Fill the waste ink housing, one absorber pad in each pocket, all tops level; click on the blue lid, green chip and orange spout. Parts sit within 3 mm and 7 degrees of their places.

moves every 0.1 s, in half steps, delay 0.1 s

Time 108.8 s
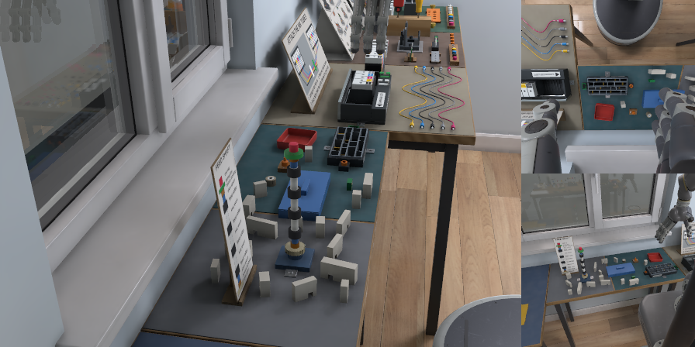C527 R565613647500600500472500404152t500408676i530590678m500590678r470590678e637499596

hold
Ri500503499r500503499
Ri500513494r500513494
Ri500520490r500520490
Ri500528483r500528483
Ri500521485r500521485
Ri500511491r500511491
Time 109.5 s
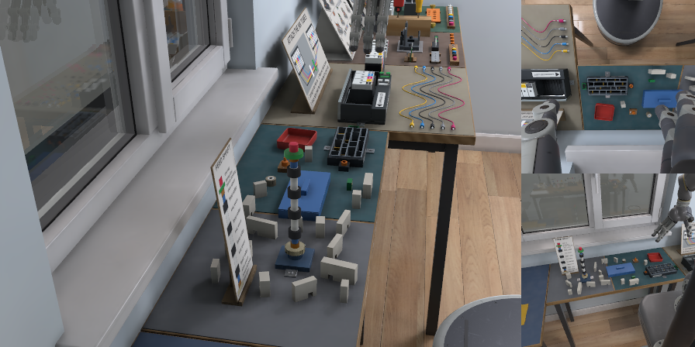C527 R565613647500600500472500404152t500407676i530619662m500590678r470619662e637499596

Ri500505496r500505496
hold
Rt500501500i500507494m500499500r500507494
R500504496t500509500m500491500
R498510488t500512500m500488500
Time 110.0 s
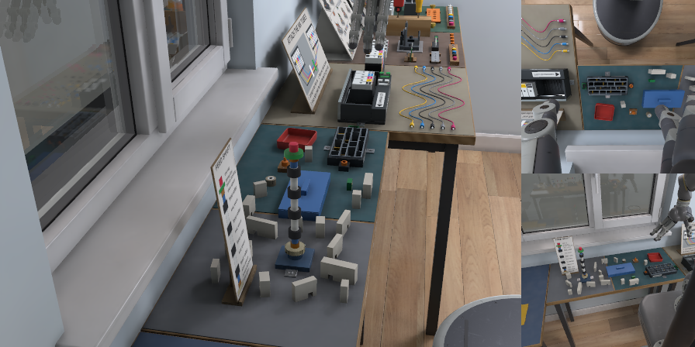C527 R565613647500600500472500404152t500408676i530623659m500589678r470623659e637499596

R496518479t500511499m500489499
R495524470t500509499m500490499
R495534461500498500500t500507500m500489500
R494542452497498501500t500507500m500488500
R493550445497498501500t500507500m500488500
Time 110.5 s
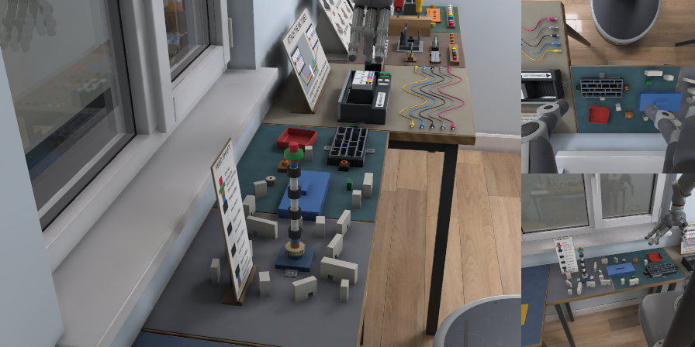C527 R564620639500600500473500404123t500424676i530625657m500570678r470625657e636499595

R491554438t500507500m500488500
R489558433497498501500t500508500m500495500
R489560433497496501500t500508500m500495500
R491562433t500509500m500496500
R492562432499498502500t500509500
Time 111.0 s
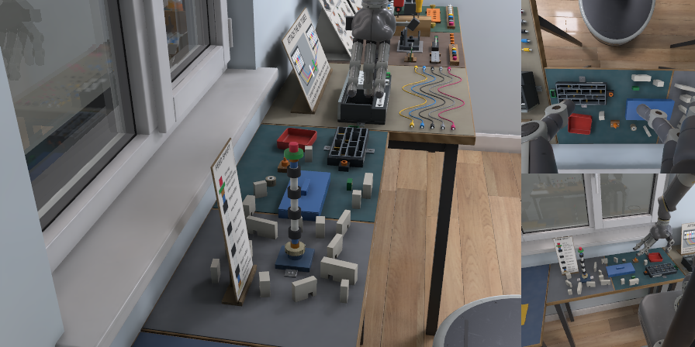C527 R561638620500600498475498403098t500435676i530625657m500556678r470625657e628502594

R489560433499498502500t500501500m500495500
R491560433497496501500t500508500i500497503m500482499r500497503
R490562435t500502499i500499500m500501500r500499500
R490564435497498501500t500504499i500500499m500505500r500500499
R492562440i500502498r500502498
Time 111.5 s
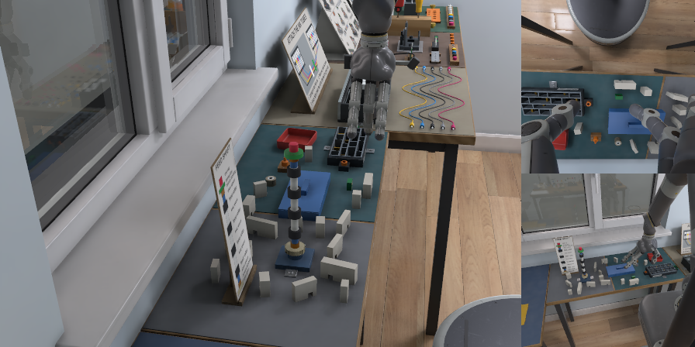C527 R559654603500600497476497403083t500442676i530622659m500548678r470622659e619506592

R494558452499498502500t500501500
R496554464
R496548472497498501500
R497540481
R497530492499500502500
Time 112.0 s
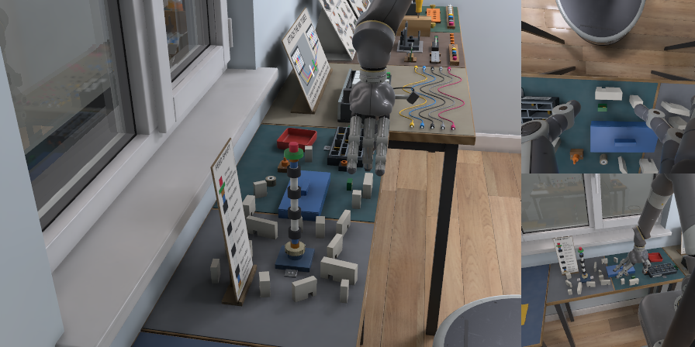C527 R557669592500600496478496403088t500443676i530625657m500554678r470625657e607513589

R499518497
hold
hold
R500500500
hold
R500496500t500505500m500495500
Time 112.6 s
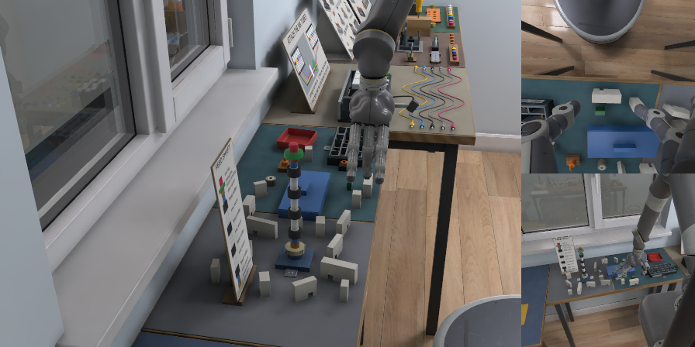C527 R557672591499600496478496403088t500443676i530625657m500554678r470625657e604516590

R500482496t500512500m500488500e511490489
R497470486499500502500t500512500m500488500e519482480
R490468461500502504500t500512500m500488500e522480468
R481470436501506507500t500512500m500489500e520484456
R471480408503508508500t500502500m500496500
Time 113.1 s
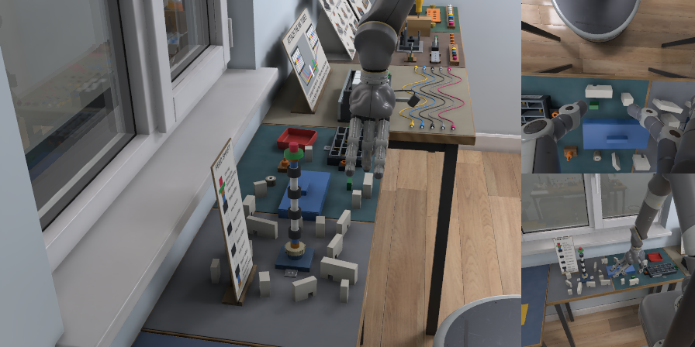C527 R555666586497600496477495403062t500456676i530625657m500540678r470625657e608513586

R466488389504508510500t500510498i500495504m500485497r500495504
R465494381504508512500t500502500i500500501m500499500r500500501
R463498381504508512500t500510498i500497502m500487497r500497502
R465500381504508512500t500500501i500502498m500501501r500502498e501514418
R465500381505508513500t500507499i500498502m500490498r500498502e504516424
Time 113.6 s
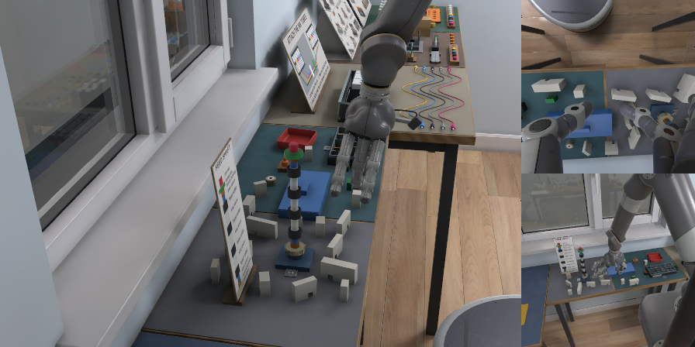C527 R546664555487599500469496405040t500465675i530622659m500528676r470622659e610513565

R465500381505508513500t500499501i500503498m500506502r500503498e507522414
R465502381504508512500e514528404
R465506381504508512500e516536398
R464508383505508513500e518544399
R469516398504508512500
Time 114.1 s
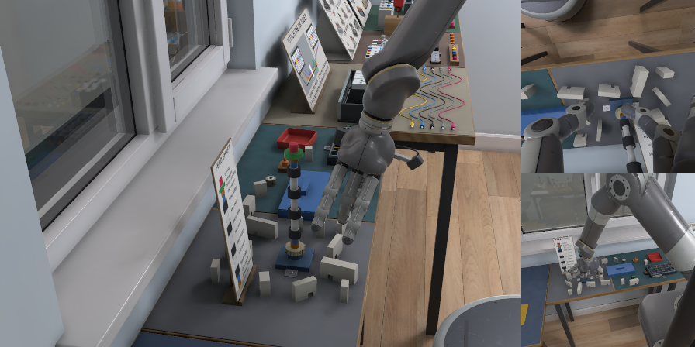C527 R536665522476597506462496408044t500465676i530625657m500532678r470625657e612520541

R476528421502506510500m500501500
R485534453501504507500
R492534477
R498522495
R500508500499498502500
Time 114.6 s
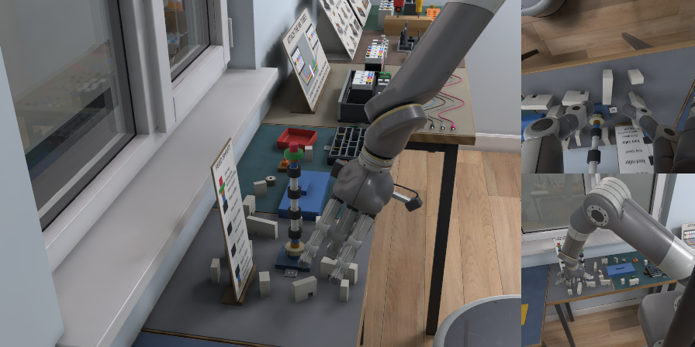C527 R531673507471595509458496409045t500465676i530625657m500533678r470625657e613533523

hold
hold
R499510502t500502500m500497500
R499520502t500505500m500495500
R500534500m500495500
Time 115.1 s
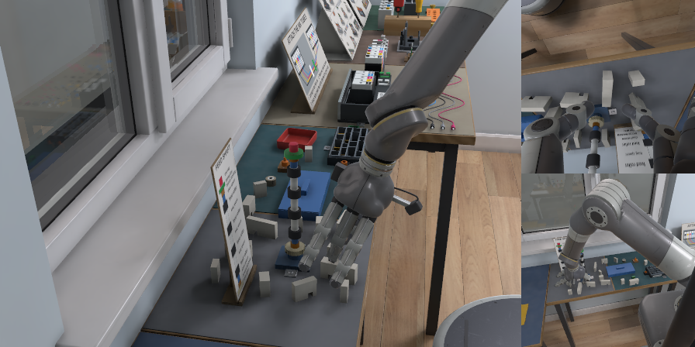C527 R532674507470595509458495409043t500466676i530625657m500532678r470625657e613533523

R500540500t500505500m500495500
R499536502t500505499i500499501m500492498r500499501
R499524502t500502500i500499500m500498500r500499500
R501512503t500505499i500498501m500493498r500498501
Rt500500501i500501499m500502501r500501499
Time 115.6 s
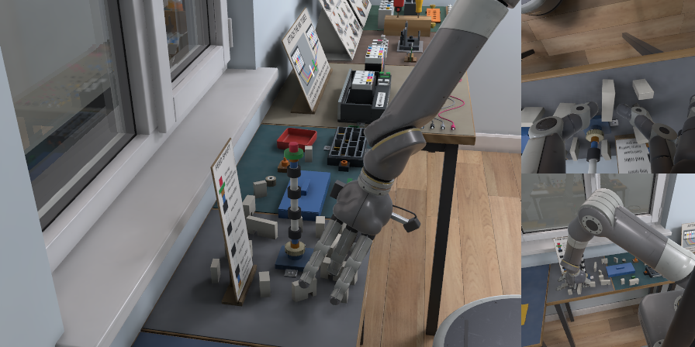C527 R531683507470595509458495409030t500472675i530623658m500524677r470623658e610539521

R500500500
Rm500504501
Rt500504500m500497500
Rt500506500
Rm500496500
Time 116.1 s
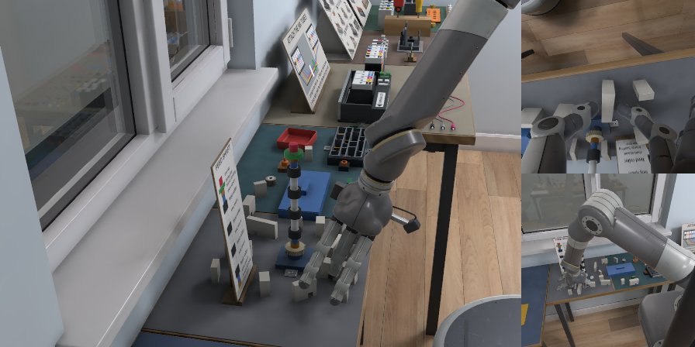C527 R531683507470595509458495409025t500475676i530625656m500523678r470625656e610539520

Rt500505500m500496500
Rt500505500m500496501
Rt500505500m500496500
Rt500502500m500495500
Rt500503499i500498501m500495498r500499501
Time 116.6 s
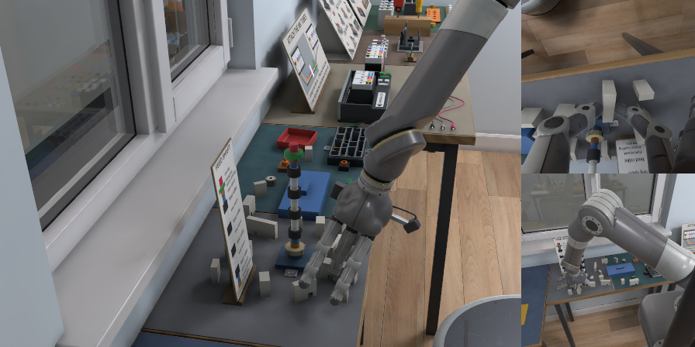C527 R531683507470595509458495409016t500480676i530625656m500520679r470625657e610539520

Rt500506497i500494505m500490496r500494505
Rt500509496i500493506m500487494r500493506
R500496500i500492506r500493506
R503484503t500509497i500492506m500487495r500492506
R505466509500502500500i500492506r500492506
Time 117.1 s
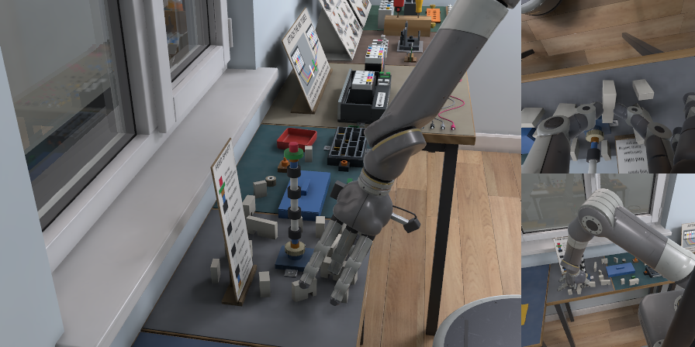C527 R531682507470595509458495409014t500481676i530616663m500518677r470618663e610539521

R513446525499504502500i500492505r500492506
R527432544499508502500i500492505r500492505
R541428569499512502500i500492505r500492505
R548432589499516502500i500492505r500493504
R550448605499522502500i500492504r500493504
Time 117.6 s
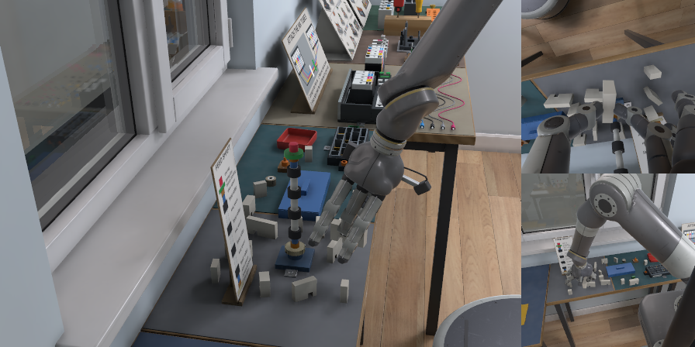C527 R538666519469594510452493412014t500481676i530605671m500518678r470605671e618525527

R546466614500526500500i500493504
R538480617500528500500i500494503r500496502
R529488618501528498500
R523496622501532498500r500497501
R514500627501536498500
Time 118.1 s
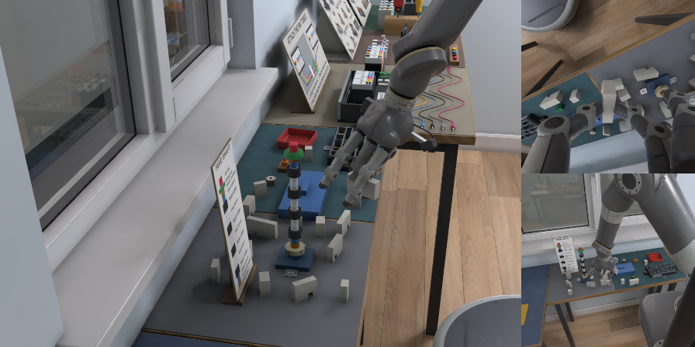C527 R548659551471594516432492427014t500481676i530595676m500518678r470599675e625513540

R507500629499538497500r500497501
R503502629500540496500e468502536
R498504631500540496500e462510534
R495506628499542497500e457512541
R494506630499542497500
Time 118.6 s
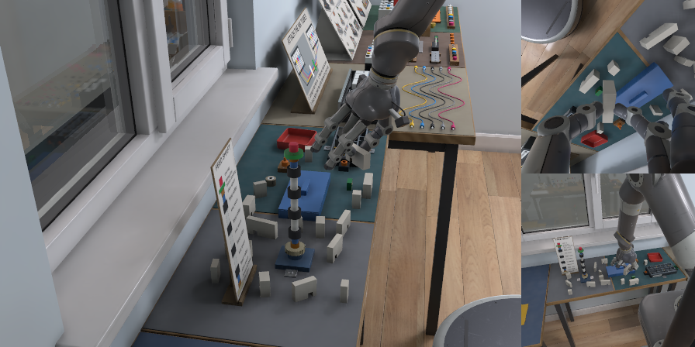C527 R549659586481595524410493457014t500481676i530595676m500518678r470595676e617512551

R491508631499542497500
R488510629498542499500
R488510629498542499500
R488512627498542499500
R488516623498540499500
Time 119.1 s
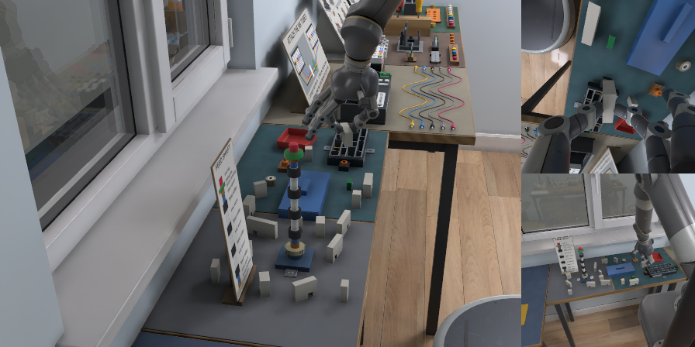C527 R546662622494596527400495497014t500481676i530595676m500518678r470595676e603518566

R489524606498534499500
R490530582500528500500
R495532550500518500500
R497528523
R499516508
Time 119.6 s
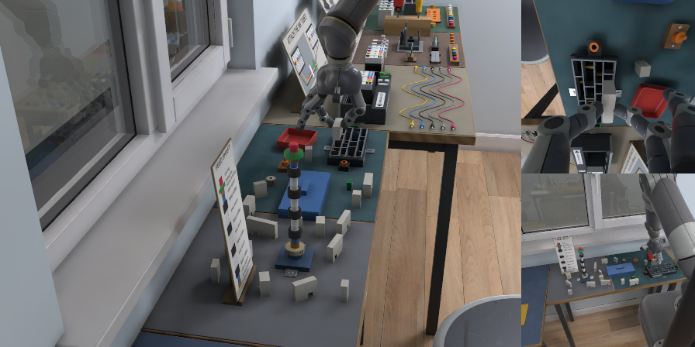C527 R544670645502597526403496523014t500481676i530595676m500518678r470595676e590530581

R501506503502500501500
hold
hold
R501508498500500504500
R503518499502500505500
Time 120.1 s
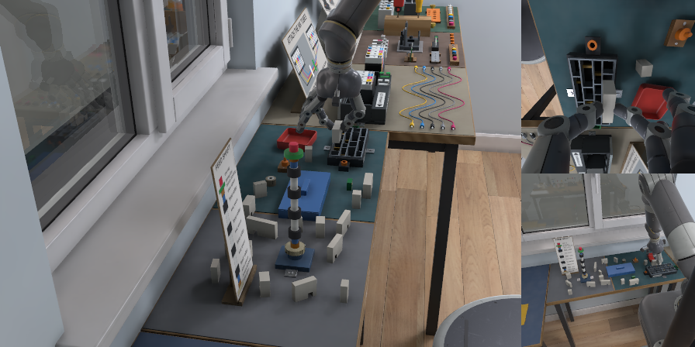C527 R544671645501596526403495523014t500481676i530595676m500518678r470595676e589531580

R503520499503500503500
R499518497
R500512500
R501508503
R501504503
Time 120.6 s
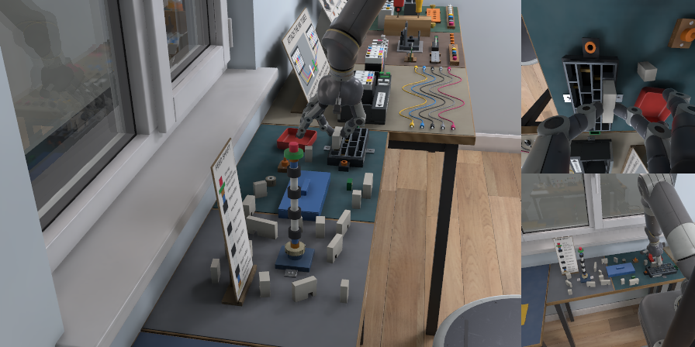C527 R544676645500596528403493523014t500481676i530595676m500518678r470595676e588533581

R501502503
R499504502502500501500
R500508500504500500500
R500512496505500498500
R500512496505500498500
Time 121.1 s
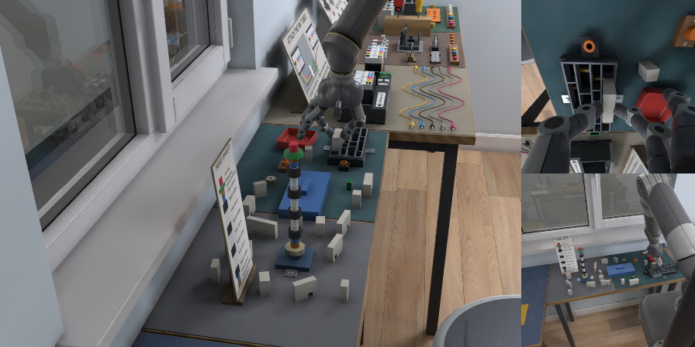C527 R544678645500596529403493523014t500481676i530595676m500518678r470595676e587534580

R499512497504500500500
R500510500
R500508500
hold
hold
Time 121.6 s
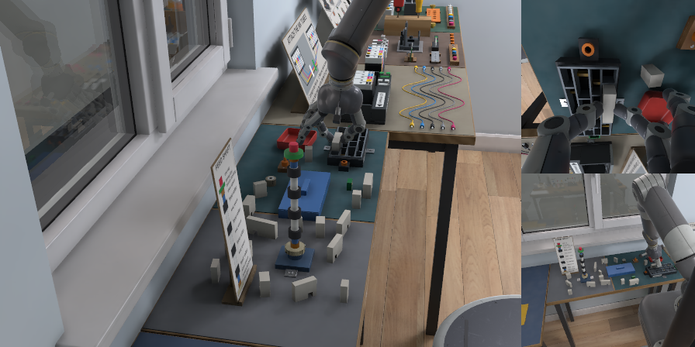C527 R544680645500595532403493522014t500481676i530595676m500518678r470595676e585537577

hold
Rt500504498m500494498
R500502500t500499500m500499500
Rt500498500m500501500
Rt500497500m500503500
R502496501t500497500m500504500
R500492500t500492500i500508496m500508500r500508496
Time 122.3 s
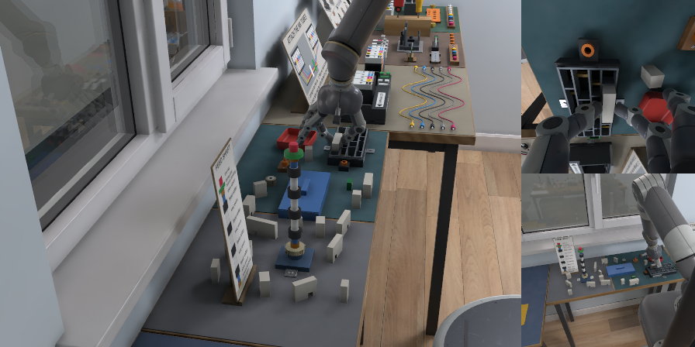C527 R544681645500595532403493522018t500479676i530595676m500520678r470595676e585537577

R499480497501498498500t500490500i500517491m500509500r500517491
R494470493500492500500i500520488r500517490
R484466480501478503500i500519487r500516489
R472466469501464503500r500514490
R456472454501446503500i500508493m500501500r500510492
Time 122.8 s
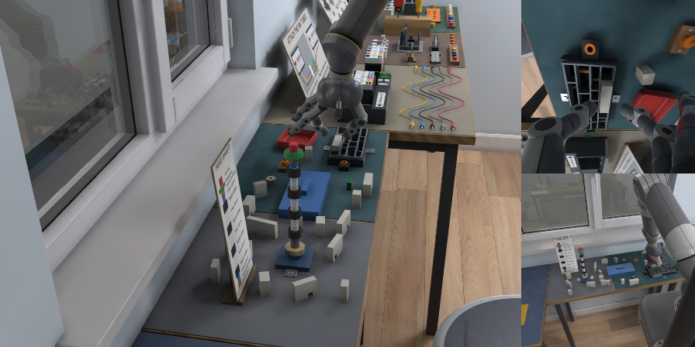C527 R542675643497595532401492514038t500469676i530615665m500530678r470613666e588532576

R448480444501432503500t500499500i500504496r500506495
R441486439501424503500i500503497r500503497
R436488435500422504500i500505496
R434492434498420506500
R436494435498420506500
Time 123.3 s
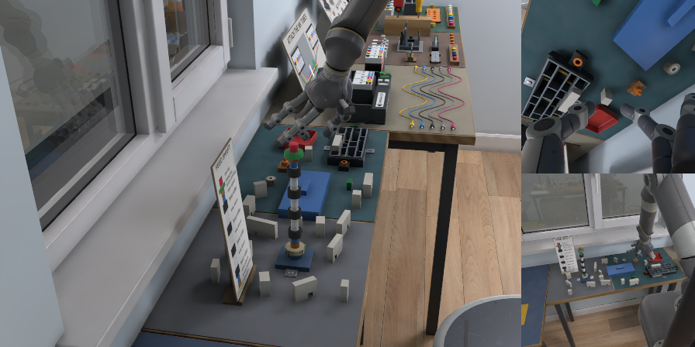C527 R527669627476594524413490453040t500467676i530621660m500530678r470624657e595524582

R437498437497422507500
R435500436494422508500
R437502439495424507500
R436500441494424508500e502550616
R437506439492426508500
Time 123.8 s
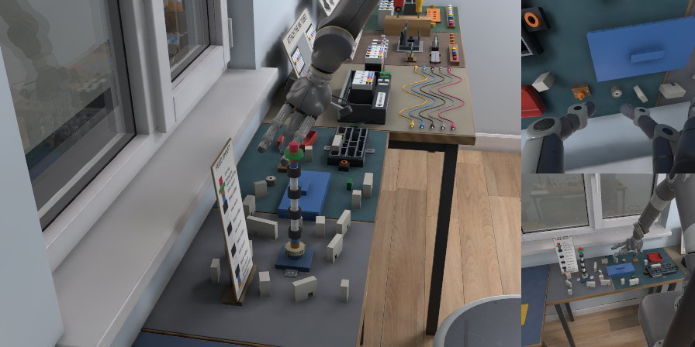C527 R510669608462593499469486406040t500467676i530625657m500530678r470624657e597527607

R437510443491430507500
R445518455491440505500
R455526466492454503500
R473532476494472504500
R488534488497486503500
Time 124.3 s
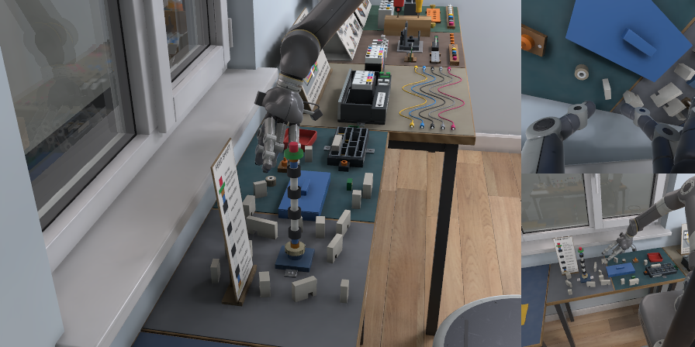C527 R494673593468590471531481407040t500467676i530625657m500531678r470624657e592551630

R497522497
hold
hold
R502514501498500499500t500503500m500498500
R500528500t500505500m500495500
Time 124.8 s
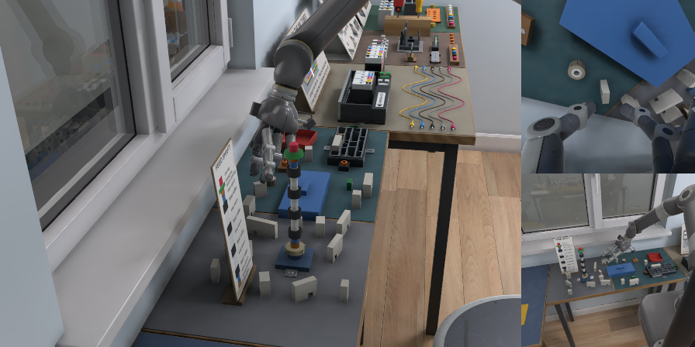C527 R493677592468590469535480408040t500467676i530625657m500531678r470624657e591554631

R500530500t500505500
R501522498t500505500m500495500
R503514499t500505500m500495500
R500508500t500505500m500495500
Rt500505500m500495500
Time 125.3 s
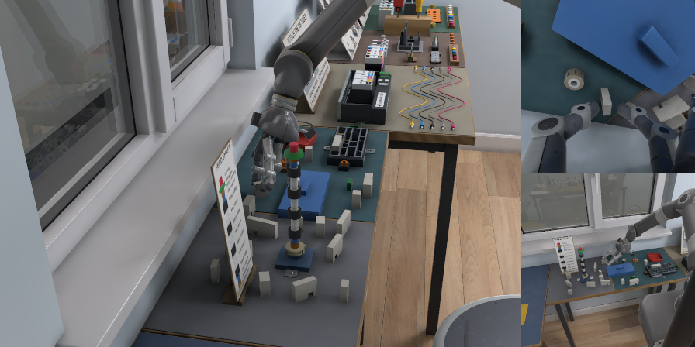C527 R493683592469589468535479408028t500474676i530625657m500524678r470624657e589559632

R500500500t500505500m500495500
Rt500505500m500495500
Rt500505500m500495500
Rt500505500m500495500
Rt500505500m500495500
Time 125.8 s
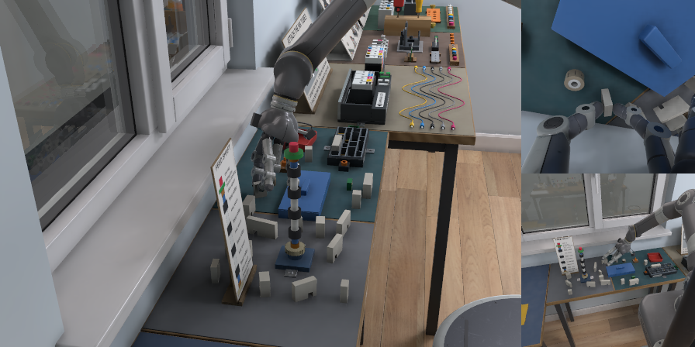C527 R493684592469589468535480408012t500481676i530625657m500516678r470624657e589559632

Rt500501499i500499501m500497499
R502498501t500504498i500497503m500492497r500497503
R504486502500502500500t500507496i500493506m500487494r500494505
R507470505500508500500t500508497i500492507r500493506
R520454510500520500500t500509497i500492507m500488495r500492506
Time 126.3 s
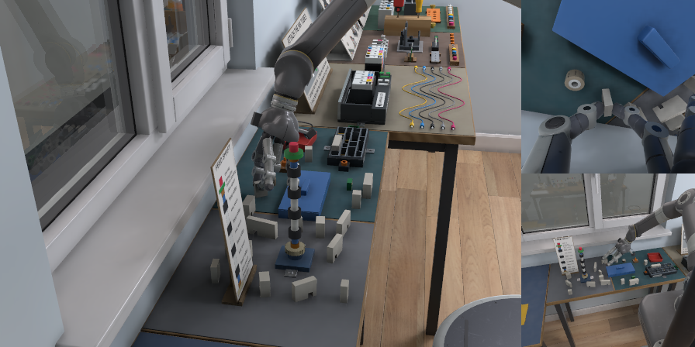C527 R493683592468589468534480408009t500482676i530622659m500514678r470622659e590558632

R535444519501532498500i500492506r500492506
R553444529502548496500i500492506r500492506
R568450535500562496500i500493505r500492505
R576462540500570496500i500494504r500492505
R579472544500574494500i500498501r500492505
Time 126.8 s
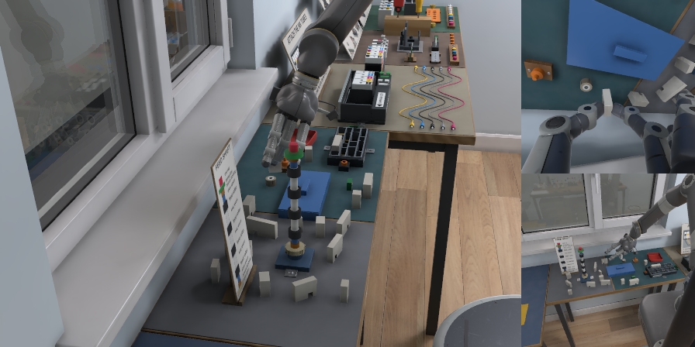C527 R505669598460590482498479402008t500483676i530610669m500514677r470610668e598534623

R577480543500576494500i500499501r500492505
R574484541500574496500i500498501r500492504
R571488543500572496500
R572492545498572495500i500498501r500495502
R575496544498576495500i500498501r500497502e503488404
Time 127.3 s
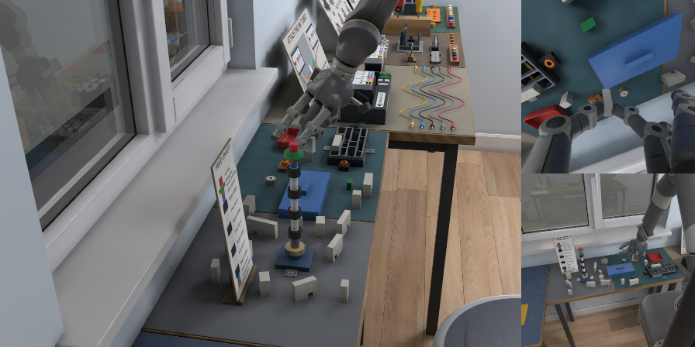C527 R526663611460591509434479428008t500483676i530605672m500514677r470598675e604516594

R579500546498580495500i500497501e500498407
R581504549498584495500e493506413
R576508547500578496500i500497502e488514430
R569516544500570496500i500495502e479520446
R557528535499556497500e472526463
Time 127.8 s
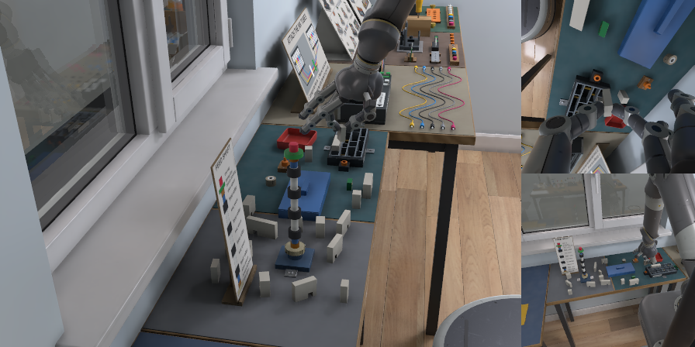C527 R547663624477593528403479492008t500483676i530602673m500514677r470595677e605515575

R540534523499540497500
R524536514499522497500i500497501r500500499
R510530506501510498500
R503516503
R500504500
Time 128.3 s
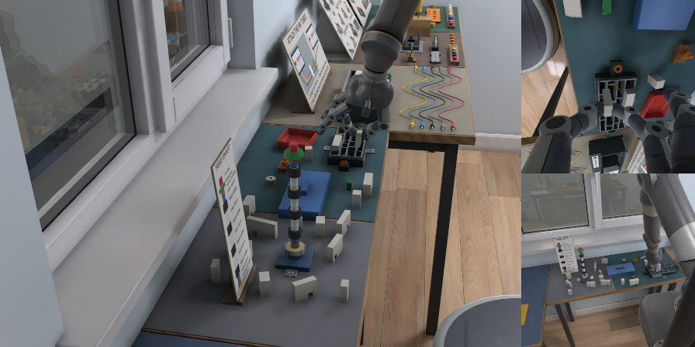C527 R557672631489594533405480525008t500483676i530595676m500514677r470594676e598522570

hold
hold
R498510499499498493500
R498518499498496488500
R497520501498496490500
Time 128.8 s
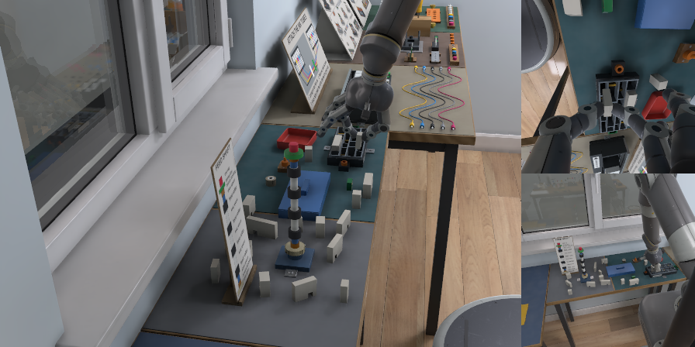C527 R557673630492594533404483524008t500483676i530595676m500514677r470595676e596524570

R500516500
R500512500500500500500
R500508500
R499504502
R502502505
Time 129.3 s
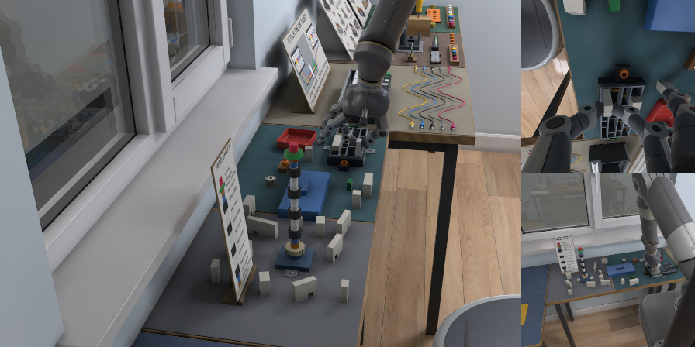C527 R556677631494595532404486523008t500483676i530595676m500514677r470595676e594526571

R502506501505500498500
R500508496510500498500
R497512492512500496500
R498512495512500496500
R500514496512500498500
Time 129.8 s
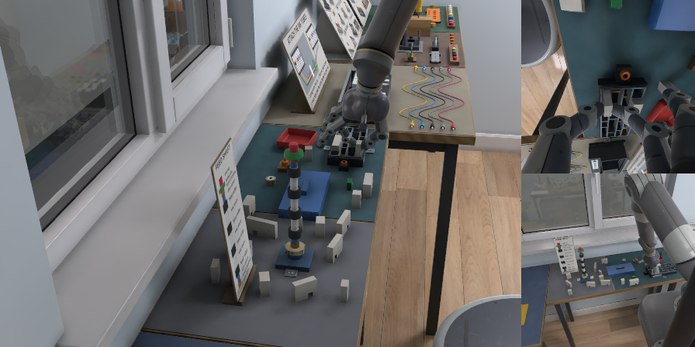C527 R556679630496593537403487522008t500483676i530595676m500514677r470595676e591530564

R499516497509500499500
hold
R500504500
hold
hold
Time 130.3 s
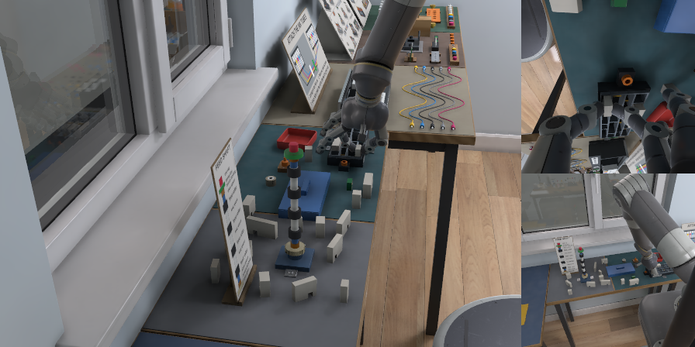C527 R556681630497590543403486522008t500483676i530595676m500514677r470595676e589536556

Rt500507497m500491497
R500502500t500502499m500497499
Rt500499500m500501500
Rt500498500m500502500
R500496500t500497500m500503500
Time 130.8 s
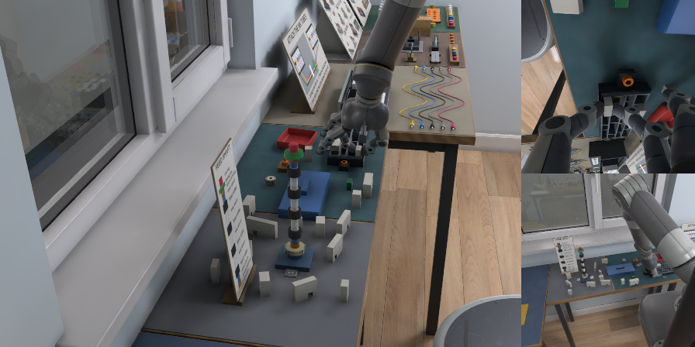C527 R556682630497590543403486521010t500482676i530595676m500515678r470595676e589536556

R500492500t500496500m500504500
R501478498t500488500i500514493m500512500r500514493
R501464492497500501500t500485500i500520489m500515500r500520489
R501458472491498501500i500522486
R501462451483498499500i500516489m500507500r500515489
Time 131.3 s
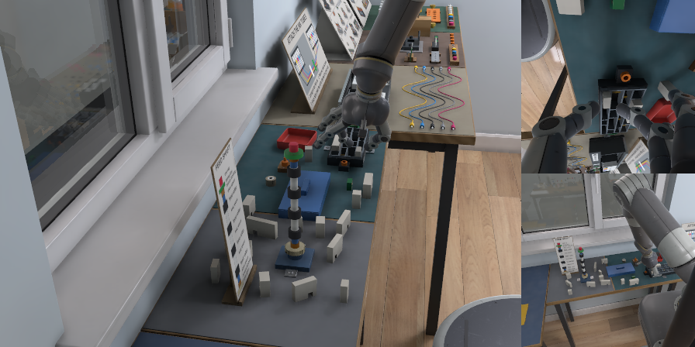C527 R556677629496591542403486521031t500472676i530606671m500526678r470606670e592532556

R500470422474498500500i500511492r500511491
R500476400466498499500i500506495r500509493
R501484392463498500500r500505496
R500492396463498500500i500503497
R498506417470498500500
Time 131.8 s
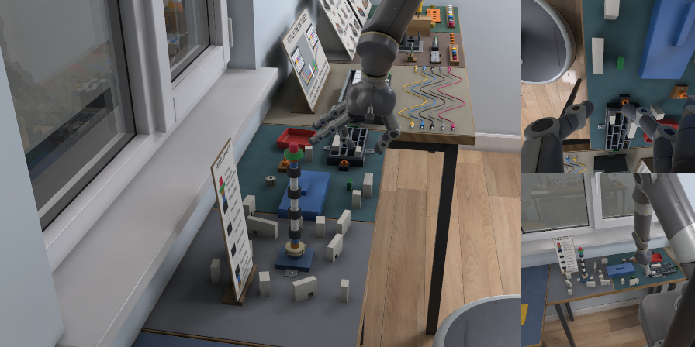C527 R557670606495598519403491522045t500465676i530622660m500533678r470624657e604517567

R499520441477500499500
R501532466485500500500
R500536485491500501500
R500524496
hold
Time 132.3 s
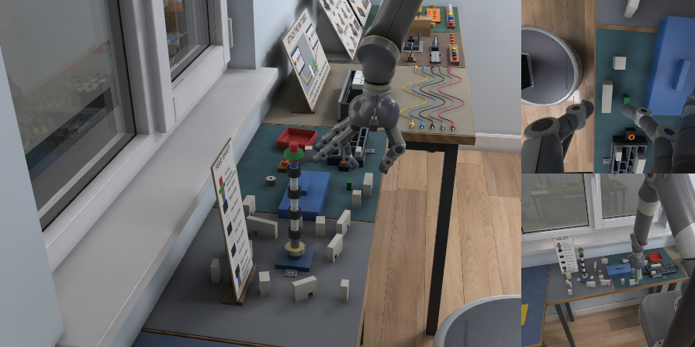C527 R557675592495600502403495522045t500465676i530622659m500533678r470624657e602518576

hold
hold
R500514500t500504500i500503497m500496500
R500526500t500505500m500495500
R500528500t500505500m500495500
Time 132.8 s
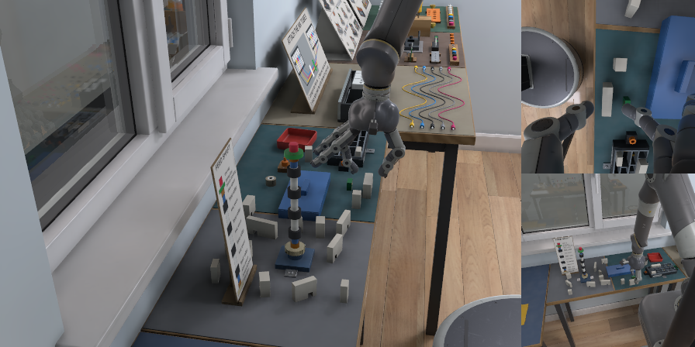C527 R557677592495600501403495522044t500465676i530622659m500533678r470624657e600519578

R500522500t500505500i500503497m500495500
R502514501t500505500m500495500
R502508501t500505500m500495500
Rt500505500m500495500
Rt500505500m500495500
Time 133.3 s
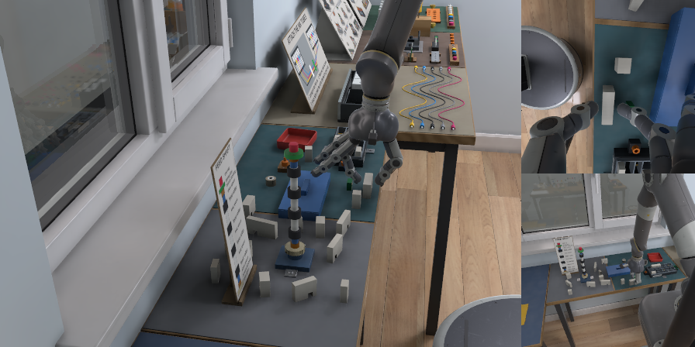C527 R557683592495600501403495522027t500473676i530621660m500524678r470624657e596523579

R500500500t500505500m500495500
Rt500505500m500495500
Rt500505500m500495500
Rt500500501m500499500
Rt500502499i500503497m500495498r500499501
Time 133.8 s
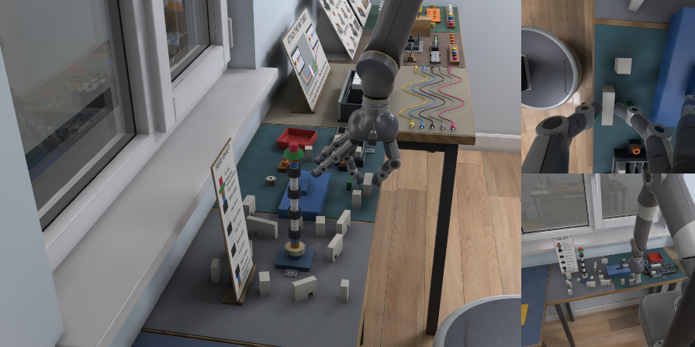C527 R557683592495600501403495522016t500479676i530621660m500518679r470624657e596523579

R500498500t500506497i500499500m500490496r500493506
R499484502500504500500t500509496i500495504m500487494
R501468507500510500500i500493505m500488495r500492506
R502454520500526500500i500495504m500487495r500492506
R501448533498544499500i500497502r500492506
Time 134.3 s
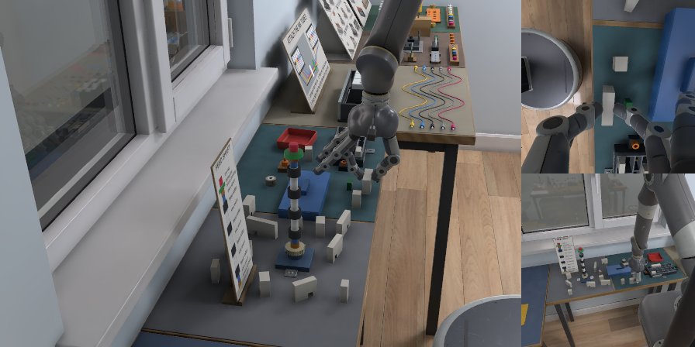C527 R557678593495600501404495528014t500480675i530611668m500517677r470616664e601519578

R500448548497564501500i500499500r500492505e527478481
R500454558499578502500i500499501r500492505e520486478
R501464561500584500500i500496502r500492505
R500472563498586499500i500494503r500492505
R502480564499586502500i500496502r500492504
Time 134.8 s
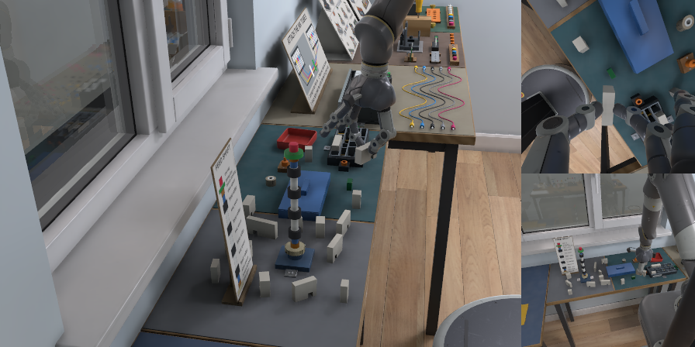C527 R557666606495600502437495578014t500480675i530608670m500517677r470605671e605515574

R502488564501586503500i500495503r500495502
R500492563502586501500i500494503r500497501
R500494563500586500500i500495502r500496501
R502496564500586500500
R502496564502586501500i500497501r500498501
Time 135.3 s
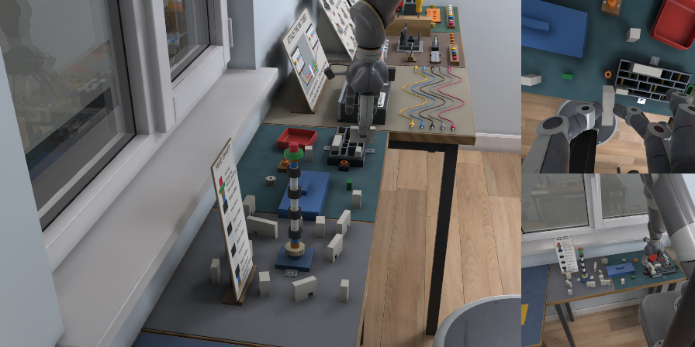C527 R557663623497600505516496599014t500480675i530598675m500517677r470596675e601519571

R500498563502586501500
R502500564502584501500
R501502565504584502500
R501504565504586502500
R502506564502586501500e455562503
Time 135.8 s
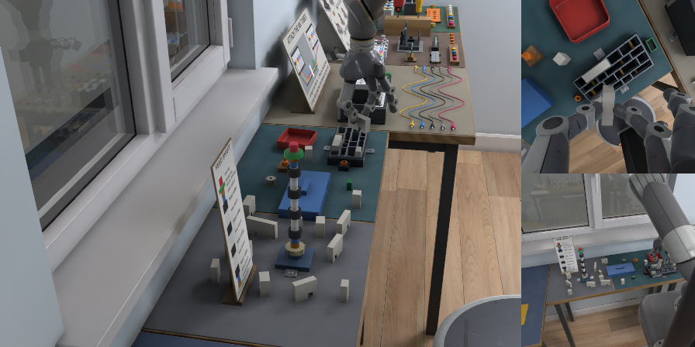C527 R557662641501600506583495555014t500480675i530596676m500517677r470595676e591530569

R500510563502582501500
R499518554502572501500
R501528544502558501500
R501534529502536501500
R501532513502518501500
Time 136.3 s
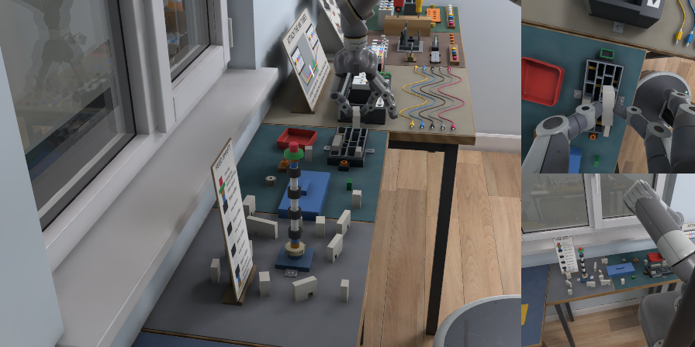C527 R557667656506600505599495486014t500480675i530596676m500517677r470595676e580547572

R500518504
hold
hold
R501500498500500500500
R501502498
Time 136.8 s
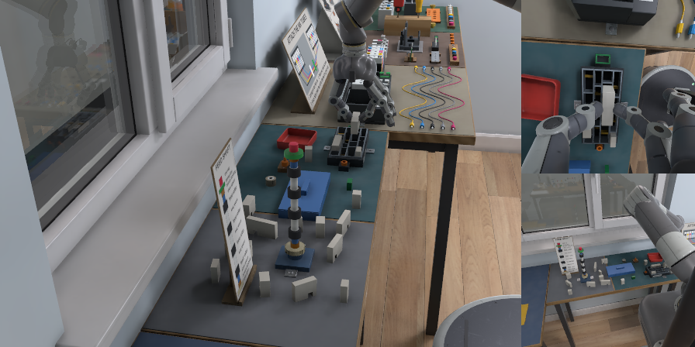C527 R557671658506600505597496478014t500480675i530596676m500517677r470595676e577551574

R500510500
R500518500502500501500
R500520500
R500516500
R500512500
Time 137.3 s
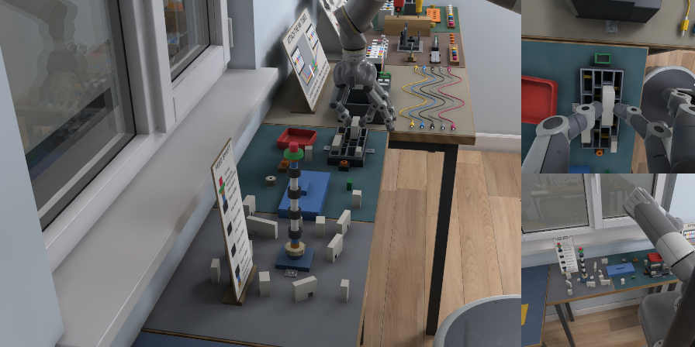C527 R557675658506600506597496477014t500480675i530596676m500517677r470595676e577553574

R500508500
R501504498
R500502496
R501504498498500499500
R501508503496500500500
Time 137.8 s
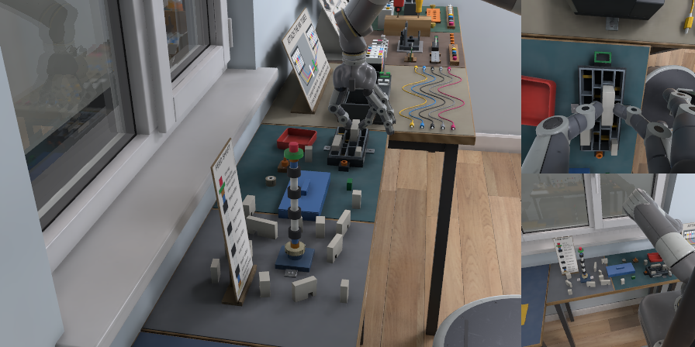C527 R557677657506600505597496477014t500480675i530596676m500517677r470595676e576554574

R500512504493500501500
R500512504493500501500
R501514503495500502500
R501514503
R500510500
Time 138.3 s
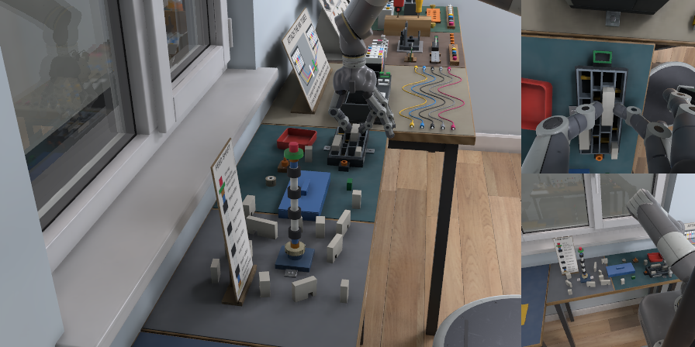C527 R558680658505600500597496477014t500480675i530596676m500517677r470595676e575555579

hold
hold
hold
Rt500506498m500491497
R500502500t500502499m500497499
Rt500499500m500501500
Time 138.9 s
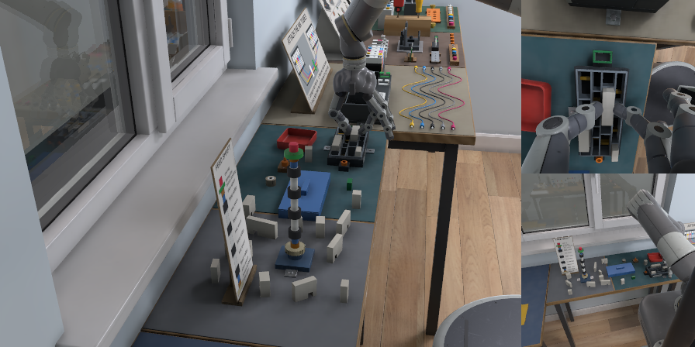C527 R557681658504600500597496477014t500480675i530596676m500517678r470595676e575556579

Rt500498500m500502500
R500496500t500497500m500503500
R500492500t500496500m500504500
R500480496500498500500t500488500i500514492m500512500r500514492
R496470488500494500500t500482500i500520489m500518500r500517491
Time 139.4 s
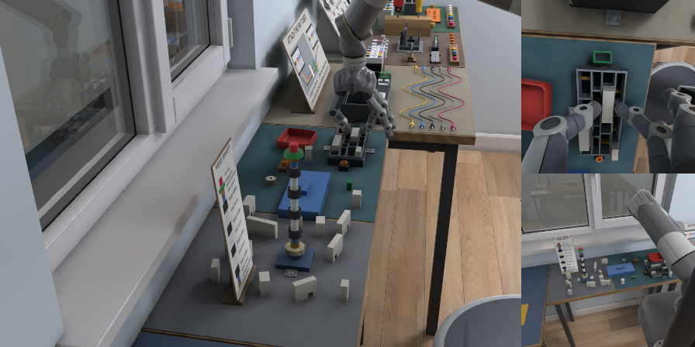C527 R557680658504600500597496478023t500476676i530596676m500522678r470595676e575555579

R489466463500484500500i500520488r500517490
R482466438501474498500i500515489r500515490
R474472411503462499500i500509492r500513490
R466480393503452499500i500507494r500510492
R463488381503448499500r500506495
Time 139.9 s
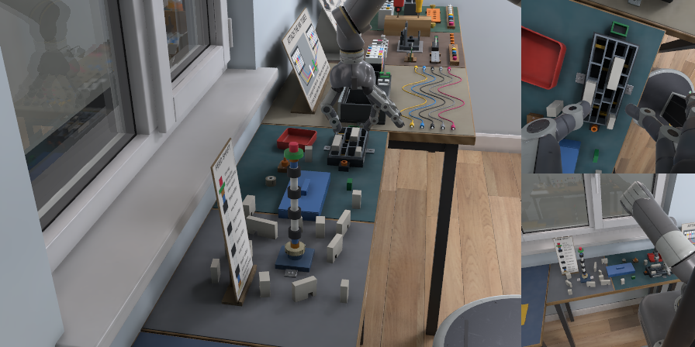C527 R552671639504600503600496507057t500459676i530622659m500539678r470622659e582544564

R463492376502448501500
R463494374502446501500e538476423
R464494377502446501500
R463496376502446501500
R462496378502446501500
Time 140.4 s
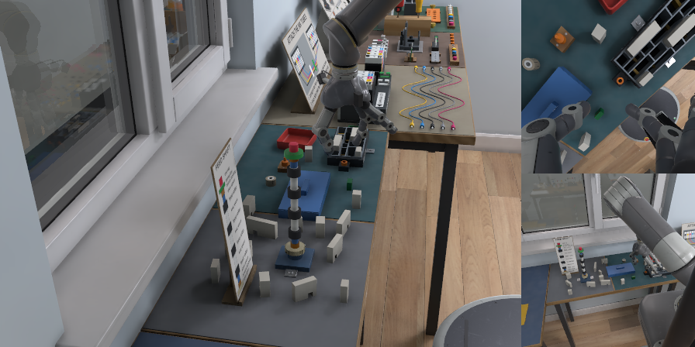C527 R543669608501600507586496551057t500459676i530625657m500539678r470625657e591538547

R464498379502448501500
R464498377501448503500
R463498376501446503500
R464500377501446503500
R465504381501448503500
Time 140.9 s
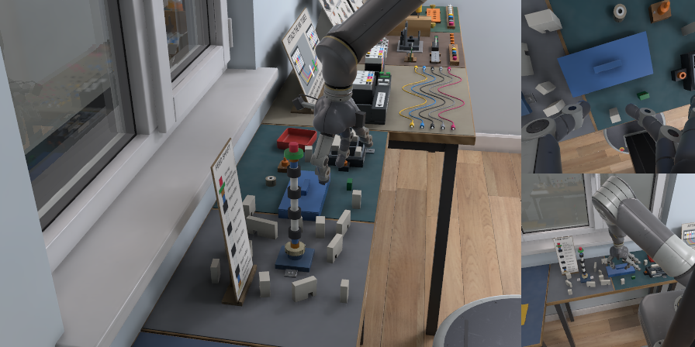C527 R533669574495600508549495587057t500459676i530625657m500539678r470625657e601535534

R466508389500452504500
R472516406498460504500
R478524428499468502500
R487530458499480502500
R495530481499492502500
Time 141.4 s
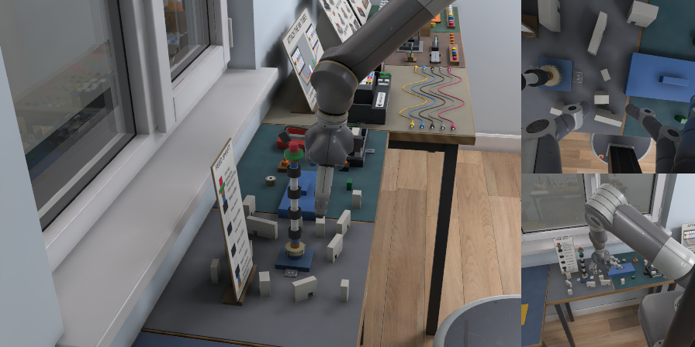C527 R525674547490599506511495599057t500459676i530624657m500539678r470625657e604539527

R499518497
R500506500497500501500
R500500500
hold
hold
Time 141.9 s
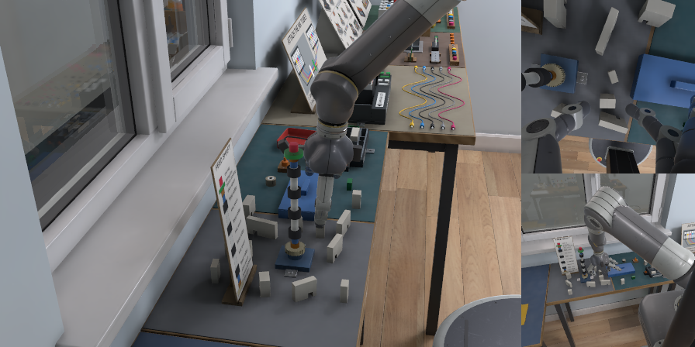C527 R525676547490599505510496599057t500459676i530624657m500539678r470625657e603540527

hold
R500512500t500505500m500495500
R500526500
R499530502m500495500
R502524501t500505500m500495500
R502514501500500500500t500505500m500495500
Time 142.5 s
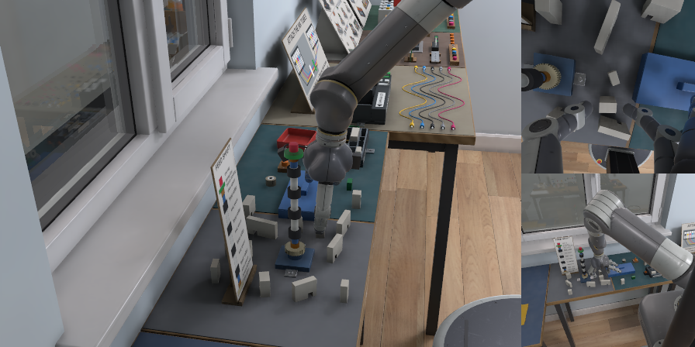C527 R525682547490599505511496599048t500463676i530624657m500534678r470625657e601543527

R500506500m500495500
Rt500505500m500495500
Rt500504500m500495500
Rt500504500m500495500
Rt500504500m500495500
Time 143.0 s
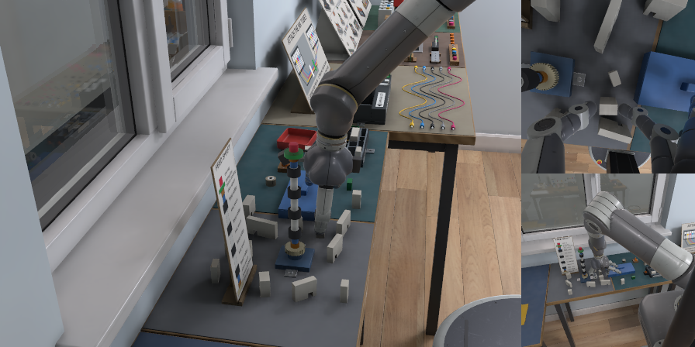C527 R525683547490599505510496599034t500470676i530625657m500526678r470625657e600544527

Rt500504500m500495500
Rt500504500m500495500
Rt500501500m500498500
R501498503t500503499i500497502m500493498r500497503
R502484505t500507498i500493506m500489496r500493506
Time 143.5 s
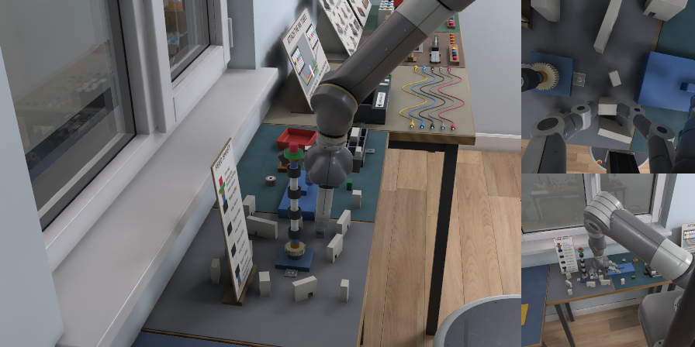C527 R525683547490599505511496599027t500472676i530624657m500523679r470625657e600544527

R504468512t500508497i500493506m500487495r500493506
R509448532501502498500t500509497i500492506m500487495r500492506e517466511
R517436557i500492506r500492506e519456523
R526436584500502496500i500492506r500492506e513448542
R532442606498504495500i500492505r500492505e506450554
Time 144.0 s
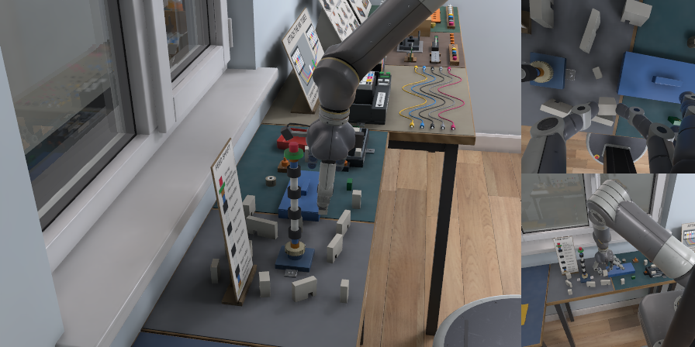C527 R528671556491599506511495599025t500473675i530613666m500521678r470613666e603536530

R533456618498504495500i500492505r500492505e499456560
R536468623500504494500i500492505r500492505e491466563
R537480624500506494500i500492505r500492504e487478564
R537488626499506493500
R537494626499504493500i500497501r500496502
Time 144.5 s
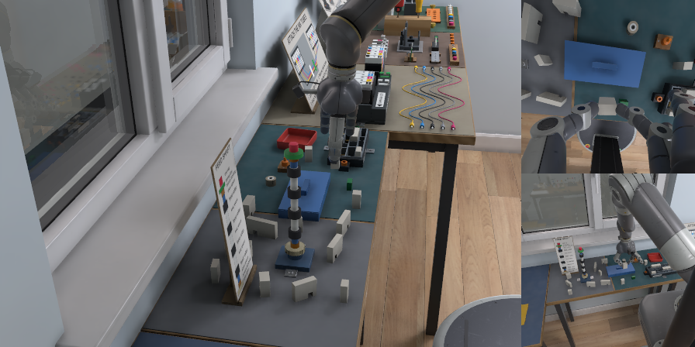C527 R537661589496600505515496599025t500473675i530601674m500521678r470601674e603525547

R538498626500504494500r500495502
R538502626500506494500
R537506626500506494500i500497501
R537510626500504496500
R536516621500504496500i500496502
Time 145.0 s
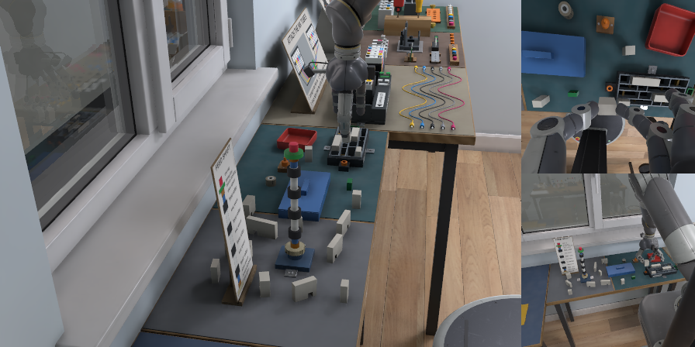C527 R548662628502600504520496598025t500473675i530597675m500521678r470595676e595525571

R531524602500504496500
R523534581
R514536549501502498500
R508532523
R502518505
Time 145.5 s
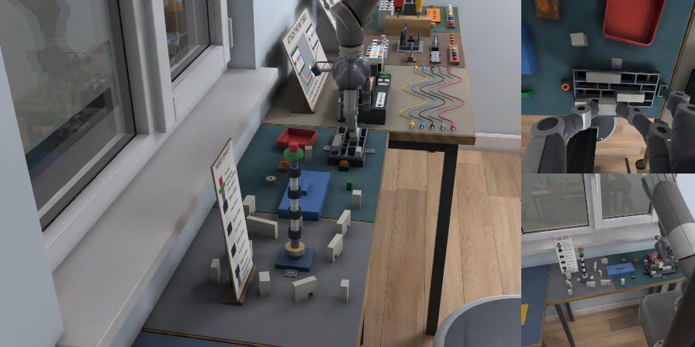C527 R554670646505600503522496597025t500473675i530594677m500521678r470595676e588533584

R500506500
hold
hold
R500508500
R499518502500502500500
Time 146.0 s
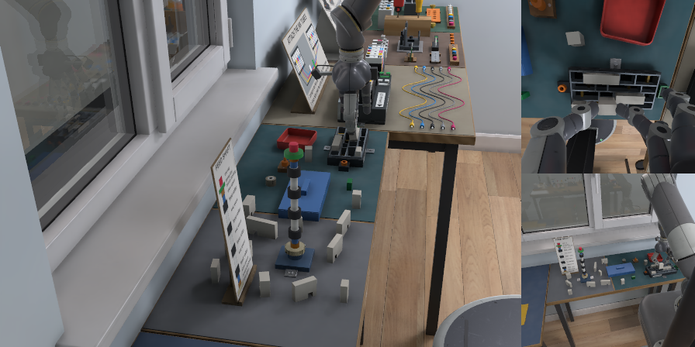C527 R554671646505600503522496597025t500473675i530594677m500521678r470595676e588533584

R499520502e488514502
R500516500e491512501
R501510498499500502500e497506503
R500506500
R497504501
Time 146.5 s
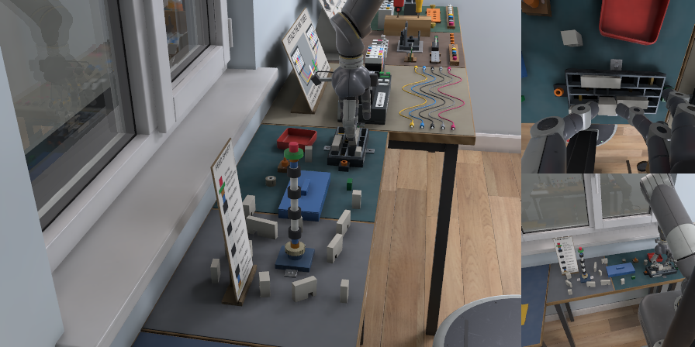C527 R554676647504600503523496597025t500473675i530594677m500521678r470595676e586536585

R496502500
R500504500502500505500
R506506500504500512500
R510506498503500519500
R510504498505500519500
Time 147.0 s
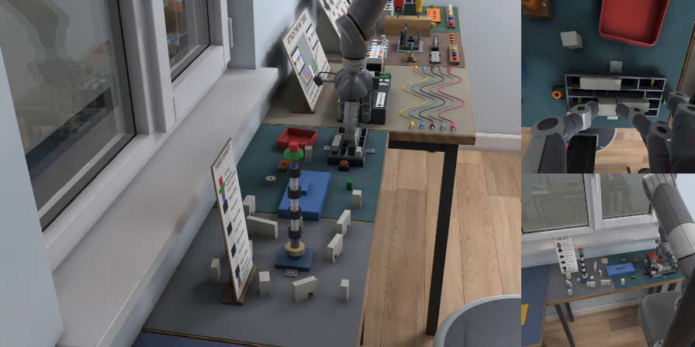C527 R554677647498600504523496597025t500473675i530594677m500521678r470595676e586535586

R507502499504500512500
hold
hold
hold
Rt500507498m500490497
R502502501t500502499m500497499
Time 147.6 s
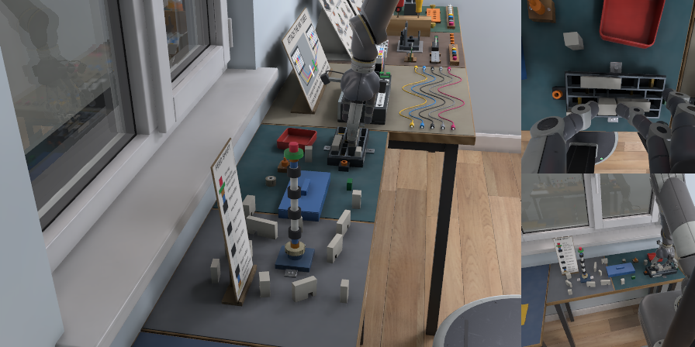C527 R555678646491599506523496597025t500473675i530594677m500521678r470595676e591530591

Rt500499500m500501500
R500500500t500498500m500502500
R498496499t500497500m500503500
R498492499t500495500m500504500
R501482498500498500500t500492500i500515492m500509500r500514493
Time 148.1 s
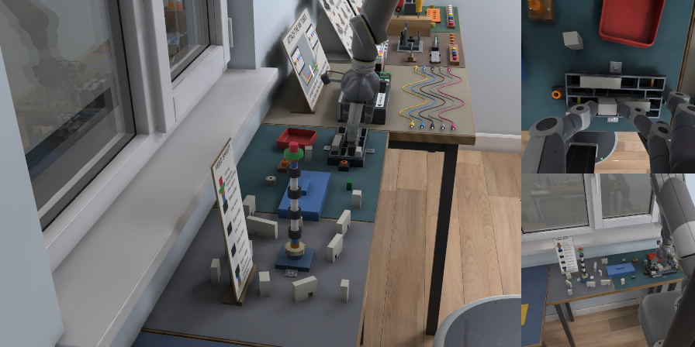C527 R555678646491599506523496597030t500471675i530594677m500524678r470595676e591530591

R501472492501494498500t500495500i500522487r500520489
R497466475499484497500t500497500i500522486r500522486
R493468454500470496500i500515489r500515489
R493478432500456494500i500510492r500510492
R491486412501444492500i500506495r500506495
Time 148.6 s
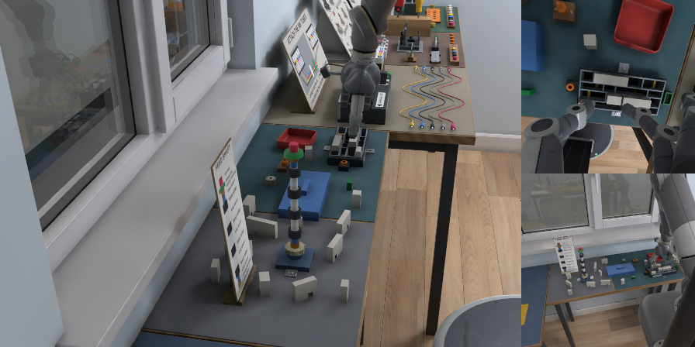C527 R554670641492600505511496599045t500465676i530618663m500533678r470618663e595525586

R488492398501434492500t500499500r500504497
R487496391502430490500i500502498
R486498388502428490500r500501499
R487498384504428491500
R487500386506428492500
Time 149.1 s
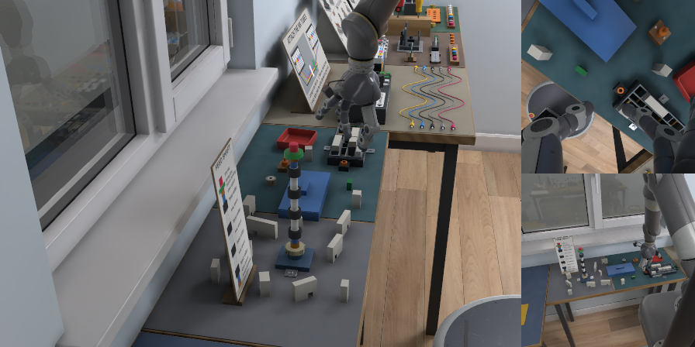C527 R552668613497600504450495587046t500464676i530624657m500533678r470625657e600520574

R488502387508430492500r500503497
R489506396507434494500
R490510405506440496500
R493520423505452498500
R495528444504466500500
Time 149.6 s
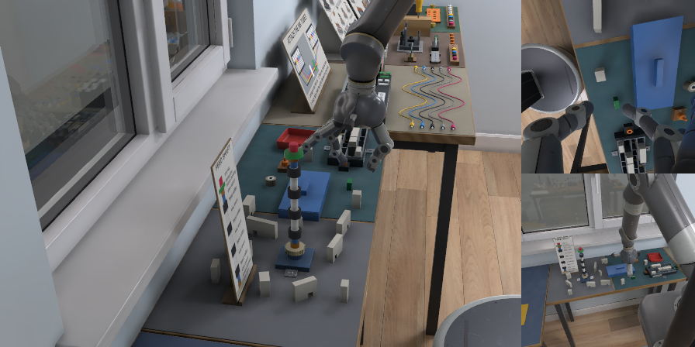C527 R549669584499600509408495538046t500464676i530625657m500533678r470622659e603519560

R496532468503480499500
R499530487500490500500
R499518497
hold
hold
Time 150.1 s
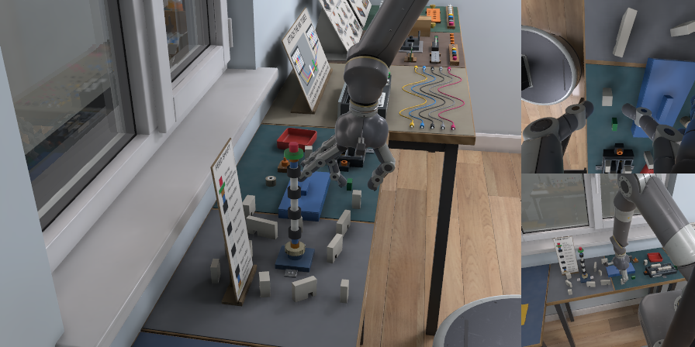C527 R548677575498599511402495520046t500464676i530625657m500533678r470622659e600524555

R500512500t500504500m500496500r500503497
R500526500m500495500
R499528502t500504500m500495500
R500522500t500504500m500495500r500503497
R502514501t500504500m500495500
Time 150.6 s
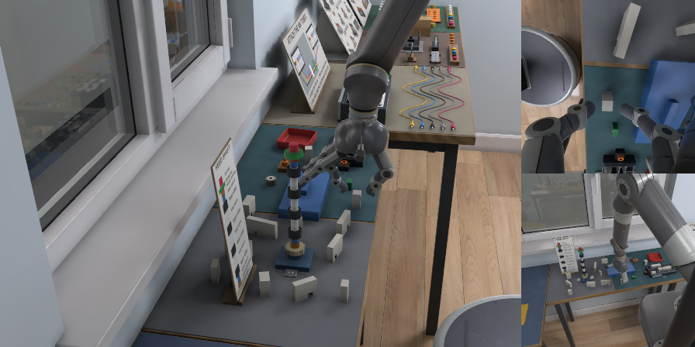C527 R548681575498599511402495520038t500468676i530625657m500529678r470622660e597526555

R500508500t500504500m500495500
Rt500504500m500495500
Rt500504500m500495500
Rt500504500m500495500
Rt500504500m500495500
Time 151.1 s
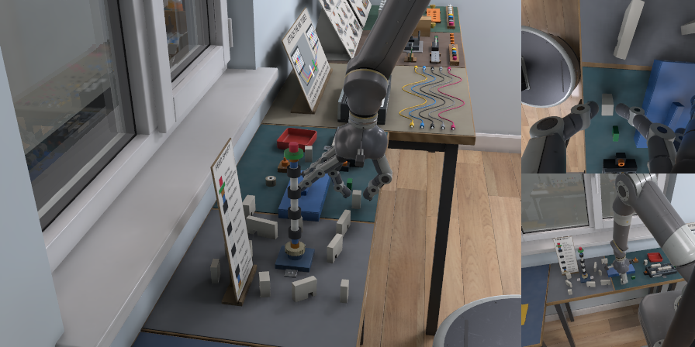C527 R548683575497599511402495520024t500474675i530625657m500521678r470621660e596528555

Rt500504500m500495500
Rt500504501m500495500
Rt500504501m500495500
R502498501t500501499i500499501m500495498r500503497
R501484503t500504498i500495504m500490496r500500499e509492493
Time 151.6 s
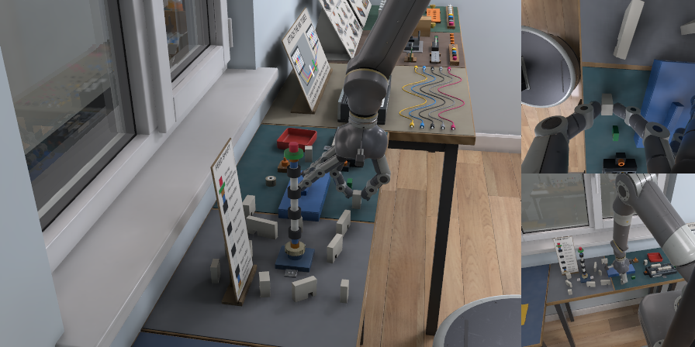C527 R548683575497599511402495520016t500478676i530625657m500517679r470621660e596528555

R500466511t500507496i500493506m500486493r500496503
R497446533498500499500i500492506m500488495r500494505
R494436562496502500500t500509497i500492506m500487495r500495504
R491440594493502501500i500492506r500496503
R488452616491502501500i500492505
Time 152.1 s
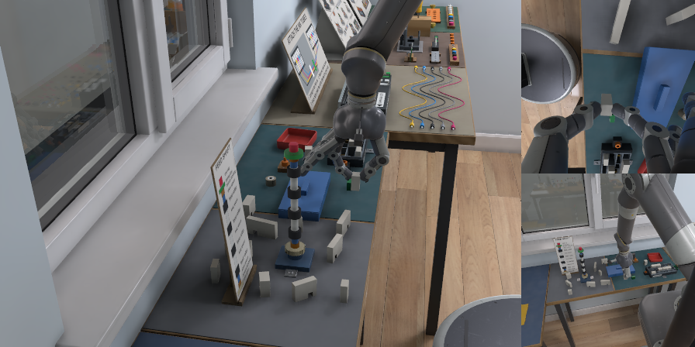C527 R547671585497600509402495521014t500478675i530615665m500515678r470612667e602519565

R485466630491502501500i500492505r500497502
R485476635491502501500i500492505
R489488632490502502500i500492505r500498501
R490498624492502503500i500492504
R490512602495502502500i500491504r500498501
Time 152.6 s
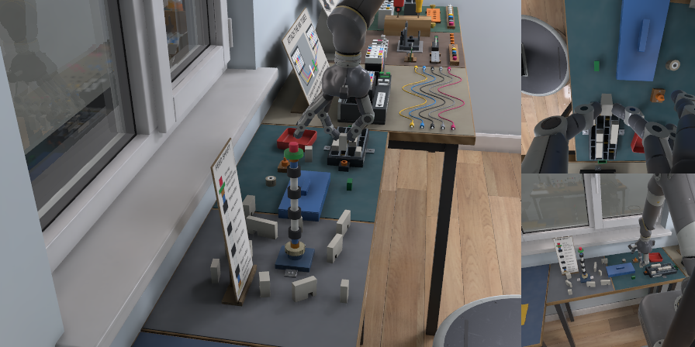C527 R543664617496600501403496523014t500478675i530604672m500515678r470608670e601518587

R492526572495500502500i500493503r500496502
R496534542
R499534519r500496502
R500522504r500495502
hold
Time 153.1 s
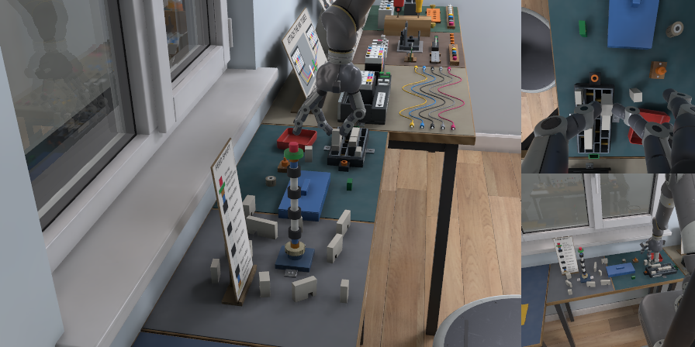C527 R541670634495600497403496523014t500478675i530595676m500515678r470603673e597525601

Rr500495502
Rr500495502
R500502500
R498510499501500498500
R496518498
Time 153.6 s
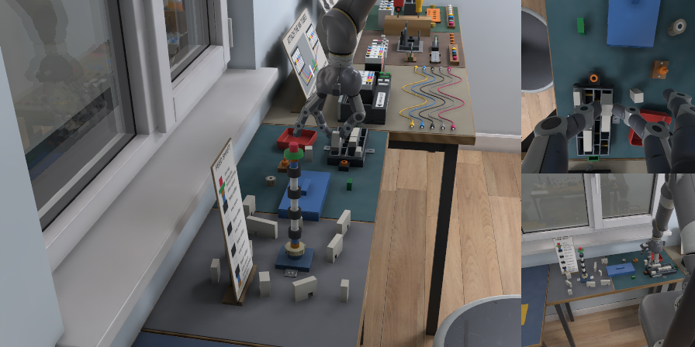C527 R541671634495600498403495523014t500478675i530595676m500515678r470595676e597525601

R496518498
R497514501
R500510500
R500508500
R501506503
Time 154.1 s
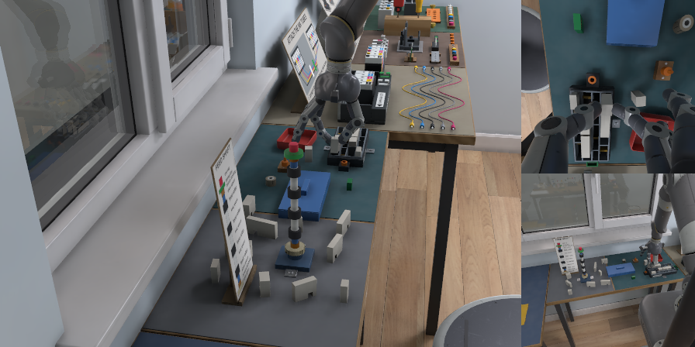C527 R541675634495600498403496523014t500478675i530595676m500515678r470595676e594528602

hold
R502504501505500498500
R500508496512500496500
R498510490515500495500
R497512492514500497500
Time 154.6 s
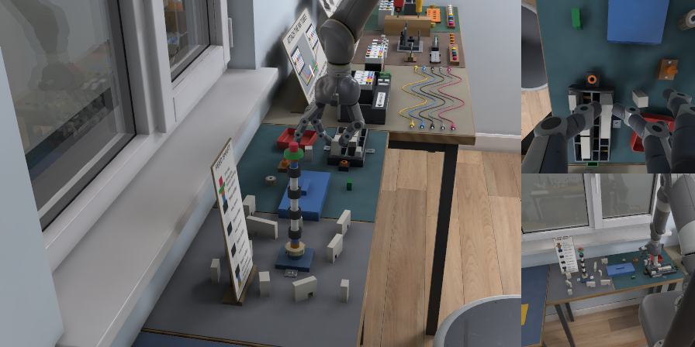C527 R541677634497600502403496523014t500478675i530595676m500515678r470595676e592529599

R500514496512500498500
R499516497510500498500
hold
hold
R502500501
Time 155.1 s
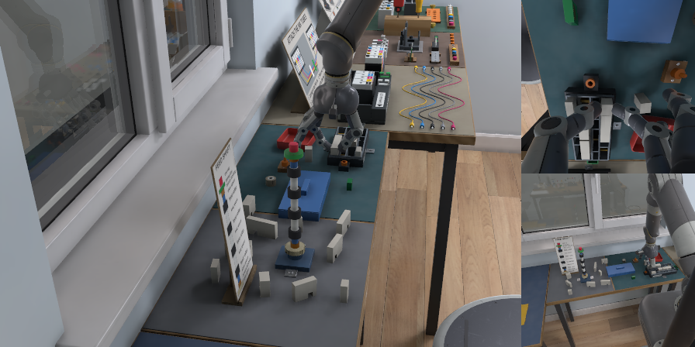C527 R540681633499599511403497523014t500478675i530595676m500515678r470595676e588532590

hold
hold
hold
R500500500t500504499m500494498
R500502500t500501500m500499500
Rt500498500m500501500
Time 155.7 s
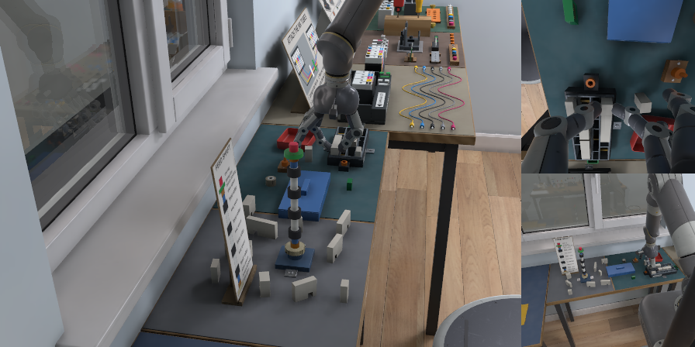C527 R541681633499599511403496523014t500478675i530595676m500515678r470595676e588532590

Rt500497500m500502500
R500496500t500496500m500503500
R500492500t500492500i500509496m500511500r500509496
R500480500t500488500i500516492m500516500r500516491
R497468501500498500500t500492500i500517491r500517490e511484489
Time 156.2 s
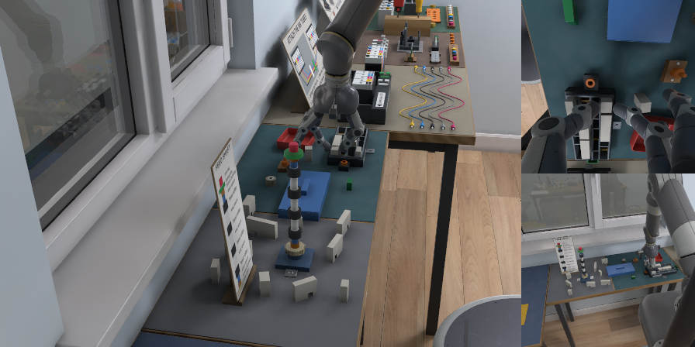C527 R541680633499599511403496523024t500473676i530596675m500520678r470597675e589532590

R485466505497494501500t500495500i500516489r500516489e511486500
R473472508493492501500i500514489r500513491e508494518
R454482516488488502500i500511491r500510493
R442490519487484501500i500507494r500507494
R445498518488486502500i500504497
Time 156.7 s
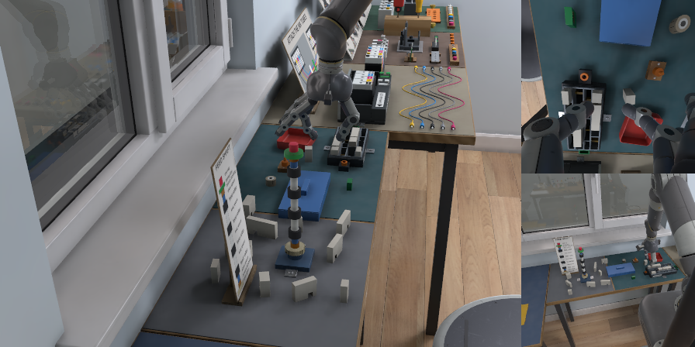C527 R534673635497600507401496516046t500465676i530621660m500533678r470621660e591530593

R456506512492490503500
R475518507r500503497
R488524504499498502500r500503497
R497518501r500503497
R500506500
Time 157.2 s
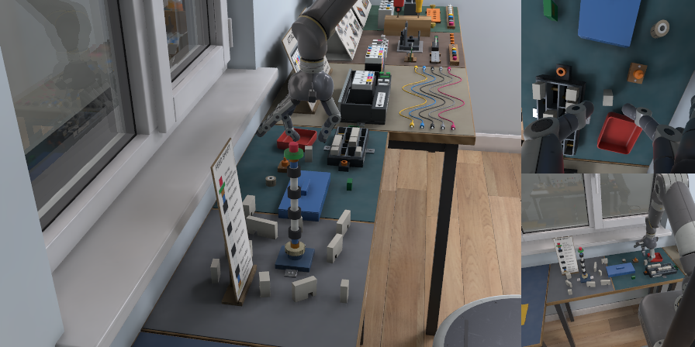C527 R525676637496600500400496508046t500465676i530625657m500534678r470619662e587537600

Rr500506494
R500500500
R500502500t500504500m500495500
R500512500t500505500m500494500
R500524500t500505500
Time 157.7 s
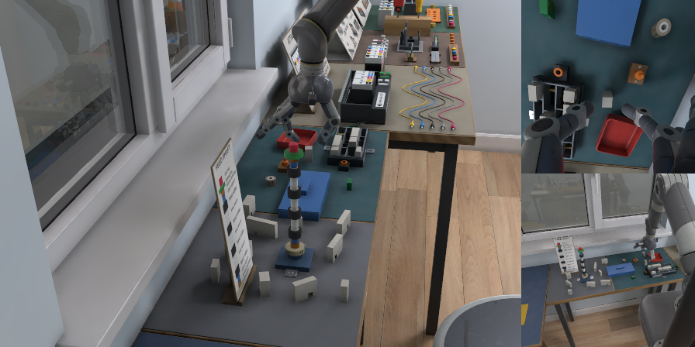C527 R524677637496600500400496508042t500466676i530625657m500531678r470619662e587537601

R500528500t500505500m500494500
R500524500t500505500m500494500
R500514500t500505500m500494500
R500508500t500505500m500494500
Rt500505500m500494500
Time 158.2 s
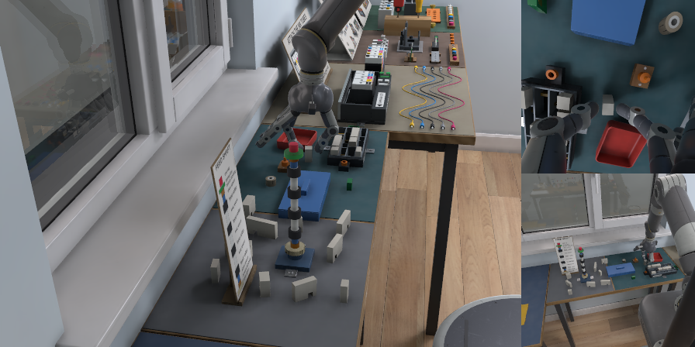C527 R524683637496600500400496508026t500473676i530625657m500523678r470619662e585541602

Rt500505500m500494500
Rt500505500m500494500
Rt500505500m500494500
Rt500502499i500499501m500495498r500505495
Rt500504498i500495505m500491496r500503498
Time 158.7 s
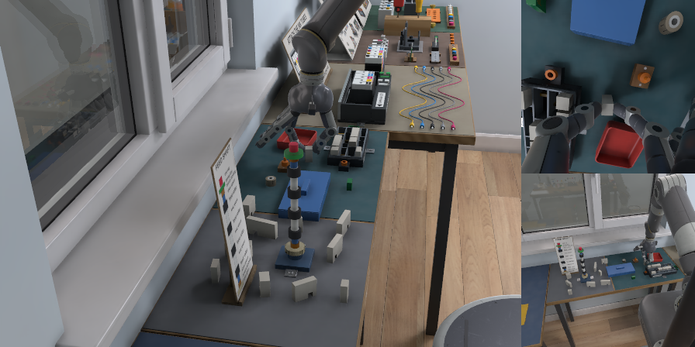C527 R524683637496600500400496508016t500478676i530625657m500517679r470619662e585541602

Rt500508496i500493506m500486493r500498501
R500498500t500508497i500493506m500487494r500494504
R502484501t500509497i500492506m500487495r500492506
R507468505i500492506r500492505
R519452517497502501500i500492506r500492505
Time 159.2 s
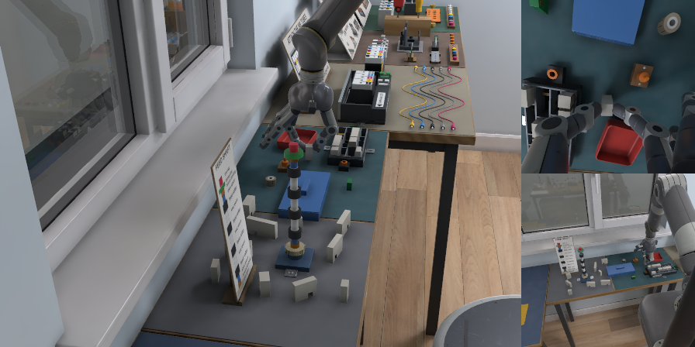C527 R525680638496600500400496508014t500479675i530614666m500516678r470612667e586539602

R535442532496504500500i500492505r500492505
R556442553494506500500i500493505r500492505
R576450568491508501500i500495503r500492505
R586464579490510502500i500496502r500493504
R589476582489512500500i500499500
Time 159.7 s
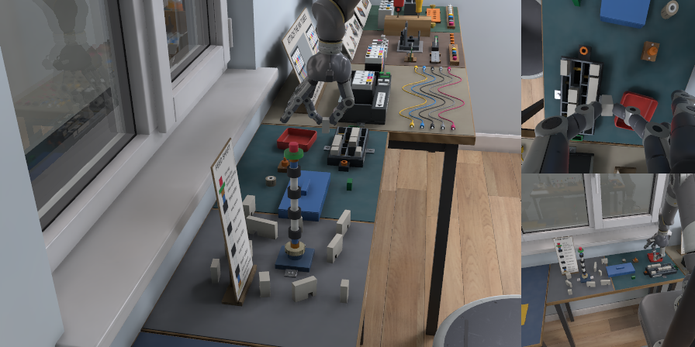C527 R541666653494600495401494515014t500479675i530604673m500516678r470600674e599527612

R584488578489510500500i500498501
R577498569491508501500i500496502
R560512553493508501500e521508539
R540524538496506500500e507516531
R520532519i500497501r500499500
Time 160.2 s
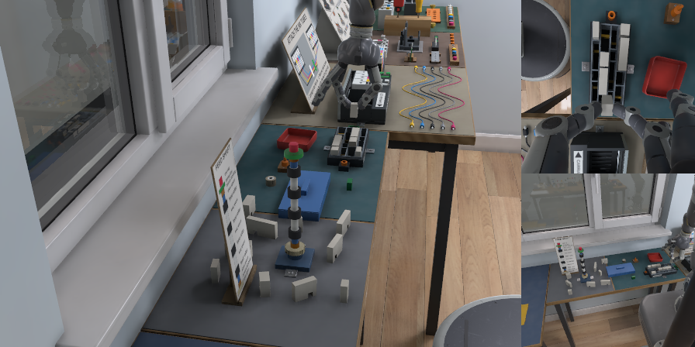C527 R559667670492599488403495523014t500479675i530600674m500516678r470598675e607527625

R510532508
R504520502i500497501r500499500
R500506500500500500500i500497501r500498501
hold
hold
R498510499
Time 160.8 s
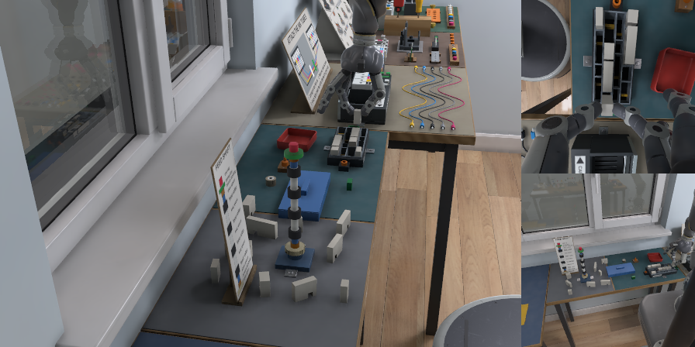C527 R560671671492599487403495523014t500479675i530595676m500516678r470595676e606529627

R496518498501502498500
R498520499
R500516500500500500500
R500512500
R500508500
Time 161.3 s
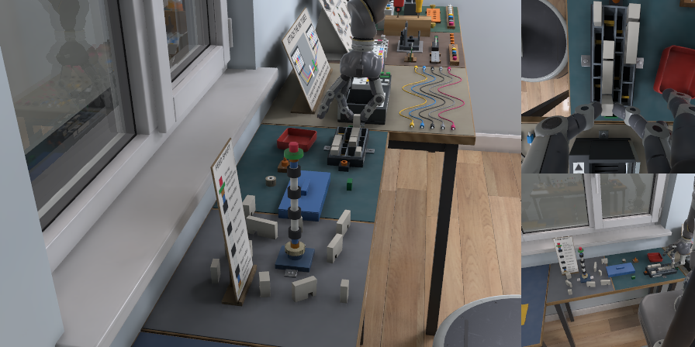C527 R560675671493599488403496524014t500479675i530595676m500516678r470595677e605532628

R499504502
R500502504
R502504501505500498500
R500508496512500496500
R498510490514500497500
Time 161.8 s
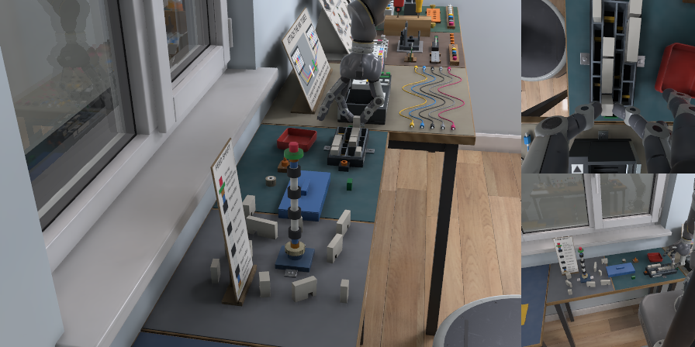C527 R560677671493599489403496524014t500479675i530595676m500516678r470595677e604533628

R499510491514500497500
R500514496512500496500
R498516495510500498500
R499510497
hold
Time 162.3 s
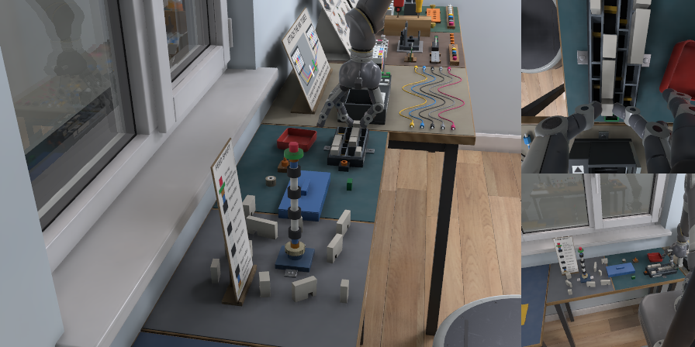C527 R560680670496600501403496523014t500479675i530595676m500516678r470595677e599533622

hold
hold
R500502500t500506498m500490496
Rt500502499m500497499
R500502500t500499500m500501500
Rt500498500m500502500
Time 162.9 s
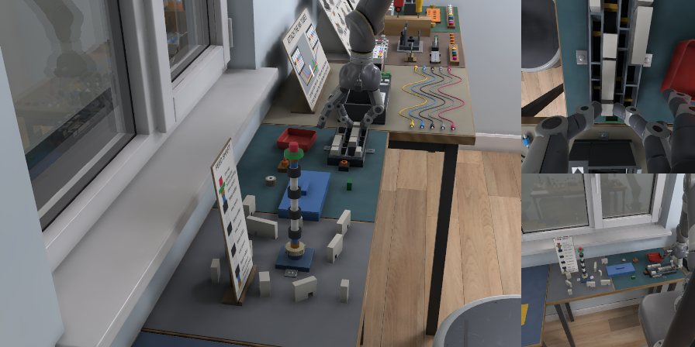C527 R560681670496600501403496523015t500478675i530595676m500516678r470595677e599533622

R500498500t500497500m500503500
R500492500t500496500m500504500
R498478495t500489500i500514493m500512500r500515492
R494468482500504500500t500492500i500520489r500517491
R482464456500512500500i500522486r500517490
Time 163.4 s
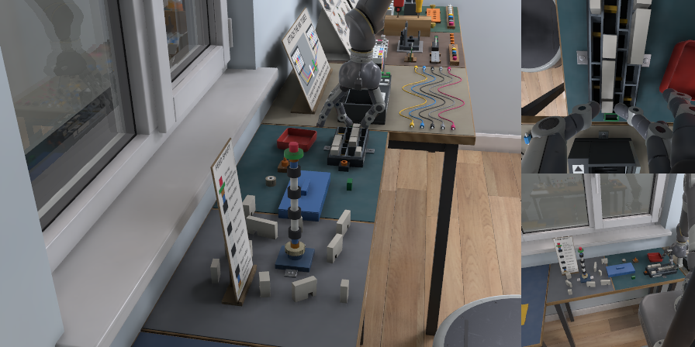C527 R559678669496600501403496524031t500471676i530602673m500525678r470602673e600530619

R470468427497520501500i500515489r500513490
R458476398497526501500i500511492r500510492
R451484382497528501500r500510492
R448490375496530500500i500504497r500507494
R449492373496532500500e480496407
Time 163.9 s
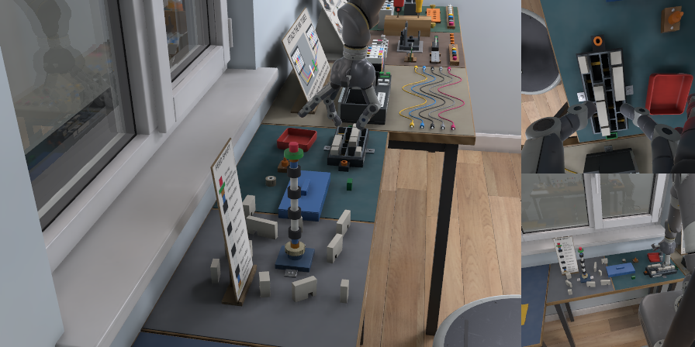C527 R551671647495600500409495542040t500468676i530623659m500530678r470621660e598525604

R448494375497532501500i500501499
R449494373497532501500
R450496375497530501500r500503497
R449496377497530503500i500502498r500503497
R449496373497532503500r500503497
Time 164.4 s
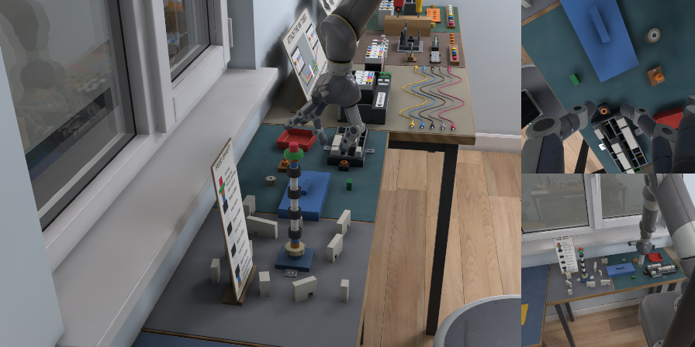C527 R537670612494600499426496568040t500468676i530622659m500530678r470619662e595524579

R449498373498532504500r500503497
R449500373498532504500r500506494
R448498375498530504500
R449502377498530504500
R451506378498530504500e505542409
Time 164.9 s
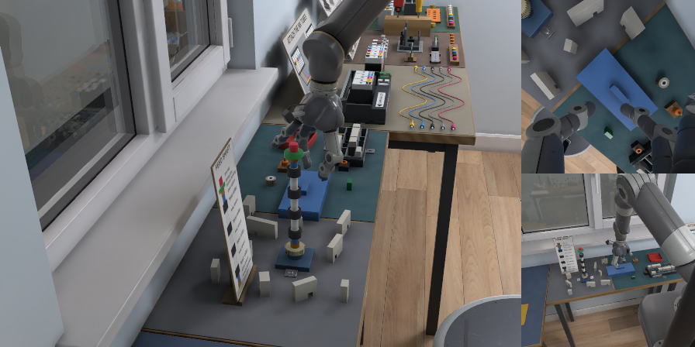C527 R522669574491600500453495588040t500468676i530622659m500530678r470618662e595532550

R456514391498526504500
R464524414498522504500
R478530448499514502500
R490530476499506502500
R496520494
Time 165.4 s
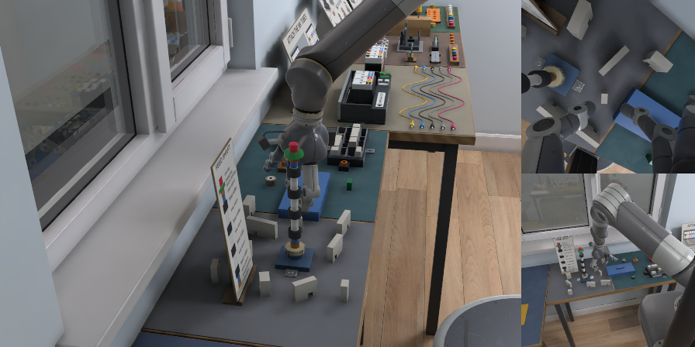C527 R513674551489599502472495596040t500468676i530622659m500530678r470619662e595542535

hold
hold
hold
R502512501t500504501m500495500
R502526501500498500500m500494500
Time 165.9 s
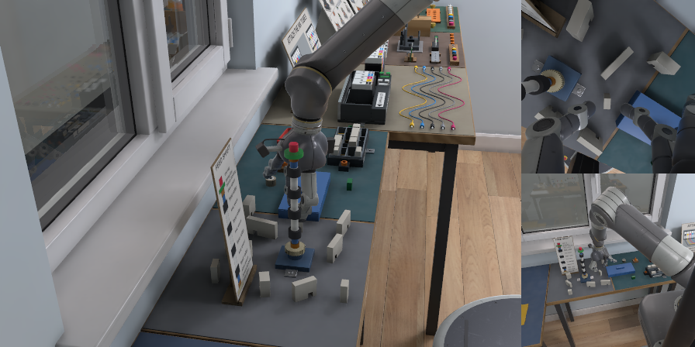C527 R513676550489599501472495596040t500468676i530622659m500530678r470619662e594543535

R500528500t500505500
R500522500t500506500m500494500
R500514500t500506500m500494500
R500508500t500506500m500494500
Rt500506500m500494500
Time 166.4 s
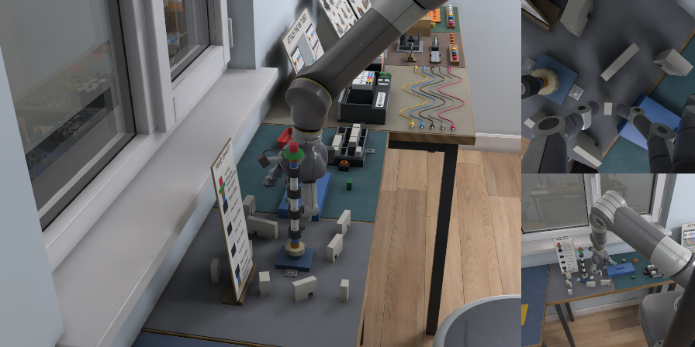C527 R513683550489599501472495596025t500474676i530622659m500522678r470619662e592547535

Rt500506500m500494500
Rt500506500m500494500
Rt500506500m500494500
Rt500501499m500498499
Rt500503498i500501499m500493497r500505496
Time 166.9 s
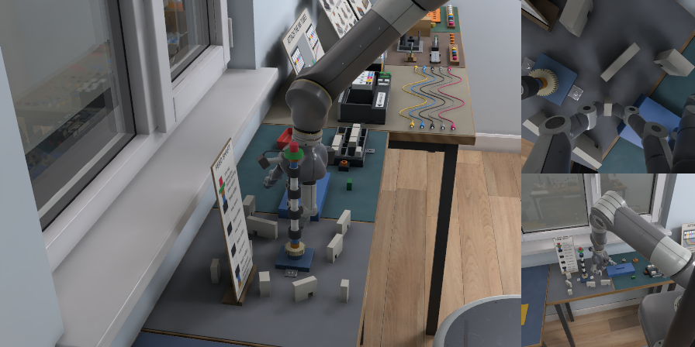C527 R513683550489599501472496596010t500482676i530622659m500515679r470619662e592547535

Rt500507497i500498502m500488495r500501499
R500498500t500509497i500493505m500486494r500496503
R500484504i500491507r500492506
R504468510500496500500t500509497i500492506r500494505
R512450529501490498500i500496502r500497502
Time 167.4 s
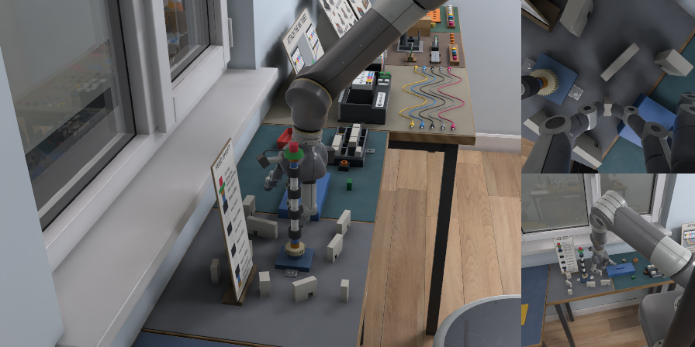C527 R513682551489599501472495596008t500482676i530613667m500514678r470613667e592546536

R520440552502482496500i500499501r500499501
R528438579502474496500
R537444600502466496500i500502498r500497502
R543458611502464494500
R547470617502462494500
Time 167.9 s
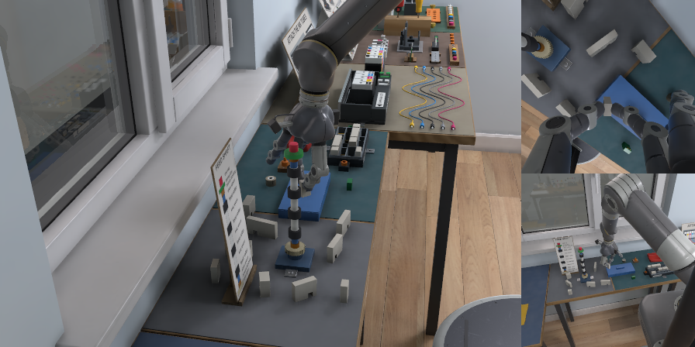C527 R519667567490599500453495588008t500483676i530606671m500514678r470609670e596531548

R548482619502462494500e507468572
R548488619504462495500e504476569
R548492619505462493500
R548496619504462495500
R550500620504462495500
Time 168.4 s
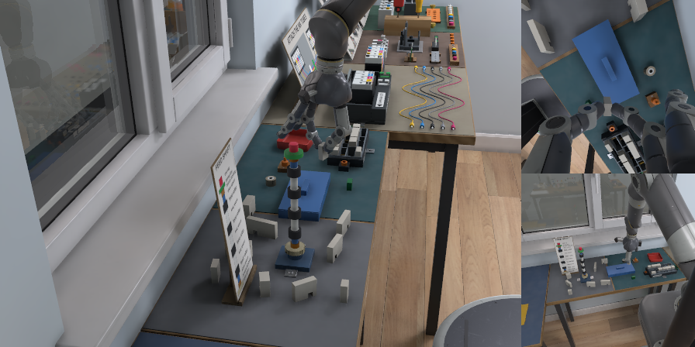C527 R532662600494600501424495565008t500483676i530602674m500514678r470607671e598522569

R550502620506464496500
R547508617506464496500
R545514612505464498500
R538524596503470497500
R530530573503478499500
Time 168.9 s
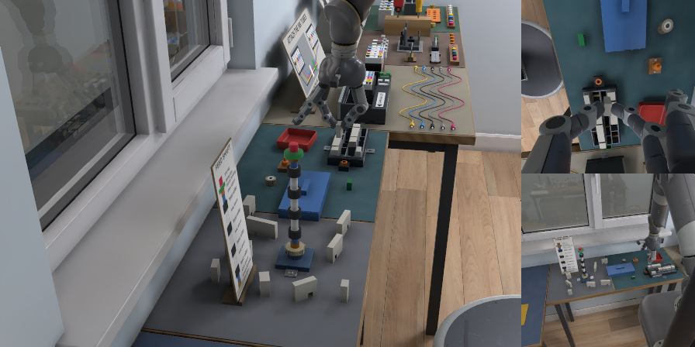C527 R544663632496600503406495533008t500483676i530602674m500514678r470607671e599520590

R517534542503486499500
R509532519
R502520505
R500506500502500501500
hold
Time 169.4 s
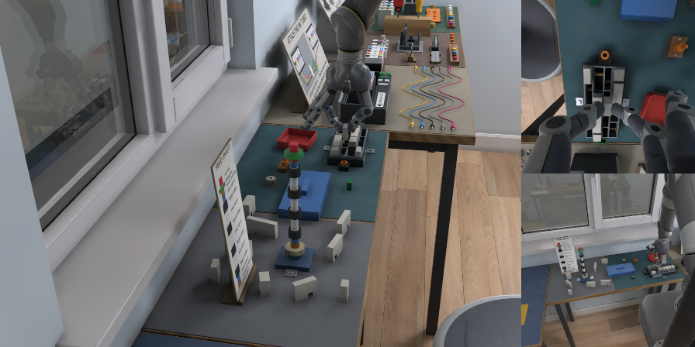C527 R549671644497600504403496522008t500483676i530602674m500514678r470607671e597525600

hold
R500510500501500503500
R500518500500498504500
R501520498
R502516501
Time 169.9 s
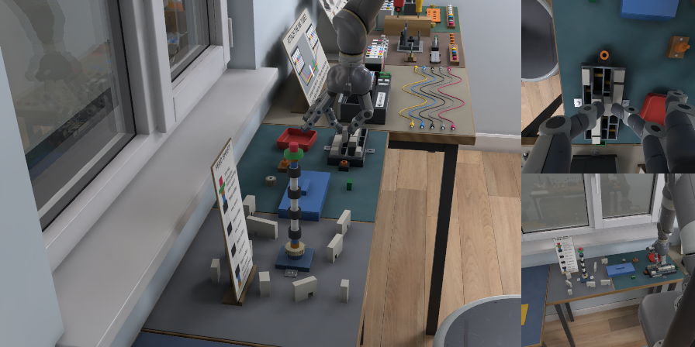C527 R549673643495600505403494521008t500483676i530602674m500514678r470607671e597525601

R502512501
R500508500
R500504496
R498502495499500502500
R498502499495500502500
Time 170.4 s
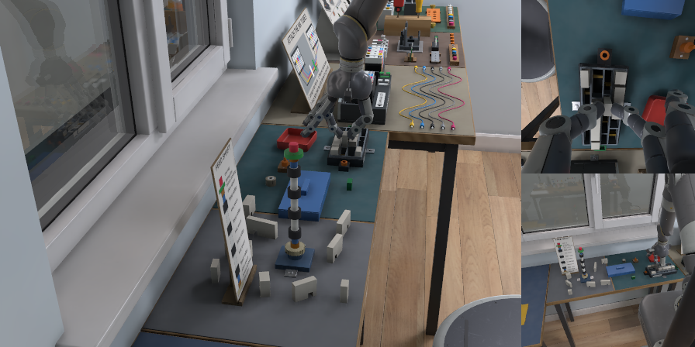C527 R549676643495600505402494521008t500483676i530602674m500514678r470607671e596527602

R502504505488500504500
R504504510483500504500
R502502512481500505500
hold
R501498503495500502500
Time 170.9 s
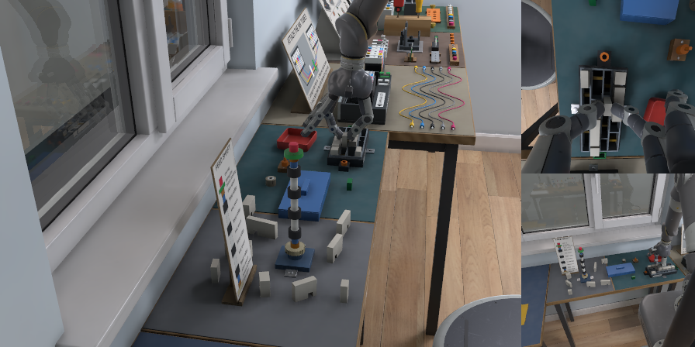C527 R549677644492599494403493522008t500483676i530602674m500514678r470607671e599528612

hold
hold
R500502500t500506498i500505497m500490496
R500504500t500502499i500502499m500496499
Rt500499500i500501500m500501500
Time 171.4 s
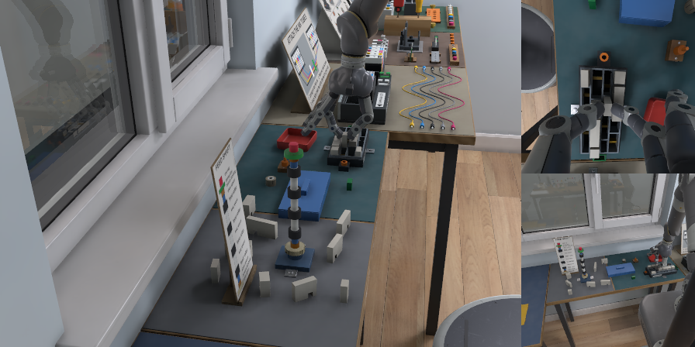C527 R549677644491599491403493522008t500482676i530603674m500514678r470607671e599528614

R500500500t500498500m500502500
R500496500t500497500m500503500
R501492498t500496500i500498501m500504500
R500480494t500488500i500511493m500512500r500509494e503488482
R498468484t500488500i500514491m500513500r500509493
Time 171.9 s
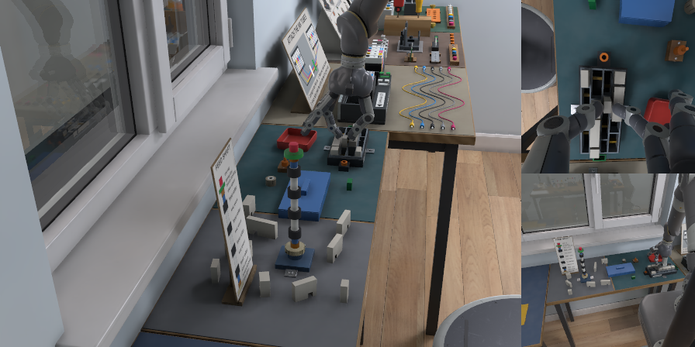C527 R549676644491599491403493522017t500479676i530602674m500518679r470607671e600526613

R494464456501502498500r500508494
R491470427503506499500i500507495r500505496
R485478396503506497500i500505496r500513489
R483488374503508497500i500505496
R482494365503508497500i500507494
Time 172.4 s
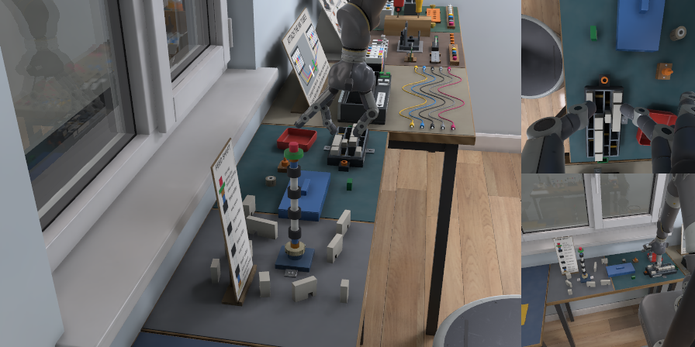C527 R547668625492599493404494526039t500468676i530617664m500530679r470617664e602519596

R482498365503508497500i500507494r500508493
R482498367503508497500r500505496
R482500365503508497500r500504496
R482500365503508497500r500501499
R482502365503506497500
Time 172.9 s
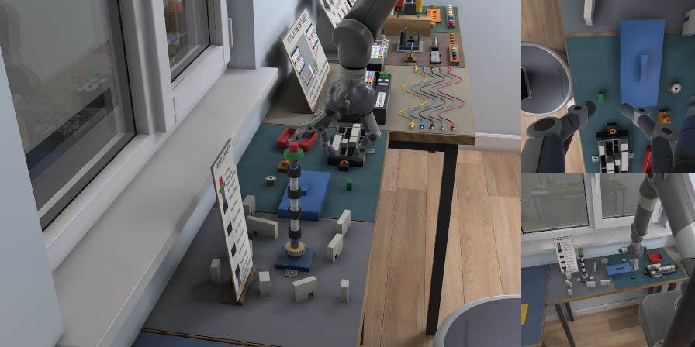C527 R543668592493600497406494533040t500468676i530624658m500530679r470624658e601518575

R482504365503506497500e505518398
R484510372503508497500
R484518387503506499500
R488528413503504499500
R494534448
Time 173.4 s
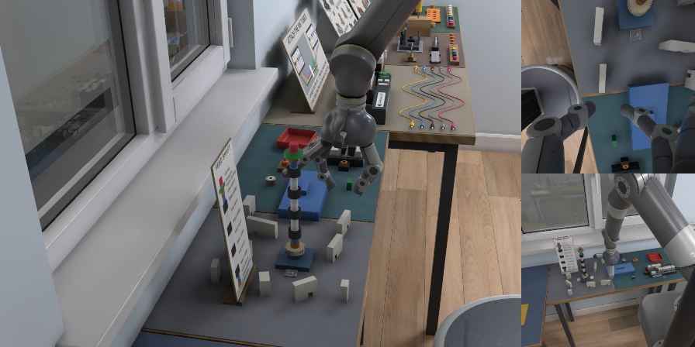C527 R539670557496600501408496539040t500468676i530624658m500530679r470625657e603524549

R497534475499502502500
R499520493
hold
hold
hold
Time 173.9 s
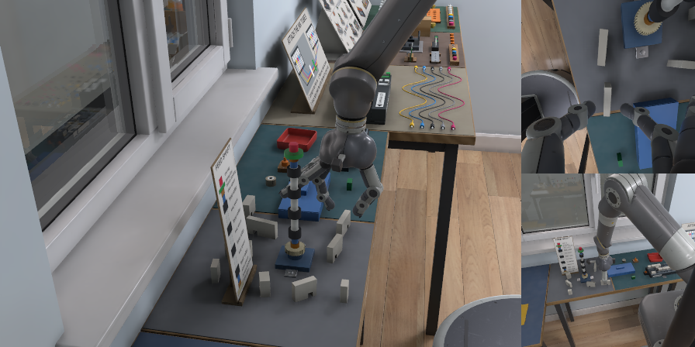C527 R538676549496600502409495541040t500468676i530624658m500530679r470625657e601529544

hold
R500514500t500505500m500494500
R500526500
R499528502t500505500m500494500
R499522502t500505500m500494500
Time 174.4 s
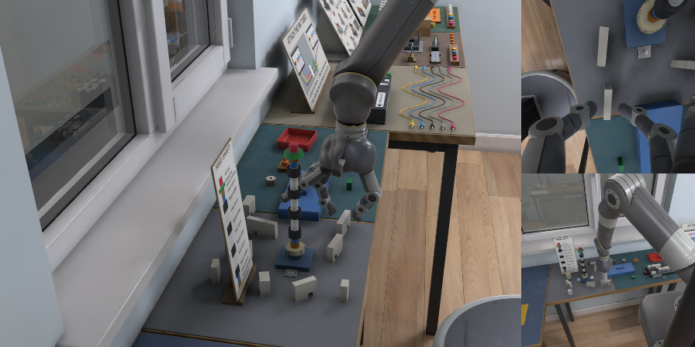C527 R538680549496600502409495541031t500471676i530624657m500526679r470625657e599530544

R500514500500500500500t500505500m500494500
R500508500t500505500m500494499
Rt500505500m500493499
Rt500505500m500494500
Rt500505500m500495500
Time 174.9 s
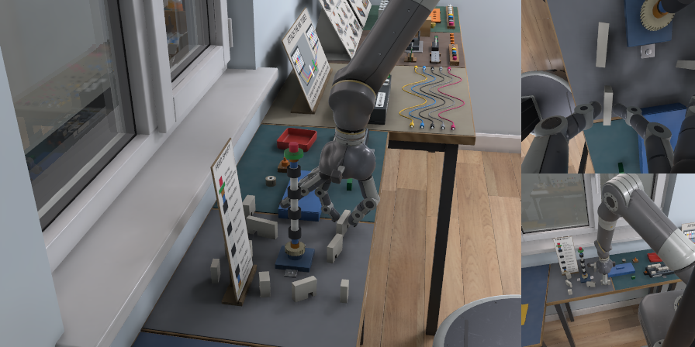C527 R538683549496600502409495541016t500478676i530624657m500517678r470625657e597533544

Rt500505500m500495500
Rt500501500m500499500
Rt500503499m500494498r500498501
Rt500506497i500496503m500489495r500495505
R500498500t500508496i500492507m500486493r500493506
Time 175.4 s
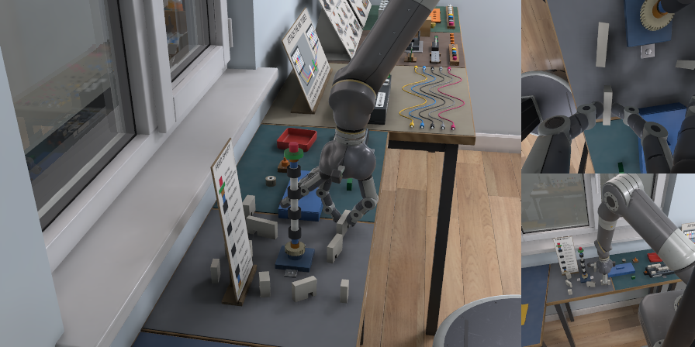C527 R538683549496600502409495541010t500481676i530624658m500514679r470623658e597533544

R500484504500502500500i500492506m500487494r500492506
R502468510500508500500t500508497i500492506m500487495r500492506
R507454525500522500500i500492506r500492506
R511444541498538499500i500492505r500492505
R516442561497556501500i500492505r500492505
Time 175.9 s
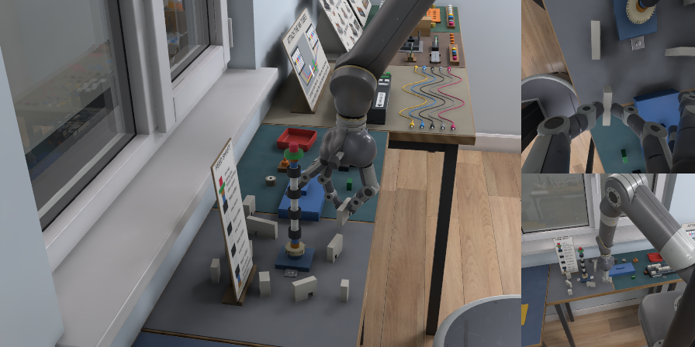C527 R539673555496600502417495555008t500482675i530611668m500513678r470610668e602526546

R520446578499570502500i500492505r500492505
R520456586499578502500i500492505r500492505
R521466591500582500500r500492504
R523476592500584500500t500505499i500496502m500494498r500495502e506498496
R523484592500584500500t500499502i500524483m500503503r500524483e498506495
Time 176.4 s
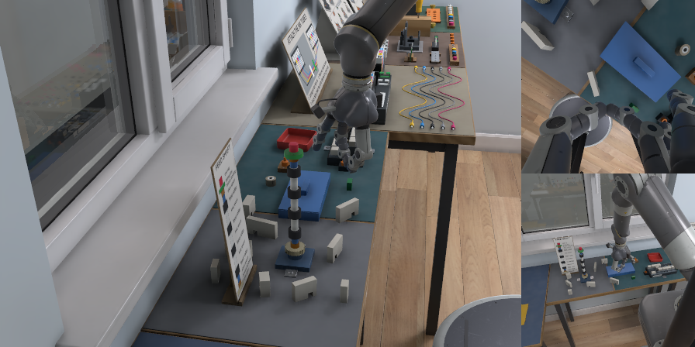C527 R544663576496600503469495595000t500486674i530600674m500505675r470599675e607520548

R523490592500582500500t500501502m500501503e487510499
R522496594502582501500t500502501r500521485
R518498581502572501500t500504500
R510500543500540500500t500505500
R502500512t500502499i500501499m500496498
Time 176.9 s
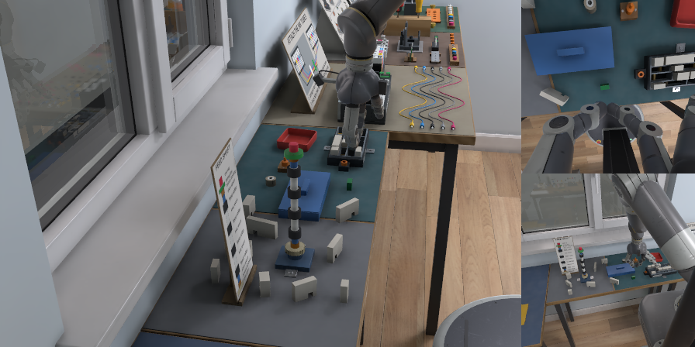C527 R549661599499600505541496591000t500487676i530624658m500508679r470624657e604523548

Rt500503499i500498501m500494498r500496503
Ri500496503r500493506
R501500498500496500500t500499499i500499501m500499499r500495505
R500500496500490500500t500482502m500519502r500500501
R498500490500480500500t500470501i500508493m500533501r500504496
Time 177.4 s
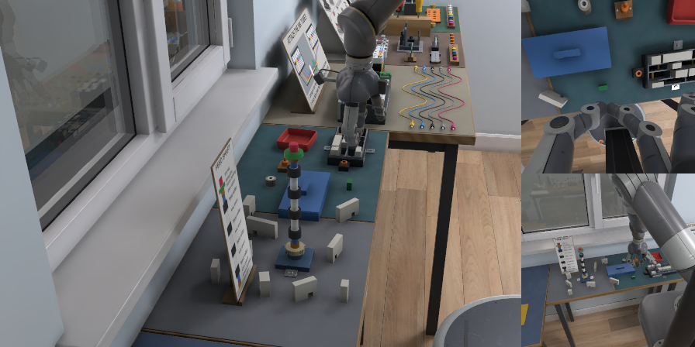C527 R549661599499600505540496592000t500486676i530618663m500508678r470619662e604523549

R496500488500470500500t500465500i500505496m500538500r500505495
R496502483500462500500t500473499i500504496m500532498
R496504479500454500500t500480498r500503497
R495506474498446499500m500510499
R494506472499440497500r500503497
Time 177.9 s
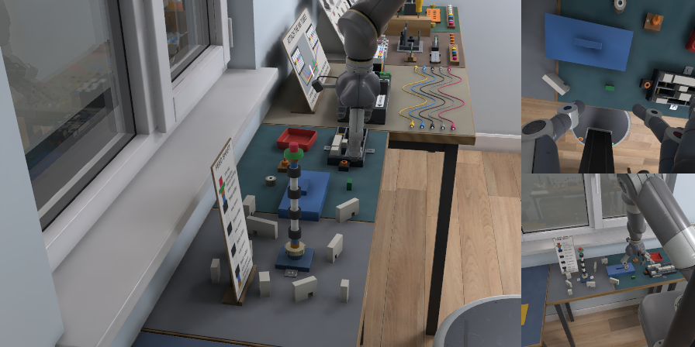C527 R548661594497600504505496600082t500448676i530624657m500552678r470619662e605521552

R494504474501438498500r500506494
R493504471500438500500r500507494
R493504471500438500500
R494506472500438500500r500504497
R494506472500438500500r500503497
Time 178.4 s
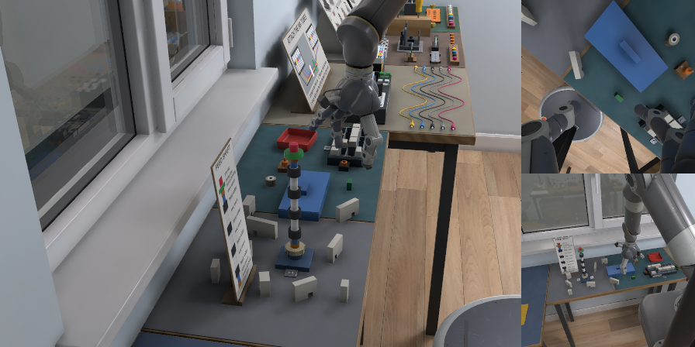C527 R546663586496600503448496585088t500443676i530625657m500554678r470623659e606518557

R494506472500438500500
R493506471500438500500
R493506471500438500500
R494506472500436500500
R494506472500438500500
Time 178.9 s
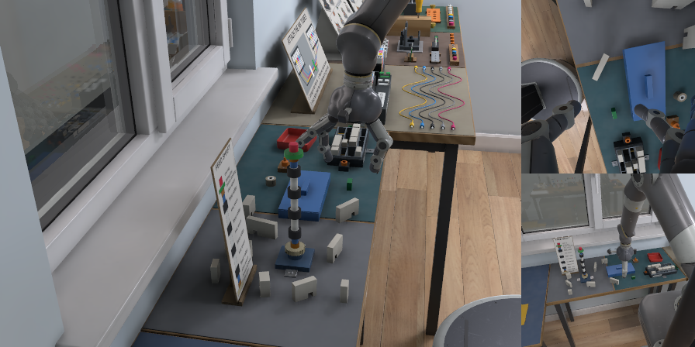C527 R544665577495600500406495534088t500443676i530625657m500554678r470625657e605517563

R494508472500438500500e492504508
R494510472500438500500e492506508
R493510471500438500500e490506513
R492510473500438500500e489506515
R494512474500442500500e488508514
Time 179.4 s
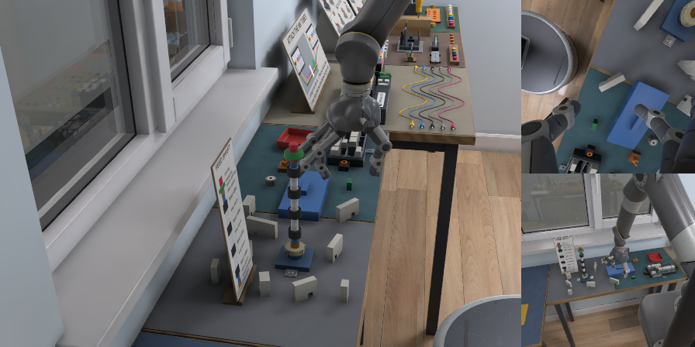C527 R543667570496600498402496480088t500443676i530625657m500554678r470625657e603518565

R495518474500446500500
R496522479500456500500
R496526483500466500500
R498526490499474502500
R500526494499486502500
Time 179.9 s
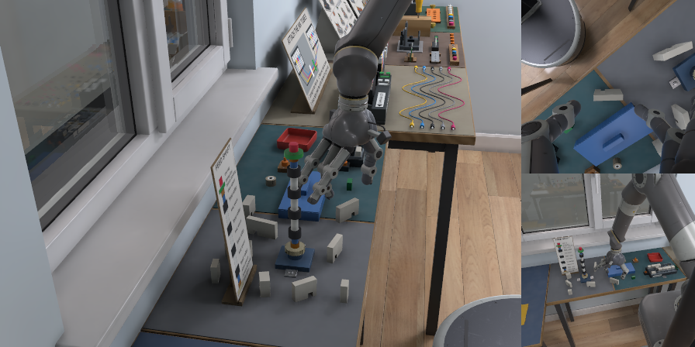C527 R541673564497600497420496440088t500443676i530625657m500554678r470625657e599521568

R501520498500494500500
hold
R500502500
hold
hold
R500514500499502502500t500505500m500495500
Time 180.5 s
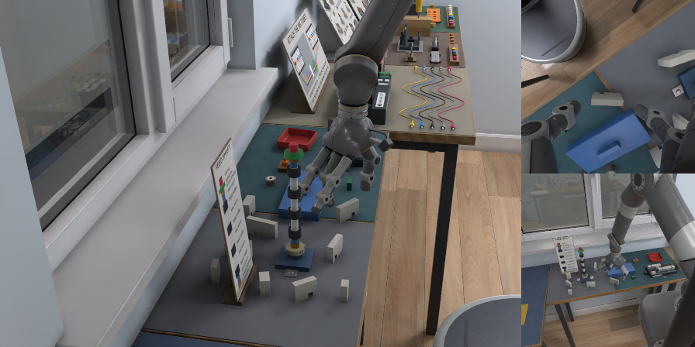C527 R542676564497600497423496436088t500443676i530625657m500554678r470625657e596524569

R499526502499504502500
R499528502t500505500m500495500
R500522500t500505500m500495500
R500514500t500505500m500495500
R500506500t500505500m500495500
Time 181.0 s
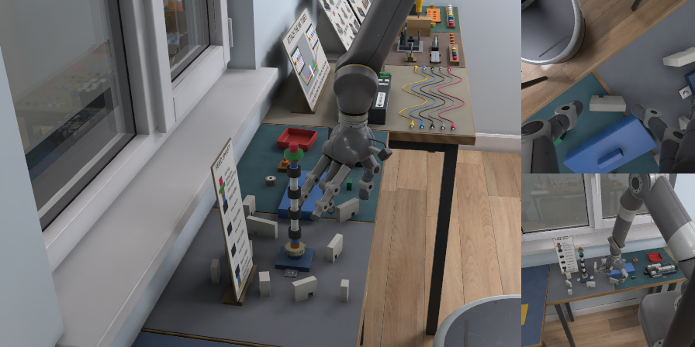C527 R541682564496600497422495438077t500448676i530625657m500549678r470625657e593527569

Rt500505500m500495500
Rt500505500m500495500
R500500500t500505500m500495500
Rt500505500m500495500
Rt500505500m500495500
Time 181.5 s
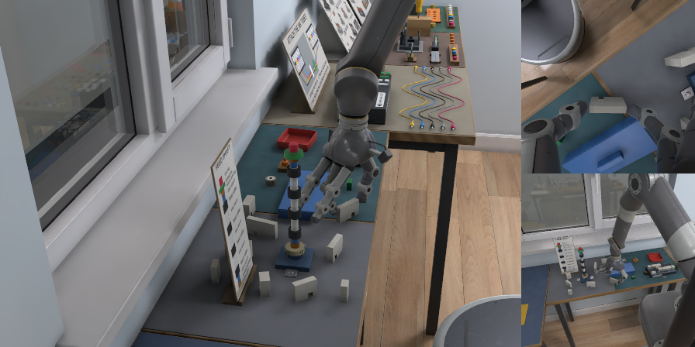C527 R541683564496600497422495438061t500456676i530625657m500540678r470625657e593528569

Rt500505500m500495500
Rt500502500i500499501m500497500
R500498500t500504499i500496504m500492498r500496504
R501486503500502500500t500508499i500493506m500486497r500493506
R503470508500506500500t500508498i500493506m500486497r500493506
R506454522502518501500t500510498i500492506m500486497r500492506
R510446539502534501500i500492506r500492506
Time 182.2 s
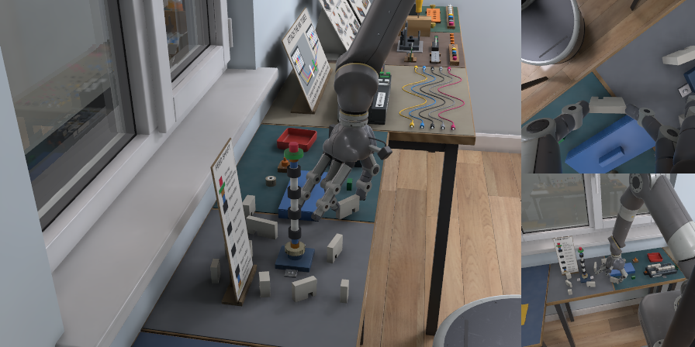C527 R542680564496600497421495439056t500458676i530619662m500538678r470619662e595525569

R514444556502552501500i500492506m500486497r500492506
R518448572504566502500i500492505r500492505
R518458581504574502500i500492505r500492505
R520468586504578500500i500492505r500492505
R519478590505580498500i500492504r500492504
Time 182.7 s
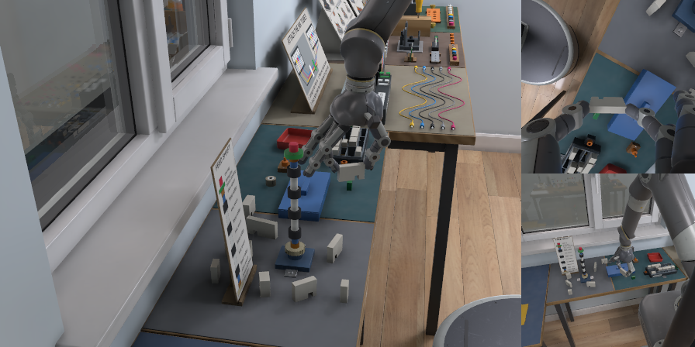C527 R545666581494600502401494487056t500459676i530607670m500538678r470607670e605516569

R520488588505580498500
R519494590505582498500
R519496590506582496500i500495502r500495502e479520487
R519498590504580495500e472524490
R519500590503580497500e467528501
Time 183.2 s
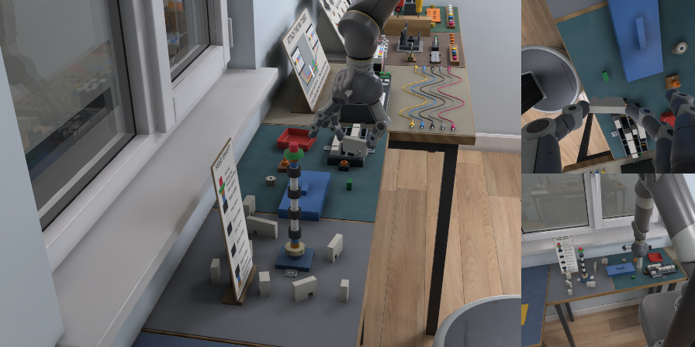C527 R551662609501600509426495567056t500459676i530597675m500538678r470597675e602518567

R520504593502580496500e461534510
R520506593502580494500e458540517
R518508588502576494500e457542525
R518512583502572496500e457544530
R517522570501560498500
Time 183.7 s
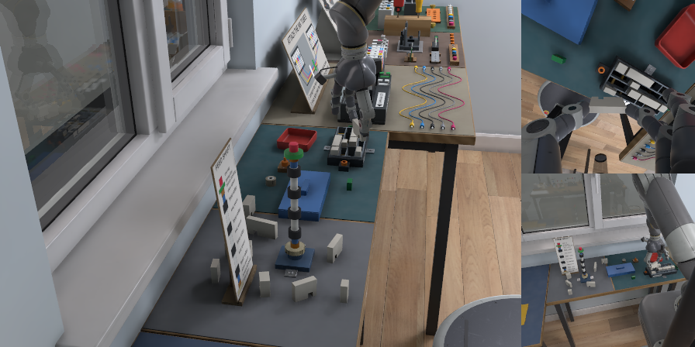C527 R556663633512599505492496600056t500459676i530595676m500538678r470595676e591529573

R513530553501544498500
R507532531501526498500
R503530514500512500500
R500518504
hold
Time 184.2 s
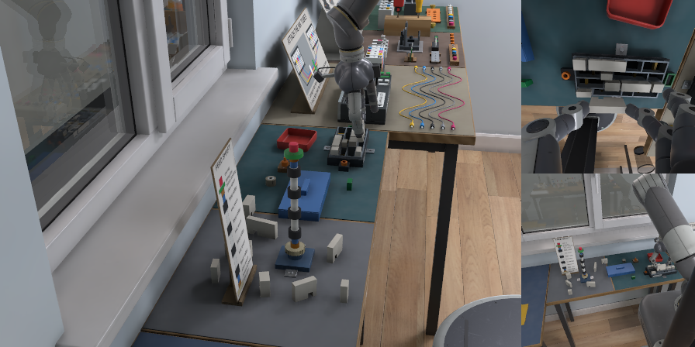C527 R559671643514599501522496597056t500459676i530595676m500538678r470595676e585537578

hold
R501500498500500500500
R500500500
R500506500
R497514501
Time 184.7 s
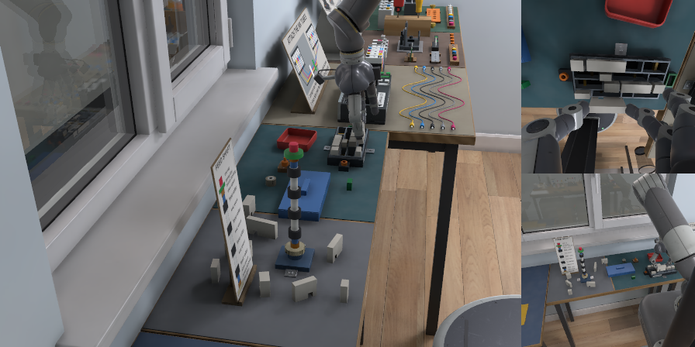C527 R558671643514599501522496597056t500459676i530595676m500538678r470595676e585537578

R497518501500502500500
R498518499
R500514500
R499508502
hold
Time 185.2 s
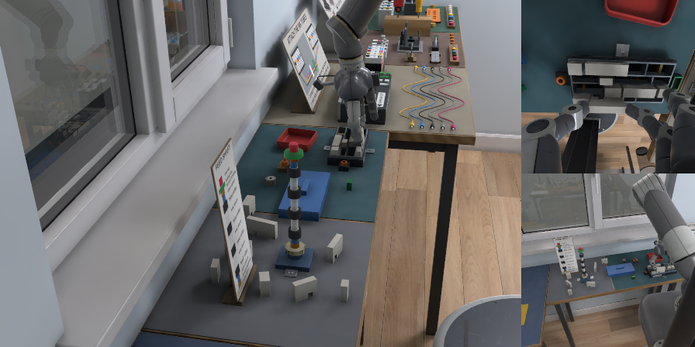C527 R558676643514599501523496597056t500459676i530595676m500538678r470595676e583540579

R496502500
R498502499501500503500
R503504499503500508500
R507504499505500515500
R510502498505500519500
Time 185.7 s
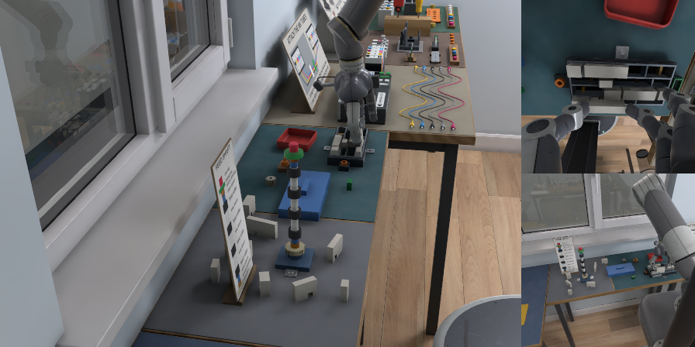C527 R558677643512599502523495597056t500459676i530595676m500538678r470595676e583539579

R510500498504500517500
hold
R502500501
hold
hold
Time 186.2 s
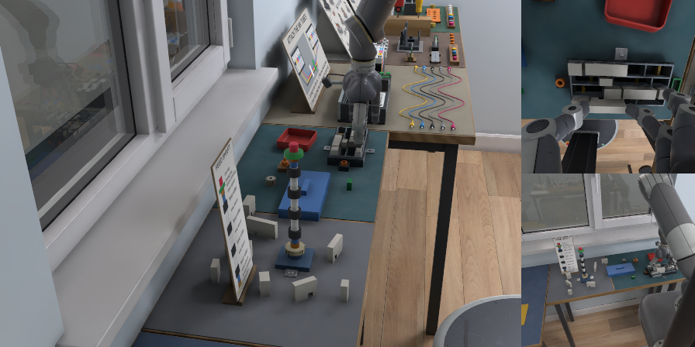C527 R559677643501600505524495597056t500459676i530595676m500538678r470595676e587533582

hold
Rt500507499m500489498
R500502500t500502500m500496500
Rt500499500m500501500
Rt500498500m500502500
R500496500t500497500m500503500
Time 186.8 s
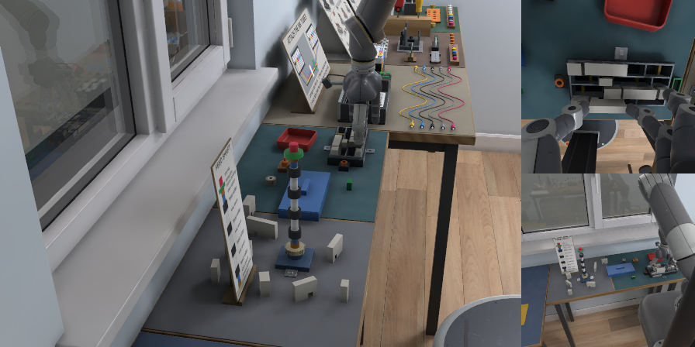C527 R559677643501600505524495597058t500458676i530595676m500539678r470595676e587534582

R500492500t500496500m500504500
R497480497t500493500i500514493m500507500r500514493
R491470490499500502500t500495500i500520489r500520489
R475466472502500505500i500522486r500522486
R455470453502500510500i500515489m500501500r500515489
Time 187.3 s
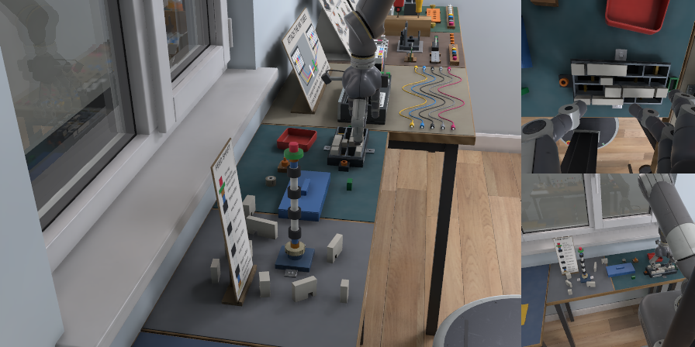C527 R558673642500600504524496597071t500452676i530606671m500546678r470607670e589531580

R433478433504500512500i500510492r500510492
R418488421505500515500i500506495r500506495
R411494411506500518500i500504497r500504497e506502438
R410496409505500519500e506506438
R410498409505500519500i500501499r500501499e505510441
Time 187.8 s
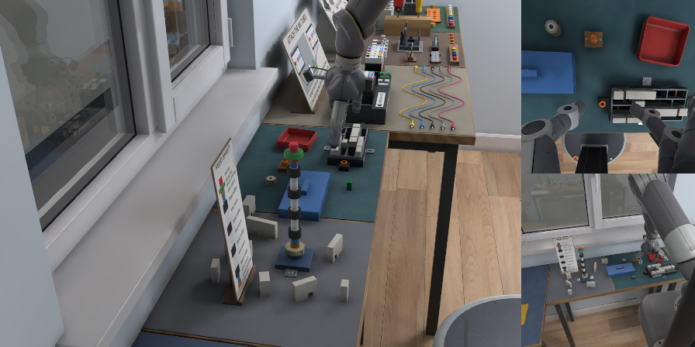C527 R540668624488599508525495597073t500451676i530624658m500547678r470624658e593528566

R411500411505502519500e503516445
R410502409505502519500e503520445
R410502409505500519500i500503497e501526444
R410502409504500521500e500532442
R411502411504500521500
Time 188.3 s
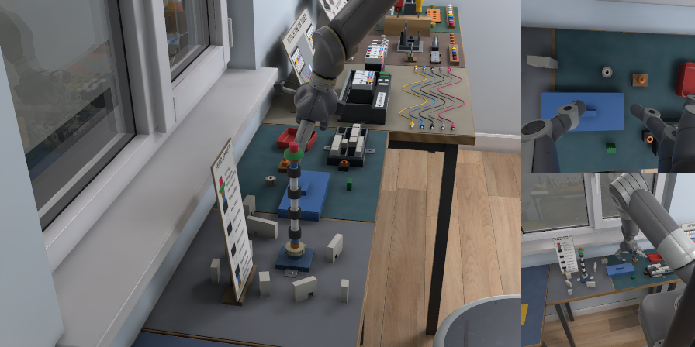C527 R512668596470594513527495596073t500451676i530622660m500547678r470624657e593536546

R411506411505500519500
R414510415506500518500
R428520429504500517500
R445528445503500514500
R467532469
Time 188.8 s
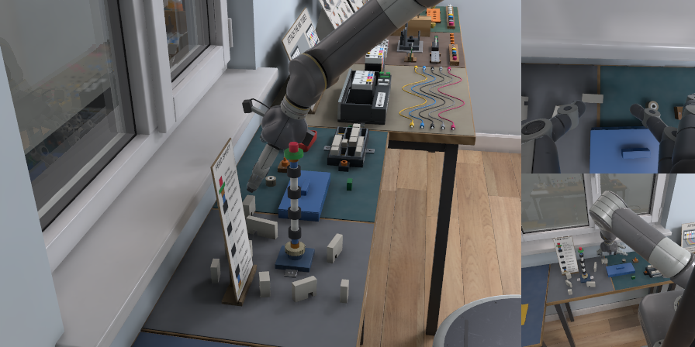C527 R492671575457589517528495596073t500451676i530622659m500547678r470625657e593548533

R484532487500500504500
R494520498
hold
hold
hold
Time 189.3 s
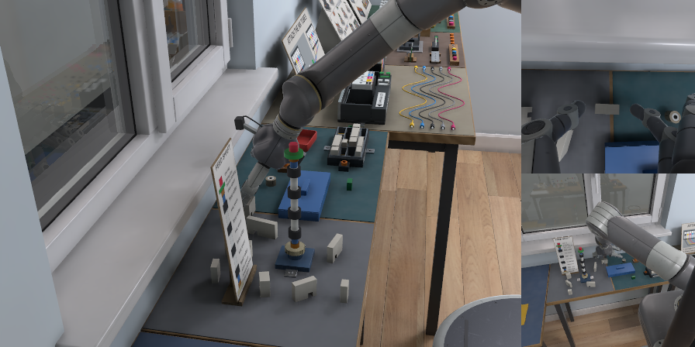C527 R487677570453587517528496596073t500451676i530622659m500547678r470625657e591554530

hold
hold
R499500502
hold
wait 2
R502512501t500505500i500503497m500495500
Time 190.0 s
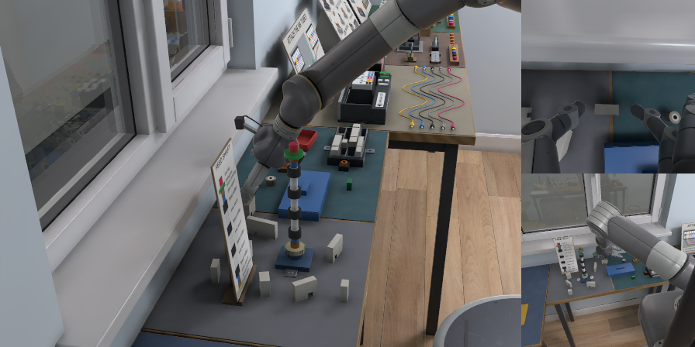C527 R487677570453587517528496596073t500451676i530622659m500547678r470625657e591554531

R502524501502500501500
R500528500t500505500m500495500
R501524498t500505500i500503497m500495500
R500514500t500505500m500495500
R500506500t500505500m500495500
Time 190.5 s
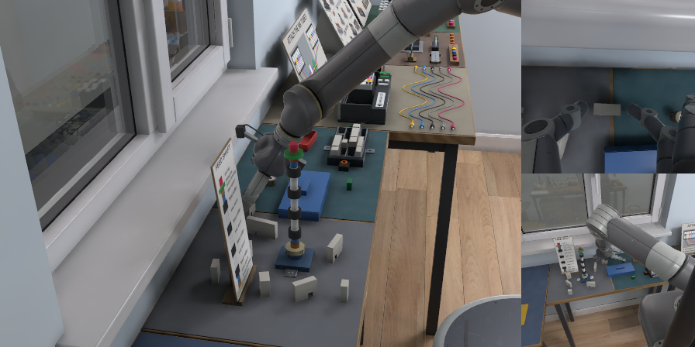C527 R487683570453586518528495596061t500457676i530621660m500540678r470625657e589558531

R500502500t500505500m500495500
Rt500505500m500494500
Rt500505500m500494500
R502500501t500505500m500494500
Rt500505500m500494500
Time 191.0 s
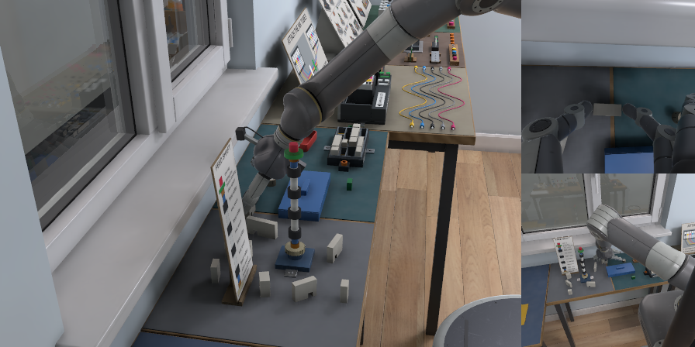C527 R487683570453586518528495596047t500463676i530621660m500533678r470625657e589558532

Rt500501500m500499500
Rt500503499i500503497m500494498r500499501
R500498500500498500500t500506498i500499500m500489497r500493506
R503484503500496500500t500509498i500495504m500486496
R509468510498494499500t500509498i500494505r500492506
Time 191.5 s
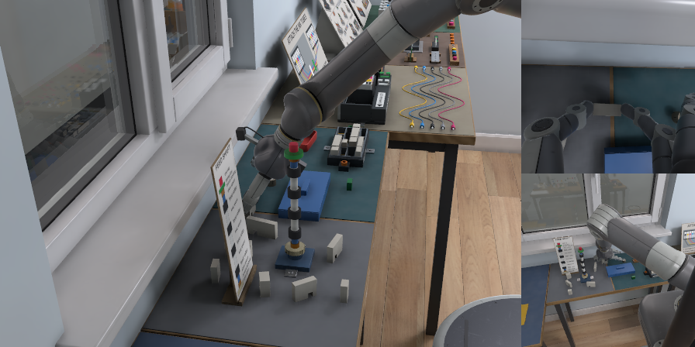C527 R487683570453586518527495596042t500465676i530619662m500530678r470623658e589557532

R522452520498484499500t500510498i500495504m500486496r500492506
R537446531498476499500i500496503r500492506
R539448536498472499500r500492505e510400623
R540458534499470497500i500497502r500492505e515422621
R539466531499470497500r500492505e519436621
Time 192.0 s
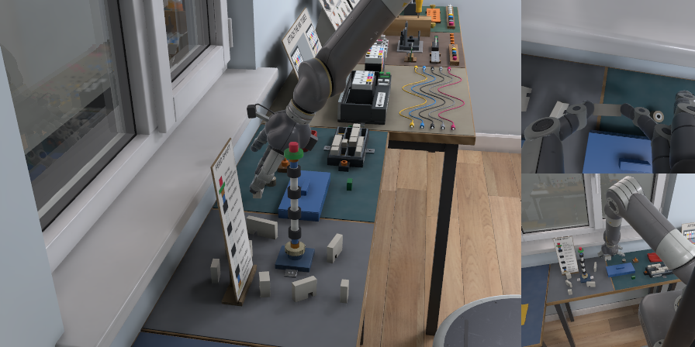C527 R494671576451586509511496599041t500466676i530610669m500530678r470610668e590536553

R539466536499470497500r500492505e524448610
R543468542499466497500i500499500r500492504e529456597
R549470544499462497500e532464580
R551474549499456497500i500497502r500496502e533470568
R556478558499448497500i500494503r500496501e529478566
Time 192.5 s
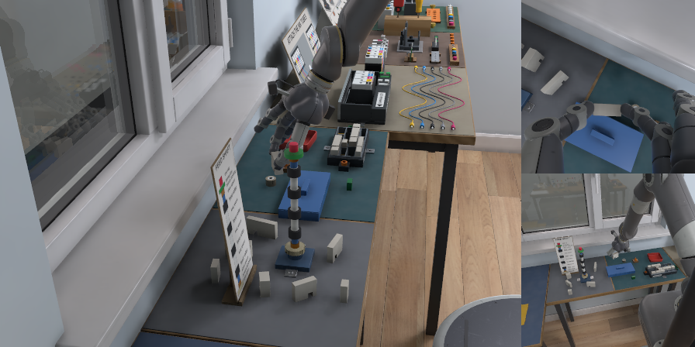C527 R505662586451587495480494598041t500466676i530607671m500530678r470598675e597522582

R559482568500442496500
R556488573500438496500
R552494573500436496500i500496502
R548498576500434496500i500495502
R547502580500430494500
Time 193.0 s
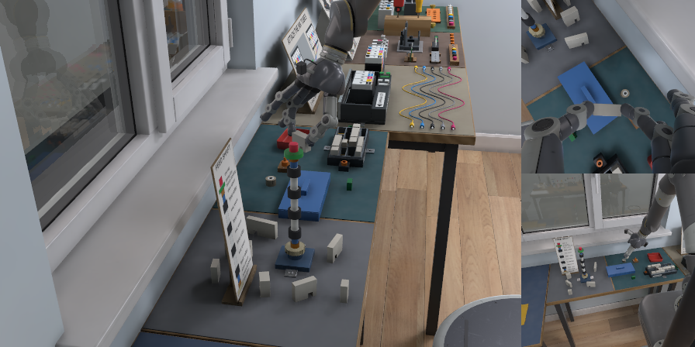C527 R520657603462588472431494573041t500466676i530600674m500530678r470594676e603519599

R548506587502424494500
R547508591504418495500i500498501
R545510595503416497500
R541512595503414497500
R538514596503412497500
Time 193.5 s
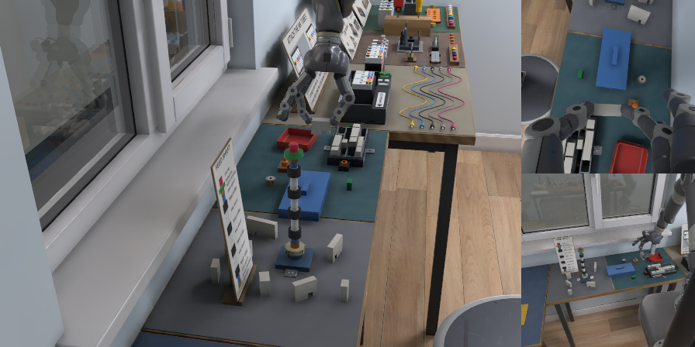C527 R532657626491590457400493507041t500466676i530595676m500530678r470594676e600528617

R537516593505412498500e473562539
R537516593505412498500e473558528
R536518591505414498500
R535522588504414500500
R533526583506420500500
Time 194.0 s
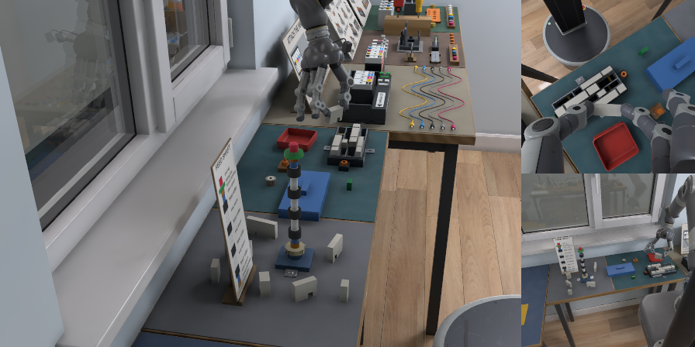C527 R543661651523592467428494431041t500466676i530595676m500530678r470594676e595543628

R527530570504432500500
R520534552504448500500
R512538533504468500500
R506532516503486499500
R504518506
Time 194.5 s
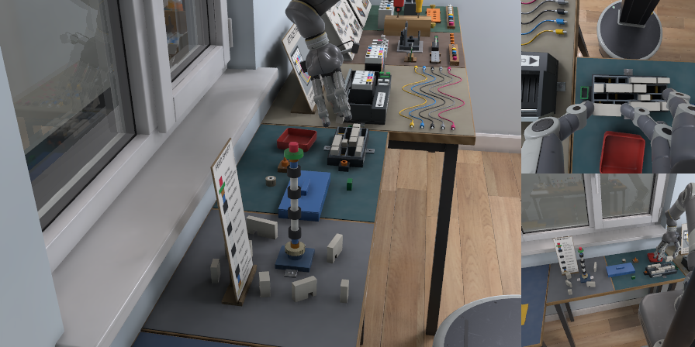C527 R549669668535593486476495403041t500466676i530595676m500530678r470594676e593550632

R501506503502498501500
hold
hold
hold
hold
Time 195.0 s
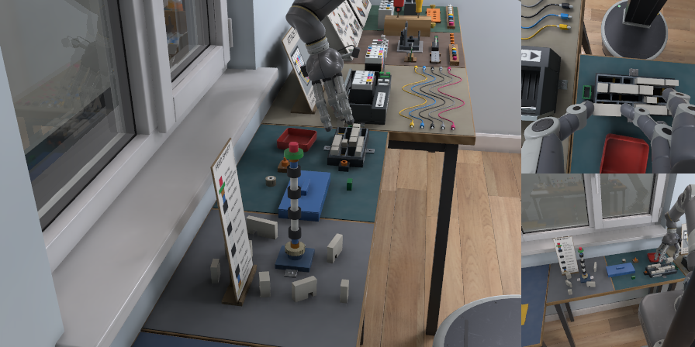C527 R549671669535593488479496402041t500466676i530595676m500530678r470594676e593552632

R501500498
hold
hold
R503508499500502500500
R503518497502502501500
R501520498
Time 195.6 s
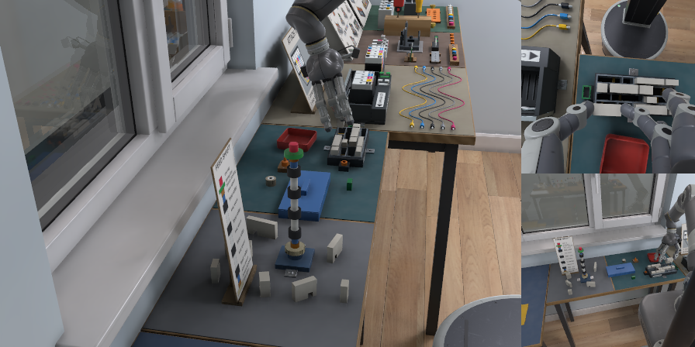C527 R549672669535593488478496403041t500466676i530595676m500530678r470594676e593552632

R500514500
R500510500
R500508500
R503504499
R504502500
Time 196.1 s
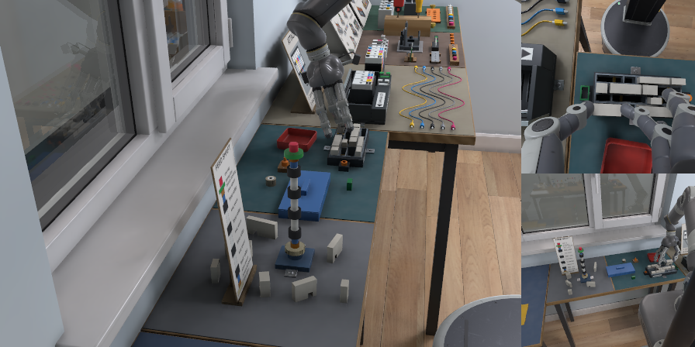C527 R550676669535593488478496403041t500466676i530595676m500530678r470594676e592554633

R502504501498500495500
R496508500496500488500
R492512503497500486500
R491514501497500486500
R496518500498500488500
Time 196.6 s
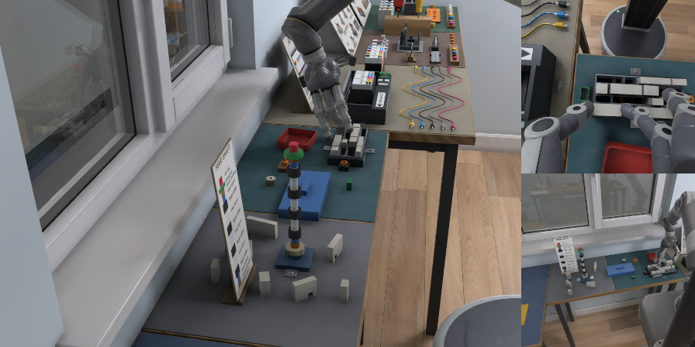C527 R549678669541590487477496403041t500466676i530595676m500530678r470594676e589560633

R497522501499500493500
R498514499500500496500
hold
R500500500500500500500
hold
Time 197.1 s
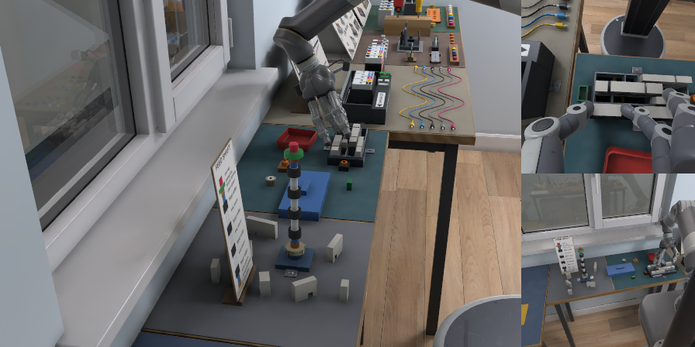C527 R549681669547587486477497403041t500466676i530595676m500530678r470594676e586569632

Rt500507498m500490497
Rt500502499m500496499
R500502500t500499500m500501500
Rt500498500m500502500
Rt500497500m500503500
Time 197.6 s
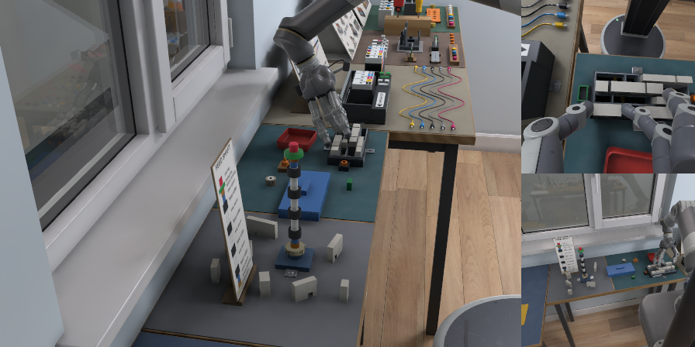C527 R549682669547587486477496403044t500465676i530595676m500531678r470594676e586569633

R500496500t500496500m500504500
R501492498t500494500i500515492m500507500r500513493
R499480491t500496500i500519489r500517491
R500470480501498503500i500523485m500503500r500522488
R499462454504496506500i500516489m500501500r500514491
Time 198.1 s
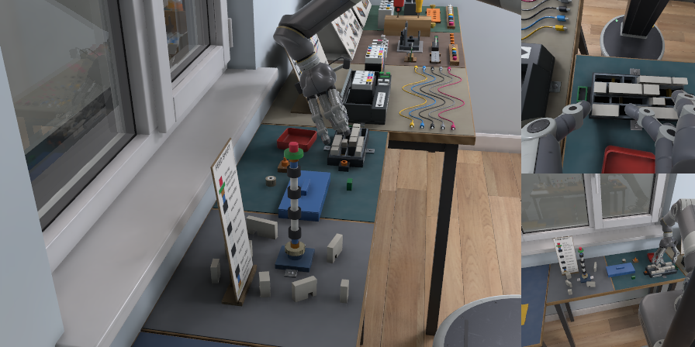C527 R549679668547587486477496403056t500459676i530609669m500539678r470607669e586567632

R504460424505496509500i500511492r500512491
R502462395506494511500i500506495r500505496
R501466377508492512500r500509492
R501474368508492512500r500505496
R499482366507494514500i500502498r500503497
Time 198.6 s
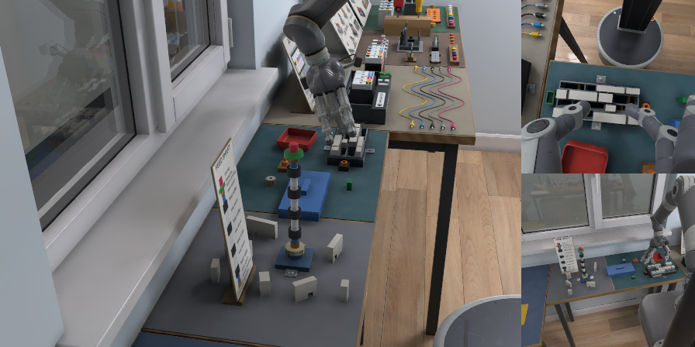C527 R549669642538592494483501401057t500459676i530623659m500539678r470623659e590543620

R499488367506494516500i500503497
R499492367505492515500r500501499e514450426
R497498367505492513500r500504497e510462424
R495500366505492513500
R492502367504492512500r500502498
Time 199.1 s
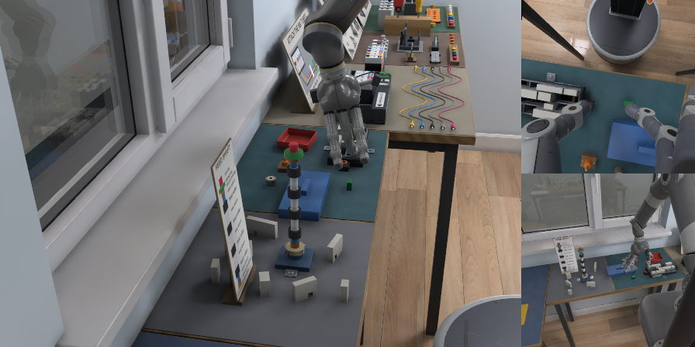C527 R549668602524597503490506401057t500459676i530622659m500539678r470624657e596525595

R492504367504494512500
R491506366503494514500
R488506367503492514500
R485504368504492512500
R483506369504492512500
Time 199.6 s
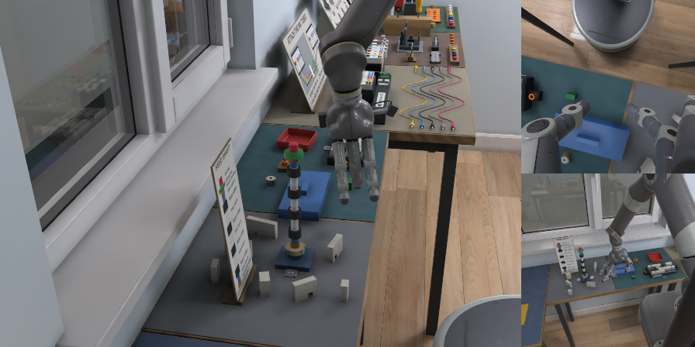C527 R546669569513599508495509400057t500459676i530622659m500539678r470625656e596523580

R479506368503492514500
R476506369503494514500
R471504371502494512500
R465504375500494511500e500528422
R459504379499494513500e498532426
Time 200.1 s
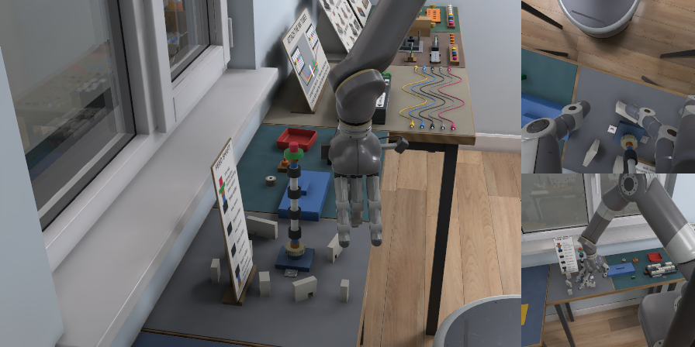C527 R538671529500599511500511401057t500459676i530622659m500539678r470625656e596528554

R454502381499492513500
R443500387499492513500
R432500392497494512500
R419498404494494510500
R409498421491494511500
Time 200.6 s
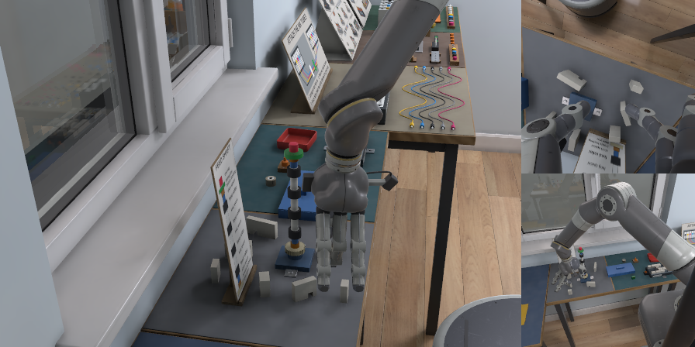C527 R524671501490599510505511401057t500459676i530622659m500539678r470625656e594539540

R405498458488496512500
R406498491485498511500
R415506523483500510500
R427518539483502510500
R454526533
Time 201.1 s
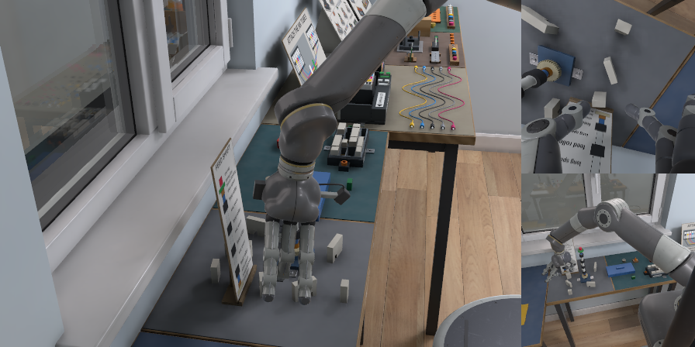C527 R500672495482598499506500400057t500459676i530622659m500539678r470625656e585553541

R478528521494500504500
R492518510
hold
hold
R501500503
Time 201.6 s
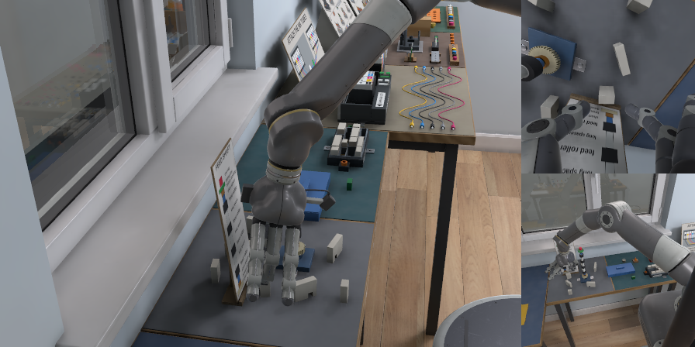C527 R495676498479598495506496400057t500459676i530622659m500539678r470625656e582557545

R501502503t500504500i500503497m500496500
R499512502t500505500m500495500
R499524502t500505500m500495500
R499528502t500505500i500503497m500495500
R500522500t500505500m500495500
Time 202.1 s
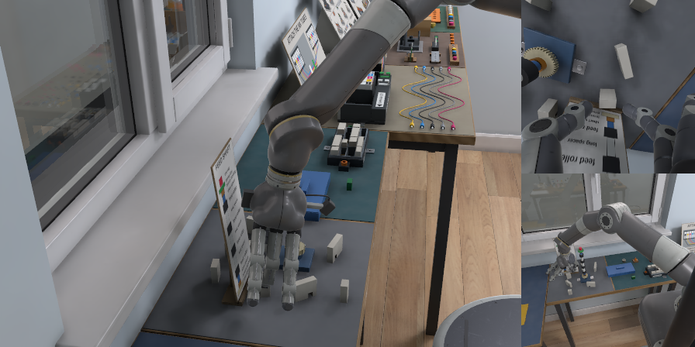C527 R495680498480598495506496400048t500463676i530622660m500534678r470625656e581559545

R502516501t500505500m500495500
Rt500505500m500495500
R500502500t500505500m500495500
Rt500505500m500495500
Rt500505500m500495500
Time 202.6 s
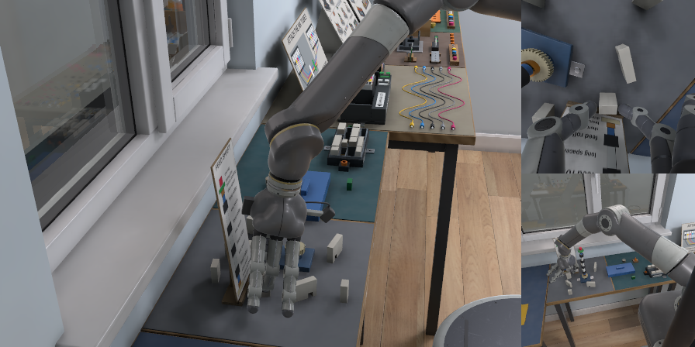C527 R495683498479598495506496400033t500470676i530621660m500527678r470625656e580561545

Rt500505500m500495500
Rt500505500m500495500
Rt500502499i500503497m500496498r500499501
Rt500504498i500501499m500491496r500495505
R500498500t500507497i500496503m500486495r500493506
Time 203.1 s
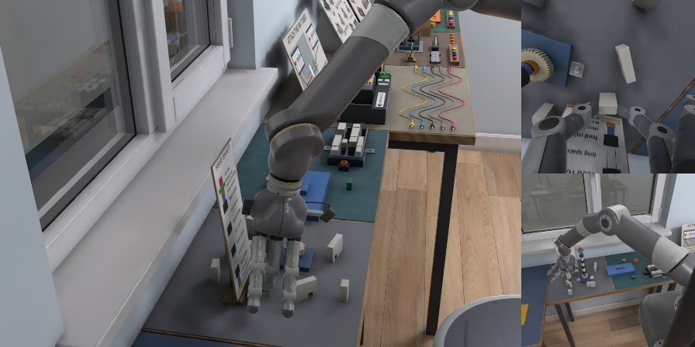C527 R495683498479598495506496400027t500474676i530620661m500523678r470625657e580561545

R503484499t500508497i500493505r500493506
R511466494502502501500i500493505r500492506
R531448483504506502500t500508498i500496503r500492506
R552436474507508503500r500492506
R571434480510510502500i500501499r500492505
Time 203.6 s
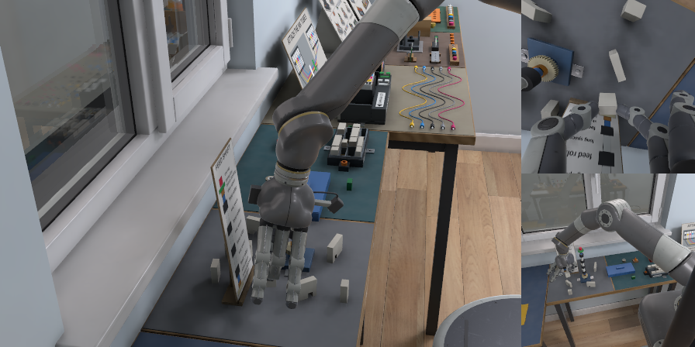C527 R502673495478597498502498400025t500474675i530608670m500522678r470612667e586551541

R581440497512512503500r500492505
R584450533510512502500
R581460566508512501500r500493504
R572470597504510500500
R562478612503508499500
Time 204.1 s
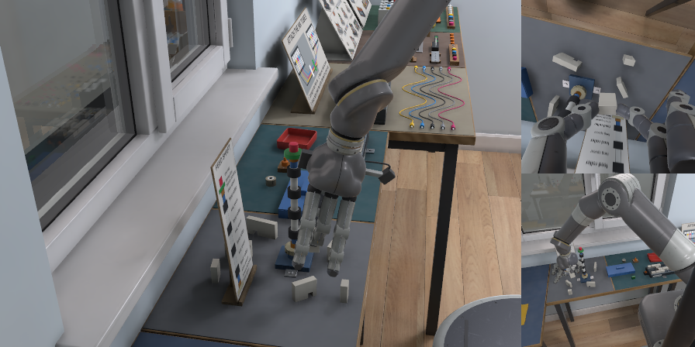C527 R521661504475597507493505400025t500474676i530604673m500522678r470602673e600532540

R551486623502508496500
R543490626500506496500r500498501
R535494629500504496500
R530496631500504496500e515468563
R526500630498504495500
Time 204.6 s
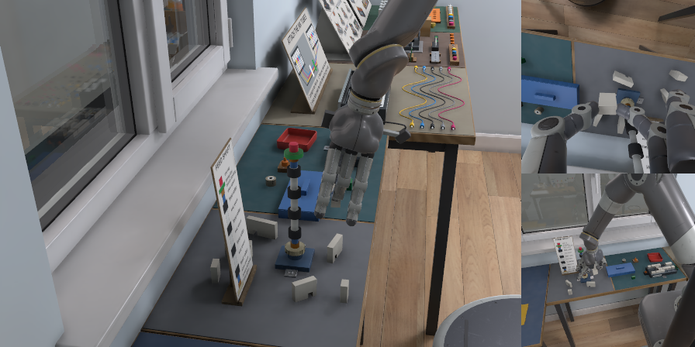C527 R533657538477597507488505401025t500474676i530603673m500522678r470599675e608516556

R524502631498506495500
R520502634498506495500
R518502633498504495500
R517504631496504494500
R517506632496504494500
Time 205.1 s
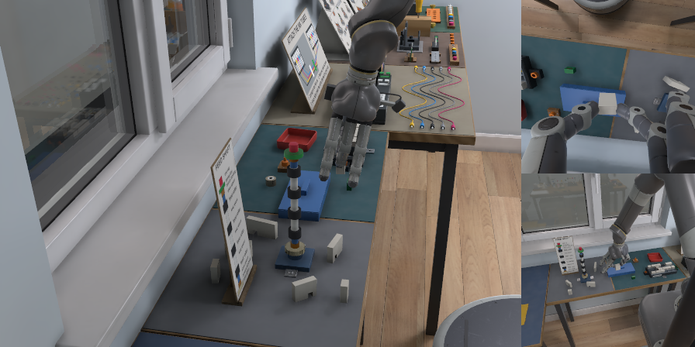C527 R539658578482598505483502401025t500474676i530603673m500522678r470599675e610511581

R516508634495504496500
R517508632495504496500
R514508634496504494500
R512510633
R512512633497504497500
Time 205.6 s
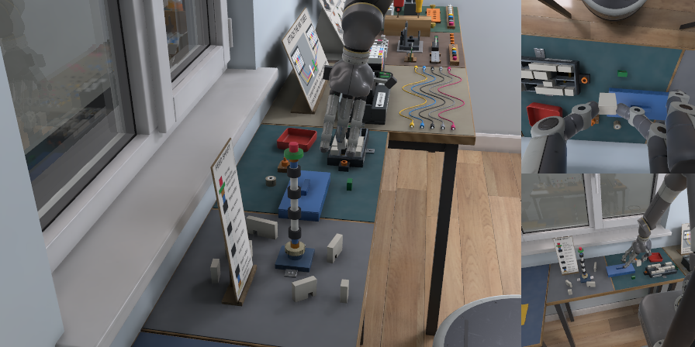C527 R543660611486599502480499402025t500474676i530603673m500522678r470599675e611512601

R512512633495504496500
R512514633496504494500e505532576
R512520628498504495500e501536570
R509526614497502497500e499540565
R508530596497502497500
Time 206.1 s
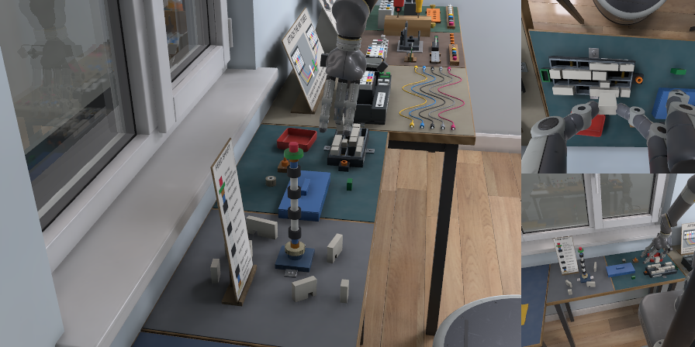C527 R546665650491600498478496403025t500474676i530603673m500522678r470599675e613523626

R506532563
R502530531
R501516509
R500504500
R500500500
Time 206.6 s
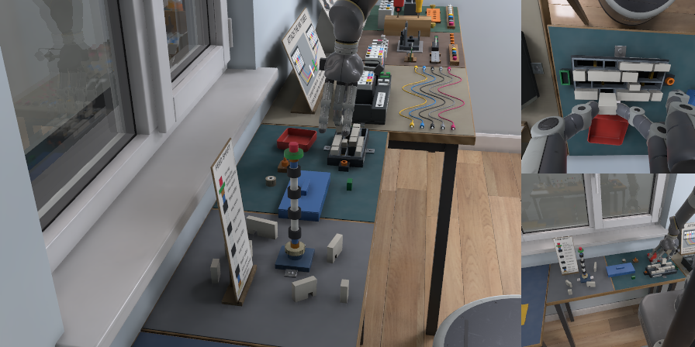C527 R546671659492600497477496403025t500474676i530603673m500522678r470599675e612529633

hold
hold
R501508498501500498500
R502518496
R499520497501498498500
R500516500
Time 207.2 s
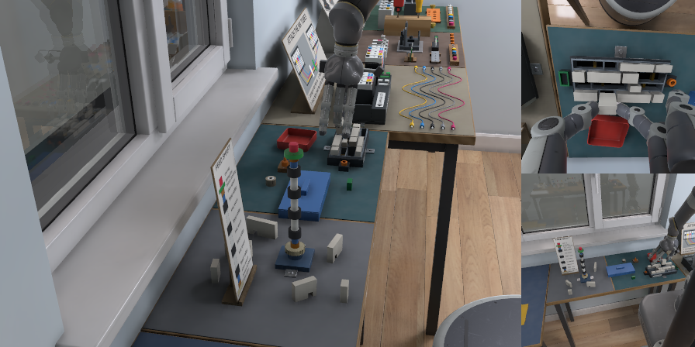C527 R547674658493600498477497403025t500474676i530603673m500522678r470599675e610530633

R502510501
R500508500
R497504501
R495502502502500501500
R500502500501500507500
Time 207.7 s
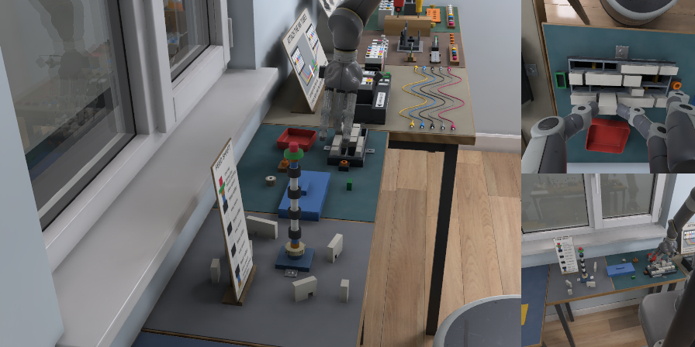C527 R546676658494600498477497403025t500474676i530603673m500522678r470599675e609532633

R505506498504500512500
R512504498504500517500
R510500498505500519500
hold
R503500499500500504500
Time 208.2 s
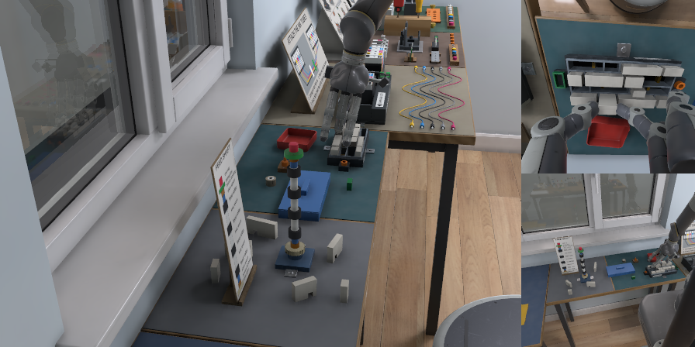C527 R548677658481598502478497403025t500474676i530603673m500522678r470599675e614529635

hold
hold
Rt500506498i500504498m500491497r500499500
R500502500t500502499i500501499m500497499
Rt500499500i500499500m500501500r500501500
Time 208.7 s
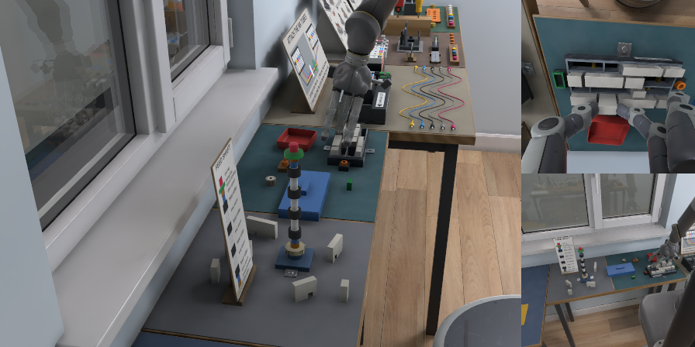C527 R548677658480598502478497403025t500474676i530604673m500522678r470598675e614529635

Rt500498500i500499501m500502500r500501500
R501498498t500496500i500496502m500503500
R501492498t500495500m500504500
R501480492500502500500t500495500i500511493m500505500r500512492
R502472479500504500500t500497500i500516489m500504500r500519488
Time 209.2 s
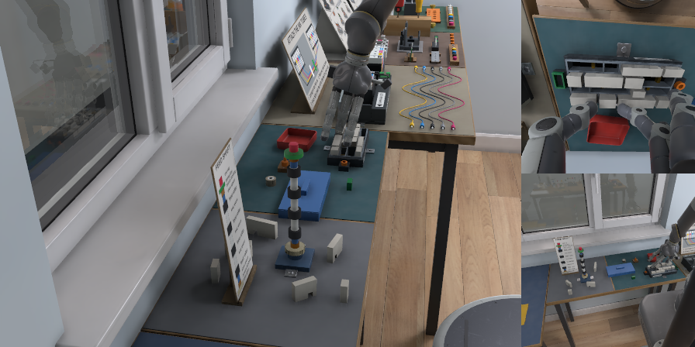C527 R548677658480598502478497403033t500470676i530600675m500526678r470599675e614528635

R504470450499508497500i500514490m500503500r500520487
R506472418499512493500i500511492r500514490
R508480391498514490500i500510492r500507494
R510486372495518491500r500505496
R511492368495520491500i500504496
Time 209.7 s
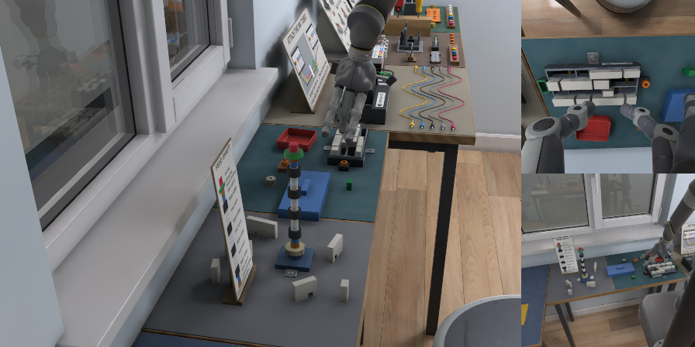C527 R549670641484599502469497405040t500467676i530620661m500530678r470621660e613520621

R511494368496520490500i500502498
R511496364496518490500r500502498
R510498366495518491500
R511498368495520491500e486492418
R509498368493520491500e487496421
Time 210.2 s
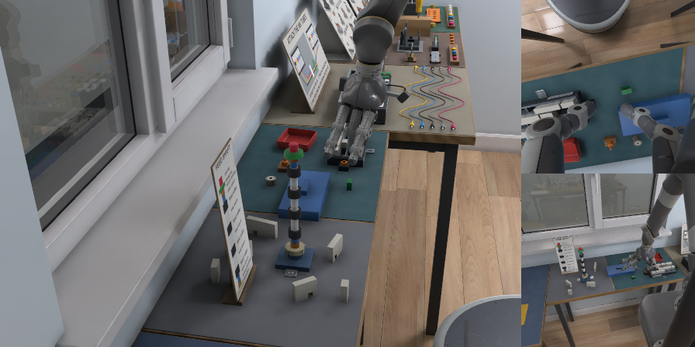C527 R553668604492600500451496413040t500467676i530624657m500530678r470623659e608514598

R508500365493522491500
R508500367492522492500
R505500368492522492500
R503500367490524492500
R499500367490526494500
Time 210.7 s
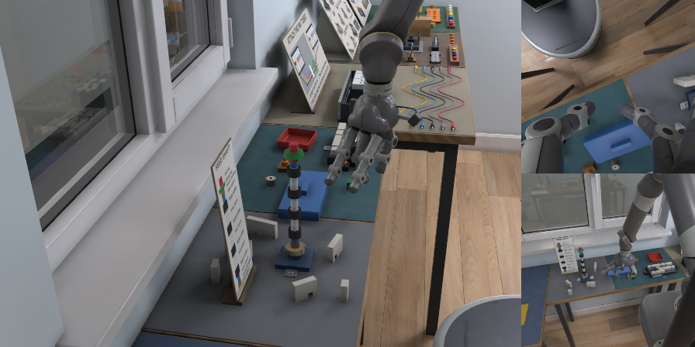C527 R556668567499600496433496425040t500467676i530624657m500530678r470623659e606514577

R494500368490528494500
R489500370490532494500
R483500374488536493500
R477500384487538495500
R469502396488538497500
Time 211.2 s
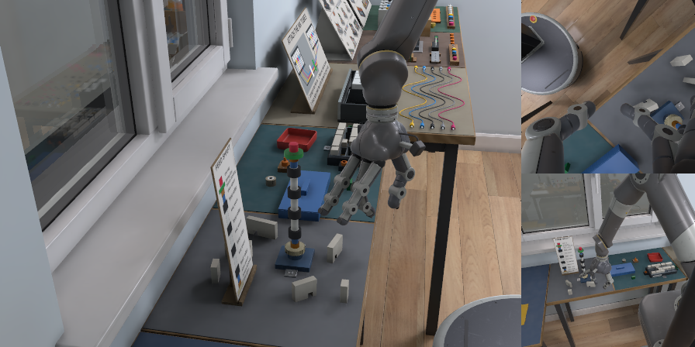C527 R554668531503599487414496449040t500467676i530624657m500530678r470623659e604518561

R461504406488542497500
R452504411487548499500
R443506418487552499500
R438508425487554501500e488534456
R442518437488550504500
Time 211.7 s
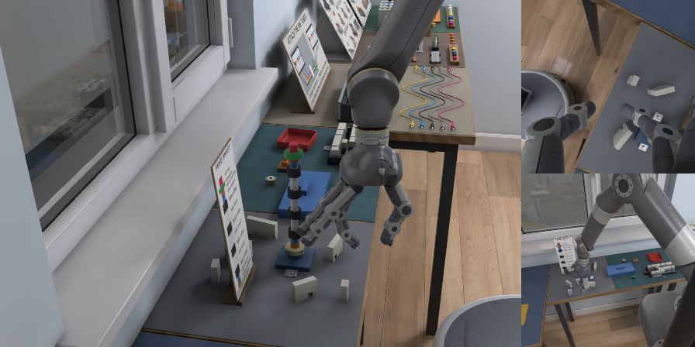C527 R543669504499597476401496490040t500467676i530624657m500531678r470623659e600526549

R451524451490542504500
R467528471492528503500
R481530488497514503500
R492520499
hold
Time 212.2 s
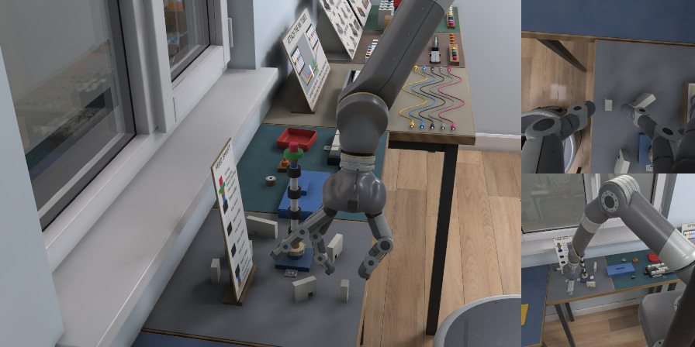C527 R532676492489595472403496523040t500467676i530624657m500531678r470623659e597535541

hold
hold
R499514502t500504500m500496500r500502498
R499526502m500495500
R500528500t500505500m500495500
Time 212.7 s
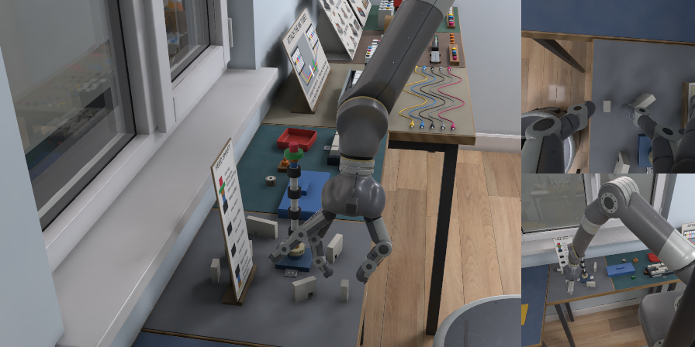C527 R532678492488595471403495523039t500468676i530624657m500530678r470623659e596536541

R500522500t500504500m500495500
R502514501t500504500m500495500
R500506500t500504500m500495500
R500502500t500504500m500495500
Rt500504500m500495500
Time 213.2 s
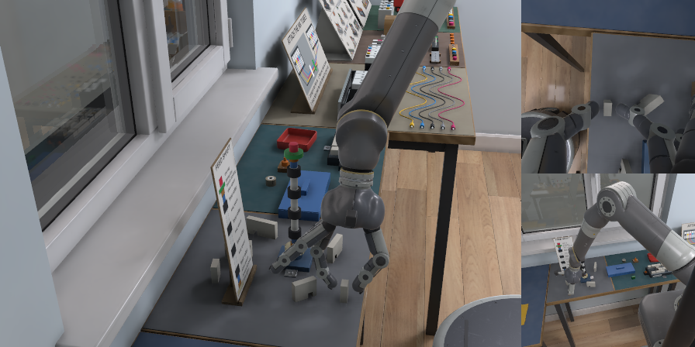C527 R532683492489595471403495523025t500474676i530624657m500522678r470622659e594539541

Rt500504500m500495500
Rt500504500m500495500
Rt500504500m500495500
Rt500504500m500495500
Rt500504500m500495500
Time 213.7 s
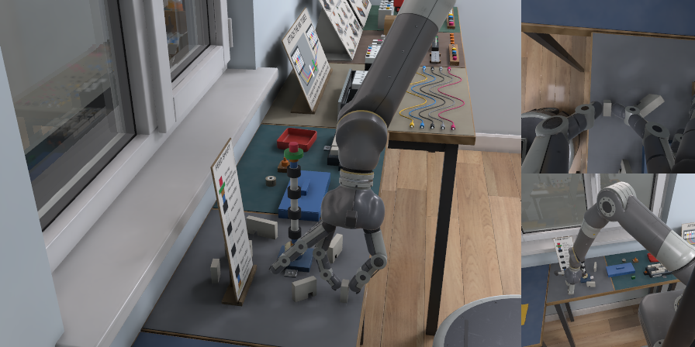C527 R532683492488595471403495523012t500480676i530624657m500515678r470622659e593539541

R501496503t500501499m500496498r500502498
R506484502t500504498i500495504m500491496r500499500
R511468505500498500500t500507497i500493506m500487494r500495504
R531450515500494500500t500508497i500492506r500493506
R550436525502490501500t500508497i500492506m500488495r500494505
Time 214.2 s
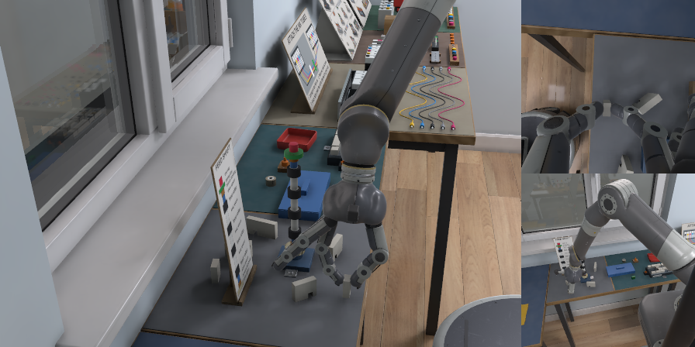C527 R533680493489595471403495523009t500481675i530621660m500513678r470617663e595536541

R570430540503486499500i500492506r500495503
R581434555503484499500i500492505r500496503
R577444575504486500500i500492505r500498501
R569454594505490498500i500492505
R560468607505492498500i500492505
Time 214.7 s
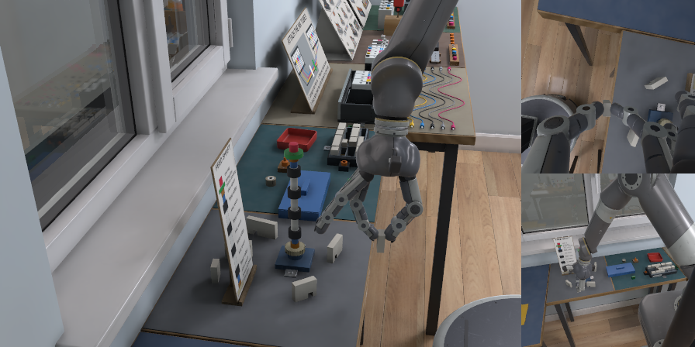C527 R551662506490596472401493511008t500481675i530608669m500512678r470608671e609517554

R546480619i500492505r500497502
R533488629503500497500i500492504r500495503
R525494632504502495500
R519498631504502495500e519486549
R515500632505504498500i500498501r500498501e514490545
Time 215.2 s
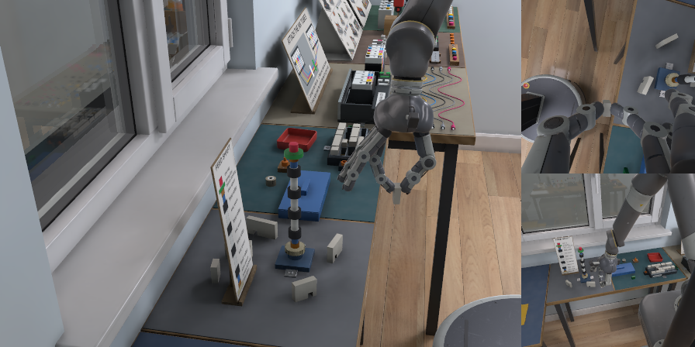C527 R562657539492596475401494509008t500481675i530597675m500512678r470604673e618506572

R510502632e509492547
R508504633503504497500e504498547
R504504632503506497500r500498501e500502548
R502504631505506498500
R501506633
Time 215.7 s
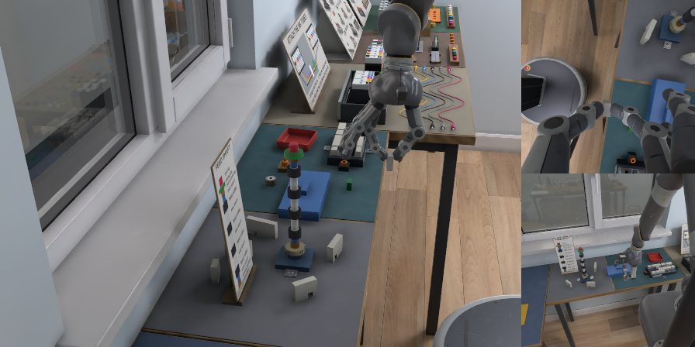C527 R565657575492597478401495512008t500481675i530595676m500512678r470602674e620505586

R499508632503504499500r500498501
R498508631504506500500
R496508630505504498500
R496512630503504497500
R493516631503506499500
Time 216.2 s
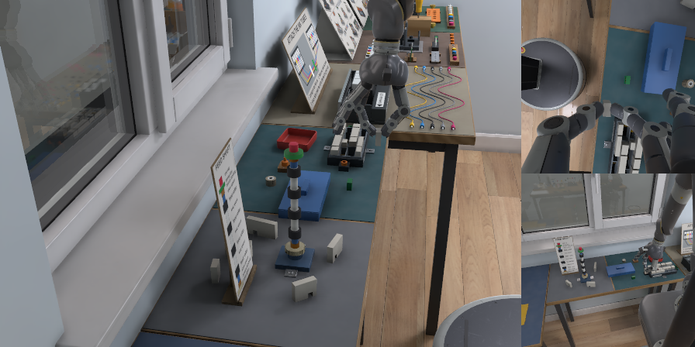C527 R564659615493598481401496516008t500481675i530595676m500512678r470600675e616510603

R496518630504506500500
R495522626504506500500
R495530611
R497536592502504501500
R498536558
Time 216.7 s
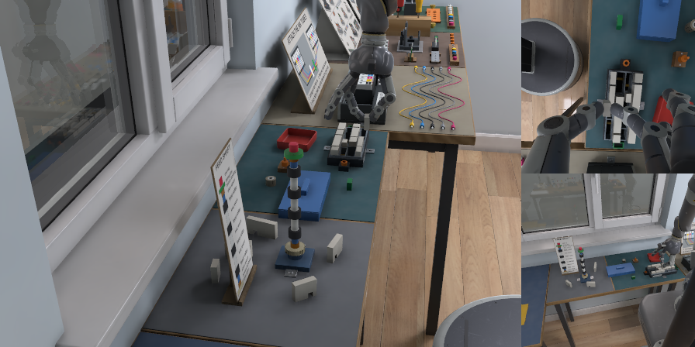C527 R562665645493598483402496521008t500481675i530595676m500512678r470599675e611518617

R499530528
R499518508
R500506500
hold
R501498498502500501500
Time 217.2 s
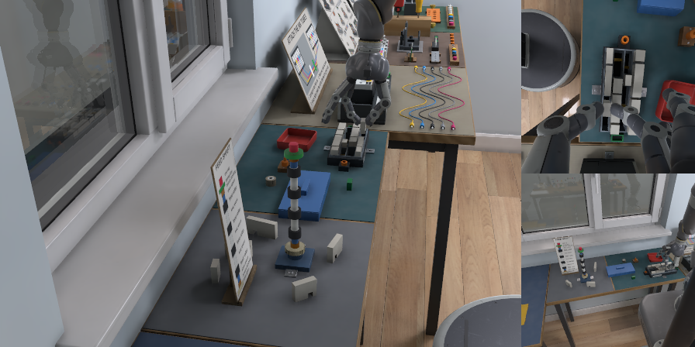C527 R562671654492598483402496522008t500481675i530595676m500512678r470599675e608524623

hold
R500500500
hold
R498510499502502501500e492504494
R498518499504504502500
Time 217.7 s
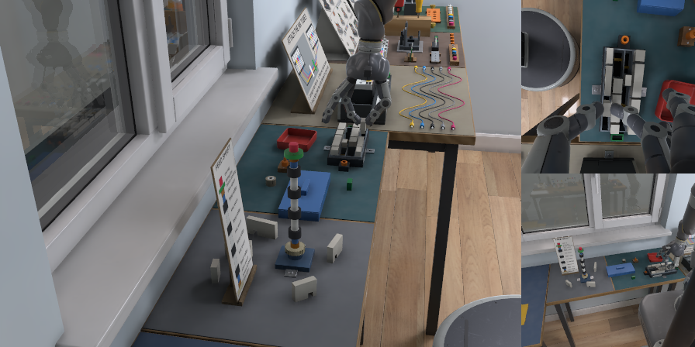C527 R562672654491598485403495522008t500481675i530595676m500512678r470599675e608524622

R498518499
R498514499
R500512500
R500508500
R499504497
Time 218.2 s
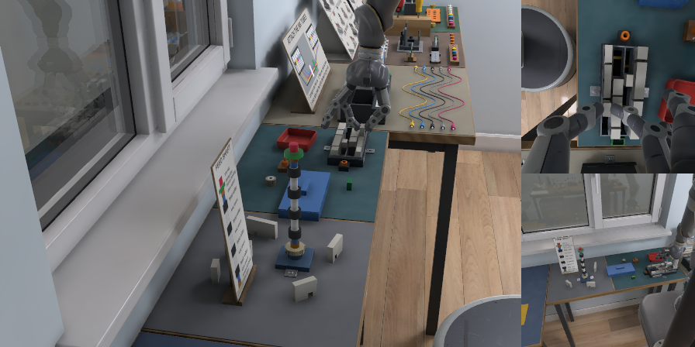C527 R561676654491599486403494523008t500481675i530595676m500512678r470599675e606526623

R498502495499500502500
R499504497493500501500
R502506505488500504500
R504506512483500504500
R502504510481500505500
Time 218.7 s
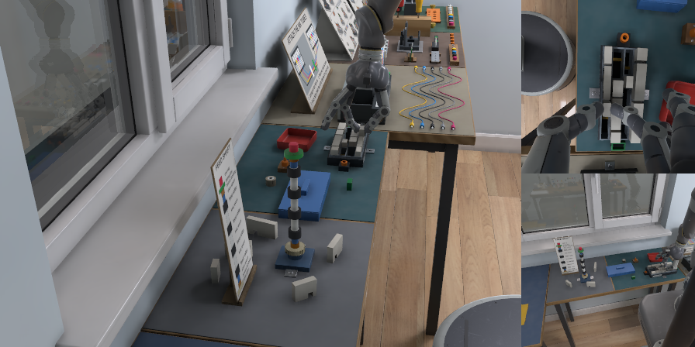C527 R561677654489597480403494524008t500481675i530595676m500512678r470599675e607528627

R501502507488500504500
hold
hold
hold
hold
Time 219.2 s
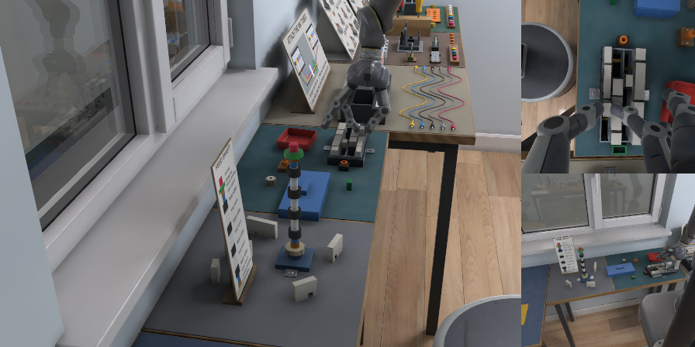C527 R561677655488595473403494524008t500481675i530595676m500512678r470599675e609531633

R500502500t500504499m500494498
Rt500500499m500499500
R500502500t500498500m500501500
Rt500497500m500503500
R500498500t500496500m500504499
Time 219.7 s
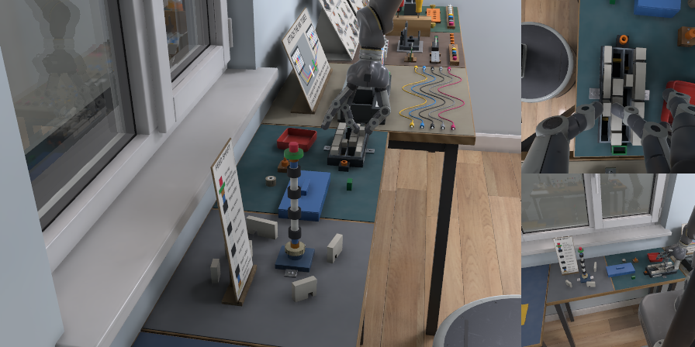C527 R561678655488595473403494524012t500479675i530595676m500514678r470599675e609531633

R501492498t500492500i500508496m500511500r500507496
R499480493t500488500i500517491m500515500r500515491
R495468481498500499500t500491500i500519489r500515490
R488466452497502501500i500516489r500513491
R480470418496504500500i500513490r500510492
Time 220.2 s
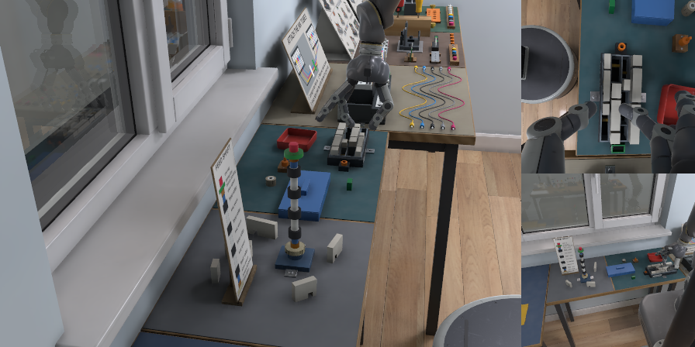C527 R560672650487595472403494525038t500468675i530614666m500530678r470615665e611526629

R474478390493506501500i500510492r500509492
R468488374493506501500
R466494369493506501500i500503497r500505496
R466496367493506501500r500503497
R468498368493506501500i500501499r500503497
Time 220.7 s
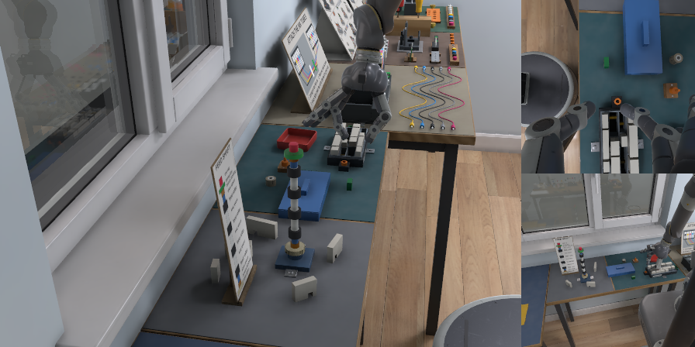C527 R552669616484593467405495531040t500467675i530624658m500530678r470620661e609520616

R468498368493506501500r500505496e483492452
R466498367494506504500r500503497e482494454
R466498367494506504500
R467500370492508503500r500505496
R468500368492508503500
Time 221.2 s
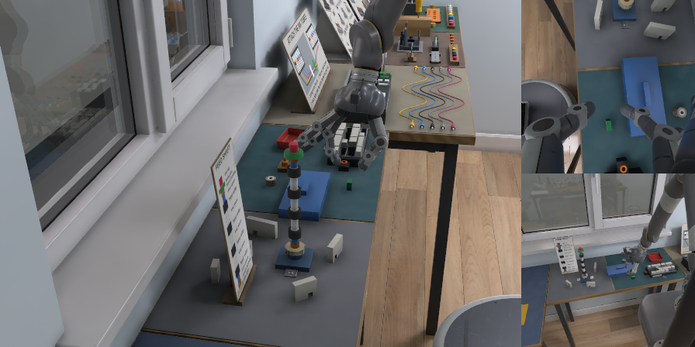C527 R544668583481591463407495536040t500467675i530625657m500530678r470618663e605518606

R466500367492506503500
R466502367494506504500r500505496
R466504369494506504500
R467508371494506504500r500502498
R470516384494506504500
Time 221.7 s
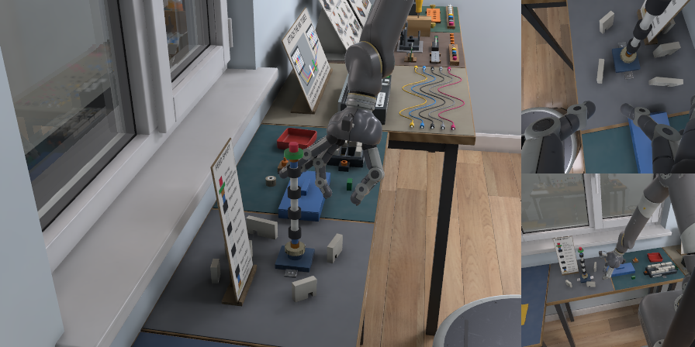C527 R536669546477588459410496542040t500467675i530625657m500530678r470625657e598522594

R476524406494506504500
R483530441
R491530475
R494518493
hold
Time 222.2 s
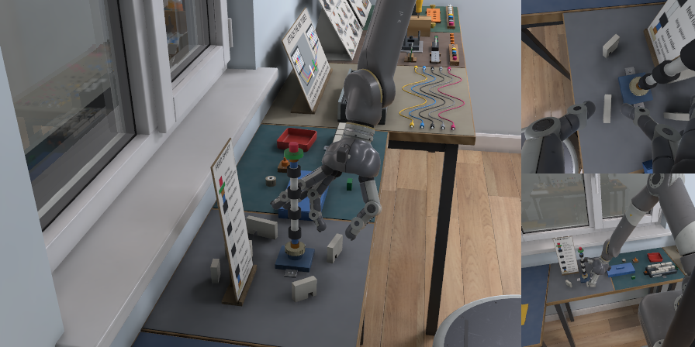C527 R531677527474587458411495545040t500467675i530625657m500530678r470625657e588533592

R499500502
hold
hold
hold
R500514500t500504500m500495500
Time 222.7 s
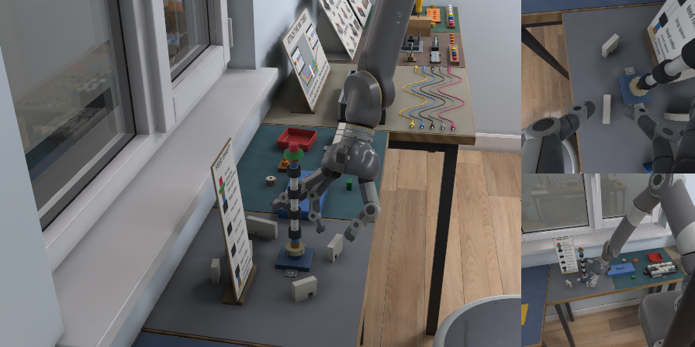C527 R531677528474587458411495546040t500467675i530625657m500530678r470625657e588533593

R500526500
R499528502m500495500
R497522501t500504501m500495500
R500514500t500504501m500495500
R500508500t500504500m500495500
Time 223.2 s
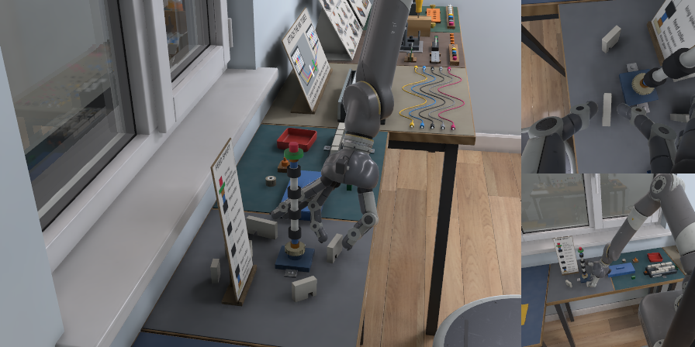C527 R531683528474587458411495545029t500472676i530625657m500524678r470625657e585540598

Rt500505500m500495500
Rt500505500m500495500
Rt500505500m500495500
Rt500505500m500495500
Rt500505500m500495500
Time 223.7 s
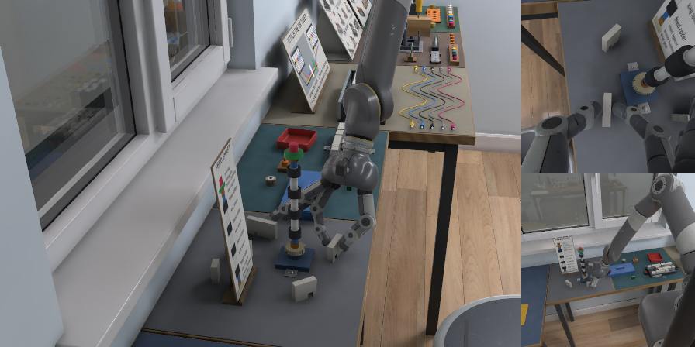C527 R531683528474587458411495545014t500479676i530625657m500516678r470625657e584541599

Rt500505500m500495500
Rt500501499m500498499
R502498501t500503498i500498502m500494497r500497502
R502484505t500506497i500493506m500489495r500493506
R503466514t500508497i500493506m500487495r500493506
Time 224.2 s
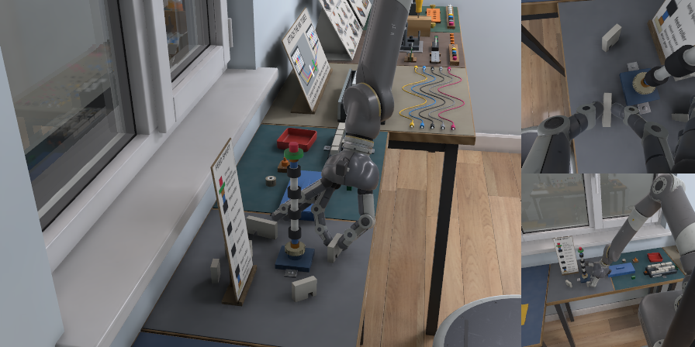C527 R531683528474587458411495545009t500481676i530624658m500514678r470623658e584541600

R509444536501498498500i500492506r500492506e544426451
R515428563501496498500t500508497i500492506r500492506e562410445
R522424589501494498500i500492506r500492506e569414468
R526430610502494496500i500492505r500492505e568430493
R530446625502492494500i500492505r500492505
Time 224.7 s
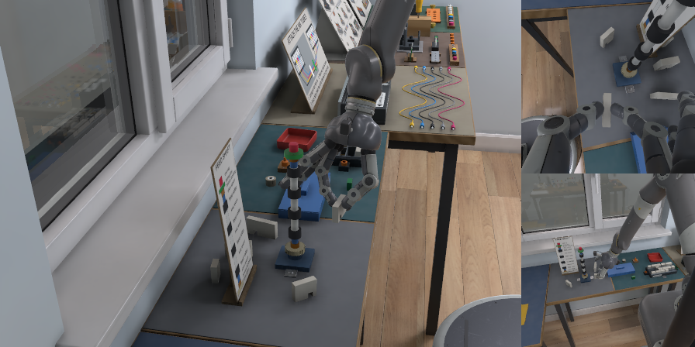C527 R535666544475587457410495543008t500481675i530611668m500513678r470611667e597523592

R533462630504492495500i500492505r500492505
R534478633503492497500i500492505r500492505
R535488636502492496500i500493504r500492504
R534498637502492496500
R534502637503492497500
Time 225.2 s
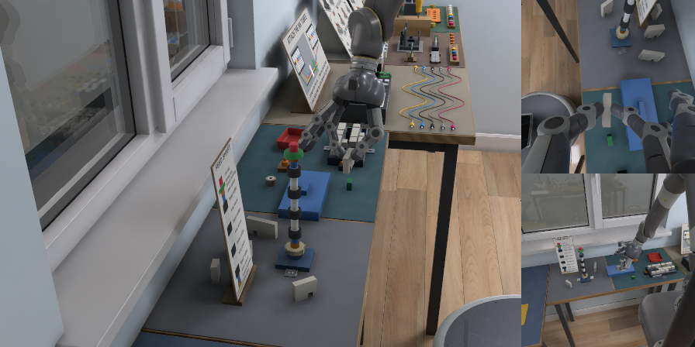C527 R544658580480589458407497536008t500482675i530600675m500513678r470599675e610514601

R535506636503492499500i500498500r500497501
R535510636501492498500
R535512636501492498500i500498501
R534512633503492499500i500498501
R534512633503494499500e503526551
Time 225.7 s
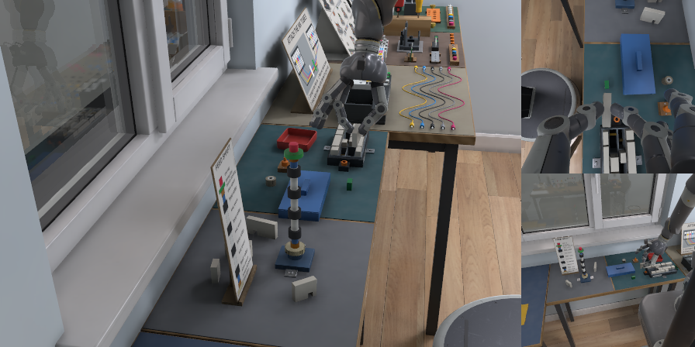C527 R553660617484589458404497529008t500482675i530597675m500513678r470595676e613517617

R534512633503494499500e502532553
R534514633502494501500e506536559
R534516631
R531524619500496500500
R524532599500496500500
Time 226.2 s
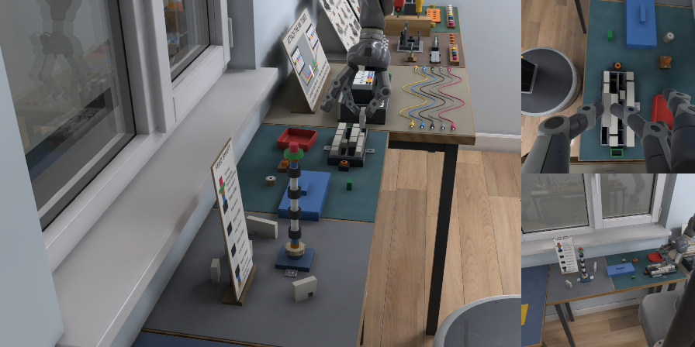C527 R562664654486590458403496524008t500482675i530595676m500513678r470595676e615526633

R514536560
R508534527502500501500
R501520507
R499506502502500501500
hold
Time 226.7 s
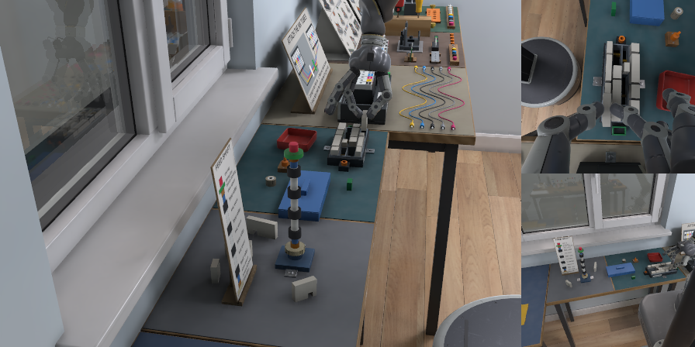C527 R564671666486590458403496522008t500482675i530595676m500513678r470595676e614536643

hold
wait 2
R498506499504502502500
R499512497506504502500
R499516497504504502500
R500514500
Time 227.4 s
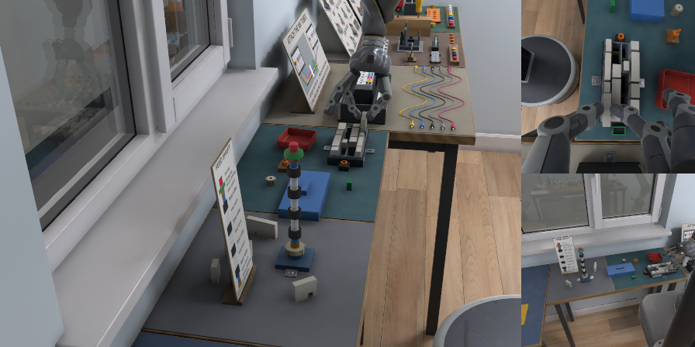C527 R564673665485590460403494524008t500482675i530595676m500513678r470595676e614535642

R500512500
R500508500
R499504497
R500502496
R501504498497500501500
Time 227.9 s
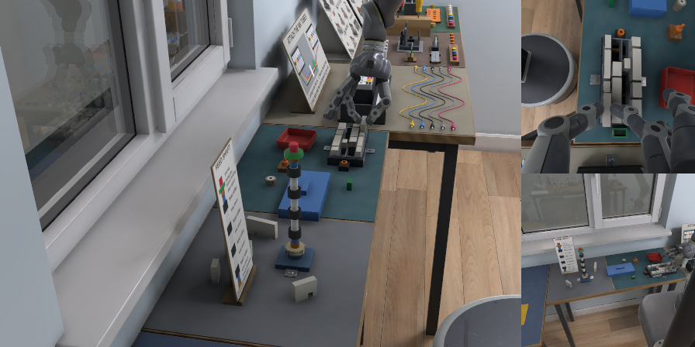C527 R564676665484591461403494524008t500482675i530595676m500513678r470595676e614537643

R501508503495500502500
R502510505492500503500
R500510504490500502500
hold
hold
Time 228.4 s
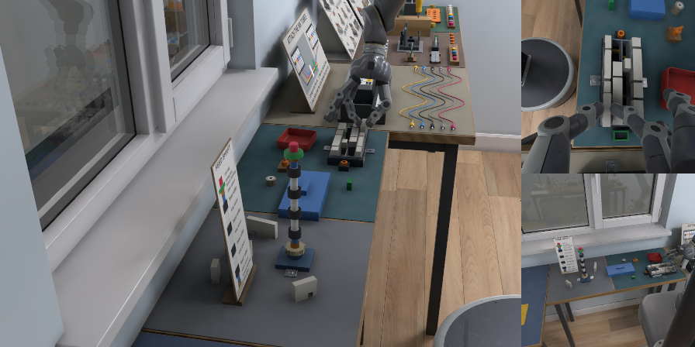C527 R564678665483588456403494525008t500482675i530595676m500513678r470595676e615540647

R500500500
hold
Rt500506498m500491496
Rt500502499m500497499
R500502500t500499500m500501500
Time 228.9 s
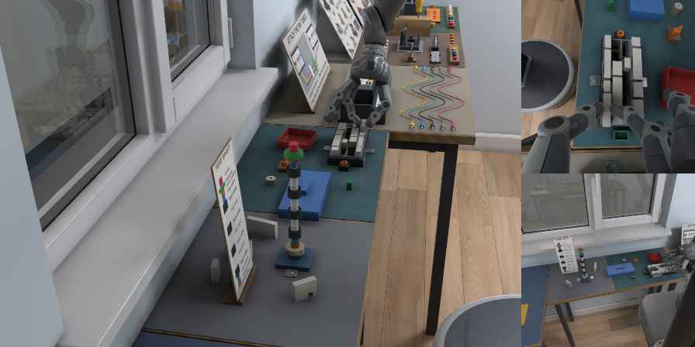C527 R564678666483588455403494525008t500481675i530595676m500513678r470595676e615541647

Rt500498500m500502500
R500500500t500497500m500503500
R501496498t500496500m500504500
R501492498t500488500i500514492m500514500r500514493
R499482493500498500500i500519489m500514500r500520489
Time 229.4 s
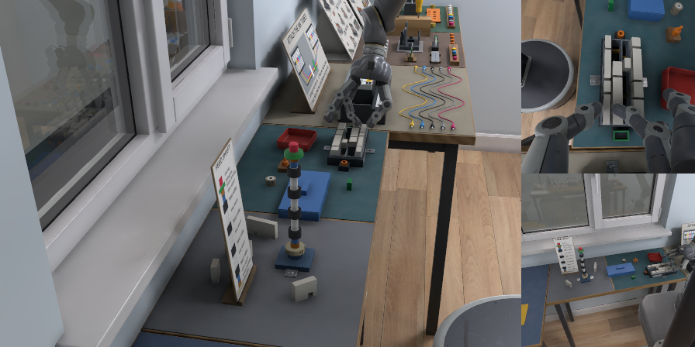C527 R564678665483588455403494525017t500477675i530595676m500517678r470595676e615541647

R498474480500494500500i500522486r500520488
R494470452503486499500i500517488r500515489
R489472426505478498500r500511491
R484478398508470497500i500506495
R483486378509464495500i500503497
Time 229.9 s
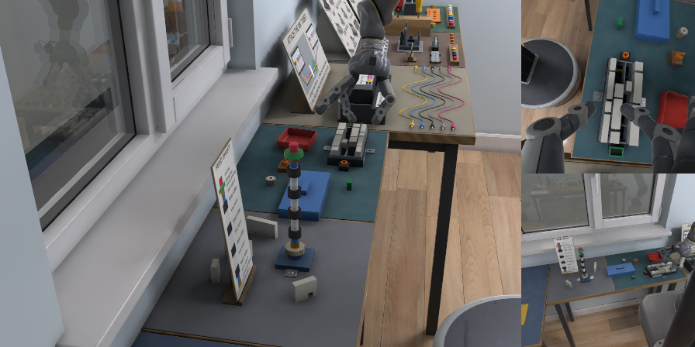C527 R562670650491589456401494509040t500468676i530622659m500530678r470622659e613531637

R483492369509462495500i500502498r500502498
R481494369510460498500e464470420
R481496369510460498500
R482496367510460498500
R482498367509460499500
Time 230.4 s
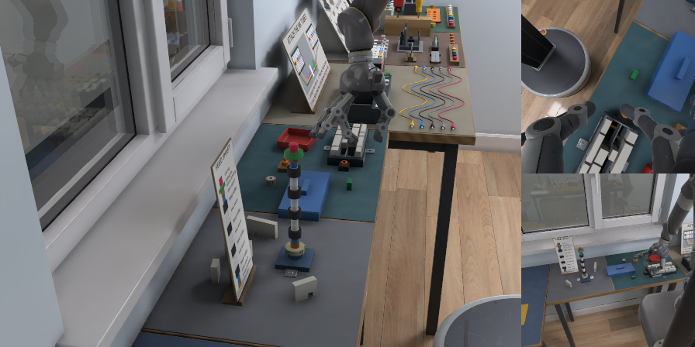C527 R559669617506593463403497475040t500468675i530624657m500530678r470624657e606524620

R483498369510460502500
R481498369510460502500
R480498366510460502500
R480500366509460504500
R479500368508460506500
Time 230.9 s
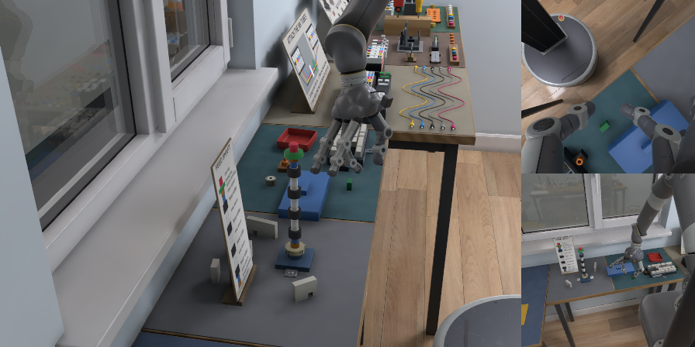C527 R554669581516596477420499440040t500468675i530624657m500530678r470624657e600521598

R479498368507460505500
R479500368507458505500
R476500371508458508500
R474500370507458509500e490520409
R470500369505458509500
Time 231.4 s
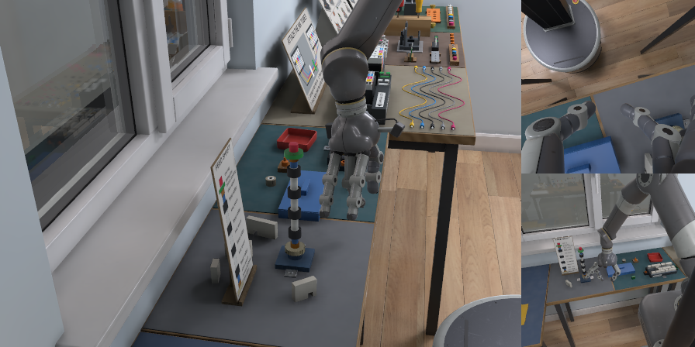C527 R548669545517598491449501414040t500468675i530624657m500530678r470624657e595524575

R467500371505456509500
R465500381503456508500
R462500389501458509500
R451500393500456511500
R439502397497450512500
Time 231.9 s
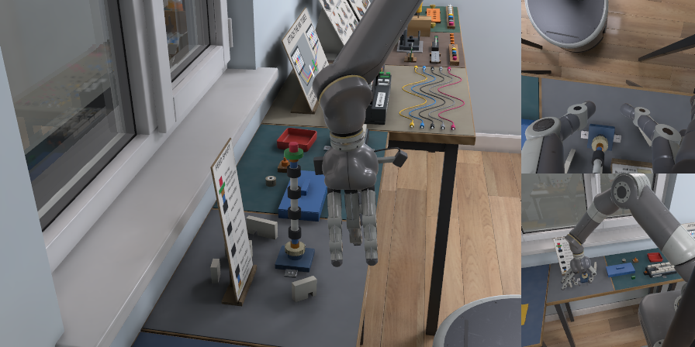C527 R537669509511599501493502400040t500468675i530624657m500530678r470624657e591536551

R426504413494446510500
R415506439492446510500
R417514470490454509500
R430524491490464509500
R454530501493478506500
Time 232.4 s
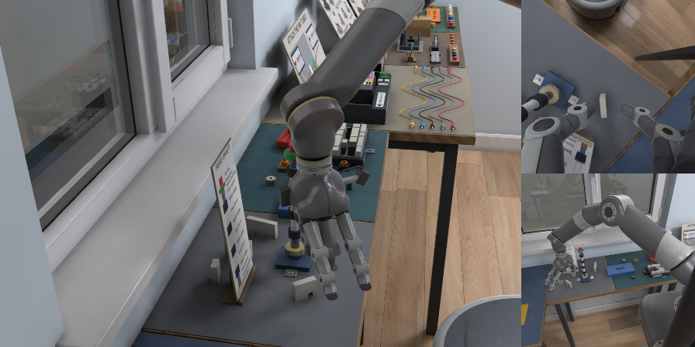C527 R518672494504600499535497406040t500468675i530624657m500530678r470624657e584551546

R478530502495490502500
R492518503497496503500
hold
hold
hold
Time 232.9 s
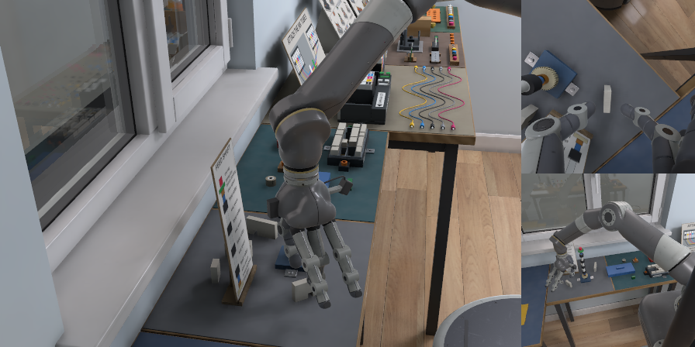C527 R513676494502600496543496410040t500468675i530624657m500530678r470624657e581557547

R499484497500504500500t500495500m500505500
R499468493499508502500t500487500m500513500
R497462481499520508500t500484500m500516500
R494468474499536513500e527468472
R495480474498554516500e544462447
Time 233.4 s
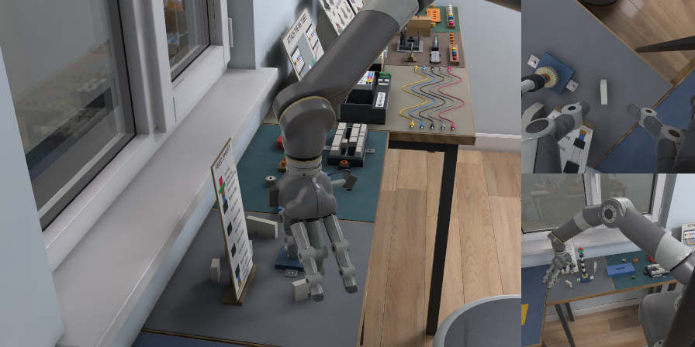C527 R513670491497600495532496405064t500456676i530624657m500543678r470624657e583553546

R498490480497568523500e555460434
R503494493500572526500e557466431
R506496502505570526500
R506500507507572525500
R508502508512576524500
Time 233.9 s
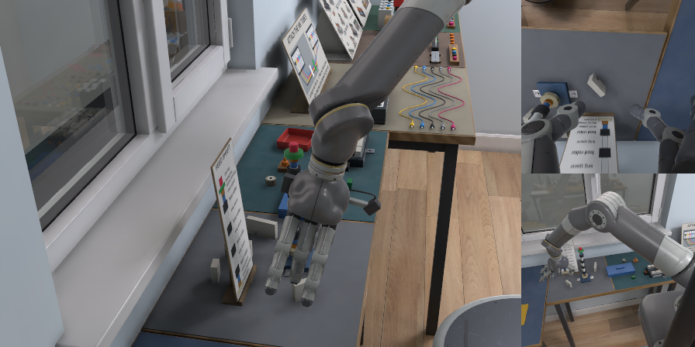C527 R512668488476597504469496405073t500451676i530624657m500547678r470624657e597545530

R509504510514578523500
R506508511518576520500
R504518512519568517500
R502528510519556512500
R503536508514538508500
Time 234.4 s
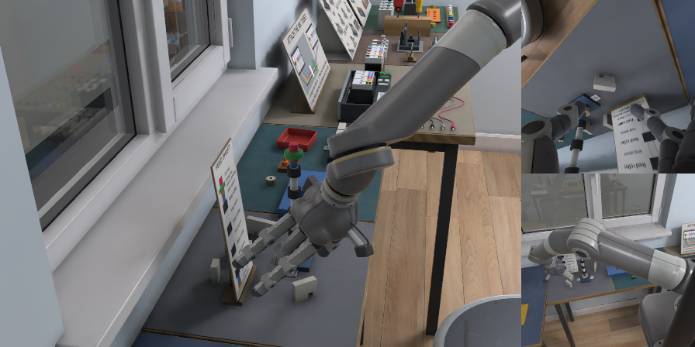C527 R513670492472589536416495446073t500451675i530624657m500547678r470624657e608558510

R502538505507518503500
R501526503
R499512502
R500502500500500500500
hold
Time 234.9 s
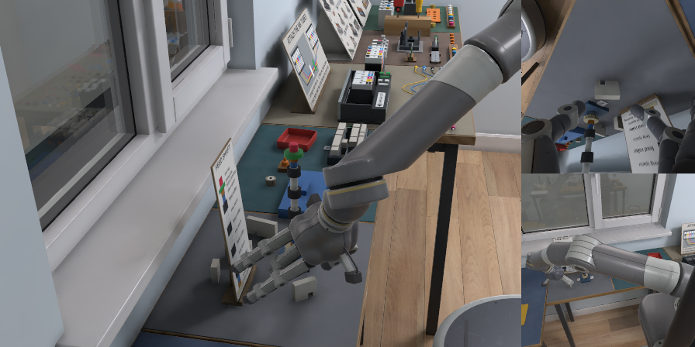C527 R514677493475587544410496457073t500451675i530624657m500547678r470624657e607571506

Rt500502500m500498500
R501510503t500505500m500495500
R501522503
R500528500t500505500m500495500
R500524500t500505500m500495500
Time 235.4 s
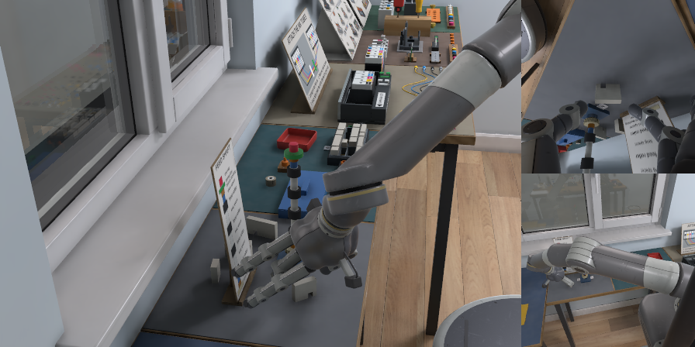C527 R514680493476587544410496458065t500455676i530624657m500543678r470624657e606572506

R500518500t500505500m500495500
R500510500t500505500m500495500
Rt500505500m500495500
Rt500505500m500495500
Rt500505500m500495500
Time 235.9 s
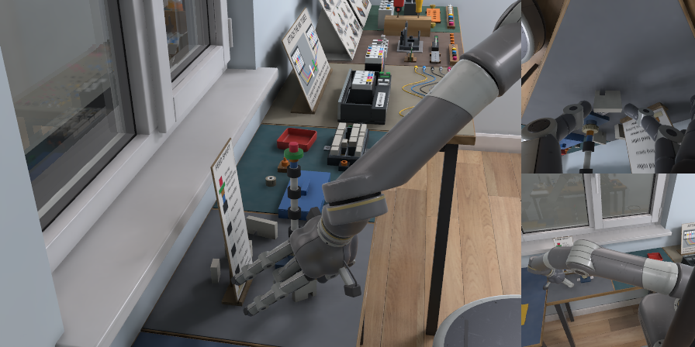C527 R514683493475587544410496458050t500462676i530624657m500535678r470624657e605575506

Rt500505500m500495500
Rt500505500m500495500
Rt500499500m500499500
Rt500502500i500499501m500495499r500499501
Rt500506498i500496504m500490497r500495504
R503488503500498500500t500509498i500493506m500486496r500493506
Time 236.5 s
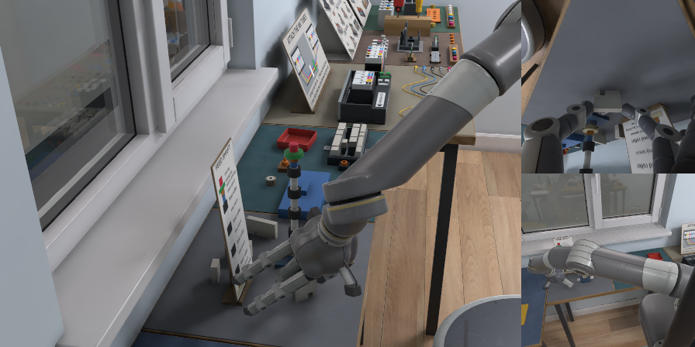C527 R514683493475587544410496457043t500465676i530624657m500531678r470624657e605575506

R506472507500496500500i500492506m500488497r500492506
R517454516497490501500t500509498i500492506m500487497r500492506
R531446530496484498500i500492506r500492506
R543440544494478498500i500492505r500492505
R549444555494474498500i500492505r500492505
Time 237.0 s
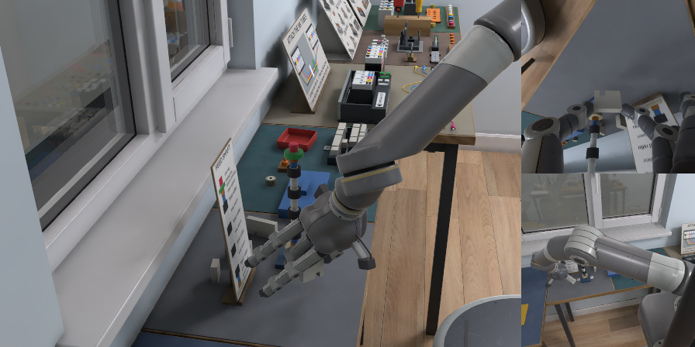C527 R519673497472588539414495449041t500466676i530612667m500530678r470612666e610561507

R553450559495472496500i500492505r500492505
R558454569496470494500i500492505r500492505
R561456584494468493500i500492505r500492504
R562462597492466492500i500492504r500491504
R556472610492468492500
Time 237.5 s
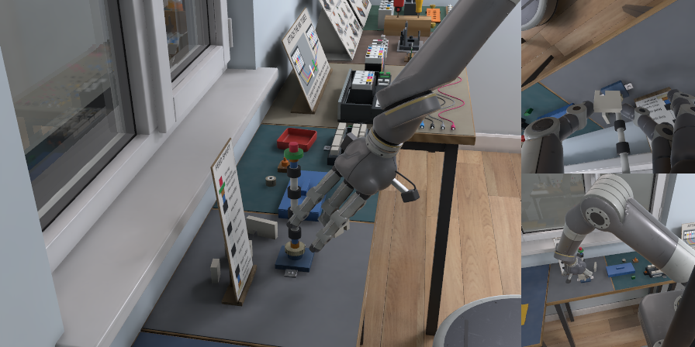C527 R533660516465591524433494426041t500466676i530600674m500530678r470600674e622529520

R549480616495470491500
R537488609495476491500
R527494602495482491500e490462587
R518498592497486492500
R514500582498488495500
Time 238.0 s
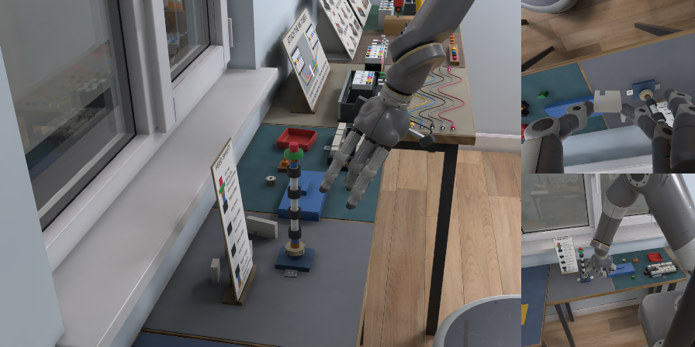C527 R544656545467594510453493412041t500466676i530596676m500530678r470595676e623511546

R509500577498490495500
R508500575498490495500
R507504577498492495500
R505504576497492497500
R503504577497492497500
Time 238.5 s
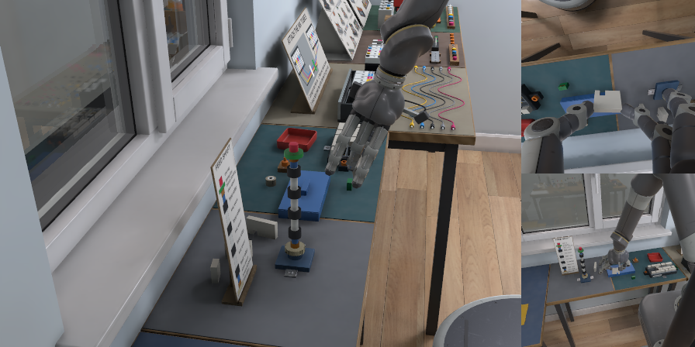C527 R546657566470595505462493408041t500466676i530596676m500530678r470595676e619507566

R502504579499494497500
R502506583499494497500
R504508588499492497500e495504569
R503510597501492498500e497508566
R502514611502494501500e496512572
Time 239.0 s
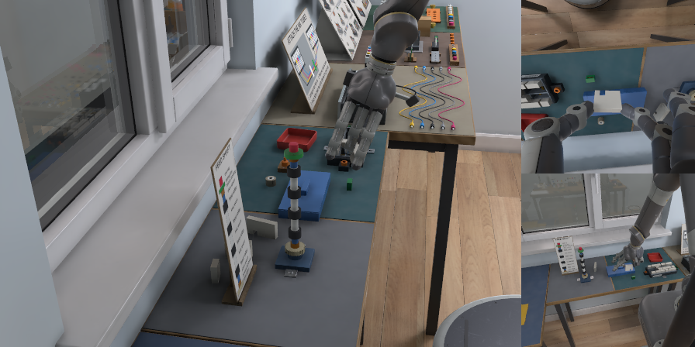C527 R547659592472596502469493405041t500466676i530596676m500530678r470595676e617507589

R503516629503494503500e499514582
R502520635503492508500e503518588
R503524629504494510500e506524591
R503530614506496511500
R502534594507496509500
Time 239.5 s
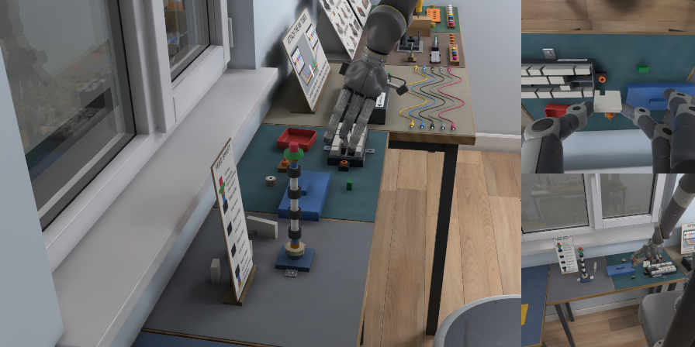C527 R547664624467594503474494404041t500466676i530596676m500530678r470595676e617511608

R501536561504496506500
R501534529502498505500
R501520509
hold
hold
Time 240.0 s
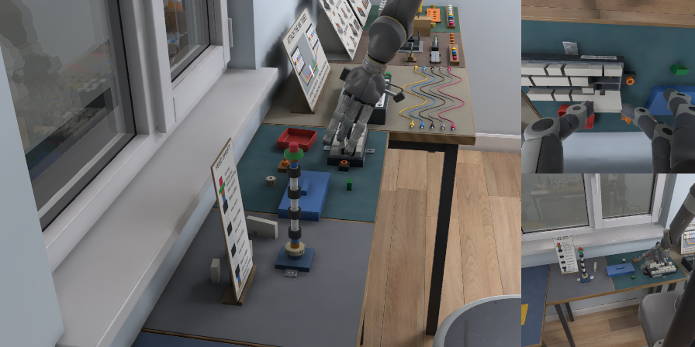C527 R547671635462592504477495403041t500466676i530596676m500530678r470595676e616519624

R501510498
R503520499502500501500
R503520499
R501514498
R500510500
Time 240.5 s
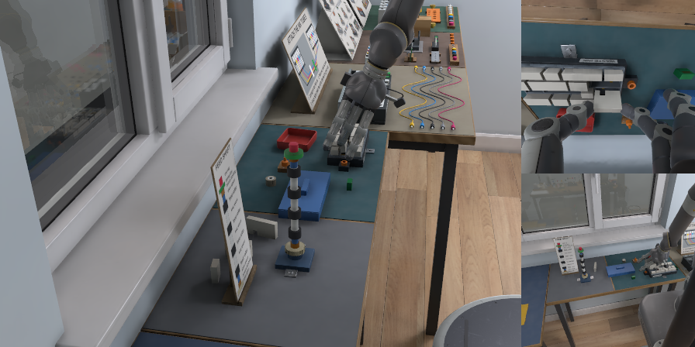C527 R547675635462592505477496403041t500466676i530596676m500530678r470595676e614521624

R498508499
R496504500
R496502500501500503500
R502502501501500507500
R507504499502500512500
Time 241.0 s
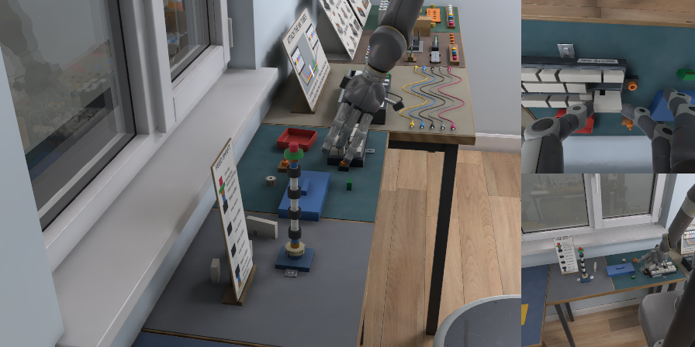C527 R546677635461592506477496403041t500466676i530596676m500530678r470595676e612522625

R510504498504500517500
R510504498505500519500
hold
R503500499500500504500
hold
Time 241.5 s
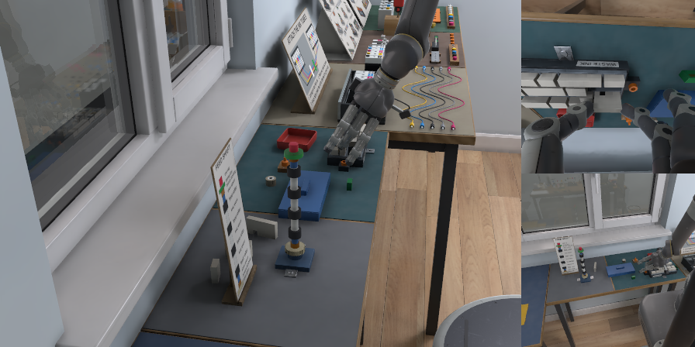C527 R548677635450586508477496403041t500466676i530596676m500530678r470595676e616524632

hold
Rt500507499i500499500m500491498
R499502502t500502499m500497499
Rt500499500i500501500m500501500
R502500501t500498500i500501500m500502500
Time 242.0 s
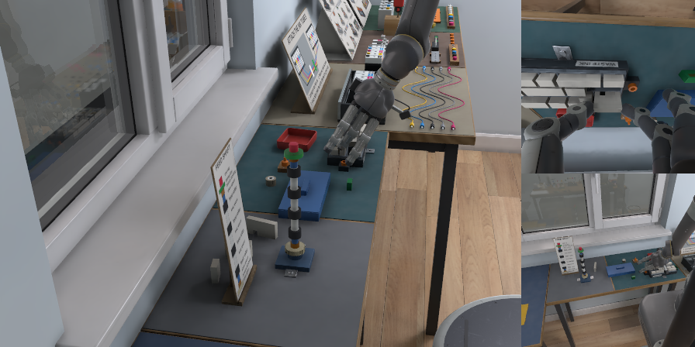C527 R548677635449586508477496403042t500466676i530595676m500531678r470595676e616525632

R502498501t500496500m500502500
R500494500t500495500m500503500
R498484499t500493500i500514492m500507500r500513493e512490498
R500478500t500495500i500518489r500520489
R502476501i500519488
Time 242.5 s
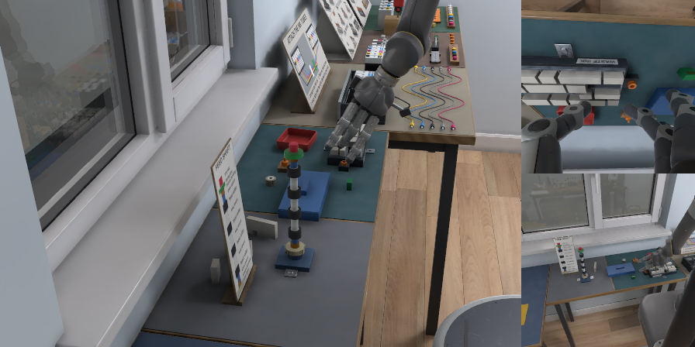C527 R548674635449586508477496403056t500459676i530607670m500538678r470606670e618522631

R501478498i500516489r500516489
R498484499r500511492
Ri500507495r500509493
hold
hold
R500484500t500505500i500501498m500495500r500501499
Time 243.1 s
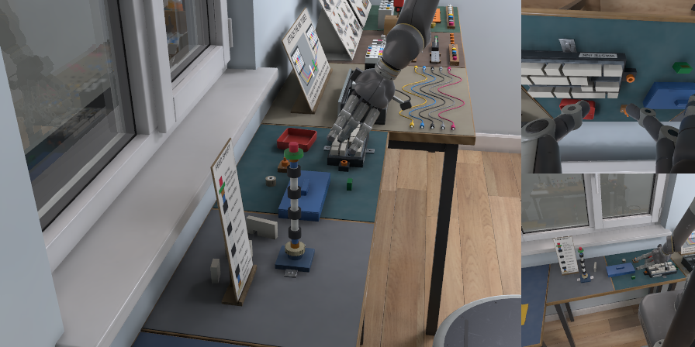C527 R548671635450586508477496403059t500458676i530623658m500540678r470624658e620520630

R500470500
R500470500498504499500m500495500
R501478498492510499500t500505500m500495500
R497484497486520496500m500495500
R495484496481528494500t500505500
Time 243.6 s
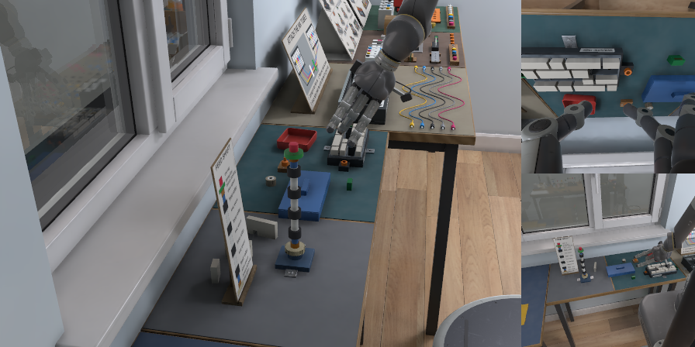C527 R548665634450586508474493404048t500463676i530619662m500534678r470624657e624516627

R493484491476532494500t500502500i500505496m500496499r500499501
R490484487476534494500t500502500i500505495m500499500r500501500
R487484484477532493500i500503497
R486484477477532493500i500505496
R485484474479532493500i500505496
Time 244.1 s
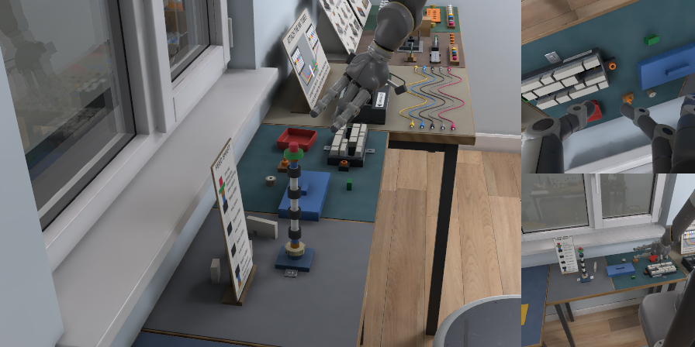C527 R546661631457590503446477419040t500467676i530620661m500530678r470625657e624513622

R481484473480530492500
R478484469478530491500
R478484465478530491500
R475484461480528490500
R473486456480528490500
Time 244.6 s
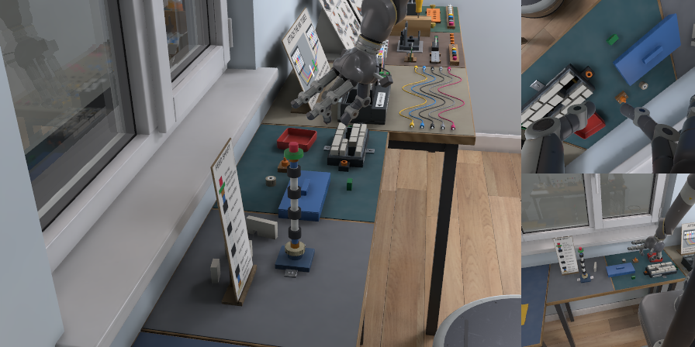C527 R541657623464593496423468445040t500467676i530624657m500530678r470624658e620511613

R469492450482536490500
R469498450486546492500
R469504450492550492500
R470508453497550492500e463508422
R471512455499550493500e466512425
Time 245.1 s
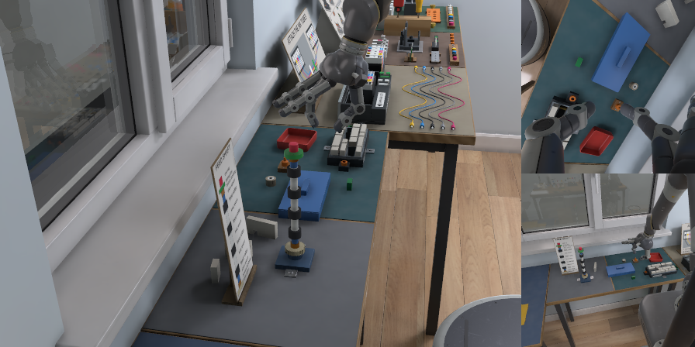C527 R533655610470595495406470483040t500467676i530625657m500530678r470624658e612511597

R470514457500552494500e466518425
R469514455499556493500e466522425
R467514454498556495500e468526426
R464518451498562495500e465536418
R460520445497570492500
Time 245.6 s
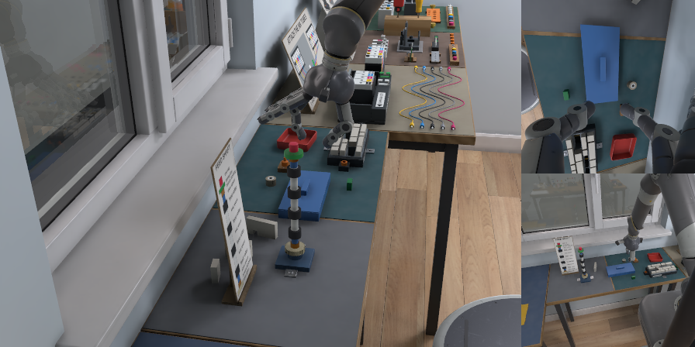C527 R525659598477597506408476533040t500467676i530625657m500530678r470624658e603516577

R455520440494572493500
R453520441493568495500
R454520444493568495500
R450520443493568497500
R447520435492572499500
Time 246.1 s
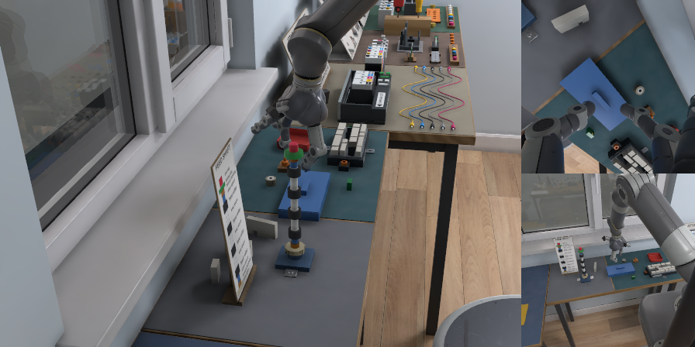C527 R514664582490599511448485584040t500467676i530625657m500530678r470624658e593532555

R446520428490578502500
R449518414491578505500
R457516404492574508500
R469516407494564510500
R479520420498550510500
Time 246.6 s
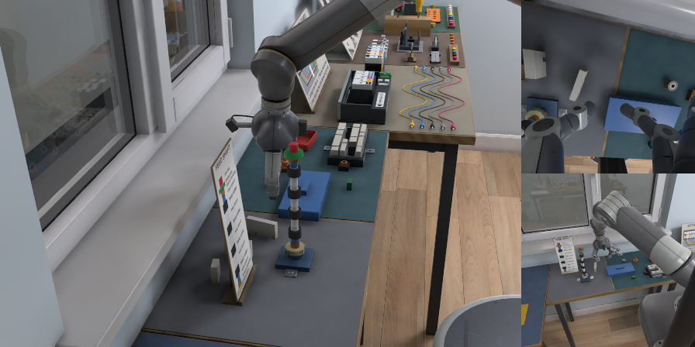C527 R500669560496600508517493598040t500467676i530625657m500530678r470624658e587551540

R489526443499532508500
R496532468500516506500
R498524488499508502500
R500510500500502500500
hold
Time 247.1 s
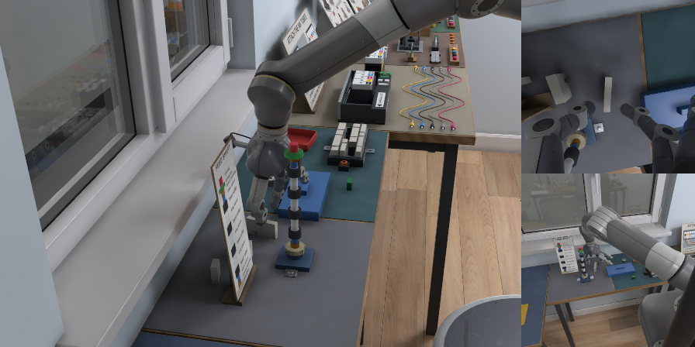C527 R497676546493599509545495589040t500467676i530625657m500530678r470624658e588560531

hold
R500502500m500499500r500501499
R500514500t500504500m500495500
R502524501
R502526501t500504500m500495500
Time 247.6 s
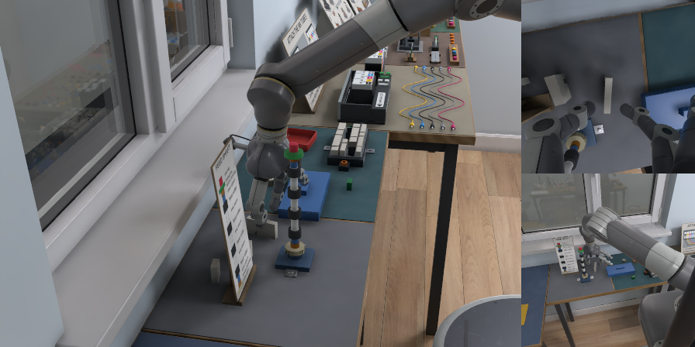C527 R497678546493599509544495589038t500468676i530625657m500529678r470624658e588560532

R500524500t500504500m500495500
R500516500t500504500m500495500
R500506500t500504500m500495500
R500502500t500504500m500495500
Rt500504500m500495500
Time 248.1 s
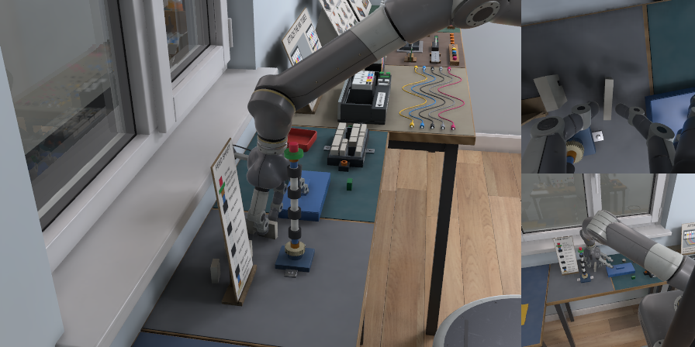C527 R497683547493599509544495589024t500474675i530625657m500521678r470623658e586563532

R500500500t500504500m500495500
Rt500504500m500495500
Rt500504500m500495500
Rt500504500m500495500
Rt500501501m500499500
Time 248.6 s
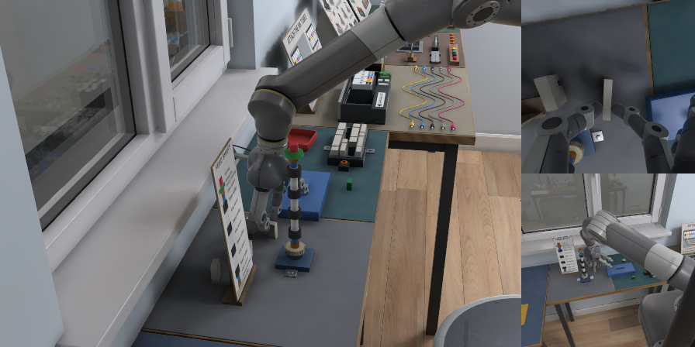C527 R497683547493599509544495589012t500479675i530625657m500514678r470623658e586563532

R500498500t500502499i500499501m500495497r500501499
R502484505500502500500t500505498i500496504m500490496r500497502
R505466513500504500500t500508497i500492506m500487494r500493506
R513446531499510502500i500492507r500491507
R523436555500518500500t500508497i500492506m500488495r500493505
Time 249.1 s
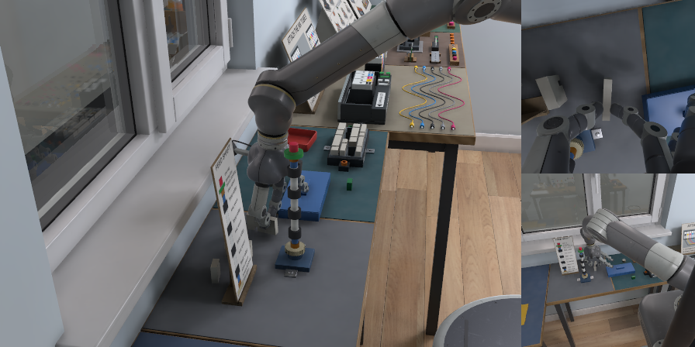C527 R498679548493599509546495589009t500480676i530620661m500512678r470618663e587561532

R534432579498526499500i500492506r500494504
R544436598498534499500i500492506r500494504
R552444610501538498500r500493504
R557458613499540497500
R560472616499542497500r500495503e505470524
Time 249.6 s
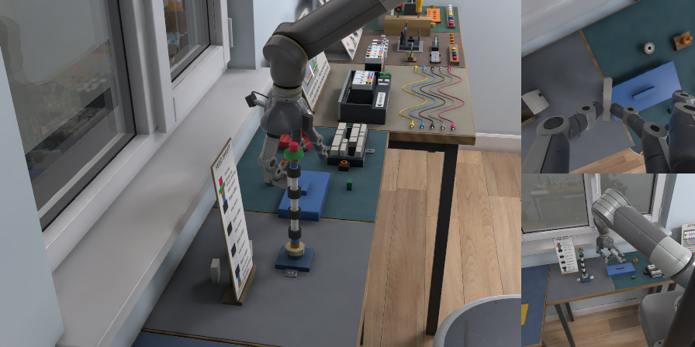C527 R508662570494599510567497574008t500481675i530608671m500512677r470607670e593544537

R563484619499544497500r500495503
R564494617500544496500
R564500617500544496500
R563504619501544498500
R566506618499544497500
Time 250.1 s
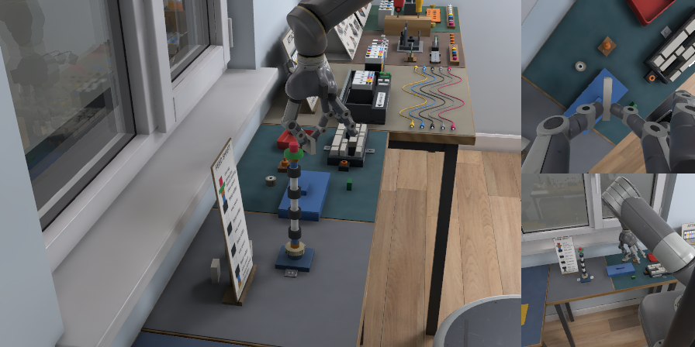C527 R524658602500600509591496540008t500481675i530609670m500512677r470600674e592538546

R566510618498544499500
R564514617498542499500
R562516617499542497500
R559520613498540499500
R551526597500534500500
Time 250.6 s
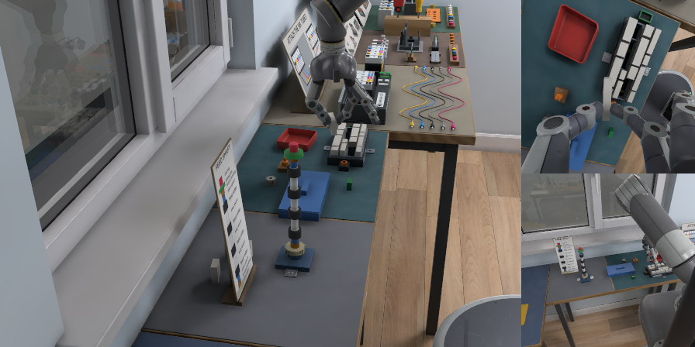C527 R542661635505600506600495500008t500481675i530609670m500512677r470600675e585539562

R541532578500528500500
R525536545500518500500
R511534520500508500500
R504520506
hold
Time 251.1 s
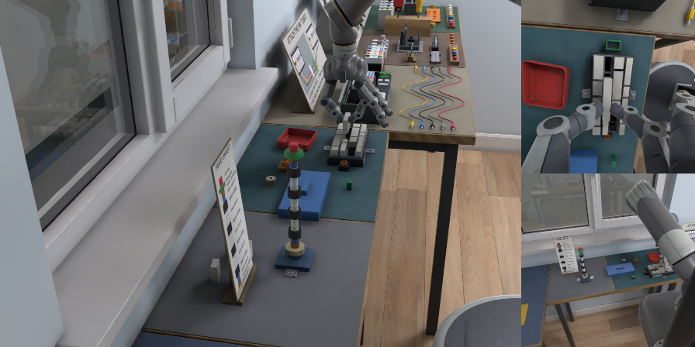C527 R551670653506600504597495478008t500481675i530609670m500512677r470600675e579546575

hold
R501508498505500504500
R503518497506500507500
R503518497505500504500
R501514498
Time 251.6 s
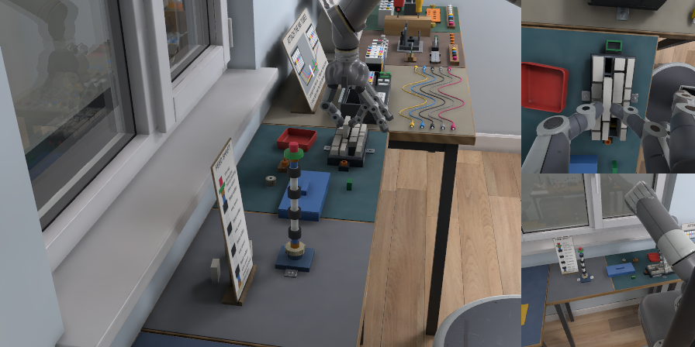C527 R551673653503600506597498478008t500481675i530609670m500512677r470600675e579547574

R501512498
R500510500
R501506503
R502502505
R501504503502500501500
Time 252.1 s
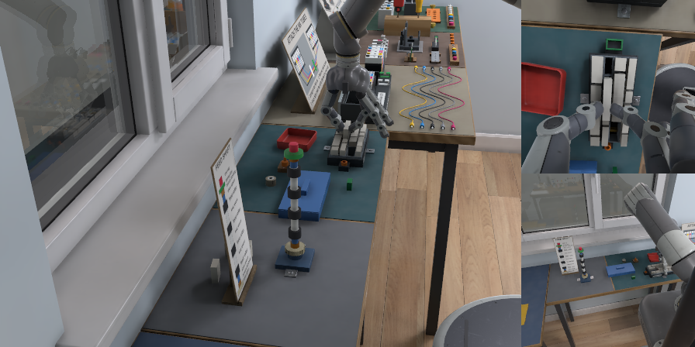C527 R551676653503600507597499478008t500481675i530609670m500512677r470600675e578548574

R501508498504500500500
R500506496507500499500
R498502495507502499500
hold
hold
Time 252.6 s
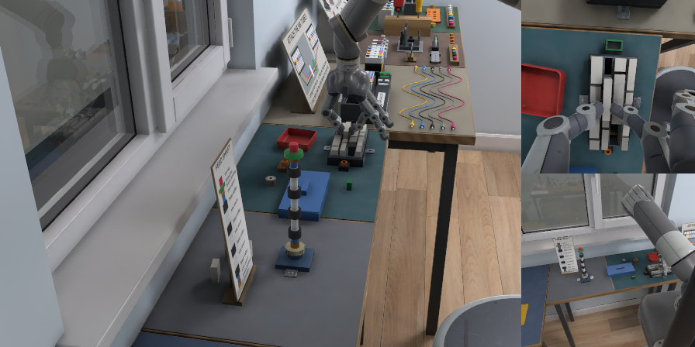C527 R551677652503599511597499477008t500481675i530609670m500512677r470600675e578550571

hold
hold
R500502500t500506498i500499500m500491497
Rt500502499i500499500m500497499
R500502500t500499500i500501500m500501500
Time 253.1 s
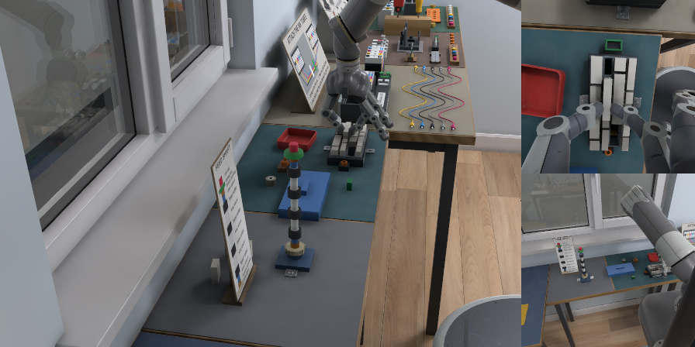C527 R551678652503599512597499477009t500481675i530607671m500512678r470600675e578550570

Rt500498500m500502500
R500498500t500496500m500503499
R500492500t500495500m500504499
R500478500t500494500i500508495m500508500r500512493
R500464500t500497500i500512491r500515491
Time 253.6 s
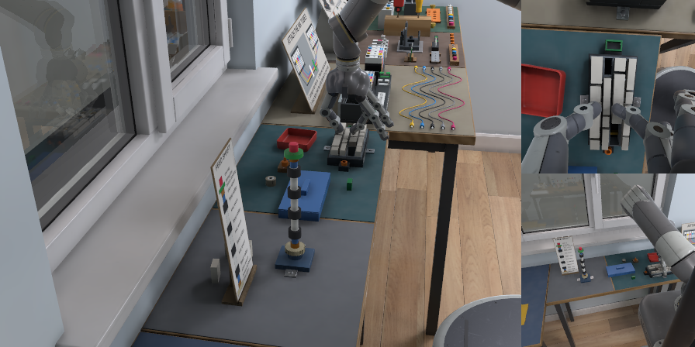C527 R551676652503599512597499477017t500476675i530609669m500517677r470600674e578550570

R500458500i500512490r500513491
R502462501i500509493m500503500r500507495
R502478501i500506495r500505496
R500492500m500501500r500506495
Rr500505496
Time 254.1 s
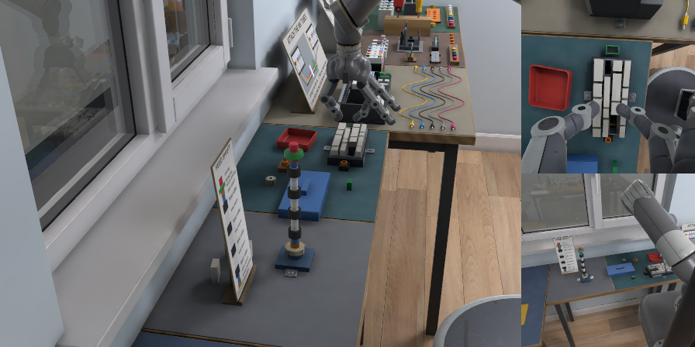C527 R552668652503599512597500477026t500474676i530624657m500524678r470615665e581544568

Rr500505496
Rt500494500i500499501m500504500r500502498
Ri500495505r500495504
Rt500493500r500498502
Rt500493500i500495505m500504500r500494504
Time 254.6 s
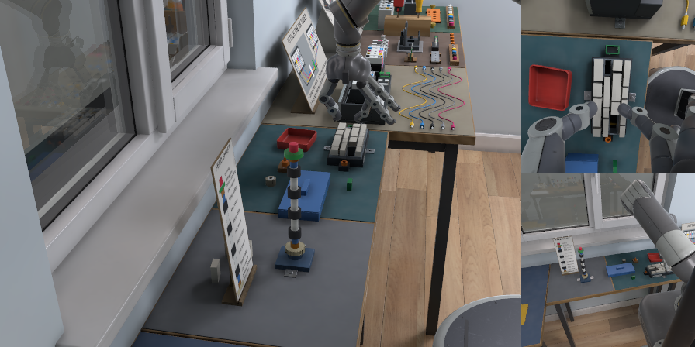C527 R551668652503599512597499477034t500470676i530622660m500527678r470613667e581544568

Rt500493500i500495504m500504500r500494504
Rt500493500i500495504m500504500r500494504
Rt500493500i500495504m500504500r500494504
Rt500494500i500494504m500505500r500494503
Ri500494504m500505500r500494503
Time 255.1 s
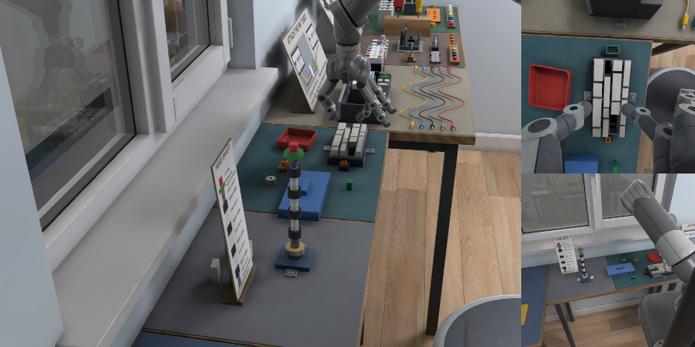C527 R551668652503599512597499477049t500460676i530613667m500532678r470601674e581544568

Rt500498500i500494504m500505500
Ri500494504m500505500r500503499
Ri500494504m500504500r500503499
Ri500494504m500503500
R501500498500498500500i500494503r500499501
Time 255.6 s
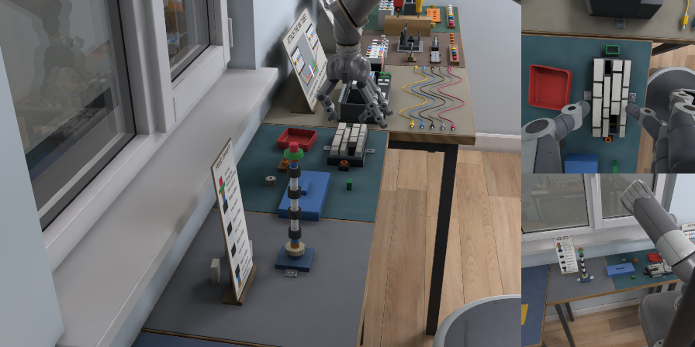C527 R551668652503599512597499477058t500458676i530604673m500539678r470596678e581544568

R499498493501494498500i500494503r500501499
R495496487503490499500i500494503r500501499
R492494482503486499500i500494503r500496502
R490494476503482499500i500494503r500494503
R486492470503476499500i500494503r500494503
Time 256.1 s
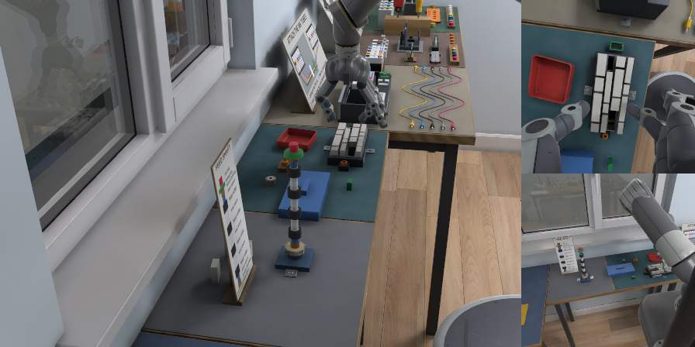C527 R550667649503599513599499486059t500458676i530594678m500540678r470593679e582543566

R486490462503470499500i500494503r500499501
R484486454504464500500i500496502
R481484447504458500500i500499500r500502499
R479484441507454499500t500501500i500502499r500503499
R478484439507452499500i500501499r500503499
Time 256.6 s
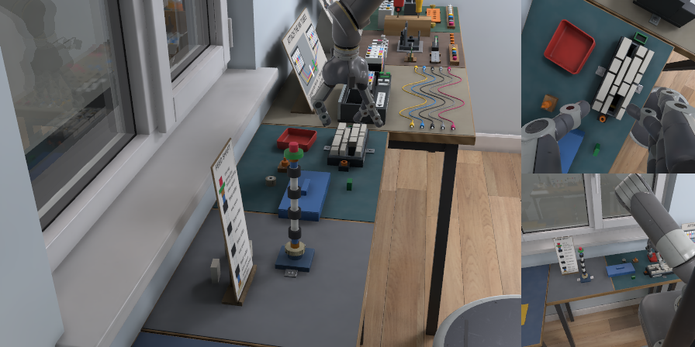C527 R546664637498598518598498520059t500458676i530588681m500540678r470589681e588537559

R476482438506450500500i500498501
R479482437508450501500r500502499
R479482435510450502500i500497501
R477482434510450502500i500499500
R477482436507448503500
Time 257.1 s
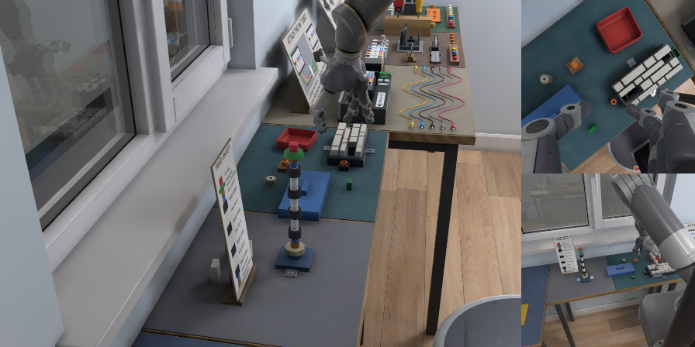C527 R539658618486596523574495567058t500459675i530586682m500540678r470591680e600525550

R478482439507448503500i500499500
R480482438508450506500i500497501
R479484437508450508500i500497501
R479484437508448508500i500497501
R478484439508448508500
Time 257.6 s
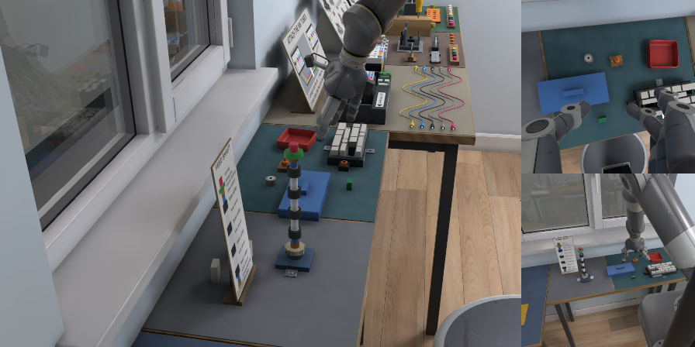C527 R533654602472594521538491592058t500459675i530583682m500540678r470591680e609517552

R478486439505450509500i500498500
R478488439504450510500i500498500
R479490446502454510500i500498500
R479490450501458509500i500496501
R480492455501462509500i500496501
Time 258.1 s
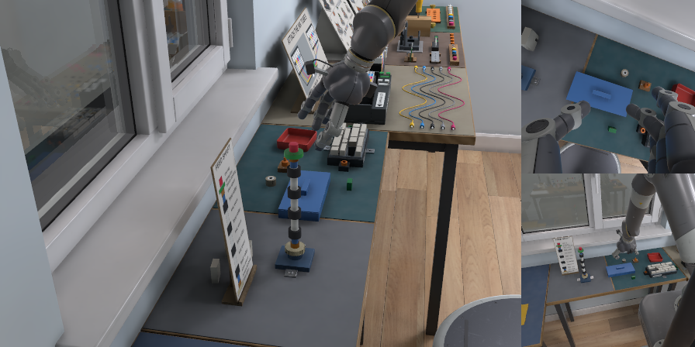C527 R527651585457590509494487599058t500459675i530580683m500540678r470591680e614510564

R482496460501466509500i500496501
R481496462499468508500
R481496462497468507500i500497500
R481500462497468507500i500498500
R479502463498468510500i500498500
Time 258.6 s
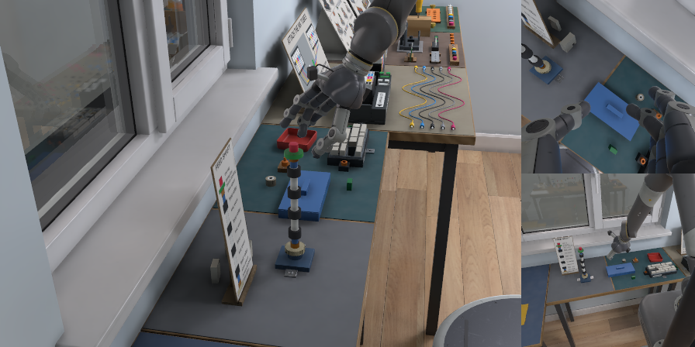C527 R522649574450586495463484592058t500459675i530574684m500540678r470591680e613509582

R476504460496468509500t500499500i500497500
R472510454495464511500
R465516449495458513500i500497500
R458520446492454514500i500496500
R454526444490456513500
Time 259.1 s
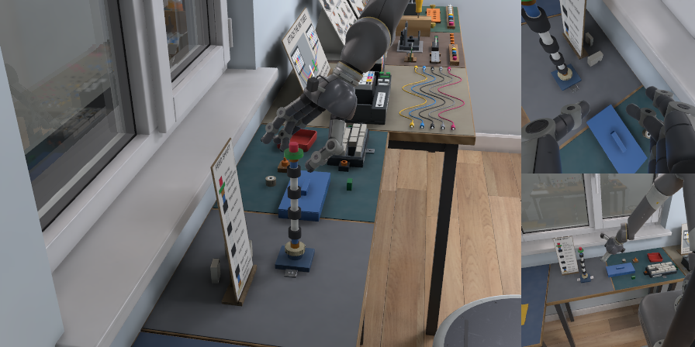C527 R514652560446580475435480573059t500458676i530570684m500540678r470591680e607516602

R452536450488460512500i500496500
R448548453487462510500i500496500
R445554455487464510500i500496500
R444560457487468510500i500496500
R445562460486470507500i500497500e453638539
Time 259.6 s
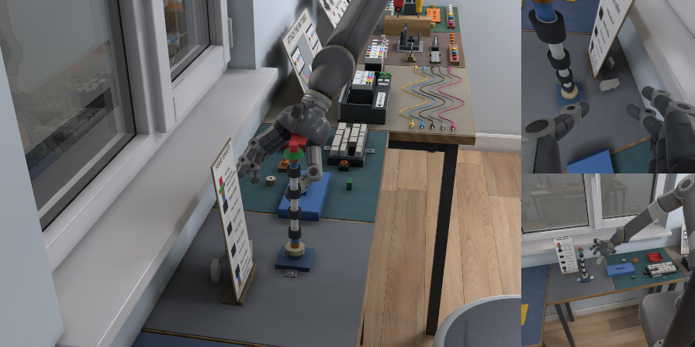C527 R500662545453572449415477547059t500458676i530564684m500540678r470591680e592543624

R446566463487472505500i500497500e455632514
R443568459487472505500i500497500
R451568467490476504500i500497500
R468552478492484503500
R483534489496492500500t500499500i500498500
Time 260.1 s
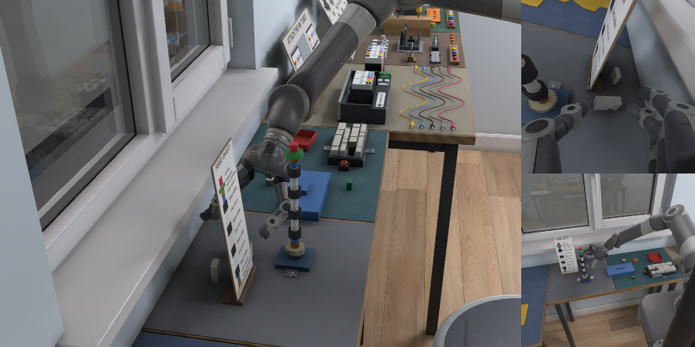C527 R486679535464564432407476526059t500458676i530560684m500540678r470591680e581577626

R495518496i500498500
R500508500498500499500
Ri500498500
hold
R500504496
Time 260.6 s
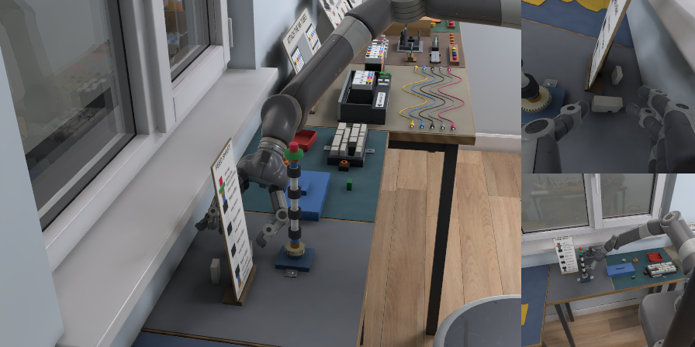C527 R484681534466562430406477525060t500457676i530557684m500540678r470591680e579585625

R496512490
R492520484i500499499
R491522481
R494518484i500499499
R496508494i500498500
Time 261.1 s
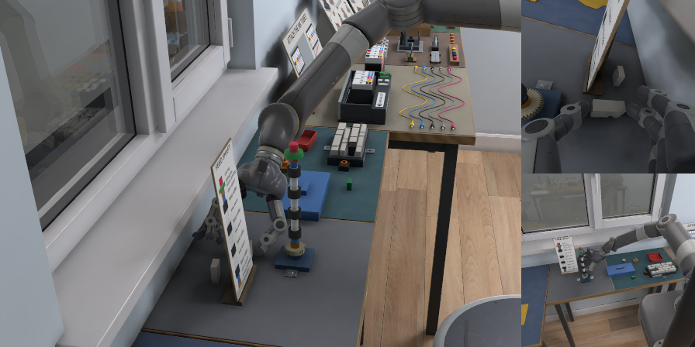C527 R482686530466563430406477525060t500457676i530556683m500540678r470591680e577589621

Ri500497500
hold
hold
Rt500505501i500498499m500498501
Rt500507500m500494499
Rt500509499i500498499
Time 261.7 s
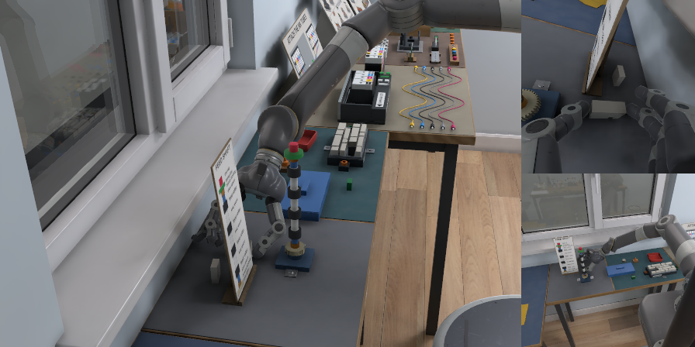C527 R482686530466563430406477525057t500459676i530552682m500539678r470591680e577589621

Rt500509498i500498499m500494499
Rt500510498i500498499m500494499
Rt500510498i500497499
Rt500510498i500497499
Ri500497499
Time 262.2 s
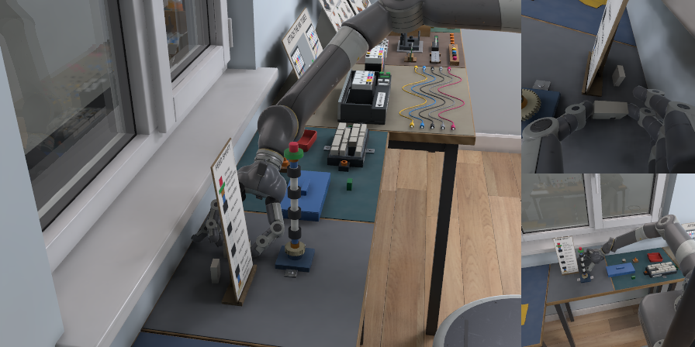C527 R482686530466563430406477525051t500465675i530548681m500539678r470591680e577589621

Rt500508498i500497499m500491499
Ri500497499m500490498
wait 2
R502490501
R505480504
R516466513499500502500
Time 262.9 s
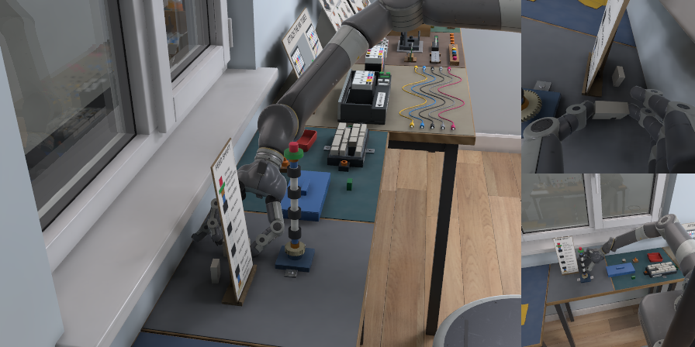C527 R483684530466563430406477525051t500466675i530544679m500540678r470591680e577587622

R529456523499498502500
R544440535500496504500
R556426543
R566418549498496504500
R573420550498494504500
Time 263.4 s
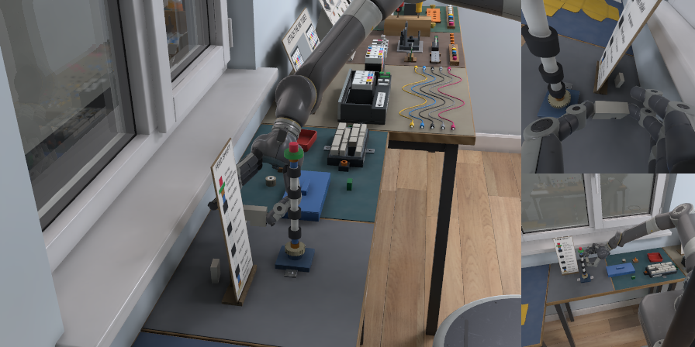C527 R493669539465561429406474524051t500466675i530544679m500540678r470591680e585575633

R580432546499492502500
R583448539498490499500
R574480531498488499500
R562514523499484497500
R551554513500480496500
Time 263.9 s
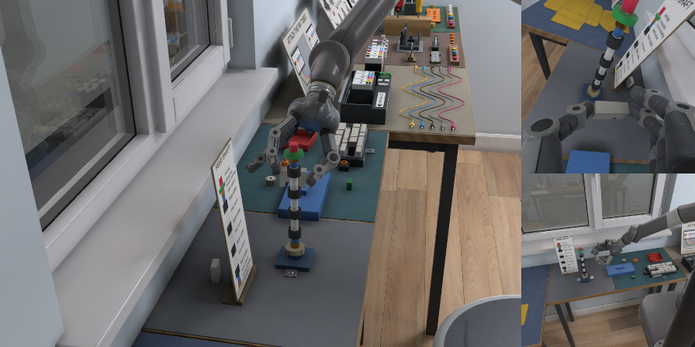C527 R514657550469561427406471516051t500466675i530544679m500540678r470591680e602561648

R545582501500478494500
R536590491500480494500
R527584487502486494500
R516564492502492496500
R508542497501496498500
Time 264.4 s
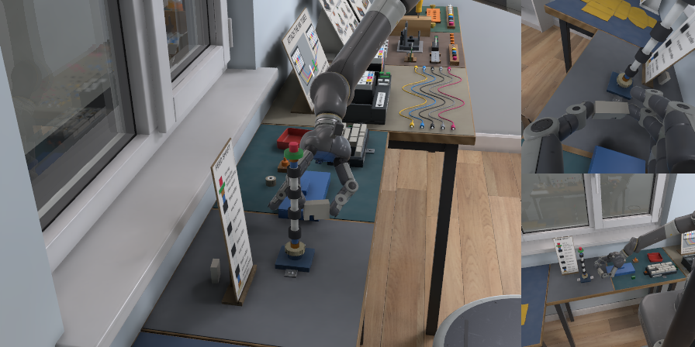C527 R525678549484562423403476501051t500466675i530544679m500540678r470591680e599574650

R503520499
R500506500
hold
hold
hold
hold
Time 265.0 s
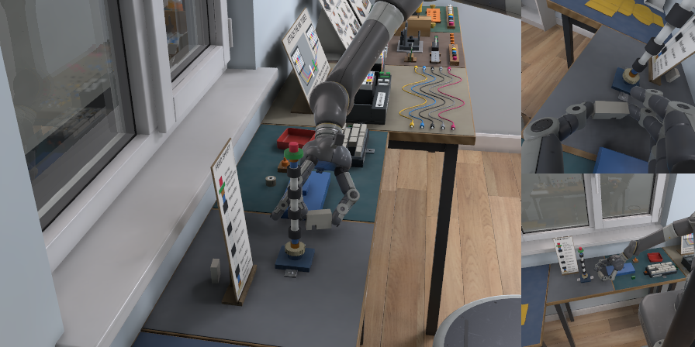C527 R525682549485562423403476500051t500466675i530544679m500540678r470591680e598579650

R503508499
R505518498
R505522498
R504520500
R504512502503500499500
hold
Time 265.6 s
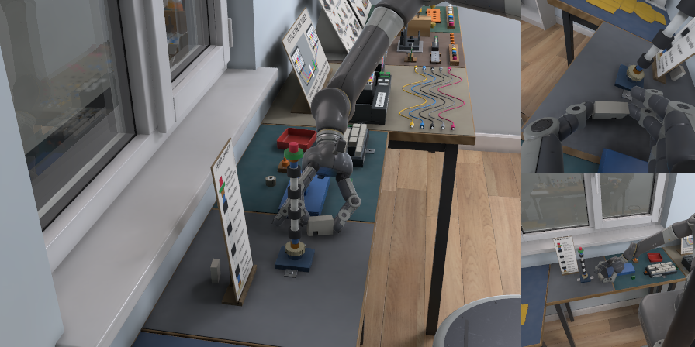C527 R526686549485562423403476499051t500466675i530544679m500540678r470591680e597582650

hold
hold
Rt500493500i500497499m500501500
hold
Rt500493500m500502500
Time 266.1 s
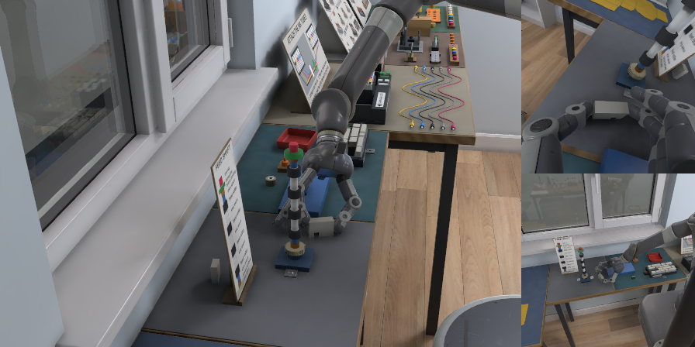C527 R526687549485563424403477499054t500463675i530543679m500540678r470591680e597581649

Rt500493500
Rt500496500i500499500m500500501
Rt500499500m500499500
Rt500500501
hold
Rt500501501
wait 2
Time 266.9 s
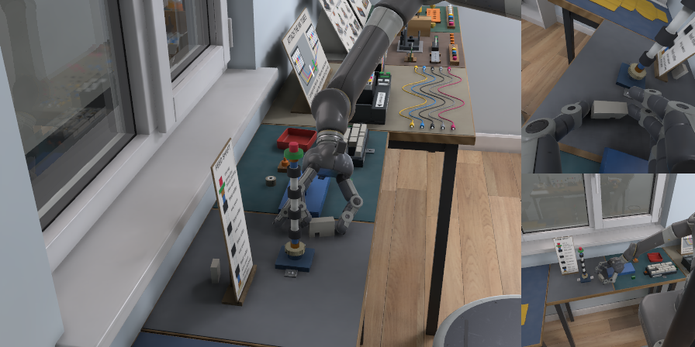C527 R526686549486563424403477499060t500457676i530541678m500540678r470591680e597581649

R501484507t500501500
R503468514
R503460519t500500499
R504464517
R502478510t500499500
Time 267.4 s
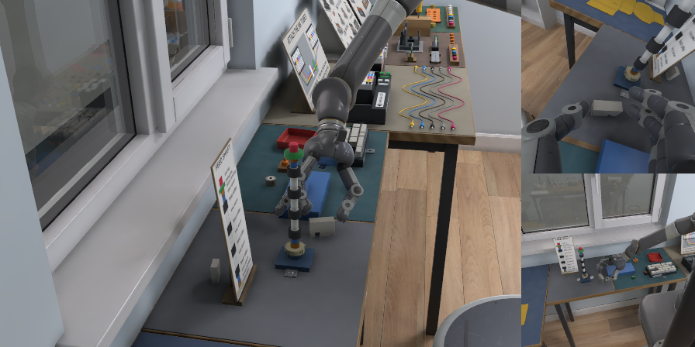C527 R527680552485563424403477499059t500458676i530541678m500540678r470591680e599576651

hold
R500500500498500499500
hold
R500498500t500504500i500534502m500496500r500523486
R500490500502502501500t500505500i500584478m500495500r500533477
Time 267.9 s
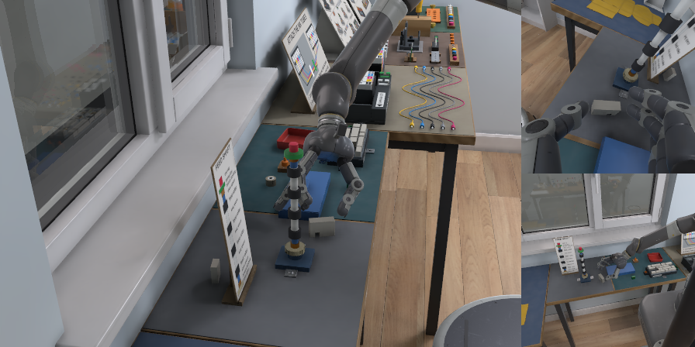C527 R527678553485563424403477500060t500457676i530542679m500540678r470592679e601574651

R500480500503504499500t500505500m500495500
R501476498505506498500t500501500i500547477m500499500
R501476498508512497500t500504499i500512491m500495499r500508493
R501476498510518496500t500503500i500503497m500498500r500507494
R503478499515522495500i500500499m500496499r500505495
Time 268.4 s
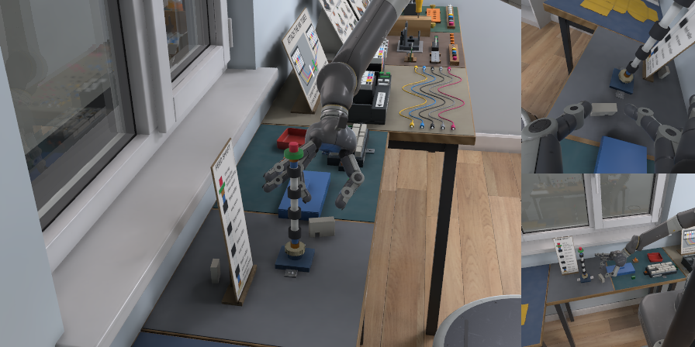C527 R527673553481567428403479506049t500462676i530623658m500534678r470619662e601566650

R502482496519528491500i500502499m500500501r500505495
R500488494522534490500t500503500i500500501m500496500r500502498
R500490494522538488500t500501500i500501500m500501501r500505496
R502490496521540487500m500501500
R499492497519538486500t500499500
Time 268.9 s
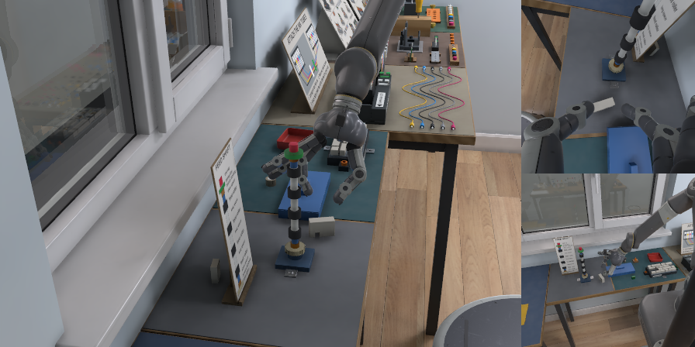C527 R527669552469580449407485532044t500465676i530625657m500532678r470622659e599542632

R499494497519536486500
R500496496516534487500
R498496495514532488500
R499498497514530488500e503466384
R498498495512530488500
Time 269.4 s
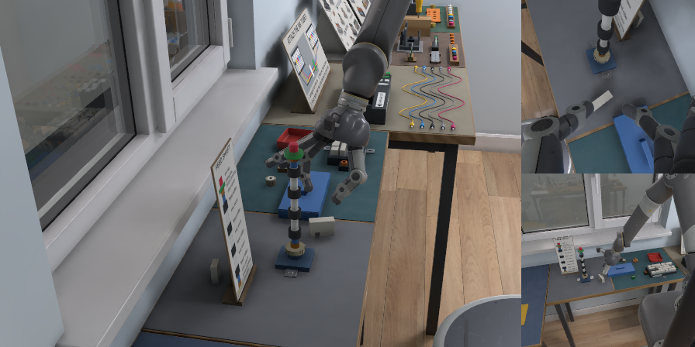C527 R527668552467590473422489561046t500464676i530625657m500534678r470625657e598523595

R498498495512534486500
R496496494512534486500
R497498492511536485500e508496393
R496500494510540482500
R496504494511542479500
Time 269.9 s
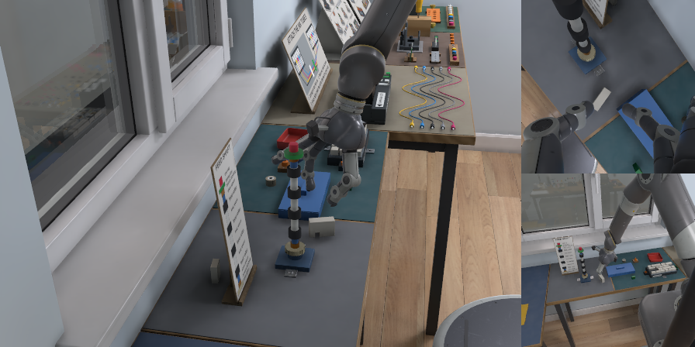C527 R526668551473596489442493581046t500464676i530625657m500534678r470625657e600520572

R495504487511540479500e499524413
R495506487508540480500e493530432
R495508491507538479500
R497514492503532482500
R497518492502526486500
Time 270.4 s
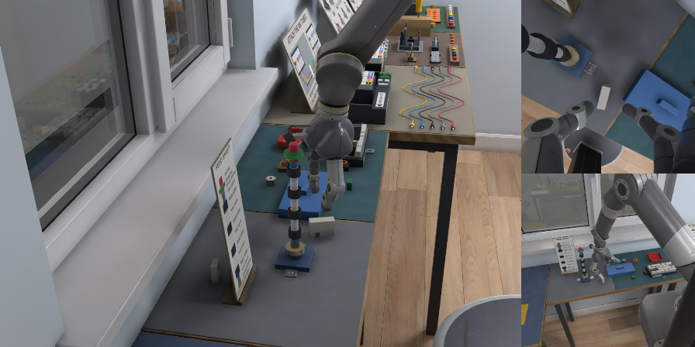C527 R525669548490599503475495597046t500464676i530625657m500534678r470625657e599526553

R498522495503520488500
R498522495501514492500
R498524495500508496500
R498522499499504497500
R500514500
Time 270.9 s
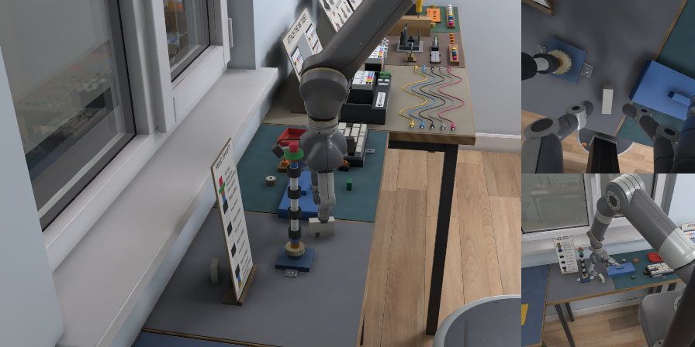C527 R525675547499600504490495599046t500464676i530625657m500534678r470625657e594534548

R502504501500500500500
R502500501
R500500500
R500502500t500503500m500497500
R502512501500502500500t500505500m500495500
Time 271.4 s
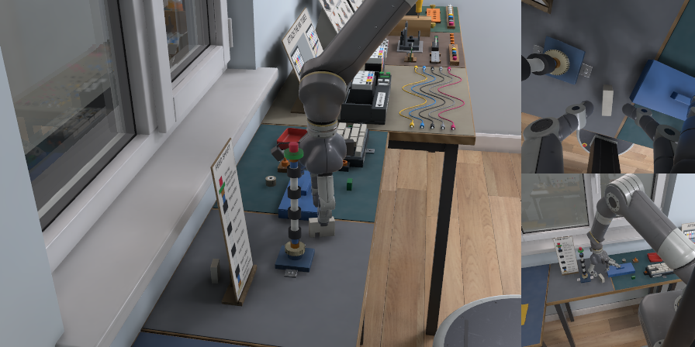C527 R525677547500600504490496599046t500464676i530625657m500533678r470625657e593535548

R506524500m500495500
R504526500500502500500t500505500m500495500
R502522501t500505500m500495500
R500516500t500505500m500495500
R500508500t500505500m500495500
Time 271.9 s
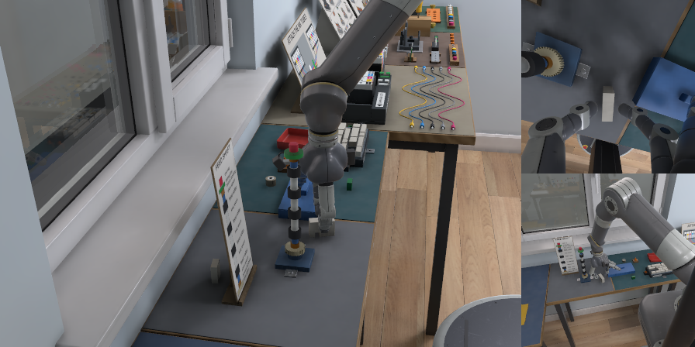C527 R526682547500600505492495600032t500471676i530625657m500526678r470625657e591538547

R500502500t500505500m500495500
Rt500505500m500495500
Rt500505500m500495500
Rt500505500m500495500
Rt500505500m500495500
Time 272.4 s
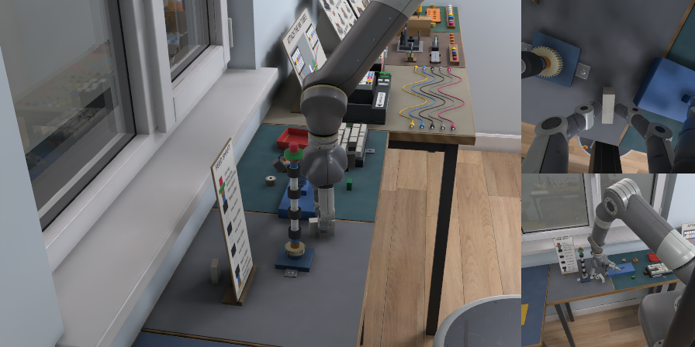C527 R526683547500600504492496600018t500478676i530625657m500519678r470625657e591539547

Rt500501500m500497499r500499500
Rt500503498i500498502m500493497r500497502
R500498500t500507497i500494505m500488495r500493506
R500484504500498500500t500508497i500492507m500487495r500492506
R502468510500496500500t500509497i500492506m500487495r500492506
R511448531500488500500i500492506r500492506
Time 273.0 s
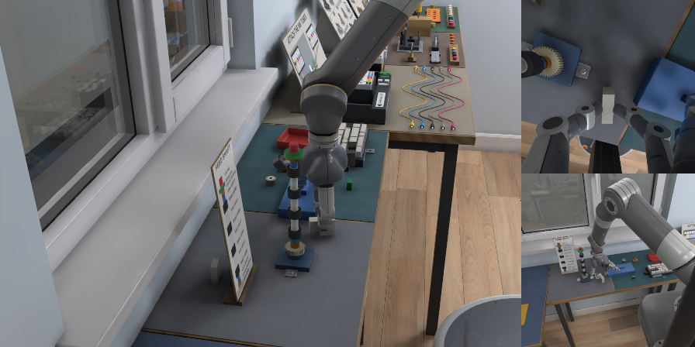C527 R526682547500600504491496599014t500479676i530620661m500517678r470619662e591538547

R518436555500478500500i500492506r500492505
R525434586499466502500i500492505r500492505
R535442610499456502500i500492505r500492505
R540456623500450500500i500494504r500492505
R540470627500448500500i500493504r500492504
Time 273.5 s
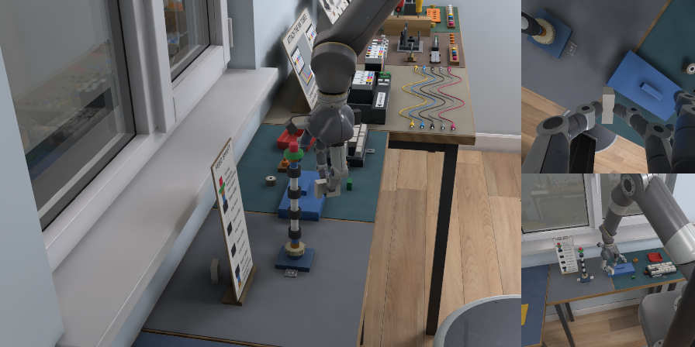C527 R532665569496600504461495592014t500480676i530606671m500517678r470605671e601520566

R538484626499450502500i500495503r500492504
R538492622497452501500i500497501r500493504
R538496617498452499500i500498501
R536500617498454499500
R537504615497454501500i500497501
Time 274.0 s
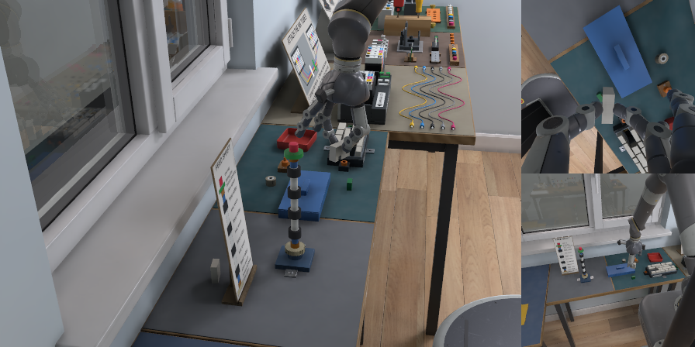C527 R541661599494600500426495567014t500480676i530601674m500517678r470596676e605515587

R536508617497454501500
R534514611497456501500
R530524595497462501500i500497501
R524532573498470499500
R513536542500482500500
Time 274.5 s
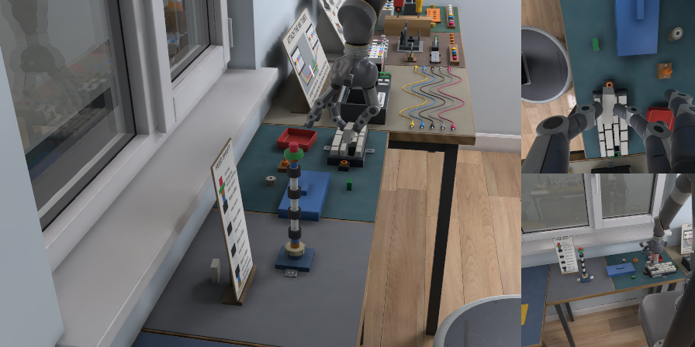C527 R550665629494600495405496531014t500480675i530597675m500517678r470595677e610517612

R506532518
R500518504
R500504500502500501500
hold
hold
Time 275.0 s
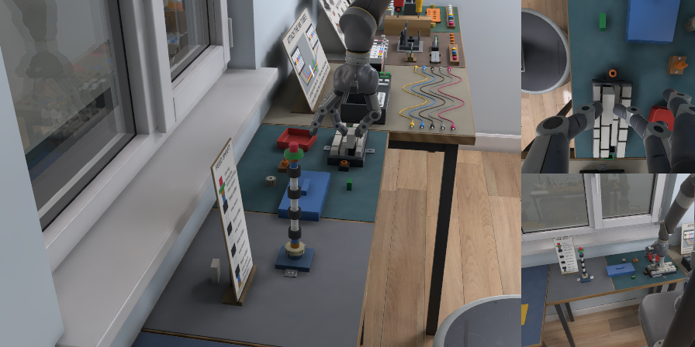C527 R552671635494600495403496523014t500480676i530595676m500517678r470595677e609521618

R500508500500498500500
R500518500
R498520499
R498516499
R500510500
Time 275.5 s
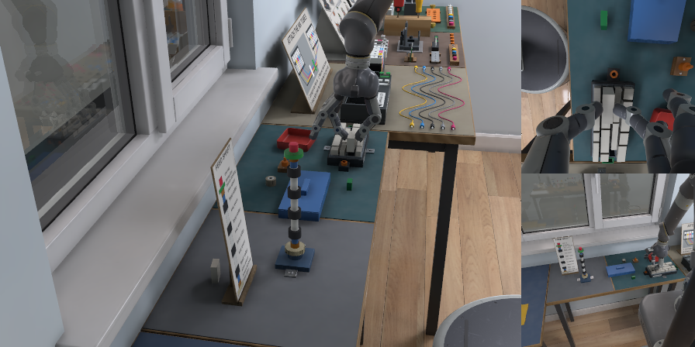C527 R552675635494600495403496522014t500480675i530595676m500517678r470595677e607523619

R502508501
R501504503
R500502504
R501504503504500500500
R501508498507500499500
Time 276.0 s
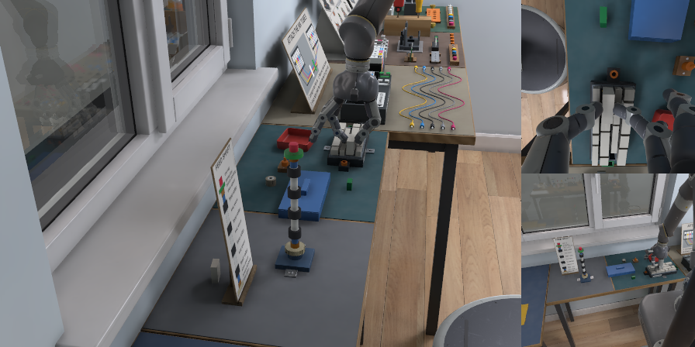C527 R552676636494600495403496522014t500480676i530595676m500517678r470595677e606524619

R499506493508500497500
R499502493510500498500
hold
hold
hold
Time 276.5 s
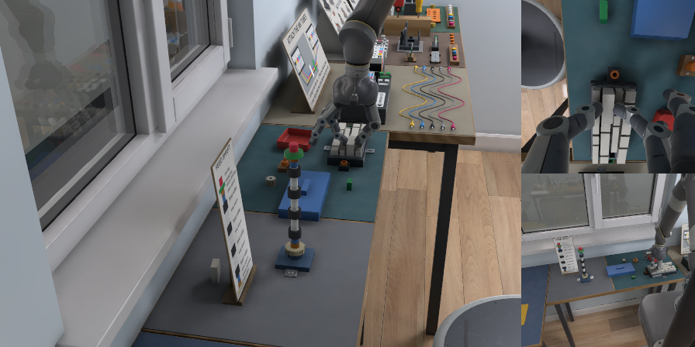C527 R552677635496600501403495522014t500480675i530595676m500517678r470595677e603524613

hold
Rt500506498m500491497
R500502500t500502499m500497499
R500502500t500499500m500501500
Rt500498500m500502500
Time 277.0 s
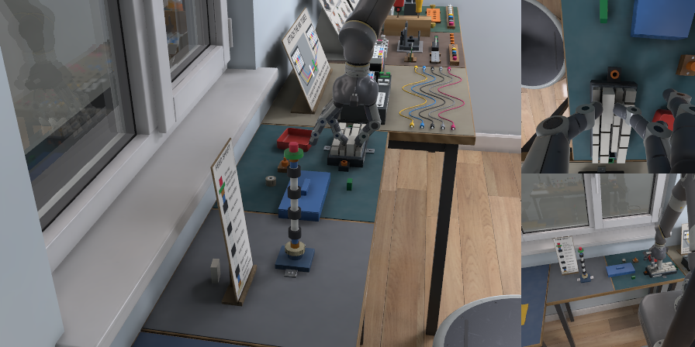C527 R552677635496600502403495522015t500480676i530595676m500518678r470595677e603524613

R500496500t500497500m500503500
R500490500t500496500m500504500
R500476500t500493500i500514493m500507500r500515492
R501464498t500495500i500520489r500519490
R500466500i500522486r500517490
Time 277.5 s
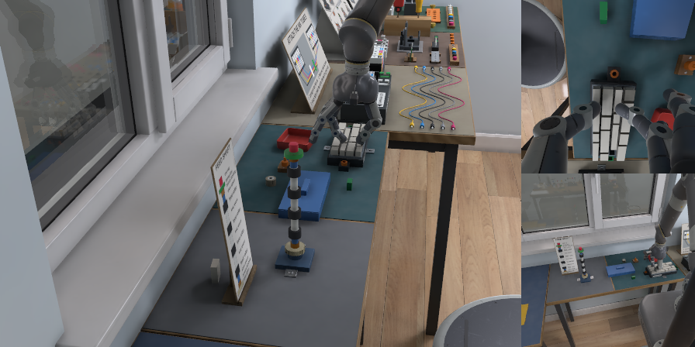C527 R552675635496600502403495522025t500475676i530598675m500523678r470598675e604523613

R500478500i500515489r500513491
R500490500t500499500i500510492r500510492
Ri500506495r500509493
Ri500504497
Rr500505496
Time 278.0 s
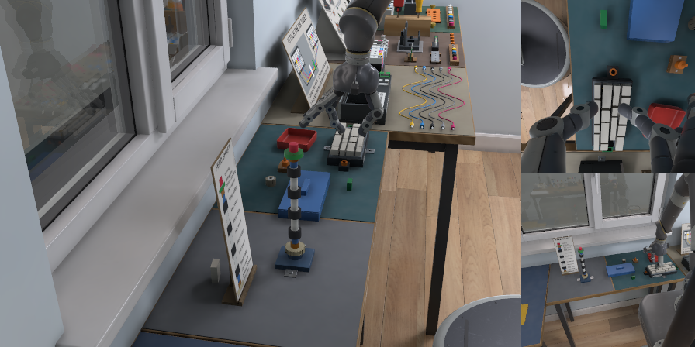C527 R552670635496600502403495522032t500472676i530622659m500527678r470620661e607519611

Rr500502498
Rt500512502i500487511m500497503r500487510
Rt500533501i500450529m500496507r500455527
Rt500556493i500416532m500491510r500422530
Rt500562483i500408521m500485507r500414519
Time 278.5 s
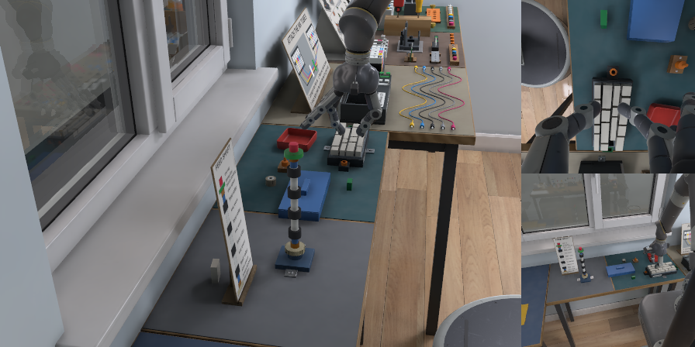C527 R552670635496600502403496522021t500481678i530609669m500526682r470605672e607519611

Rt500548481i500437506m500487503r500440507
Rt500531483m500485499r500470500
Rt500523484i500484498m500480498r500485498
Rt500520486i500490499m500480499
Rt500522484i500493499m500485499r500503500
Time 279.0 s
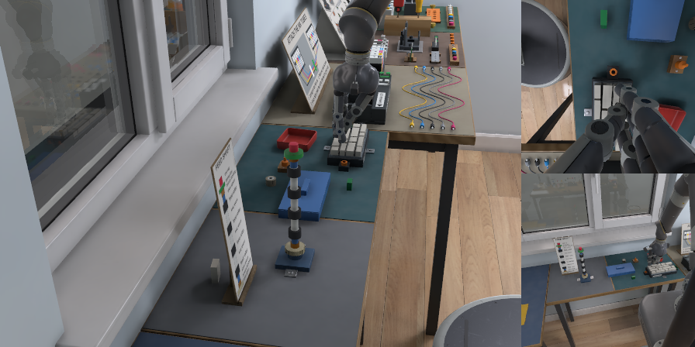C527 R552670635496600502403496522000t500521676i530518690m500537692r470520691e607519611

Rt500522484r500503501
Rm500483499r500503501
Rt500522485r500503500
Rm500481499r500503500
Rr500503501
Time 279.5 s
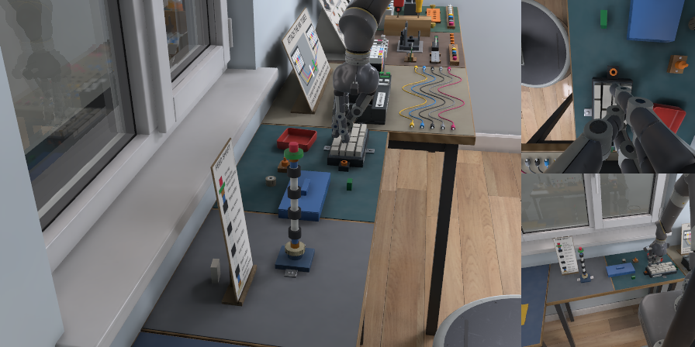C527 R552670635496600502403496522000t500524674i530511689m500540692r470514690e607519611

Rm500480499r500503501
hold
Rr500503500
hold
Rr500503501
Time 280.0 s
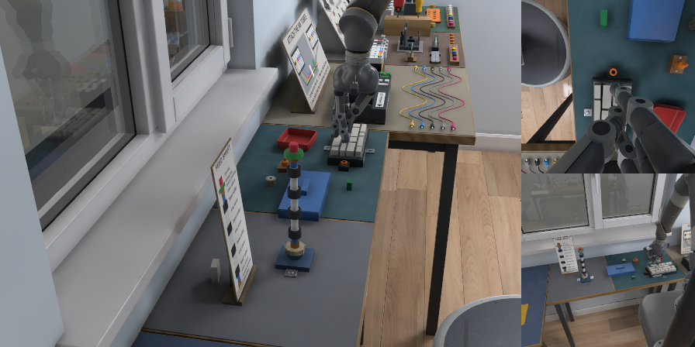C527 R552670635496600502403496522000t500525674i530511689m500542692r470513690e607519611

Rr500503501
hold
R498500499r500503500
R493496495497500501500
R489494489493500501500r500503501
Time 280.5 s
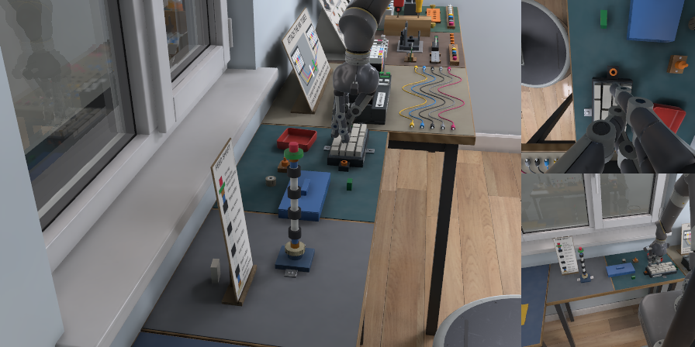C527 R552670635496600502403495522000t500525674i530511689m500542692r470513690e607520611

R485492483490500502500r500503501
R481494477488500502500
R475492470486500503500r500503500
R469492465482500506500
R462492456478500506500r500503501
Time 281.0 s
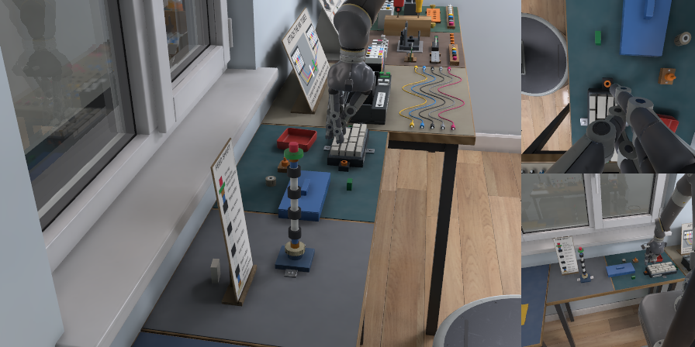C527 R547668629494600492403496522000t500525674i530511689m500542692r470513690e608520615

R456494449473500508500r500503501
R452496443470500509500
R448498442470502509500r500503500
R447500439468502509500
R448502437468500510500r500503501
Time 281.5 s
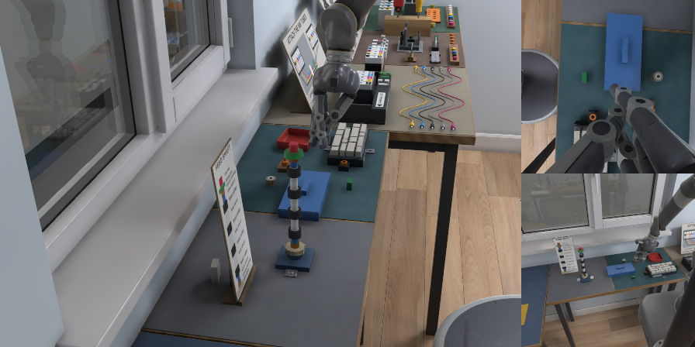C527 R535666614488594469403495524000t500525674i530511689m500542692r470512690e607526625

R447506439468500510500r500503501
R447506439468500510500
R446508437469500511500r500503500
R446508437469502511500
R448510437468502510500r500503501
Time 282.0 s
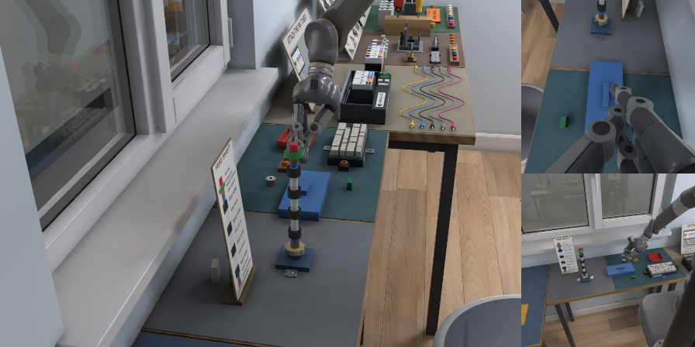C527 R520667596481580443403495525000t500525674i530511689m500542692r470512690e603541636

R448510437468500510500r500503501
R446512437469500511500
R447514435469502511500r500503500
R448516433469502511500
R448518433469502511500r500503501
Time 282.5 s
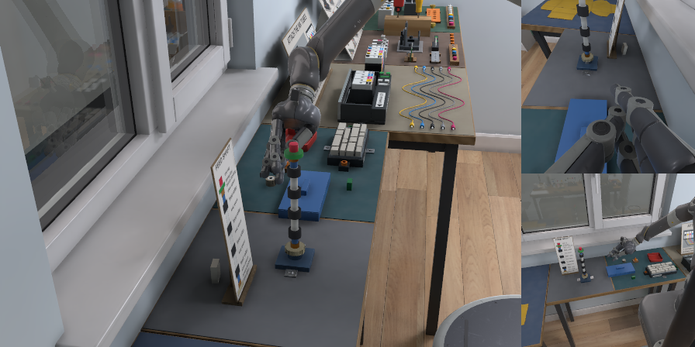C527 R506669578475559423404494527000t500525674i530511689m500542692r470512690e596563644

R448518433469500511500r500503501
R449520431472500510500
R451522430475502509500r500503500
R455524427480502507500
R458524429485502505500r500503501
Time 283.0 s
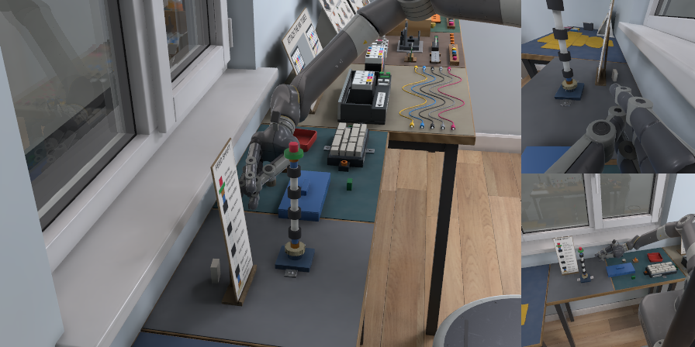C527 R491674557471532410404493528000t500525674i530511689m500542692r470511689e587595637

R460522429490502504500r500503501
R464520431494502504500
R466520432r500503500
R464522425
R463522422r500503501
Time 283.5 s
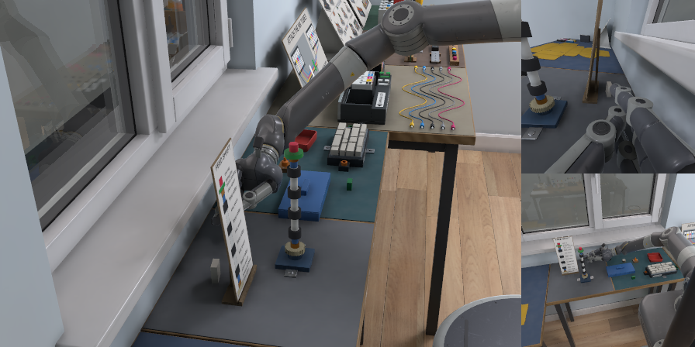C527 R480679538471525408404493529000t500525674i530511689m500542692r470511689e579607621

R470518436r500503501
R479512457
R490506478t500520486r500503500
hold
Rr500503501
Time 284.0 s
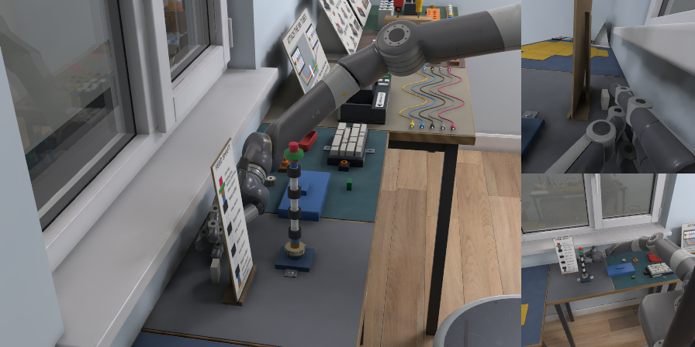C527 R474682526470525408404493529000t500525674i530511689m500542692r470511689e576612611

Rr500503501
Rt500501500
Rt500495503r500503500
Rt500495503
Rt500495503r500503501
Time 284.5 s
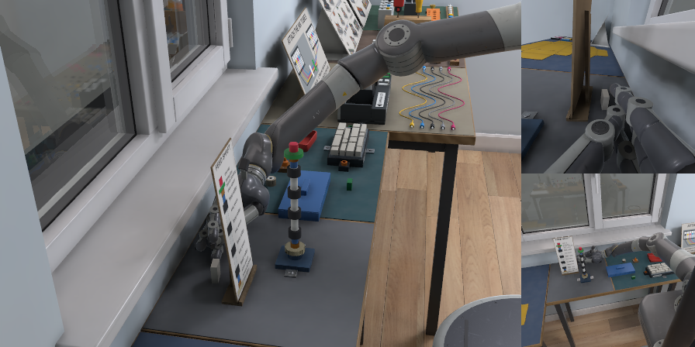C527 R474682526470526408405493529000t500520676i530511689m500538692r470511689e576612611

Rt500495502r500503501
hold
Rt500495502r500503500
Rt500492503
Rt500492503r500503501
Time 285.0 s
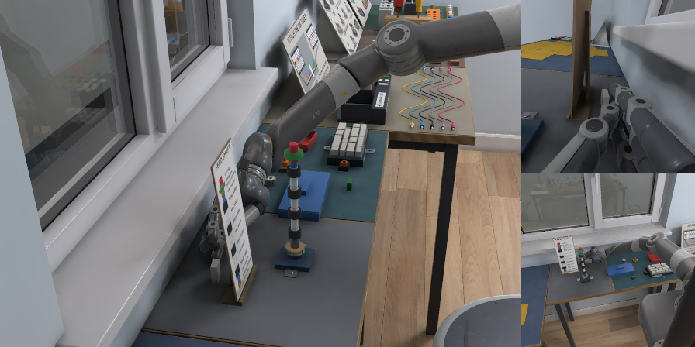C527 R474682526470526408405493529000t500513680i530511689m500531692r470511689e576612611

Rt500492503r500503501
Rt500492503
Rt500492502r500503500
Rt500493502
Rt500493502r500503501
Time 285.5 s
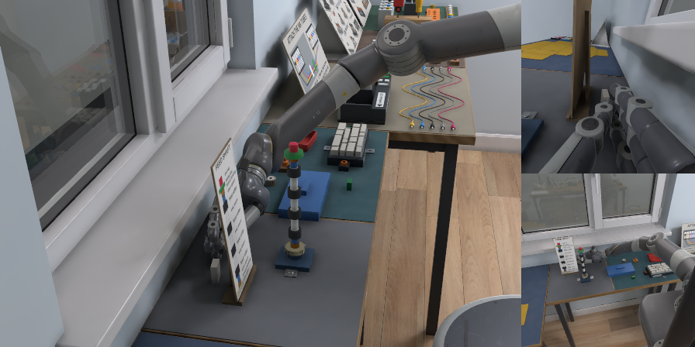C527 R474682526470526408405493529000t500501684i530511689m500522691r470510689e576612611

Rt500491502r500503501
Rt500490502
Rt500490502r500503500
Rt500490502
Rt500490502r500503501
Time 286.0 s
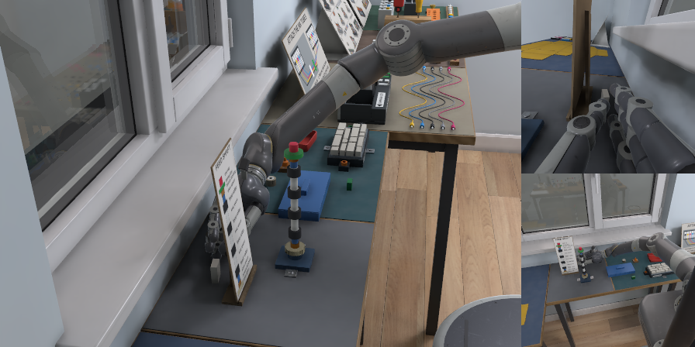C527 R474682526470526408405493529009t500489687i530511689m500522691r470510689e576612611

Rt500498500r500503501
Rt500495501
Rt500495500r500503500
hold
Rt500495500r500503501
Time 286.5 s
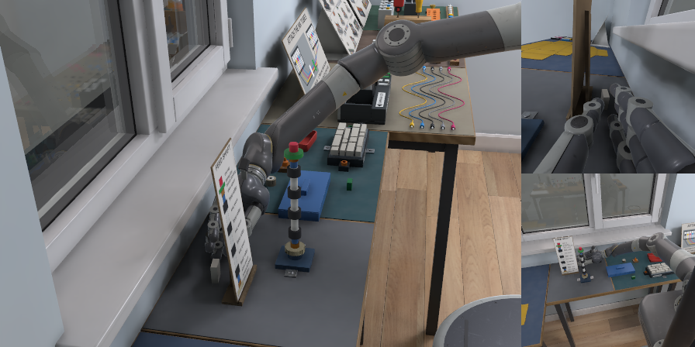C527 R474682526470526408405493529018t500480688i530511689m500522691r470510689e576612611

Rt500495500r500503501
Rt500495500
Rt500495500r500503500
Rt500495500
Rt500495500r500503501
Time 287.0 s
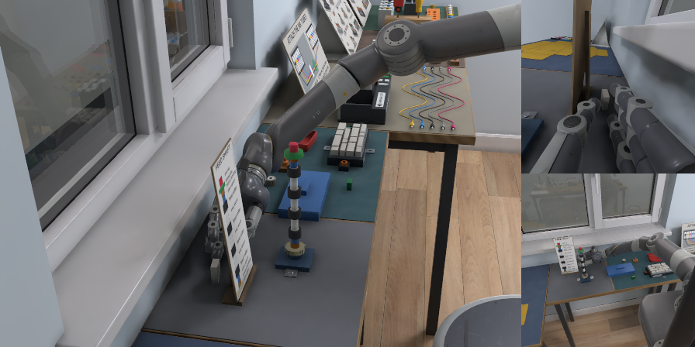C527 R474682526470526408405493529025t500474688i530511689m500522691r470510689e576612611

Rt500495500r500503501
Rt500495500
Rt500495500r500503500
Rt500495500
R495502491t500495500r500503501
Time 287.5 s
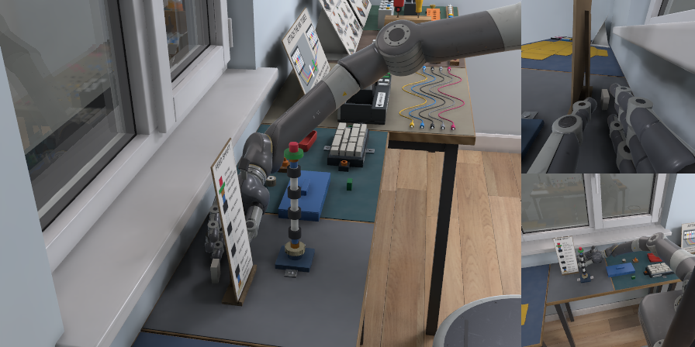C527 R474682526470526408405493529032t500467688i530511689m500522691r470510689e576612611

R491504481t500495500r500503501
R488506476t500495500
R488506476r500503500
R490506478
R491506479r500503501
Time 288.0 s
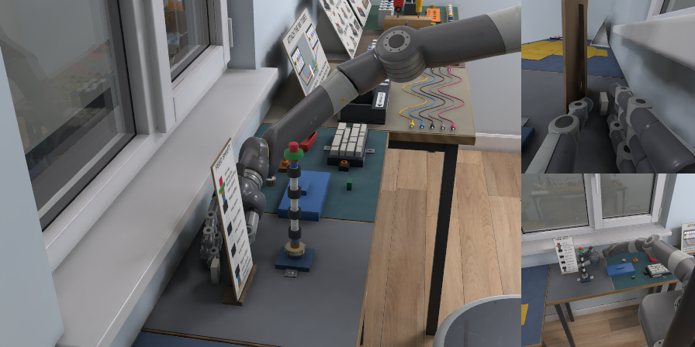C527 R472683521470526408405493529038t500460688i530511689m500521691r470510689e574614605

R494504484
hold
R498506484r500503501
R499506482t500502500r500501500
Rt500497499r500503500
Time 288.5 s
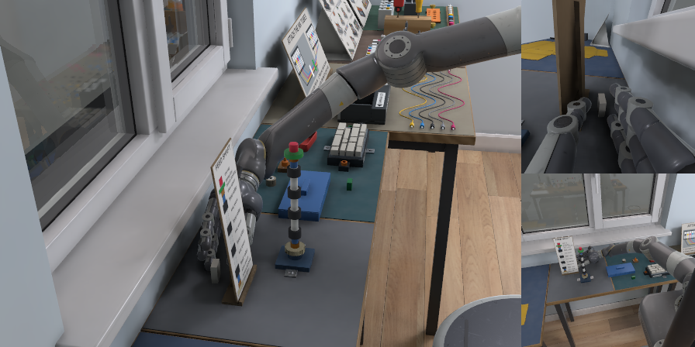C527 R471683520471526408404493528040t500458688i530511689m500521691r470510689e574616602

Rr500504501
Rr500506501
Rt500499500r500507501
R498504484r500506501
hold
hold
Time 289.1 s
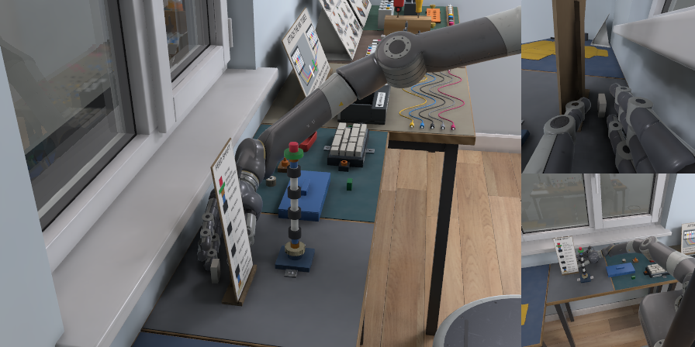C527 R471683520471526408404493528041t500457687i530511689m500521691r470509689e574616602

R498506484
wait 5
R499504487
R505500498
R513494516
R525488545r500504501
R535480571t500498500r500502501
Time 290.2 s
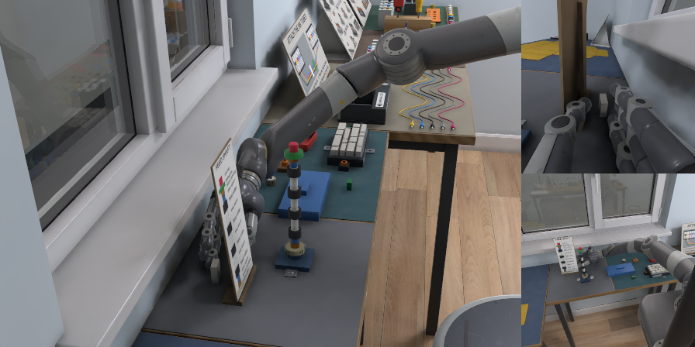C527 R472683521471526408404493528040t500459688i530511689m500521691r470511689e574614605

R543478585498500499500t500498500
R545476586
R557472578500502500500
R572464567503504499500
R585464546504506500500
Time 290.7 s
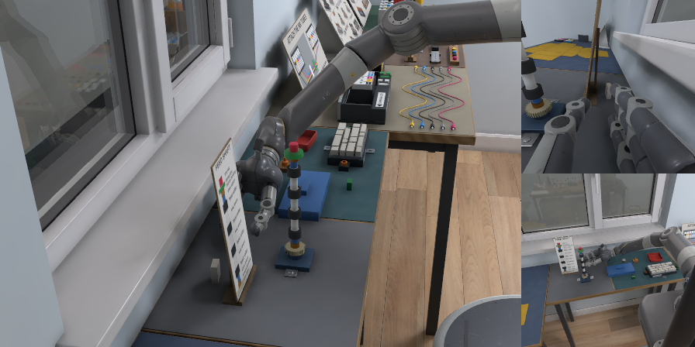C527 R483677542468525409405493531041t500457688i530511689m500521691r470512690e583603630

R592466529504508500500
R601472522503510499500
R613484525501512498500e602494592
R624496525498514499500e618522590
R629508523496516500500
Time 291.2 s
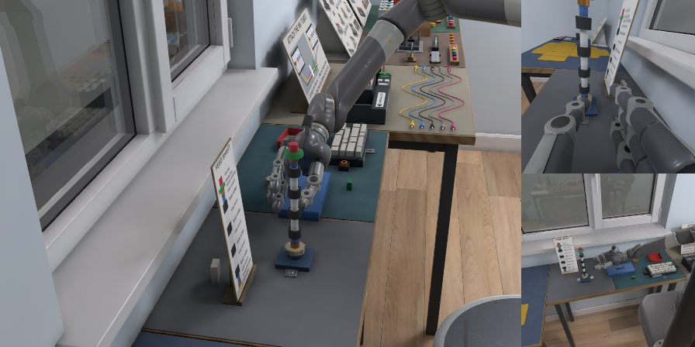C527 R510670552459529413409492540041t500457688i530511689m500521691r470511689e605593657

R620518519496514500500
R595526516496510500500
R567536511496508500500
R537542505497504501500
R514536502
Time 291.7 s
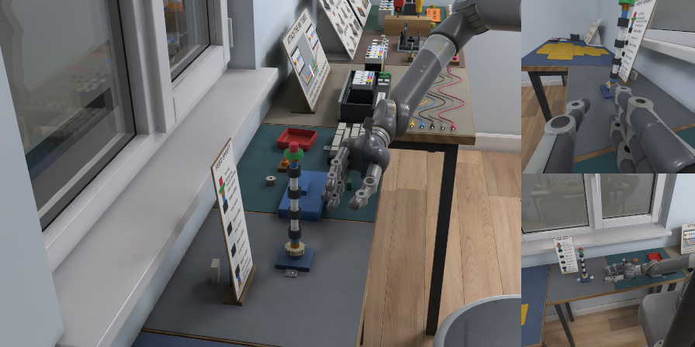C527 R538675557447525419415493553041t500457688i530511689m500521691r470511689e637609672

R502522501
R500506500
hold
hold
Rt500526499m500490498r500500499
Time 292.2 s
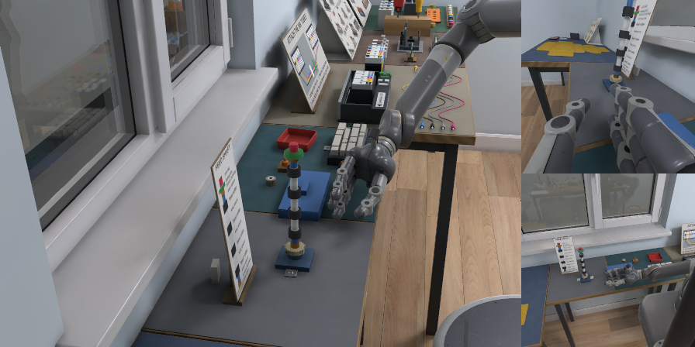C527 R540680557447525419415493553041t500457688i530511689m500521691r470511689e639613672

Rt500563488
Rt500585471r500499499
Rt500567472r500498499
Rt500543476r500507501
Rt500527483m500490499
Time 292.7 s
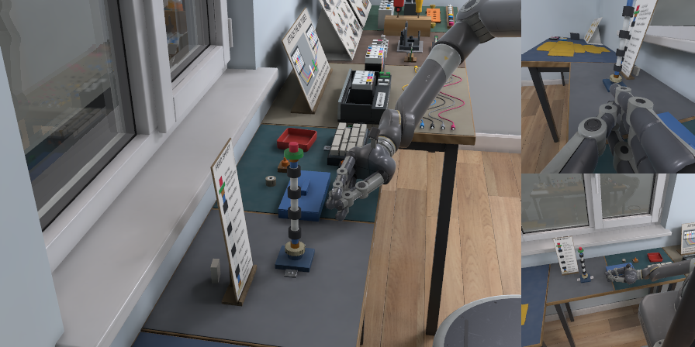C527 R540680557447525419415493553000t500514679i530511689m500529692r470502687e639613672

Rt500519486m500483499
Rt500516487m500482499
Rt500517486
Rt500522482m500474498r500503501
Rt500523483m500474498
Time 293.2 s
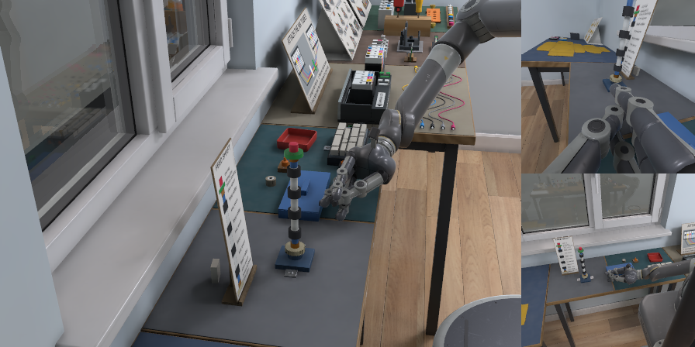C527 R540680557447525419415493553000t500522675i530511689m500539692r470504688e639613672

hold
Rt500524483m500473498r500503501
Rr500503501
hold
Rm500473497
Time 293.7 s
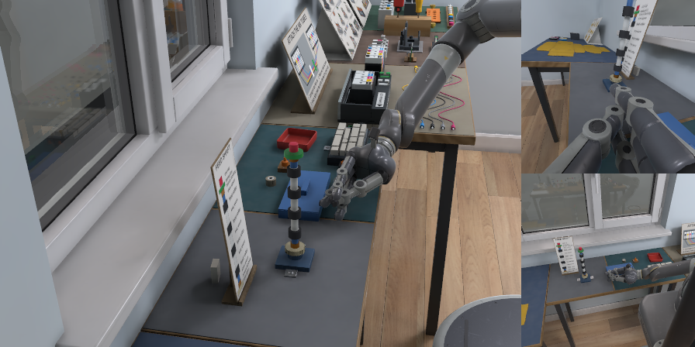C527 R540680557447525419415493553000t500522675i530511689m500539692r470507689e639613672

Rt500525483m500472497r500503501
hold
Rt500523484r500503500
hold
Rr500503501
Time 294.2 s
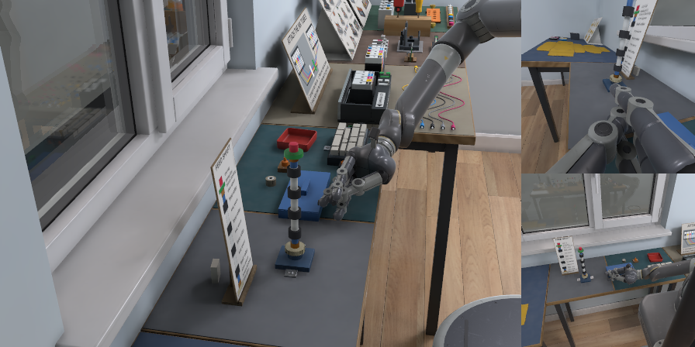C527 R540680557447525419415493553000t500527673i530511689m500543692r470508689e639613672

Rr500503501
R498494499r500506501
R496480500r500506501
R485468500500498500500r500506501
R460460498503492499500r500506501
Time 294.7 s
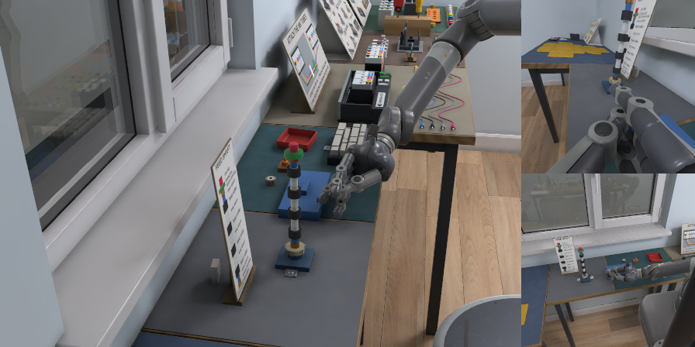C527 R539677558447525419415493553000t500527673i530511689m500543692r470509689e638611672

R430462497503486497500r500506501
R399472499503484497500r500506501
R383482499503482499500
R379494500502482501500r500506501
R382506498500484500500r500506501
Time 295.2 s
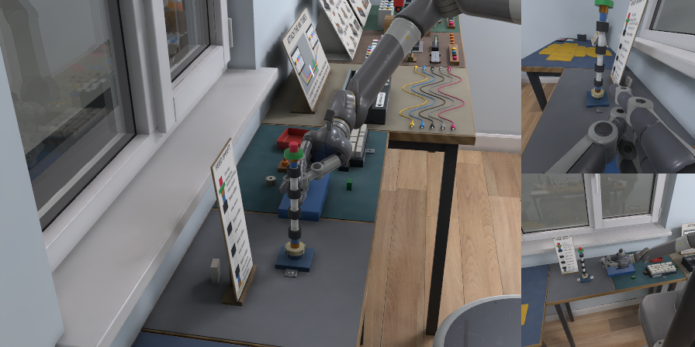C527 R515669557460528413408493539000t500527673i530511689m500543692r470512689e613592662

R393518492500488500500r500506501
R403526484497490501500r500506501
R412530466495494502500r500506501
R425532441497498503500r500506501
R439532423r500506501
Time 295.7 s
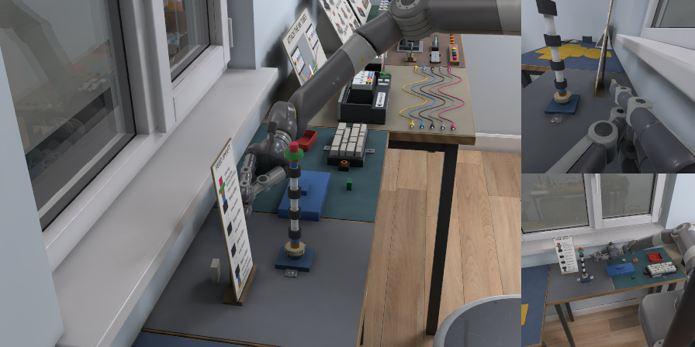C527 R486676548471525408404493528000t500527673i530511689m500543692r470518691e585602633

R452528417r500506501
R463522428r500506501
R475514451r500506500
R485510474r500506500
R495504491r500506501
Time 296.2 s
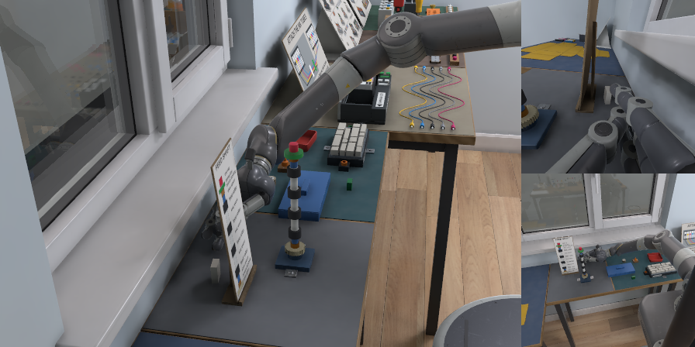C527 R478680532471525408404493528000t500527673i530511689m500543692r470523691e578609619

Rr500506501
Rr500506500
R499502502500500500500r500501500
Rr500504500
hold
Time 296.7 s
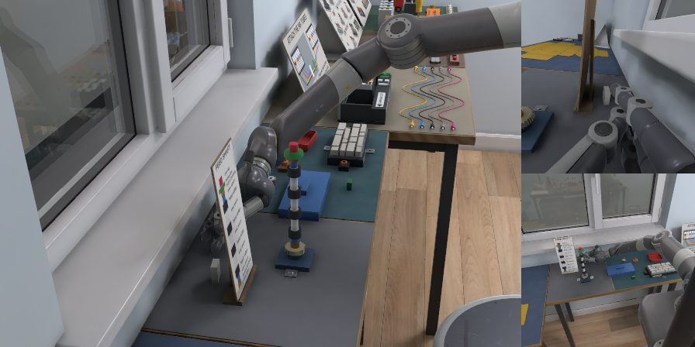C527 R477681531470525408405493529000t500527673i530511689m500543692r470524691e578610618

hold
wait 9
Rt500488506
hold
Rt500487506
Rt500487505
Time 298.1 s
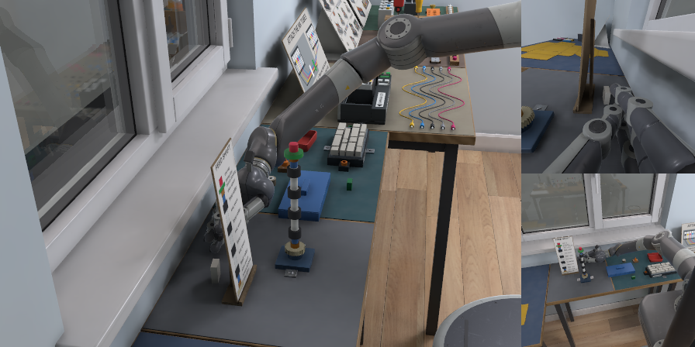C527 R477681531470525408405493529000t500516678i530511689m500533692r470525691e578610618

Rt500485505
Rt500484505
Rt500482505
Rt500480504
Rt500480504
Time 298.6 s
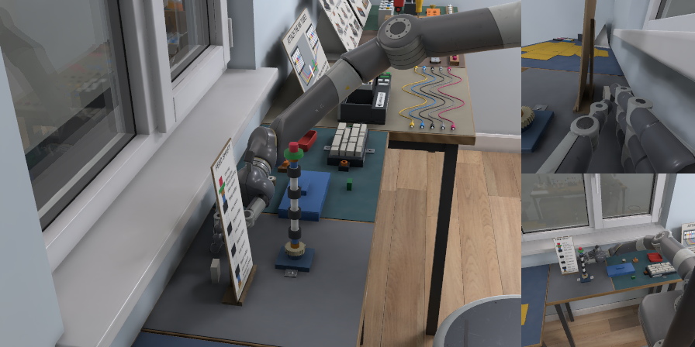C527 R477681531470525408405493529000t500493686i530511689m500515690r470525691e578610618

Rt500480503
Rt500479502
Rt500481501
Rt500481500
Rt500481499
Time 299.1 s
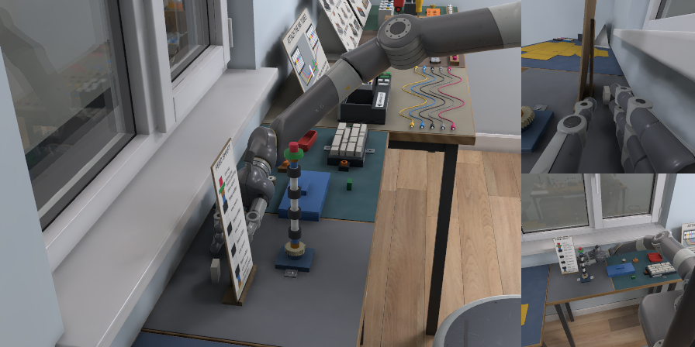C527 R477681531470525408405493529024t500465690i530511689m500512689r470525691e578610618

Rt500482498
Rt500481497
Rt500480496
Rt500479495
Rt500478494
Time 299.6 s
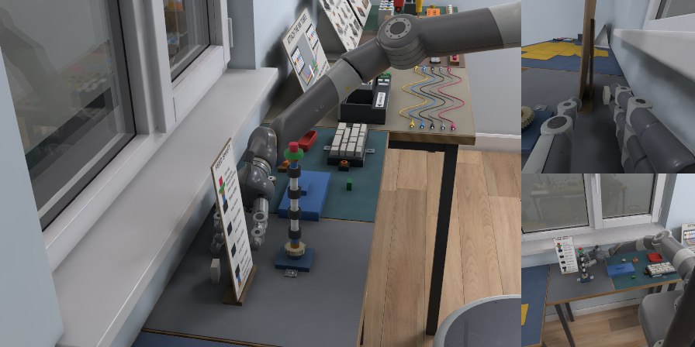C527 R477681531470525408405493529051t500438686i530511689m500512689r470525691e578610618

Rt500478493
Rt500478492
Rt500480491
Rt500482491
Rt500487493
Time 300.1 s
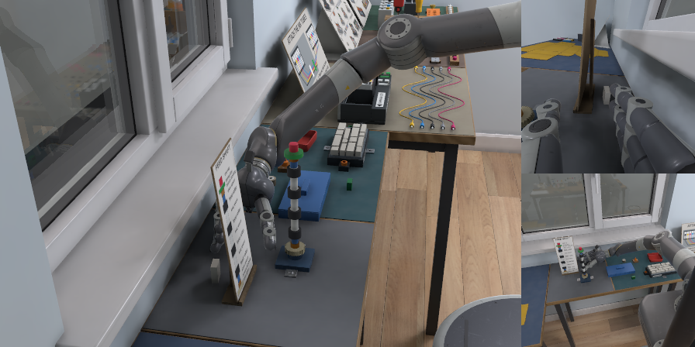C527 R477681531470525408405493529082t500406676i530511689m500512689r470525691e578610618

Rt500490494
Rt500501500
hold
Rt500524511
Rt500525510
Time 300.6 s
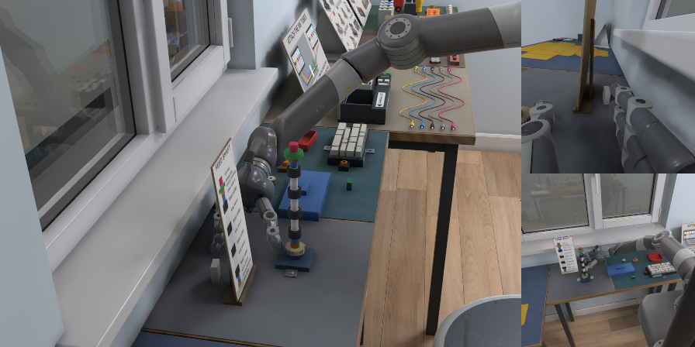C527 R477681531470525408405493529088t500400672i530511689m500512689r470525691e578610618

Rt500526509
Rt500527507
Rt500527505
Rt500527503
Rt500528501
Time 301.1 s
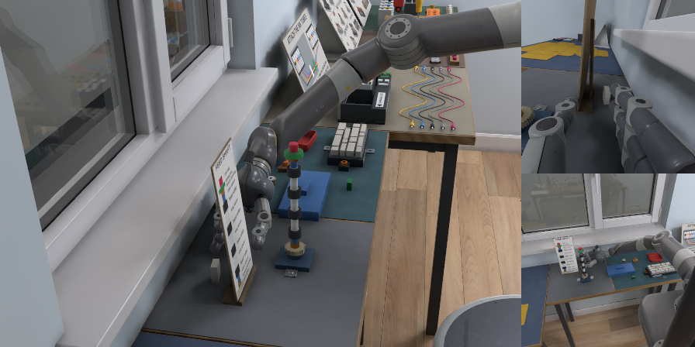C527 R477681531470525408405493529049t500440685i530511689m500512689r470525691e578610618

Rt500527499
Rt500524498
Rt500518497
Rt500513498
Rt500508498
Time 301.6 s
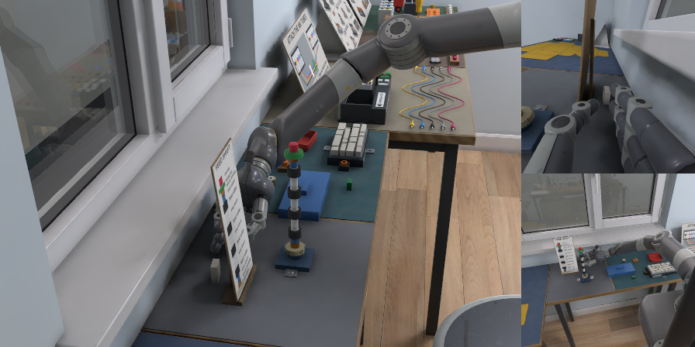C527 R477681531470525408405493529014t500475683i530511689m500512689r470525691e578610618

Rt500506498
hold
Rt500503498
Rt500503498
Rt500503498
Rt500503498
Rt500503498
Rt500503498
Rt500503498
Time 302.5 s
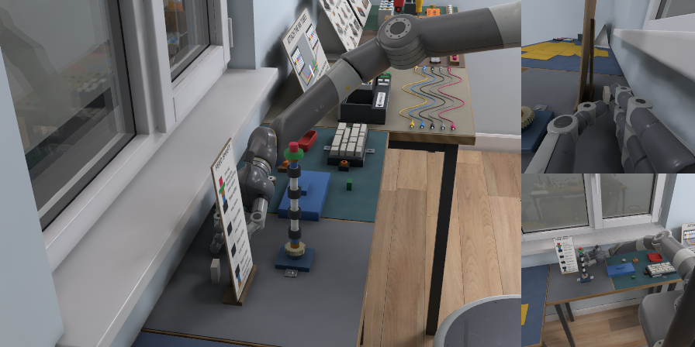C527 R477681531470525408405493529001t500487678i530511689m500512689r470525691e578610618

Rt500503498
Rt500503498
Rt500503497
Rt500503497
Rt500503497
Rt500504497
Rt500504497
Rt500504497
Rt500504496
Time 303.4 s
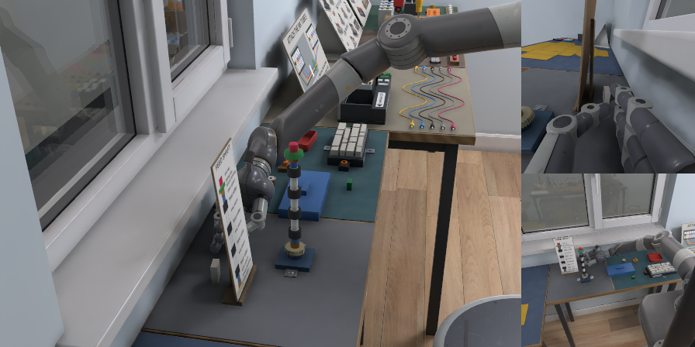C527 R477681531470525408405493529000t500494672i530511689m500512689r470525691e578610618

Rt500504497
Rt500502499
Rt500500501
Rt500499501
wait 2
Rt500484504
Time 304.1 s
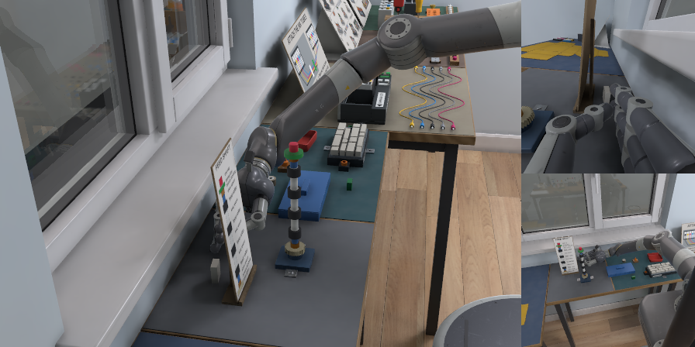C527 R477681531470525408405493529000t500496671i530511689m500512689r470525691e578610618

hold
Rt500484504
Rt500487502
hold
Rt500496500
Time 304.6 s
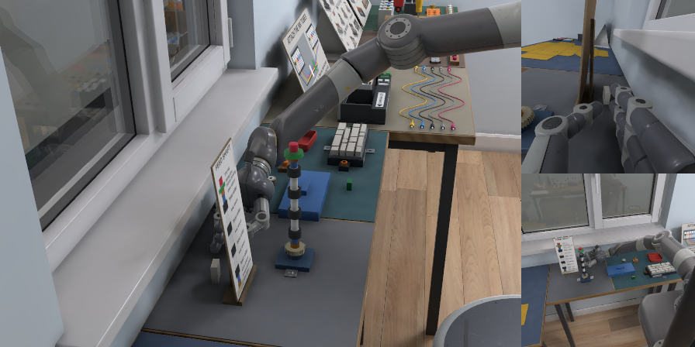C527 R477681531470525408405493529012t500477675i530511689m500512689r470525691e578610618

Rt500501498
hold
Rt500502498
Rt500502497
Rt500502497
Rt500503497
Rt500501499r500503500
R498500499504498502500t500501499
R497500497507498505500t500501499
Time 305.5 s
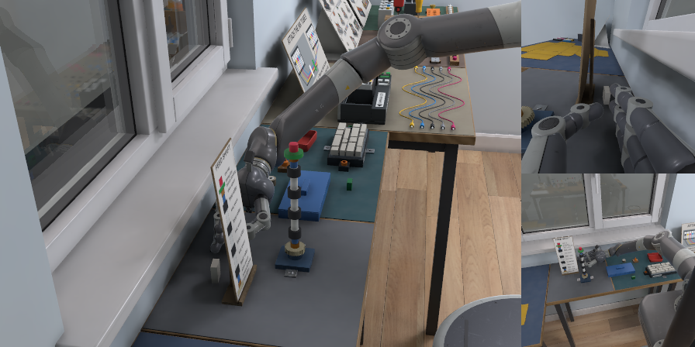C527 R477681531470526408404492528008t500480670i530511689m500512689r470523691e577610617

R496500494508498508500r500503500
R493500495508496508500t500501499r500503500
R492502494510496508500r500503500
R492504492510498508500r500503500
R493502491510498508500t500499501r500503500
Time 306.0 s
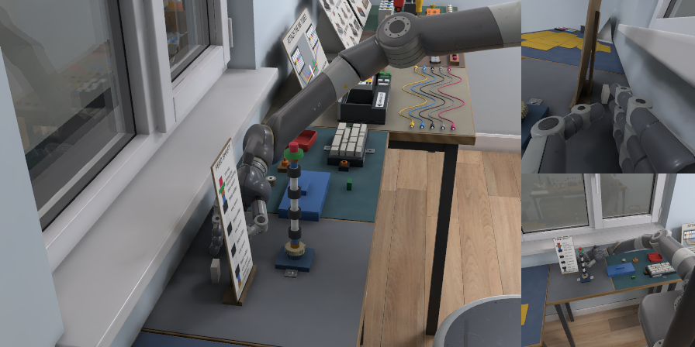C527 R475682530471531409405483525007t500482669i530511689m500512689r470518691e576608615

R494502489510498508500t500498502r500503501
R492504488510498508500t500498502r500503501
R492504484508498508500t500497503
R490502478508498508500t500497503r500503500
R490504472506498507500t500496503r500503500
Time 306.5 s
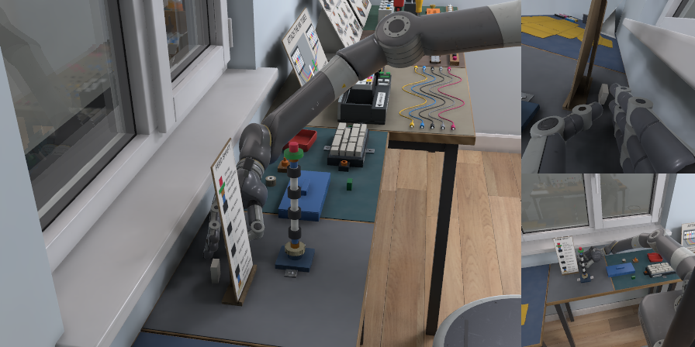C527 R473683525470536411406473521010t500478673i530511689m500512689r470519691e575607611

R492504473t500498501r500503500
R493504475502500501500t500501499r500503501
R495500485t500501499r500503501
Rt500501499
Rt500501499r500503500
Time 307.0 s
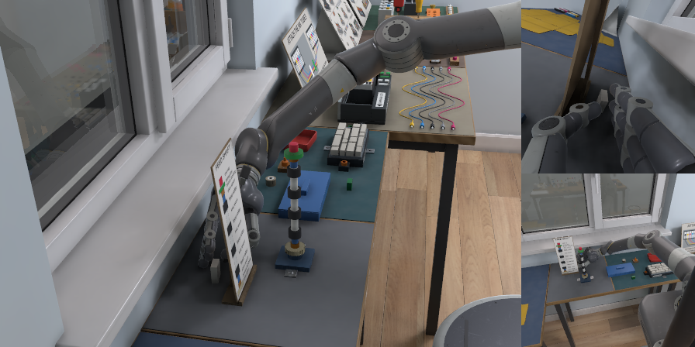C527 R471683520470537412406472520011t500477673i530511689m500512689r470519691e573608606

Rr500503500
Rt500497499r500503500
Rr500503501
Rr500503501
Rt500500499
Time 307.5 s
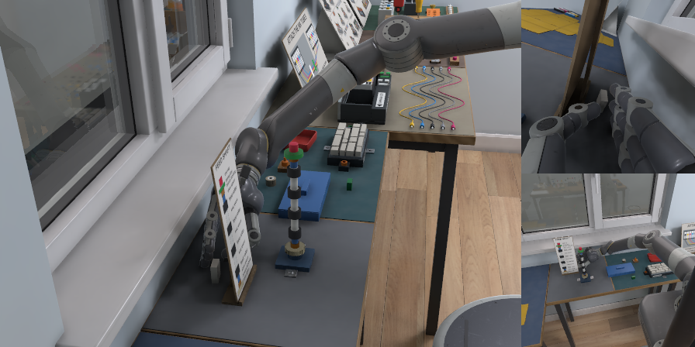C527 R471683520470537412406472520013t500476672i530511689m500512689r470517690e573608607

Rr500503500
Rr500503500
Rr500503500
Rt500501500r500503501
Rt500501499r500503501
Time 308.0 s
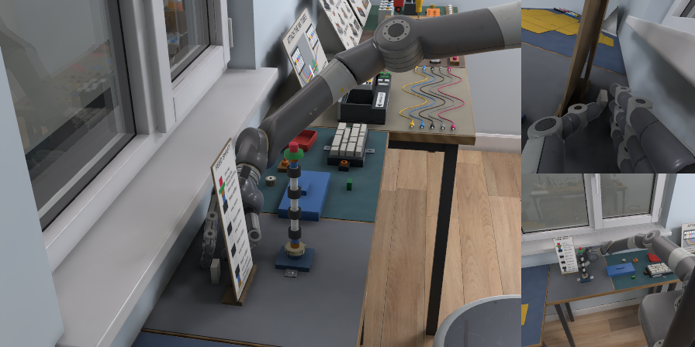C527 R471683520470537412406472520012t500476671i530511689m500512689r470514690e573608607

Rt500501500
Rt500499500r500503500
Rt500498501
Rt500498502r500503500
Rt500498502r500506501
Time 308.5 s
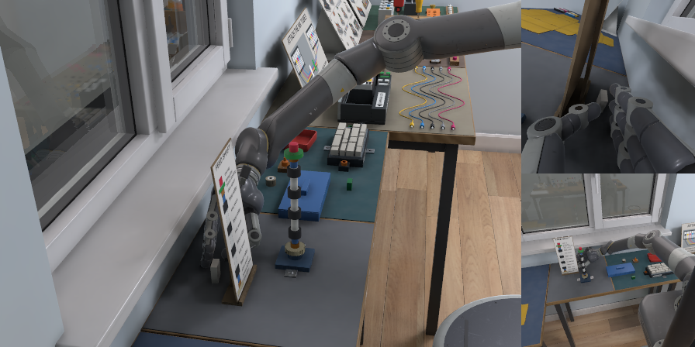C527 R471683520470537412406472520013t500476671i530511689m500512689r470513690e573608607

R501500498499500502500r500506501
R501502498498502504500t500499501r500506501
R500502496498504506500t500499501r500506501
R500500496r500506501
R500500496500502504500t500500501r500506501
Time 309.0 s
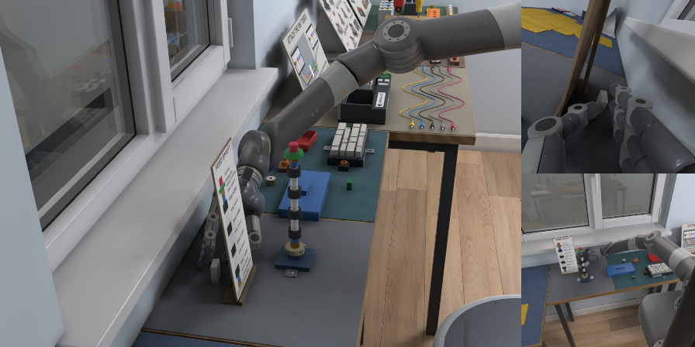C527 R471684519468535412407469522015t500474673i530511689m500512689r470519691e574609608

R499502493500502506500t500502499r500506501
R500504489498502504500t500503498r500506500
R499504487t500503497r500506500
R499502487499502502500r500506500
R498500488t500501497r500506501
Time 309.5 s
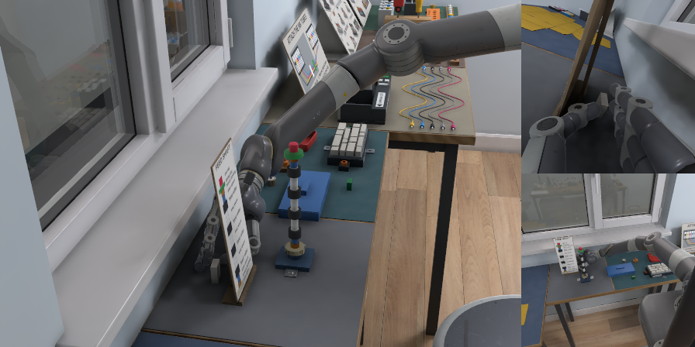C527 R471684517465533412409466523011t500477671i530511689m500512689r470522691e574611608

R502500490t500499498
R501500492t500497498r500506500
Rt500497498r500506500
Rt500498498r500506500
Rr500506500
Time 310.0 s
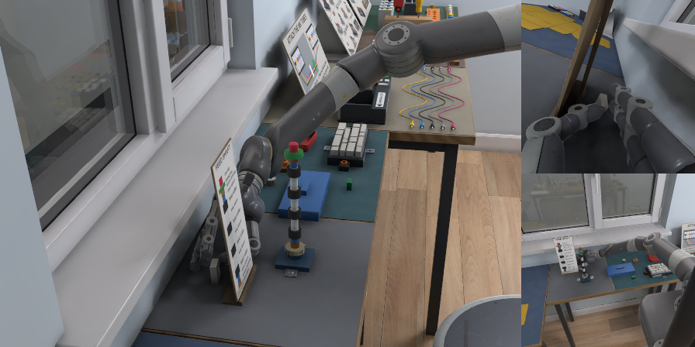C527 R470684517465533412409466523010t500478667i530511689m500512689r470530691e574611607

Rt500499500r500506500
Rt500498503r500506500
Rt500501504r500506499
Rt500505506r500506499
Rt500505506r500506499
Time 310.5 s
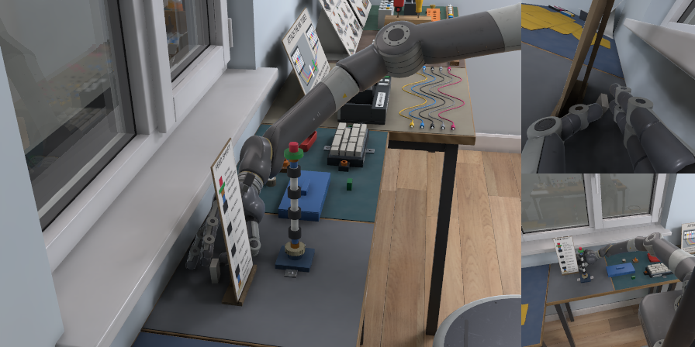C527 R471684517466533412409466523009t500479669i530511689m500512689r470538691e574611607

Rt500505505r500506499
Rt500509502r500506499
Rt500516496r500506499
Rt500518493r500506499
Rt500511495r500506499
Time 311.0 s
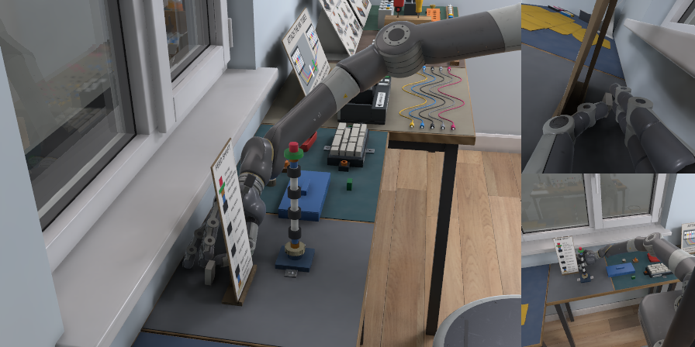C527 R471684515465533412409466523003t500490673i530511689m500516690r470547690e574611607

Rt500501497r500506498
Rt500492500r500506498
hold
Rt500499498r500506498
Rt500500498r500506498
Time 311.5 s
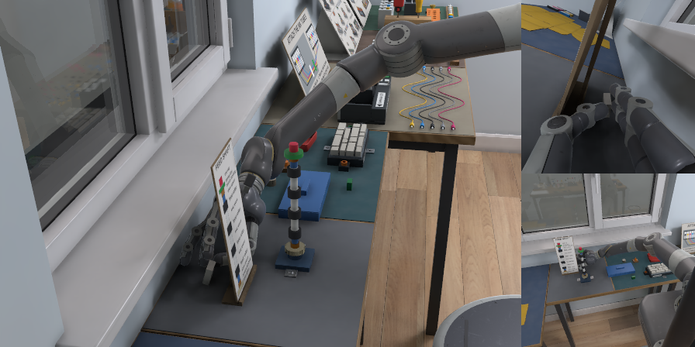C527 R471684516465533412409466524003t500487671i530511689m500514690r470555687e574611607

Rt500501497r500506498
R503498508t500502497r500505498
R504494517t500504497r500502498
R505492526t500507496r500500499
R506494526
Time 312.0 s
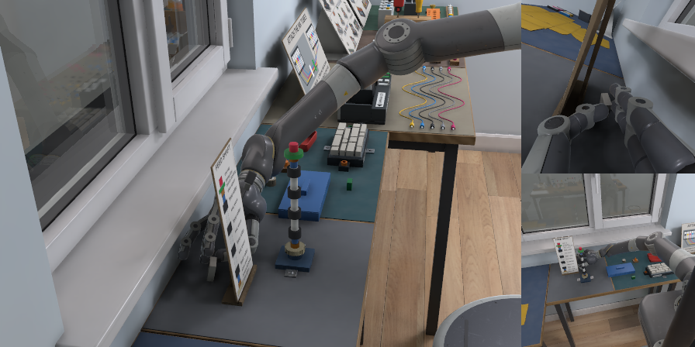C527 R471683518465533413409466524003t500489669i530511689m500514690r470561684e575610609

R509496525
R509496525
R509496525
R507496525
R505498513
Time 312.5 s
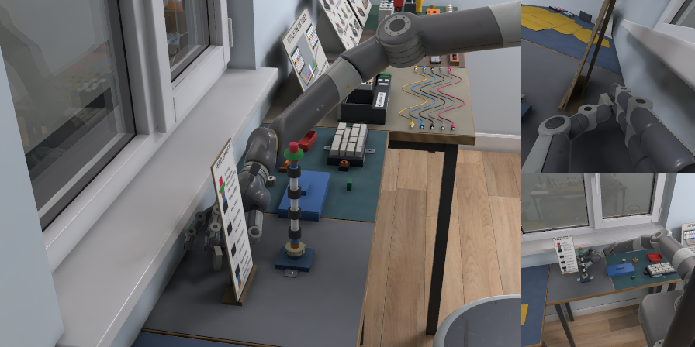C527 R473683525465533413409466524002t500492667i530511689m500517690r470561684e576608616

R502500505
R500500500500498500500
hold
hold
R507500514
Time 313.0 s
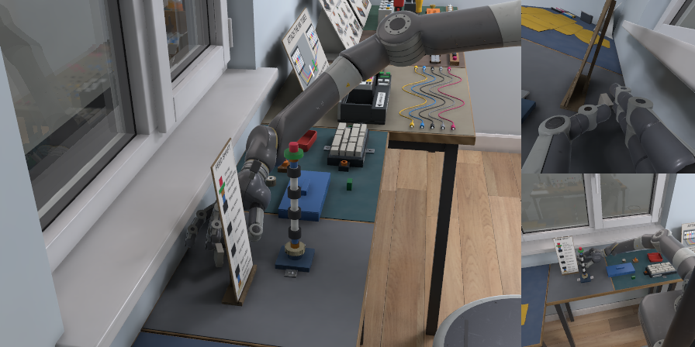C527 R474682527465533412409466523002t500492667i530511689m500517690r470561684e577608617

R515500528501502498500
R523498538502506496500
R533498540502510494500
R538496539503514493500
R540496538505516489500
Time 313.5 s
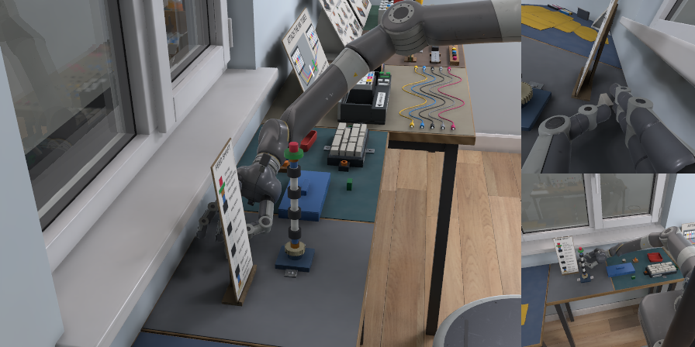C527 R480682535461536415409469528002t500492667i530511689m500517690r470561684e581604626

R542498535506516490500
R545498532505518489500
R546496530505518489500
R546496530504518491500
R547500528502518490500
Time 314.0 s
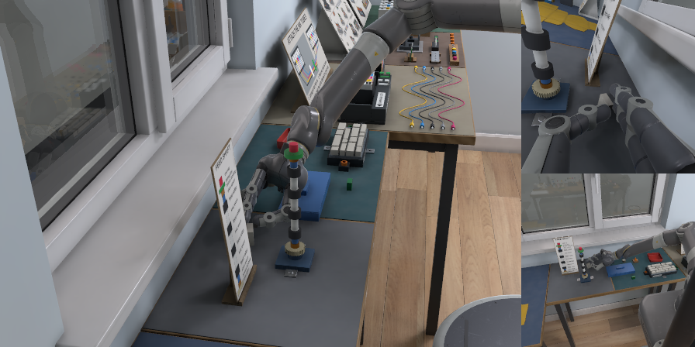C527 R491682545451544425413476543002t500492667i530511689m500517690r470561684e591597643

R547500528499518491500
R548500526500516494500
R546502524498514495500
R539502521496510498500
R531502515498506499500
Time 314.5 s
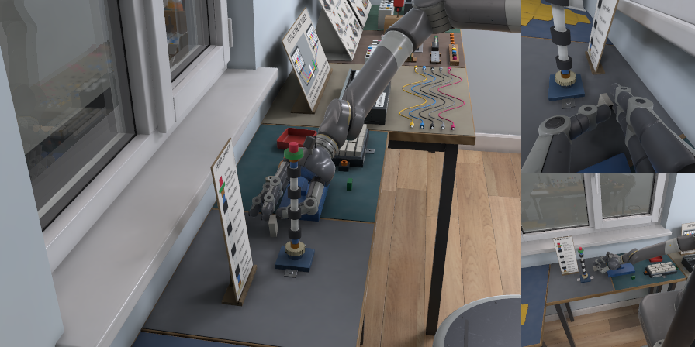C527 R504682552442547433419481556002t500492667i530511689m500517690r470561684e605601657

R516500509498504499500
hold
hold
R500500500
hold
R500506500
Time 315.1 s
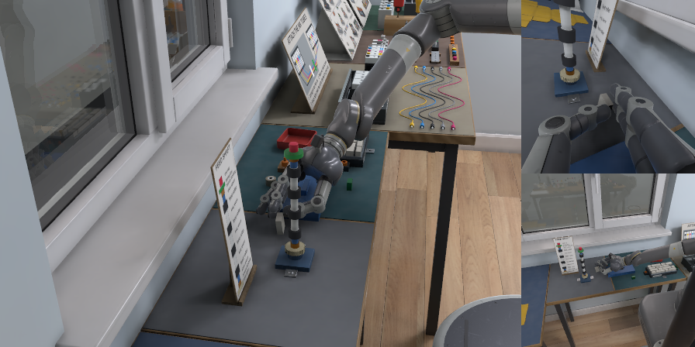C527 R507682554441546434421482558002t500492667i530511689m500517690r470561684e611605660

R500512500
hold
hold
hold
Rt500488507m500499500r500496499
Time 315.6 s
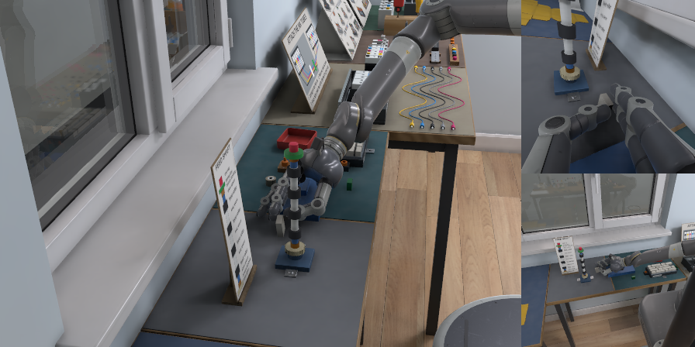C527 R507683554441546434421482558002t500492667i530511689m500517690r470561684e611606660

Rt500484505m500499500
Rt500481506m500501500r500496499
Rt500484503m500501500r500495499
Rt500485502r500495499
Rt500486501r500495499
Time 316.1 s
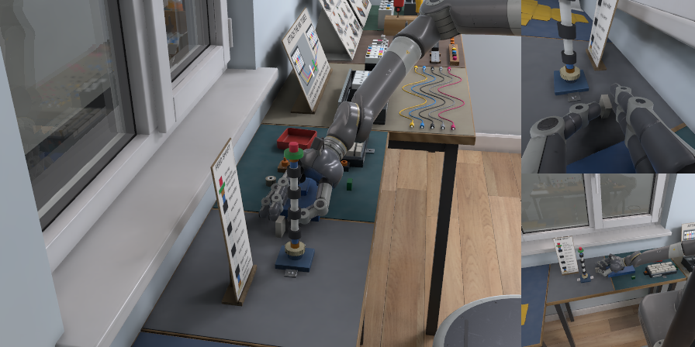C527 R507684554441546434421482558019t500475673i530511689m500517690r470555683e611606660

Rt500487500r500495499
Rt500487499r500495499
Rt500490500r500496499
Rt500492501r500496498
Rt500493502r500496498
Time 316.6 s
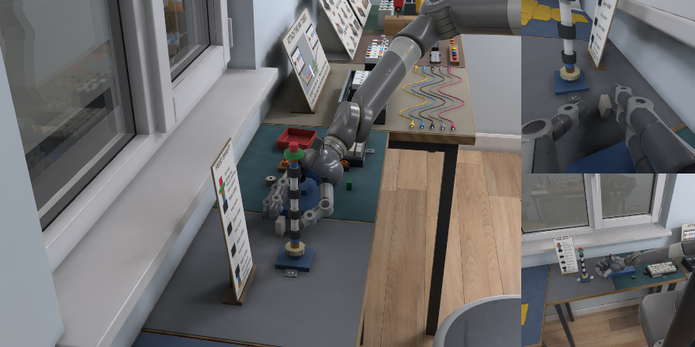C527 R507683554441546434421482558039t500455674i530511689m500517690r470547681e611606660

Rt500495501r500496498
Rt500496501i500501500
Rt500492502i500519502m500512501r500511501
Rt500479504i500558499m500533500r500532501
Rt500468502i500587484m500556494r500558493
Rt500467499i500586471m500554491r500559485
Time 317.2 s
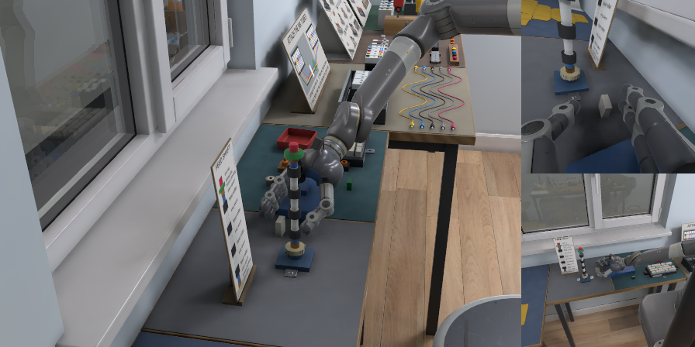C527 R507683554441546434421482558078t500436679i530547691m500537691r470564681e611606660

Rm500544488r500548478
Rt500490498i500531480m500523492r500523486
Rt500494498i500513490m500512495r500514489
Ri500507494
Rt500503499i500511491m500498499
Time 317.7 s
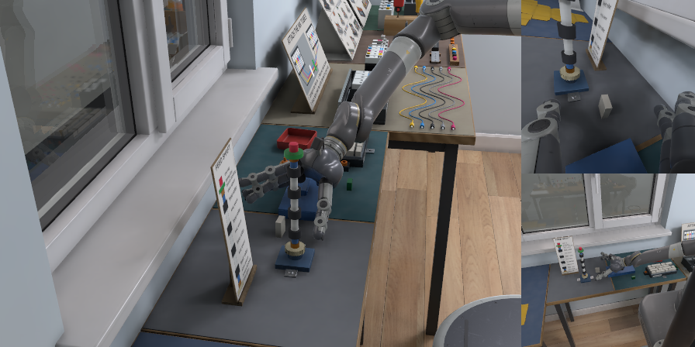C527 R507683554441546434421482558152t500407676i530614666m500590679r470623658e611606660

R500494500t500513499m500489499r500501499
R502488501t500512499
R502486501t500509499m500490499
R502486501503500499500t500507499m500489499
R503484499t500507500m500488500
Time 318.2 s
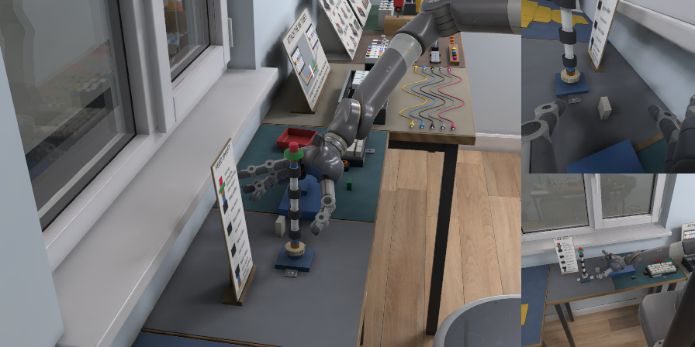C527 R507681554441546434421482558132t500421676i530625657m500576678r470624657e611604661

R505482498503498497500t500507500m500488500
R507482499504498495500t500507500m500487500
R509482499505498493500t500507500m500488500
R510482498506498492500t500508499m500488500
R510480498506496492500t500508499m500488500
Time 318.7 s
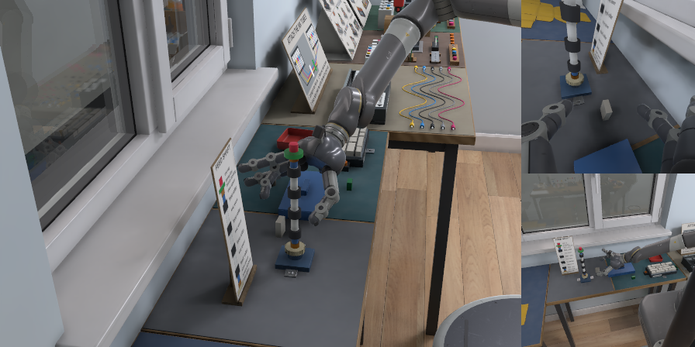C527 R509677554444551435419483557103t500431676i530625657m500556678r470624657e609594660

R512484496506496490500t500509499m500488500
R517490496510494487500t500509500m500488500
R517490496512494486500t500510500m500488500
R515492495512494486500t500510500m500488500
R517494496512494486500t500510500m500495500
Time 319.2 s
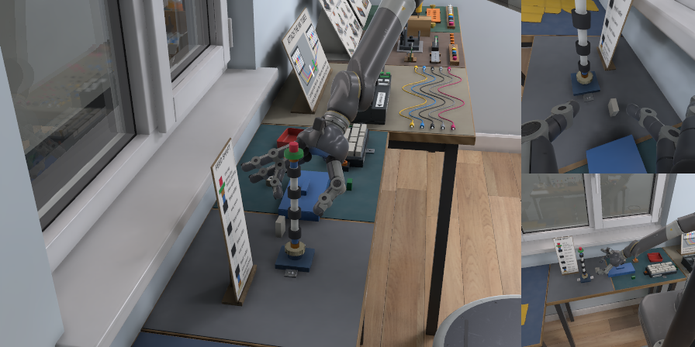C527 R513673553453562438416488552072t500443676i530625657m500539678r470624657e602571652

R514494497514494486500t500512500m500495500
R514494497515494485500t500512500m500496500
R512496496515494485500t500512500
R512498496514492486500t500512500
R512498496514492486500t500502500m500496499
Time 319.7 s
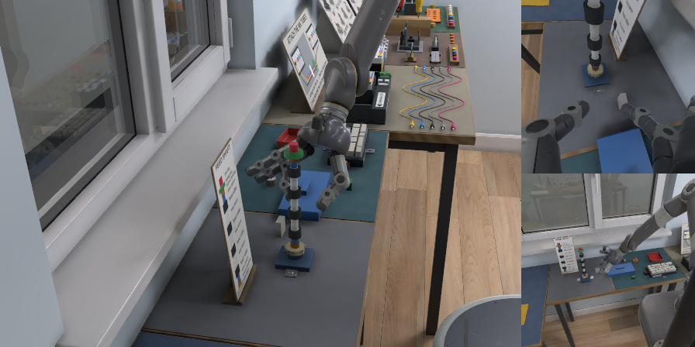C527 R517672552465575444412493546049t500459676i530625657m500531678r470624657e594547631

R509500495514494486500t500508498i500497502m500485496r500495504
R500500494515494489500t500502500i500500499m500499500r500501500
R498502495515494489500t500509498i500499501m500492498r500498502e484468402
R498502495515494489500t500502501i500502498m500508502r500503498
R493500495515494491500
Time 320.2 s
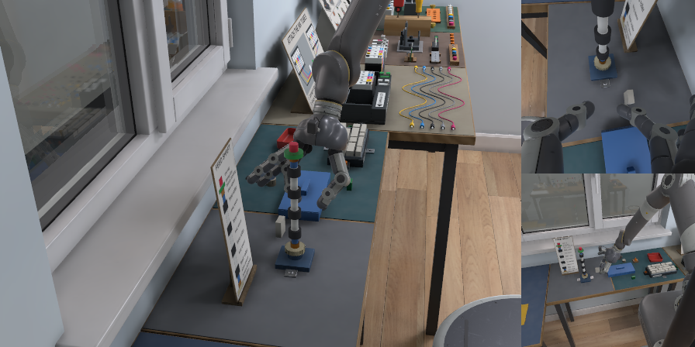C527 R519673552477585453409497540032t500468675i530624657m500523676r470623658e590535606

R488500497514494493500
R482498497513494495500
R476498494512496496500i500503497
R474498496512496496500i500503497
R474498496512496496500i500503497
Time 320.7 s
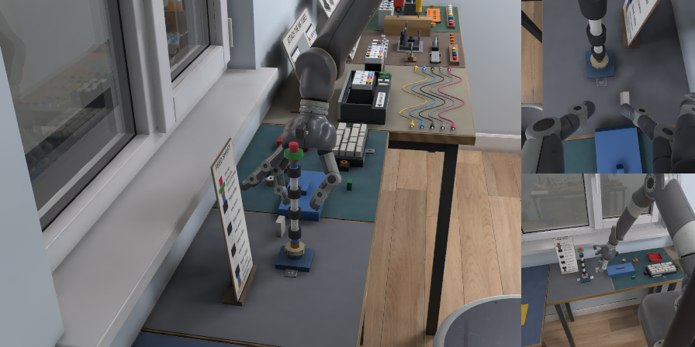C527 R514673550484591462407498536040t500467676i530619662m500530678r470624658e588533588

R476498496510498498500i500503497
R476500496507498499500i500503497
R475504498506498500500
R477506497506498500500i500505496
R481506499506498500500i500506495
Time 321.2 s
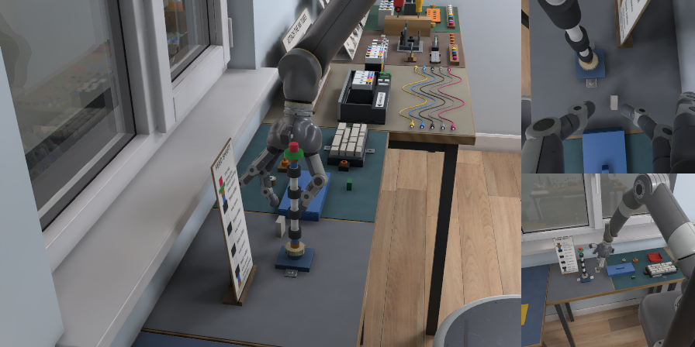C527 R507673550486594469406497533040t500467676i530616665m500530678r470624658e585536579

R486506498i500505496
R491510501504500502500i500505496
R493512501i500505496
R494510498i500505496
R496510498
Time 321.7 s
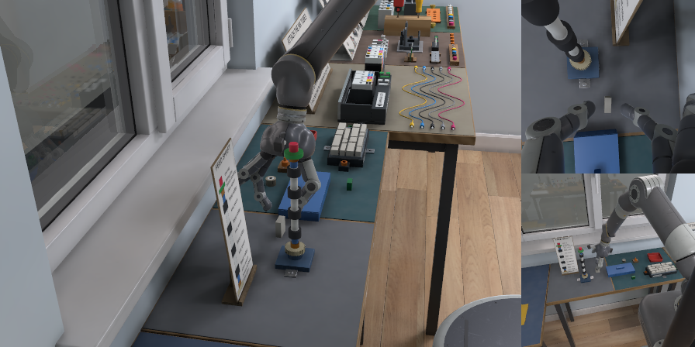C527 R504675549486595472405495532040t500467676i530622659m500530678r470624658e583539575

hold
R500502500
Ri500502498
hold
R501502503t500504500i500502498m500496500
R502514501500498500500t500505500
R500526500t500505500m500495500
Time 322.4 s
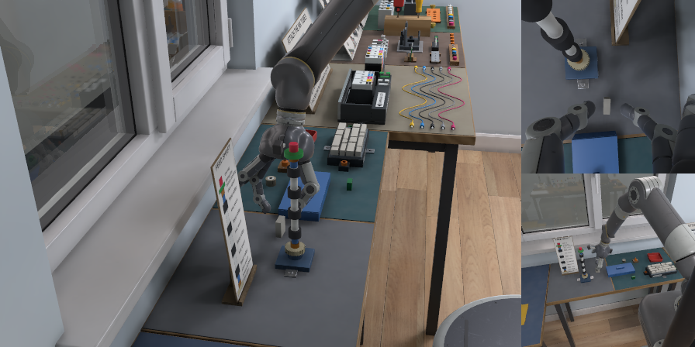C527 R504677549486595472405495532039t500468676i530622659m500529678r470624658e583540575

R500528500t500505500m500496500
R500522500t500505500m500496500
R500514500t500505500m500496500
R500506500t500505500m500496500
R500502500t500505500m500496500
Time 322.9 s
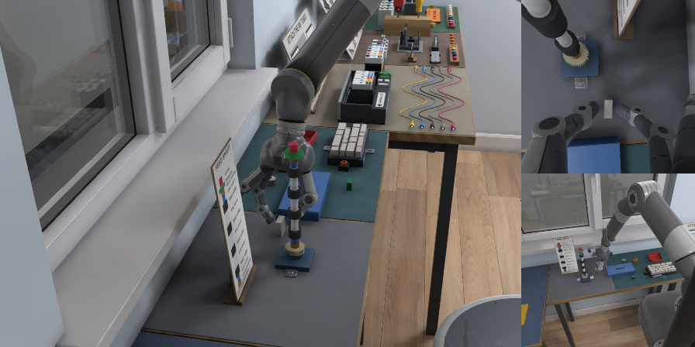C527 R504683549486595472405495531025t500475676i530622659m500523678r470624658e580545576

Rt500505500m500496500
Rt500505500m500496500
Rt500505500m500496500
Rt500505500m500496500
Rt500505500m500495500
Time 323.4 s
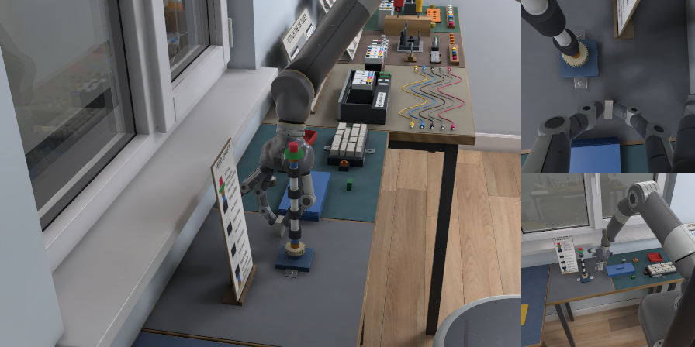C527 R504683549486595472405495531012t500482676i530622659m500517678r470624658e580545576

Rt500502499i500502498m500496498r500500499
R500496500t500505498i500499501m500491496r500497502
R503484503t500507496i500495504m500487494r500493505
R509468510501500498500i500492506r500493505
R524448525501498498500t500508496i500491507m500487495r500495504
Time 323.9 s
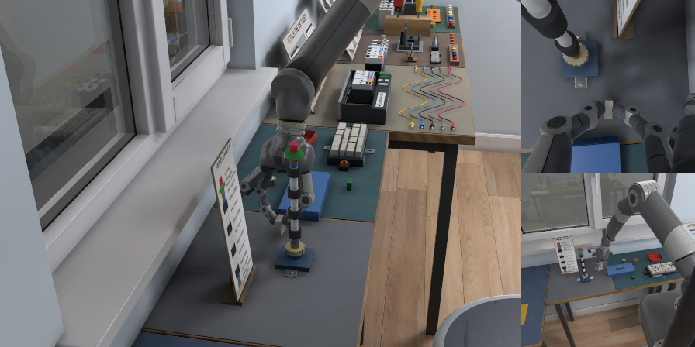C527 R504682550486595472405495531009t500484676i530620661m500516678r470616664e581544576

R541436543501496498500t500508497i500492506r500498502
R554430563502496496500i500492505
R563432578i500495503r500499501
R565444594503498497500i500496502
R565456605503496497500i500494503
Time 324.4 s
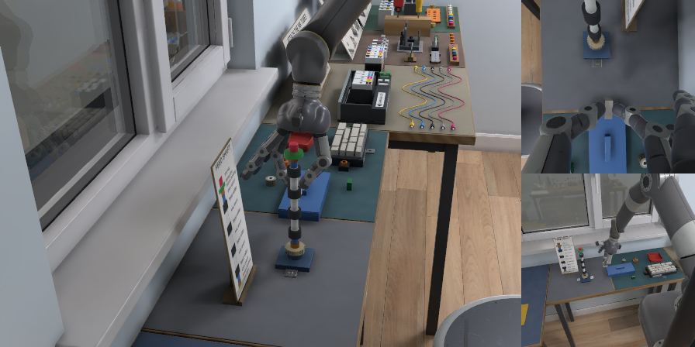C527 R515665563488595472405496530008t500484675i530607671m500515677r470610669e592527583

R561470614504496495500e540464540
R554482620504496495500i500494503e531476541
R549492622i500494503r500501499e526486547
R547498626503498497500
R545502627503498497500i500496502
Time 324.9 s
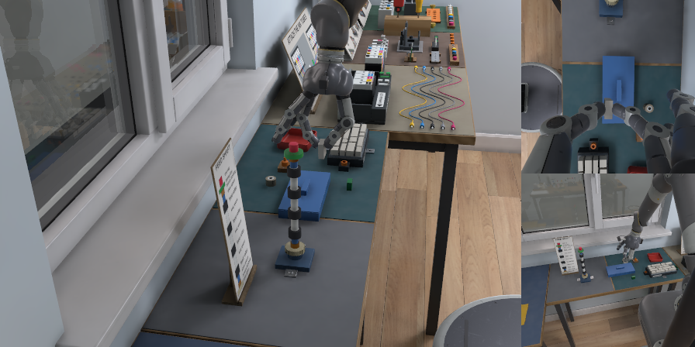C527 R531658594490596475404496527008t500484675i530599674m500515677r470606671e603518596

R544506624504498500500
R542510623504498500500
R541510625503498499500
R539512625505498498500
R539514625505498498500
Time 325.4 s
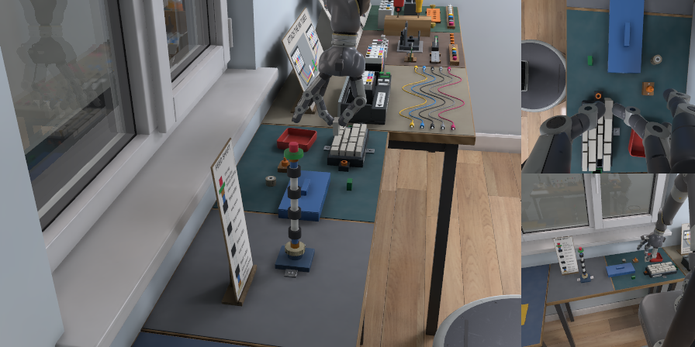C527 R542659629490597478403496524008t500484675i530596676m500515677r470603673e607519611

R539516625504498500500
R540520623504498500500
R536528606
R528534585
R517536553504500502500
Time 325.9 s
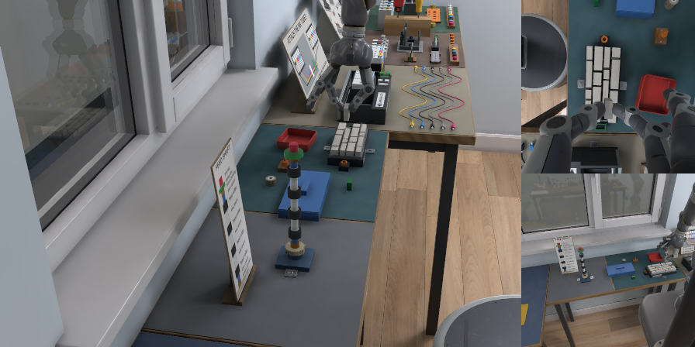C527 R553666664492598481403496522008t500484675i530596676m500515677r470603673e609529630

R507534525
R502520505
hold
hold
hold
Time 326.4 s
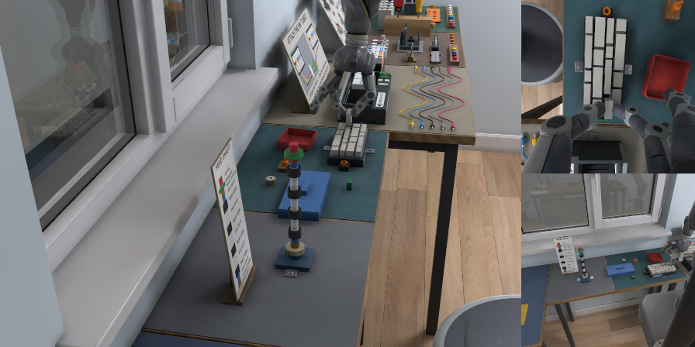C527 R555671670491598482403495522008t500484675i530596676m500515677r470603673e608532633

hold
hold
R503510499501500503500
R503518499502500505500
R503520499
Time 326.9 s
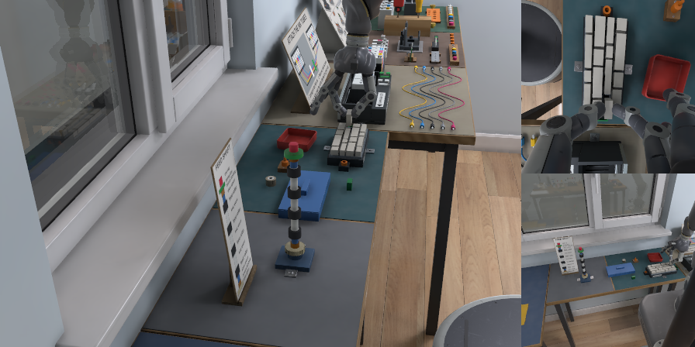C527 R555673669490598483403494522008t500484675i530596676m500515677r470603673e608532633

R502516501
R500512500
R500508500
R499504497
R500502496
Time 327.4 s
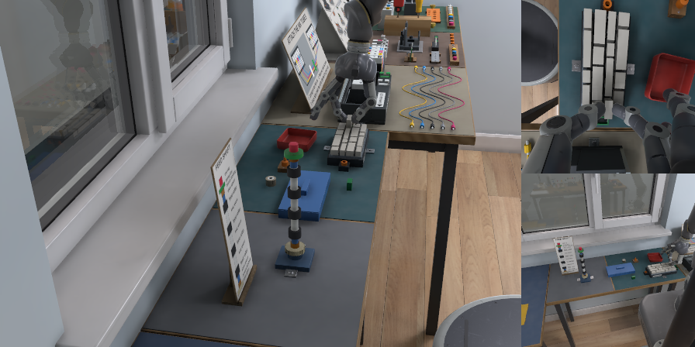C527 R555676669489598483403493522008t500484675i530596676m500515677r470603673e608534635

R501502498495500502500
R500504504490500502500
R502504510485500505500
R501502507483500504500
R502500505488500502500
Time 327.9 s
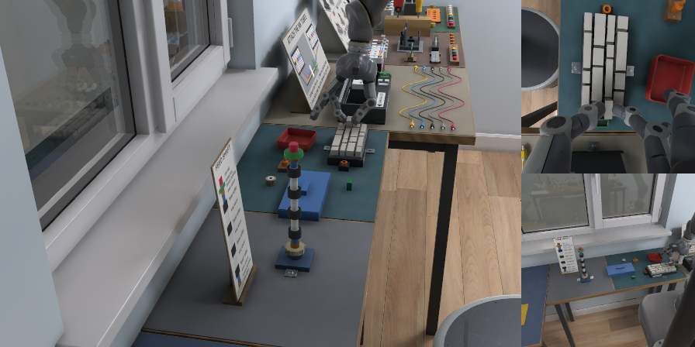C527 R555677670487596475403492523008t500484675i530596676m500515677r470603673e610536639

hold
R500500500499500502500
hold
hold
R500502500t500506498i500499500m500490497r500504498
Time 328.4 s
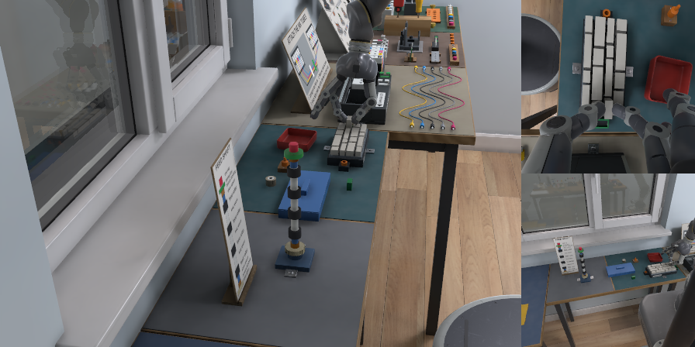C527 R555677670486595472403492523008t500484675i530596676m500515677r470603673e611538642

Rt500502499m500497499r500501499
Rt500499500i500501500m500501500r500499500
Rt500498500i500501500m500502500r500499501
R500498500t500497500m500503500r500496502
R501492498t500496500m500504500
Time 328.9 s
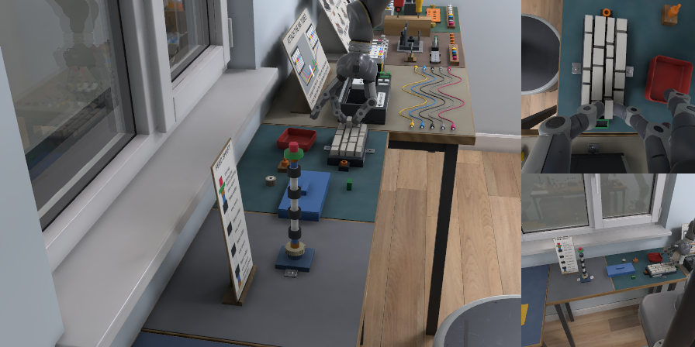C527 R555677670486595472403492523012t500482676i530596676m500518678r470604673e611538642

R500480496501500498500t500487500i500514492m500512500r500511493
R495468487t500486500i500517490m500512500r500516489
R482464464503500499500i500516490r500518487
R471468438507500499500i500516489r500513490
R460476410510500496500i500513490r500509493e472460426
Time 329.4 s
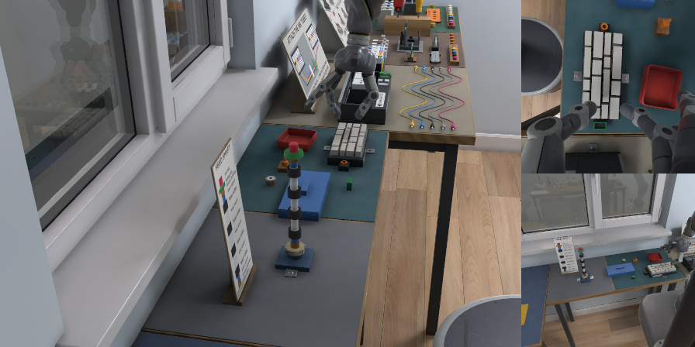C527 R553670665486596474403492523039t500468676i530613666m500530678r470617663e611533638

R451484389510500496500r500505496e462466413
R447492378510500496500i500503497r500502498e461474410
R447496378513500495500i500504496e464480409
R447496378513500495500r500501499e466486406
R445496377512500496500r500503497e464492403
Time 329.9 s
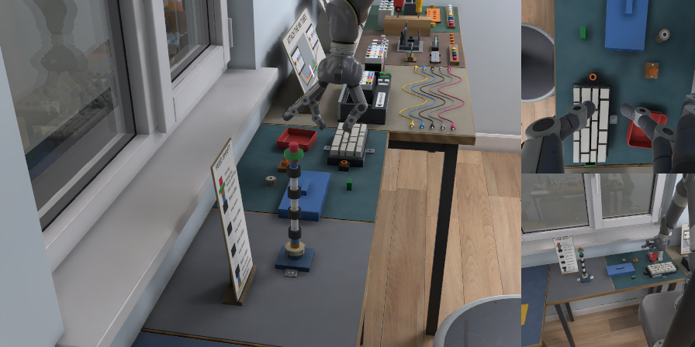C527 R540667634490598485403494523041t500467676i530621660m500531678r470622659e603525615

R447498378512500496500i500505496
R448502379512500496500
R448504379513500495500i500503497
R449508383512500496500
R456516402510500498500
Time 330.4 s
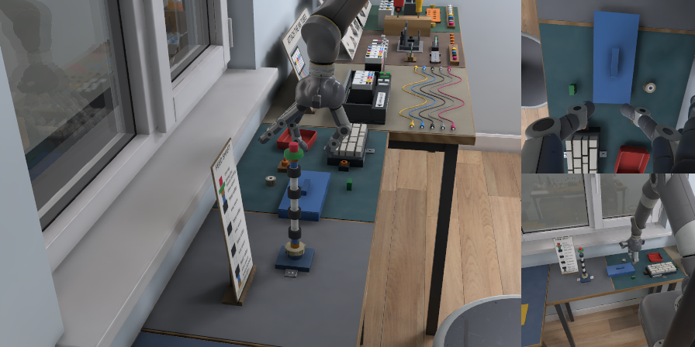C527 R526668601494600496403495523041t500467676i530625657m500531678r470622659e594525587

R467526428508500497500
R479532457
R491532479502498501500
R498520495
hold
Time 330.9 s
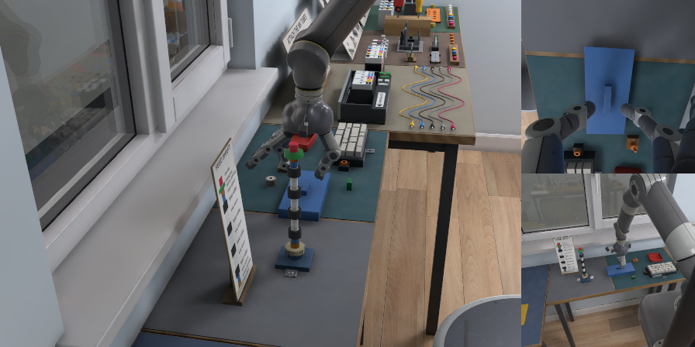C527 R520675586496600501403496522041t500467676i530625657m500531678r470622659e588533573

hold
hold
R502512501t500505500m500495500r500502498
R500526500
R500528500m500495500
R500522500t500504500m500495500
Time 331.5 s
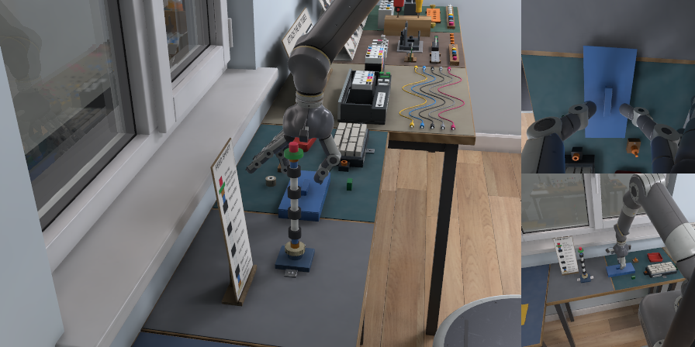C527 R520678586496600501403496522035t500470676i530625657m500528678r470622660e586535573

R500514500t500504500m500495500
R500506500t500504500m500495500
R500502500t500504500m500495500
Rt500504500m500495500
Rt500504500m500495500
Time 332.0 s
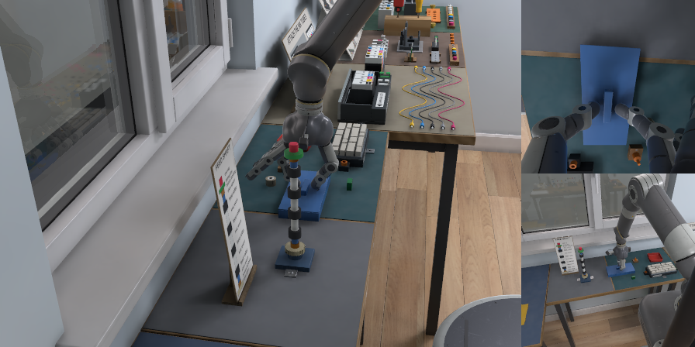C527 R519682586496600501403495522021t500476676i530625657m500520678r470621660e585537573

Rt500504500m500495500
Rt500504500m500495500
Rt500504500m500495500
Rt500504500m500498500
R500498500t500502499i500499501m500495498
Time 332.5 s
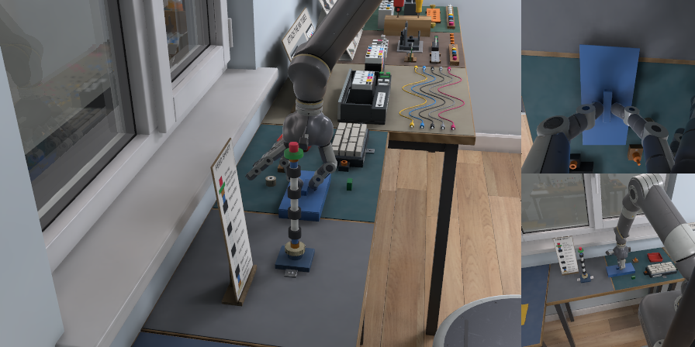C527 R519682586495600501403495522011t500481676i530625657m500515679r470621660e585537573

R501484503t500506497i500494505m500488494r500500499
R504466510t500511495i500493506m500480491r500496503
R516446528t500512495i500492506m500480491r500493505
R529436551t500512495i500492506r500494505
R541436580t500513495i500492506m500482492r500496502
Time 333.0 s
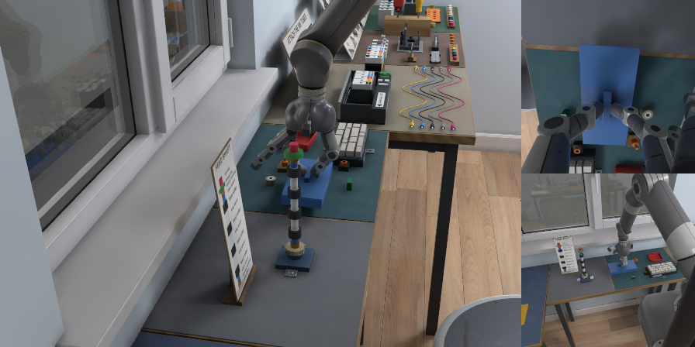C527 R522673591495600501403495522008t500481675i530617663m500512677r470612668e588532575

R554446600i500492505r500499501
R560462611i500492505r500498501
R561476614498502499500i500492505r500494504
R560488616i500492505r500496503
R562494617498500499500i500492505r500496502e523492559
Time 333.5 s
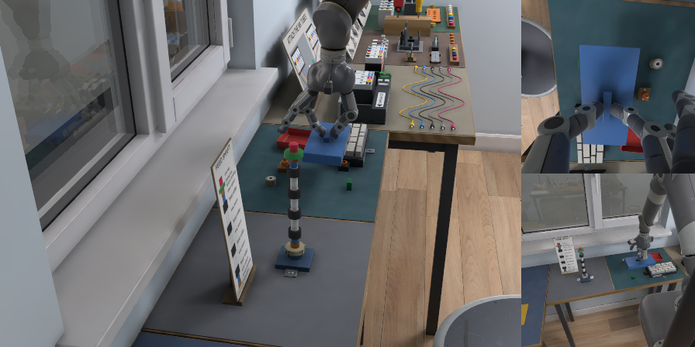C527 R536662619495600500403495523008t500481675i530605671m500512677r470606671e600520590

R562500617i500493504r500499500
R559506609
R548516589i500498501r500497501
R535528567i500499500r500495502
R520534541
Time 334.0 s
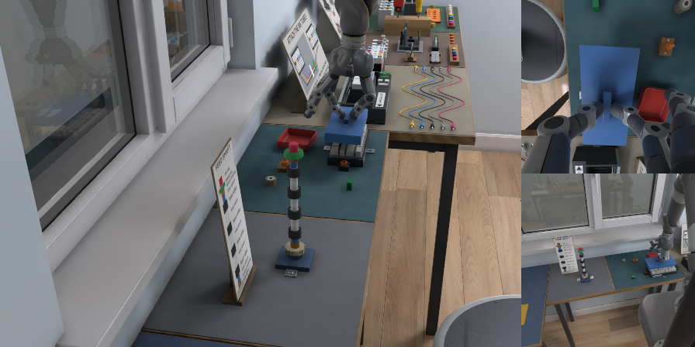C527 R551664648495600499403495522008t500481675i530597676m500512677r470602673e605519607

R509532519i500499500r500495502
R503520503i500498501r500495502
R500506500500500500500
hold
hold
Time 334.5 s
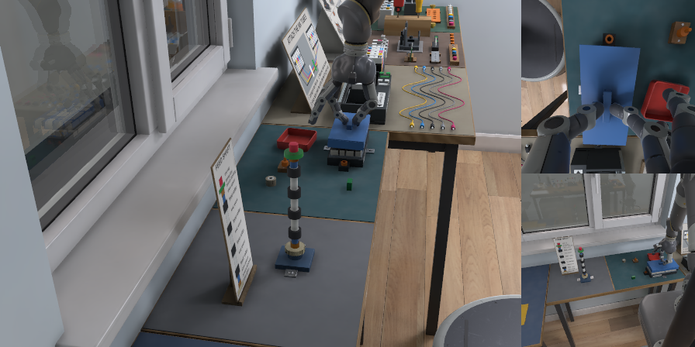C527 R553670652495600499403495522008t500481675i530595677m500512677r470595676e603523612

R498508499500500496500
R496518500501500492500
R496520500
R500514500
R502510501500500500500
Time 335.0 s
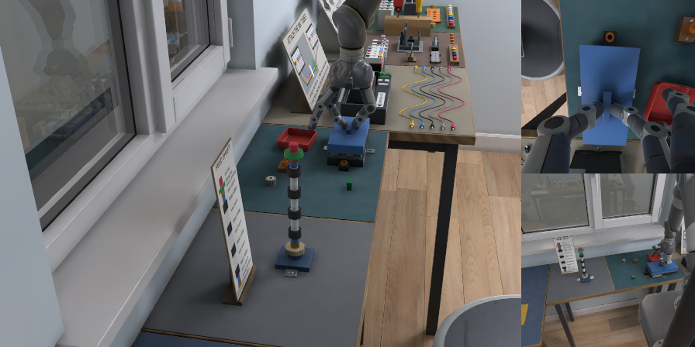C527 R552673652499600500403499522008t500481675i530594677m500512677r470595676e600526611

R500508500
R497504497
R500500496
R500502496
R501506498
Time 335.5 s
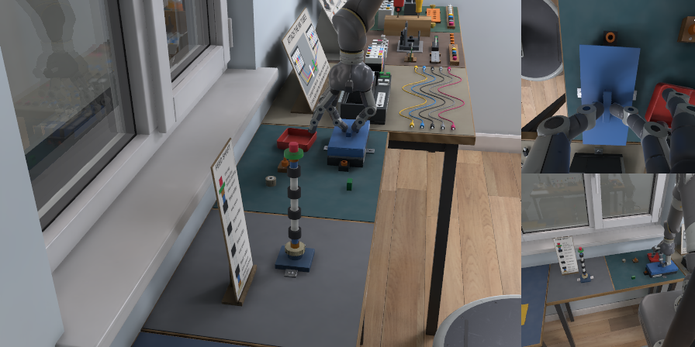C527 R552675651499600500403499522008t500481675i530594677m500512677r470595676e599527612

R500506500503500499500
hold
hold
hold
R500504500t500514494m500480491
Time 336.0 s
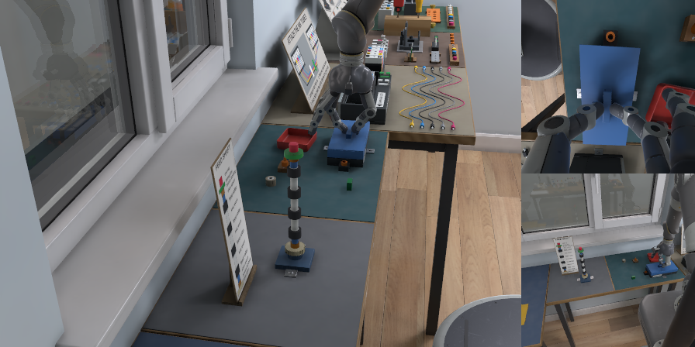C527 R552676651499600501403499522008t500482675i530594677m500512677r470595676e598528611

R500510500
R500516500
R500520500
R500522500
R500524500m500478490
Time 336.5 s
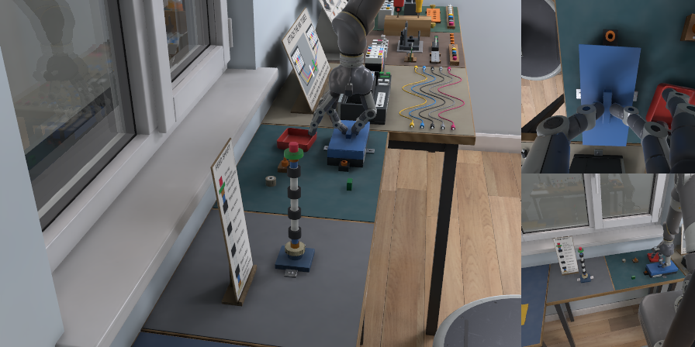C527 R552677651499600501403499522007t500482675i530594677m500512677r470595676e597529611

hold
hold
R500512500
R500504500
R502498501
R502494501
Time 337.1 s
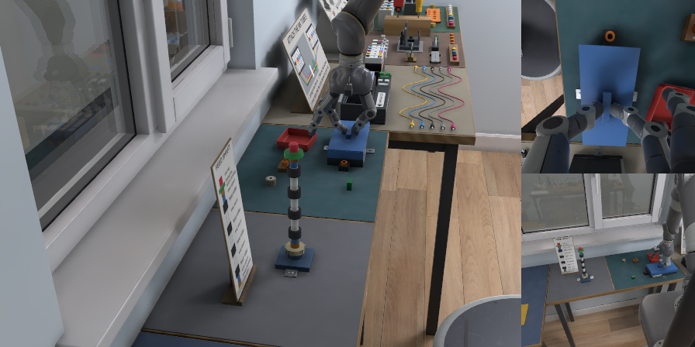C527 R552676651500600501403499522008t500481675i530594677m500512677r470595676e597529611

R502494501
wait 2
R500498500t500507497m500489495
Rt500499500m500499500
Rt500498500m500501500
Rt500497500m500502500
Rt500497500m500503500
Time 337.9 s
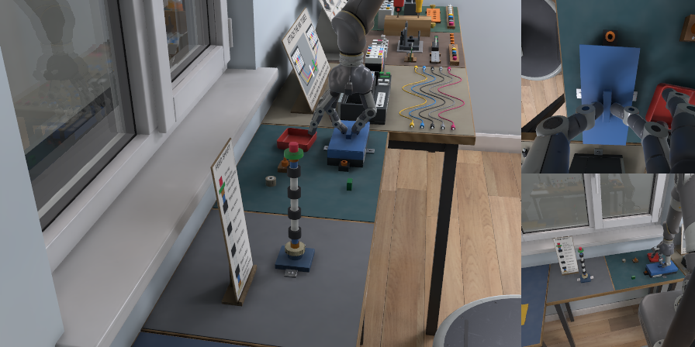C527 R552676651499600501403499522011t500480675i530594677m500514678r470595676e598528611

Rt500492500i500509496m500511500r500509496
R500498500t500484500i500517491m500518500r500519490
R501492498t500485500i500521487m500518500r500520488
R502480496500498500500i500518487r500516489
R499470491500492500500t500495500r500512490
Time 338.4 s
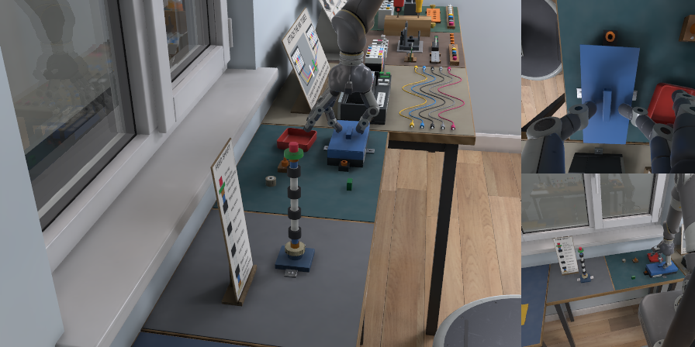C527 R552675651499600501402499522044t500465675i530613667m500532678r470613666e599527610

R497468477499478502500i500509493r500509493
R496474457497464501500m500501500
R492484436496446500500i500503497r500503498
R490496420496432500500i500501499
R490504409494422500500
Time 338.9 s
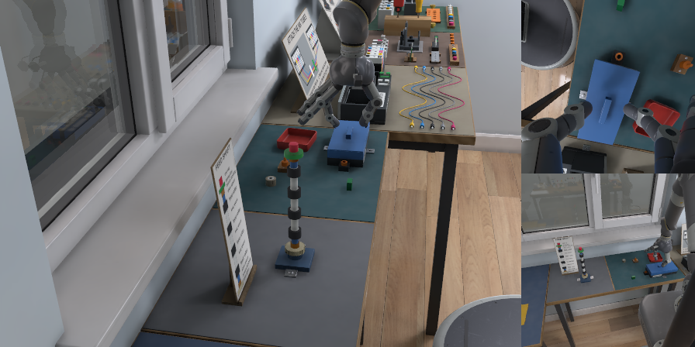C527 R551668642498600499400498494050t500462675i530624658m500536678r470624657e603521608

R488506404494418500500
R486508403494416500500
R487510401493416497500
R490514405493420495500
R488518413495426496500
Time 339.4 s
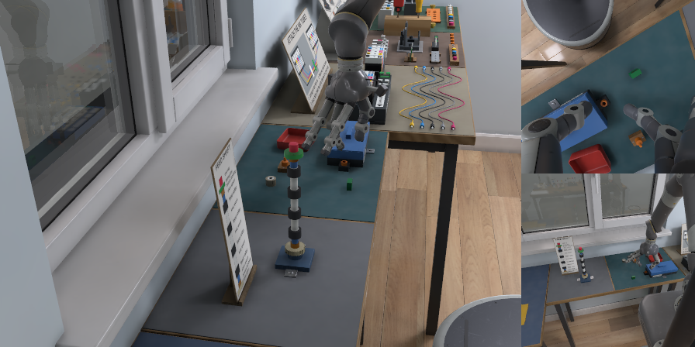C527 R548670615503600494434497425051t500462675i530625657m500536678r470625657e603521607

R491526429497440497500e469522481
R492532447497456497500e468524484
R496538468496474498500e472526495
R499536487498490499500e480524500
R502520496
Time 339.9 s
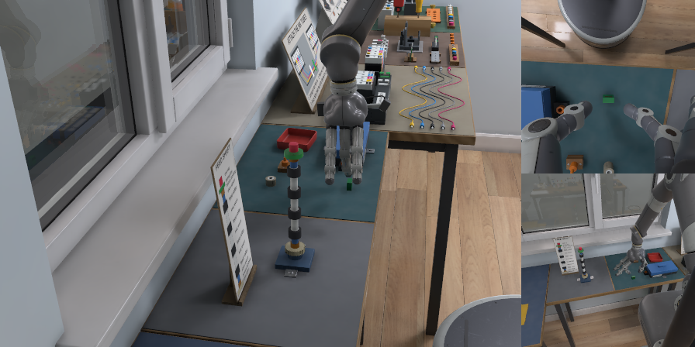C527 R547678598509599493479496402051t500462675i530625657m500536678r470625657e595527603

hold
hold
R499500502
R499502502t500503500m500496500
R500514500t500504500m500495500
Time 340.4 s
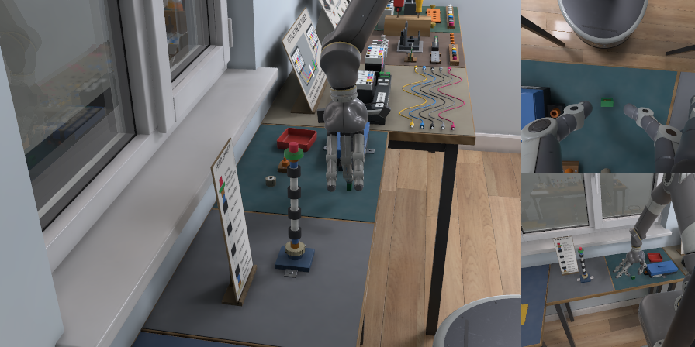C527 R547680597510599493479496402050t500462675i530625657m500536678r470625657e594529603

R500524500m500495500
R498528499t500504500m500495500
R500524500t500504500m500495500
R502514501t500504500m500495500
R500506500t500504500m500495500
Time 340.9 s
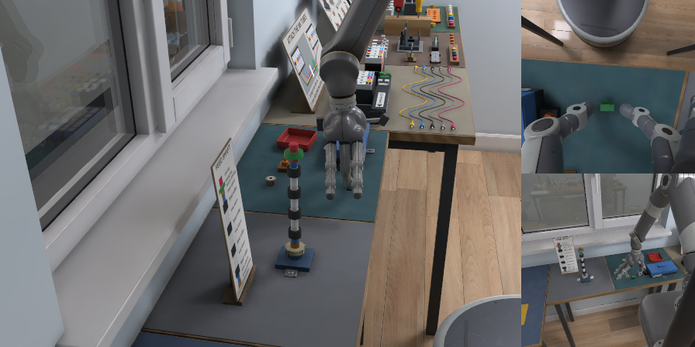C527 R546686597510599493479496402038t500467675i530625657m500529678r470625657e591533603

R500502500t500504500m500495500
Rm500495500
Rt500504500m500495500
Rm500495500
Rt500504501m500495500
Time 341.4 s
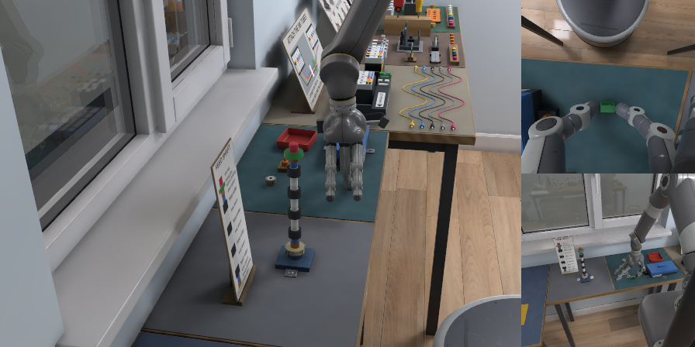C527 R546687597510599493479496402026t500472675i530625657m500521678r470625657e591533604

Rm500495500
Rt500501500m500498499
R502498501t500503498i500496503m500493497r500498502
R501486503t500506497i500493506m500488495r500494505
R502468510499504502500t500508497i500493506m500488495r500491508
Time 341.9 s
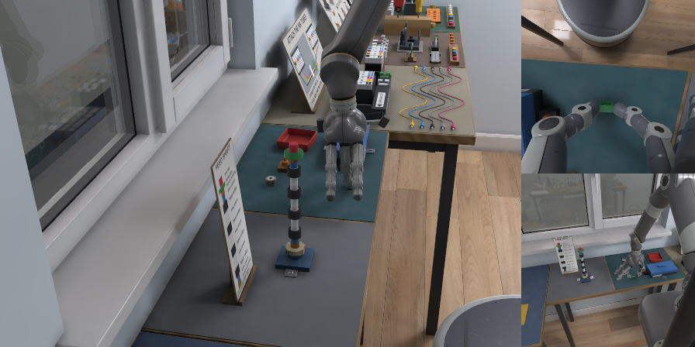C527 R547685598510599493479496402020t500474675i530621660m500517678r470622659e591532604

R507448531501518503500i500492506m500488496r500492507
R509438556500530504500t500508498i500492506r500492506
R516438582502546505500i500492506r500492506
R519444605504558506500i500492505
R522454620504562506500i500492505r500498501
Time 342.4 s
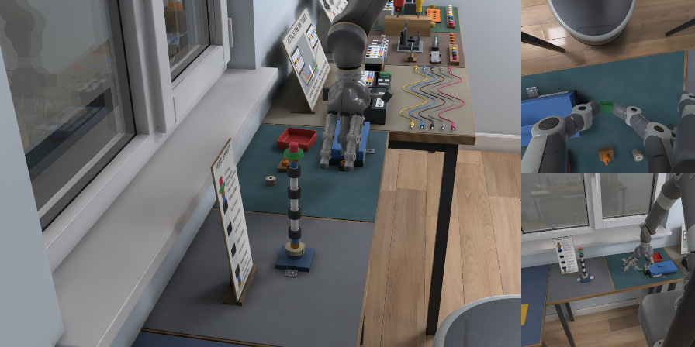C527 R549671612503600493453496412019t500475675i530611668m500517678r470609670e601523607

R523464627504564506500i500492505
R524474631506566507500i500492505
R524482631508566506500i500494503r500497502
R525490634509566504500i500497501r500495503
R524498631510566502500
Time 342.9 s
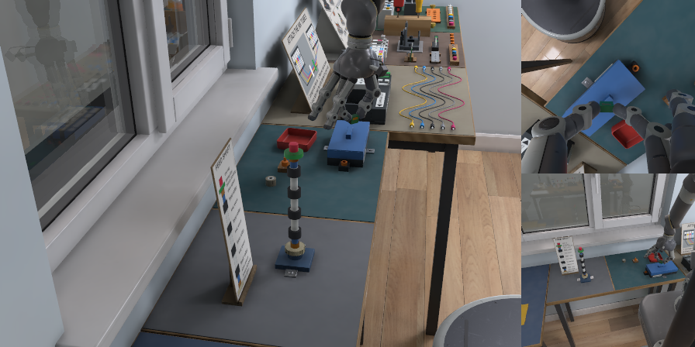C527 R555663648495600499410495456019t500475675i530599675m500517678r470606671e611518615

R519514621510566502500i500497501r500498501
R515530606511564500500i500496502r500498501
R510548576509556499500e450548510
R504560547506544500500e450550505
R502556522504526500500e463542506
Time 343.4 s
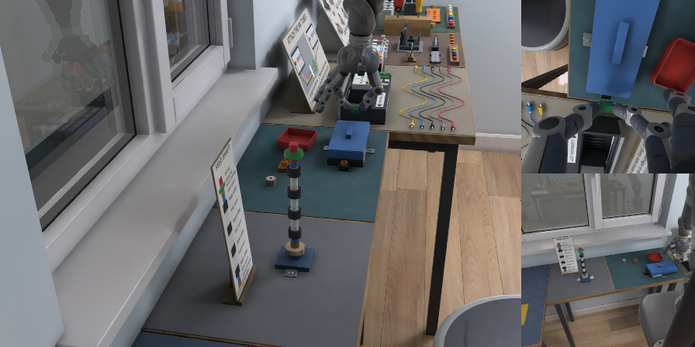C527 R559671676497600509401496514019t500475675i530595676m500517678r470602673e605526620

R500542506503510499500i500499500r500498501
R499524497
R499508497
hold
hold
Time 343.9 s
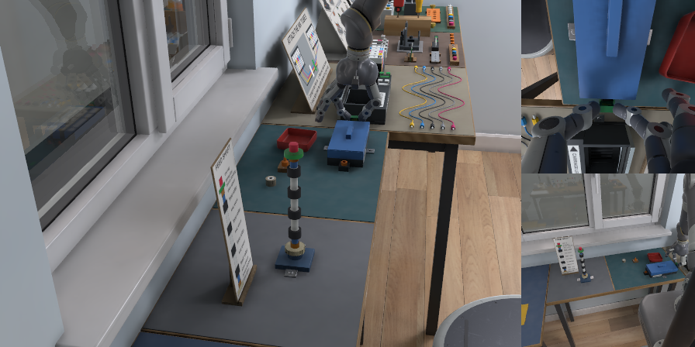C527 R559679678498599511402496522019t500475675i530594676m500517678r470600674e599533622

R498502499503500499500
R496504500
R496510500
R499512502
R500510500
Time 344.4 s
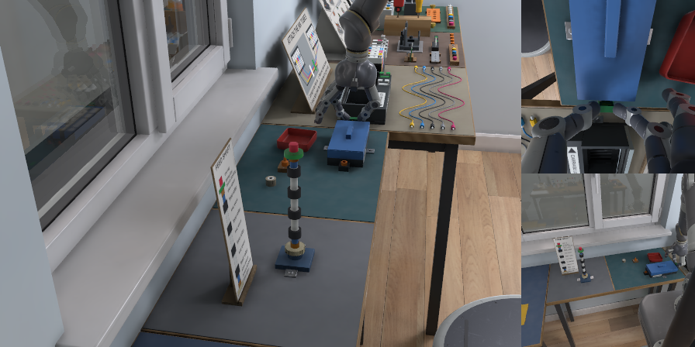C527 R558680678499599512402496522019t500475675i530594676m500517678r470600674e598534621

R499508497
hold
R499502497498502499500
R500502500490502502500
R502506505483500504500
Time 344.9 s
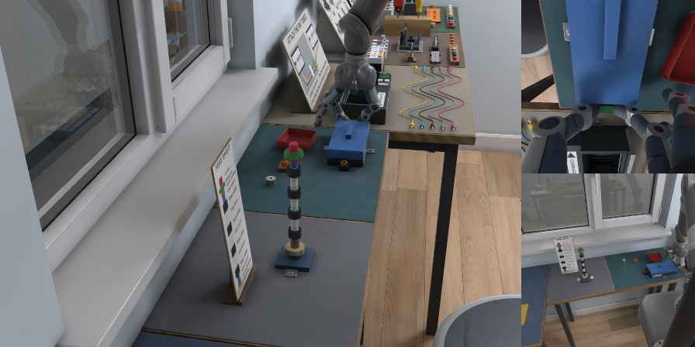C527 R558682678499599511403496522019t500475675i530594676m500517678r470600674e597535622

R504504510474500506500
R502502512471500507500
R501502509481500505500
R501502503492500503500
hold
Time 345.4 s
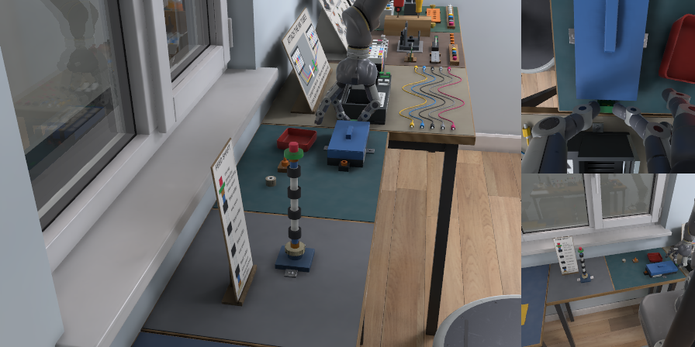C527 R559682679495599492403497523018t500475675i530594676m500517678r470600674e604539636

hold
R500510500t500510496i500502499m500485494
R500518500t500517493i500504498m500475488r500501499
R501520498t500521491i500503499m500469484r500500499
R501522498i500501500r500499500
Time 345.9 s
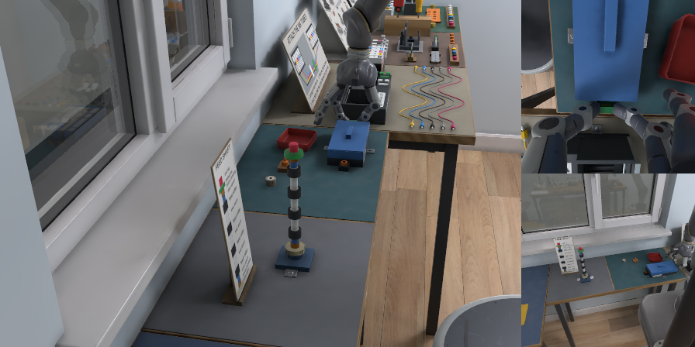C527 R559683680494599492403496523017t500476675i530596675m500516677r470600674e604539636

R501520498i500498501m500469485r500496502
R501516498m500470486r500495502
hold
R501514498
R501508498
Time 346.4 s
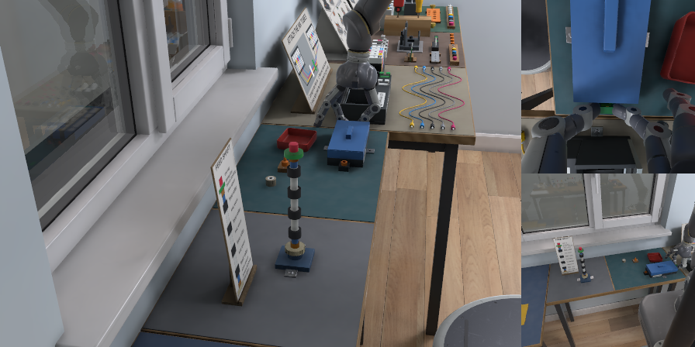C527 R558685679494599492403496523016t500476674i530595676m500516676r470595676e604541637

R501500498
R501496498i500499500m500469485
R500494500
hold
hold
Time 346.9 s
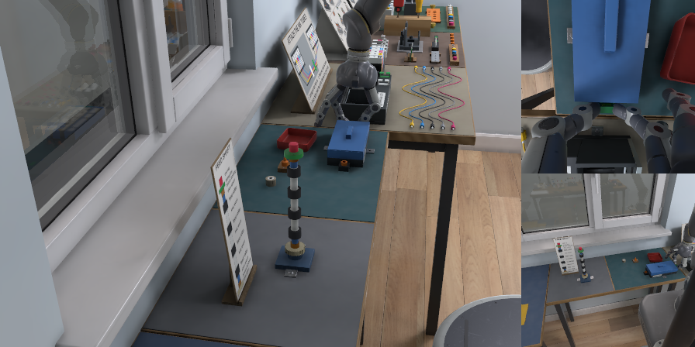C527 R559684679494599491403496523017t500476675i530594676m500516677r470595676e604540637

R500498500t500516495m500475489
Rt500505499m500491497
Rt500499500m500501500
R501500498t500498500m500502500
Rt500497499m500503499
Rt500496499m500503499
R500498500t500489500i500514493m500514500r500514493
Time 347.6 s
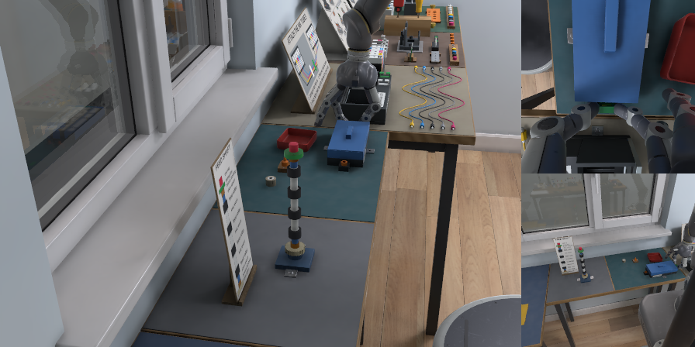C527 R559684679494599492403496523023t500473675i530594676m500519678r470595676e604540637

R500492500t500492501i500520489m500513501r500517491
R499480502500502500500t500496501r500517490
R500468506498508499500t500499501i500515490r500516489
R495462517496526500500i500512491r500513490
R490462524494544504500i500509493r500509493
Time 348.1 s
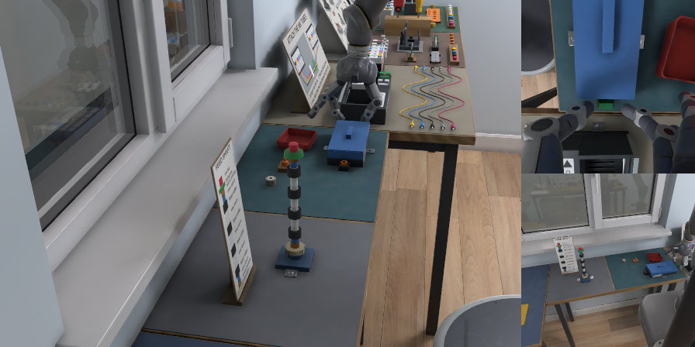C527 R558680680494599491403496526044t500465676i530615665m500533678r470615665e605537635

R482470518493560506500i500505496r500505496
R477478503491572507500
R469488481492578510500i500501499
R462494461493580512500
R458498444495580513500
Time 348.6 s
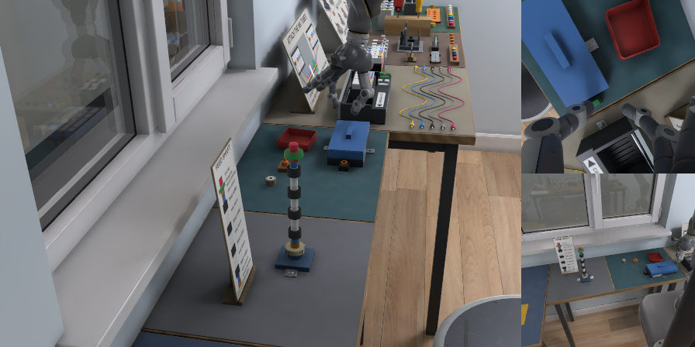C527 R553673682483598491435495576045t500465676i530624657m500533678r470624658e606534632

R457500432497578512500i500502498r500501499
R456502428499578513500
R455504425501578513500
R459504431504570510500
R464504440505558509500r500502498
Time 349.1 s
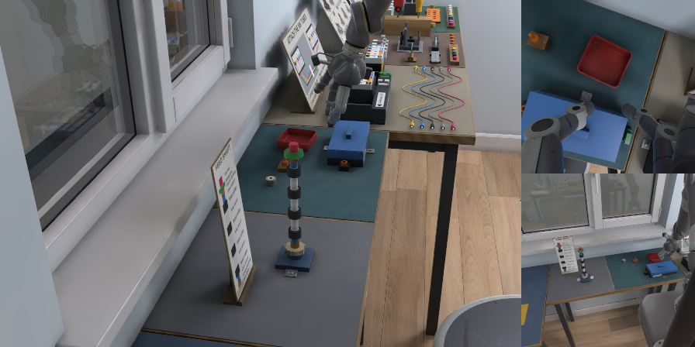C527 R539673662469595509513494599045t500465676i530623659m500533678r470623658e599527611

R464504446505552509500
R469504455504546506500
R470504457505540504500e459522396
R471504460505538504500e461530391
R472502463505538504500e464540379
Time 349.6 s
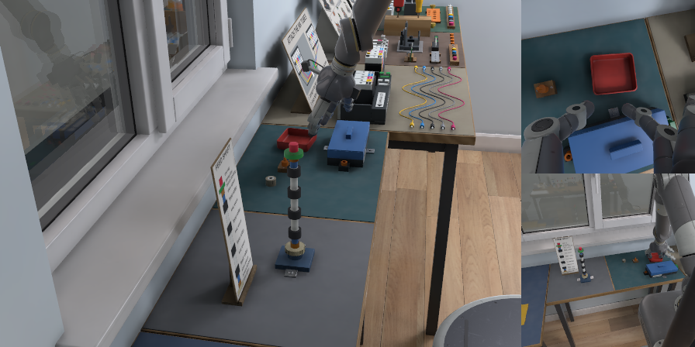C527 R532674650471592525553493585045t500465676i530623659m500533678r470623659e591529591

R472502463506536502500e467554370
R472502463506536502500e473566367
R470502464506536502500e479576372
R469502465506536502500e487586380
R465500464508538501500e493598387
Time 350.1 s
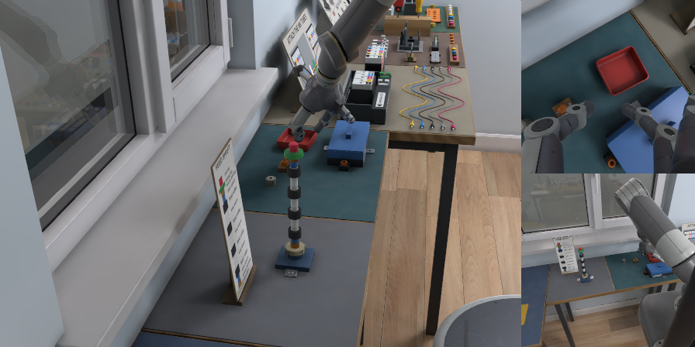C527 R524674640479591537579493561045t500465676i530623659m500533678r470623659e583544558

R460500460508544501500e495616396
R455500457508548501500
R453506457508548501500
R453512461506546500500
R465522470504536502500
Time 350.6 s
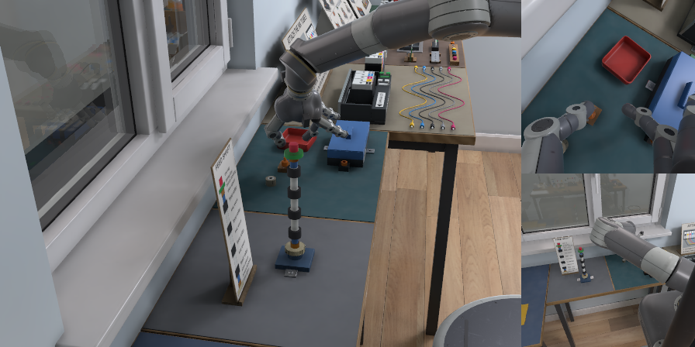C527 R514674629496587548597492522045t500465676i530623659m500533678r470623659e582574534

R478530484502520501500
R492524494502508501500
R498512499
hold
hold
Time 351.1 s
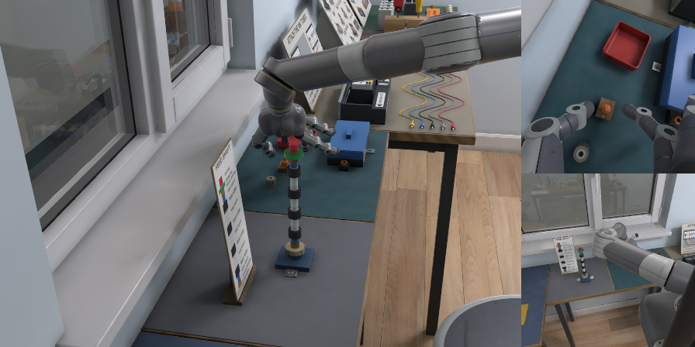C527 R508679624505586551600492503045t500465676i530623659m500533678r470623659e580587535

R500512500498500499500t500504500i500502498m500496500r500502498
R500526500t500505500m500495500
R500528500t500505500
R502522501t500505500m500495500
R502514501t500505500m500495500
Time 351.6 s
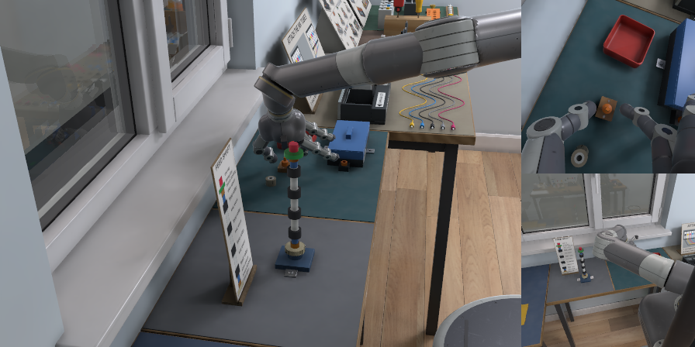C527 R508684624506586550600491504037t500469676i530622659m500529678r470622660e580589536

R499508502t500505500
Rt500505500m500495500
Rt500505500m500495500
Rt500505500
Rt500505500m500495500
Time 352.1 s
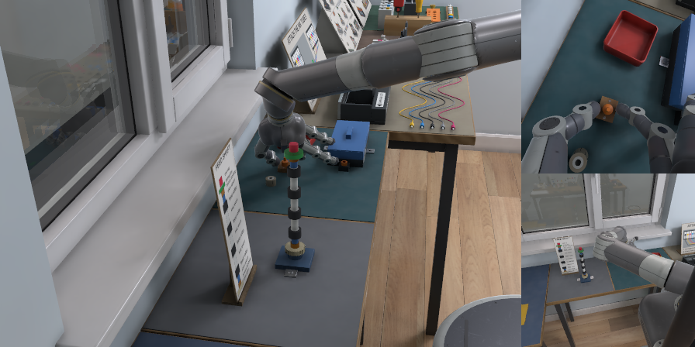C527 R508686625505586550600492504023t500476676i530622659m500522678r470622660e579590536

Rt500505500m500495500
Rt500505500m500495500
Rt500501500m500499500
R500498500t500503499i500501499m500495498r500501499
R502482501t500506498i500498502m500490496r500498502
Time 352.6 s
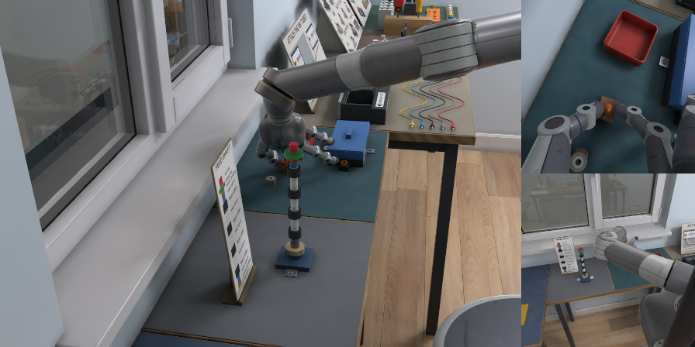C527 R508686625505586550600492504014t500481676i530622659m500518679r470622660e579590536

R504464500t500507497i500493505m500488495r500493505
R519450497i500492507r500492506
R538446496t500508497i500492506m500488496r500492506
R572456493i500496503r500497502
R602470490i500496503r500499500
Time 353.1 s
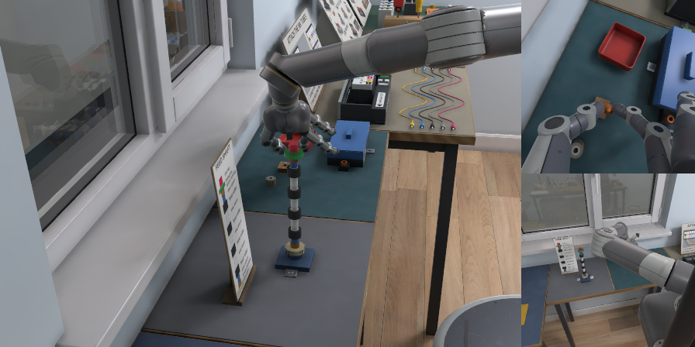C527 R513676624505587550600492504012t500481676i530612668m500517678r470609669e582582532

R618482488
R617492490
R596508494
R567522495
R538534498
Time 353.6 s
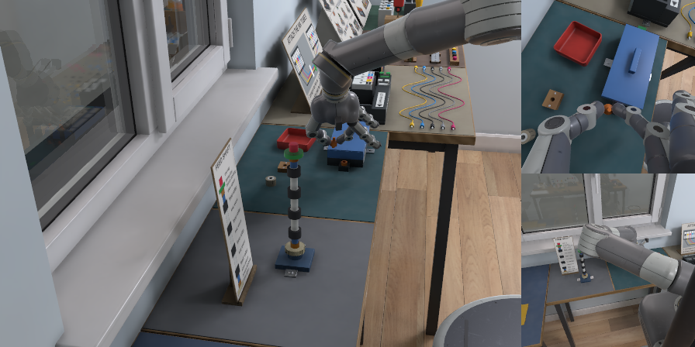C527 R543673622504587550600493504012t500482676i530608670m500517678r470603674e595568518

R515536500
R506522502
R500508500
hold
hold
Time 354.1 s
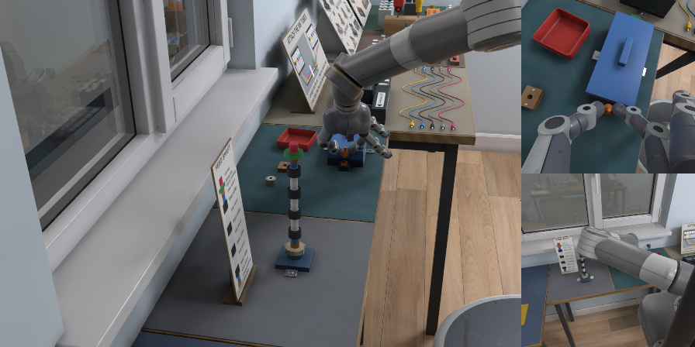C527 R546679622505586550600492504012t500482676i530608670m500517678r470602674e594571518

R498506499500500494500
R496512500501500487500
R497514501
R499512502
R502508501500500500500
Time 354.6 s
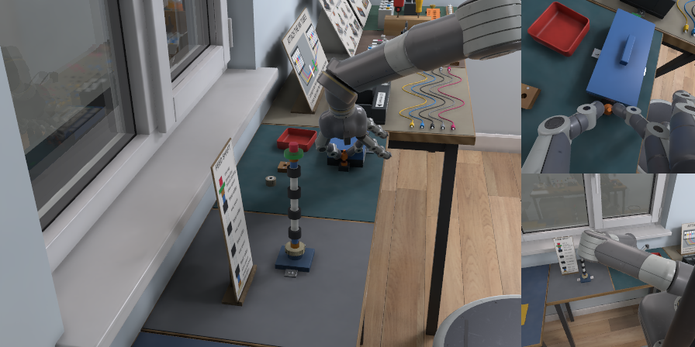C527 R546681622510586551599486504012t500482676i530608670m500517678r470602674e593575518

R500506500
hold
hold
R500502500
R500506500
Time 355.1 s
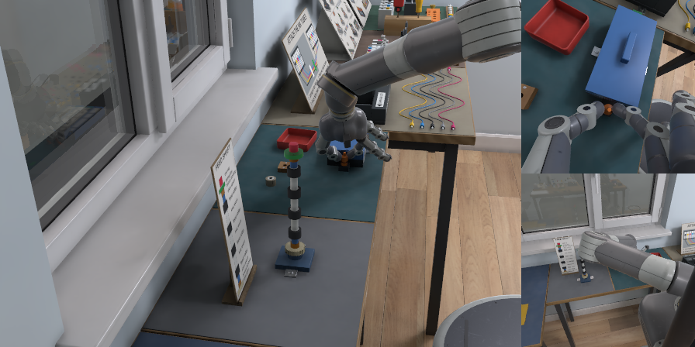C527 R546682622510586551599486504012t500482676i530608670m500517678r470602674e592576519

R500506500
hold
R500502500
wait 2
R500508500t500509497m500485494r500506496
R500514500t500513495i500501499m500478490
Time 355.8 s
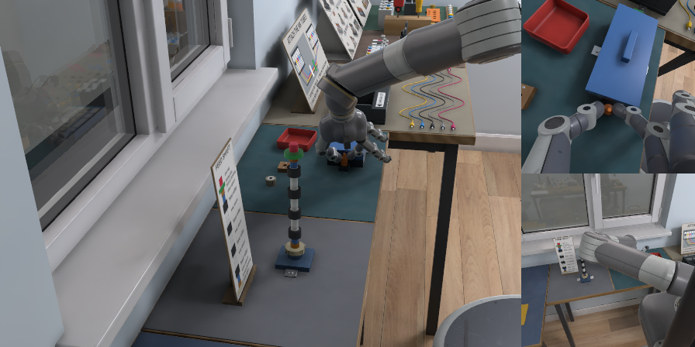C527 R546683622510586551599486504012t500482676i530608670m500517678r470602674e592577519

R500518500t500514494m500476489
R500522500
R503524499t500513495i500502499
R503524499
R503524499
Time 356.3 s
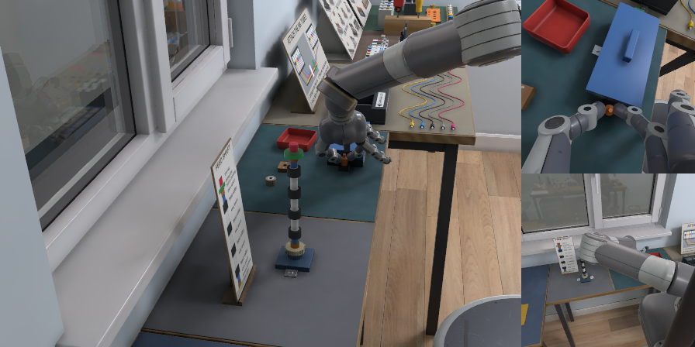C527 R546684622510585551599486504011t500484674i530605672m500518677r470604673e592578519

R503522499
R503514499
R503506499
R503500499
R503496499
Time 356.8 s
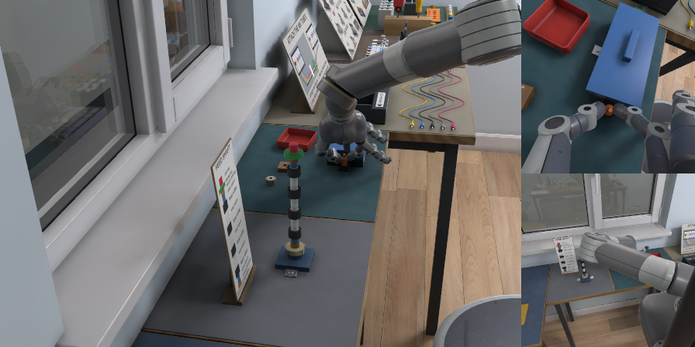C527 R546684622510585551599486504011t500483675i530608670m500518677r470604673e592578519

hold
Rt500515494m500477491r500504497
hold
hold
R500498500
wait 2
Rt500508497m500488495r500503498
Rt500499500m500499500r500501500
R500500500t500498500m500501500
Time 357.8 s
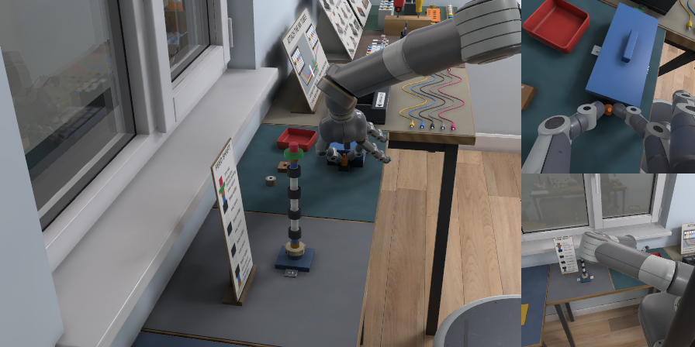C527 R546683622510586551599486504012t500482675i530608670m500517678r470601675e592577519

Rt500497500m500502500
Rt500497500m500503500
Rt500492500i500505497m500508500r500507496
R502498501t500487500i500508494m500513500r500513491
R503492499i500511492m500513500r500511492
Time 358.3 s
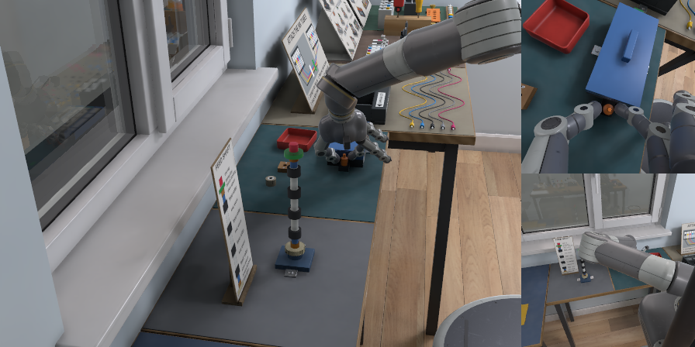C527 R546683622510586551599486504023t500476676i530610669m500522678r470605672e592577519

R502480496498502499500i500508494m500513500r500510492
R504466495496502500500m500510500r500512491
R513446490489502500500i500505496m500507500r500510492
R523426486483502499500t500499500i500505495m500503500r500507494
R538408487479502498500i500505495m500497500
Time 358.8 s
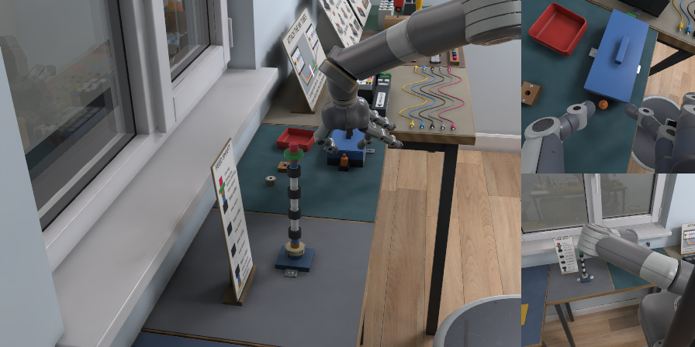C527 R548674620511588545599486503047t500466676i530619662m500537678r470622659e594569519

R549402492477504497500i500505496m500495500
R546414493479504498500i500506495
R536434496483502499500i500503497
R525460497487502499500i500504496
R515480500493502497500
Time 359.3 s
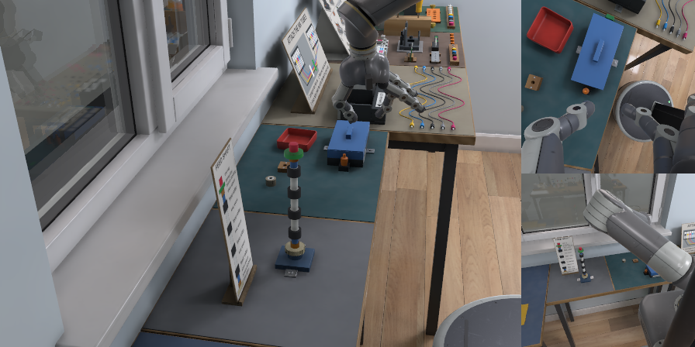C527 R559651617512595528599487504043t500466676i530622659m500532678r470624657e603539527

R506494500
hold
hold
hold
hold
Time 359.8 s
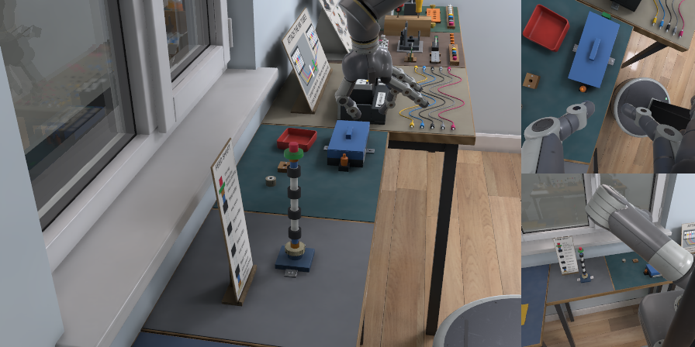C527 R560651617513595527599485503043t500466676i530625657m500532678r470624657e603539528

hold
hold
hold
hold
hold
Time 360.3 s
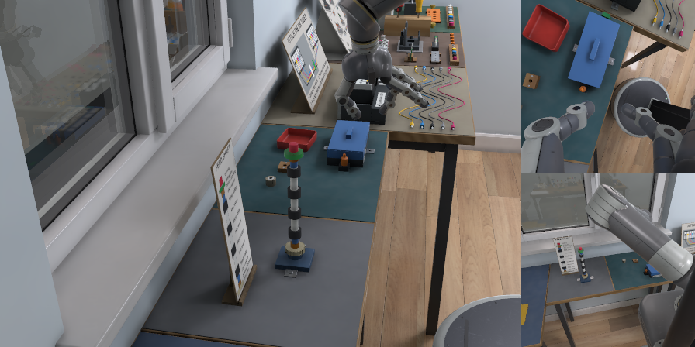C527 R560651617513595527599485503043t500466676i530625657m500532678r470624657e603539528

done
